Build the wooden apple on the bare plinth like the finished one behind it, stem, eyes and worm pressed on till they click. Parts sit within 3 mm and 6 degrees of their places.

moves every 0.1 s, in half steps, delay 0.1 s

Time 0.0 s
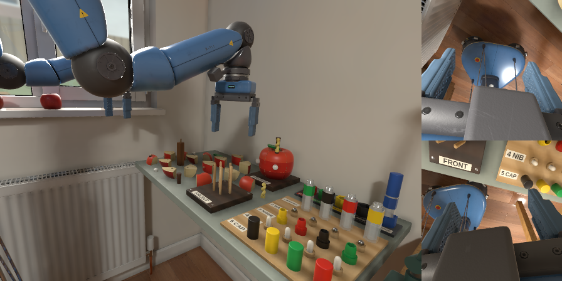C512 R514524388500600500588500452094e453490343 L408524458500600500588500452094e356489402

hold
R491504504500498500500
R475510511500494500500
R449522521500490500500
R419534532500486500500
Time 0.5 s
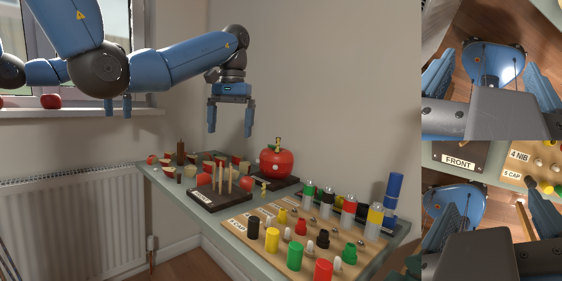C512 R510526390500600500589500455094e451491343 L408524458500600500588500452094e356489402

R397544527500482500500
R380554512500482500500
R370560486502484501500
R369562460502488501500
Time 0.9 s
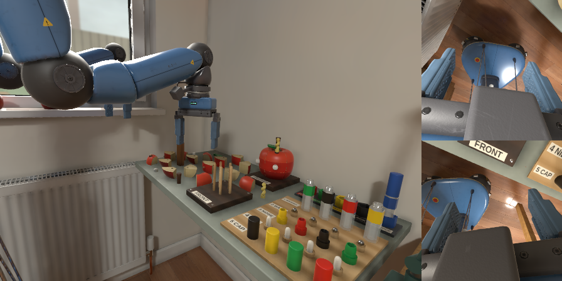C512 R486537394500600500594500467094e437496337 L408524458500600500588500452094e356489402

R382556437
R398546416
R413536402500506500500
R423526396500510500500
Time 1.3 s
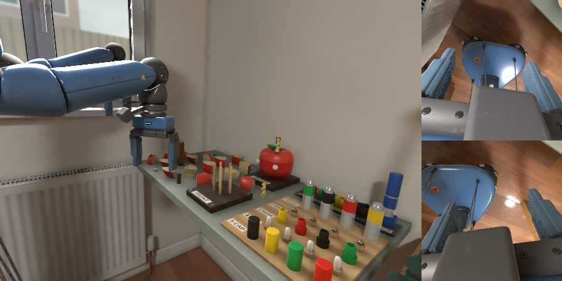C512 R461548378501600500595499470094e419498315 L408524458500600500588500452094e356489403

R429516395499512502500
R431506396499512502500
R433494400500512500500
R438486407500512500500
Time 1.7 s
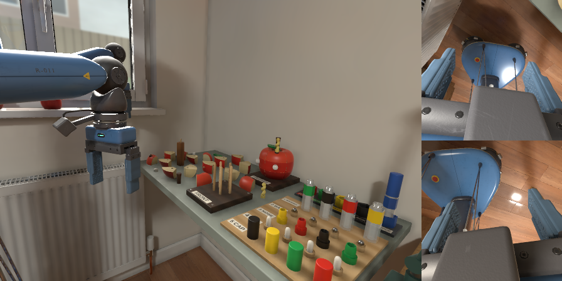C512 R445551355500600500592500461094e403491291 L408524458500600500588500452094e356489402

R445482418500510500500
R454478432500508500500
R464478447500506500500
R473482459499506502500
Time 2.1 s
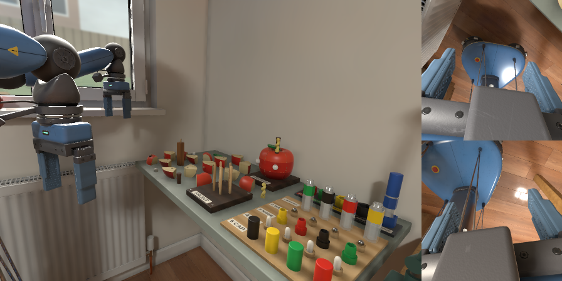C512 R434547338501600500589499455094e391478273 L408524458500600500588500452094e356489402

R482486471
R488492481500502500500
R493496492
hold
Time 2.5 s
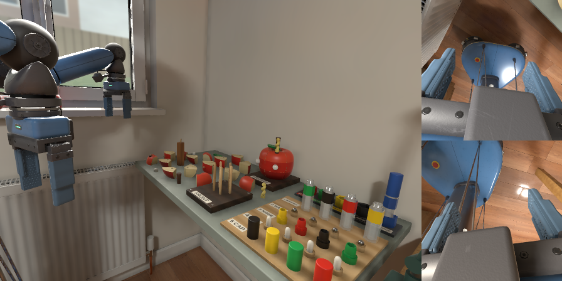C512 R430544332501600500588500452094e386470266 L408524458500600500588500452094e356489402

hold
hold
B502500497
B506500489
R500500500 B511501478
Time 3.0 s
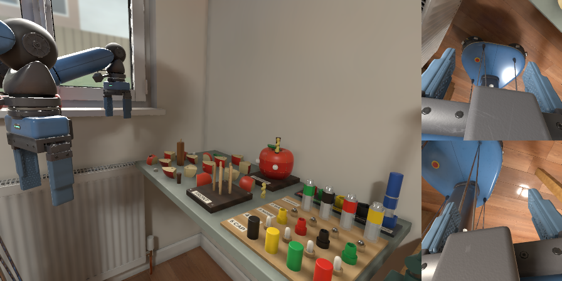C512 R430544332500600500587500452094e386471267 L409524458500600500587500451094e357489404

B516501466
B522501456
B527501448
B530501441
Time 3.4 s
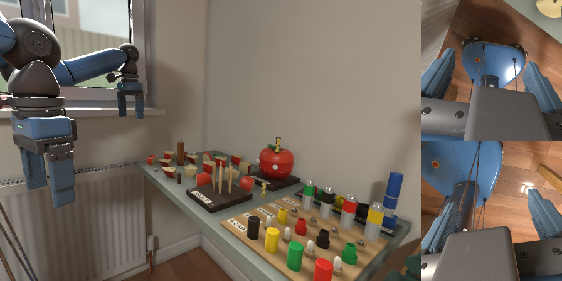C512 R433544331501600500583500444094e383470271 L424524459500600500582500443094e367489409

L502500501 B533501434
B535501429
B537501425
B538500424
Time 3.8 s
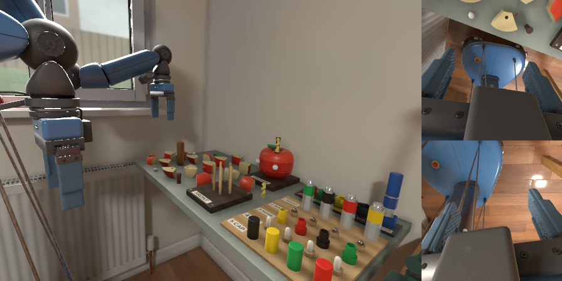C512 R439544331500600500570500428094e378470281 L456524458500600500569500428094e390489420

B538500424
B537501426
B535501429
B532501434
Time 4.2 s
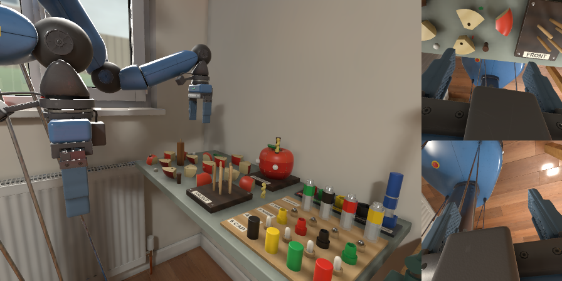C512 R446544328500600500551500414094e375470295 L493524448500600500550500414094e419489427

B529501441
B525501449
B521501457
B516501467
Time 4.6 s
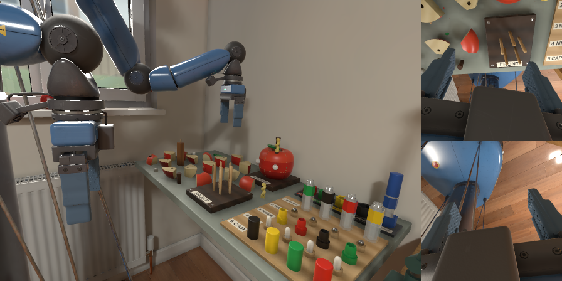C512 R452544325500600500532500405094e375470307 L521524432500600500532500405094e447489426

B511501478
B506500489
hold
hold
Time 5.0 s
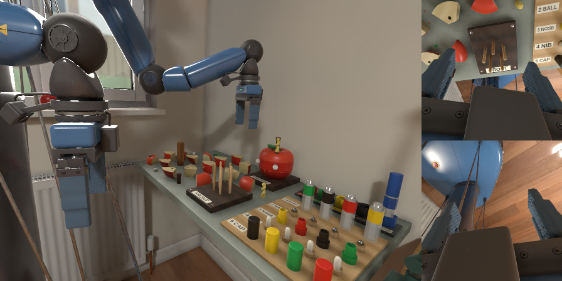C512 R453544323500600500527500404094e375470309 L529524426500600500526500404094e452489426

hold
hold
hold
L501502503500502500471
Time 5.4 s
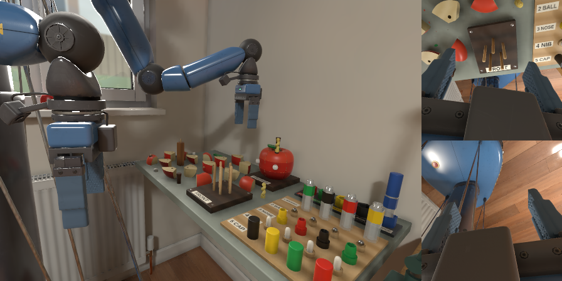C512 R452544323500600500527500404094e375470309 L528524426500600500526500404094e452489426

L499512511500510500500
L495524520500522500500
L489548540500542500500
L486570561500560500500
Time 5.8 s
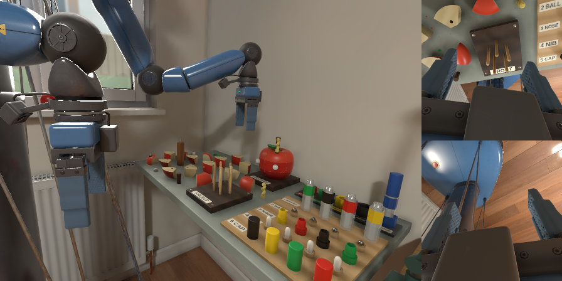C512 R453544323500600500527500404094e375470309 L528527429500600500518500402083e451489426

L483590578500576500500
L482602584500586500500
L483608578501582498500
L487606566501568498500
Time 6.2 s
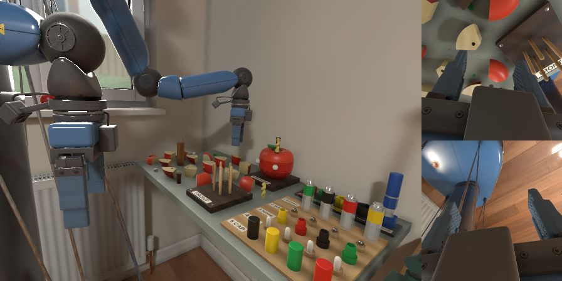C512 R453544323500600500527500404094e375470309 L524546445499600500463499407065e446491431

L489594547501546498500
L494578527501528498500
L499554511501514498500
L501532503
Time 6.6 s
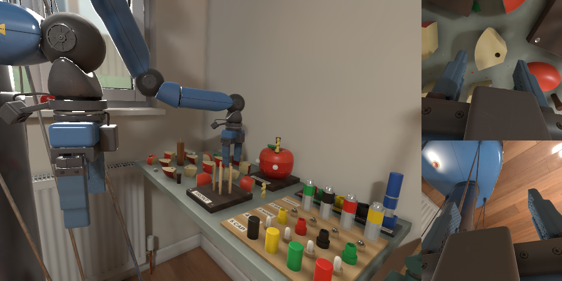C512 R453544323500600500527500404094e375470309 L522568456500600499431499428065e447491435

L500514500
hold
hold
hold
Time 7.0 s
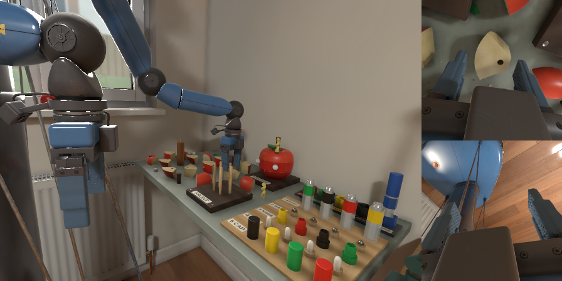C512 R453544323500600500527500404094e375470309 L522572456500600500430500429065e448490435

hold
L500510500
L500520500
L500520500
L500516500500500500473
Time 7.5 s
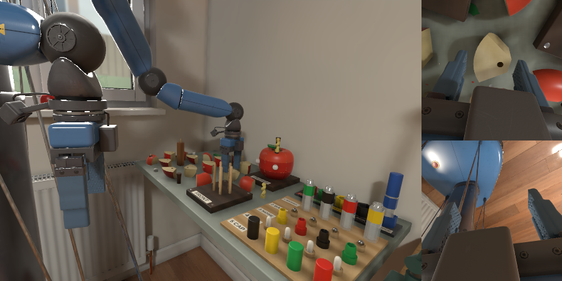C512 R453544323500600500527500404094e375470309 L522574456500600500430500429065e449490436

L500510500
hold
hold
hold
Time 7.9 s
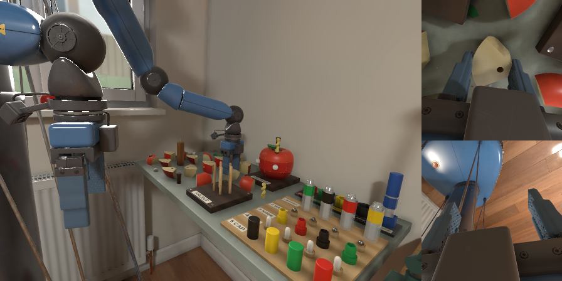C512 R453544323500600500527500404094e375470309 L522577456500600500430500429049e450489436

hold
L500496500
L500486500
L498470499
L497442489499502502500
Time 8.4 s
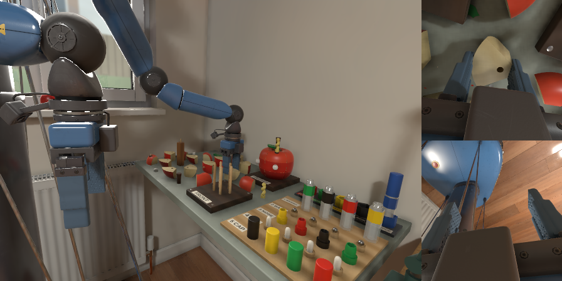C512 R453544323500600500527500404094e375470309 L522574456500600500430500429049e448490435

L499414474500504500500
L498396448500508500500
L496394419499510502500
L495414396501514503500
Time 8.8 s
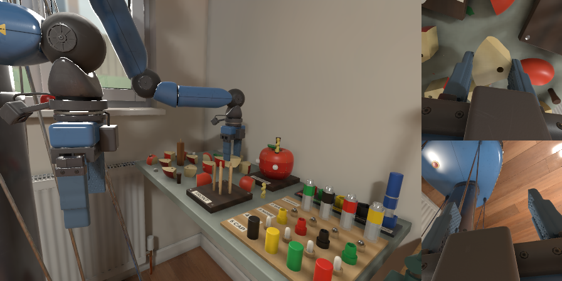C512 R453544323500600500527500404094e375470309 L521558450501600500427501431049e443492432

L493440388499516502500
L495468405499514502500
L497492429499510502500
L498508460
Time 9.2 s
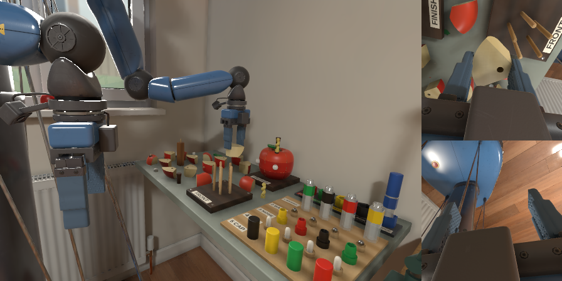C512 R453544323500600500527500404094e375470309 L520544428500600501420500439049e441494426

L498516483498502499500
L500512496
L500504500
hold
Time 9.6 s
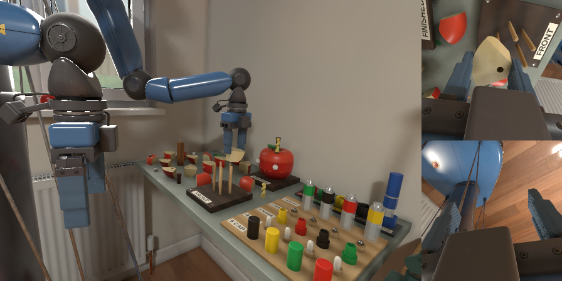C512 R453544323500600500527500404094e375470309 L520546422500600500419500441049e440494424

hold
L498504499501500498500
L498508499
L500512500501500498500
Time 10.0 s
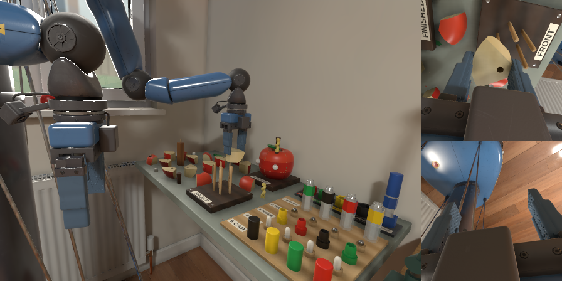C512 R453544323500600500527500404094e375470309 L520547422500600500419500441049e440494424

L500518500
L500532500
L500544500
L500552500
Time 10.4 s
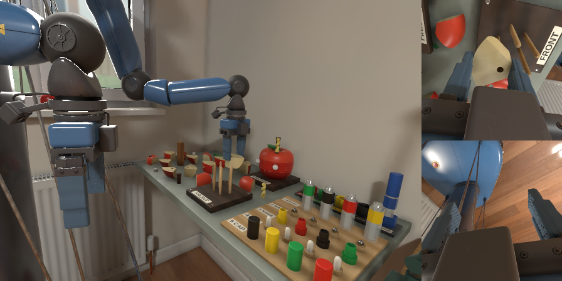C512 R453544323500600500527500404094e375470309 L520553422501600500419501441049e439494424

L500556500
L502554501
L499548502
L499540502
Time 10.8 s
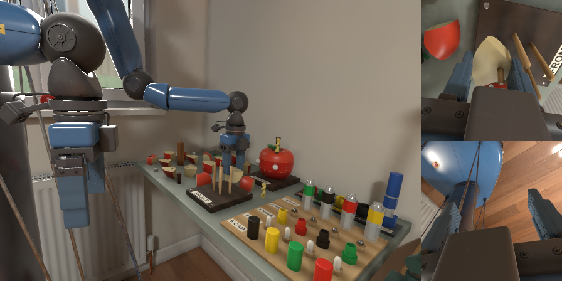C512 R453544323500600500527500404094e375470309 L520565422501600500419501441049e440494424

L500532500
L500518500
L500508500500500500510
hold
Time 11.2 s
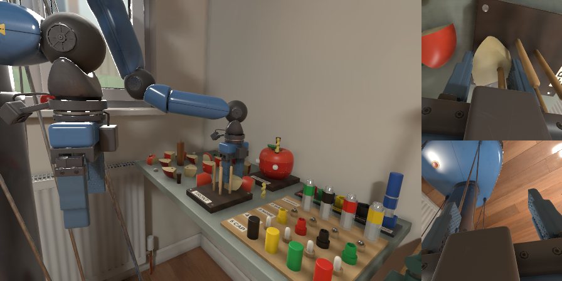C512 R453544323500600500527500404094e375470309 L520571422501600500419501441049e442493424

hold
hold
hold
hold
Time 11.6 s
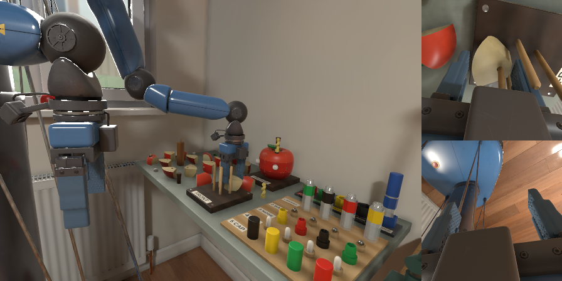C512 R453544323500600500527500404094e375470309 L520571422501600500419501441059e442493424

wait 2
L500484500
L500464500
L500438500
L499418502
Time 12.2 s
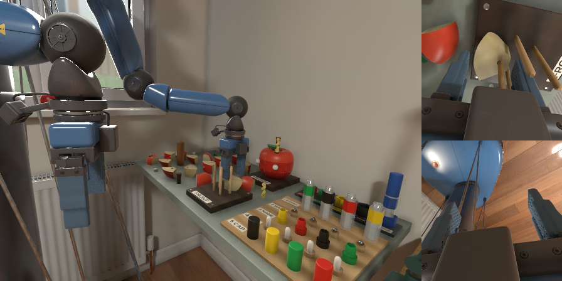C512 R453544323500600500527500404094e375470309 L520566422501600500419501441059e441494424

L494422510
L486442524
L473468551
L462490579
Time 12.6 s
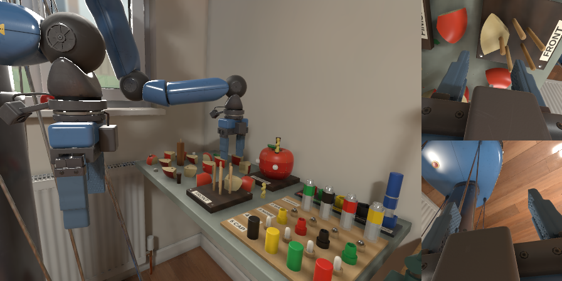C512 R453544323500600500527500404094e375470309 L517550428501600500419501441059e436495426

L450500603
L443500615
L441500619
L441500619
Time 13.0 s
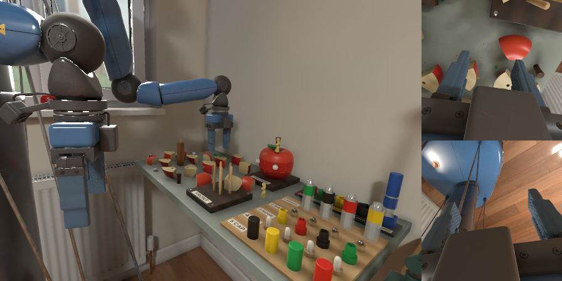C512 R453544323500600500527500404094e375470309 L506550449501600500419501441059e429497429

L440500618
L441500619
L440500620501500503500
L441500619
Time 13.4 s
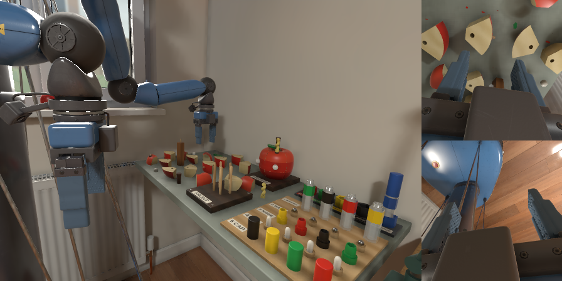C512 R453544323500600500527500404094e375470309 L493550476501600500419501441059e425497433

L448500611
L452500599502502501500
L465500574
L479506545
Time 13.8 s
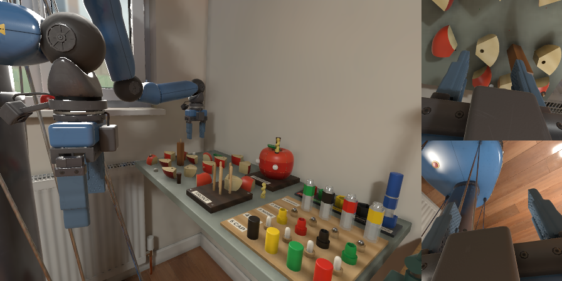C512 R453544323500600500527500404094e375470309 L481550499500600499419500442059e426496440

L492526523
L499550506
L500572500
L500584500
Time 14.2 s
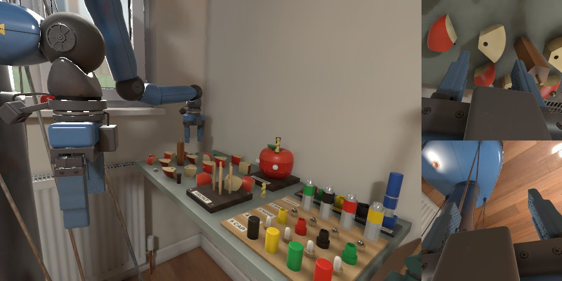C512 R453544323500600500527500404094e375470309 L480558503500600500418500442059e427495443

L500568500
L500542500
L500518500
L500504500
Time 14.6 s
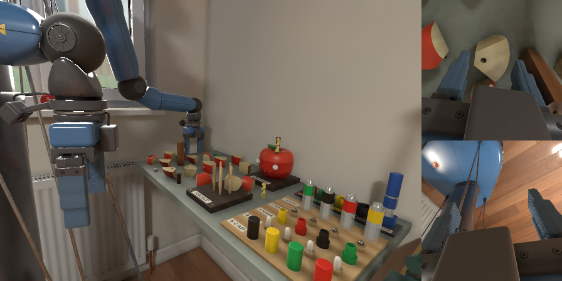C512 R453544323500600500527500404094e375470309 L480571503500600500418500442059e428495444

hold
hold
hold
L500510500
L498518499
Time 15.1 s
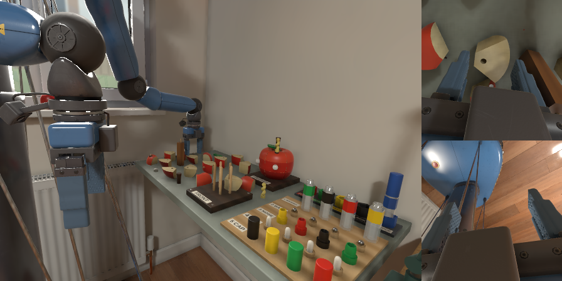C512 R453544323500600500527500404094e375470309 L480572503500600500418500442059e428495444

L498518499
L500514500500500500480
hold
L500502500
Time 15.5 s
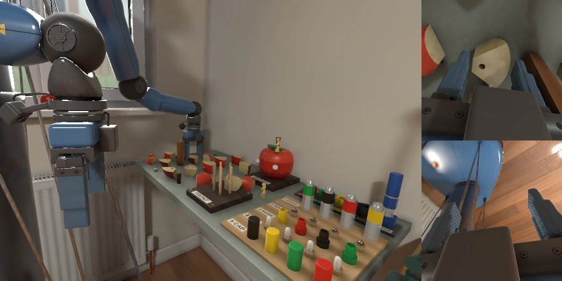C512 R453544323500600500527500404094e375470309 L479575503500600500418500442059e429494445

hold
hold
hold
L500496500
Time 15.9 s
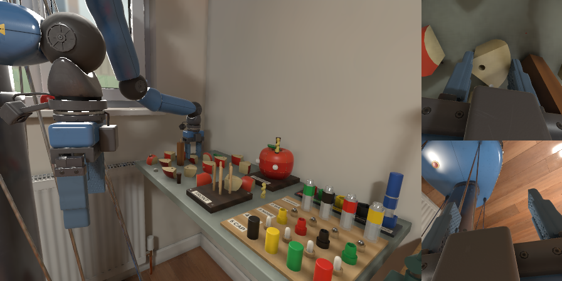C512 R453544323500600500527500404094e375470309 L479576503500600500418500442049e429494445

L500484500
L500466500
L500436500
L501408498
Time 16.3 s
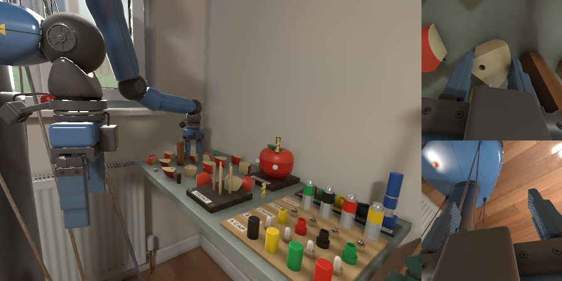C512 R453544323500600500527500404094e375470309 L479572503500600500418500442049e428495444

L500398496
L501402489500506500500
L510428471499522502500
L522458446499538502500
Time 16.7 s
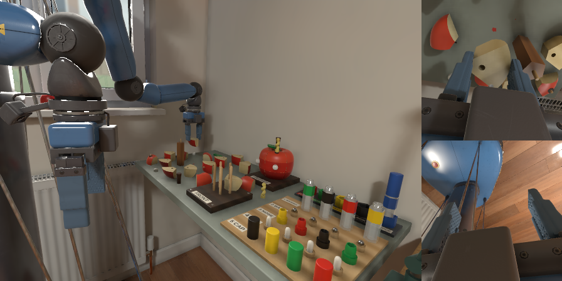C512 R453544323500600500527500404094e375470309 L480551502501600501418501443049e426496442

L532482415500558500500
L539494391500576500500
L543500380500584500500
L544500375498588499500
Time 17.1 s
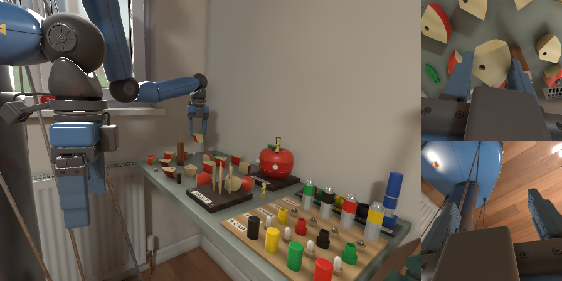C512 R453544323500600500527500404094e375470309 L486545484500600501401500483049e424497435

L545500373498588499500
L546500374497588501500
L546502374497588501500
L545502376498586499500
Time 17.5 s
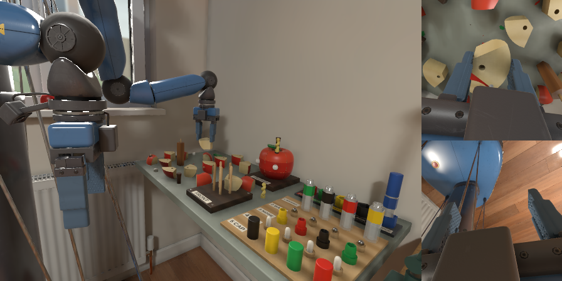C512 R453544323500600500527500404094e375470309 L497545453499600501417499556049e423498428

L542500386498580499500
L537498399498570499500
L527500428498550499500
L518500457498530499500
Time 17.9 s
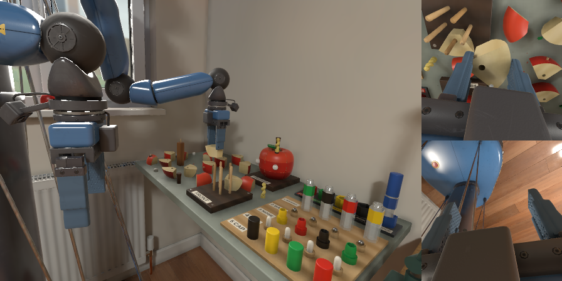C512 R453544323500600500527500404094e375470309 L505545431500600501456499590049e426497426

L508500482498514499500
hold
L500500500500500500500
hold
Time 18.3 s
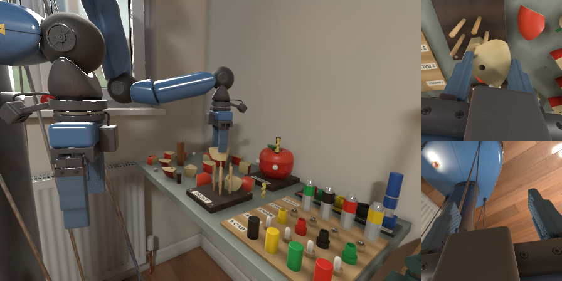C512 R453544323500600500527500404094e375470309 L507545426500600500470500595049e428497425

hold
L500502500500498500500
L499508502
L497514501500498500500
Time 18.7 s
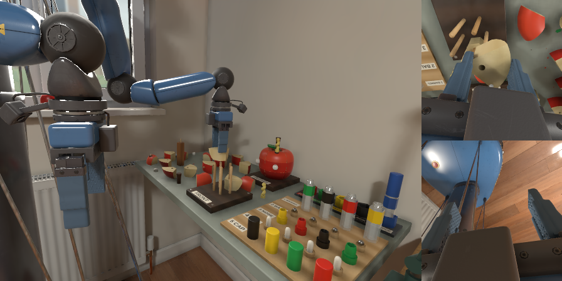C512 R453544323500600500527500404094e375470309 L507546425500600500469500595049e428497425

L497520501
L500532500
L500544500
L500552500
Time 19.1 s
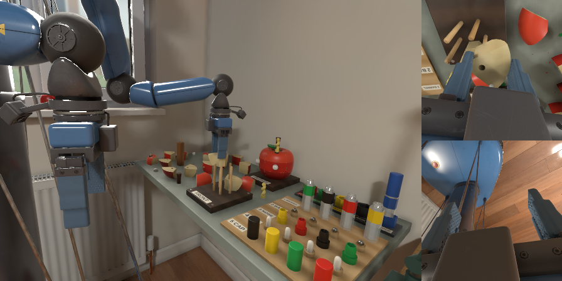C512 R453544323500600500527500404094e375470309 L507552426500600500468500595049e427497425

L500556500
L500554500
L500548500500502500500
L500540500
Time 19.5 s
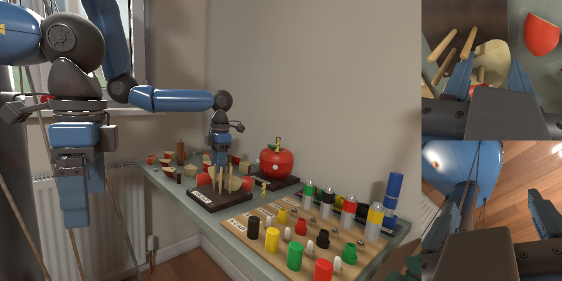C512 R453544323500600500527500404094e375470309 L507565426500600500468500595049e428497425

L502530501498502499500
L502518501
L500508500500502500510
hold
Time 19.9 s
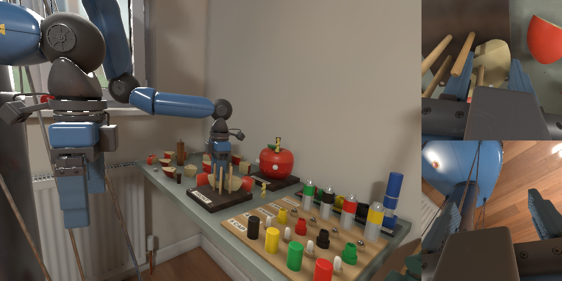C512 R453544323500600500527500404094e375470309 L507570426500600499470500595049e429497425

hold
hold
hold
hold
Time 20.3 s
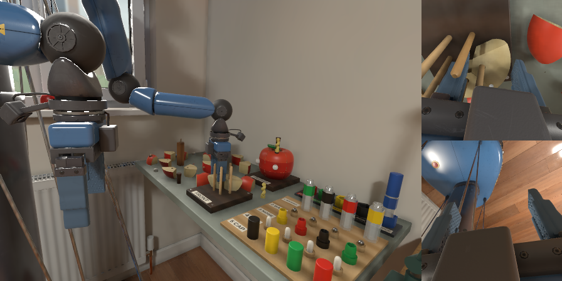C512 R453544323500600500527500404094e375470309 L507571426500600500470500596059e429497425

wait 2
L500486500
L500466500
L500438500
L497418501500498500507
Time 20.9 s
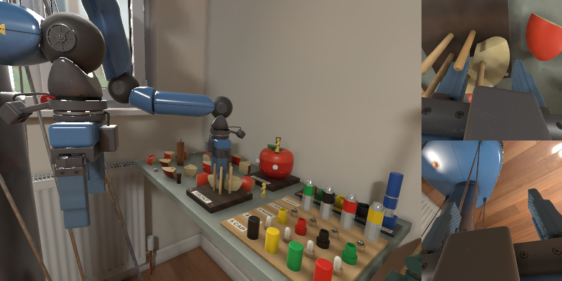C512 R453544323500600500527500404094e375470309 L507567426500600500470500596059e428497425

L491426508500490500500
L478446522500478500500
L457472542500456500500
L438490564501434503500
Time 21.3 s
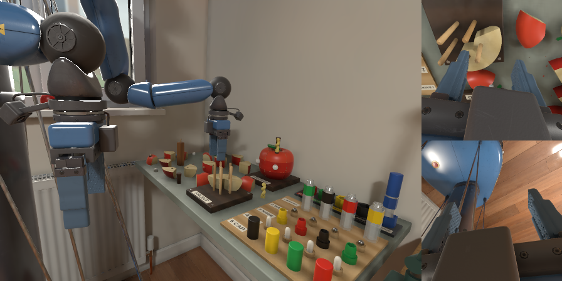C512 R453544323500600500527500404094e375470309 L505552428500600500462500593066e425497426

L420498579501418503500
L411500587500406500500
L406502592500402500500
L408502593502402501500
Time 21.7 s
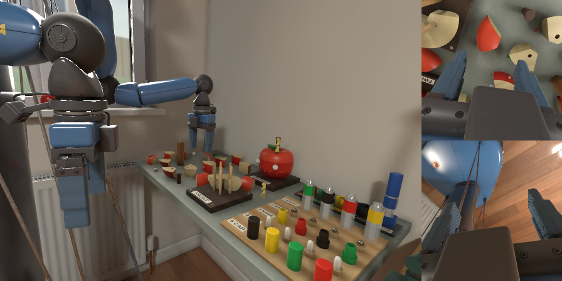C512 R453544323500600500527500404094e375470309 L488550445500600499416501555066e411498425

L408502593502402501500
L408506593502404501500
L411528592501406503500
L414552587501410503500
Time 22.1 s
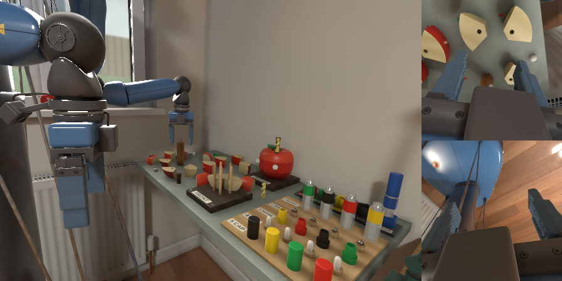C512 R453544323500600500527500404094e375470309 L465551467501600499403501474066e403498417

L430574570503426502500
L449586554503446502500
L470570532502468501500
L488544514502486501500
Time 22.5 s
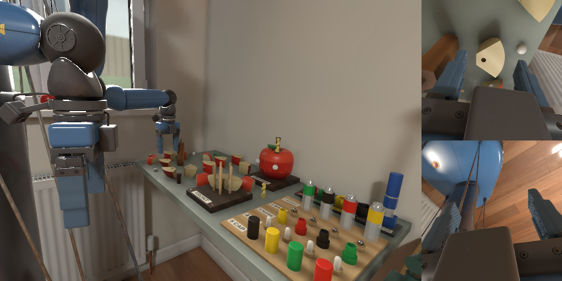C512 R453544323500600500527500404094e375470309 L452566480500600500426500432066e405498416

L498522503
L500506500
hold
hold
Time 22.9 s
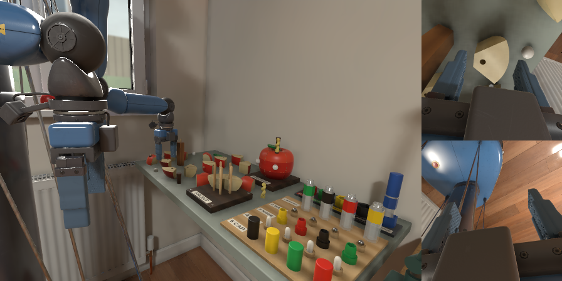C512 R453544323500600500527500404094e375470309 L451572482500600500431500428066e406498417

L499510502
L499522502
L500522500
L500516500500500500473
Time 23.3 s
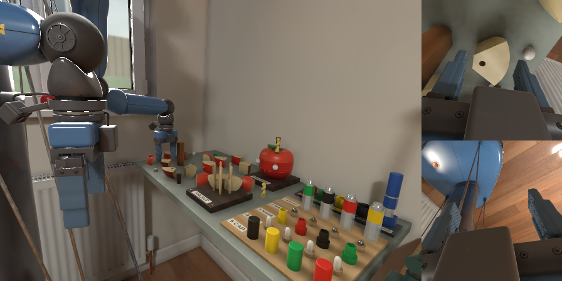C512 R453544323500600500527500404094e375470309 L450574482500600500431500428066e406498418

L500508500
L500502500
hold
hold
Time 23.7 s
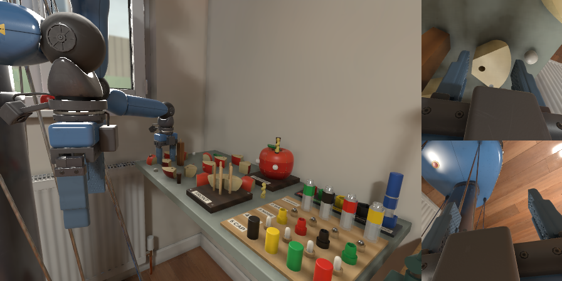C512 R453544323500600500527500404094e375470309 L450576482500600500431500428052e407498418

hold
L501496498
L506486494500502500500
L511468485500506500500
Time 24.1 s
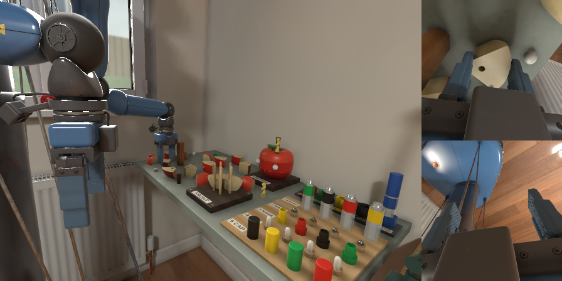C512 R453544323500600500527500404094e375470309 L451576482500600500430500428049e406498418

L527438465500512500500
L544412442500520500500
L560400419498528499500
L572402403498534499500
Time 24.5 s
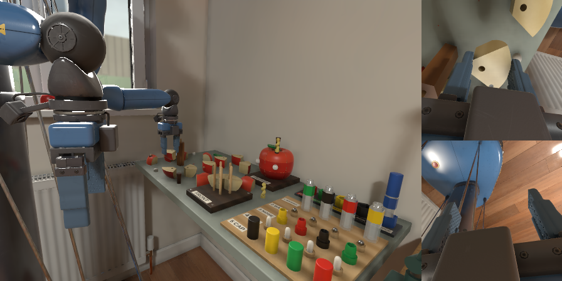C512 R453544323500600500527500404094e375470309 L458560472500600501422500437049e402498415

L578426395497536501500
L580454396497536501500
L580478396498536499500
L579494393498538499500
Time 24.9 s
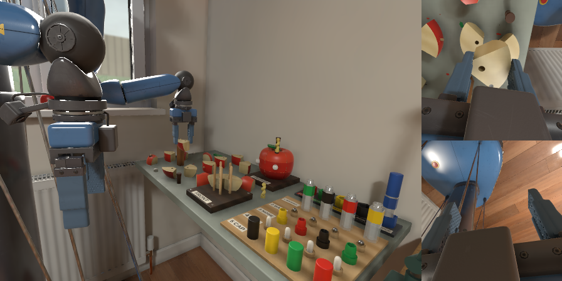C512 R453544323500600500527500404094e375470309 L475546449500600501408500460049e401498420

L579502393497538501500
L580500396497536501500
L572500405498532499500
L561500417498528499500
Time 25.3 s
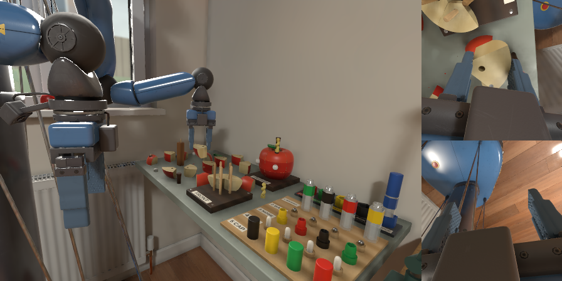C512 R453544323500600500527500404094e375470309 L493546427499600501401499487049e412498425

L545500441498520499500
L527500465498512499500
L513500485498506499500
hold
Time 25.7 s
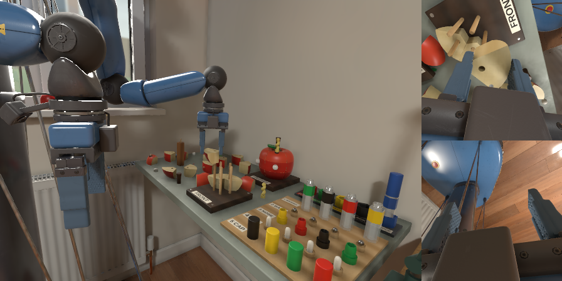C512 R453544323500600500527500404094e375470309 L501546415500600500400500500049e422498424

L500498500
hold
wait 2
L501504498500498500500
L501508498502496501500
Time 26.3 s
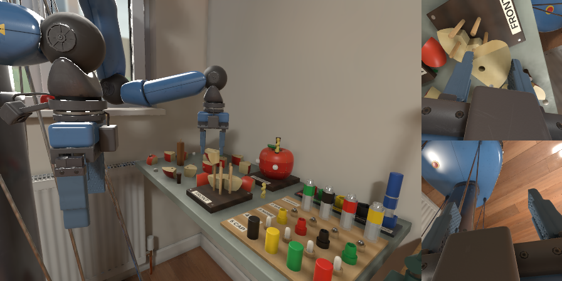C512 R453544323500600500527500404094e375470309 L501546415500600500400500501049e422498424

L500514500
L500520500
L499532502
L500544500
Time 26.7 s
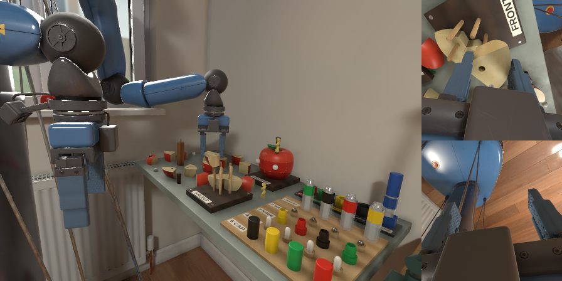C512 R453544323500600500527500404094e375470309 L501549415499600501400499499049e423498424

L500552500
L500556500
L500554500499500497500
L500548500
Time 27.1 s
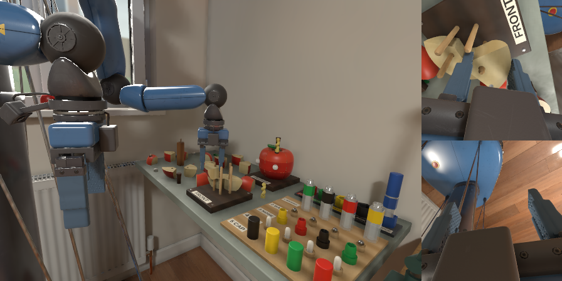C512 R453544323500600500527500404094e375470309 L501562415499600501400499499049e422498424

L499540502500502500500
L499530502500504500500
L500518500
L500508500500500500510
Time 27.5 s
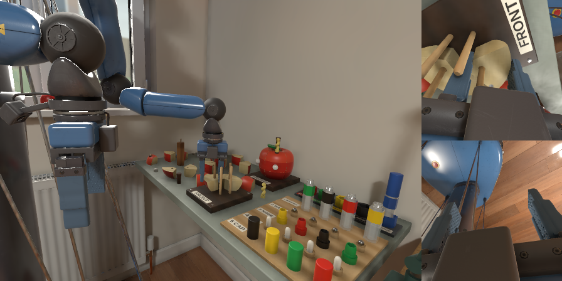C512 R453544323500600500527500404094e375470309 L501571415500600500400500501049e423498424

L500502500
hold
hold
hold
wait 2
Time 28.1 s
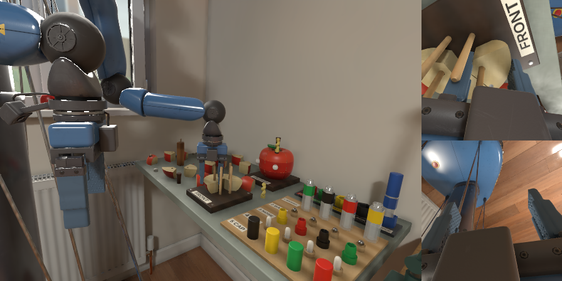C512 R453544323500600500527500404094e375470309 L501571415500600500400500501049e423498424

hold
hold
hold
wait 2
L500484500
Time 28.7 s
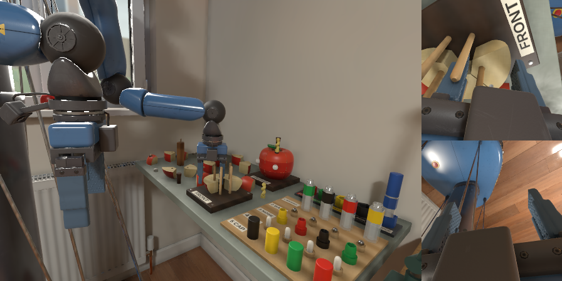C512 R453544323500600500527500404094e375470309 L501571415500600500400500501059e423498424

L500462500
L500434500
L499414502500500500507
L490422510500494500500
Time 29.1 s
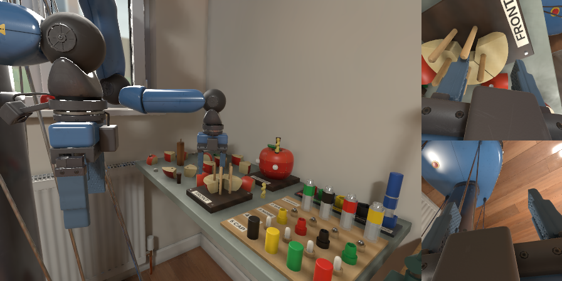C512 R453544323500600500527500404094e375470309 L501560415500600500400500501059e422498424

L474446525500486500500
L450472547499472502500
L428492569499460502500
L410500585500450500500
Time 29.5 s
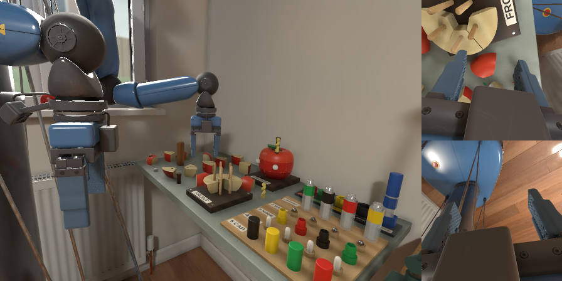C512 R453544323500600500527500404094e375470309 L493550423500600500401500485066e415498425

L402506591502444501500
L401524593502444501500
L407546590500446500500
L423574574502456501500
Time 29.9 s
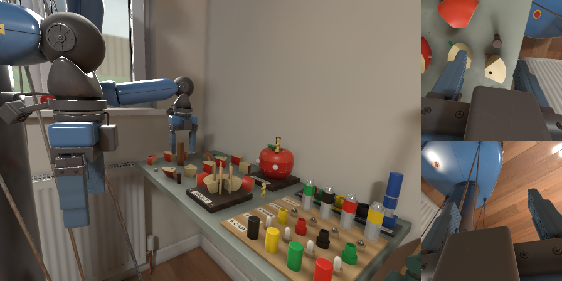C512 R453544323500600500527500404094e375470309 L472554443500600499416500446066e397497421

L442590557502468501500
L465574533502480501500
L485548514
L494524506502498501500
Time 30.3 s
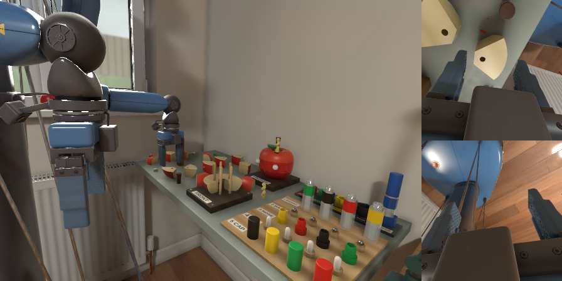C512 R453544323500600500527500404094e375470309 L461570453500600499429500429066e393496414

hold
hold
hold
L502512501
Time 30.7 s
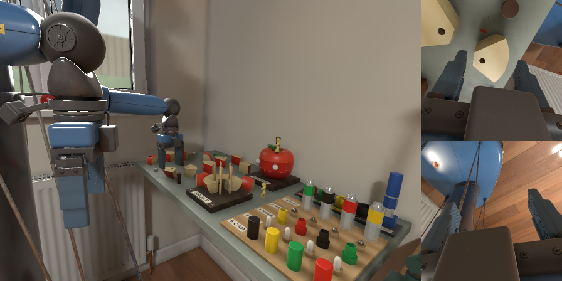C512 R453544323500600500527500404094e375470309 L460572454500600500430500429066e393496414

L502522501
L502520501
L500514500501500498473
L500508500
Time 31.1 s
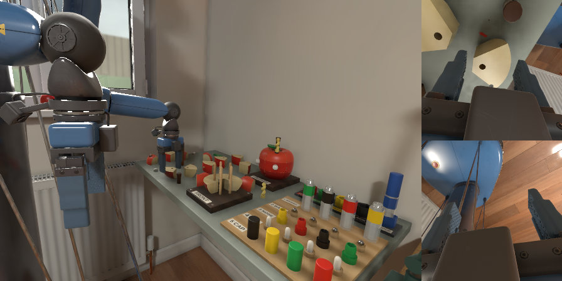C512 R453544323500600500527500404094e375470309 L461576454500600500430500429066e394496415

L500504500
L500502500
L500500500
hold
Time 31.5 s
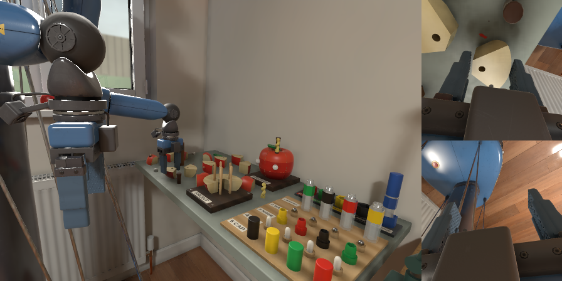C512 R453544323500600500527500404094e375470309 L461577454500600500430500429049e394496415

L500494500
L500480500
L502462497500498500500
L512428486500496500500
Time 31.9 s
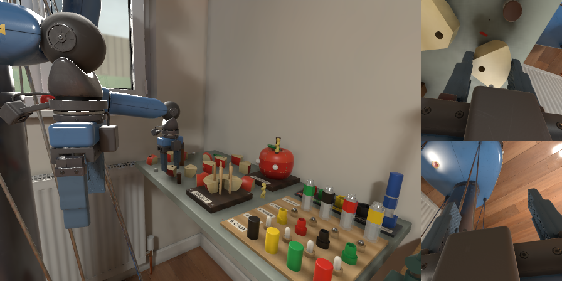C512 R453544323500600500527500404094e375470309 L461573454500600500430501429049e393496415

L528398472499492502500
L553392447499486502500
L578406425500480500500
L593438410498476499500
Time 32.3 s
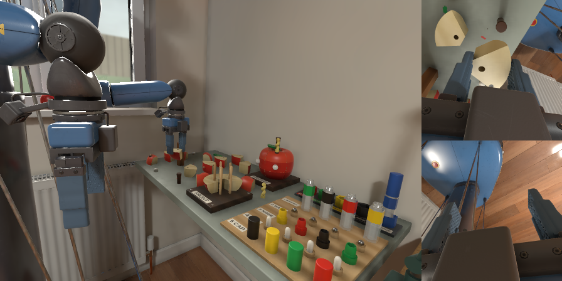C512 R453544323500600500527500404094e375470309 L469552445500600501436501423049e393496418

L602468402497472501500
L605488397497472501500
L605498397498472499500
L597500403498474499500
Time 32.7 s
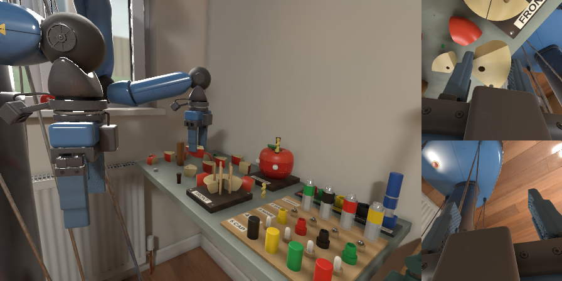C512 R453544323500600500527500404094e375470309 L492546424500600501453501412049e410498425

L585498415498476499500
L564498437498482499500
L538500462498490499500
L517500482
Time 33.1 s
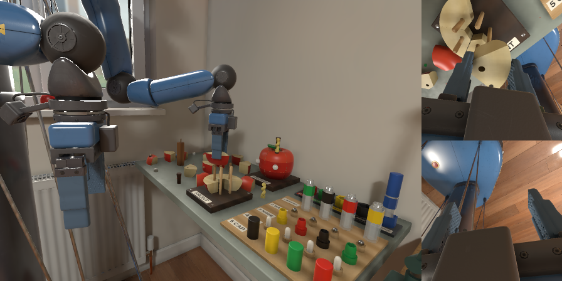C512 R453544323500600500527500404094e375470309 L508546407500600501467500406049e429497422

hold
hold
hold
L502504501500498500500
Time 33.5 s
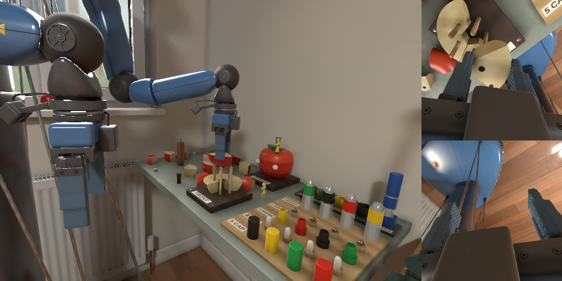C512 R453544323500600500527500404094e375470309 L509546406500600500468500405049e431496421

L502510501500496500500
L503514499
L500520500
L498532499
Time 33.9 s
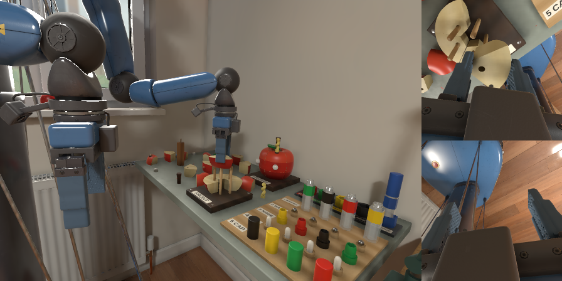C512 R453544323500600500527500404094e375470309 L510549406500600500470500405049e431496421

L500544500
L500552500
L500556500
L500554500
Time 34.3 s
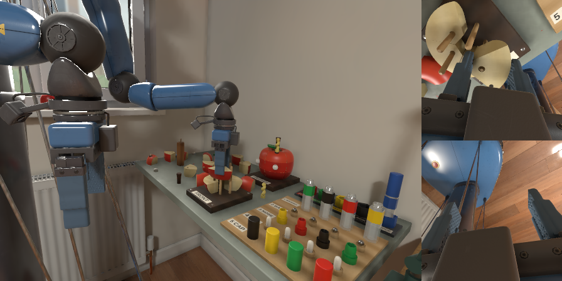C512 R453544323500600500527500404094e375470309 L509559406500600500470500405049e431496421

L500548500500502500500
L500540500500504500500
L500530500
L500518500
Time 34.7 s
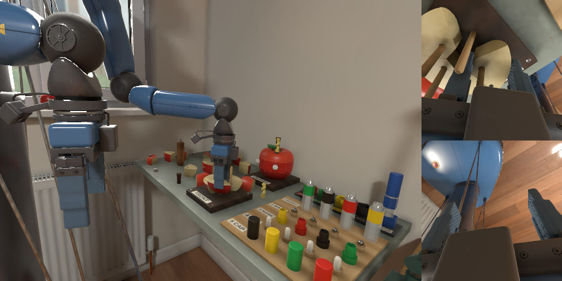C512 R453544323500600500527500404094e375470309 L509570406500600500468500405049e432496421

L500508500500500500510
hold
L500500500
hold
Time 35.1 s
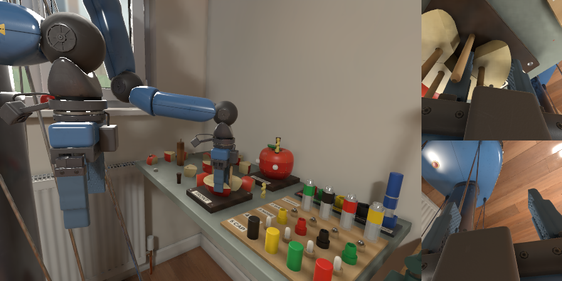C512 R453544323500600500527500404094e375470309 L509571406500600500468500405049e433496421

hold
hold
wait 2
L498484499
L498466499
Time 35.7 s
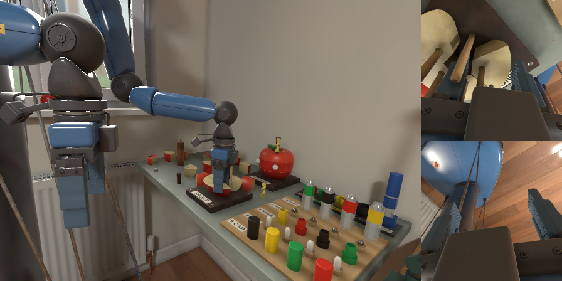C512 R453544323500600500527500404094e375470309 L509571406500600500468500405059e433496421

L500440500
L499420502500502500507
L494424510500504500500
L487440523502508501500
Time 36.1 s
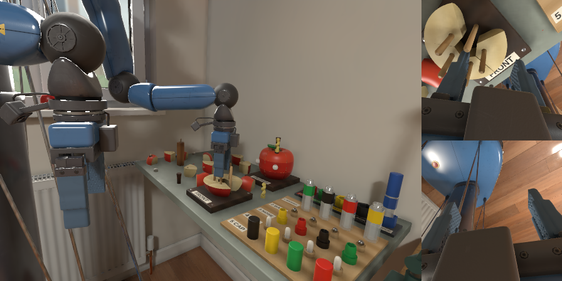C512 R453544323500600500527500404094e375470309 L509557406500600500467500406059e431496421

L476466546502518501500
L464488571499530502500
L450498596499538502500
L442500610500544500500
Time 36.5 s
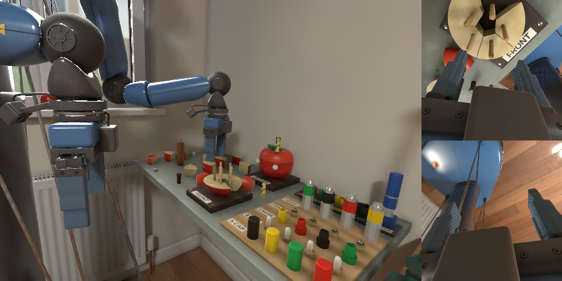C512 R453544323500600500527500404094e375470309 L503550419500600500451500413066e425497424

L439502615500546500500
L439508615502546501500
L441530611503544499500
L447554605503542499500
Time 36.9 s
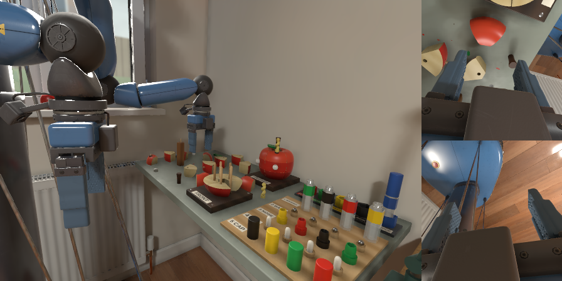C512 R453544323500600500527500404094e375470309 L488553447500600499422500438066e411498425

L455574587502534501500
L468584564502526501500
L481570537502516501500
L494544515
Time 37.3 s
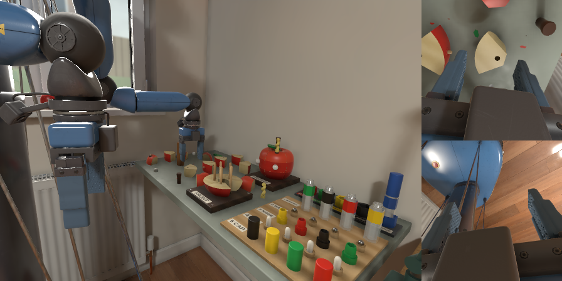C512 R453544323500600500527500404094e375470309 L480568461500600499411499455066e410498424

L498520503
hold
L500500500
hold
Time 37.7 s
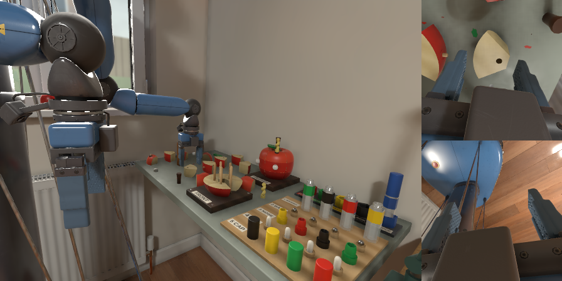C512 R453544323500600500527500404094e375470309 L480572462500600500410500456066e411498425

L502502501
L502508501
L502516501501500498500
L500516500
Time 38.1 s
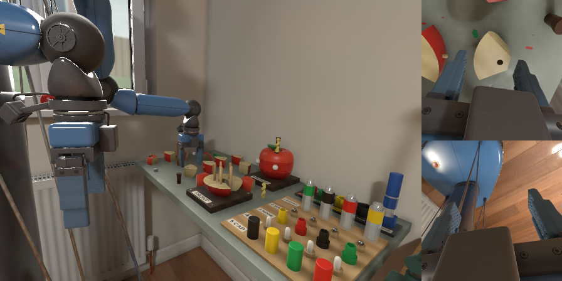C512 R453544323500600500527500404094e375470309 L480573462500600500410500455066e411498425

L498514499500500500473
L500508500
L500504500
hold
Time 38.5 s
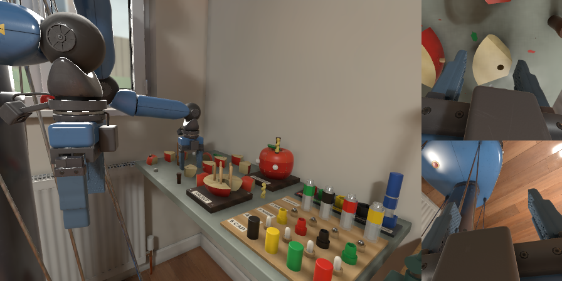C512 R453544323500600500527500404094e375470309 L480576462500600500410500455066e411498425

hold
L500498500
L501494498
L502484492500504500500
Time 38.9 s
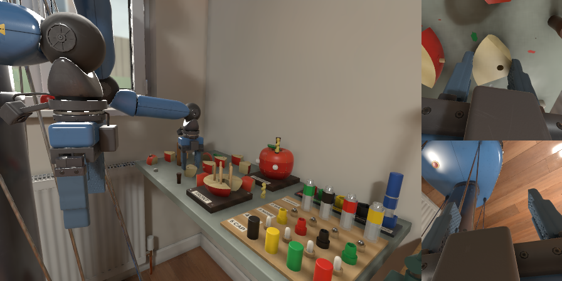C512 R453544323500600500527500404094e375470309 L480576462500600500410500455049e411498425

L504470481500510500500
L510440455500520500500
L517412427500532500500
L526400402500546500500
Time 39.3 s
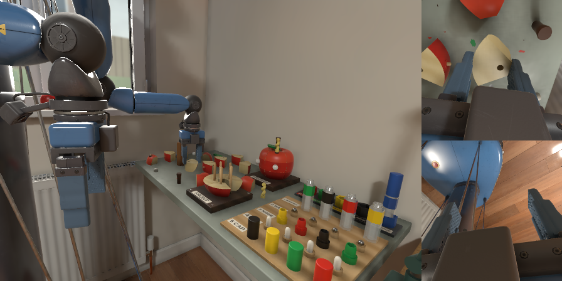C512 R453544323500600500527500404094e375470309 L482565455500600501406501466049e409498424

L539402387499554502500
L553426387497558501500
L568454396497560501500
L585478408499560502500
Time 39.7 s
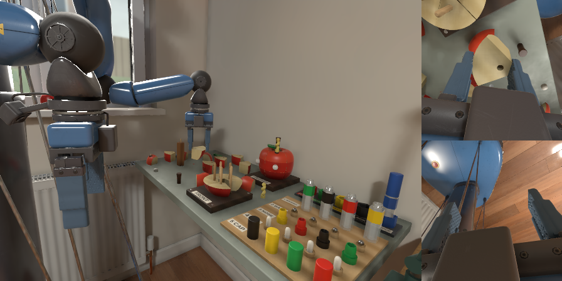C512 R453544323500600500527500404094e375470309 L491547431501600501400501507049e411498425

L596492417499560502500
L597498431498554499500
L591500446498546499500
L566500464498534499500
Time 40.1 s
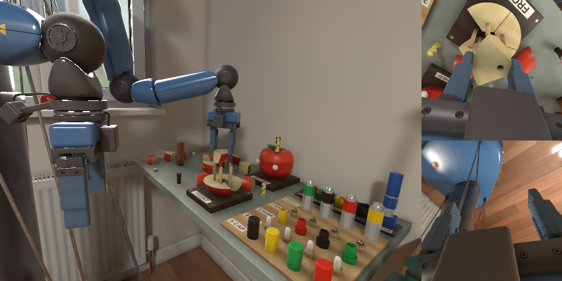C512 R453544323500600500527500404094e375470309 L512545414500600501412500548049e430496423

L540498479498520499500
L518498492
L505498499501502498500
hold
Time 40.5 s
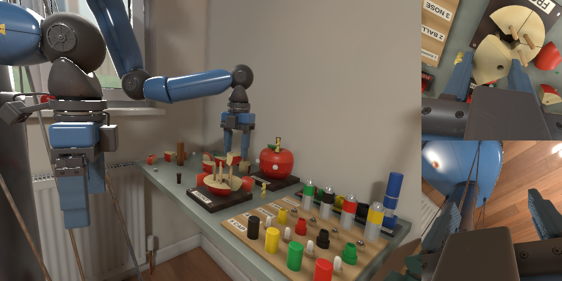C512 R453544323500600500527500404094e375470309 L520545410500600500419500559049e441493421

hold
L500504500
L498512499497500501500
L498516499
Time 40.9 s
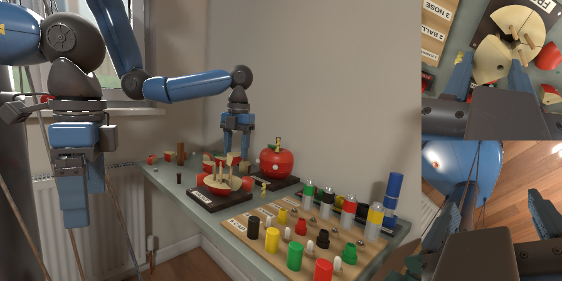C512 R453544323500600500527500404094e375470309 L520546410500600500419500559049e441494421

L500520500
L500532500
L500544500
L500552500
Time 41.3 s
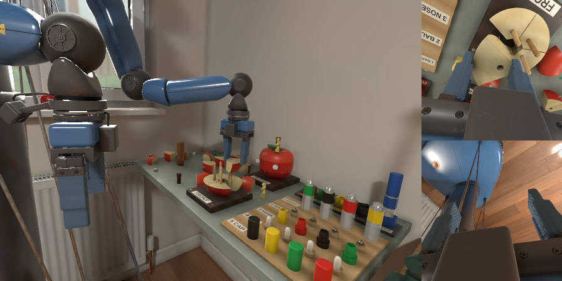C512 R453544323500600500527500404094e375470309 L520552410500600499419500559049e440494421

L500556500
L500554500
L500546500
L500532500
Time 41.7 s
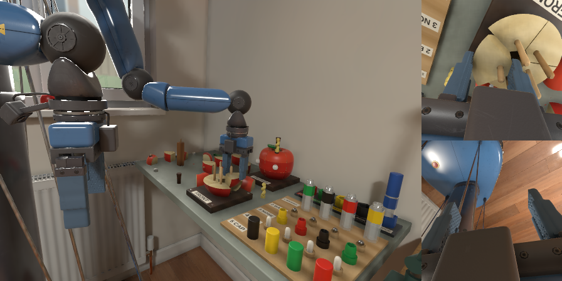C512 R453544323500600500527500404094e375470309 L520566410500600499419500559049e442493421

L500520500
L500512500
L500506500500500500510
hold
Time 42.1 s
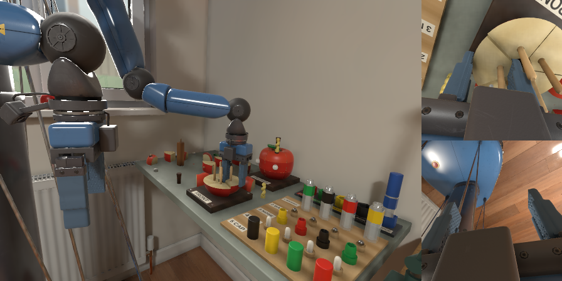C512 R453544323500600500527500404094e375470309 L520569410500600499419501559049e442493421

L500500500
hold
hold
hold
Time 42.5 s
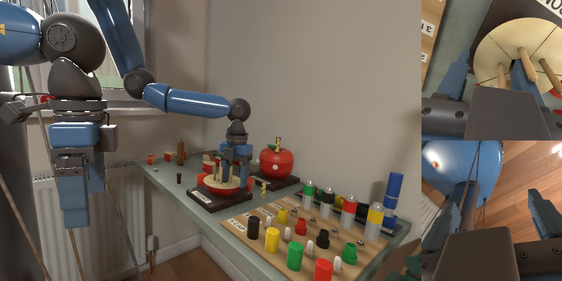C512 R453544323500600500527500404094e375470309 L520569410500600499419501559059e442493421

hold
L500484500
L500464500
L500438500
L499420506500498500508
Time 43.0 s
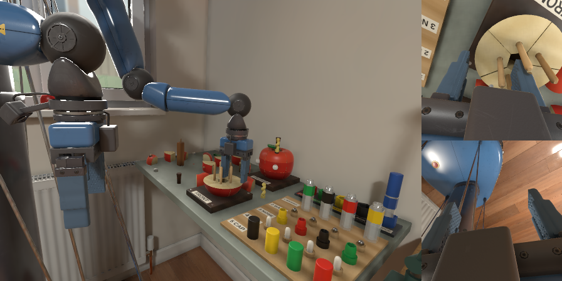C512 R453544323500600500527500404094e375470309 L520564410500600499419501559059e441493421

L498428524500490500500
L497450549502480501500
L496476583502466501500
L495494610499454502500
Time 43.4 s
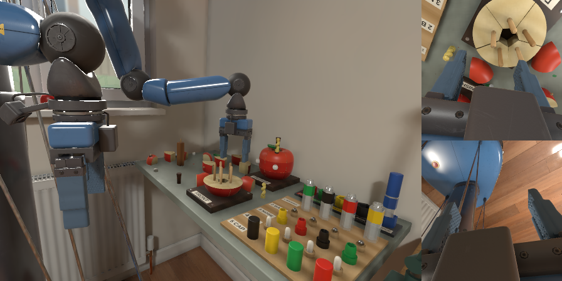C512 R453544323500600500527500404094e375470309 L519550418501600500413501550067e439494423

L493500625499448502500
L494500632500446500500
L493500634503444499500
L493498634502444501500
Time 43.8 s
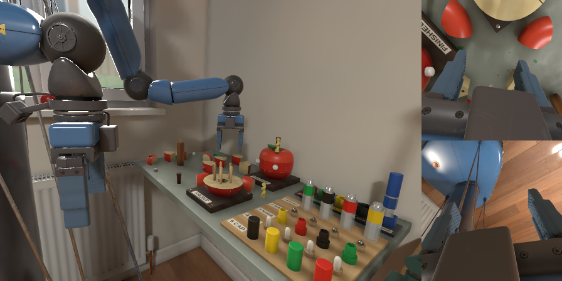C512 R453544323500600500527500404094e375470309 L518550446500600499401500511067e439494430

L493500634502444501500
L494504632502444501500
L494524632502446501500
L495546626503448499500
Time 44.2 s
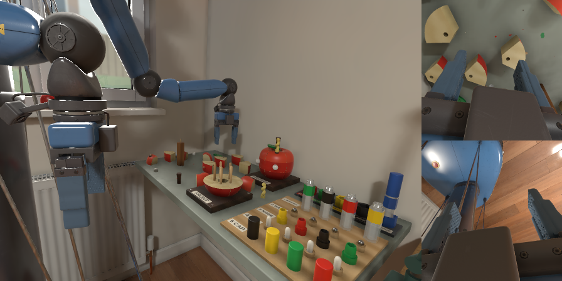C512 R453544323500600500527500404094e375470309 L516551476500600499405500468067e443491440

L494572603503456499500
L497584574502468501500
L499568543502482501500
L500544516
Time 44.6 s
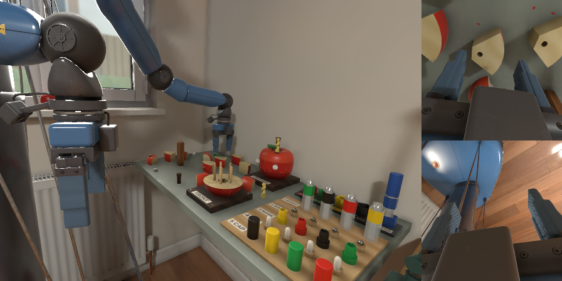C512 R453544323500600500527500404094e375470309 L514567496499600499419499442067e451485452

L501522503501498498500
hold
hold
hold
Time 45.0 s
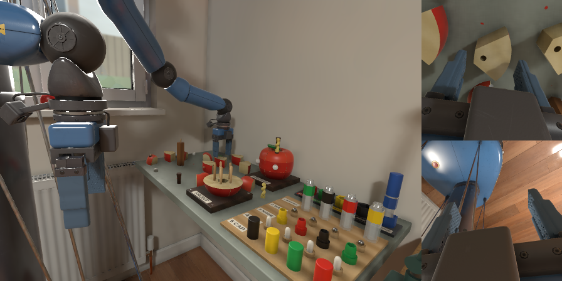C512 R453544323500600500527500404094e375470309 L515571497500600500420500440067e454482455

L500512500
L500522500
L500520500
L500514500502500501473
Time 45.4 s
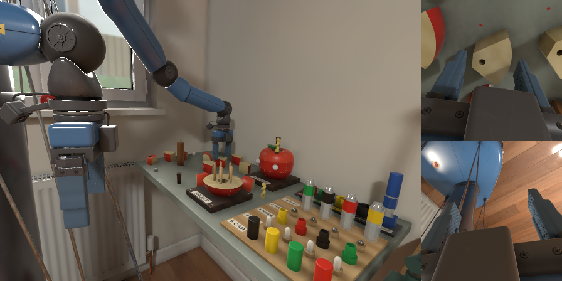C512 R453544323500600500527500404094e375470309 L514574497500600500420500440067e455481456

L500508500
hold
L500500500
hold
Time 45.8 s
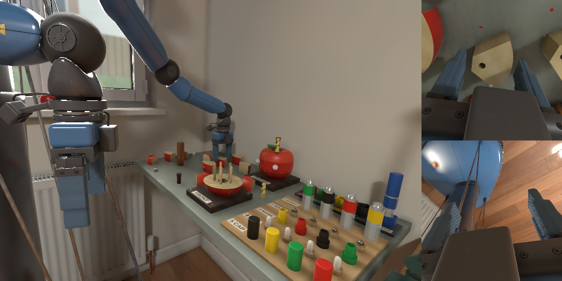C512 R453544323500600500527500404094e375470309 L515575497499600500420500440064e457480457

hold
L499496497500502500500
L500482491500506500500
L498468483500514500500
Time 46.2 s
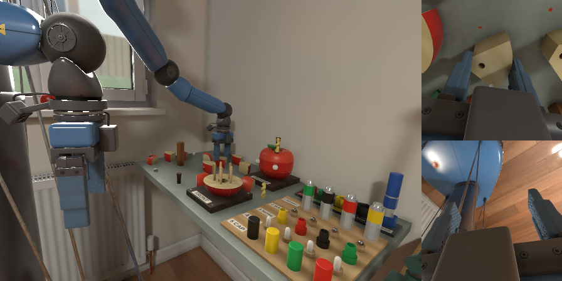C512 R453544323500600500527500404094e375470309 L515575497499600500419500442051e456480456

L495448465500528500500
L494430446498540499500
L493422432500550500500
L492414405500572500500
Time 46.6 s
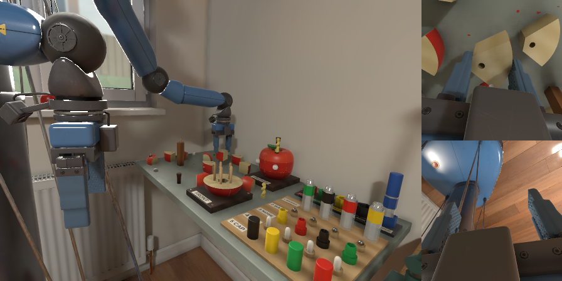C512 R453544323500600500527500404094e375470309 L514562488500600500407500463051e448488448

L491412379499592502500
L488436369499600502500
L488464369499602502500
L489486367497602501500
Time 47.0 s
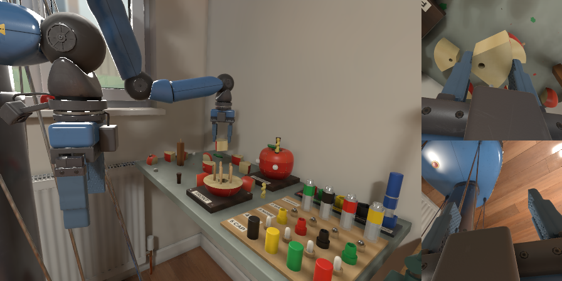C512 R453544323500600500527500404094e375470309 L511546462500600501405500531051e437494435

L489498370497600501500
L488502380499594502500
L490500397499580502500
L494500425498556499500
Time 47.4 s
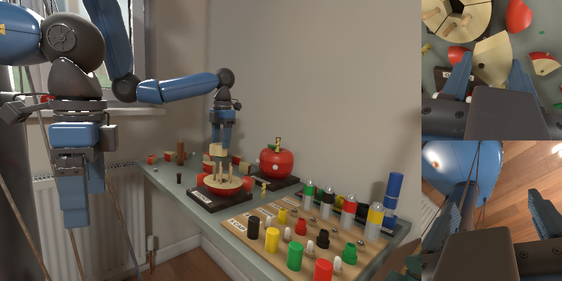C512 R453544323500600500527500404094e375470309 L509545435500600501449499586051e431496427

L498502455498534499500
L499502481499516502500
hold
L500500500
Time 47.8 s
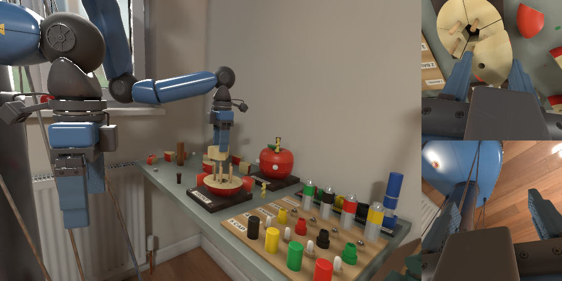C512 R453544323500600500527500404094e375470309 L508545426500600501470499595051e429497425

hold
hold
hold
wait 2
L500504500499500497500
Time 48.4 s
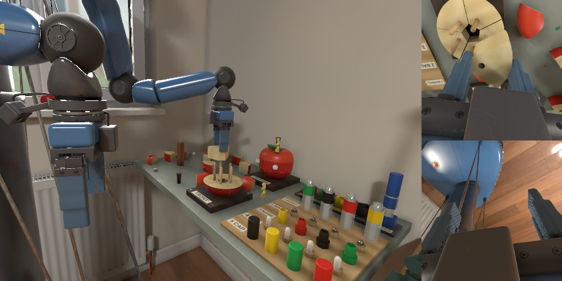C512 R453544323500600500527500404094e375470309 L508545426499600500470499595051e429497425

L500508500499498497500
L500512500499498497500
L500518500
L500528500
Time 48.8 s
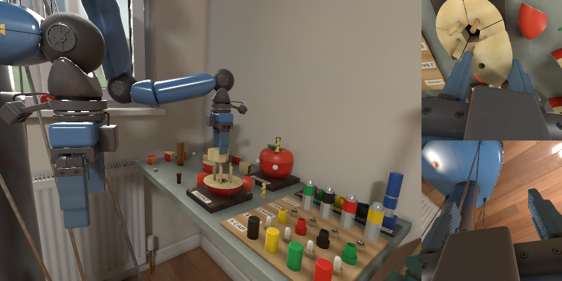C512 R453544323500600500527500404094e375470309 L508547426501600500469501595051e428497425

L500534500
L500536500
L500538500
L500536500
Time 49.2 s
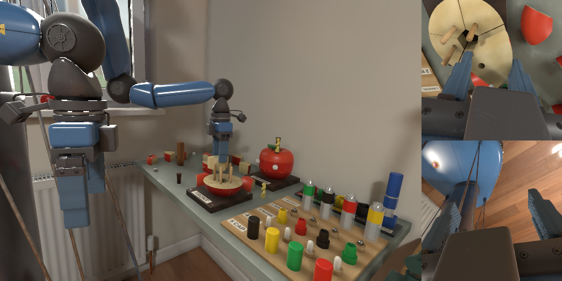C512 R453544323500600500527500404094e375470309 L508557426501600500469500595051e428497425

L500530500
L500518500
L500508500500500500510
L500502500500500500509
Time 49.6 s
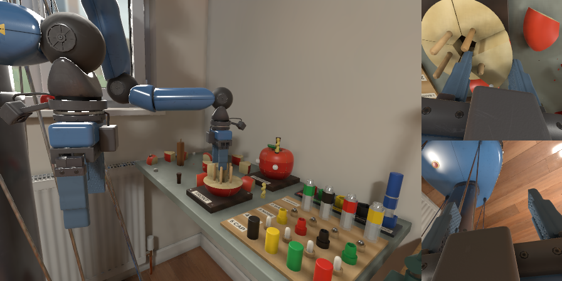C512 R453544323500600500527500404094e375470309 L508561426501600500469501595051e428497425

hold
hold
hold
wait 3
L500484500
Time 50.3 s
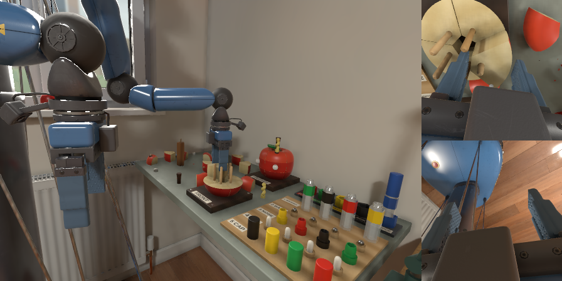C512 R453544323500600500527500404094e375470309 L508561426501600500469501595060e428497425

L499466502
L495450504500498500500
L491442511500492500507
L478458531499480502500
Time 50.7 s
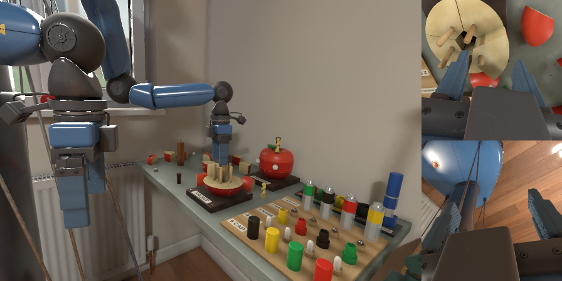C512 R453544323500600500527500404094e375470309 L508555427502600500468501595060e427497425

L462480554499468502500
L447494580499452502500
L434498600500440500500
L427500608502436501500
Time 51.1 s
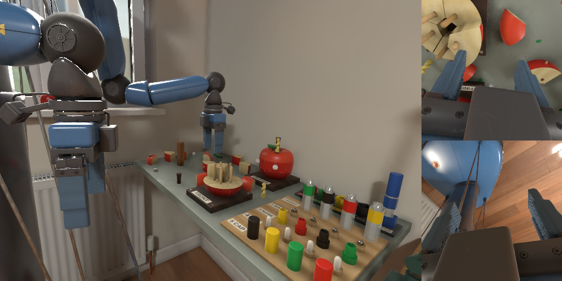C512 R453544323500600500527500404094e375470309 L498548441501600499441501581067e418498427

L427502608501434503500
L427502608499434502500
L426500610502434501500
L428500611502434501500
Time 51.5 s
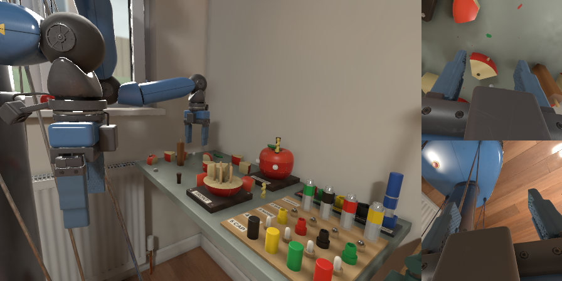C512 R453544323500600500527500404094e375470309 L484548462501600499412502548067e413498426

L428502611502434501500
L428504611501434503500
L427508612501434503500
L428528611503434502500
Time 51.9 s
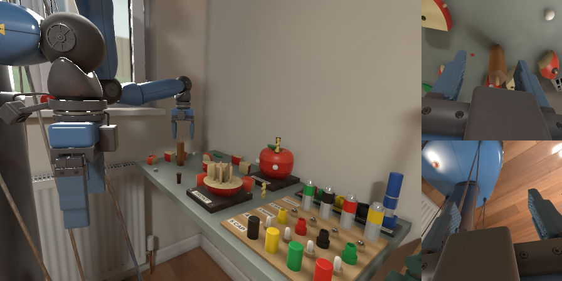C512 R453544323500600500527500404094e375470309 L467549486501600499400501499067e414498428

L433554602503438502500
L445578584501450503500
L460588562502464501500
L476570537502480501500
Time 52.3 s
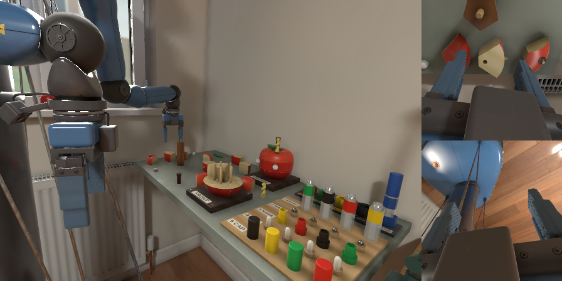C512 R453544323500600500527500404094e375470309 L453560508500600499411500454067e417498437

L491544516502492501500
L500520504
hold
hold
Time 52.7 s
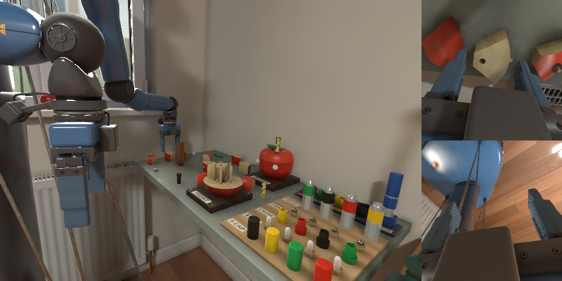C512 R453544323500600500527500404094e375470309 L450571513500600500416500446067e418497441

hold
L500510500500498500500
L498520499
L498520499
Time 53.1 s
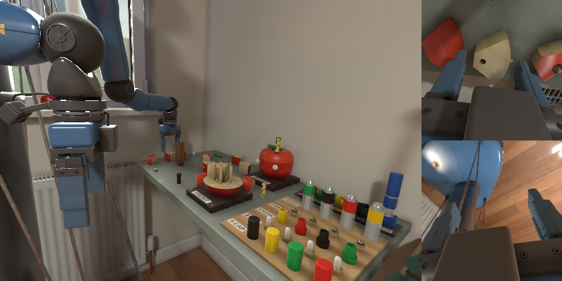C512 R453544323500600500527500404094e375470309 L450572513500600500416500446067e418497441

L500516500500500500473
hold
L500504500
hold
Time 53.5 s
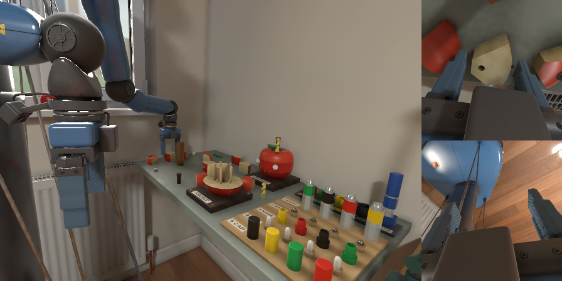C512 R453544323500600500527500404094e375470309 L449575513500600500416500445052e419497442

hold
L500500500
L499498497
L499484490500502500500
L499466478500504500500
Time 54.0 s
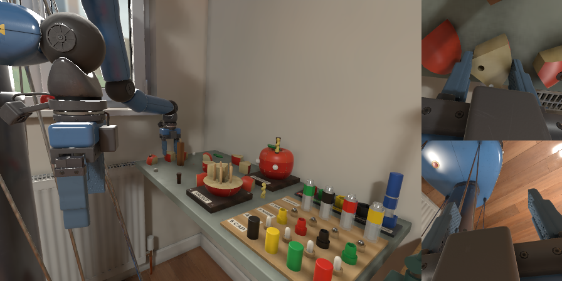C512 R453544323500600500527500404094e375470309 L449575513500600500416500445051e418497441

L499434449500506500500
L500404415499510502500
L499394384494516503500
L501402365487518506500
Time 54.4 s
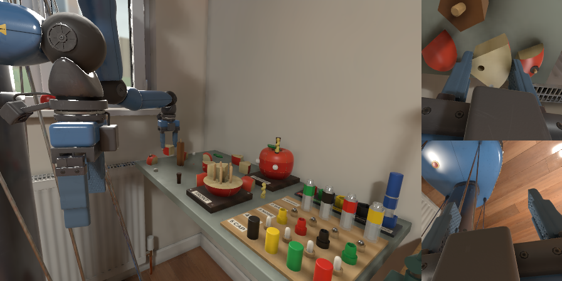C512 R453544324500600500527500404094e375470309 L449561502500600500414500450051e414498430

L508430362490518506500
L516462367495520504500
L529484373499520502500
L542496379500520500500
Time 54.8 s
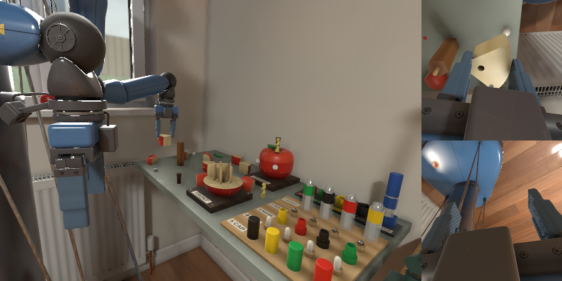C512 R453544323500600500527500404094e375470309 L451545472495600496407494463051e402497414

L556500387503520495500
L568502394504518489500
L581502399503518490500
L591502402500520496500
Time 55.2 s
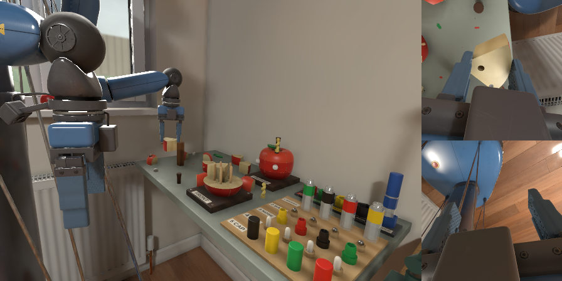C512 R453544323500600500527500404094e375470309 L463545447498600500403498477051e391496417

L601500408498520499500
L609500415498518499500
L608500424498518499500
L598498434498516499500
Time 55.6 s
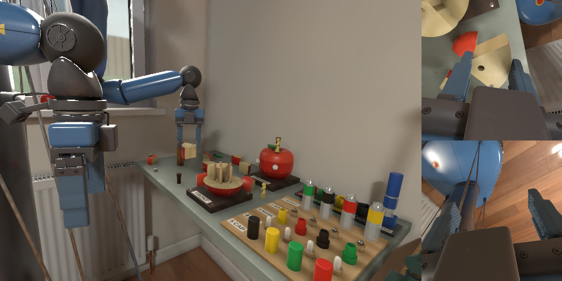C512 R453544323500600500527500404094e375470309 L484545427500600501400500492051e405498425

L572498451498510499500
L542498471498506499500
L519498488
L506498497
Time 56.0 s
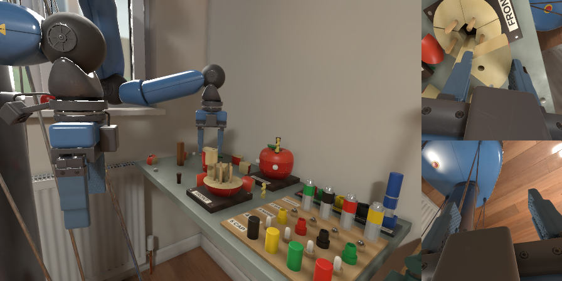C512 R453544323500600500527500404094e375470309 L500545416500600500400500500051e421498424

hold
hold
hold
hold
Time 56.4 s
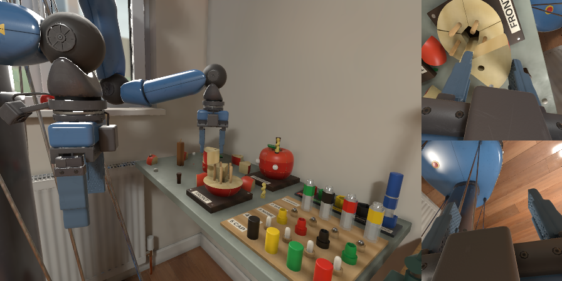C512 R453544323500600500527500404094e375470309 L501545415500600500400500501051e422498424

L501504498500498500500
L501510498501496498500
L501514498501496498500
L498518499
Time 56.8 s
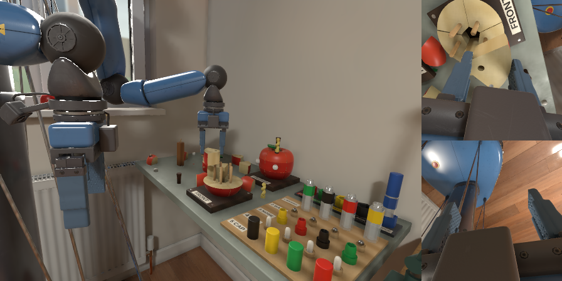C512 R453544323500600500527500404094e375470309 L501546415500600500400500499051e422498424

L498526499
L500534500
L500538500
L499538502500502500500
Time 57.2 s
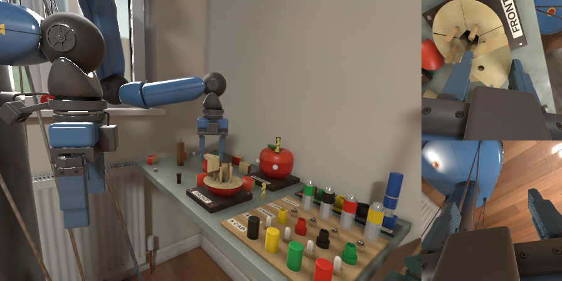C512 R453544323500600500527500404094e375470309 L501552415501600500400501498051e421498424

L499536502
L500530500500502500500
L500518500
L500508500500502500510
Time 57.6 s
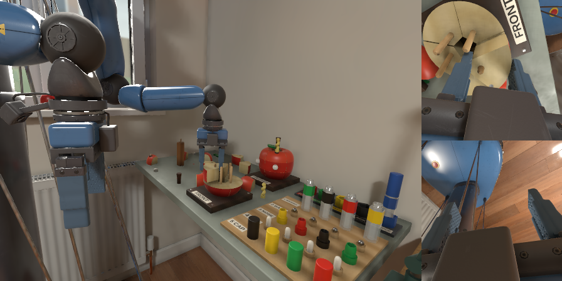C512 R453544323500600500527500404094e375470309 L501560415500600500400500500051e421498424

L500504500500502500509
L500500500
hold
hold
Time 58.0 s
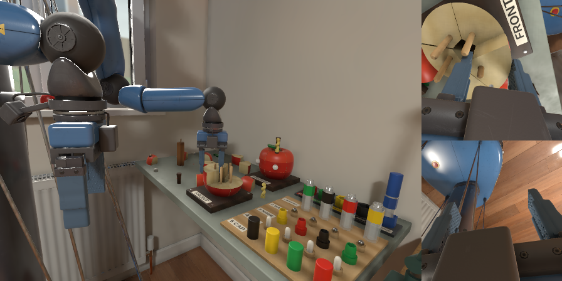C512 R453544323500600500527500404094e375470309 L501561415500600500400500501051e421498424

hold
hold
hold
L500484500
L500470500500498500507
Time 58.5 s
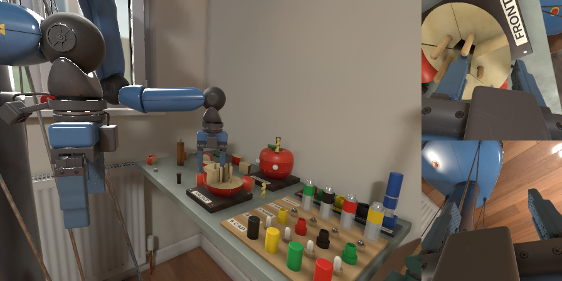C512 R453544323500600500527500404094e375470309 L501561415500600500400500501060e421498424

L500464507
L499464518500496500500
L500476541500488500500
L500492569500480500500
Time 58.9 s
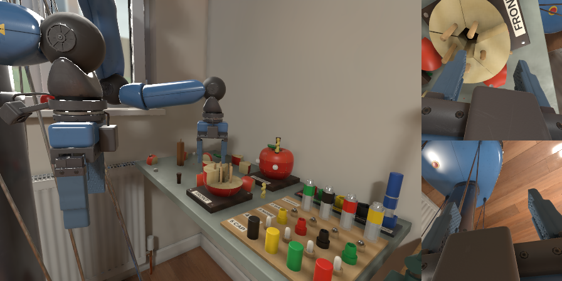C512 R453544323500600500527500404094e375470309 L501553418501600500400501497067e421498424

L501500599500472500500
L500500620500468500500
L501500627500466500500
L500502629502464501500
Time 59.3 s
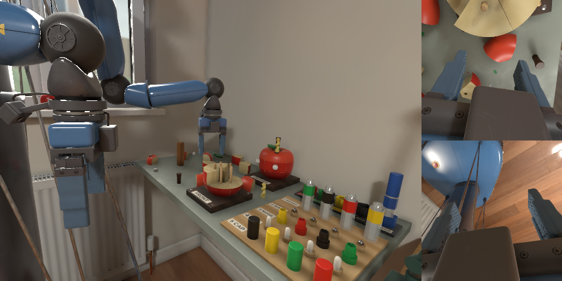C512 R453544323500600500527500404094e375470309 L501553441501600500403500476067e422498427

L501516627502464501500
L500536620502466501500
L500558597502474501500
L501574570503480499500
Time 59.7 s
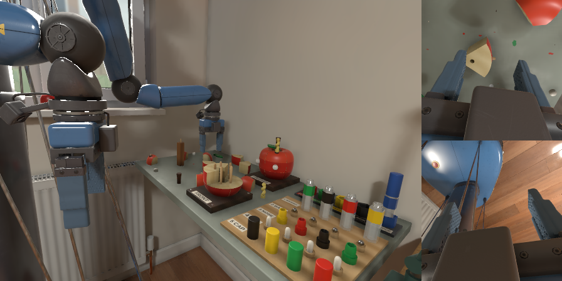C512 R453544323500600500527500404094e375470309 L501559468500600500413500451067e428497433

L502562540503488499500
L500540516
L501520503
hold
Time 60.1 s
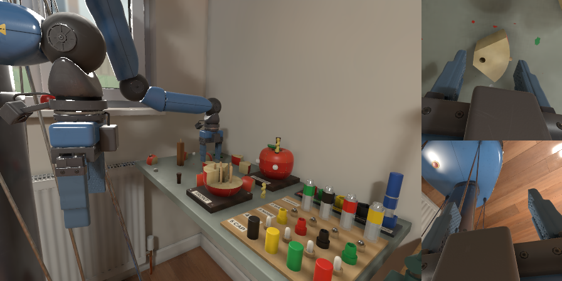C512 R453544323500600500527500404094e375470309 L501571476500600500416500445067e433495437

hold
hold
L499510502
L499520502498498499500
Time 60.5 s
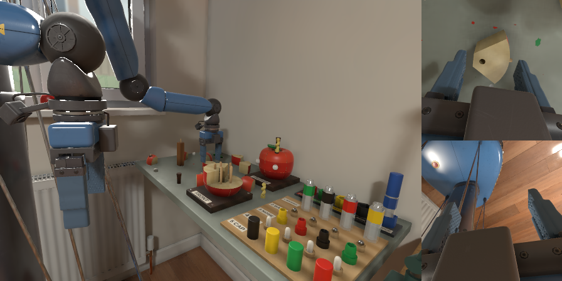C512 R453544323500600500527500404094e375470309 L501571476500600501416500445067e433495437

L500520500
L501514498500500500473
L501508498
L500504500
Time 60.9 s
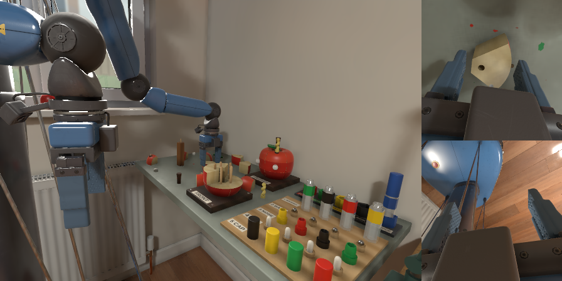C512 R453544323500600500527500404094e375470309 L501575476500600500417500445067e434495438

hold
hold
hold
L499496497
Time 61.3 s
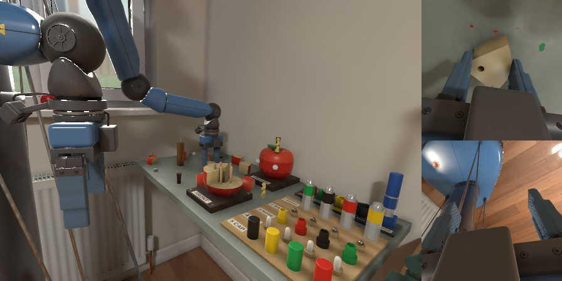C512 R453544323500600500527500404094e375470309 L501575476500600500417500445051e434495438

L500484491500498500500
L503468483500494500500
L506438457500488500500
L509410427500480500500
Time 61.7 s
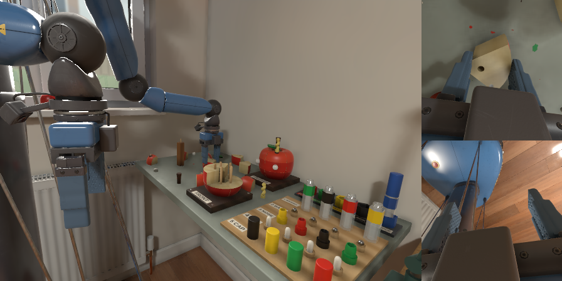C512 R453544323500600500527500404094e375470309 L501570473500600500419500442051e432495437

L511398396500472500500
L513402376499468502500
L514426370497466501500
L515454368497464501500
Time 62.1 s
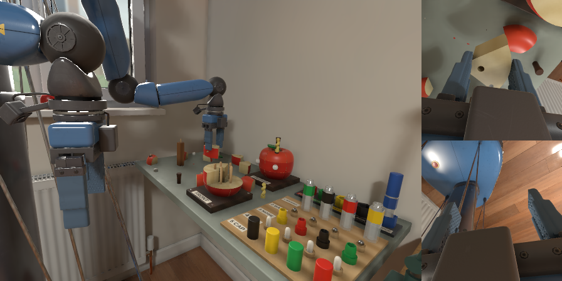C512 R453544323500600500527500404094e375470309 L504549449500600501433501426051e427497430

L515480368497464501500
L516494371497464501500
L516500380497466501500
L514500395500472500500
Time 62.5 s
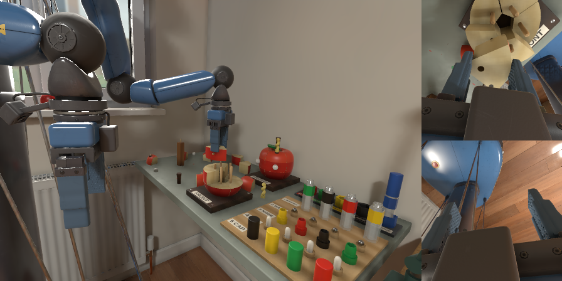C512 R453544323500600500527500404094e375470309 L507545421500600500456500410051e428497425

L509500424500480500500
L505500455498488499500
L505500480498494499500
hold
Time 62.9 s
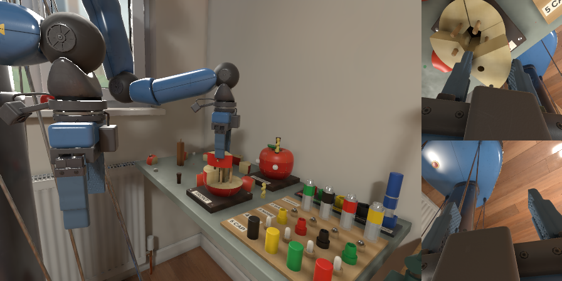C512 R453544323500600500527500404094e375470309 L509545406500600500468501405051e431496421

L500500500
hold
hold
L498504499500498500500
L499508497500496500500
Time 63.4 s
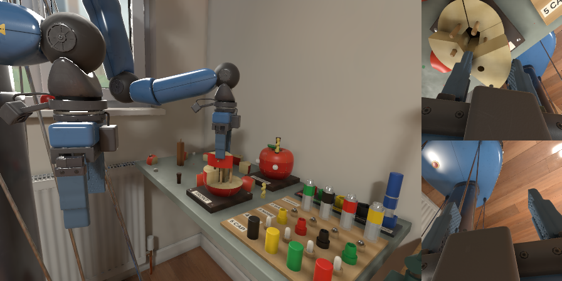C512 R453544323500600500527500404094e375470309 L509545406500600500468500405051e431496421

L499514497
L500518500
L500526500
L500534500
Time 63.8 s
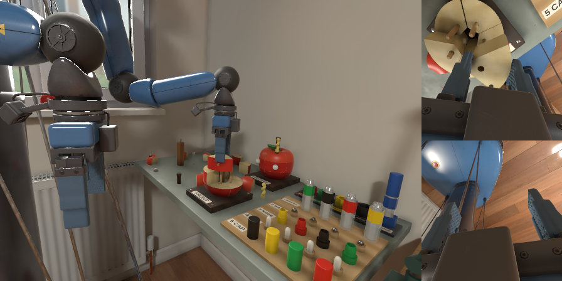C512 R453544323500600500527500404094e375470309 L509548406500600500470500405051e431496421

L500538500
L500538500
L498534499500502500500
L498530499500504500500
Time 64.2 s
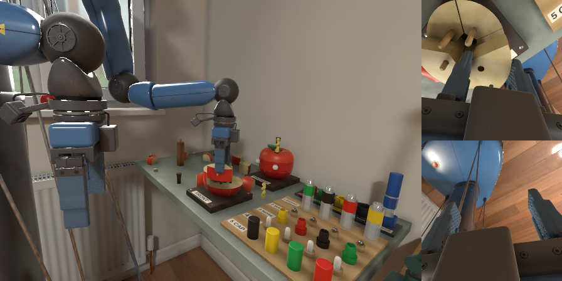C512 R453544323500600500527500404094e375470309 L509557406500600500470500405051e431496421

L498520499
L500508500500500500510
L500502500500500500509
hold
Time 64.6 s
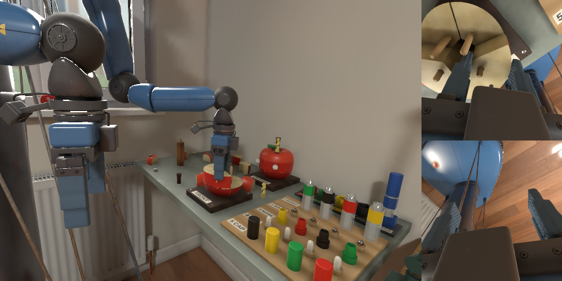C512 R453544323500600500527500404094e375470309 L509561406500600500468500405051e431496421

hold
hold
hold
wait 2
L500486500
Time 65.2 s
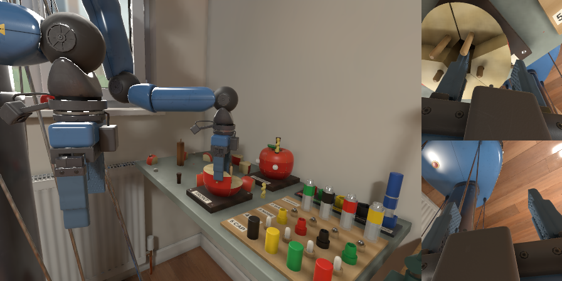C512 R453544323500600500527500404094e375470309 L509561406500600500468500405060e431496421

L500466500500500500507
L500436507500502500500
L504410521500504500500
L513400546500510500500
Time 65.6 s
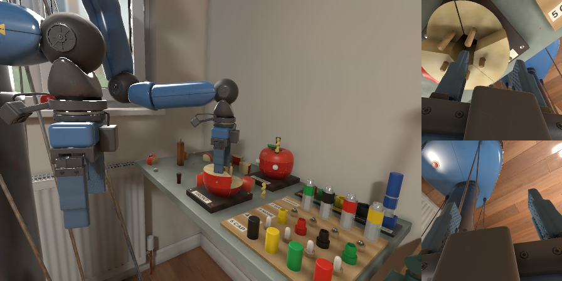C512 R453544323500600500527500404094e375470309 L509553406500600500468500405066e430496421

L520404574499516502500
L528430601499520502500
L534458618502524501500
L536482627502526501500
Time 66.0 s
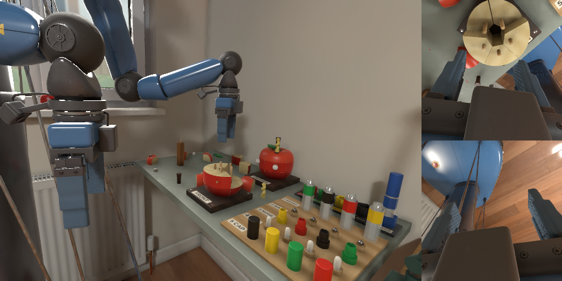C512 R453544323500600500527500404094e375470309 L513534421500600499457500410067e436495424

L535494628500528500500
L534498630500528500500
L535500628503528499500
L535500628503528499500
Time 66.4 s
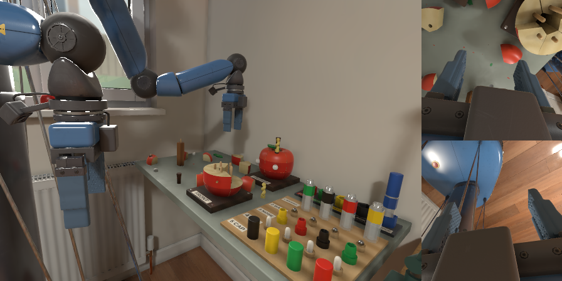C512 R453544323500600500527500404094e375470309 L521531449500600499440499420067e445492433

L535500628503526499500
L535500628501526498500
L535500628500528500500
L533500627502526501500
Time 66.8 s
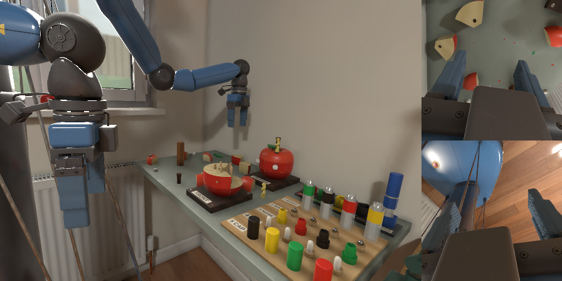C512 R453544323500600500527500404094e375470309 L529531481500600499423499436067e460481449

L531500619503524499500
L525500597501520498500
L518500570501516498500
L509508540
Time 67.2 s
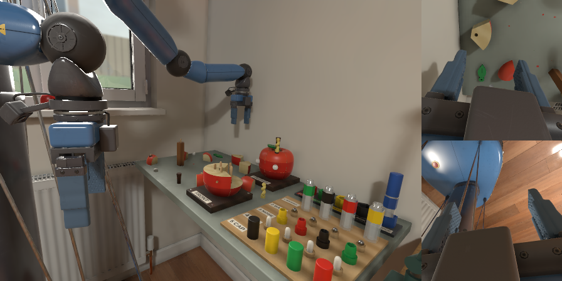C512 R453544323500600500527500404094e375470309 L535532502500600499414499449067e468470460

L504514516503504499500
L502510504
L500504500
hold
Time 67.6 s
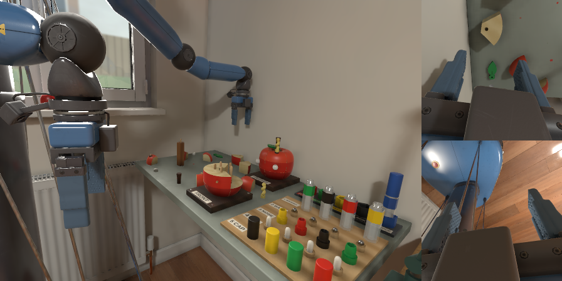C512 R453544323500600500527500404094e375470309 L537534508500600500412500453067e470465464

hold
hold
hold
R500502500 L500502500
R500512500e500512500 L500512500e502510501
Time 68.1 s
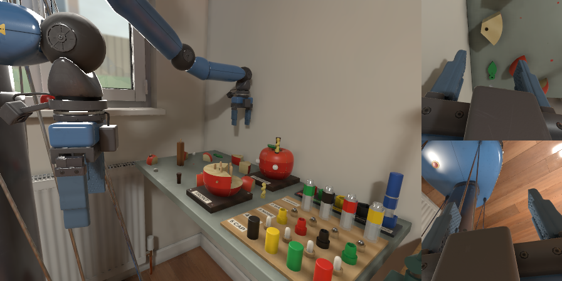C512 R453544323500600500527500404094e375470309 L536534508500600500412500453067e470465464

R500526500e499526502 L500524500e502526501
R500536500e500538500 L500536500e502536501
R500544500e500540500 L500546500e502538501
R500548500e502540501 L500548500e502536501
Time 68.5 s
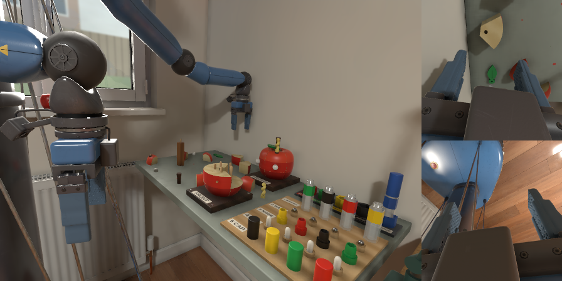C512 R453551323500600500527500404094e375476309 L536541508500600500412500453067e470470464

R500540500e500538500 L500540500e502536501
R500536500e500538500 L500534500e502536501
R500538500e500538500 L500536500e502536501
R500536500e500538500 L500536500e500538500
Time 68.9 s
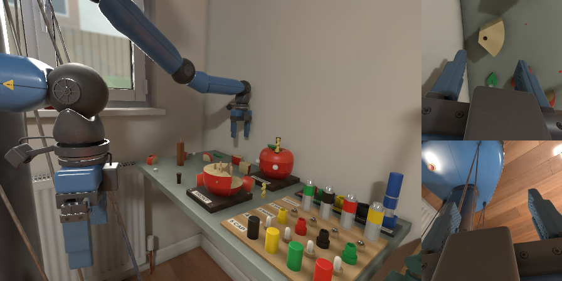C512 R453560323500600500527500404094e376484309 L536550508500600500412500453067e471478464

R500536500e500538500 L500536500e500538500
R500538500e500538500 L500538500e500538500
R500538500e500538500 L500538500e500538500
R500534500e500538500 L500534500e500538500
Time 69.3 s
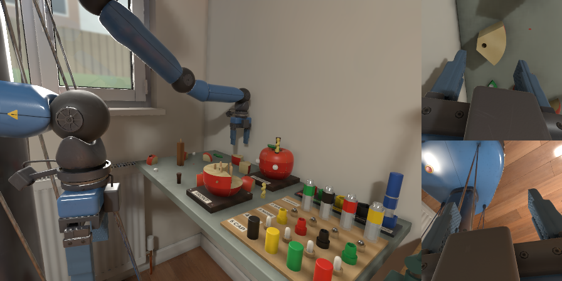C512 R453569323500600500527500404094e376493309 L536559508500600500412500453067e471486464

R500534500e500538500 L500534500e500538500
R500536500e500538500 L500538500e500538500
R500538500e500538500 L500538500e500538500
R500532500e497538501 L500530500e500540500
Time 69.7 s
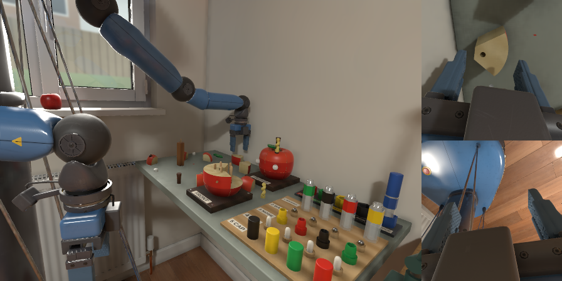C512 R453577323500600500527500404094e376501309 L536567508500600500412500453067e471495464

R500520500e497532501 L500520500e498538499
hold
hold
hold
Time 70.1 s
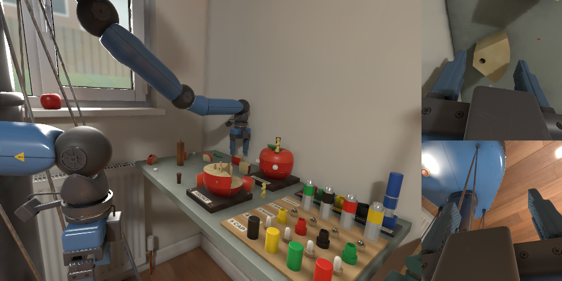C512 R453581323500600500527500404094e375508309 L537571508500600500412500453067e470502464

hold
hold
L500510500
L498520499
L500522500500498500500
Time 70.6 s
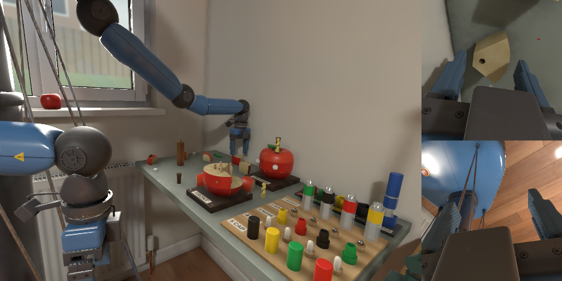C512 R453581323500600500527500404094e375507309 L536572508500600500412500453067e470501464

L500518500
hold
L500502500
L500500500500500500473
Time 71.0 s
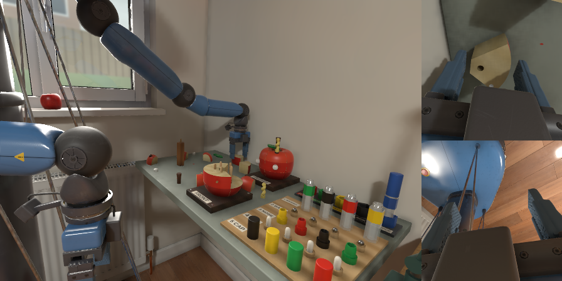C512 R453581323500600500527500404094e375507309 L536575508500600500412500452067e471501465

hold
hold
hold
hold
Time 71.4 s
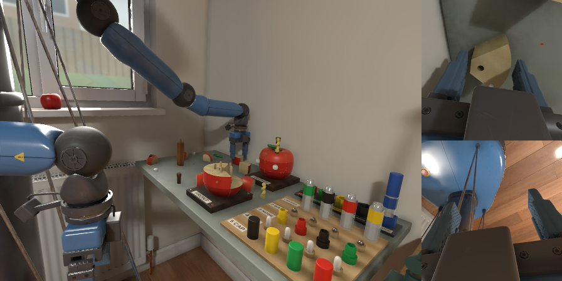C512 R453581323500600500527500404094e375507309 L536575508500600500412500452051e471500465

hold
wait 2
R500496500 L501496498
R500484500e499484502 L501484498e500484500
R498470499e499466502 L500468500e502464501
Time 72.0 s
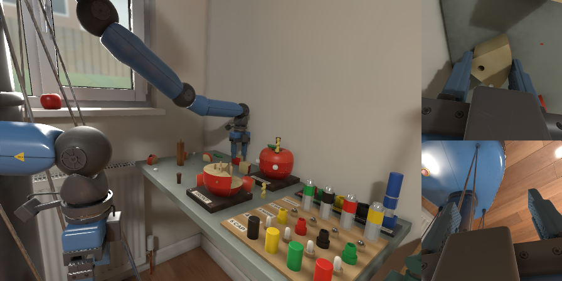C512 R453581323500600500527500404094e375507309 L537575508500600500412500452051e471500465

R498456499e499456502 L499454502e499458502
R498448499e498458499 L498446499e497462498
R500452500e500458500 L498450499e498462499
R500458500e500460500 L500458500e500458500
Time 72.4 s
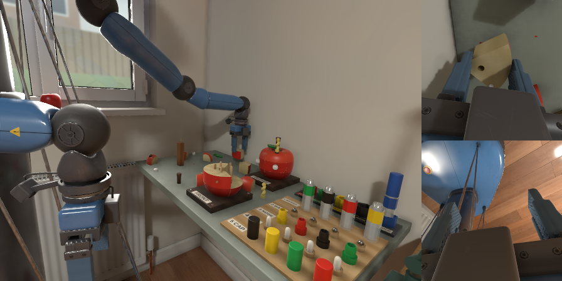C512 R453570323500600500527500404094e375497309 L537564508500600500412500452051e471490465

R500462500e500460500 L500462500e502458501
R500462500e500460500 L500460500e500458500
R500464500e502460501 L500462500e502458501
R500472500e502464501 L500472500e503456502
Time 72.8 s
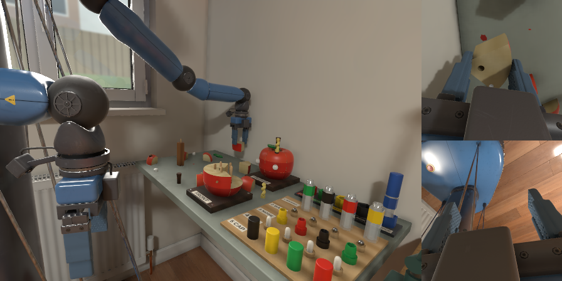C512 R453562323500600500527500404094e375490309 L537556508500600500412500452051e471483465

Le502474501
hold
hold
hold
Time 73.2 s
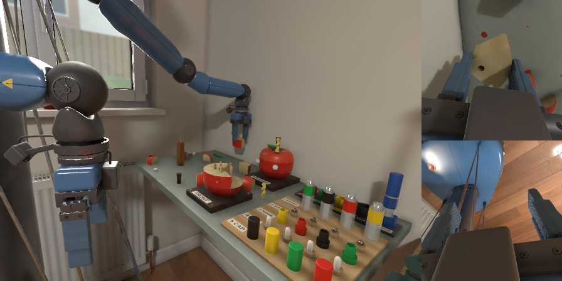C512 R453559323500600500527500404094e375485309 L536553508500600500412500452051e471478465

hold
L497480482500490500500
L492464461500478500500
L486464428500460500500
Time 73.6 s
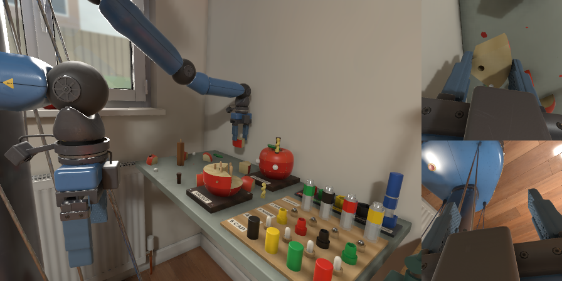C512 R453559323500600500527500404094e375485309 L536551507500600500414500450051e470480463

L481468400499442502500
L478480377499428502500
L478494365497420501500
L476500360497416501500
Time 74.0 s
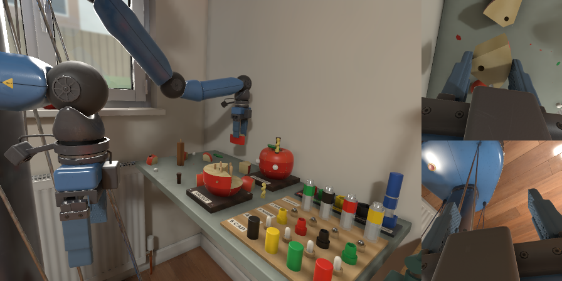C512 R453559323500600500527500404094e375485309 L533545486500600501441501419051e462494450

L476500357499416502500
L476500357499416502500
L475500359498414499500
L477502358498414499500
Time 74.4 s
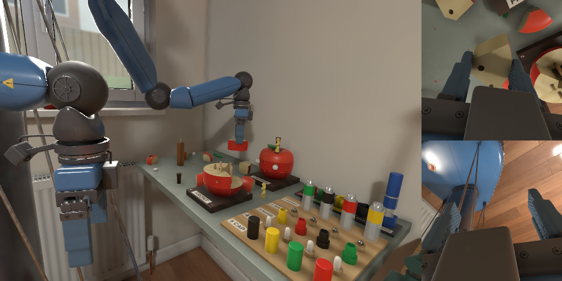C512 R453559323500600500527500404094e375485309 L528545455500600501501501400051e452503435

L477502358499416502500
L477500367499422502500
L480500382497430501500
L485500413497446501500
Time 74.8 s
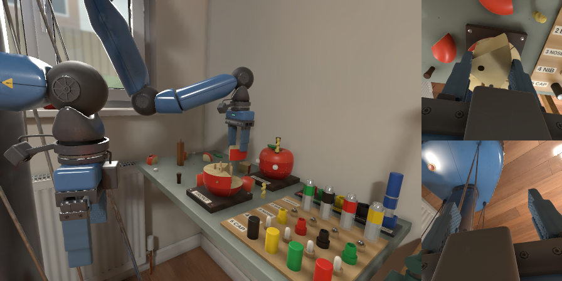C512 R453559323500600500527500404094e375485309 L523545425500600501560501420051e445506425

L492500445498466499500
L497500473498484499500
hold
hold
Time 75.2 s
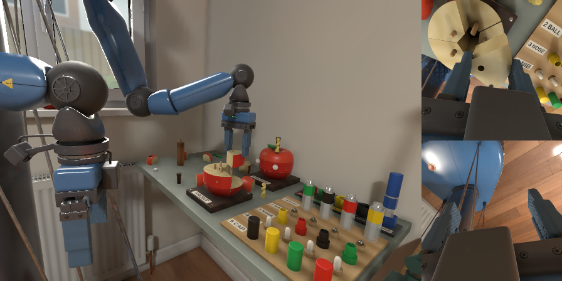C512 R453559323500600500527500404094e375485309 L520545411500600500580500440051e444507421

L500500500
hold
L500502500502498501500
L500508500
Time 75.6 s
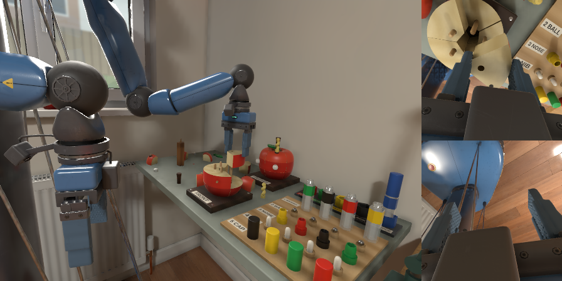C512 R453559323500600500527500404094e375485309 L520545411500600500581500441051e444507421

L501512498500498500500
L500516500
L498522499
L500530500
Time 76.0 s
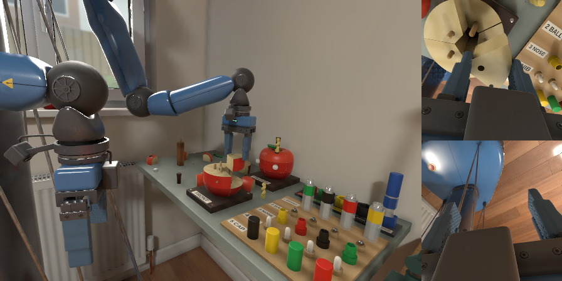C512 R453559323500600500527500404094e375485309 L521549411500600500581500442051e443507421

L500536500
L500538500
L499536497500502500500
L499534497500504500500
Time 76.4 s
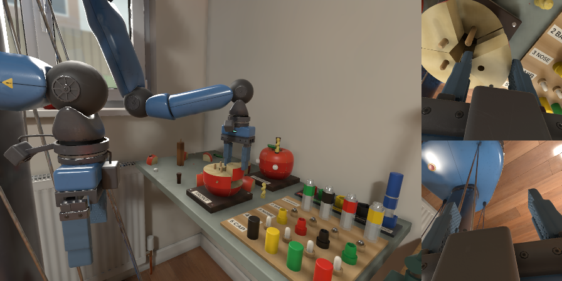C512 R453559323500600500527500404094e375485309 L521556411500600500581500442051e442507421

L500526500
L500514500
L500506500500500500510
L500500500500500500509
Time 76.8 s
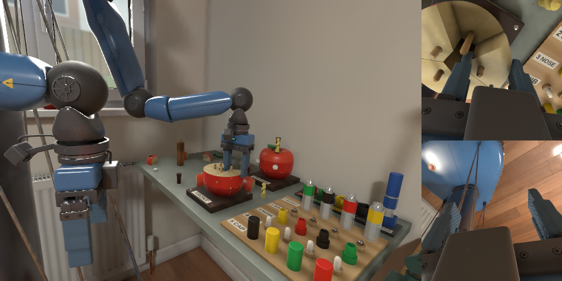C512 R453559323500600500527500404094e375485309 L520561411500600500580500440051e442508421

hold
hold
hold
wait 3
L500482500
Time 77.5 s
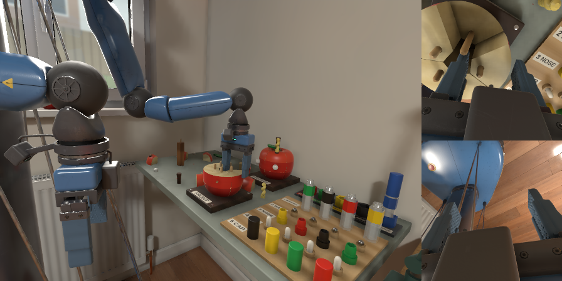C512 R453559323500600500527500404094e375485309 L520561411500600500580500440060e442508421

L502464501500500500507
L503452511500498500500
L506450529500494500500
L516468560500488500500
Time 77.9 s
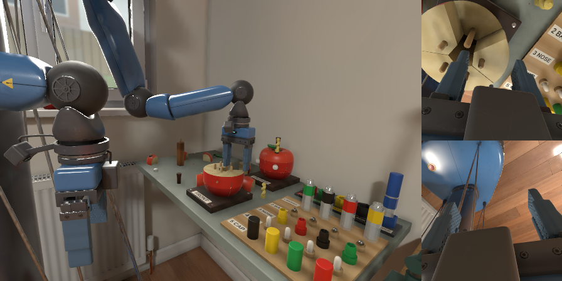C512 R453559323500600500527500404094e375485309 L521555412500600500581500441060e442507421

L526490591500482500500
L535498617500476500500
L538500630502474501500
L538500635502472501500
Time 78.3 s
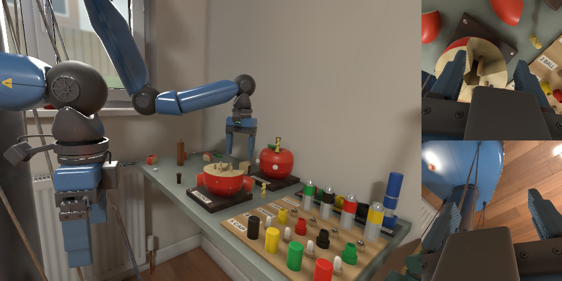C512 R453559323500600500527500404094e375485309 L526550430500600500588500452067e448505427

L538502635500472500500
L539518633501474498500
L536536627501474498500
L529556599501480498500
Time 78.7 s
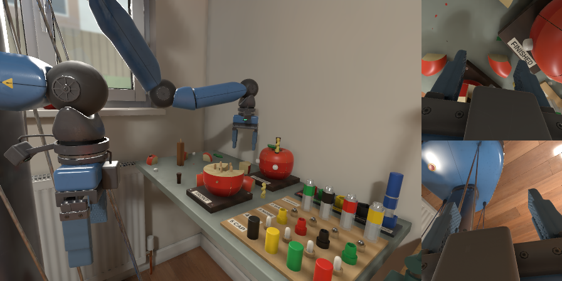C512 R453559323500600500527500404094e375485309 L535552460499600500596500472067e458499439

L521570572501486498500
L513570549503490499500
L508554526503494499500
L505534507
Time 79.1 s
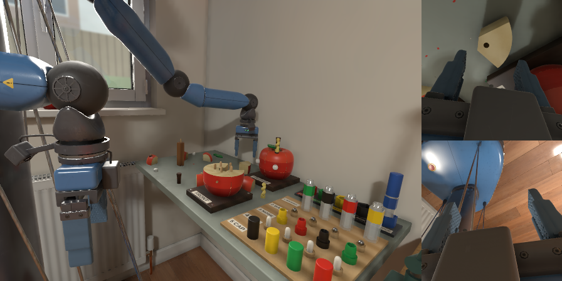C512 R453559323500600500527500404094e375485309 L540568479499600500599501485067e469488450

L502514501
hold
hold
L501510498
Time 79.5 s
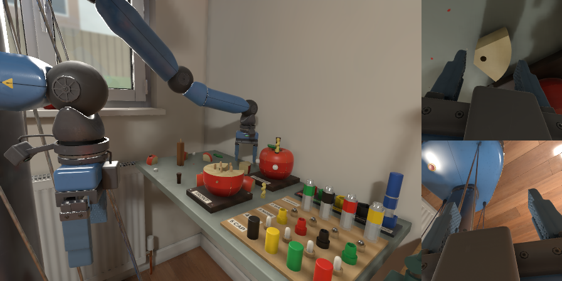C512 R453559323500600500527500404094e375485309 L540571480500600500599500485067e470487450

L501518498
L501518498
L501514498500500500473
hold
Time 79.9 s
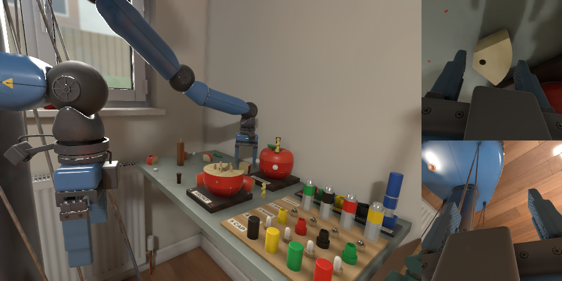C512 R453559323500600500527500404094e375485309 L540574479500600500599500485067e472485451

L500502500
hold
hold
hold
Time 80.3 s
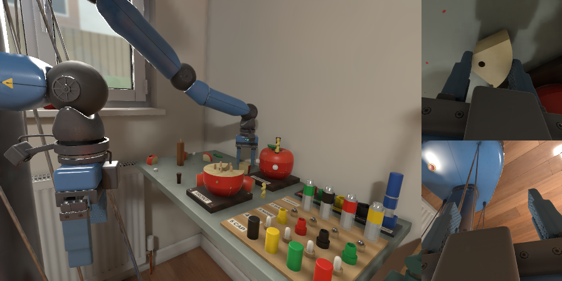C512 R453559323500600500527500404094e375485309 L540575479500600500599500485051e473484451

L499496497
L498482492500496500500
L494466483500492500500
L487450467500486500500
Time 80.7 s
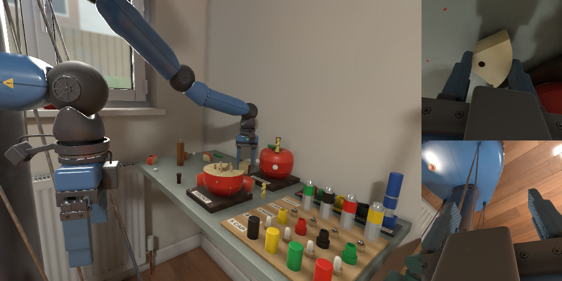C512 R453559323500600500527500404094e375485309 L540573478500600500599500486051e471486450

L481438452500482500500
L479432444500480500500
L474424425499472502500
L465416400499460502500
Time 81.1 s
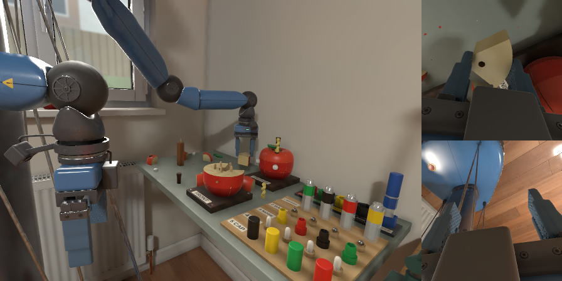C512 R453559323500600500527500404094e375485309 L536560469501600501600499499051e461496442

L457428381499454502500
L453454372499450502500
L455476373499450502500
L459492382497454501500
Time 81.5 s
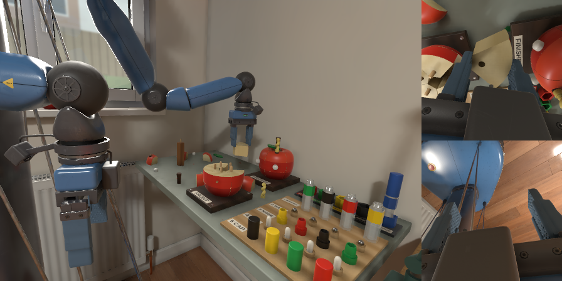C512 R453559323500600500527500404094e375485309 L528545444500600501595500532051e451504431

L468500408497464501500
L479502440500476500500
L489500466500486500500
L496500486
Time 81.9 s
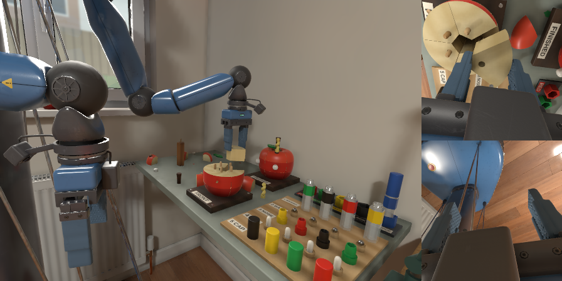C512 R453559323500600500527500404094e375485309 L520544424500600500583500556051e443507425

hold
hold
hold
L500504500
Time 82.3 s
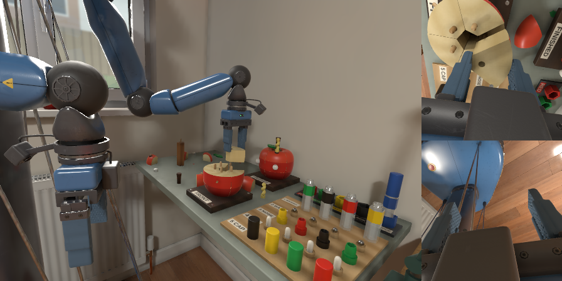C512 R453559323500600500527500404094e375485309 L520544422500600500581500558051e443507424

L500510500499502502500
L500514500
L500518500
L500528500
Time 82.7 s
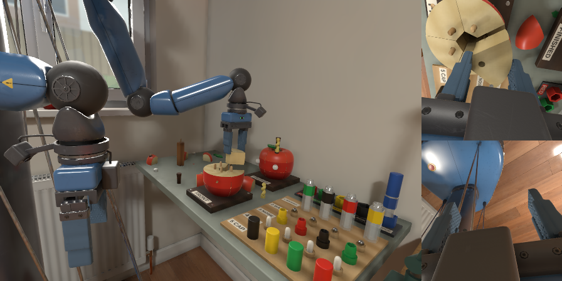C512 R453559323500600500527500404094e375485309 L520547422499600500582501558051e443507424

L500534500
L500536500
L500536500
L500530500
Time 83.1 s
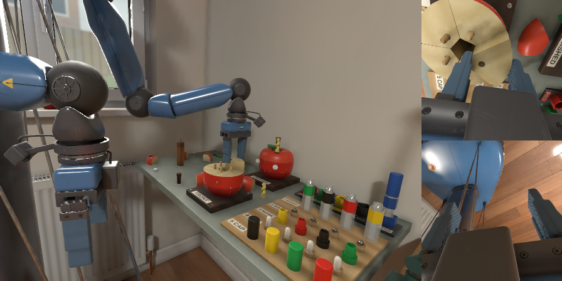C512 R453559323500600500527500404094e375485309 L520555422499600500582501558051e442508424

L500520500
L500510500
L500506500500500500510
hold
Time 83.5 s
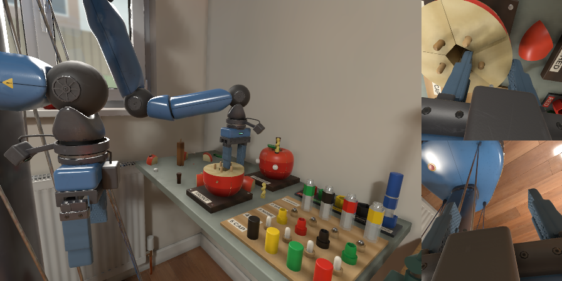C512 R453559323500600500527500404094e375485309 L520559422499600500582501558051e441508424

hold
hold
hold
hold
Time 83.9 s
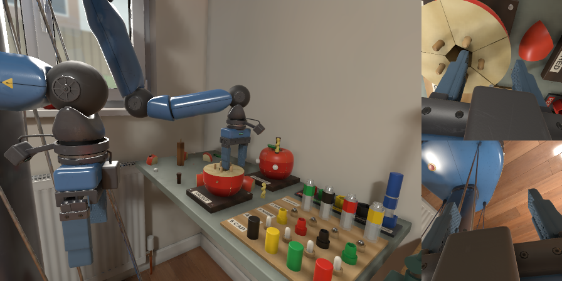C512 R453559323500600500527500404094e375485309 L520559422499600500582501558061e441508424

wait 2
L500484500
L498468503500500500505
L495468518500502500500
L492476539500506500500
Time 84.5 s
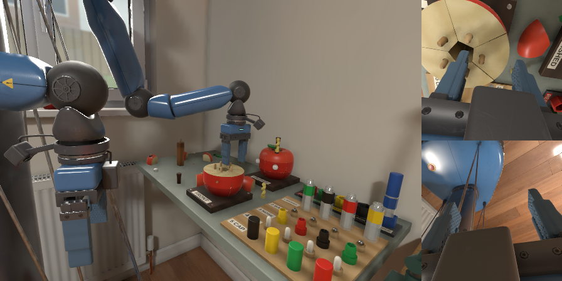C512 R453559323500600500527500404094e375485309 L520555423499600500582501557061e441508424

L484486572500512500500
L477496600500516500500
L472500618500518500500
L470500628500520500500
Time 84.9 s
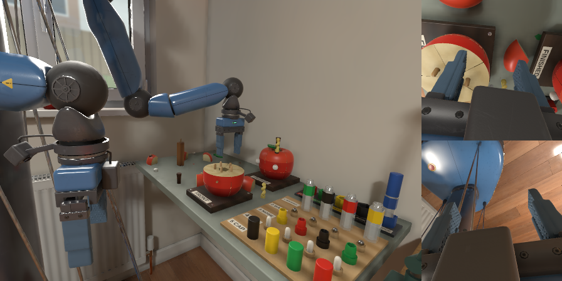C512 R453559323500600500527500404094e375485309 L516552441500600499587501549066e439509428

L471500631500522500500
L471500631503522499500
L471500631503520499500
L471500631502520501500
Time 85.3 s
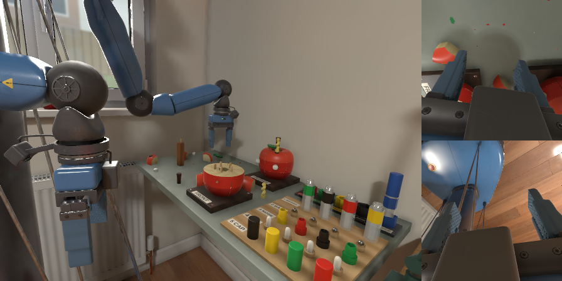C512 R453559323500600500527500404094e375485309 L509552470500600499594500534066e438508436

L471500631502522501500
L471502631502522501500
L472518629501520498500
L473538623501518498500
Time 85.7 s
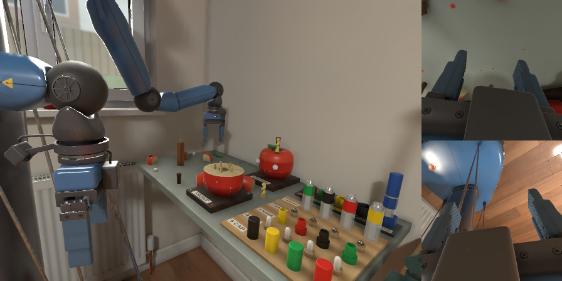C512 R453559323500600500527500404094e375485309 L502553499500600499598500518066e441505448

L476564602502516501500
L484580576502512501500
L492568542503508499500
L497544517
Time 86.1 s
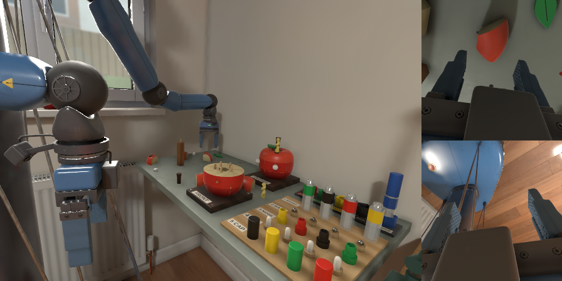C512 R453559323500600500527500404094e375485309 L498568519500600499600501508066e444499460

L501522503
hold
hold
hold
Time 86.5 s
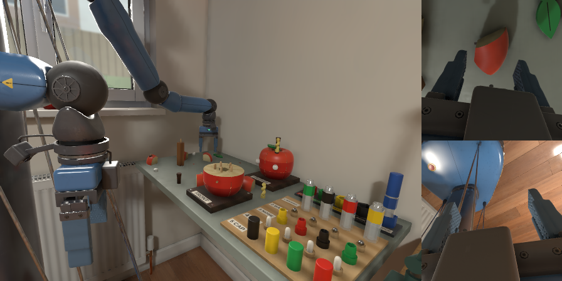C512 R453559323500600500527500404094e375485309 L498572520500600500600500507066e445498462

L500512500
L500524500
L500534500
L500538500
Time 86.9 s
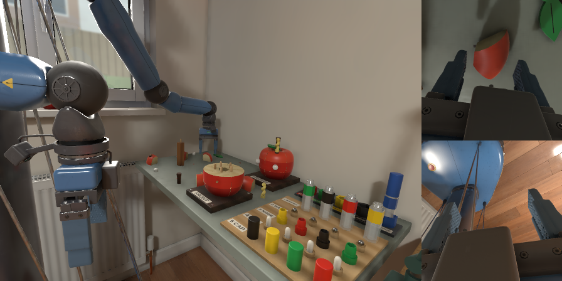C512 R453559323500600500527500404094e375485309 L497576520500600500600500507066e445498462

L500528500
L500516500500500500473
L500508500
L500504500
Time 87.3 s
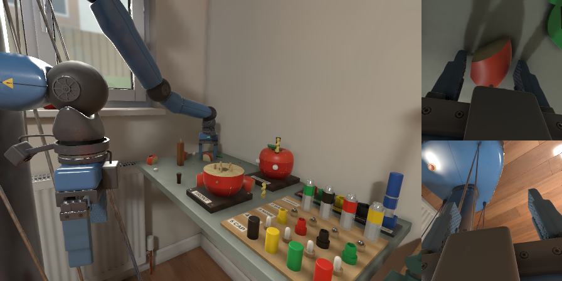C512 R453559323500600500527500404094e375485309 L497581520500600500600500507066e447496464

hold
hold
L500498500
L501496498
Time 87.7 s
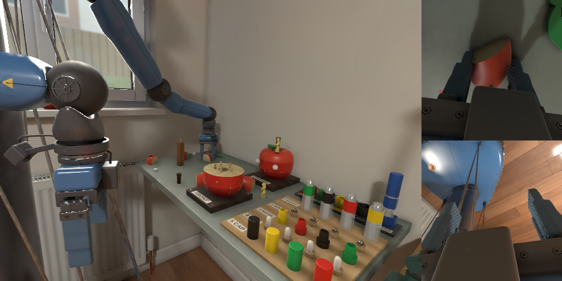C512 R453559323500600500527500404094e375485309 L498582520500600500600500507049e447496464

L501484494
L503468483500502500500
L507444460500508500500
L511420440500512500500
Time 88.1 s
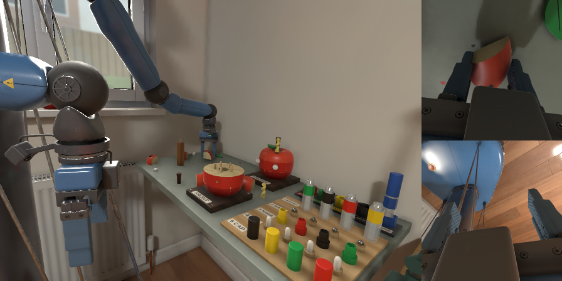C512 R453559323500600500527500404094e375485309 L498577517500600500600500505049e445498462

L517402413500516500500
L523392391499520502500
L524404378499522502500
L524428373497524501500
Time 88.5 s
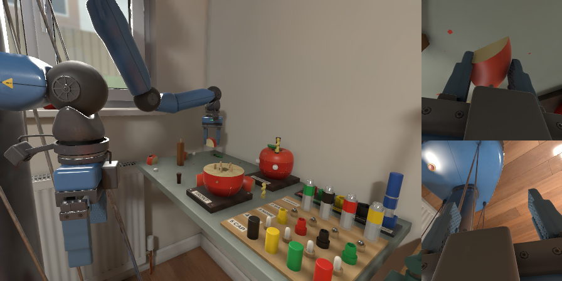C512 R453559323500600500527500404094e375485309 L503552493500600501599500490049e439506446

L525458372497524501500
L527480372497524501500
L527494372497524501500
L525500372499524502500
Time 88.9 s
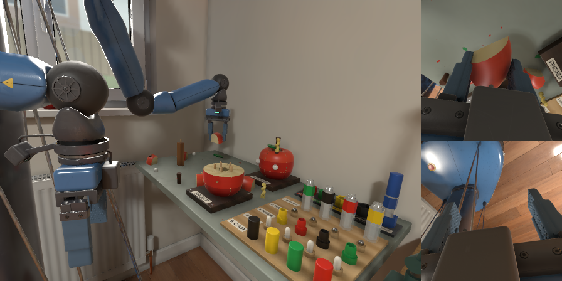C512 R453559323500600500527500404094e375485309 L508546469500600500597500474049e438508438

L526502370500524500500
L526500370498524499500
L526500370498524499500
L528500371498522499500
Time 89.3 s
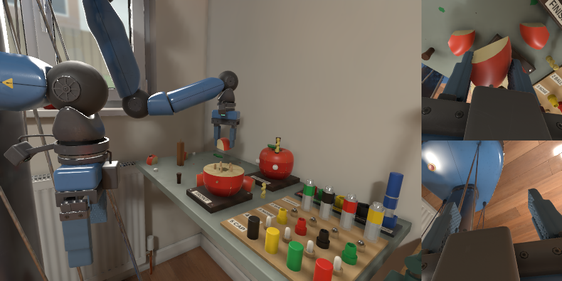C512 R453559323500600500527500404094e375485309 L514546440500600501590500457049e437509430

L525500380497522501500
L522500393497520501500
L517500418498514499500
L512502447500510500500
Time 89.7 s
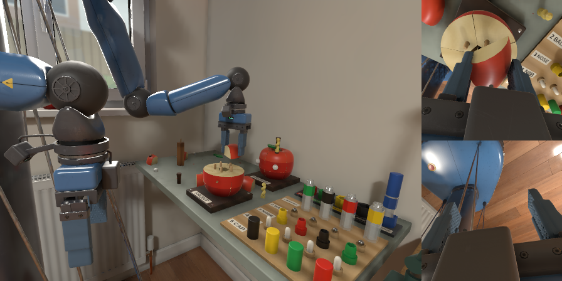C512 R453559323500600500527500404094e375485309 L519546415500600500582500443049e441508423

L506500473
hold
hold
L500500500
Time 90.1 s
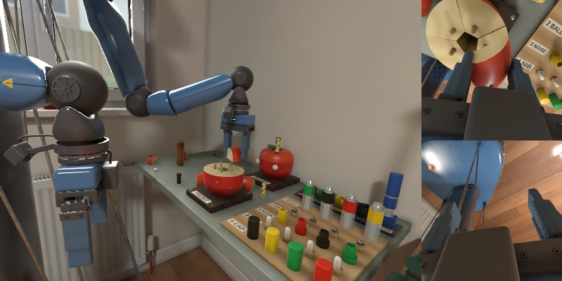C512 R453559323500600500527500404094e375485309 L520546410500600500581500441049e443507421

hold
L501502498
L502510497499500497500
L504518498
L501524498
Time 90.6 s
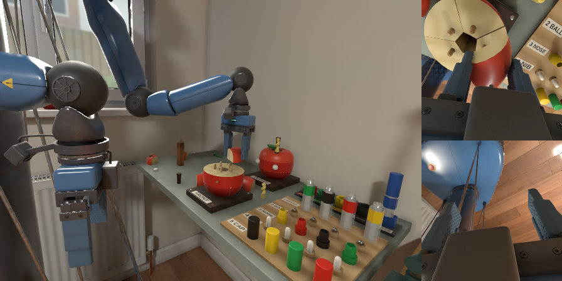C512 R453559323500600500527500404094e375485309 L520547410500600500581500441049e443507421

L497526501
L497524501
L499520502
L500520500
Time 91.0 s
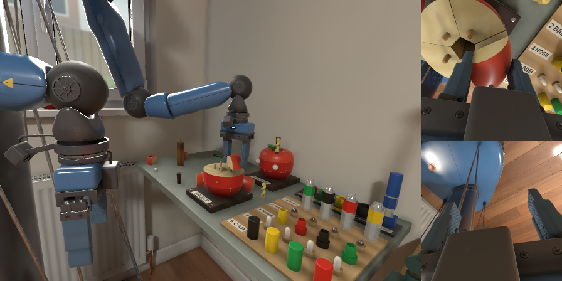C512 R453559323500600500527500404094e375485309 L520553410501600500581499441049e441508421

L500520500
L500514500
L500508500500500500510
hold
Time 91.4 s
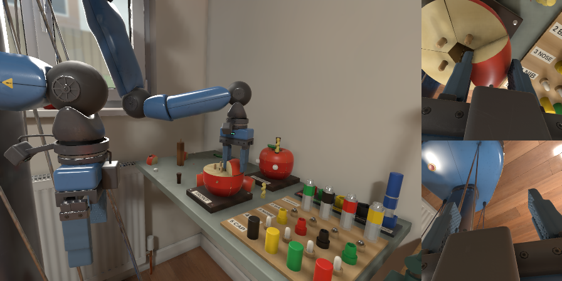C512 R453559323500600500527500404094e375485309 L520557410501600500581499441049e441508421

hold
hold
hold
hold
L500482500
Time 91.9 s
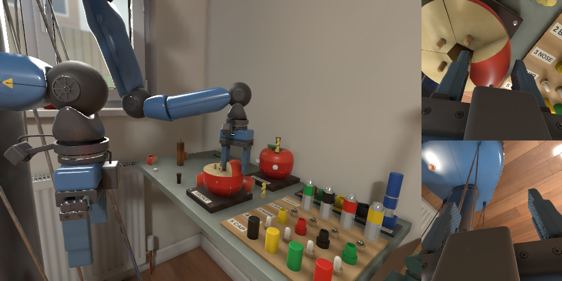C512 R453559323500600500527500404094e375485309 L520558410501600500581499441059e441508421

L499462502500500500507
L492450509500502500500
L482448524500504500500
L461466552499508502500
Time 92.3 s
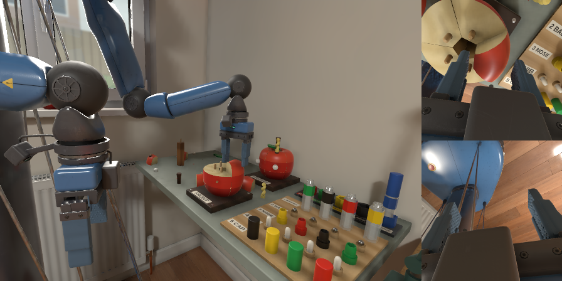C512 R453559323500600500527500404094e375485309 L519551411501600500580499440059e441508421

L439490578501512503500
L424502597502516501500
L419510606500518500500
L429536593502516501500
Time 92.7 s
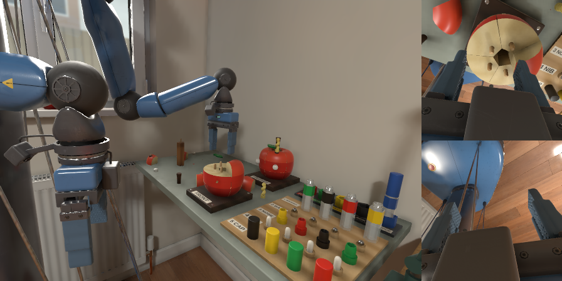C512 R453559323500600500527500404094e375485309 L507546426501600500575499433066e430511425

L446564570502512501500
L469590542
L487600518502502501500
L495580504
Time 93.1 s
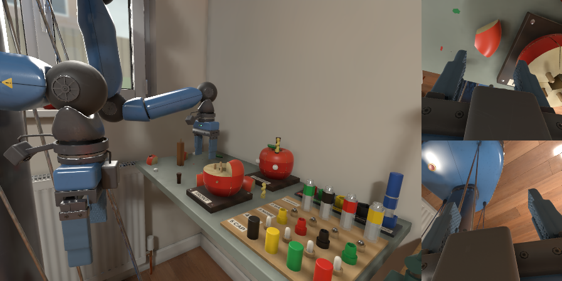C512 R453558323500600500527500404094e375485309 L495559442500600499568499427066e418513426

L500550500
L500522500
L500506500
hold
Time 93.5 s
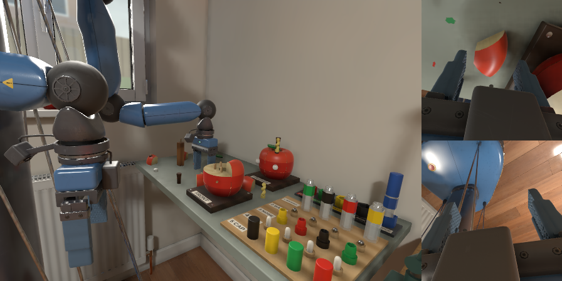C512 R453559323500600500527500404094e375485309 L494572443500600500568500427066e416513426

hold
L500510500
L500524500
L501534498
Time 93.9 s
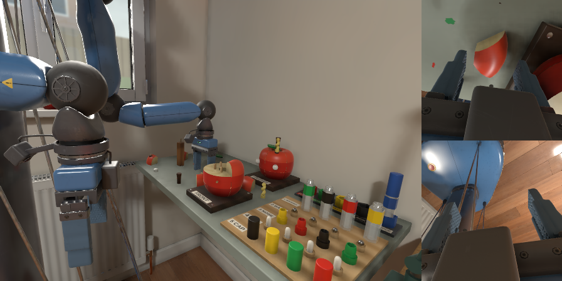C512 R453559323500600500527500404094e375485309 L494573443500600500568500427066e416513426

L501538498
L500530500
L500516500500500500473
L500508500
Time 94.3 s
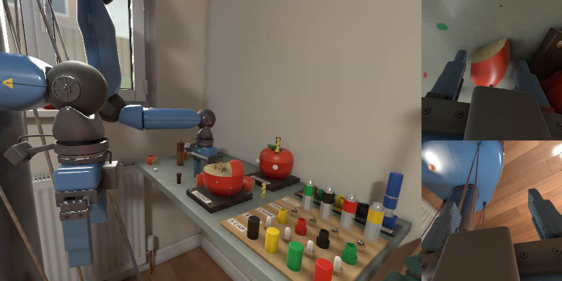C512 R453559323500600500527500404094e375485309 L494580443500600500568500427066e417513426

hold
hold
L500500500
hold
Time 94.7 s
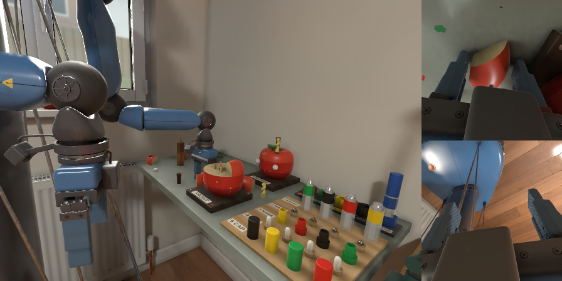C512 R453559323500600500527500404094e375485309 L494581443500600500568500427054e417513426

L502496501
L505484503500496500500
L515466506500490500500
L543436518500472500500
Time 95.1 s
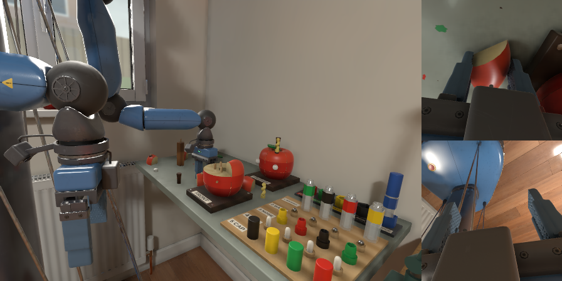C512 R453559323500600500527500404094e375485309 L495580443500600500569500428049e417513426

L571406529500450500500
L594388529500426500500
L603388517499410502500
L580412481499404502500
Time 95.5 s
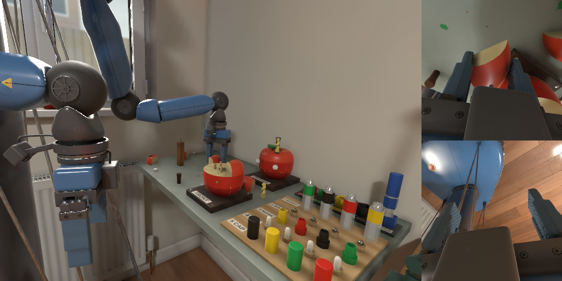C512 R453559323500600500527500404094e375485309 L509561448501600500591499458049e432510430

L549440443500404500500
L517468410500410500500
L493486392500418500500
L484498410500438500500
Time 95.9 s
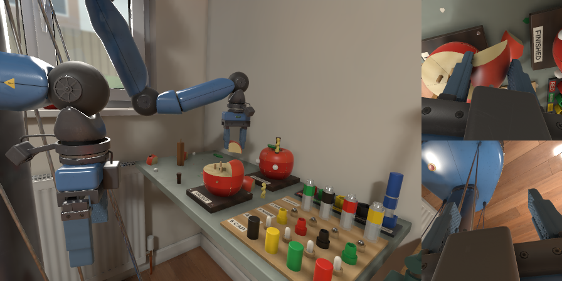C512 R453559323500600500527500404094e375485309 L522547437500600500596500528049e444507429

L489500443500462500500
L494502474498482499500
L500502493498494499500
L500500500
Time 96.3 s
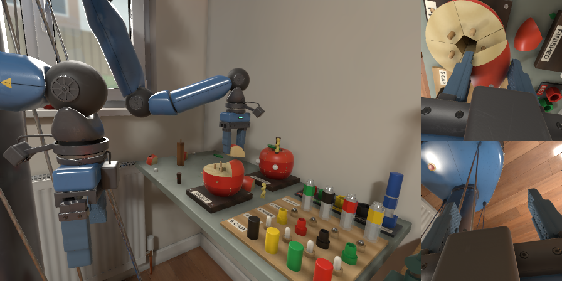C512 R453559323500600500527500404094e375485309 L519546423500600500582500558049e442508425

hold
hold
L501504503502498501500
L501512505503496499500
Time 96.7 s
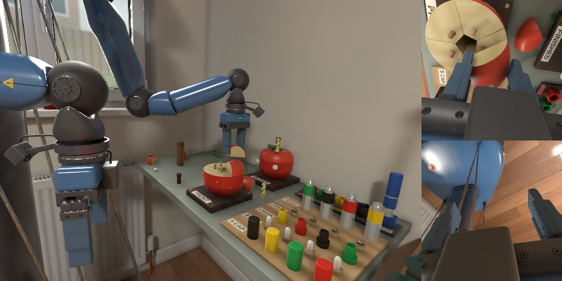C512 R453559323500600500527500404094e375485309 L519547423500600500581500558049e442508425

L501520503
L497526498
L497524498
L498522499
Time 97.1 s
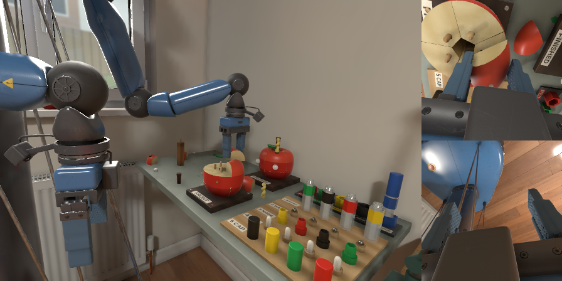C512 R453559323500600500527500404094e375485309 L519551423500600501580499560049e441508425

L498522499500502500500
L500520500
L500516500500502500500
L500510500500502500510
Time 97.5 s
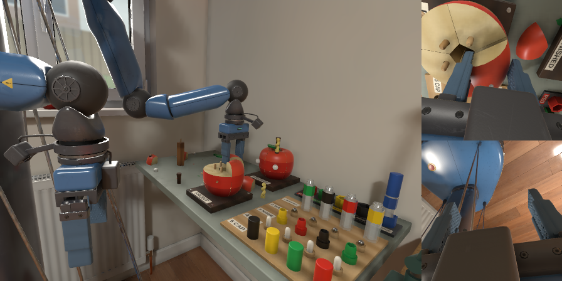C512 R453559323500600500527500404094e375485309 L519556423500600501581499559049e440508424

hold
L500500500
hold
hold
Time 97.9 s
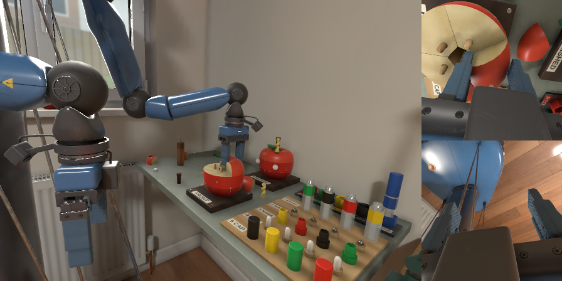C512 R453559323500600500527500404094e375485309 L519557423500600501581499558056e440508424

hold
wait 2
L500482500
L502464501500500500507
L512452507500504500500
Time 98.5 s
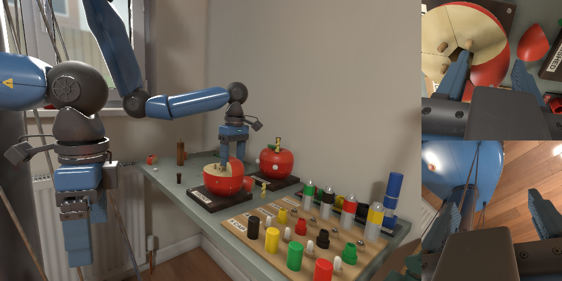C512 R453559323500600500527500404094e375485309 L519556423500600501581499558059e440508424

L525450517500508500500
L550466533499516502500
L570490547499524502500
L568502546500522500500
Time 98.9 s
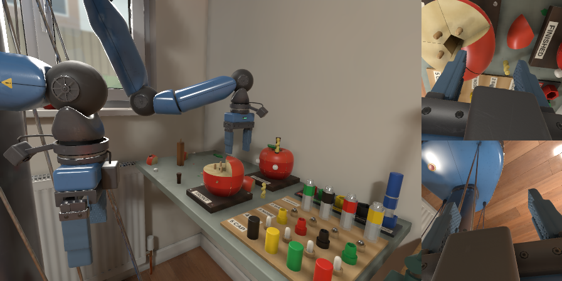C512 R453559323500600500527500404094e375485309 L525546427500600501585500552066e447506426

L552512534500516500500
L527536518500510500500
L508562507
L500586500
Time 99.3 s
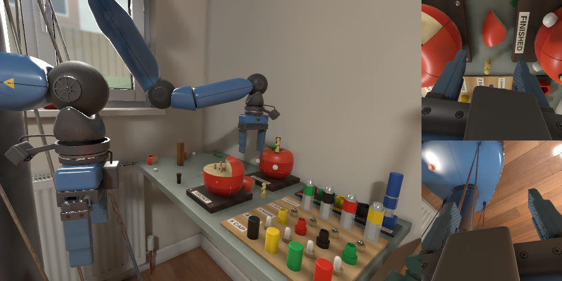C512 R453559323500600500527500404094e375485309 L537550435499600500591501541066e458500429

L498596499
L498578499
L500548500
L500522500
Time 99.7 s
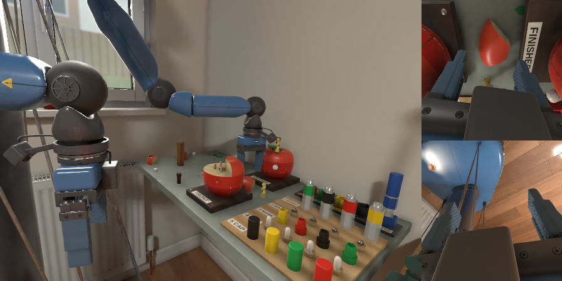C512 R453559323500600500527500404094e375485309 L536569435499600500591501540066e458500429

hold
hold
hold
L500510500
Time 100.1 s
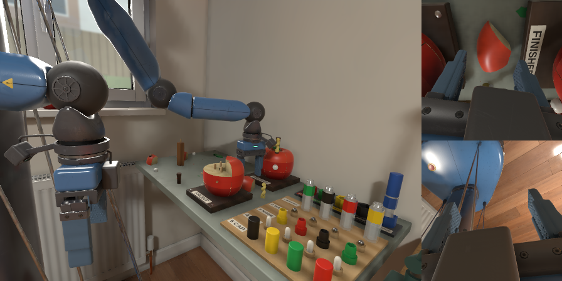C512 R453559323500600500527500404094e375485309 L537572435500600500591500540066e458500429

L500524500
L502534501
L500538500
L500530500
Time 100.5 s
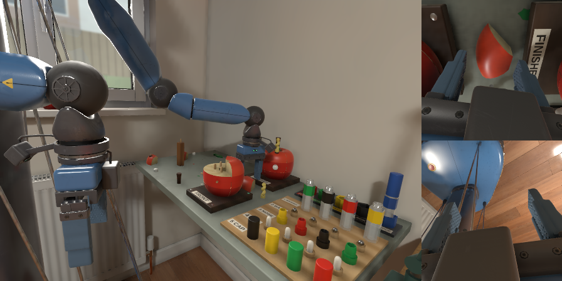C512 R453559323500600500527500404094e375485309 L537577435500600500591500540066e459499429

L501518498
L500508500
hold
L500500500
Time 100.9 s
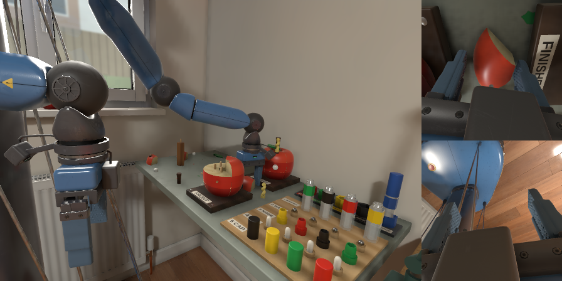C512 R453559323500600500527500404094e375485309 L537581435500600500591500540066e461498429

L500500500498500499473
hold
hold
hold
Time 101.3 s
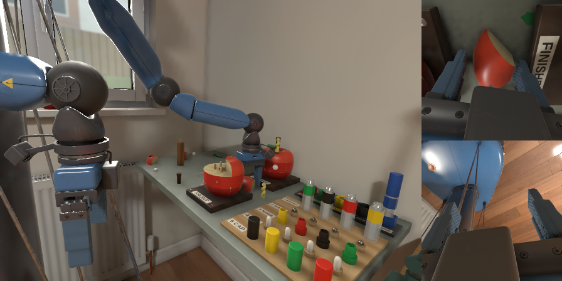C512 R453559323500600500527500404094e375485309 L537582435500600500591500540066e461498429

hold
hold
hold
hold
R500496500 L498496499
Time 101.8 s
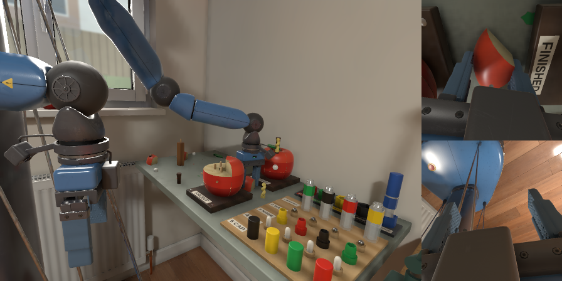C512 R453559323500600500527500404094e375485309 L537581435500600500591500540049e461498429

R500484500e499486502 L498486499e501486498
R500468500e499468502 L500470500e503466499
R500456500e500458500 L502454501e503456499
R500450500e498456499 L500446500e498458499
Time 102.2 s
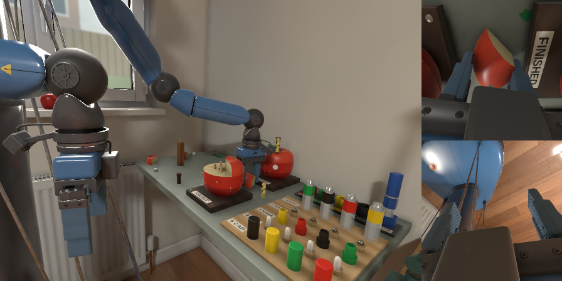C512 R453552323500600500527500404094e375479309 L537575435500600500591500540049e460493429

R500448500e498456499 L500446500e498460499
R500456500e500458500 L500456500e500458500
R500458500e500458500 L500460500e501458498
R500460500e500458500 L500460500e503458499
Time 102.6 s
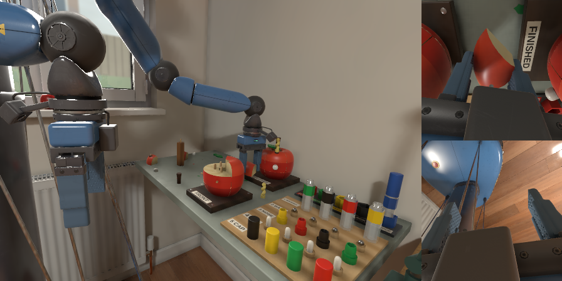C512 R453543323500600500527500404094e375472309 L537566435500600500591500540049e460486429

R500458500e500458500 L500458500e501458498
R500464500e500460500 L498462499e503458499
R500476500e502464501 L498474499e504460500
R500490500
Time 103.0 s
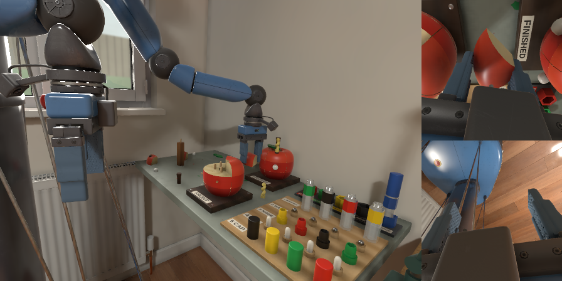C512 R453534323500600500527500404094e375462309 L537557435500600500591500540049e460476429

hold
hold
hold
hold
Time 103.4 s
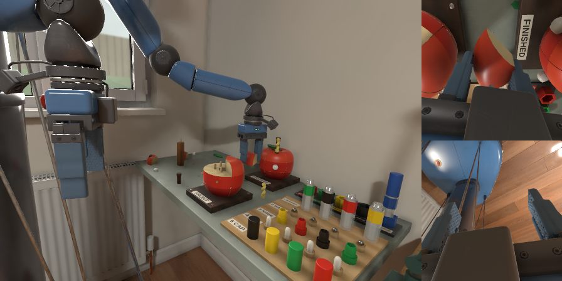C512 R453534323500600500527500404094e375460309 L537557435500600500591500540049e461473429

L490480506500512500500
L477462512500528500500
L459454520500552500500
L440454524502576501500
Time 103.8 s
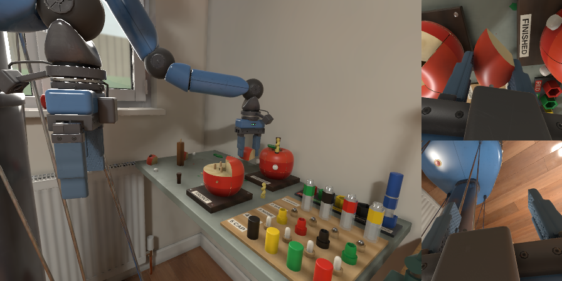C512 R453534323500600500527500404094e375460309 L532550438500600500598500519049e453478430

L430470518502592501500
L431490504499600502500
L436500484499604502500
L444500466500602500500
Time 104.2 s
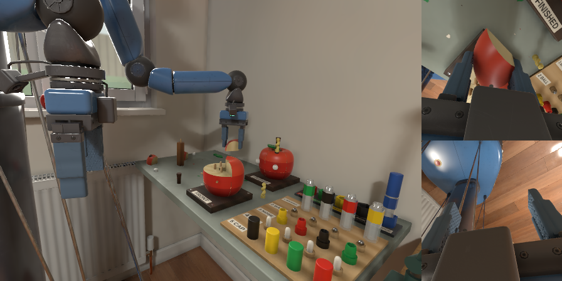C512 R453534323500600500527500404094e375460309 L518546439500600499590500456049e441483429

L453500450500596500500
L461500443500586500500
L473500455500562500500
L485500470500536500500
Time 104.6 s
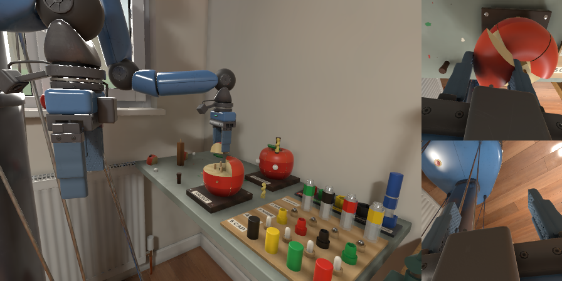C512 R453534323500600500527500404094e375460309 L508546428500600500541500409049e429486426

L494500487500516500500
hold
hold
hold
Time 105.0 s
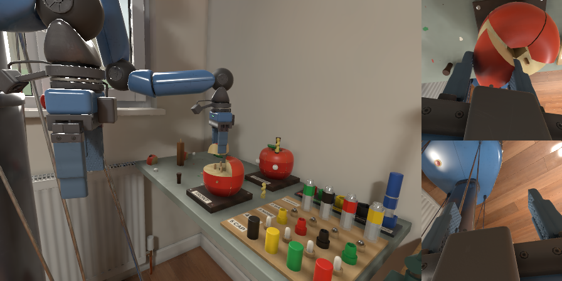C512 R453534323500600500527500404094e375460309 L507546426500600500530500405049e427487425

L499506502501498503500
L498514503
L499522502502498501500
L501526498
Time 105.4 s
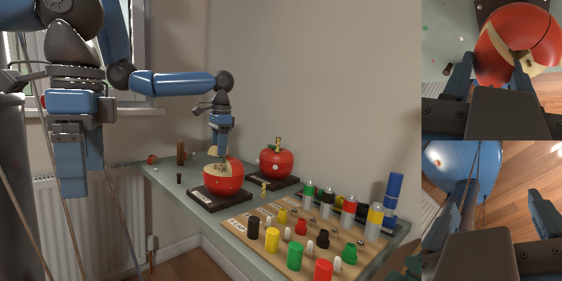C512 R453534323500600500527500404094e375460309 L507549426499600500531501405049e428487425

L502524497
L503520499500502500500
L500520500500504500500
L500520500
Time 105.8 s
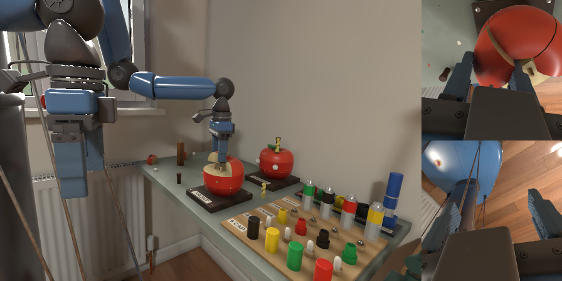C512 R453534323500600500527500404094e375460309 L507555426499600501530501405049e429486425

L500514500
L500508500500500500510
L500504500
hold
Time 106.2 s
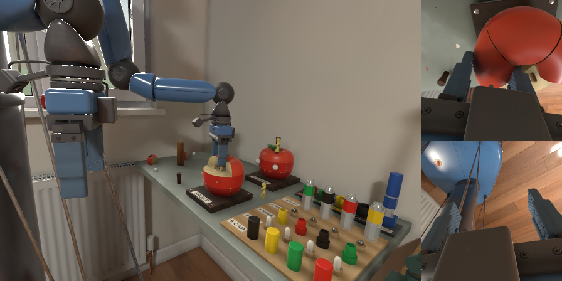C512 R453534323500600500527500404094e375460309 L507557426499600501530501405050e429486425

hold
hold
hold
L500484500
L499468502500502500507
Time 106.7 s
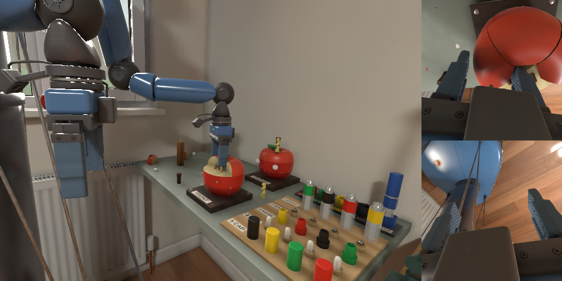C512 R453534323500600500527500404094e375460309 L507556426499600501530501405059e429486425

L499454511498504499500
L496448523500506500500
L495464550500514500500
L491486580500524500500
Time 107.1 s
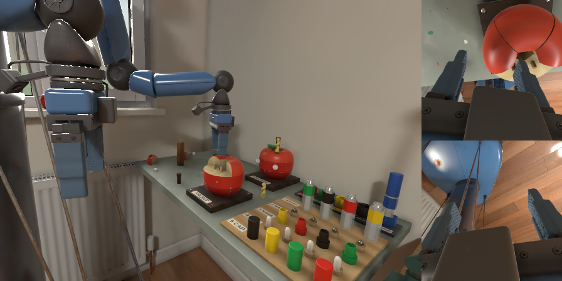C512 R453534323500600500527500404094e375460309 L507547430499600501526501403066e428487426

L485496607500532500500
L481500623500536500500
L475500628500538500500
L469500627500540500500
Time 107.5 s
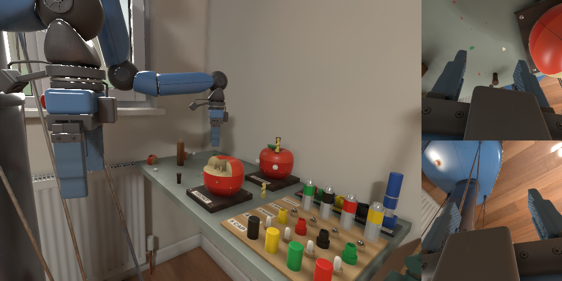C512 R453534323500600500527500404094e375460309 L503546454499600500501500400066e427487429

L462500623500540500500
L457500620502540501500
L449500618503540499500
L441500616503540499500
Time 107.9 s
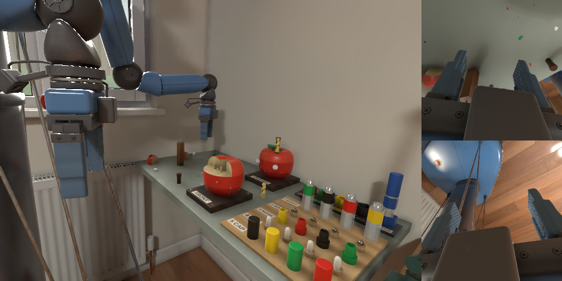C512 R453534323500600500527500404094e375460309 L494546481499600500470499405066e428486436

L434506612502540501500
L430518610500540500500
L425544607500538500500
L425570600502536501500
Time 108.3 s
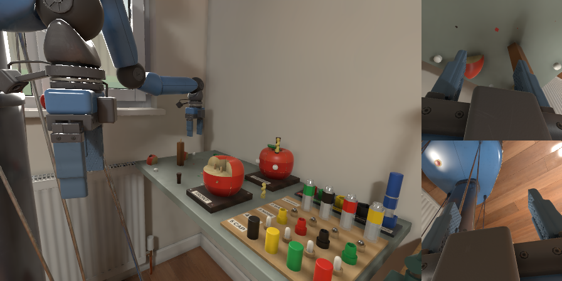C512 R453534323500600500527500404094e375460309 L479549506500600499443499418066e428484444

L436588579502530501500
L454592557503522499500
L475570532503512499500
L490542513502506501500
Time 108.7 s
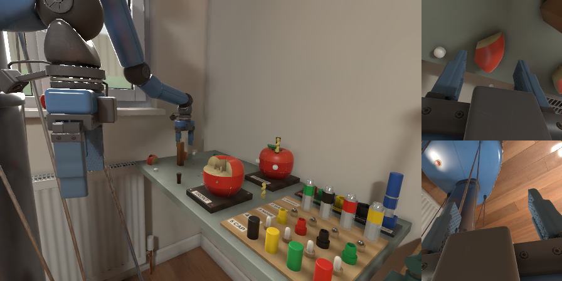C512 R453534324500600500527500404094e375460309 L466568522500600499427499431066e429481456

L498520503
hold
hold
hold
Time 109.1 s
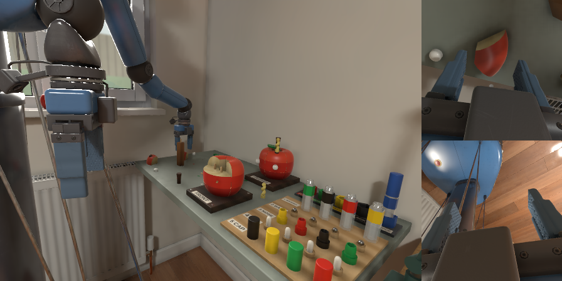C512 R453534323500600500527500404094e375460309 L466572523500600500426499432066e431479460

L500512500
L500526500
L500534500
L500538500
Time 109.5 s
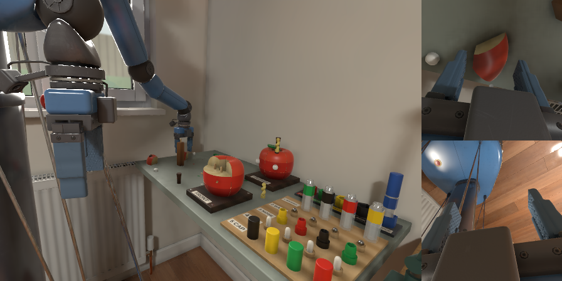C512 R453534323500600500527500404094e375460309 L465576523500600500426499432066e431478461

L499530497
L500516500501500498473
L500508500
hold
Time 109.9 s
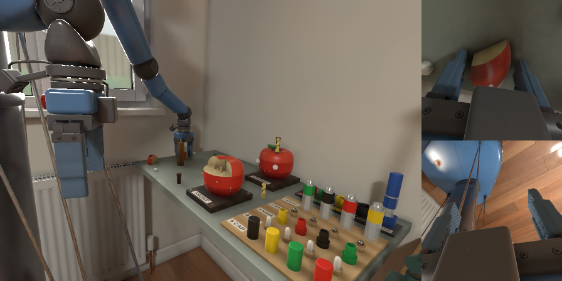C512 R453534323500600500527500404094e375460309 L465581523500600500426500432066e434475466

hold
hold
hold
L500496500
L500486500
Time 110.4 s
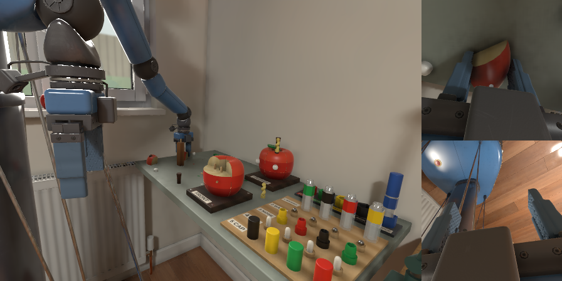C512 R453534323500600500527500404094e375460309 L465581522500600500426500432049e434475466

L501470498
L506444494500502500500
L510422483500504500500
L523408465500508500500
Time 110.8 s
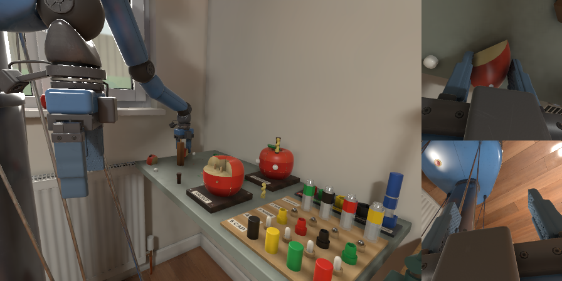C512 R453534324500600500527500404094e375460309 L466574522500600500426500433049e431479460

L537398443499512502500
L552404421499518502500
L561424401498522499500
L565452390498524499500
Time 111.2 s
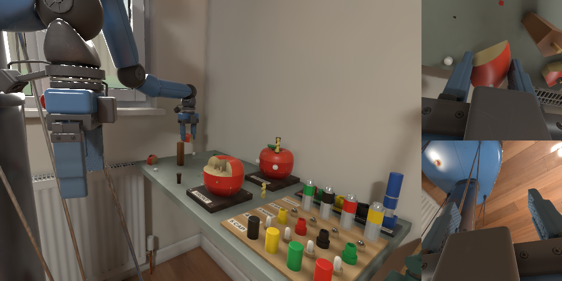C512 R453534323500600500527500404094e375460309 L474553510500600501420500440049e427484446

L564478384497524501500
L559492381497524501500
L554498381498526499500
L546502379498526499500
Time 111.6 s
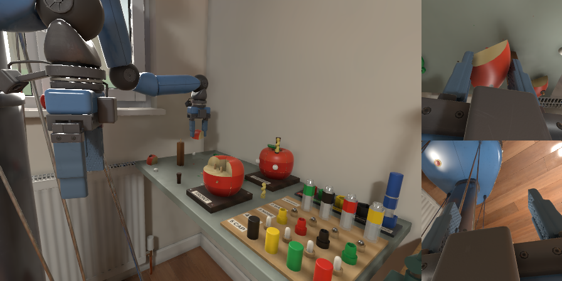C512 R453534323500600500527500404094e375460309 L489546482500600500409500458049e424487434

L540502378498524499500
L533502374498524499500
L528500371500524500500
L522500370500526500500
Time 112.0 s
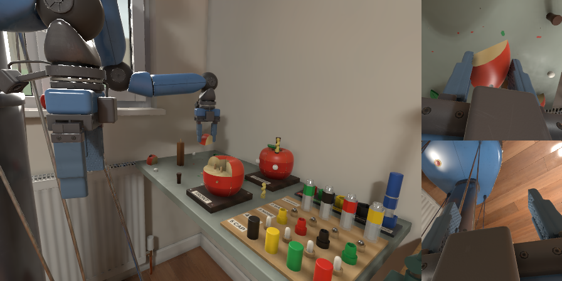C512 R453534323500600500527500404094e375460309 L496546458500600500404500473049e422487429

L517502369497526501500
L511502375497524501500
L508502385498520499500
L506502409498516499500
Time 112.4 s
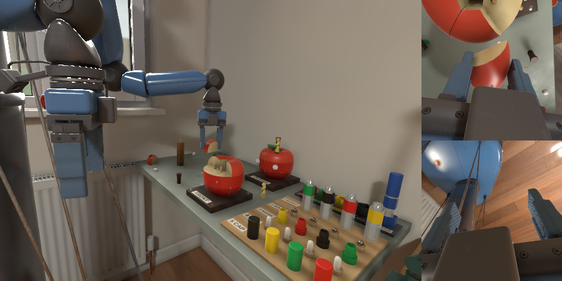C512 R453534323500600500527500404094e375460309 L500546430500600501400500492049e420488426

L504500440497512501500
L503500467
hold
hold
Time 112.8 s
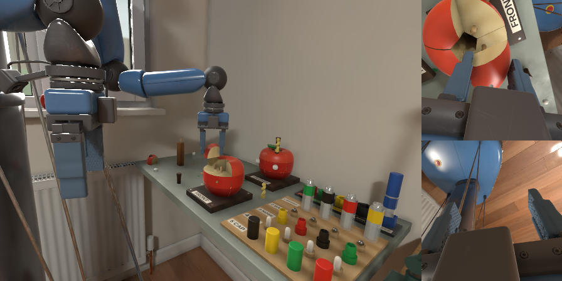C512 R453534323500600500527500404094e375460309 L501546415500600500400500500049e422487424

L500500500
hold
L498504499
L497510498
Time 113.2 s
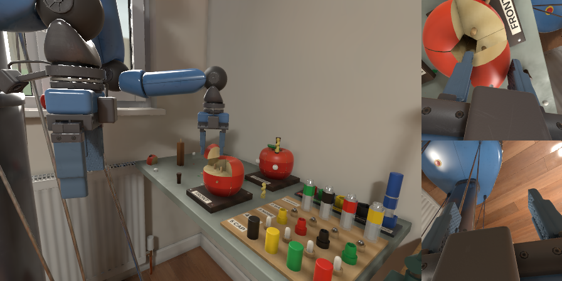C512 R453534323500600500527500404094e375460309 L501547415500600500400500500049e422487424

L497518498502500501500
L499524497
L503526499
L502522501
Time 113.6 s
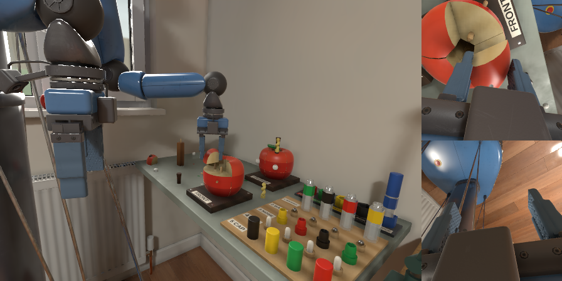C512 R453534323500600500527500404094e375460309 L501551415499600500400499501049e422487424

L502520501500502500500
L502520501
L500518500498502499500
L500512500
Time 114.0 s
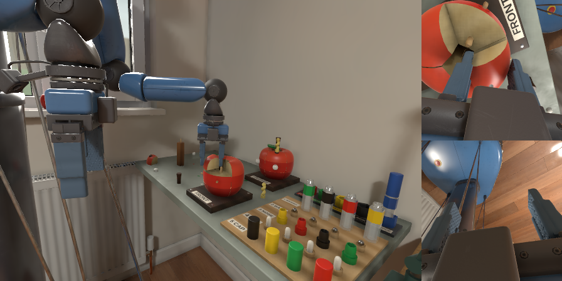C512 R453534323500600500527500404094e375460309 L501556415499600500400499502049e423487424

L500508500500500500510
hold
hold
hold
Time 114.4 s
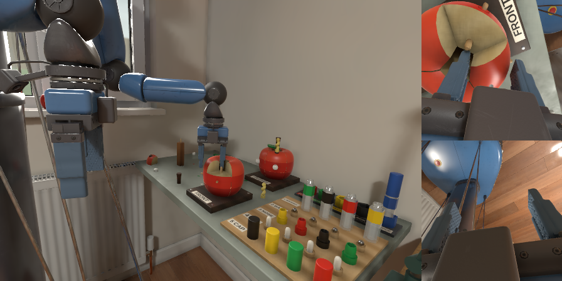C512 R453534323500600500527500404094e375460309 L501557415499600500400499502059e423487424

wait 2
L497484501
L497466501
L500454500
L499450502500500500463
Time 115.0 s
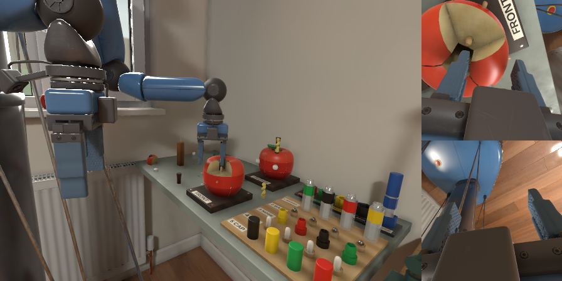C512 R453534323500600500527500404094e375460309 L501554415500600500400500502059e422487424

L491464511
L479486525500496500500
L459498548500490500500
L440498569500488500500
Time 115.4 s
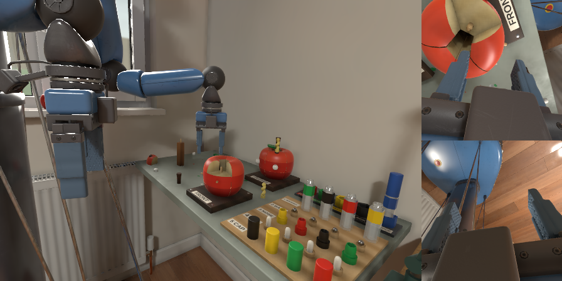C512 R453534323500600500527500404094e375460309 L499546418500600500400500501054e419488424

L425500586502486501500
L418500596502484501500
L414500598500482500500
L416500599500482500500
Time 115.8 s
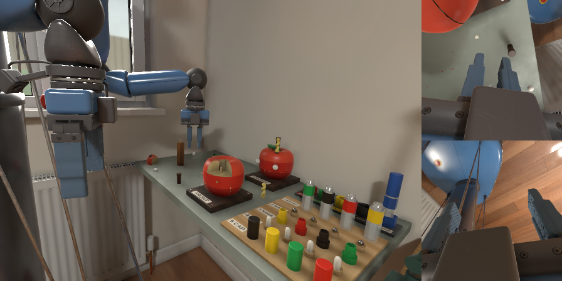C512 R453534323500600500527500404094e375460309 L480546439500600499401500488022e401487422

L414502598499482506500
L411502599495482513500
L413500600495482509500
L416500602499482502500
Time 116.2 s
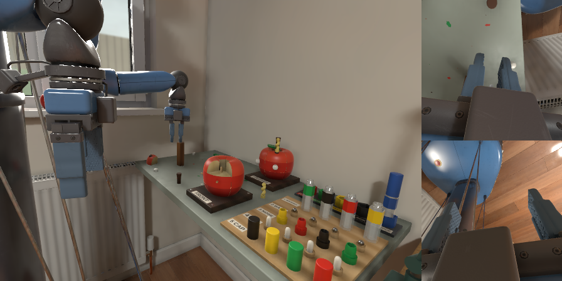C512 R453534323500600500527500404094e375460309 L463546458496600496403495476022e399487417

L415504601500482500500
L415512601500482500500
L417534600500484500500
L422560596503484499500
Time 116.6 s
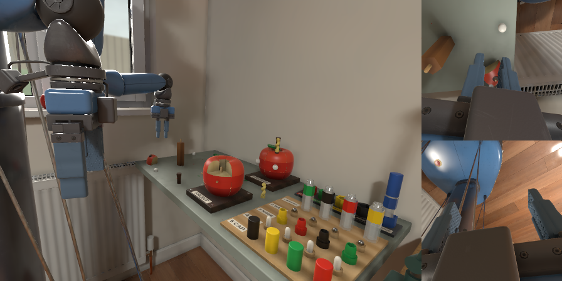C512 R453534323500600500527500404094e375460309 L442548482497600493408495461022e408488417

L436582581508486498500
L454590561514490496500
L473570535513496498500
L489542515506498501500
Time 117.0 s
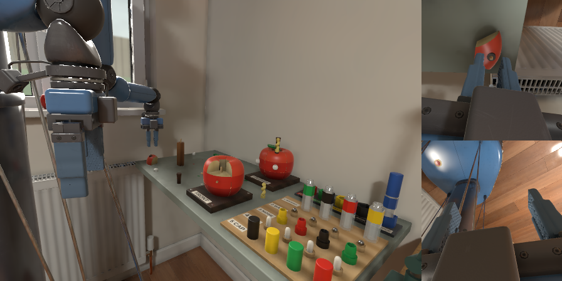C512 R453534324500600500527500404094e375460309 L430564497501600497412499453022e411488423

L497520505
L501506503
hold
hold
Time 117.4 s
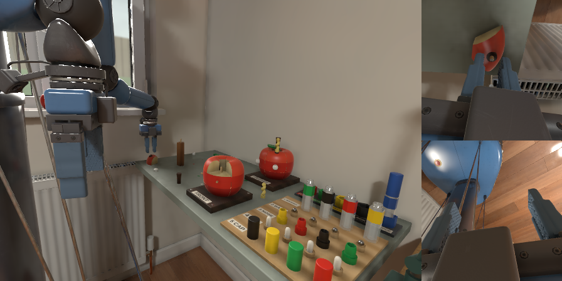C512 R453534323500600500527500404094e375460309 L429570499500600500412500452022e411488424

L500500500
hold
L500504500
L500514500
L500518500
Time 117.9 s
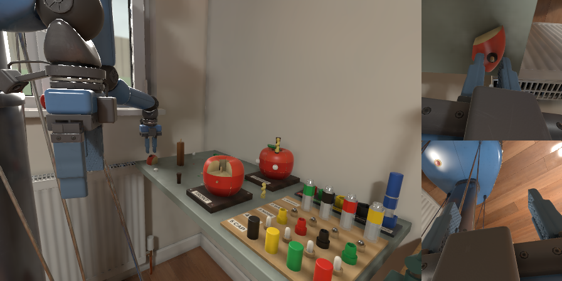C512 R453534323500600500527500404094e375460309 L429571499500600500412500452022e411488424

L500514500
L500510500500500500478
L500506500
hold
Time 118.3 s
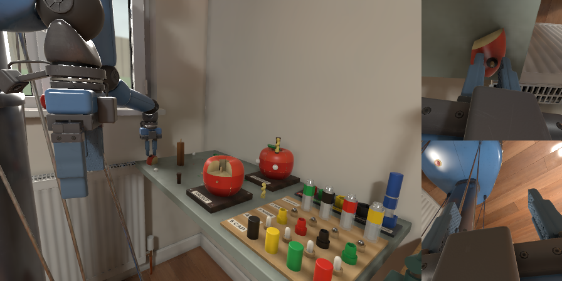C512 R453534323500600500527500404094e375460309 L429574499500600500412500452012e412488426

hold
hold
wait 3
L502490497
L508474491497498501500
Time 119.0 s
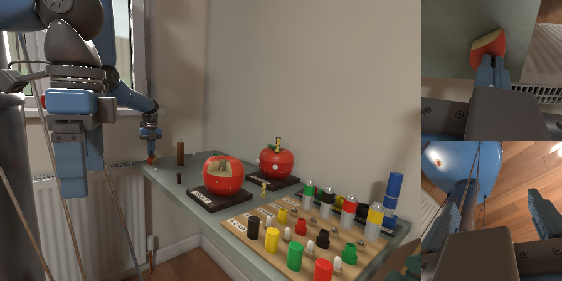C512 R453534323500600500527500404094e375460309 L429574499500600500412500452004e411488426

L520446472492494502500
L540414447483488506500
L562392420482484511500
L578382404492480509500
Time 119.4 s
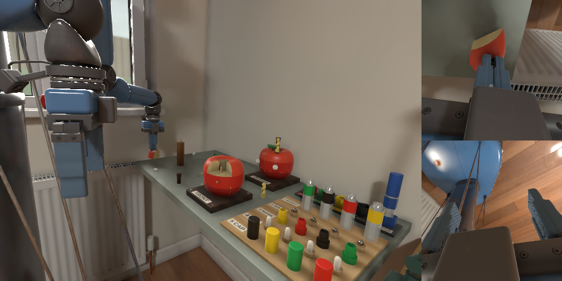C512 R453534323500600500527500404094e375460309 L434562492498600493415495448004e410488422

L584398394500476507500
L588430391503476506500
L589460392506476501500
L594484397512474491500
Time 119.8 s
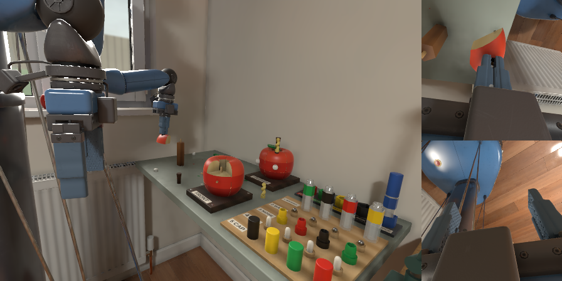C512 R453534323500600500527500404094e375460309 L452541470492599492425489435004e403487416

L594498397512474486500
L593502394507474488500
L594500392501474494500
L594500392499476497500
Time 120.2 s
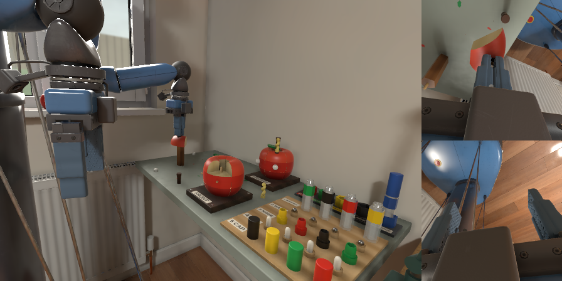C512 R453534323500600500527500404094e375460309 L472539447499600501439500421004e398487420

L592500391498476499500
L592500391498474499500
L589500397498476499500
L582500404498478499500
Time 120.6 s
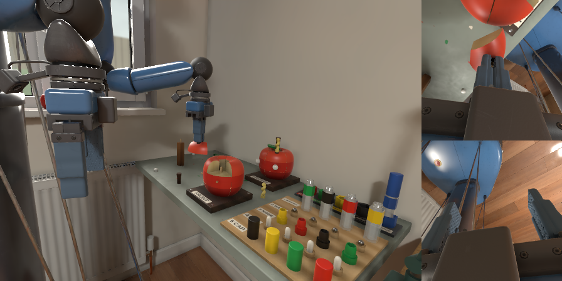C512 R453534323500600500527500404094e375460309 L492539423500600501455501411004e413488425

L565498422498482499500
L544498447498488499500
L523500472498492499500
L509500489
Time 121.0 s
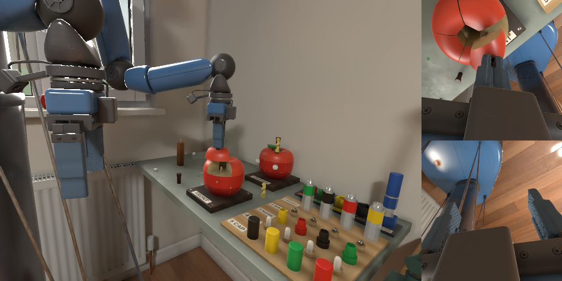C512 R453534323500600500527500404094e375460309 L507539406500600500468500405004e429486421

hold
hold
hold
L500506500
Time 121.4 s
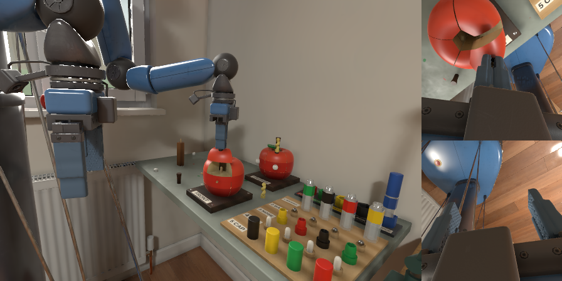C512 R453534323500600500527500404094e375460309 L507539405500600500469500405004e430486421

L501514498498502499500
L500522500
L501526503
L501524503
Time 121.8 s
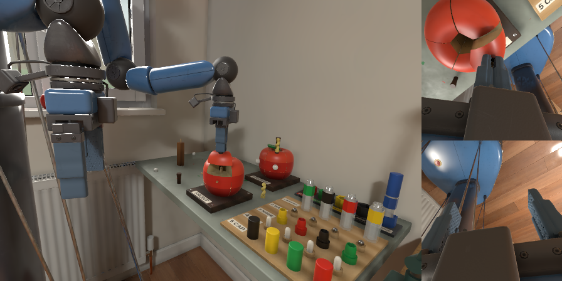C512 R453534323500600500527500404094e375460309 L508543405500600499468499405004e429486421

L501520503
L499520502
L500520500
L500516500
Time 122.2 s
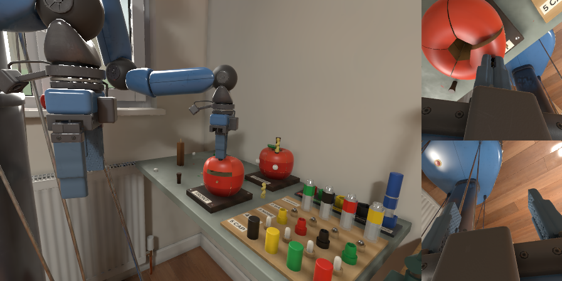C512 R453534323500600500527500404094e375460309 L508547405500600499468499405004e429486422

L500508500500500500513
L500504500
hold
hold
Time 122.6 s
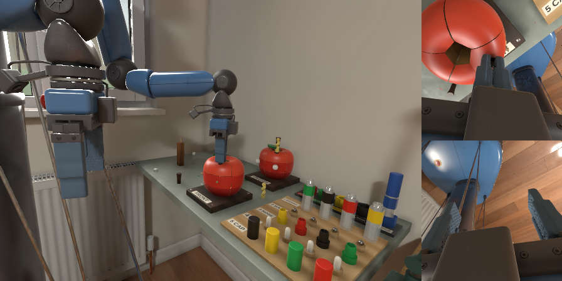C512 R453534323500600500527500404094e375460309 L508550405500600499468499405017e429486421

hold
hold
L498486503
L493476512502502501503
L481484537503506502500
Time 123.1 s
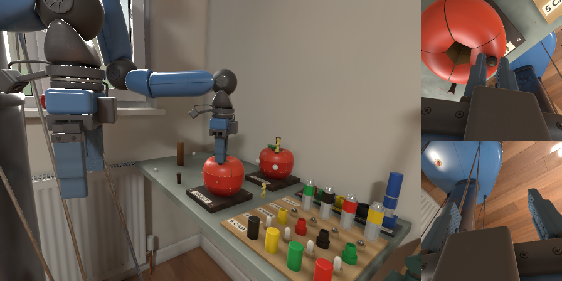C512 R453534323500600500527500404094e375460309 L508548406500600499468499405017e429486422

L468494567505512503500
L454498596506518506500
L444500618508520507500
L439500627508522507500
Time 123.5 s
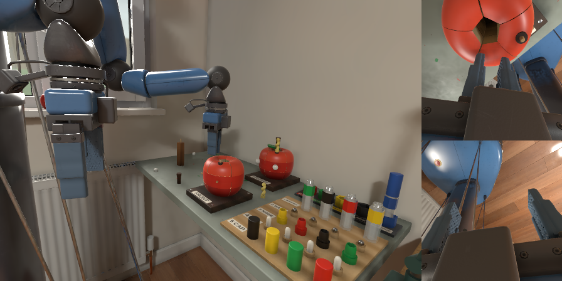C512 R453534323500600500527500404094e375460309 L501546420498600503459502409020e423487424

L438500628508524509500
L440500629508524509500
L439500631508522509500
L439500631510522510500
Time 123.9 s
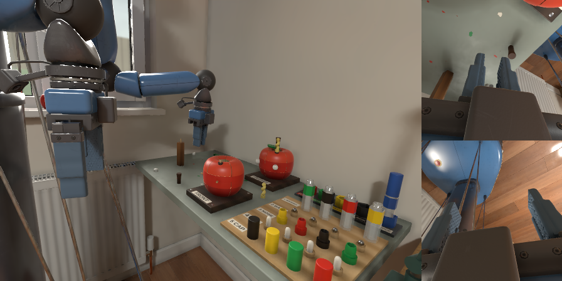C512 R453534323500600500527500404094e375460309 L487546448493599508444503417020e414488426

L440498629510524510500
L440498629507524511500
L442500626507522511500
L451500606507518508500
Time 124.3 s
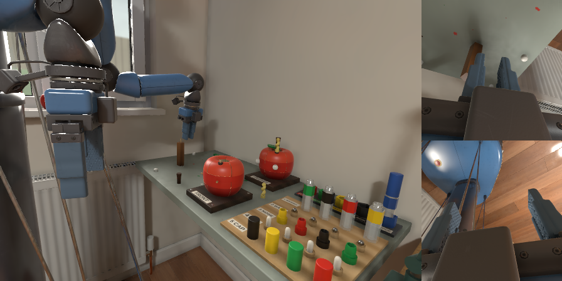C512 R453534323500600500527500404094e375460309 L474546477487598515430502429020e413488426

L464500579505514507500
L479502545504508505500
L493506521
hold
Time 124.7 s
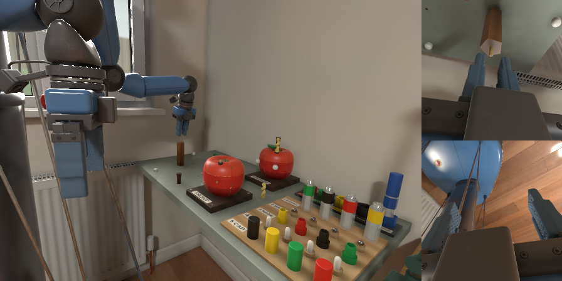C512 R453534323500600500527500404094e375460309 L465547494484597519423500436020e415488429

L502502501502500501500
hold
hold
L499514502
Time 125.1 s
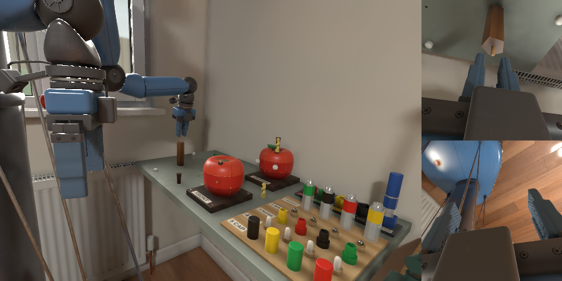C512 R453534323500600500527500404094e375460309 L465547495484597520423500436020e416488429

L499528502500502500500
L499528502
L500522500500500500480
L500512500
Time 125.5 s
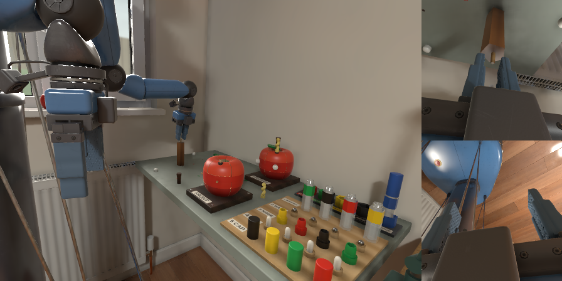C512 R453534323500600500527500404094e375460309 L465552495484597520422500437020e416488429

L500504500
hold
hold
hold
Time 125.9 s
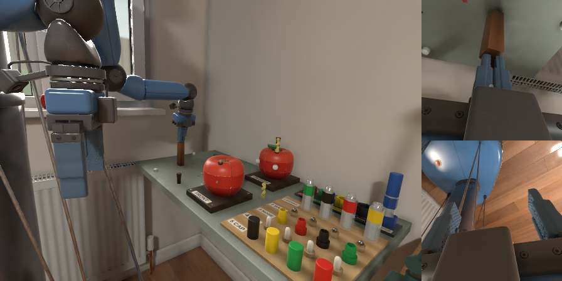C512 R453534323500600500527500404094e375460309 L465554495484597520422500437005e416488430

L502496497
L505486491500502500500
L511470481500506500500
L524440458500514500500
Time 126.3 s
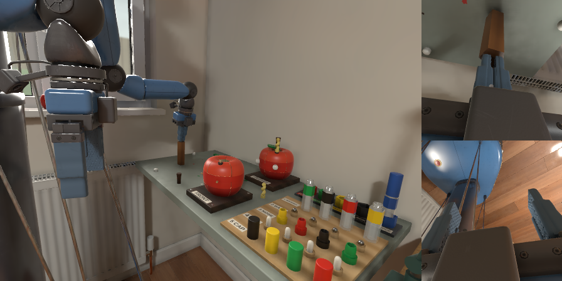C512 R453534323500600500527500404094e375460309 L466552494484597520422500438005e416488429

L539412435499520497500
L554394413502528492500
L566386397506532490500
L570400390505534487500
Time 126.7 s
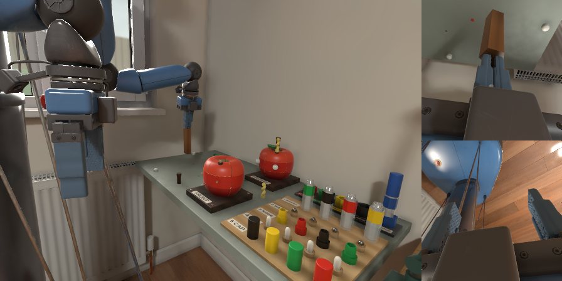C512 R453534323500600500527500404094e375460309 L476531478492597525412505453005e412488426

L569424387502536488500
L569454387500536491500
L571478388499536497500
L569494387498536499500
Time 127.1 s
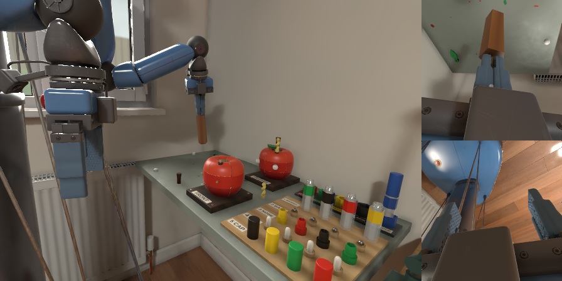C512 R453534323500600500527500404094e375460309 L491517453506596528403512478005e412488425

L569500387498534499500
L566500388500534500500
L562500395500532500500
L549500415500526504500
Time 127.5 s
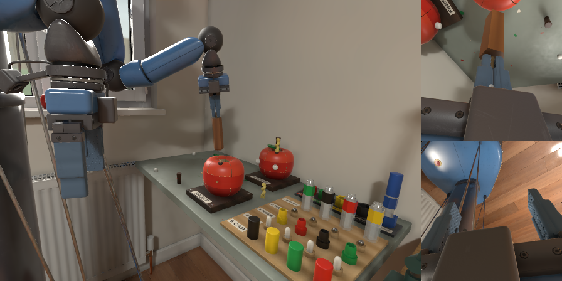C512 R453534323500600500527500404094e375460309 L505517429512596526401512504005e422487424

L533502438501520510500
L517510466501512514500
L505516487500504516500
L502510497501500510500
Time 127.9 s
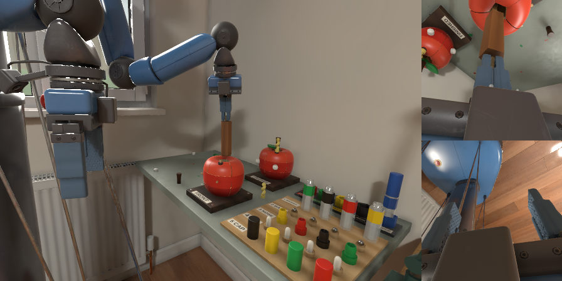C512 R453534323500600500527500404094e375460309 L511518417507596525401503516005e432486420

L500502500501500503500
hold
hold
L500506500
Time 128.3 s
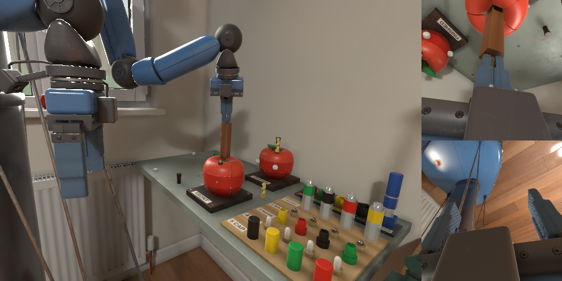C512 R453534323500600500527500404094e375460309 L511519417505597526401500516005e434485420

L500512500500502500500
L500510500
L500508500
L500510500
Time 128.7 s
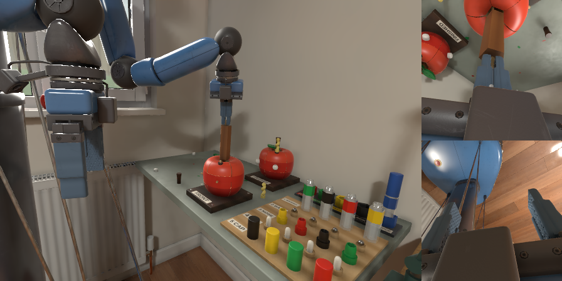C512 R453534323500600500527500404094e375460309 L512522417505597526402500517005e433485420

L500512500
L500508500
hold
hold
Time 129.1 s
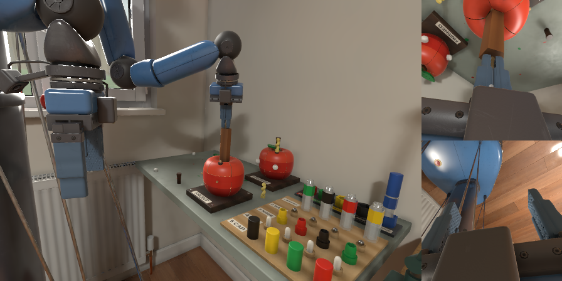C512 R453534323500600500527500404094e375460309 L511524417505597526402500517005e433485420

L500510500
L500522500
L498534499
L498542499
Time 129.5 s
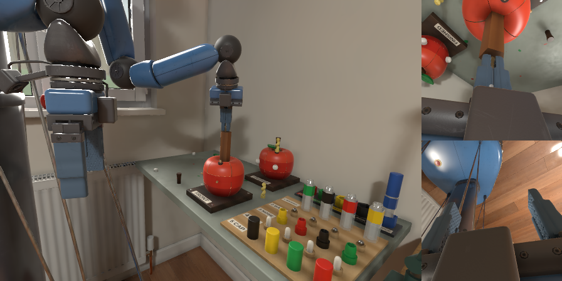C512 R453534323500600500527500404094e375460309 L512527417505597526402500517005e433485420

L500546500
L500550500
L500550500
L500546500
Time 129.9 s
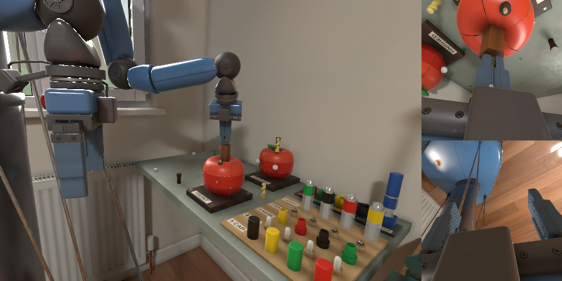C512 R453534323500600500527500404094e375460309 L512538417505597526401500517005e431486420

L500540500
L500534500
L500526500
L500518500500500500511
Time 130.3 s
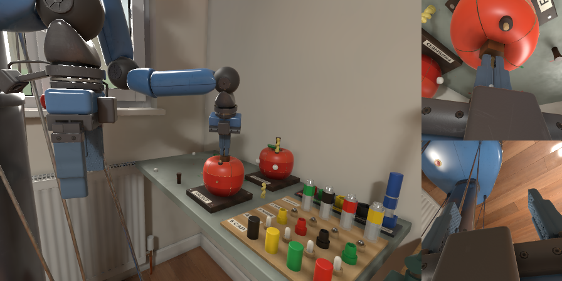C512 R453534323500600500527500404094e375460309 L512548417505597526402500517005e431486420

L500508500
hold
hold
hold
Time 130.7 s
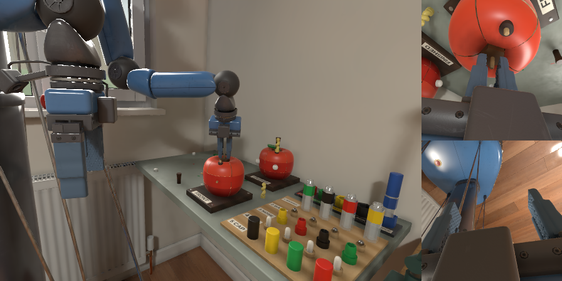C512 R453534323500600500527500404094e375460309 L512549417505597526402500517016e431486420

hold
hold
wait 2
L500484500
L500462504500498500520
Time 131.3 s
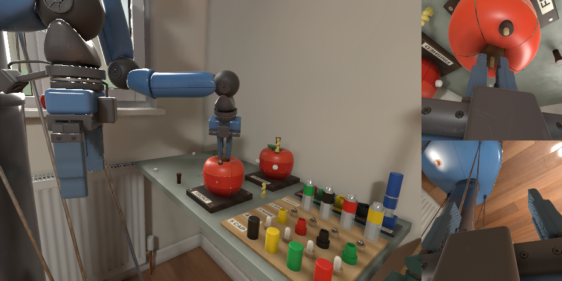C512 R453534323500600500527500404094e375460309 L512548417505597526402500517016e431486420

L498430524498496499500
L498404547497492498500
L499398582495486497500
L498406612492480498500
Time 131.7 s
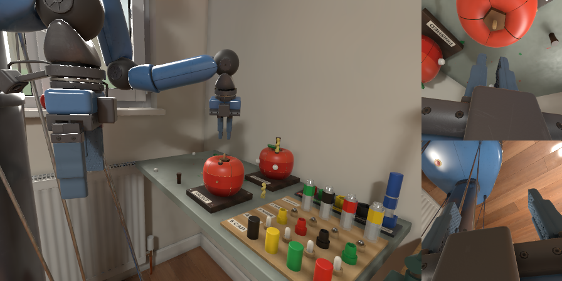C512 R453534323500600500527500404094e375460309 L511531425505597524401502513024e430486422

L498436628492476498500
L499466635492476498500
L498486637492476498500
L498496637492474498500
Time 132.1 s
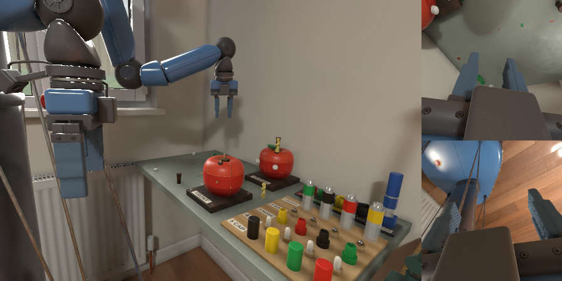C512 R453534323500600500527500404094e375460309 L511519457503599517400505493036e434485430

L498500637494474499500
L497500639494476499500
L497500639492476498500
L497500639492474498500
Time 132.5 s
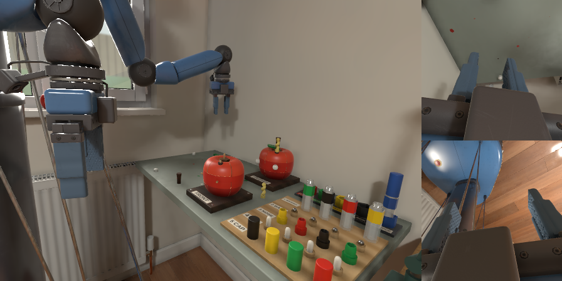C512 R453534323500600500527500404094e375460309 L510519483502599512403505476036e440482439

L498500637494474499500
L498500637494474499500
L498498637494474499500
L498498637494474499500
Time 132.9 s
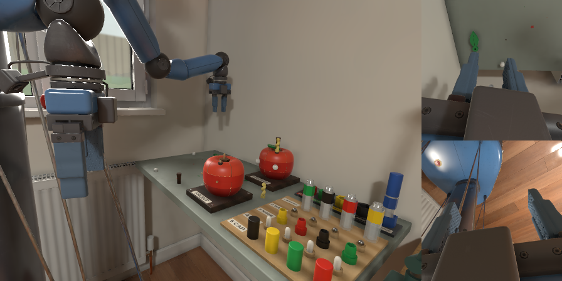C512 R453534323500600500527500404094e375460309 L509519513501600506410503457036e448474456

L498498625494478499500
L499498610495480501500
L497498581497484501500
L499498550498490499500
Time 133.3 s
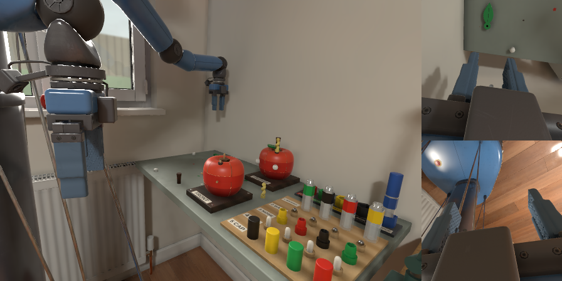C512 R453534324500600500527500404094e375460309 L509519539500600500418500443036e456457476

L500500523
hold
hold
hold
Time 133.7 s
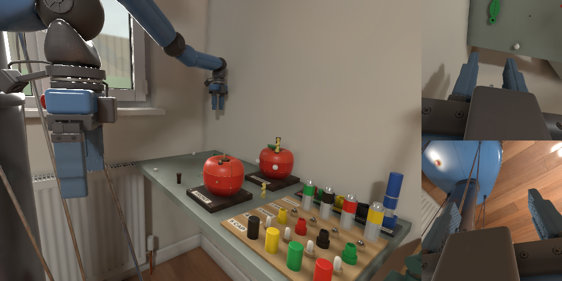C512 R453534323500600500527500404094e375460309 L509519544500600500419500441036e458450483

hold
R500504500 L499504502
R500512500e499512502 L500512500e500514500
R500522500e498524499 L500522500e500526500
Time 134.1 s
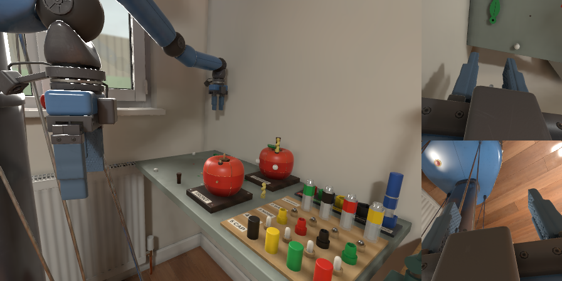C512 R453535323500600500527500404094e375461309 L509520544500600500419500441036e458451482

R500530500e499532497 L500530500e500536500
R498538499e500538500 L500538500e500538500
R498546499e500542500 L500546500e500540500
R500550500e502542501 L500550500e502540501
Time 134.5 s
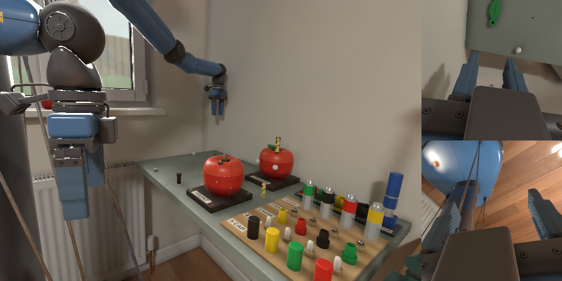C512 R453542323500600500527500404094e375467309 L509528544500600500419500441036e458457482

R502546501e502542501 L500546500e502538501
R500542500e500540500 L500542500e500538500
R500540500e500540500 L500540500e500540500
R500536500e500540500 L500536500e500542500
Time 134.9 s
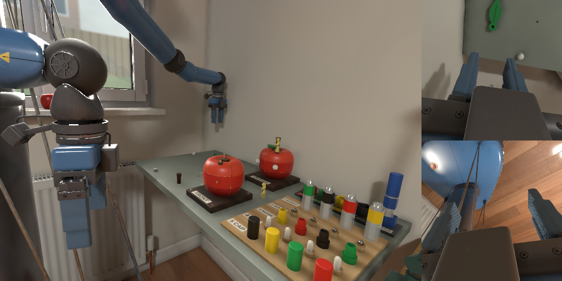C512 R453553323500600500527500404094e376476309 L509538544500600500419500441036e458466483

R500536500e500540500 L500536500e500542500
R500540500e500540500 L500540500e500542500
R500544500e500542500 L500544500e500542500
R500544500e500542500 L500542500e500542500
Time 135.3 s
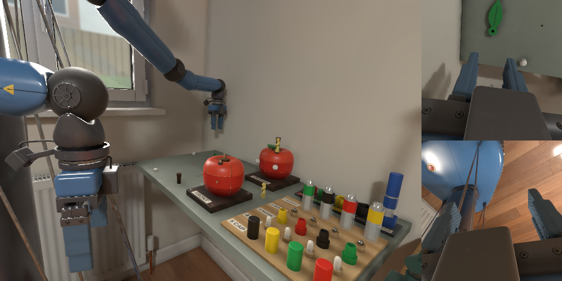C512 R453562323500600500527500404094e376486309 L509547544500600500419500441036e458475483

R500538500e500540500 L500538500e500542500
R500538500e500540500 L500538500e500542500
R500540500e500540500 L498540499e500542500
R500542500e500540500 L498542499e500540500
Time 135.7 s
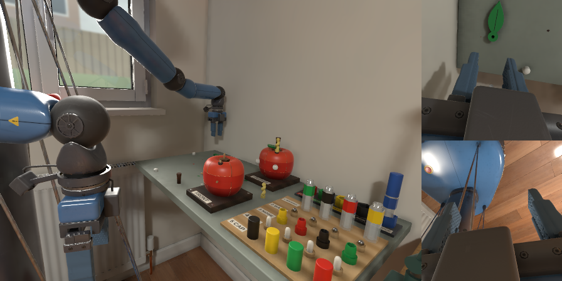C512 R453571323500600500527500404094e376495309 L509556544500600500419500441036e458484483

R500538500e500538500 L500538500e500540500
R500538500e500540500 L500538500e500540500
R500538500e500540500 L500538500e500540500
R500538500e500540500 L500538500e500540500
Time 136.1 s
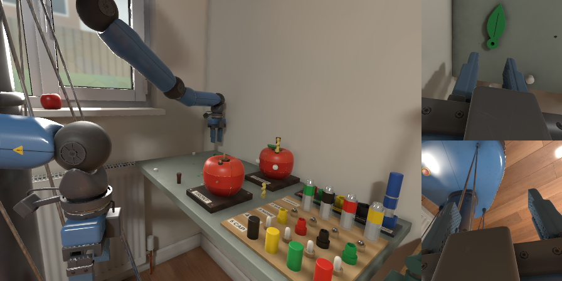C512 R453580323500600500527500404094e376504309 L509565544500600500419500441036e458493483

R500538500e499540502 L500538500e500540500
R500538500e499540502 L500538500e500540500
R500538500e500540500 L500538500e500540500
R500532500e498538499 L500532500e499542497
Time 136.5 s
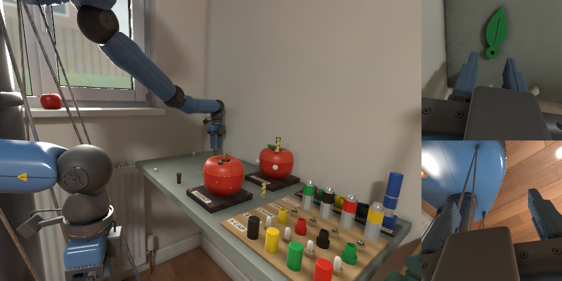C512 R453589323500600500527500404094e376513309 L509574544500600500419500441036e458502483

R500524500e498534499 L500524500e499540497
R498514499e498520499 L500514500e501524498
R498506499
hold
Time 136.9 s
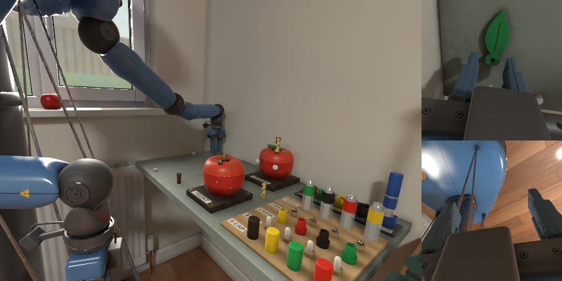C512 R453593323500600500527500404094e375520309 L509579544500600500419500441036e458510482

hold
hold
L498512499
L497520501
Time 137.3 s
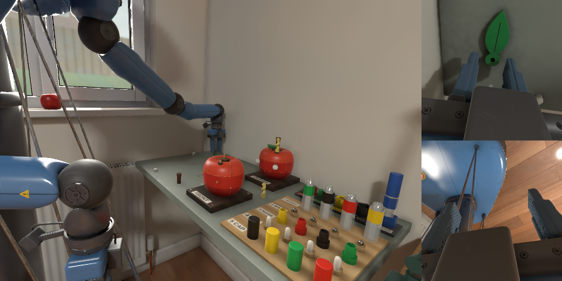C512 R453593323500600500527500404094e375520309 L509579544500600500419500441036e458510482

L497520501
L500516500
hold
L500502500
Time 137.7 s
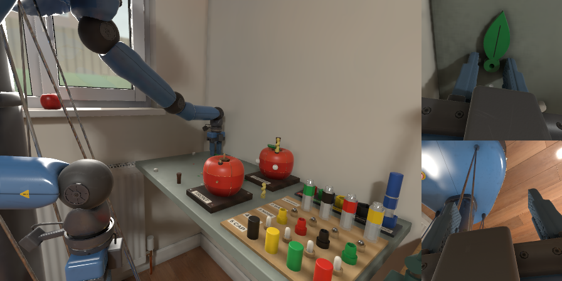C512 R453593323500600500527500404094e375520309 L508583544500600500419500441036e458509483

L500500500502498501474
hold
L500500500500500500500
hold
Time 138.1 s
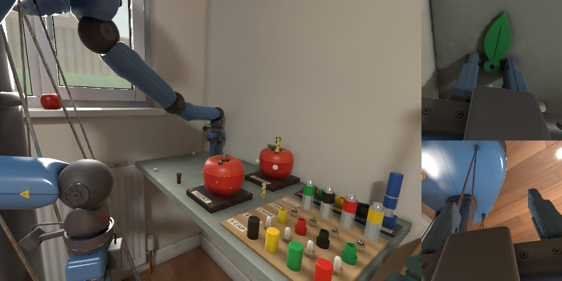C512 R453593323500600500527500404094e375520309 L508583544500600501420500440036e459509483

hold
hold
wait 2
R500498500 L498496499
R500490500e500490500 L498488499e500490500
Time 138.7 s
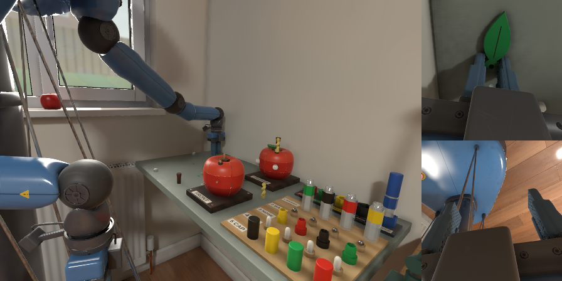C512 R453593323500600500527500404094e375520309 L508583544500600500420500440020e459509483

R500478500e500476500 L500478500e502474501
R500468500e500466500 L500468500e502464501
R500460500e500460500 L498458499e500462500
R500450500e497456501 L500450500e498460499
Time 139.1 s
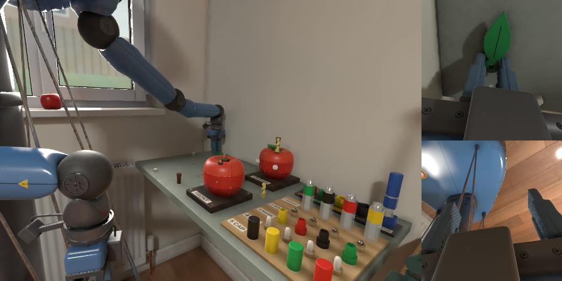C512 R453589323500600500527500404094e375515309 L508578544500600500420500440020e459505483

R498448499e497458501 L500450500e498462499
R500454500e498460499 L501456498e498464499
R500460500e500462500 L499460497e500462500
R500460500e500460500 L498460499e500460500
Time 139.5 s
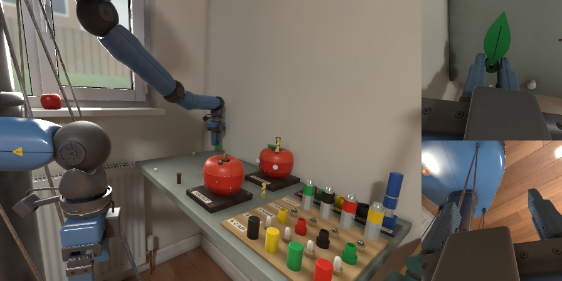C512 R453578323500600500527500404094e375506309 L508567544500600500420500440020e458496483

R500462500e500460500 L500462500e501458503
R500462500e500460500 L500460500e502458501
R500460500e500460500 L500458500e500460500
R500458500e500460500 L500458500e500460500
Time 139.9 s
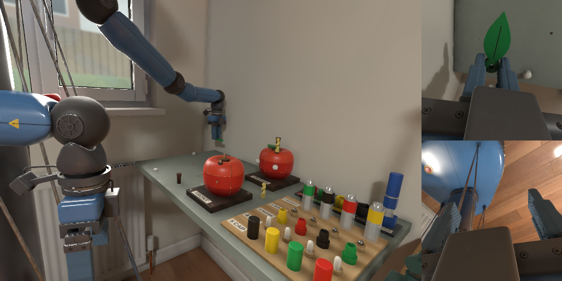C512 R453569323500600500527500404094e375497309 L508559544500600500420500440020e458487483

R500462500e500460500 L498462499e500460500
R500462500e500460500 L500460500e500458500
R500460500e500460500 L500460500e500458500
R500460500e500460500 L500460500e500458500
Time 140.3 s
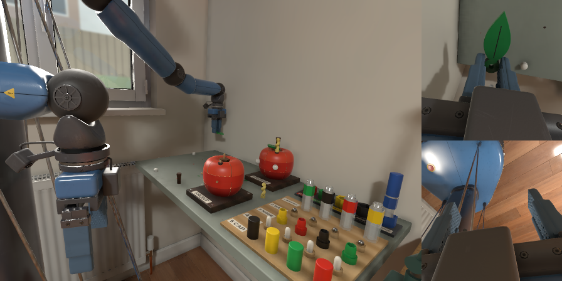C512 R453560323500600500527500404094e375488309 L508550544500600500420500440020e458478483

R500460500e500460500 L500460500e500458500
R500460500e499460502 L500458500e500460500
R500460500e499460502 L500460500e500460500
R500468500e500460500 L498468499e502458501
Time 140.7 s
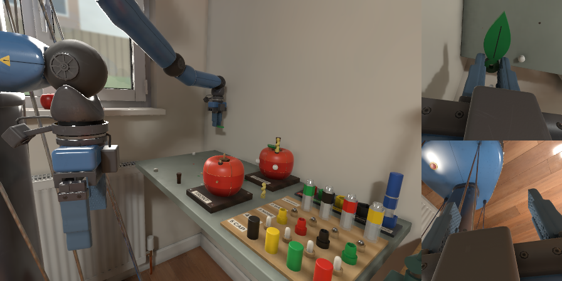C512 R453551323500600500527500404094e375479309 L508540544500600500420500440020e458469483

R500480500e502468501 L500480500e501462503
R500490500 L500490500
hold
hold
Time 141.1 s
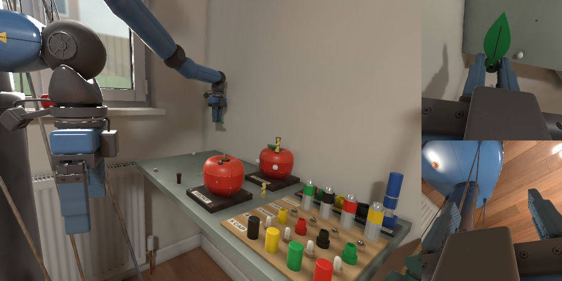C512 R453546323500600500527500404094e375472309 L508536544500600500420500440020e459461483

hold
hold
L502498485500490500500
L502498464500478500500
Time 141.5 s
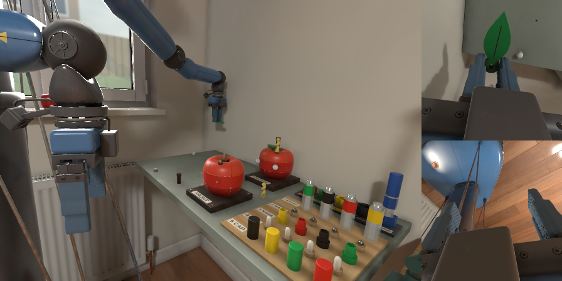C512 R453546323500600500527500404094e375473309 L508535543500600500421500439020e458462483

L501500434500458500500
L502500404500440500500
L501500381500426500500
L503498370498418499500
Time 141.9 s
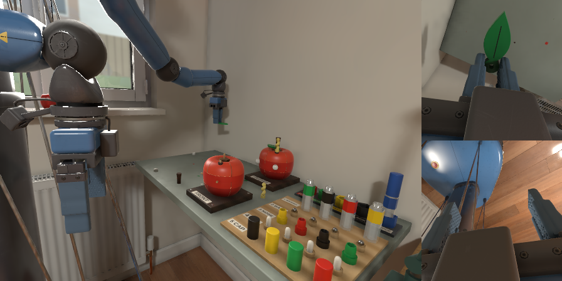C512 R453546324500600500527500404094e375473309 L509536527500600501448501415020e454476471

L503500366497414501500
L503500366497414501500
R500500500 L503502366498414499500
L504502364498412499500
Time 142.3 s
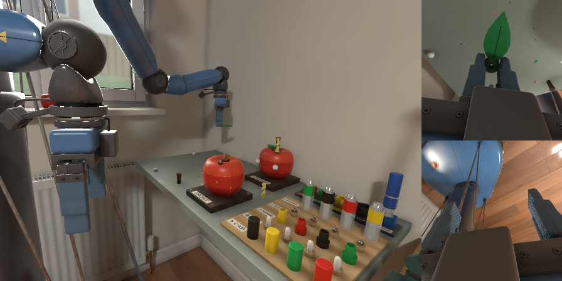C512 R453546323500600500527500404094e375473309 L509535497500600501511501401020e447489452

L504500364497412501500
L503500366497414501500
L503500366498414499500
L506500365500414500500
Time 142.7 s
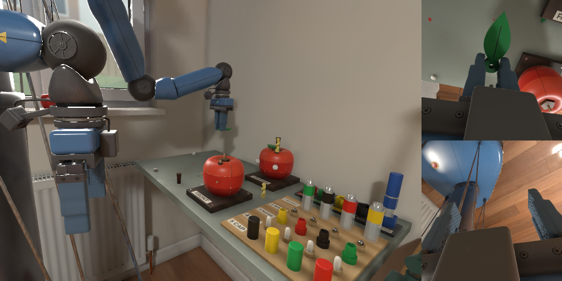C512 R453546323500600500527500404094e375473309 L510535464500600501576500435020e438496435

L505502367497414501500
L504502371498416499500
L503500373498418499500
L503502373498418499500
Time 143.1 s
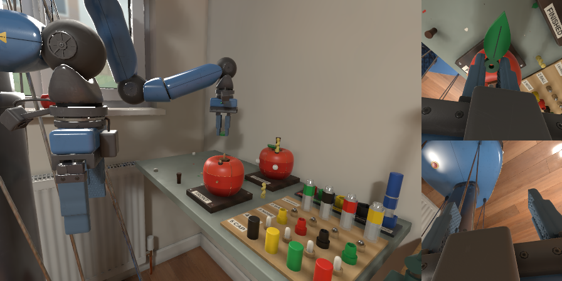C512 R453546323500600500527500404094e375473309 L511536438500600501599500485020e435497429

L503514394498432499500
L504530420497448501500
L503536454497468501500
L502534480500486500500
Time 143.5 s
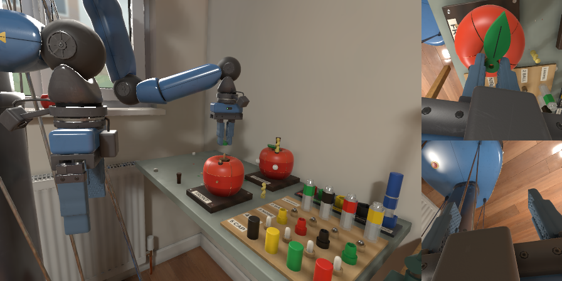C512 R453546323500600500527500404094e375473309 L511540418499600500595500532020e434498424

L501522494
L501508498
hold
hold
L500502500499500497500
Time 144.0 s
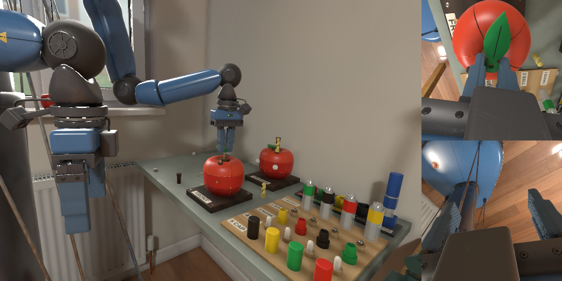C512 R453546323500600500527500404094e375473309 L511544416499600500594500535020e433498423

L500506500499498497500
L500510500
L500514500
hold
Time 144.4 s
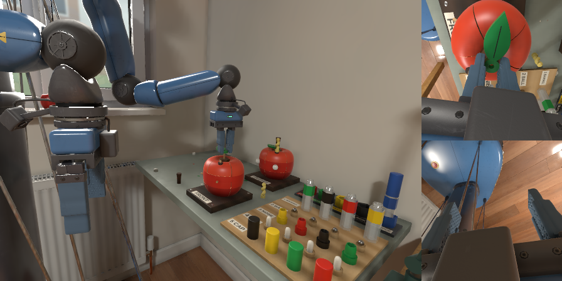C512 R453546323500600500527500404094e375473309 L512545416501600500593499536020e432498423

hold
hold
L498508499
L500516500
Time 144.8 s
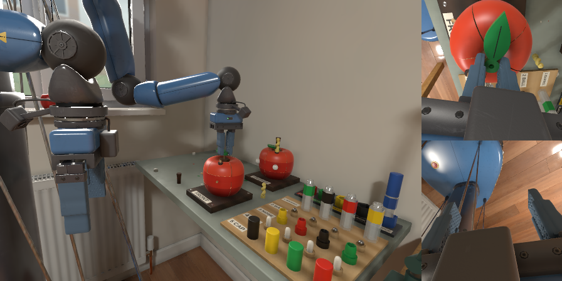C512 R453546323500600500527500404094e375473309 L512546416501600500593499535020e432498423

L500516500
L500510500500500500511
hold
hold
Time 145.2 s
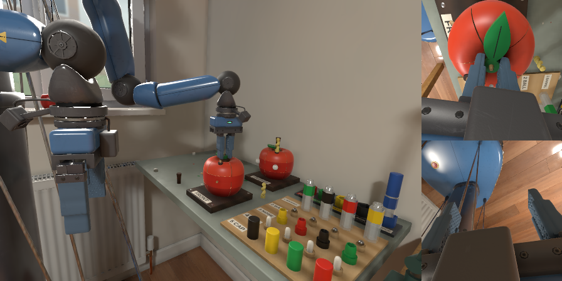C512 R453546323500600500527500404094e375473309 L512550416501600500593499535020e432498423

L500500500
hold
hold
hold
L500484500
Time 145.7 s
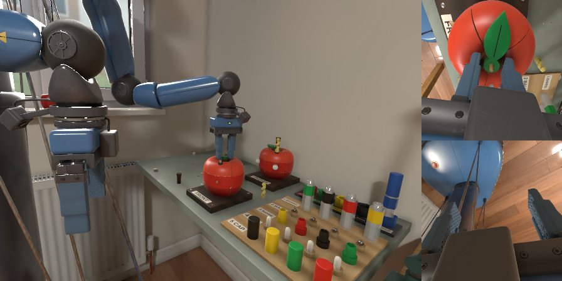C512 R453546323500600500527500404094e375473309 L512550416500600500593500535031e432498423

L499470502500500500504
L494472503
L485480510500498500500
L464488523500494500500
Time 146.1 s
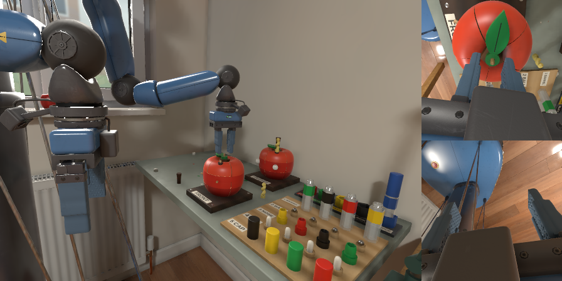C512 R453546323500600500527500404094e375473309 L510544417501600500593499536034e431498424

L438498536500492500500
L413510552500490500500
L395524562500486500500
L392550565500486500500
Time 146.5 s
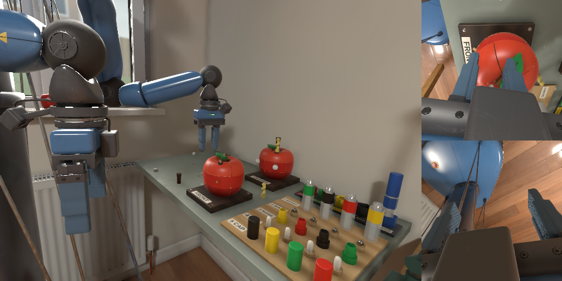C512 R453546323500600500527500404094e375473309 L495545426501600500591499542035e419500425

L397576563501486503500
L416592551501488503500
L439592534502492501500
L466570520
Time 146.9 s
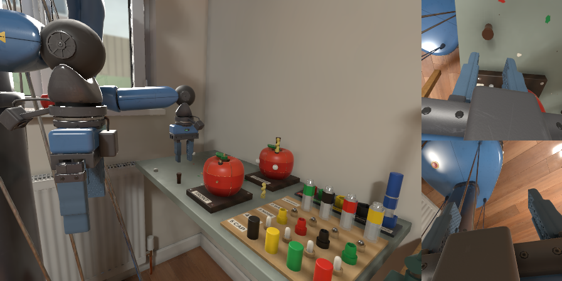C512 R453546323500600500527500404094e375473309 L474563438500600499586500551035e398499422

L488542509
L498520503
hold
hold
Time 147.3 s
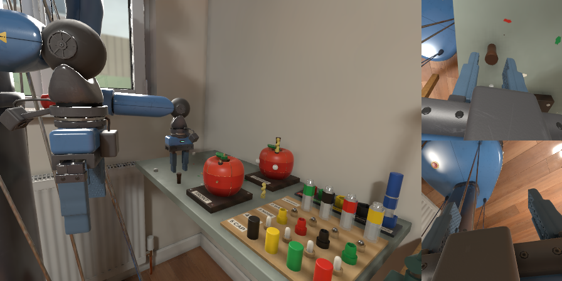C512 R453546323500600500527500404094e375473309 L471571440500600500586500552035e395499421

hold
L500510500
L500522500500498500500
L500532500
L500536500
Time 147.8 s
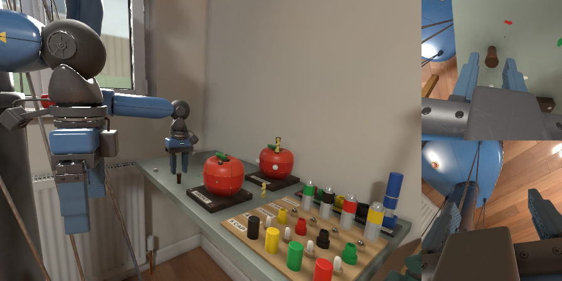C512 R453546323500600500527500404094e375473309 L471573440500600500585500552035e395499421

L500528500
L500516500500500500474
L500506500
L500502500
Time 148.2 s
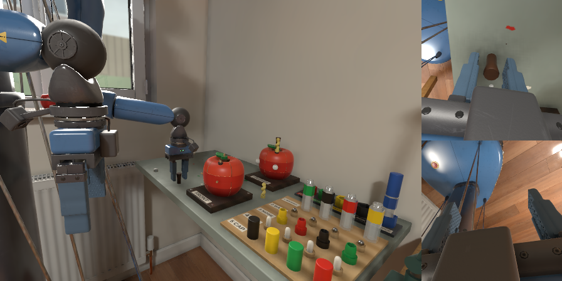C512 R453546323500600500527500404094e375473309 L471580440500600500585500552035e397499421

hold
hold
hold
L500496500
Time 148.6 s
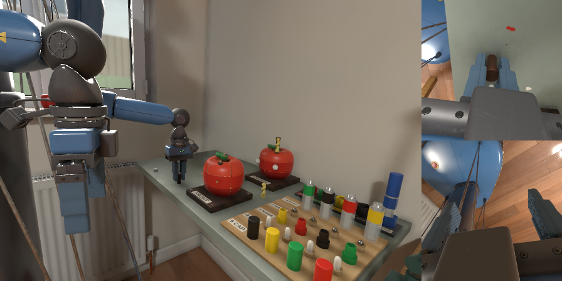C512 R453546323500600500527500404094e375473309 L471580440500600500585500552018e397499421

L500484500
L503468499
L514438492
L529408482
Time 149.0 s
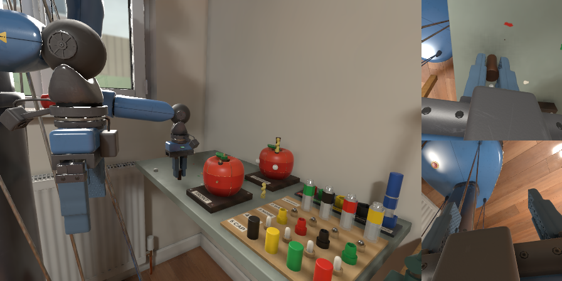C512 R453546323500600500527500404094e375473309 L472574440500600500585500552018e396499421

L556388467500498500500
L583380451498494499500
L602394438499494502500
L612418433499494502500
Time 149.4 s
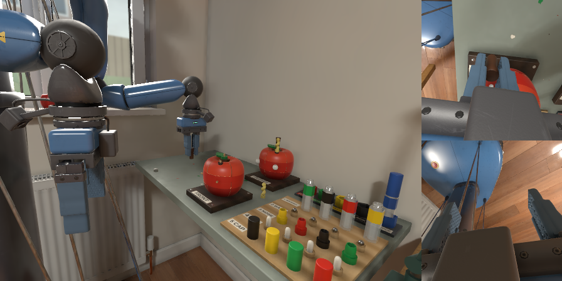C512 R453546323500600500527500404094e375473309 L486550432501600500584499555018e404500424

L608448435
L593474442498496499500
L565490459498496499500
L539496476
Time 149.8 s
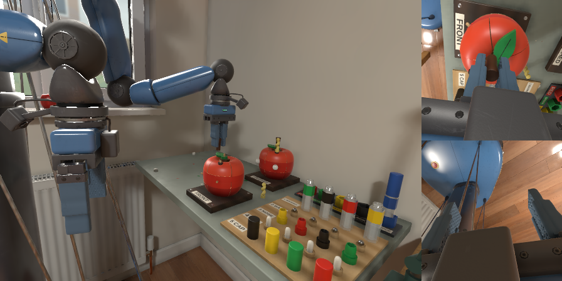C512 R453546323500600500527500404094e375473309 L508540418500600500582500558018e428499424

L518498489
L504500498500498500500
hold
L499500502500500500500
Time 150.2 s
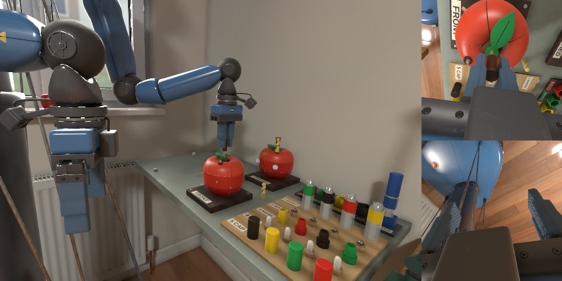C512 R453546323500600500527500404094e375473309 L511540416500600500581500558018e434498423

hold
L500506500
L500512500498500499500
L499516502
L501514503
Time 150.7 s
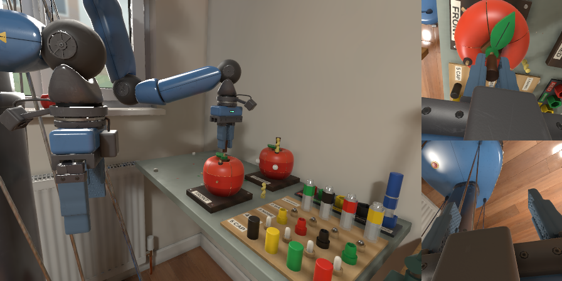C512 R453546323500600500527500404094e375473309 L511542416500600499581500558018e433498423

L500508500
hold
hold
L500500500
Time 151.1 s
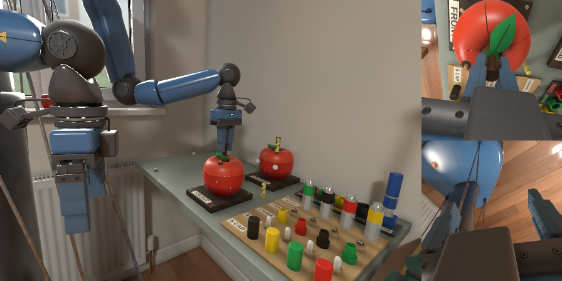C512 R453546323500600500527500404094e375473309 L511544416500600499581500558018e433498423

hold
L500506500
L500510500
L500512500
L499518502
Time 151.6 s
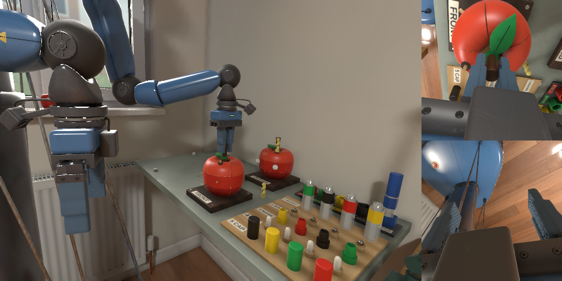C512 R453546323500600500527500404094e375473309 L511545416500600499581500558018e433498423

L499522502
L497526501
hold
hold
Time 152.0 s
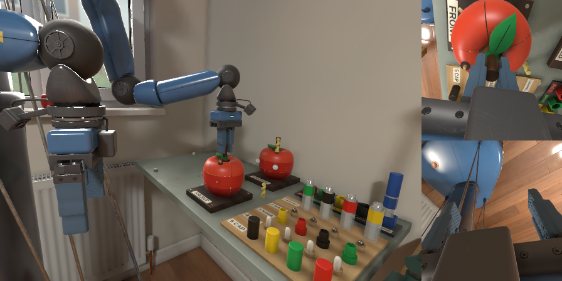C512 R452546323501600500527500404094e375472309 L512545416501600499581499558018e433498423

hold
L496512502
L496500502
L499494502
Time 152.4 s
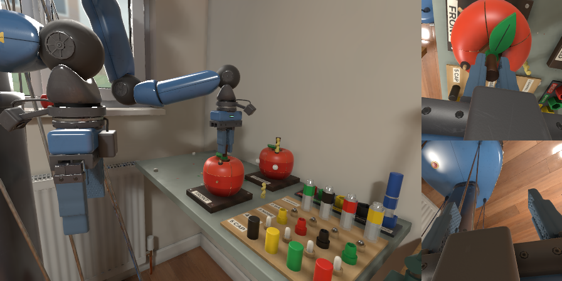C512 R453546323500600500527500404094e375473309 L512545416501600499581499558018e432498423

L500490500
hold
hold
hold
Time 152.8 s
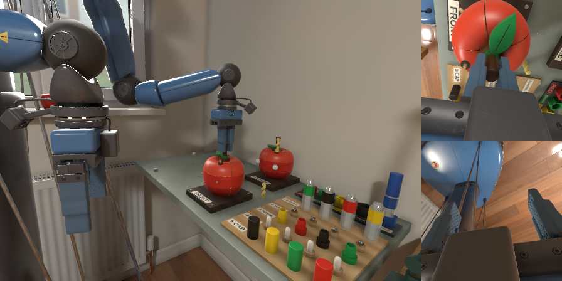C512 R453546323500600500527500404094e375473309 L512544416500600499581500558018e433498423

hold
hold
hold
hold
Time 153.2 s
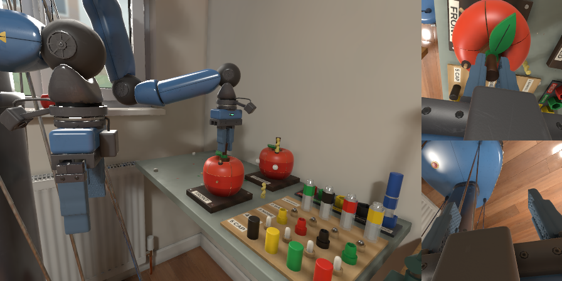C512 R453546323500600500527500404094e375473309 L512544416500600499581500558018e433498423

L497502501
L498506499
L500506500
L500502500499500502511
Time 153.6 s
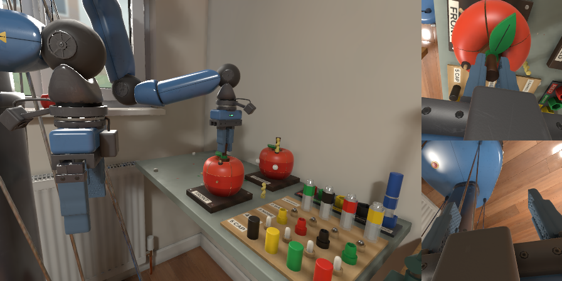C512 R453546323500600500527500404094e375473309 L511544416501600499581500558018e432498423

hold
L500500500
hold
hold
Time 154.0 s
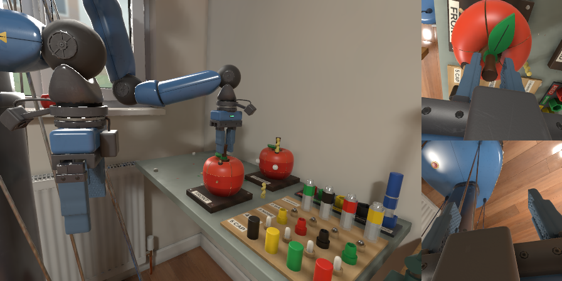C512 R453546323500600500527500404094e375473309 L511545416500600499581501558029e433498423

hold
L500484500
L499468502500500500505
L495454509498502499500
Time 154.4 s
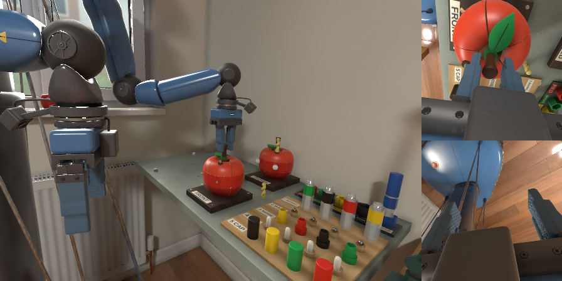C512 R453546323500600500527500404094e375473309 L511541417500600499581501558029e433498423

L487448518497504498500
L473464540490506494500
L459486564483508490500
L444496586478512478500
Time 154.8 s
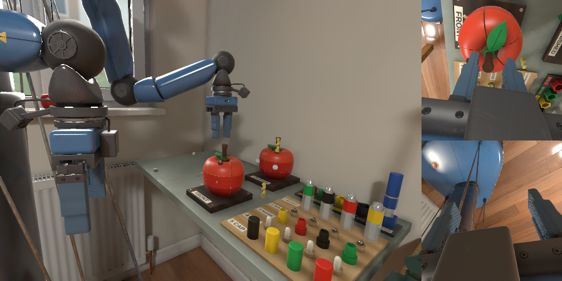C512 R453546323500600500527500404094e375473309 L507534423503600493583501555034e430499425

L434498596476514470500
L423500594477514475500
L415504588479516484500
L410518580483518481500
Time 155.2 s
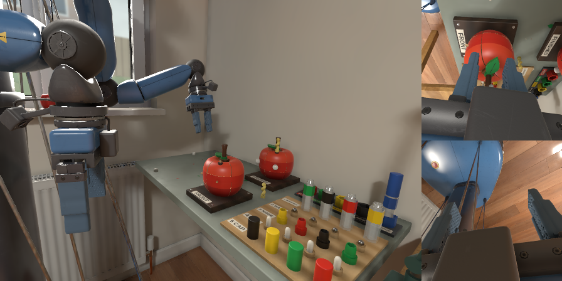C512 R453546324500600500527500404094e375473309 L491533444520594474588495546034e413501426

L404538574485516478500
L397568568485516482500
L387594560484518488500
L383610551483516493500
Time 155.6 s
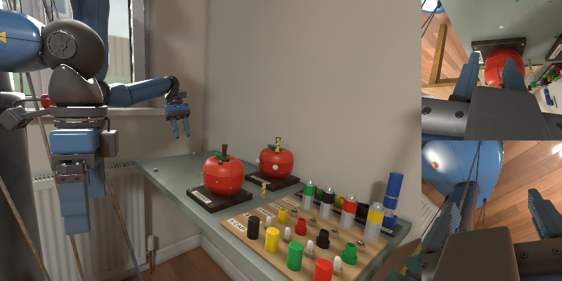C512 R453546323500600500527500404094e375473309 L466547461529585456593486535034e407500418

L387614544484514496500
L405608533488512498500
L427594523488510500500
L456566509477506512500
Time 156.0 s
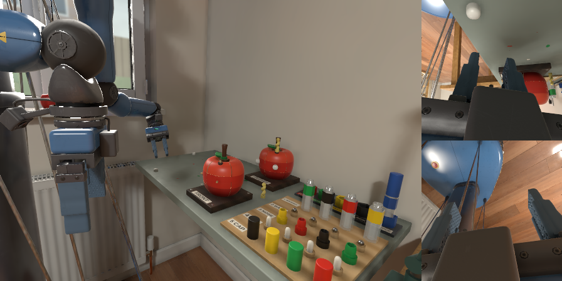C512 R453546323500600500527500404094e375473309 L445570468529578444595485528034e412501427

L478536499468504521500
L491516500478502518500
hold
hold
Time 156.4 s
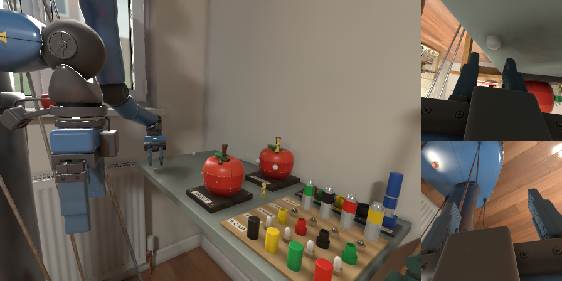C512 R453546324500600500527500404094e375473309 L442575469520571432596500528034e414500438

hold
L499510497500500500500
L499522497
L500522500
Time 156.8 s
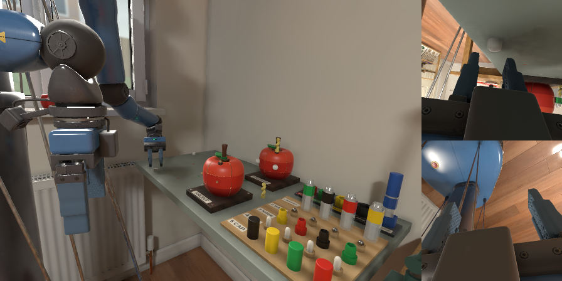C512 R453546323500600500527500404094e375473309 L442577468520571432596500528034e414499439

L502516501500500500474
L500510500
hold
L500500500
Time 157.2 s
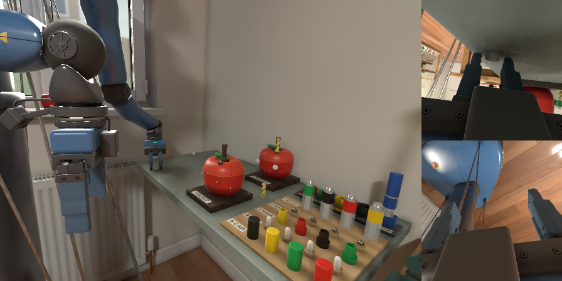C512 R453546323500600500527500404094e375473309 L442580468520570432596500528022e415499440

L500500500
hold
L503496499
L511484497503502495500
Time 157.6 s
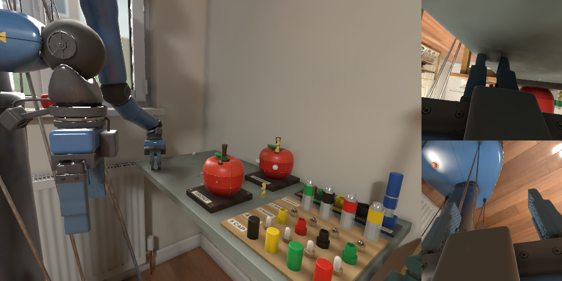C512 R453546323500600500527500404094e375473309 L443580468520571432596500528018e415499440

L522470494507508488500
L547444490516516472500
L573422484524524458500
L594430477534532448500
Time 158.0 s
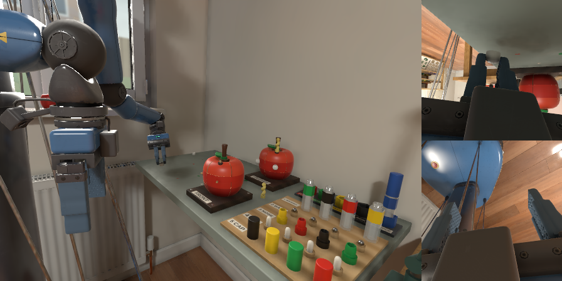C512 R453546323500600500527500404094e375473309 L450570467525574437597483518018e414500434

L605448470541538440500
L602472462542542446500
L590492455543542453500
L575500446546544460500
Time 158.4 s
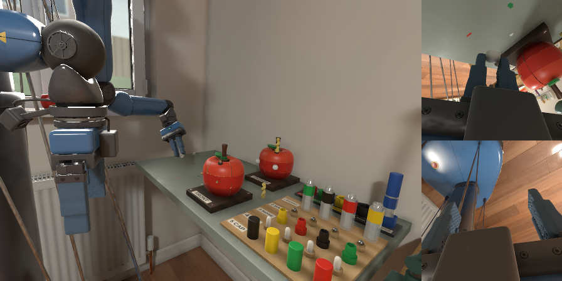C512 R453546323500600500527500404094e375473309 L472561459538579451582447479018e410500422

L559502437551546463500
L544502426559548462500
L532500419564548461500
L518498420558544467500
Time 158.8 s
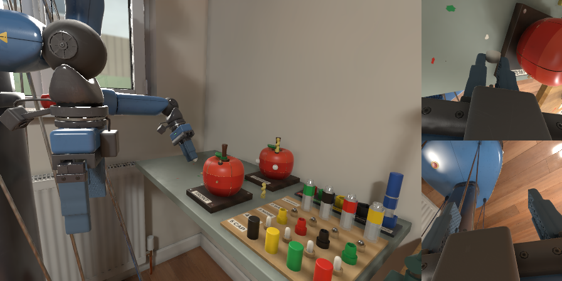C512 R453546323500600500527500404094e375473309 L484562444547583470550447431018e399499413

L505500427552538474500
L502502432548534477500
L501500441544528475500
L500498444541524473500
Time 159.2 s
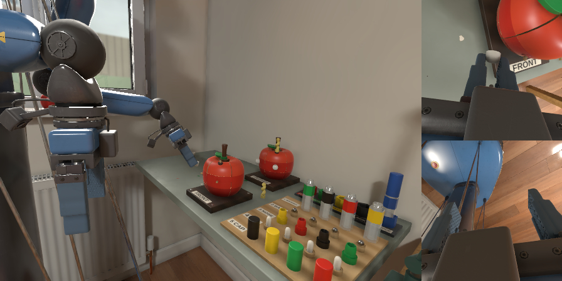C512 R453546323500600500527500404094e375473309 L486561428557581489518474405018e379494415

L499496446536522472500
L498496455528518479500
L498498467519512488500
L499500481510506494500
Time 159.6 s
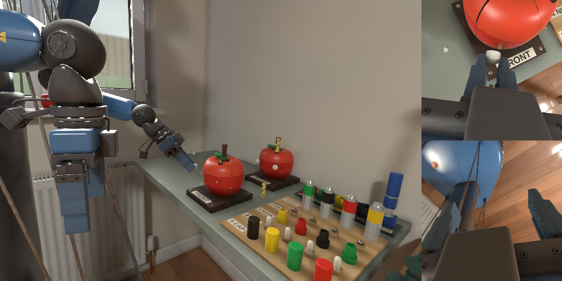C512 R453546323500600500527500404094e375473309 L486561417570571499500498400018e371491434

hold
hold
hold
L504512500
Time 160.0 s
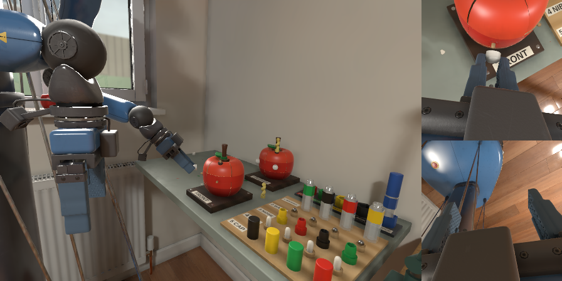C512 R453546323500600500527500404094e375473309 L486561416571571499499500400018e372491435

L509522500501500503500
L511522501
L512516500
L509510500
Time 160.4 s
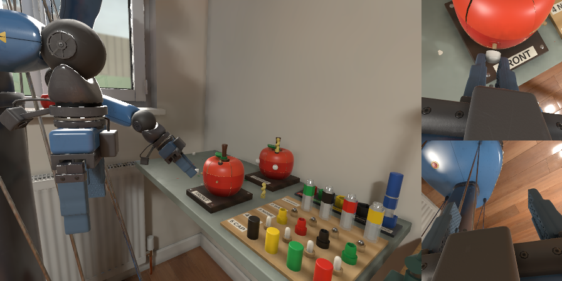C512 R453546323500600500527500404094e375473309 L488565416570571499499500400018e374492434

L504504500
L503500499
hold
hold
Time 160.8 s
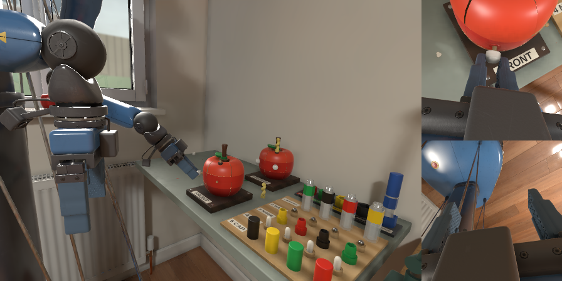C512 R453546323500600500527500404094e375473309 L489566416570572499499500400018e376493433

L503500499
L504500500
L507500500
L510500499
L507500500
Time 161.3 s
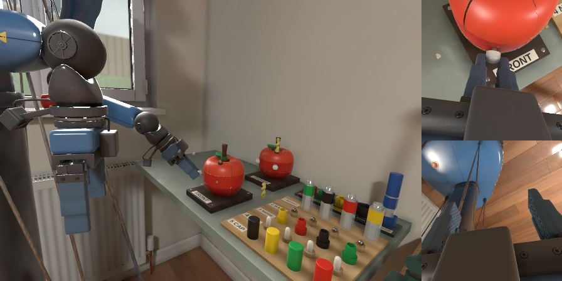C512 R453546323500600500527500404094e375473309 L490566416570571499499500400018e377493433

hold
hold
L502500501
L502500501500500500510
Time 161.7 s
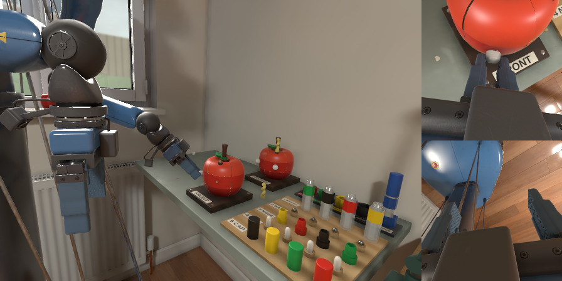C512 R453546323500600500527500404094e375473309 L491566416570571499499500400018e377494433

L504500500500500500508
hold
hold
hold
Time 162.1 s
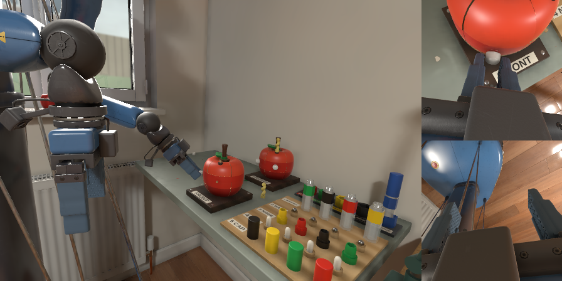C512 R453546323500600500527500404094e375473309 L491566416570571499499500400027e378494432

hold
L496500500
L486500501
L477502503500500500484
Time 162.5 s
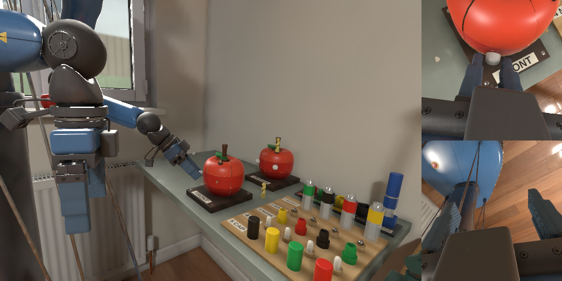C512 R453546323500600500527500404094e375473309 L491566416570572499499500400026e378494432

L483502502
L493500500
hold
hold
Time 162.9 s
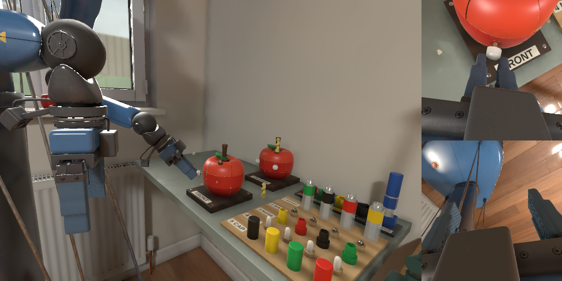C512 R453546323500600500527500404094e375473309 L488566417570572499499500400017e375493433

hold
L503500499
L507500500
L509500500
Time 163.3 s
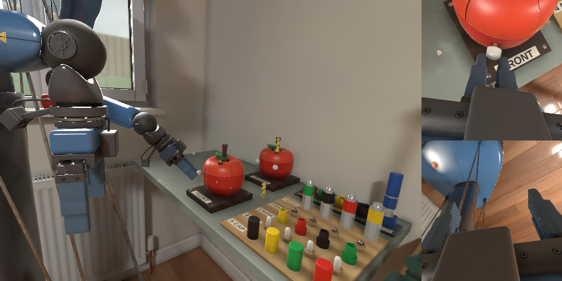C512 R453546323500600500527500404094e375473309 L488566417570572499499500400017e375493433

L511500501
L513500501
L513500501
L517500498
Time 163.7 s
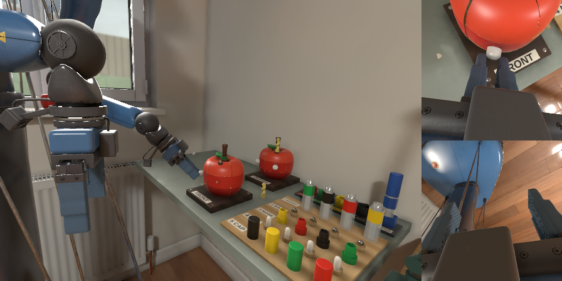C512 R453546323500600500527500404094e375473309 L490566417570572499499500400017e377493432

hold
hold
L510500499
L503500499499500497510
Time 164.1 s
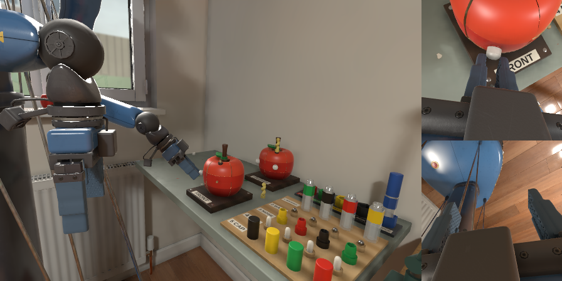C512 R452546323501600500527500404094e375473309 L490566417569572500499500400017e377494432

L497500498
L494500499
L498500499
L503500499
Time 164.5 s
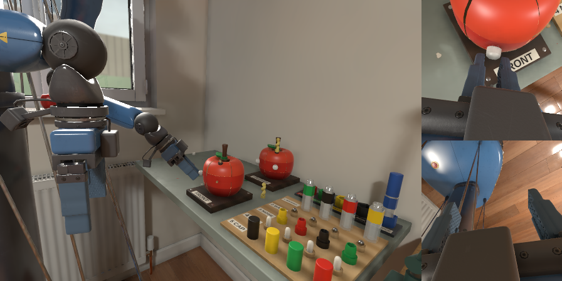C512 R453546323500600500527500404094e375473309 L489566417570571499499500400027e376493433

L508500498
L512498500
L509500500
L504500500500500500482
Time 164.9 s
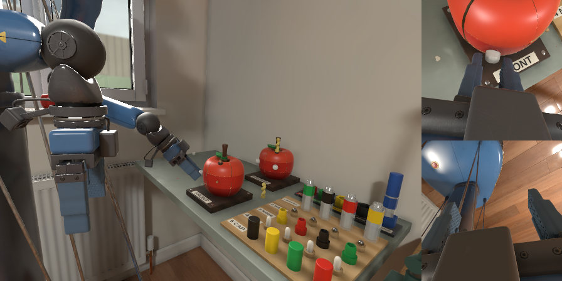C512 R453546323500600500527500404094e375473309 L491566417570571499499500400027e377494432

L503500499
L503500499
hold
hold
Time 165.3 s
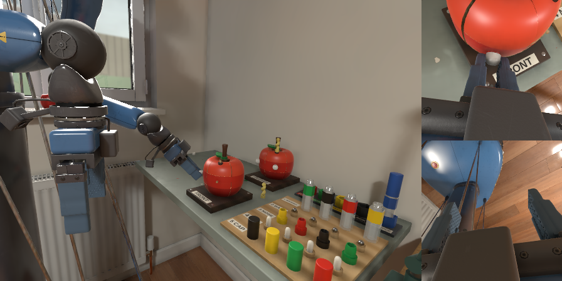C512 R453546323500600500527500404094e375473309 L491566416570571499499500400018e378494432

hold
L499500502
L496500500
L493500500
hold
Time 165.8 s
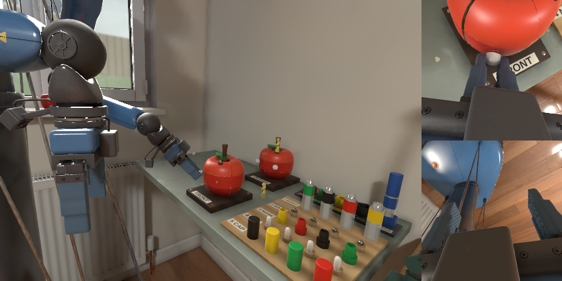C512 R453546323500600500527500404094e375473309 L491566416570571499499500400018e378494432

hold
hold
L494498499
L487496499
L484496500
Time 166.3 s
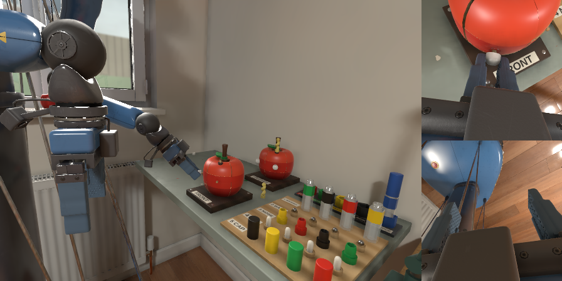C512 R453546323500600500527500404094e375473309 L490566417570571499499500400018e377493433

L485494498
L487480499
L488468500
L493476500
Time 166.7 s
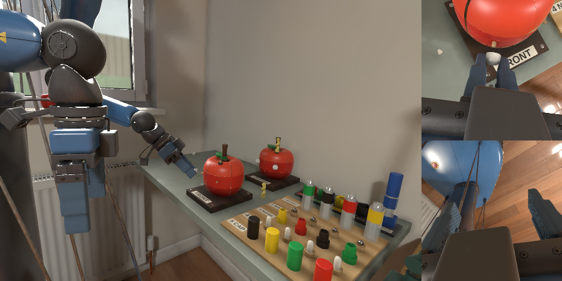C512 R453546323500600500527500404094e375473309 L486563416570571499499500400018e372491435

L498490499
hold
L502500501
hold
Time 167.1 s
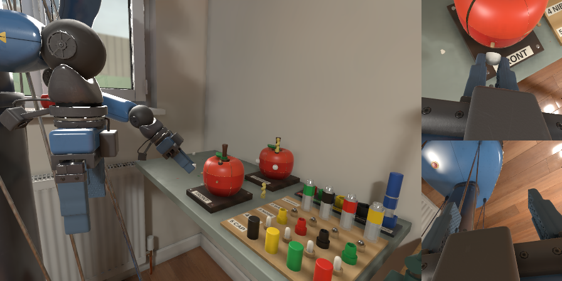C512 R453546323500600500527500404094e375473309 L486560416570571499499500400018e372491435

hold
L506514501502500501500
L512526500
L513526501
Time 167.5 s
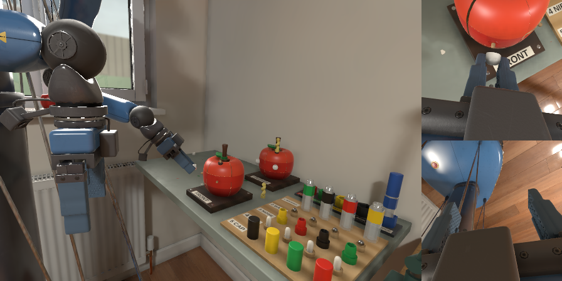C512 R453546323500600500527500404094e375473309 L486562417570571500499500400018e373491434

L512518500499500502500
L507510500
L505504499
L504500500
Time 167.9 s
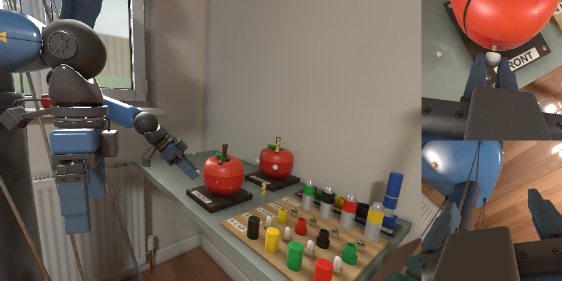C512 R453546323500600500527500404094e375473309 L489566417569572500499500400018e376493433

hold
hold
L503498499
L504498500
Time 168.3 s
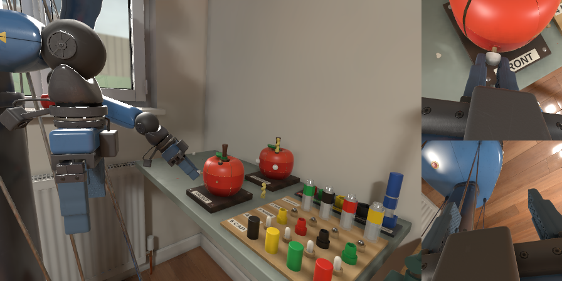C512 R453546323500600500527500404094e375473309 L489566417569572500499500400018e377493433

L507498500
L510500499
hold
hold
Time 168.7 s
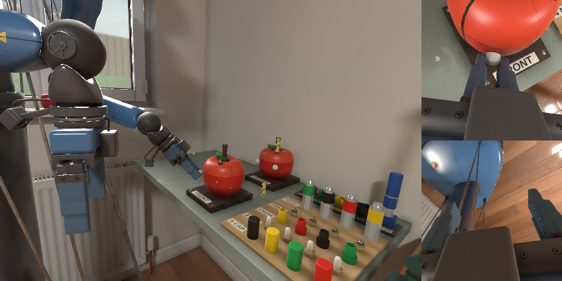C512 R453546323500600500527500404094e375473309 L491566416569572500499500400018e378494432

hold
L502500501
L503500499500500500510
L503498499500500500508
L503498499
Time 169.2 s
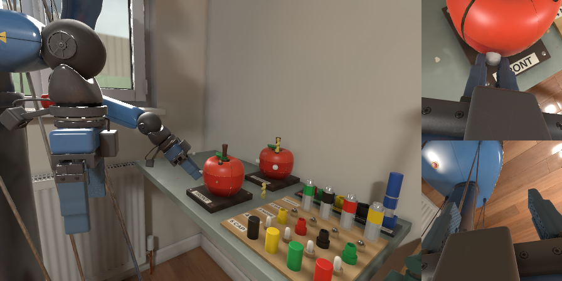C512 R453546323500600500527500404094e375473309 L491566416569572500499500400018e378494432

hold
hold
hold
L497500501
L483500502
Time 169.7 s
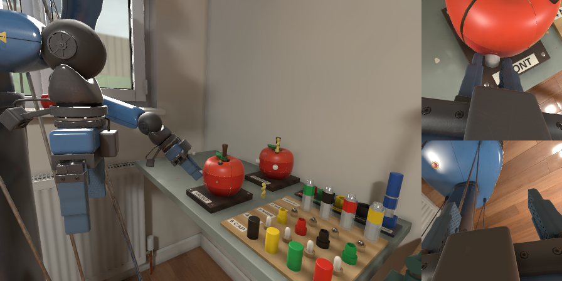C512 R453546323500600500527500404094e375473309 L492566416569572500499500400026e378494432

L472500500500500500484
L479500500
hold
L497500501
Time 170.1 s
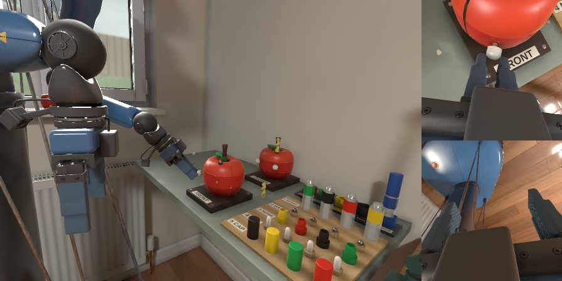C512 R453546323500600500527500404094e375473309 L488566417570572500499500400017e375493433

L500500500
hold
L503500499
L504500500
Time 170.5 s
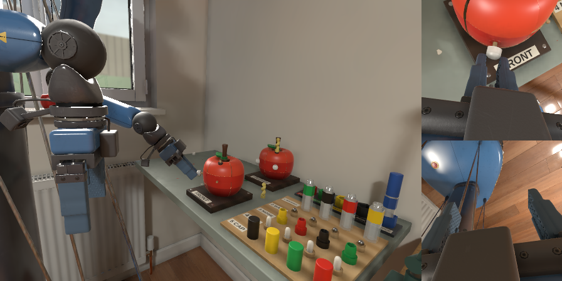C512 R453546323500600500527500404094e375473309 L488566417569572500499500400017e375493433

L509500500
L513500501
L516500500
L516500500
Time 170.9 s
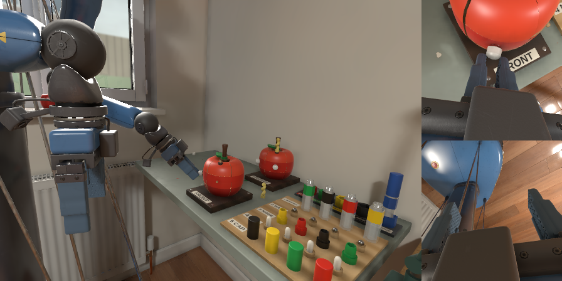C512 R453546323500600500527500404094e375473309 L489566417569572500499500400017e377493433

L519500499
L520500498
L517500498
L510500499
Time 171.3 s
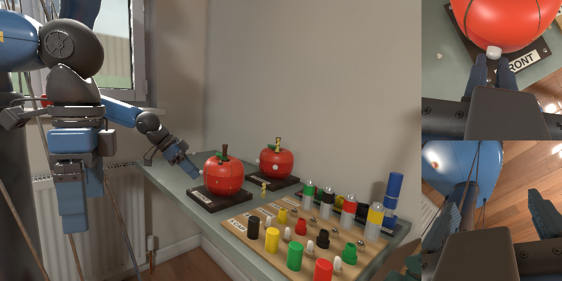C512 R452546323501600500527500404094e375473309 L490566417569572500500500400017e377494432

L501500498499500497510
L495500497
L492500498
L495500497
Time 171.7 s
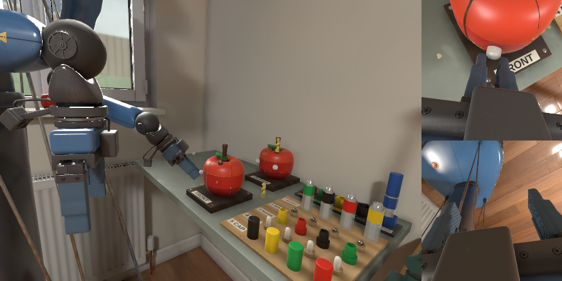C512 R453546323500600500527500404094e375473309 L490566417570572500500500400017e377493433

L501498498
L508498498
L512500500
L511500501
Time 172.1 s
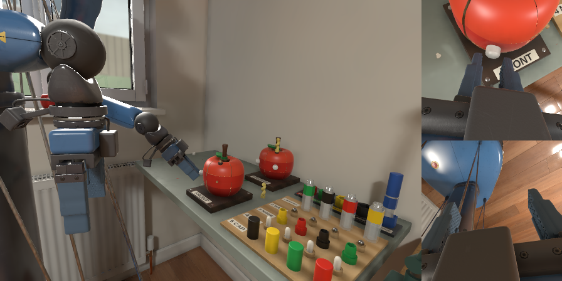C512 R453546323500600500527500404094e375473309 L490566416570572500500500400027e377493433

L506500501500500500482
L503500499
hold
hold
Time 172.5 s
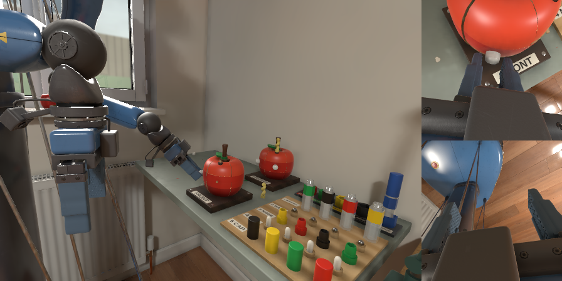C512 R453546323500600500527500404094e375473309 L491566416570572500499500400027e378494432

hold
hold
L500500500
L497500501
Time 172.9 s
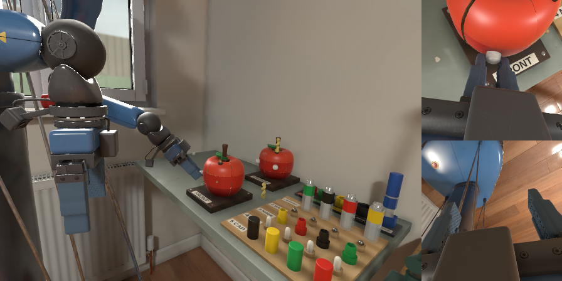C512 R453546323500600500527500404094e375473309 L491566416570572500499500400018e378494432

L496500500
hold
hold
hold
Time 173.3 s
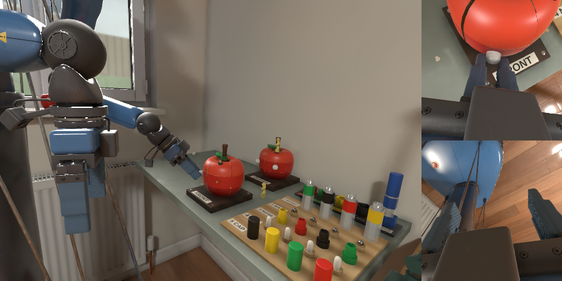C512 R453546323500600500527500404094e375473309 L491566416570571500499500400018e378494432

L500500500
L502500501500500500511
hold
L503500499
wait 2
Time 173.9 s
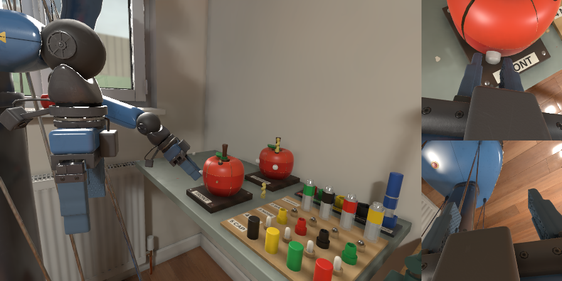C512 R453546323500600500527500404094e375473309 L491566416570571500500500400029e378494432

hold
L500498500500500500480
hold
L500500500
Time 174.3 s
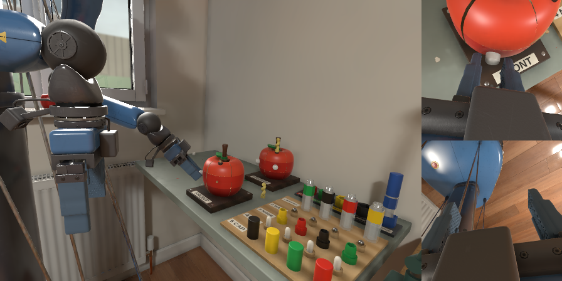C512 R453546323500600500527500404094e375473309 L491566416570571500499500400028e378494432

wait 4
L497500501
hold
hold
L496500500
hold
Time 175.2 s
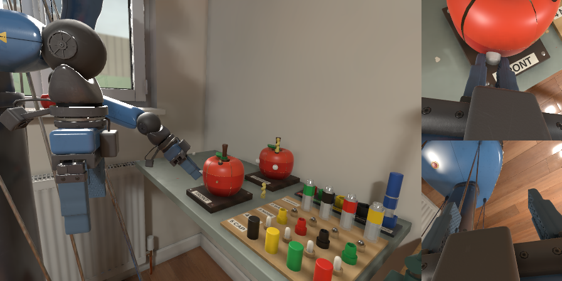C512 R453546323500600500527500404094e375473309 L491566416570571500499500400018e378494432

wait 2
L497500501
L500500500501500503511
hold
L500500500500500500500
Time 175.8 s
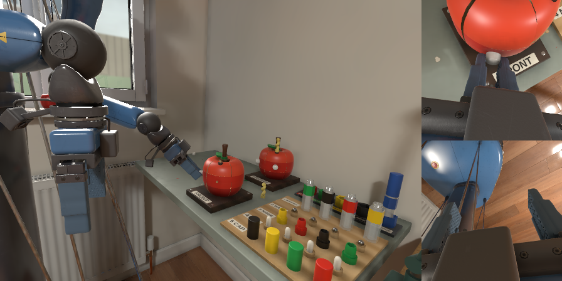C512 R453546323500600500527500404094e375473309 L491566416570572500500500400018e378494432

hold
L500500500
hold
hold
L493498500
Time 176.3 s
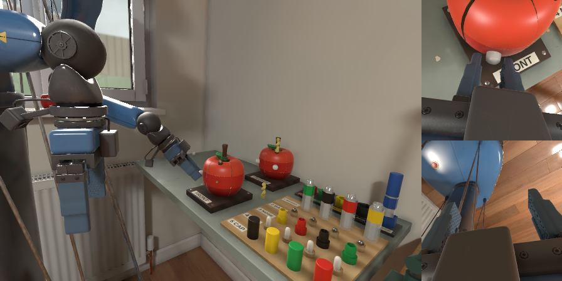C512 R453546323500600500527500404094e375473309 L491566416570572500500500400029e378494432

L486494501
L485476505503502499500
L489456515507504500505
L492438542521508503500
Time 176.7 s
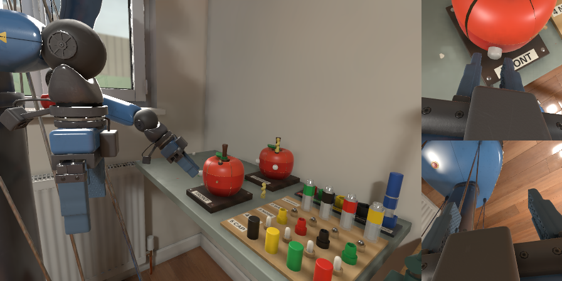C512 R453546323500600500527500404094e375473309 L488561418570572501498503400029e374492433

L493432572536514505500
L495450601551520511500
L494474623563524515500
L493490637568528518500
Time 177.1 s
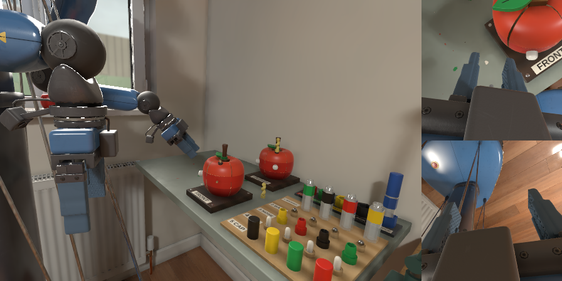C512 R453546323500600500527500404094e375473309 L487550439565574517482538409034e370491421

L492498643569528524500
L491500645569528528500
L488498645567528532500
L488498645566526538500
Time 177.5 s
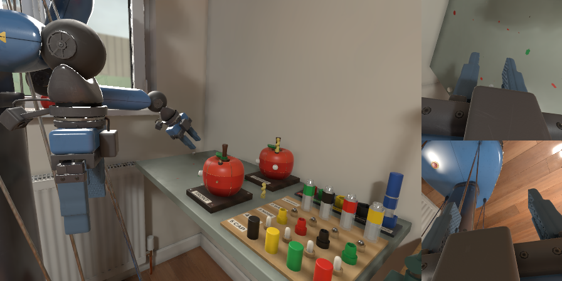C512 R453546323500600500527500404094e375473309 L485549466558572538457567440034e378493411

L488498645563524543500
L489498644561524546500
L488498643559522550500
L488504643557520553500
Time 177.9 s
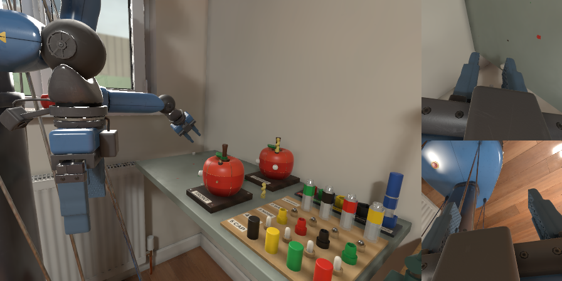C512 R453546323500600500527500404094e375473309 L482549498545565560426566484034e393498410

L489512641553520556500
L488534634547518555500
L490556623541514553500
L491562596532510544500
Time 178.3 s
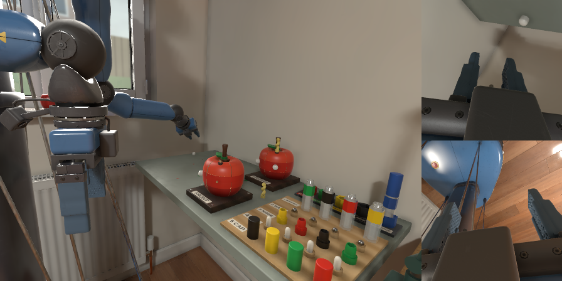C512 R453546323500600500527500404094e375473309 L479555528530555578406530515034e409500422

L497558563520506530500
L498556540513504521500
L498552536512502519500
L500546525507502511500
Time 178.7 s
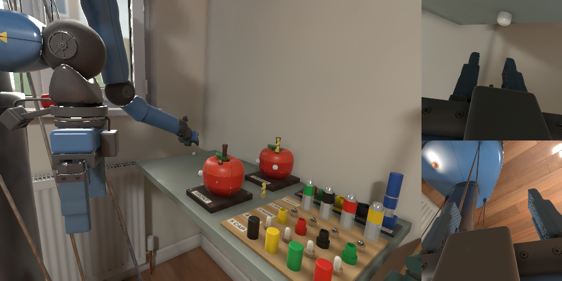C512 R453546323500600500527500404094e375473309 L478568542522548585403505522034e420499436

L502536513503502506500
L500522504
hold
hold
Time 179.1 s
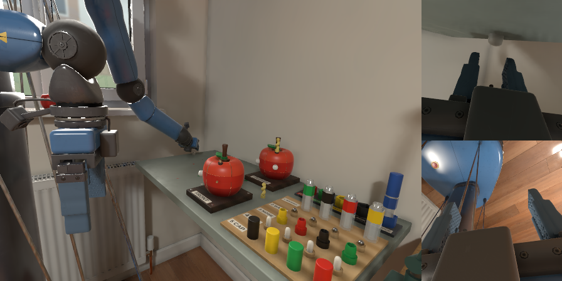C512 R453546323500600500527500404094e375473309 L478574545521547586403500523034e427497445

hold
L501512498
L501524498
L502524501
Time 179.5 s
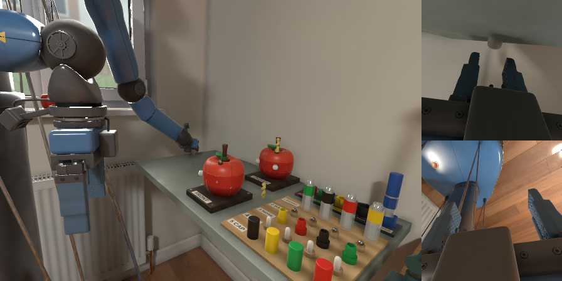C512 R453546323500600500527500404094e375473309 L478576544521547586403500523034e427497446

L500518500500500500475
L500510500
L500504500
hold
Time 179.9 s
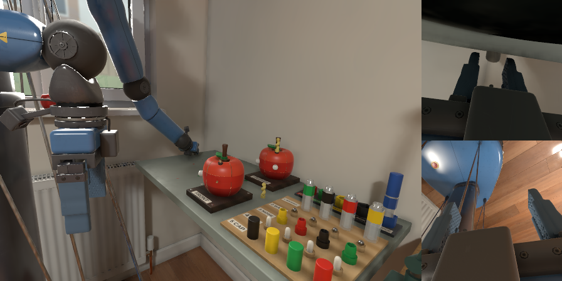C512 R453546323500600500527500404094e375473309 L478579545521547586403500523034e431495450

hold
hold
L499496497
L499486490498498496500
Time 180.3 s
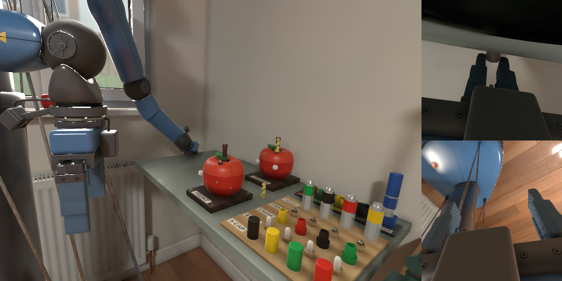C512 R453546323500600500527500404094e375473309 L478579544521547586403500523017e431495450

L499472478496494491500
L498458467495490485500
L497452457492490482500
L499450453490488478500
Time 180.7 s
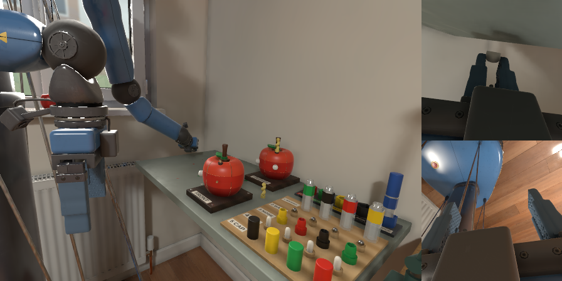C512 R453546323500600500527500404094e375473309 L478571537520549585402511517017e421499437

L499448453490486478500
L499438437486482471500
L498424416481476461500
L498418402479470456500
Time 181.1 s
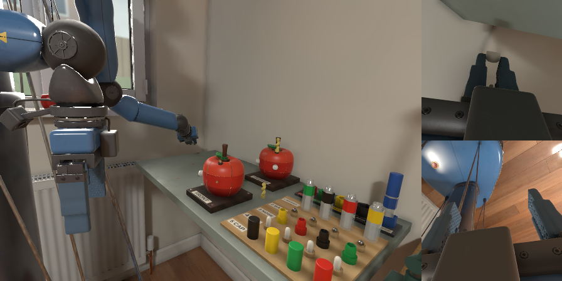C512 R453546323500600500527500404094e375473309 L477559525520553582405531504017e413501427

L501424385475464451500
L502440372472458445500
L504468369470454444500
L508490369470452444500
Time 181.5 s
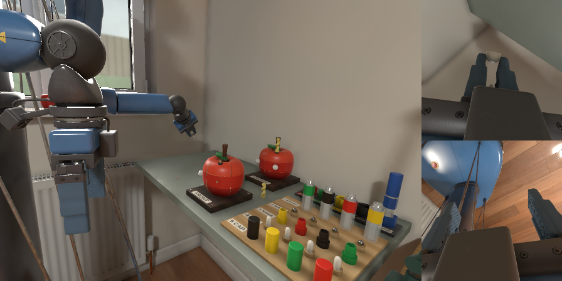C512 R453546323500600500527500404094e375473309 L478544498520561577427562470017e398499417

L513500369471450446500
L515504368470448448500
L520506369470446448500
L523504371470446451500
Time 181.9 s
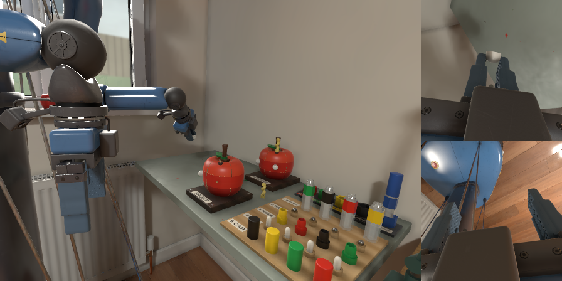C512 R453546323500600500527500404094e375473309 L480544469519570569474571435017e389498423

L528504371471444454500
L533504369471442454500
L538504370470440455500
L540504369469438457500
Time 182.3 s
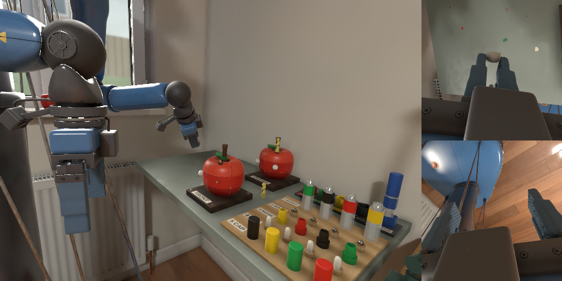C512 R453546323500600500527500404094e375473309 L487545436517578560536551422017e402500428

L544502371471436458500
L546502372473436459500
L547506373473436462500
L546514379475440467500
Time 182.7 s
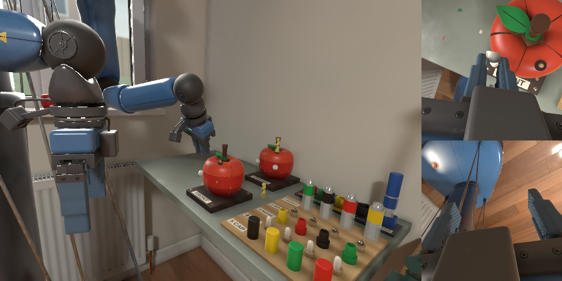C512 R453546323500600500527500404094e375473309 L497546408516585551580519443017e419500420

L538536402478450474500
L529556429484462479500
L519552463491478488500
L511538485496490495500
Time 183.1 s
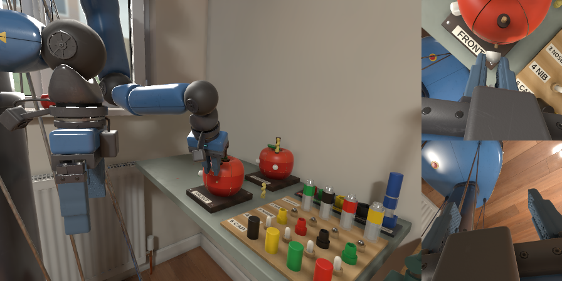C512 R453546323500600500527500404094e375473309 L502555392515588545594502466017e428498413

L504520498
hold
hold
hold
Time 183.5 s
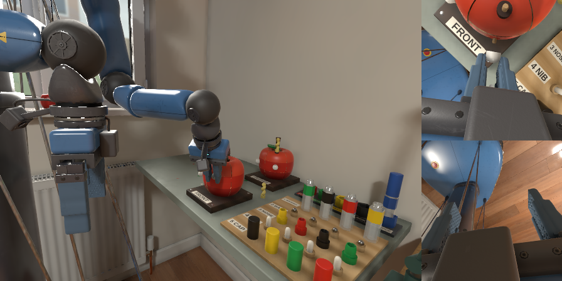C512 R453546323500600500527500404094e375473309 L503558391514588545595501468017e430498412

hold
L502516504
L503532506498500499500
L504532509
L504524509
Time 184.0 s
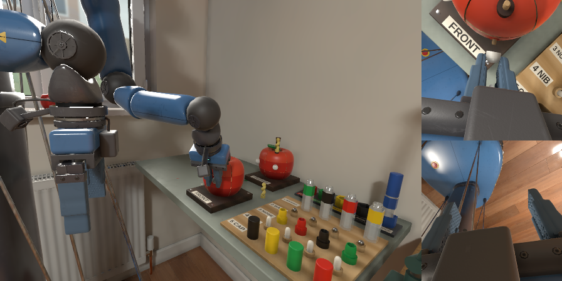C512 R453546323500600500527500404094e375473309 L503563392515588544595500469017e430498412

L503512506
L501502505
hold
hold
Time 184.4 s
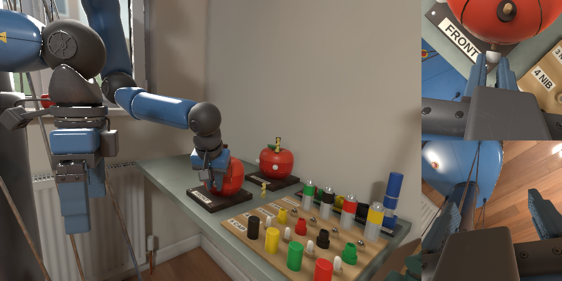C512 R453546323500600500527500404094e375473309 L504565394515589544595500468017e431498412

hold
L501500503
L501500505
L501500510
L501500510
L501500505
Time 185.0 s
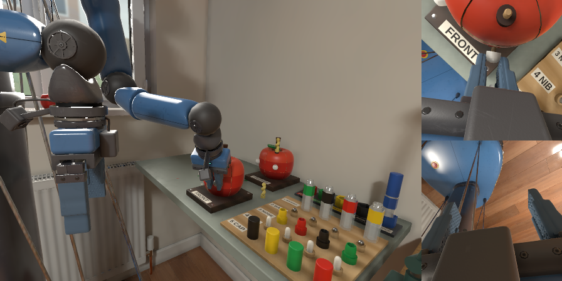C512 R453546323500600500527500404094e375473309 L504565395515589544595500468017e430498413

hold
hold
L501500503
L501500503500500500510
L501500503500500500509
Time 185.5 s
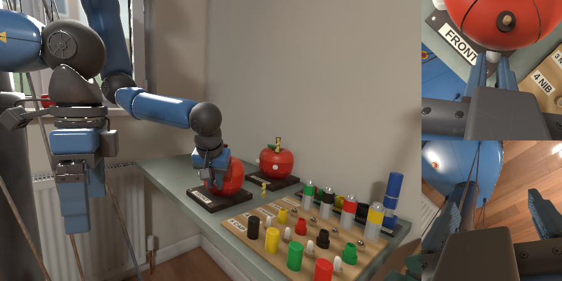C512 R453546323500600500527500404094e375473309 L505565396515589544595500468017e430498413

hold
hold
hold
hold
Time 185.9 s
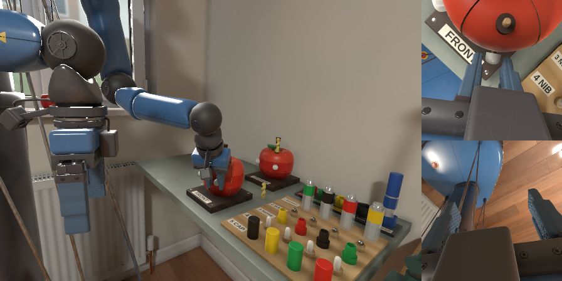C512 R453546323500600500527500404094e375473309 L505565396515589544595500469026e430498413

L499498497
L496500486
L496500479500500500483
L496500486
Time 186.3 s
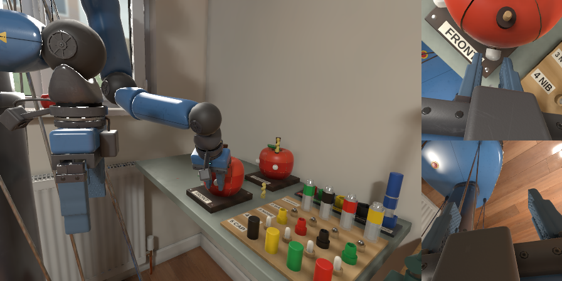C512 R453546323500600500527500404094e375473309 L504565394515589544595500468019e430498412

L499500495
hold
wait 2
L501500503
L501500505
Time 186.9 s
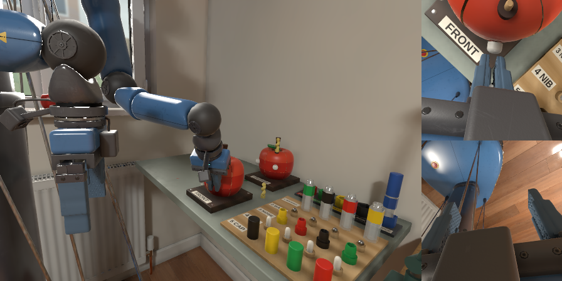C512 R453546323500600500527500404094e375473309 L504565393515589544595500468008e431497412

L502500508
L503500511
L505500515
L505500519
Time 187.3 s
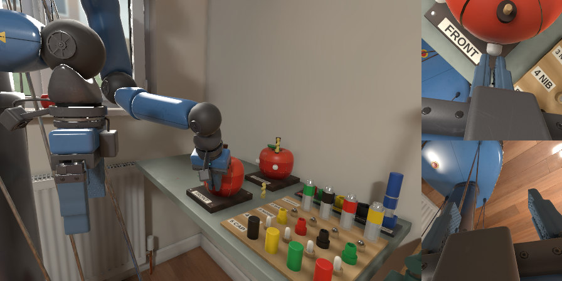C512 R453546323500600500527500404094e375473309 L504565394515589544595500468009e431498412

L506500522503500499500
hold
hold
L504504514
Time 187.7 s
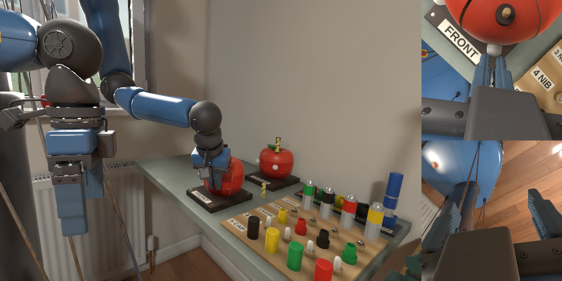C512 R452546322500600500527500404094e375473309 L504565394515589543595500468009e430498413

L502504508503500499518
L499504502
L498504499
L500502504
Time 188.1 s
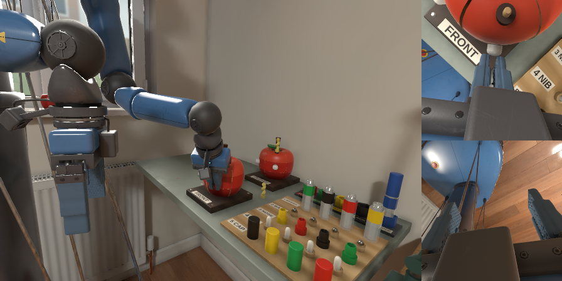C512 R453546323500600500527500404094e375473309 L504565394515589543595500468008e430498412

L501498505
L502498508
L501500510
L502500508
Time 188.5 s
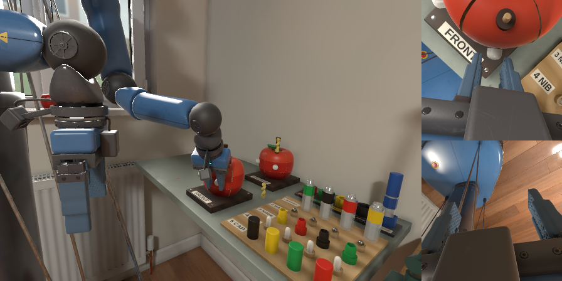C512 R453546323500600500527500404094e375473309 L505565396515589544595500468027e430498413

L501500505500500500481
L502500504
hold
L500498500
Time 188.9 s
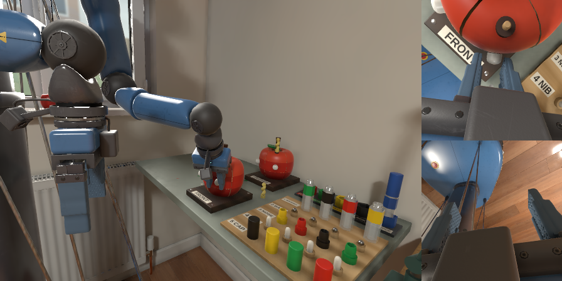C512 R453546323500600500527500404094e375473309 L505565397515589544595500468027e430498413

hold
hold
L499500497
hold
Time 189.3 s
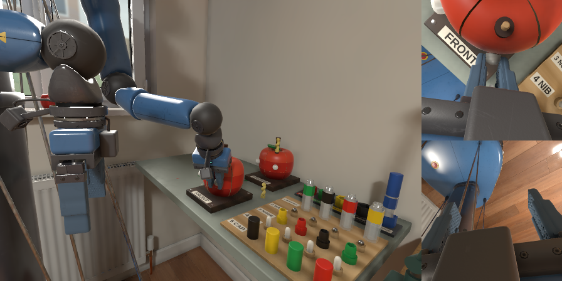C512 R453546323500600500527500404094e375473309 L505565397515589544595500468017e430498413

L499498495
hold
hold
hold
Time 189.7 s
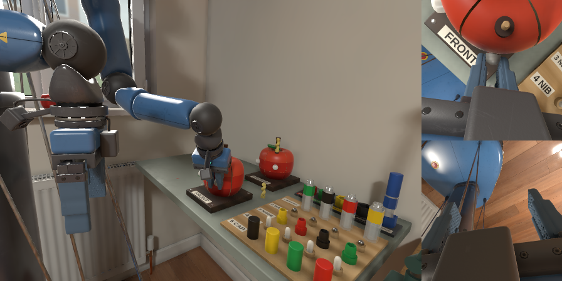C512 R453546323500600500527500404094e375473309 L505565396515588544595500468017e430498413

L498498499
L500498500500500500512
L502500501
hold
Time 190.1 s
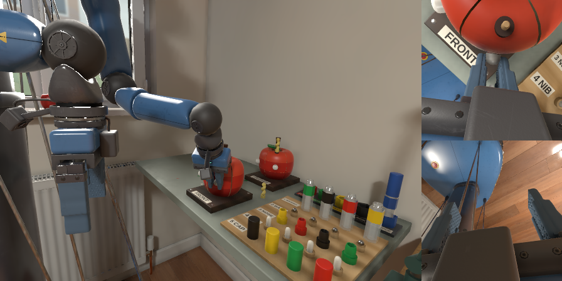C512 R453546323500600500527500404094e375473309 L505565396515588544595500468022e430498413

hold
hold
hold
L497498494
L495494485
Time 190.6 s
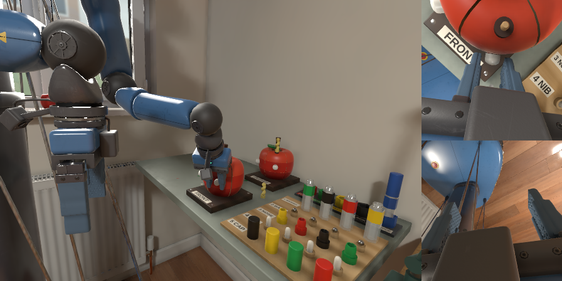C512 R453546323500600500527500404094e375473309 L505565396515588544595500468029e430498413

L495476485
L498456492500500500503
L504434500499502502500
L516424509495504504500
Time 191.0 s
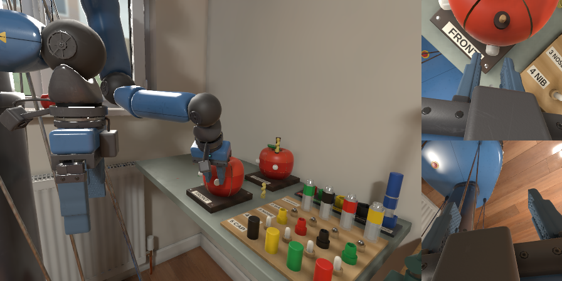C512 R453546323500600500527500404094e375473309 L504558394515588544595500468029e430498413

L540442523488508509500
L567468536481514512500
L592488548475520516500
L606498556471524518500
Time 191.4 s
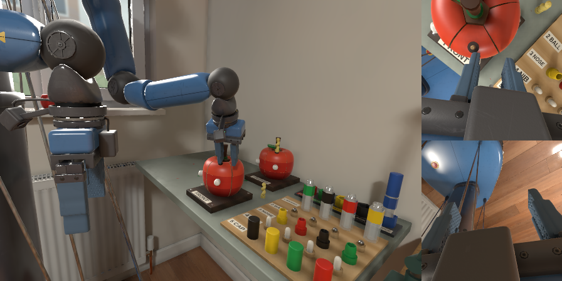C512 R453546323500600500527500404094e375473309 L515547400511594532591503460032e434497414

L611500559468524519500
L606500556469524514500
L587504545473520510500
L562510533480516507500
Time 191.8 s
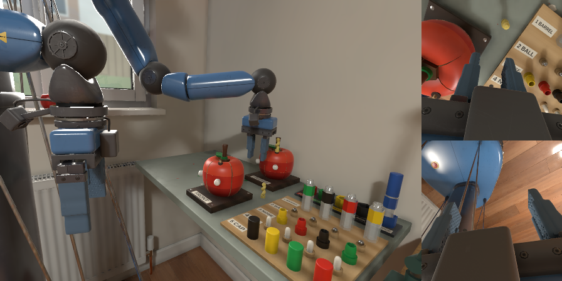C512 R453546323500600500527500404094e375473309 L539548413502600508582503443032e456489418

L534518517487510502500
L513526505496504500500
L502518501
L500504500
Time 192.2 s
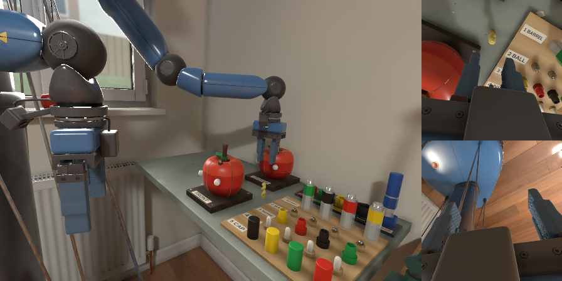C512 R453546323500600500527500404094e375473309 L546552416500600500578500438032e467482421

hold
hold
R500504500 L500504500
R500516500e500516500 L500518500e500516500
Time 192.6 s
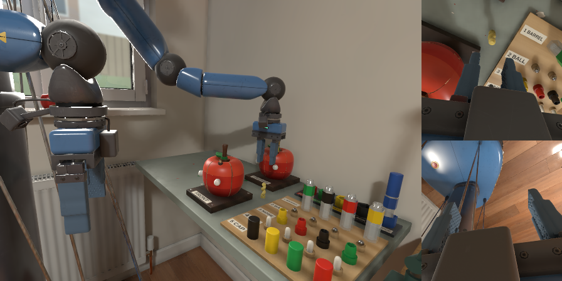C512 R453546323500600500527500404094e375473309 L546553416500600500578500438032e467482421

R500532500e501534498 L500532500e500534500
R500544500e500542500 L498544499e500542500
R500548500e500542500 L500548500e502540501
R500546500e500542500 L500546500e502540501
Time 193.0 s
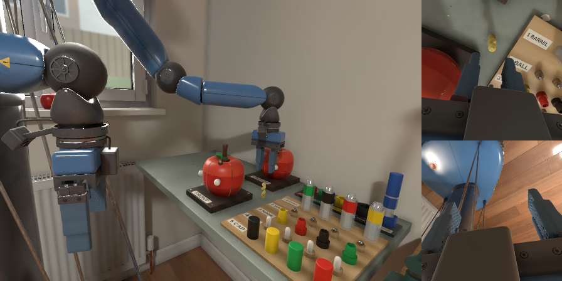C512 R453554323500600500527500404094e376479309 L546561416500600500578500438032e467487421

R500536500e500540500 L500536500e500542500
R500520500e498532499 L500520500e497536501
hold
hold
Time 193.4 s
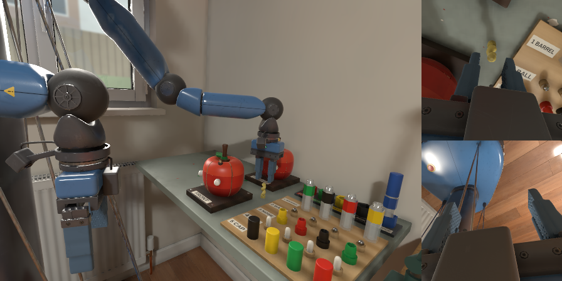C512 R453561323500600500527500404094e375487309 L546568416500600500578500438032e467496421

hold
hold
hold
L500518500
L500536500500498500500
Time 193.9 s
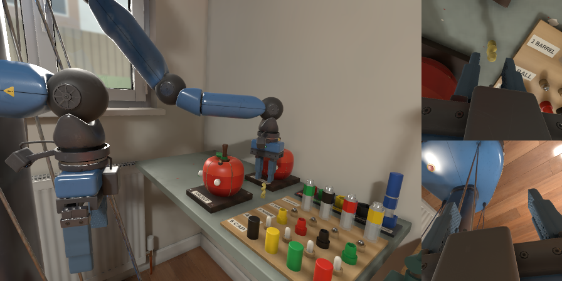C512 R453561323500600500527500404094e375487309 L546567416500600500578500438032e467496421

L500552500500496500500
L500560500
L500548500
L500528500
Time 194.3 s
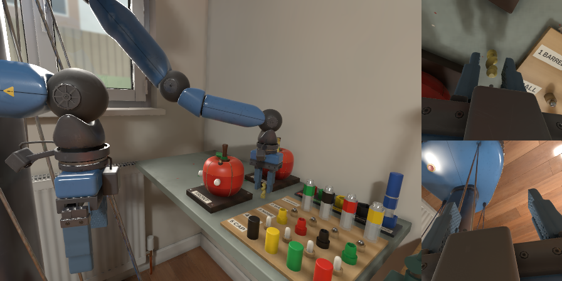C512 R453561323500600500527500404094e375487309 L546580416500600500579500439032e472492421

L501512498498500499500
L500504500
hold
L500500500500500500475
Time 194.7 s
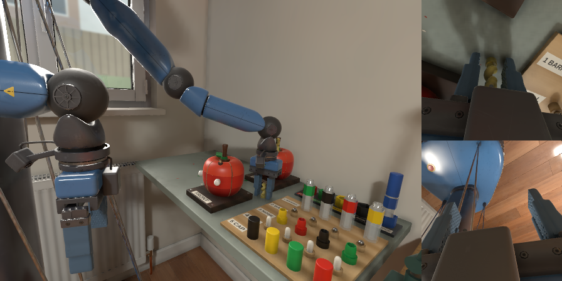C512 R453561323500600500527500404094e375487309 L546582416500600500580500439032e473491421

hold
hold
L500498500
hold
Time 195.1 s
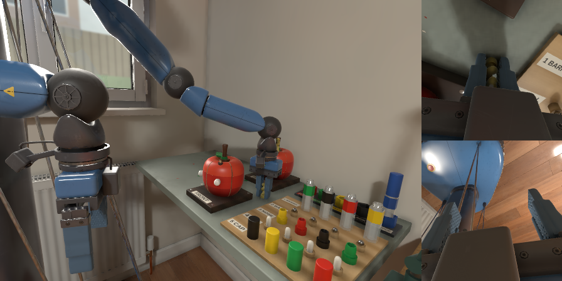C512 R453561323500600500527500404094e375487309 L546582416500600500580500439015e473491421

hold
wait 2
R500494500 L500496500
R500482500e501484498 L500482500e500482500
R500470500e501468498 L500468500e503464499
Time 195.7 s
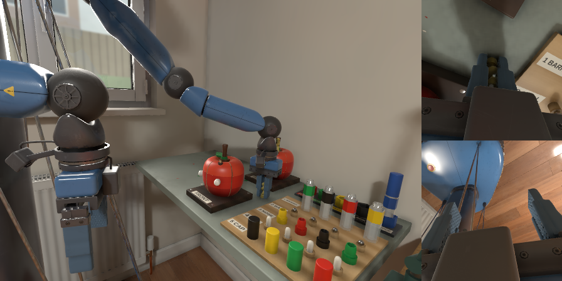C512 R453560323500600500527500404094e375486309 L546582416500600500580500439014e473490421

R500466500e500462500 L500466500e503458499
R500474500e500472500 L497474501e500470500
R500488500 L500486500
hold
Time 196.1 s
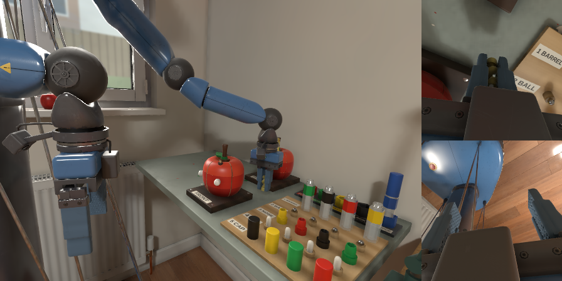C512 R453554323500600500527500404094e375480309 L546575416500600500579500439014e473484421

hold
hold
hold
L492482491500488500500
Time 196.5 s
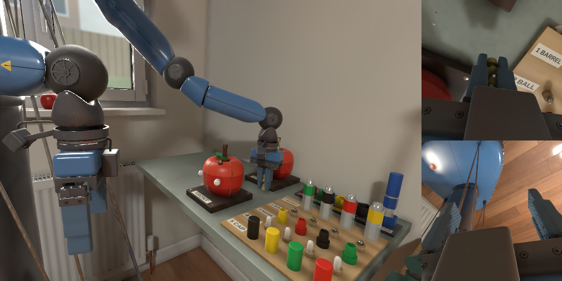C512 R453554323500600500527500404094e375480309 L546575416500600500580500439014e473484421

L482464478500474500500
L471444465500458500500
L463426456500446500500
L452416452499434502500
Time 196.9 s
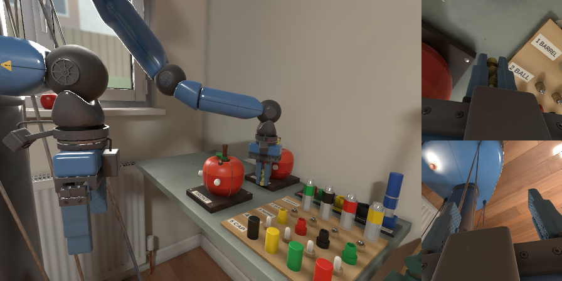C512 R453554323500600500527500404094e375480309 L543567412501600500590499456014e465490420

L437410453499416502500
L426418460501402503500
L415446479501398503500
L410472500499400502500
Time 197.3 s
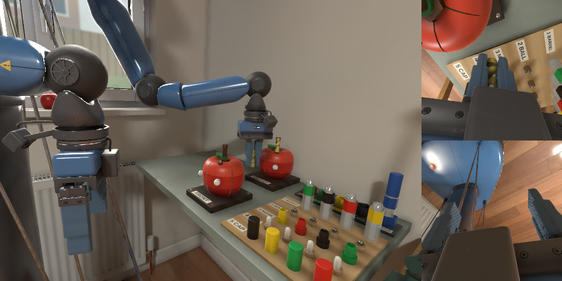C512 R453554323500600500527500404094e375480309 L530549402501600500599499516014e451498417

L415490516499408502500
L427498523499422502500
L450502520499446502500
L471502511499470502500
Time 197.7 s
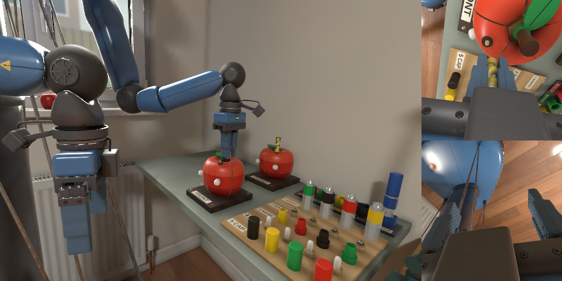C512 R453554323500600500527500404094e375480309 L510545404501600500562500578014e433505421

L489500503502488501500
hold
L500500500500500500500
hold
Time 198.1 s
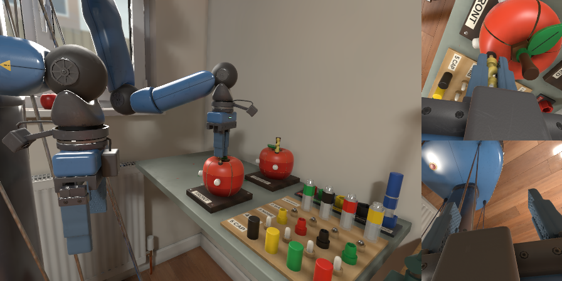C512 R453554323500600500527500404094e375480309 L508545405500600500555500583014e432506421

L500502500
L501508498
L501512498
L500516500
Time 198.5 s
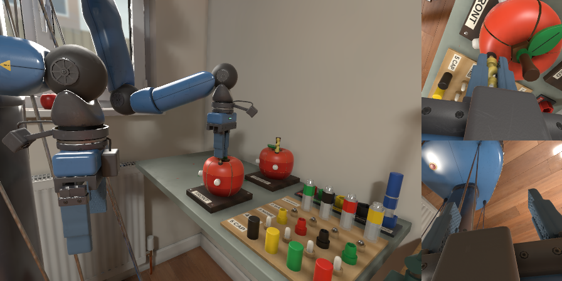C512 R453554323500600500527500404094e375480309 L508546405500600500555500583014e431506421

L500514500
hold
L500500500500498500500
L500500500
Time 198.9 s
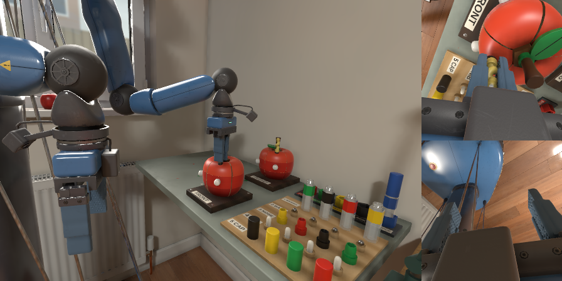C512 R453554323500600500527500404094e375480309 L508549405500600500555500583014e431506421

hold
hold
L500502500
L500506500
L500510500
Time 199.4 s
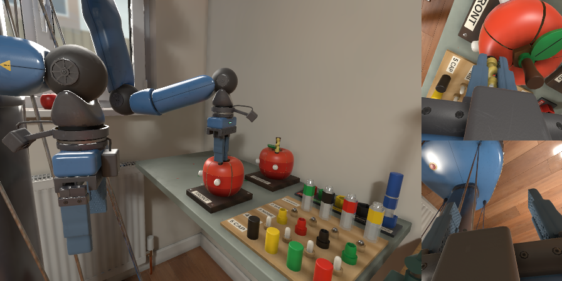C512 R453554323500600500527500404094e375480309 L508549405500600500554500584014e431506421

L500514500
R500500500 L500518500
L500520500
hold
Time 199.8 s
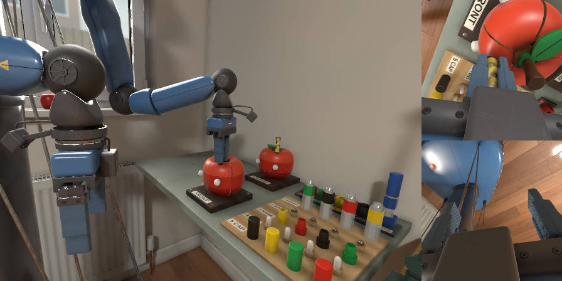C512 R452554323501600500527500404094e375480309 L508549405501600500554500584014e431506421

hold
L499510502
L499500502
L500494500
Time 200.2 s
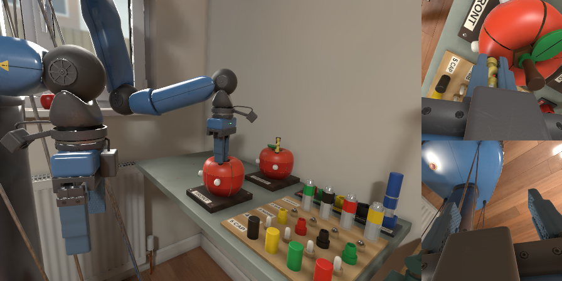C512 R453554323500600500527500404094e375480309 L508549405500600500554500584014e431506421

L500492500
L500492500
hold
hold
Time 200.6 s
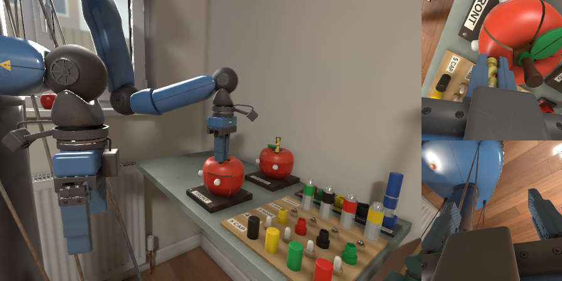C512 R453554323500600500527500404094e375480309 L508548405500600500554500584014e431506421

hold
L500504500
L500508500
hold
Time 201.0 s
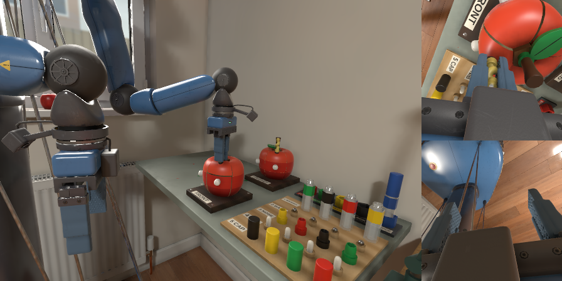C512 R453554323500600500527500404094e375480309 L508549405500600500554500584014e431506421

L498502499500500500512
hold
L500500500
hold
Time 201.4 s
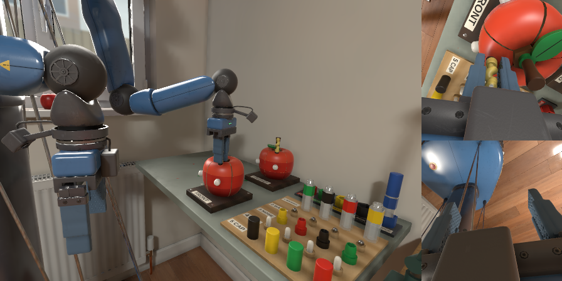C512 R453554323500600500527500404094e375480309 L508549405500600500554500584026e431506421

hold
hold
L503484499496500486500
L505466499495500476500
L503446499497500482500
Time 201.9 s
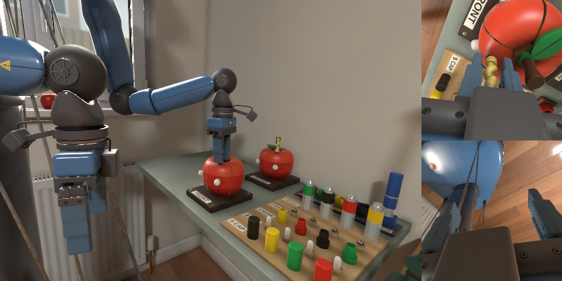C512 R453554323500600500527500404094e375480309 L508548405504600499554499584026e429506421

L497434501498500492540
L484450504498500492540
L466474508497500489540
L432490514498500492540
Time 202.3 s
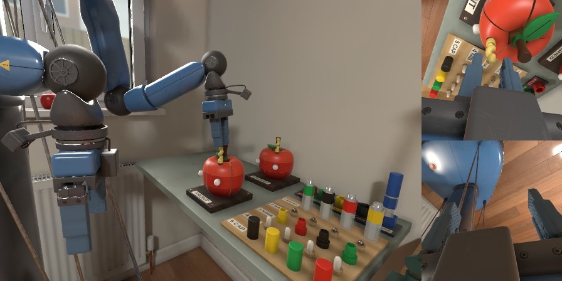C512 R453554323500600500527500404094e375480309 L507536405515599496554495584026e425507422

L400498521499500497540
L382508525500500500540
L382520525502500501531
L401544520502500508500
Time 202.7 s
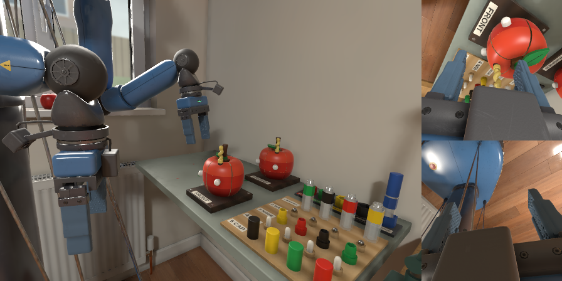C512 R453554323500600500527500404094e375480309 L487535409519598495554494584066e404508427

L425564515503500515500
L456560509505500524500
L479542504505500528500
L493520500503500518500
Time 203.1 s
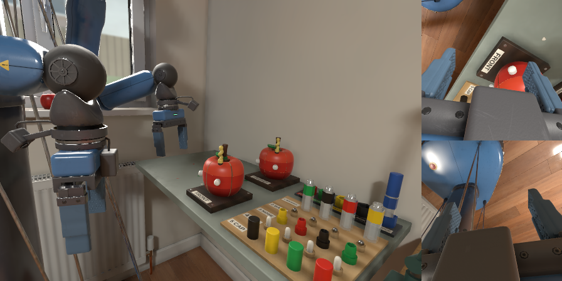C512 R453554323500600500527500404094e375480309 L469548413506600498554498584094e391506429

hold
hold
hold
hold
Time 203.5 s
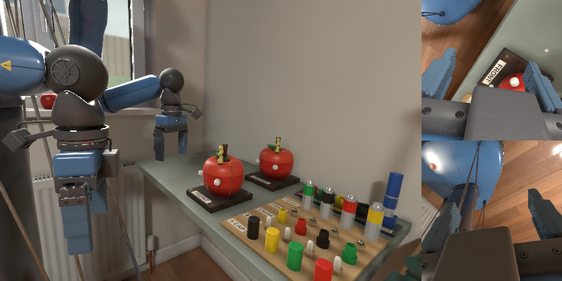C512 R453554323500600500527500404094e375480309 L469549413500600499554500584094e392506429

hold
L502500501
hold
hold
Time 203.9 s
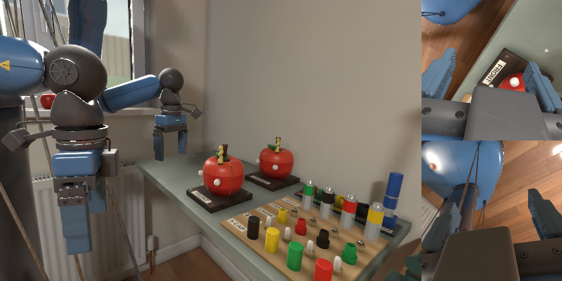C512 R453554323500600500527500404094e375480309 L469549413500600499554500584094e392506429

hold
hold
hold
hold
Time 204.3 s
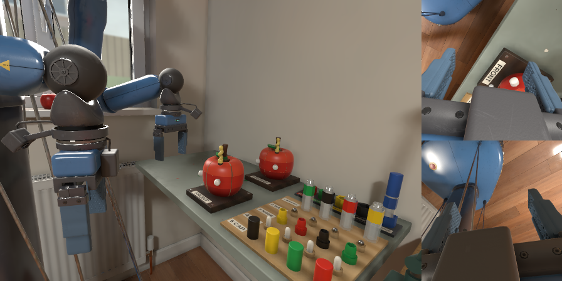C512 R453554323500600500527500404094e375480309 L469549413500600499554500584094e392506429

hold
hold
hold
hold
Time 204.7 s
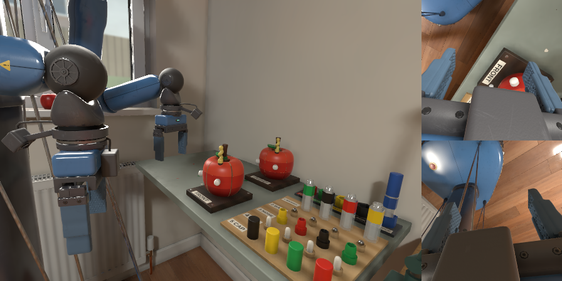C512 R453554323500600500527500404094e375480309 L469549413500600499554500584094e392506429

done
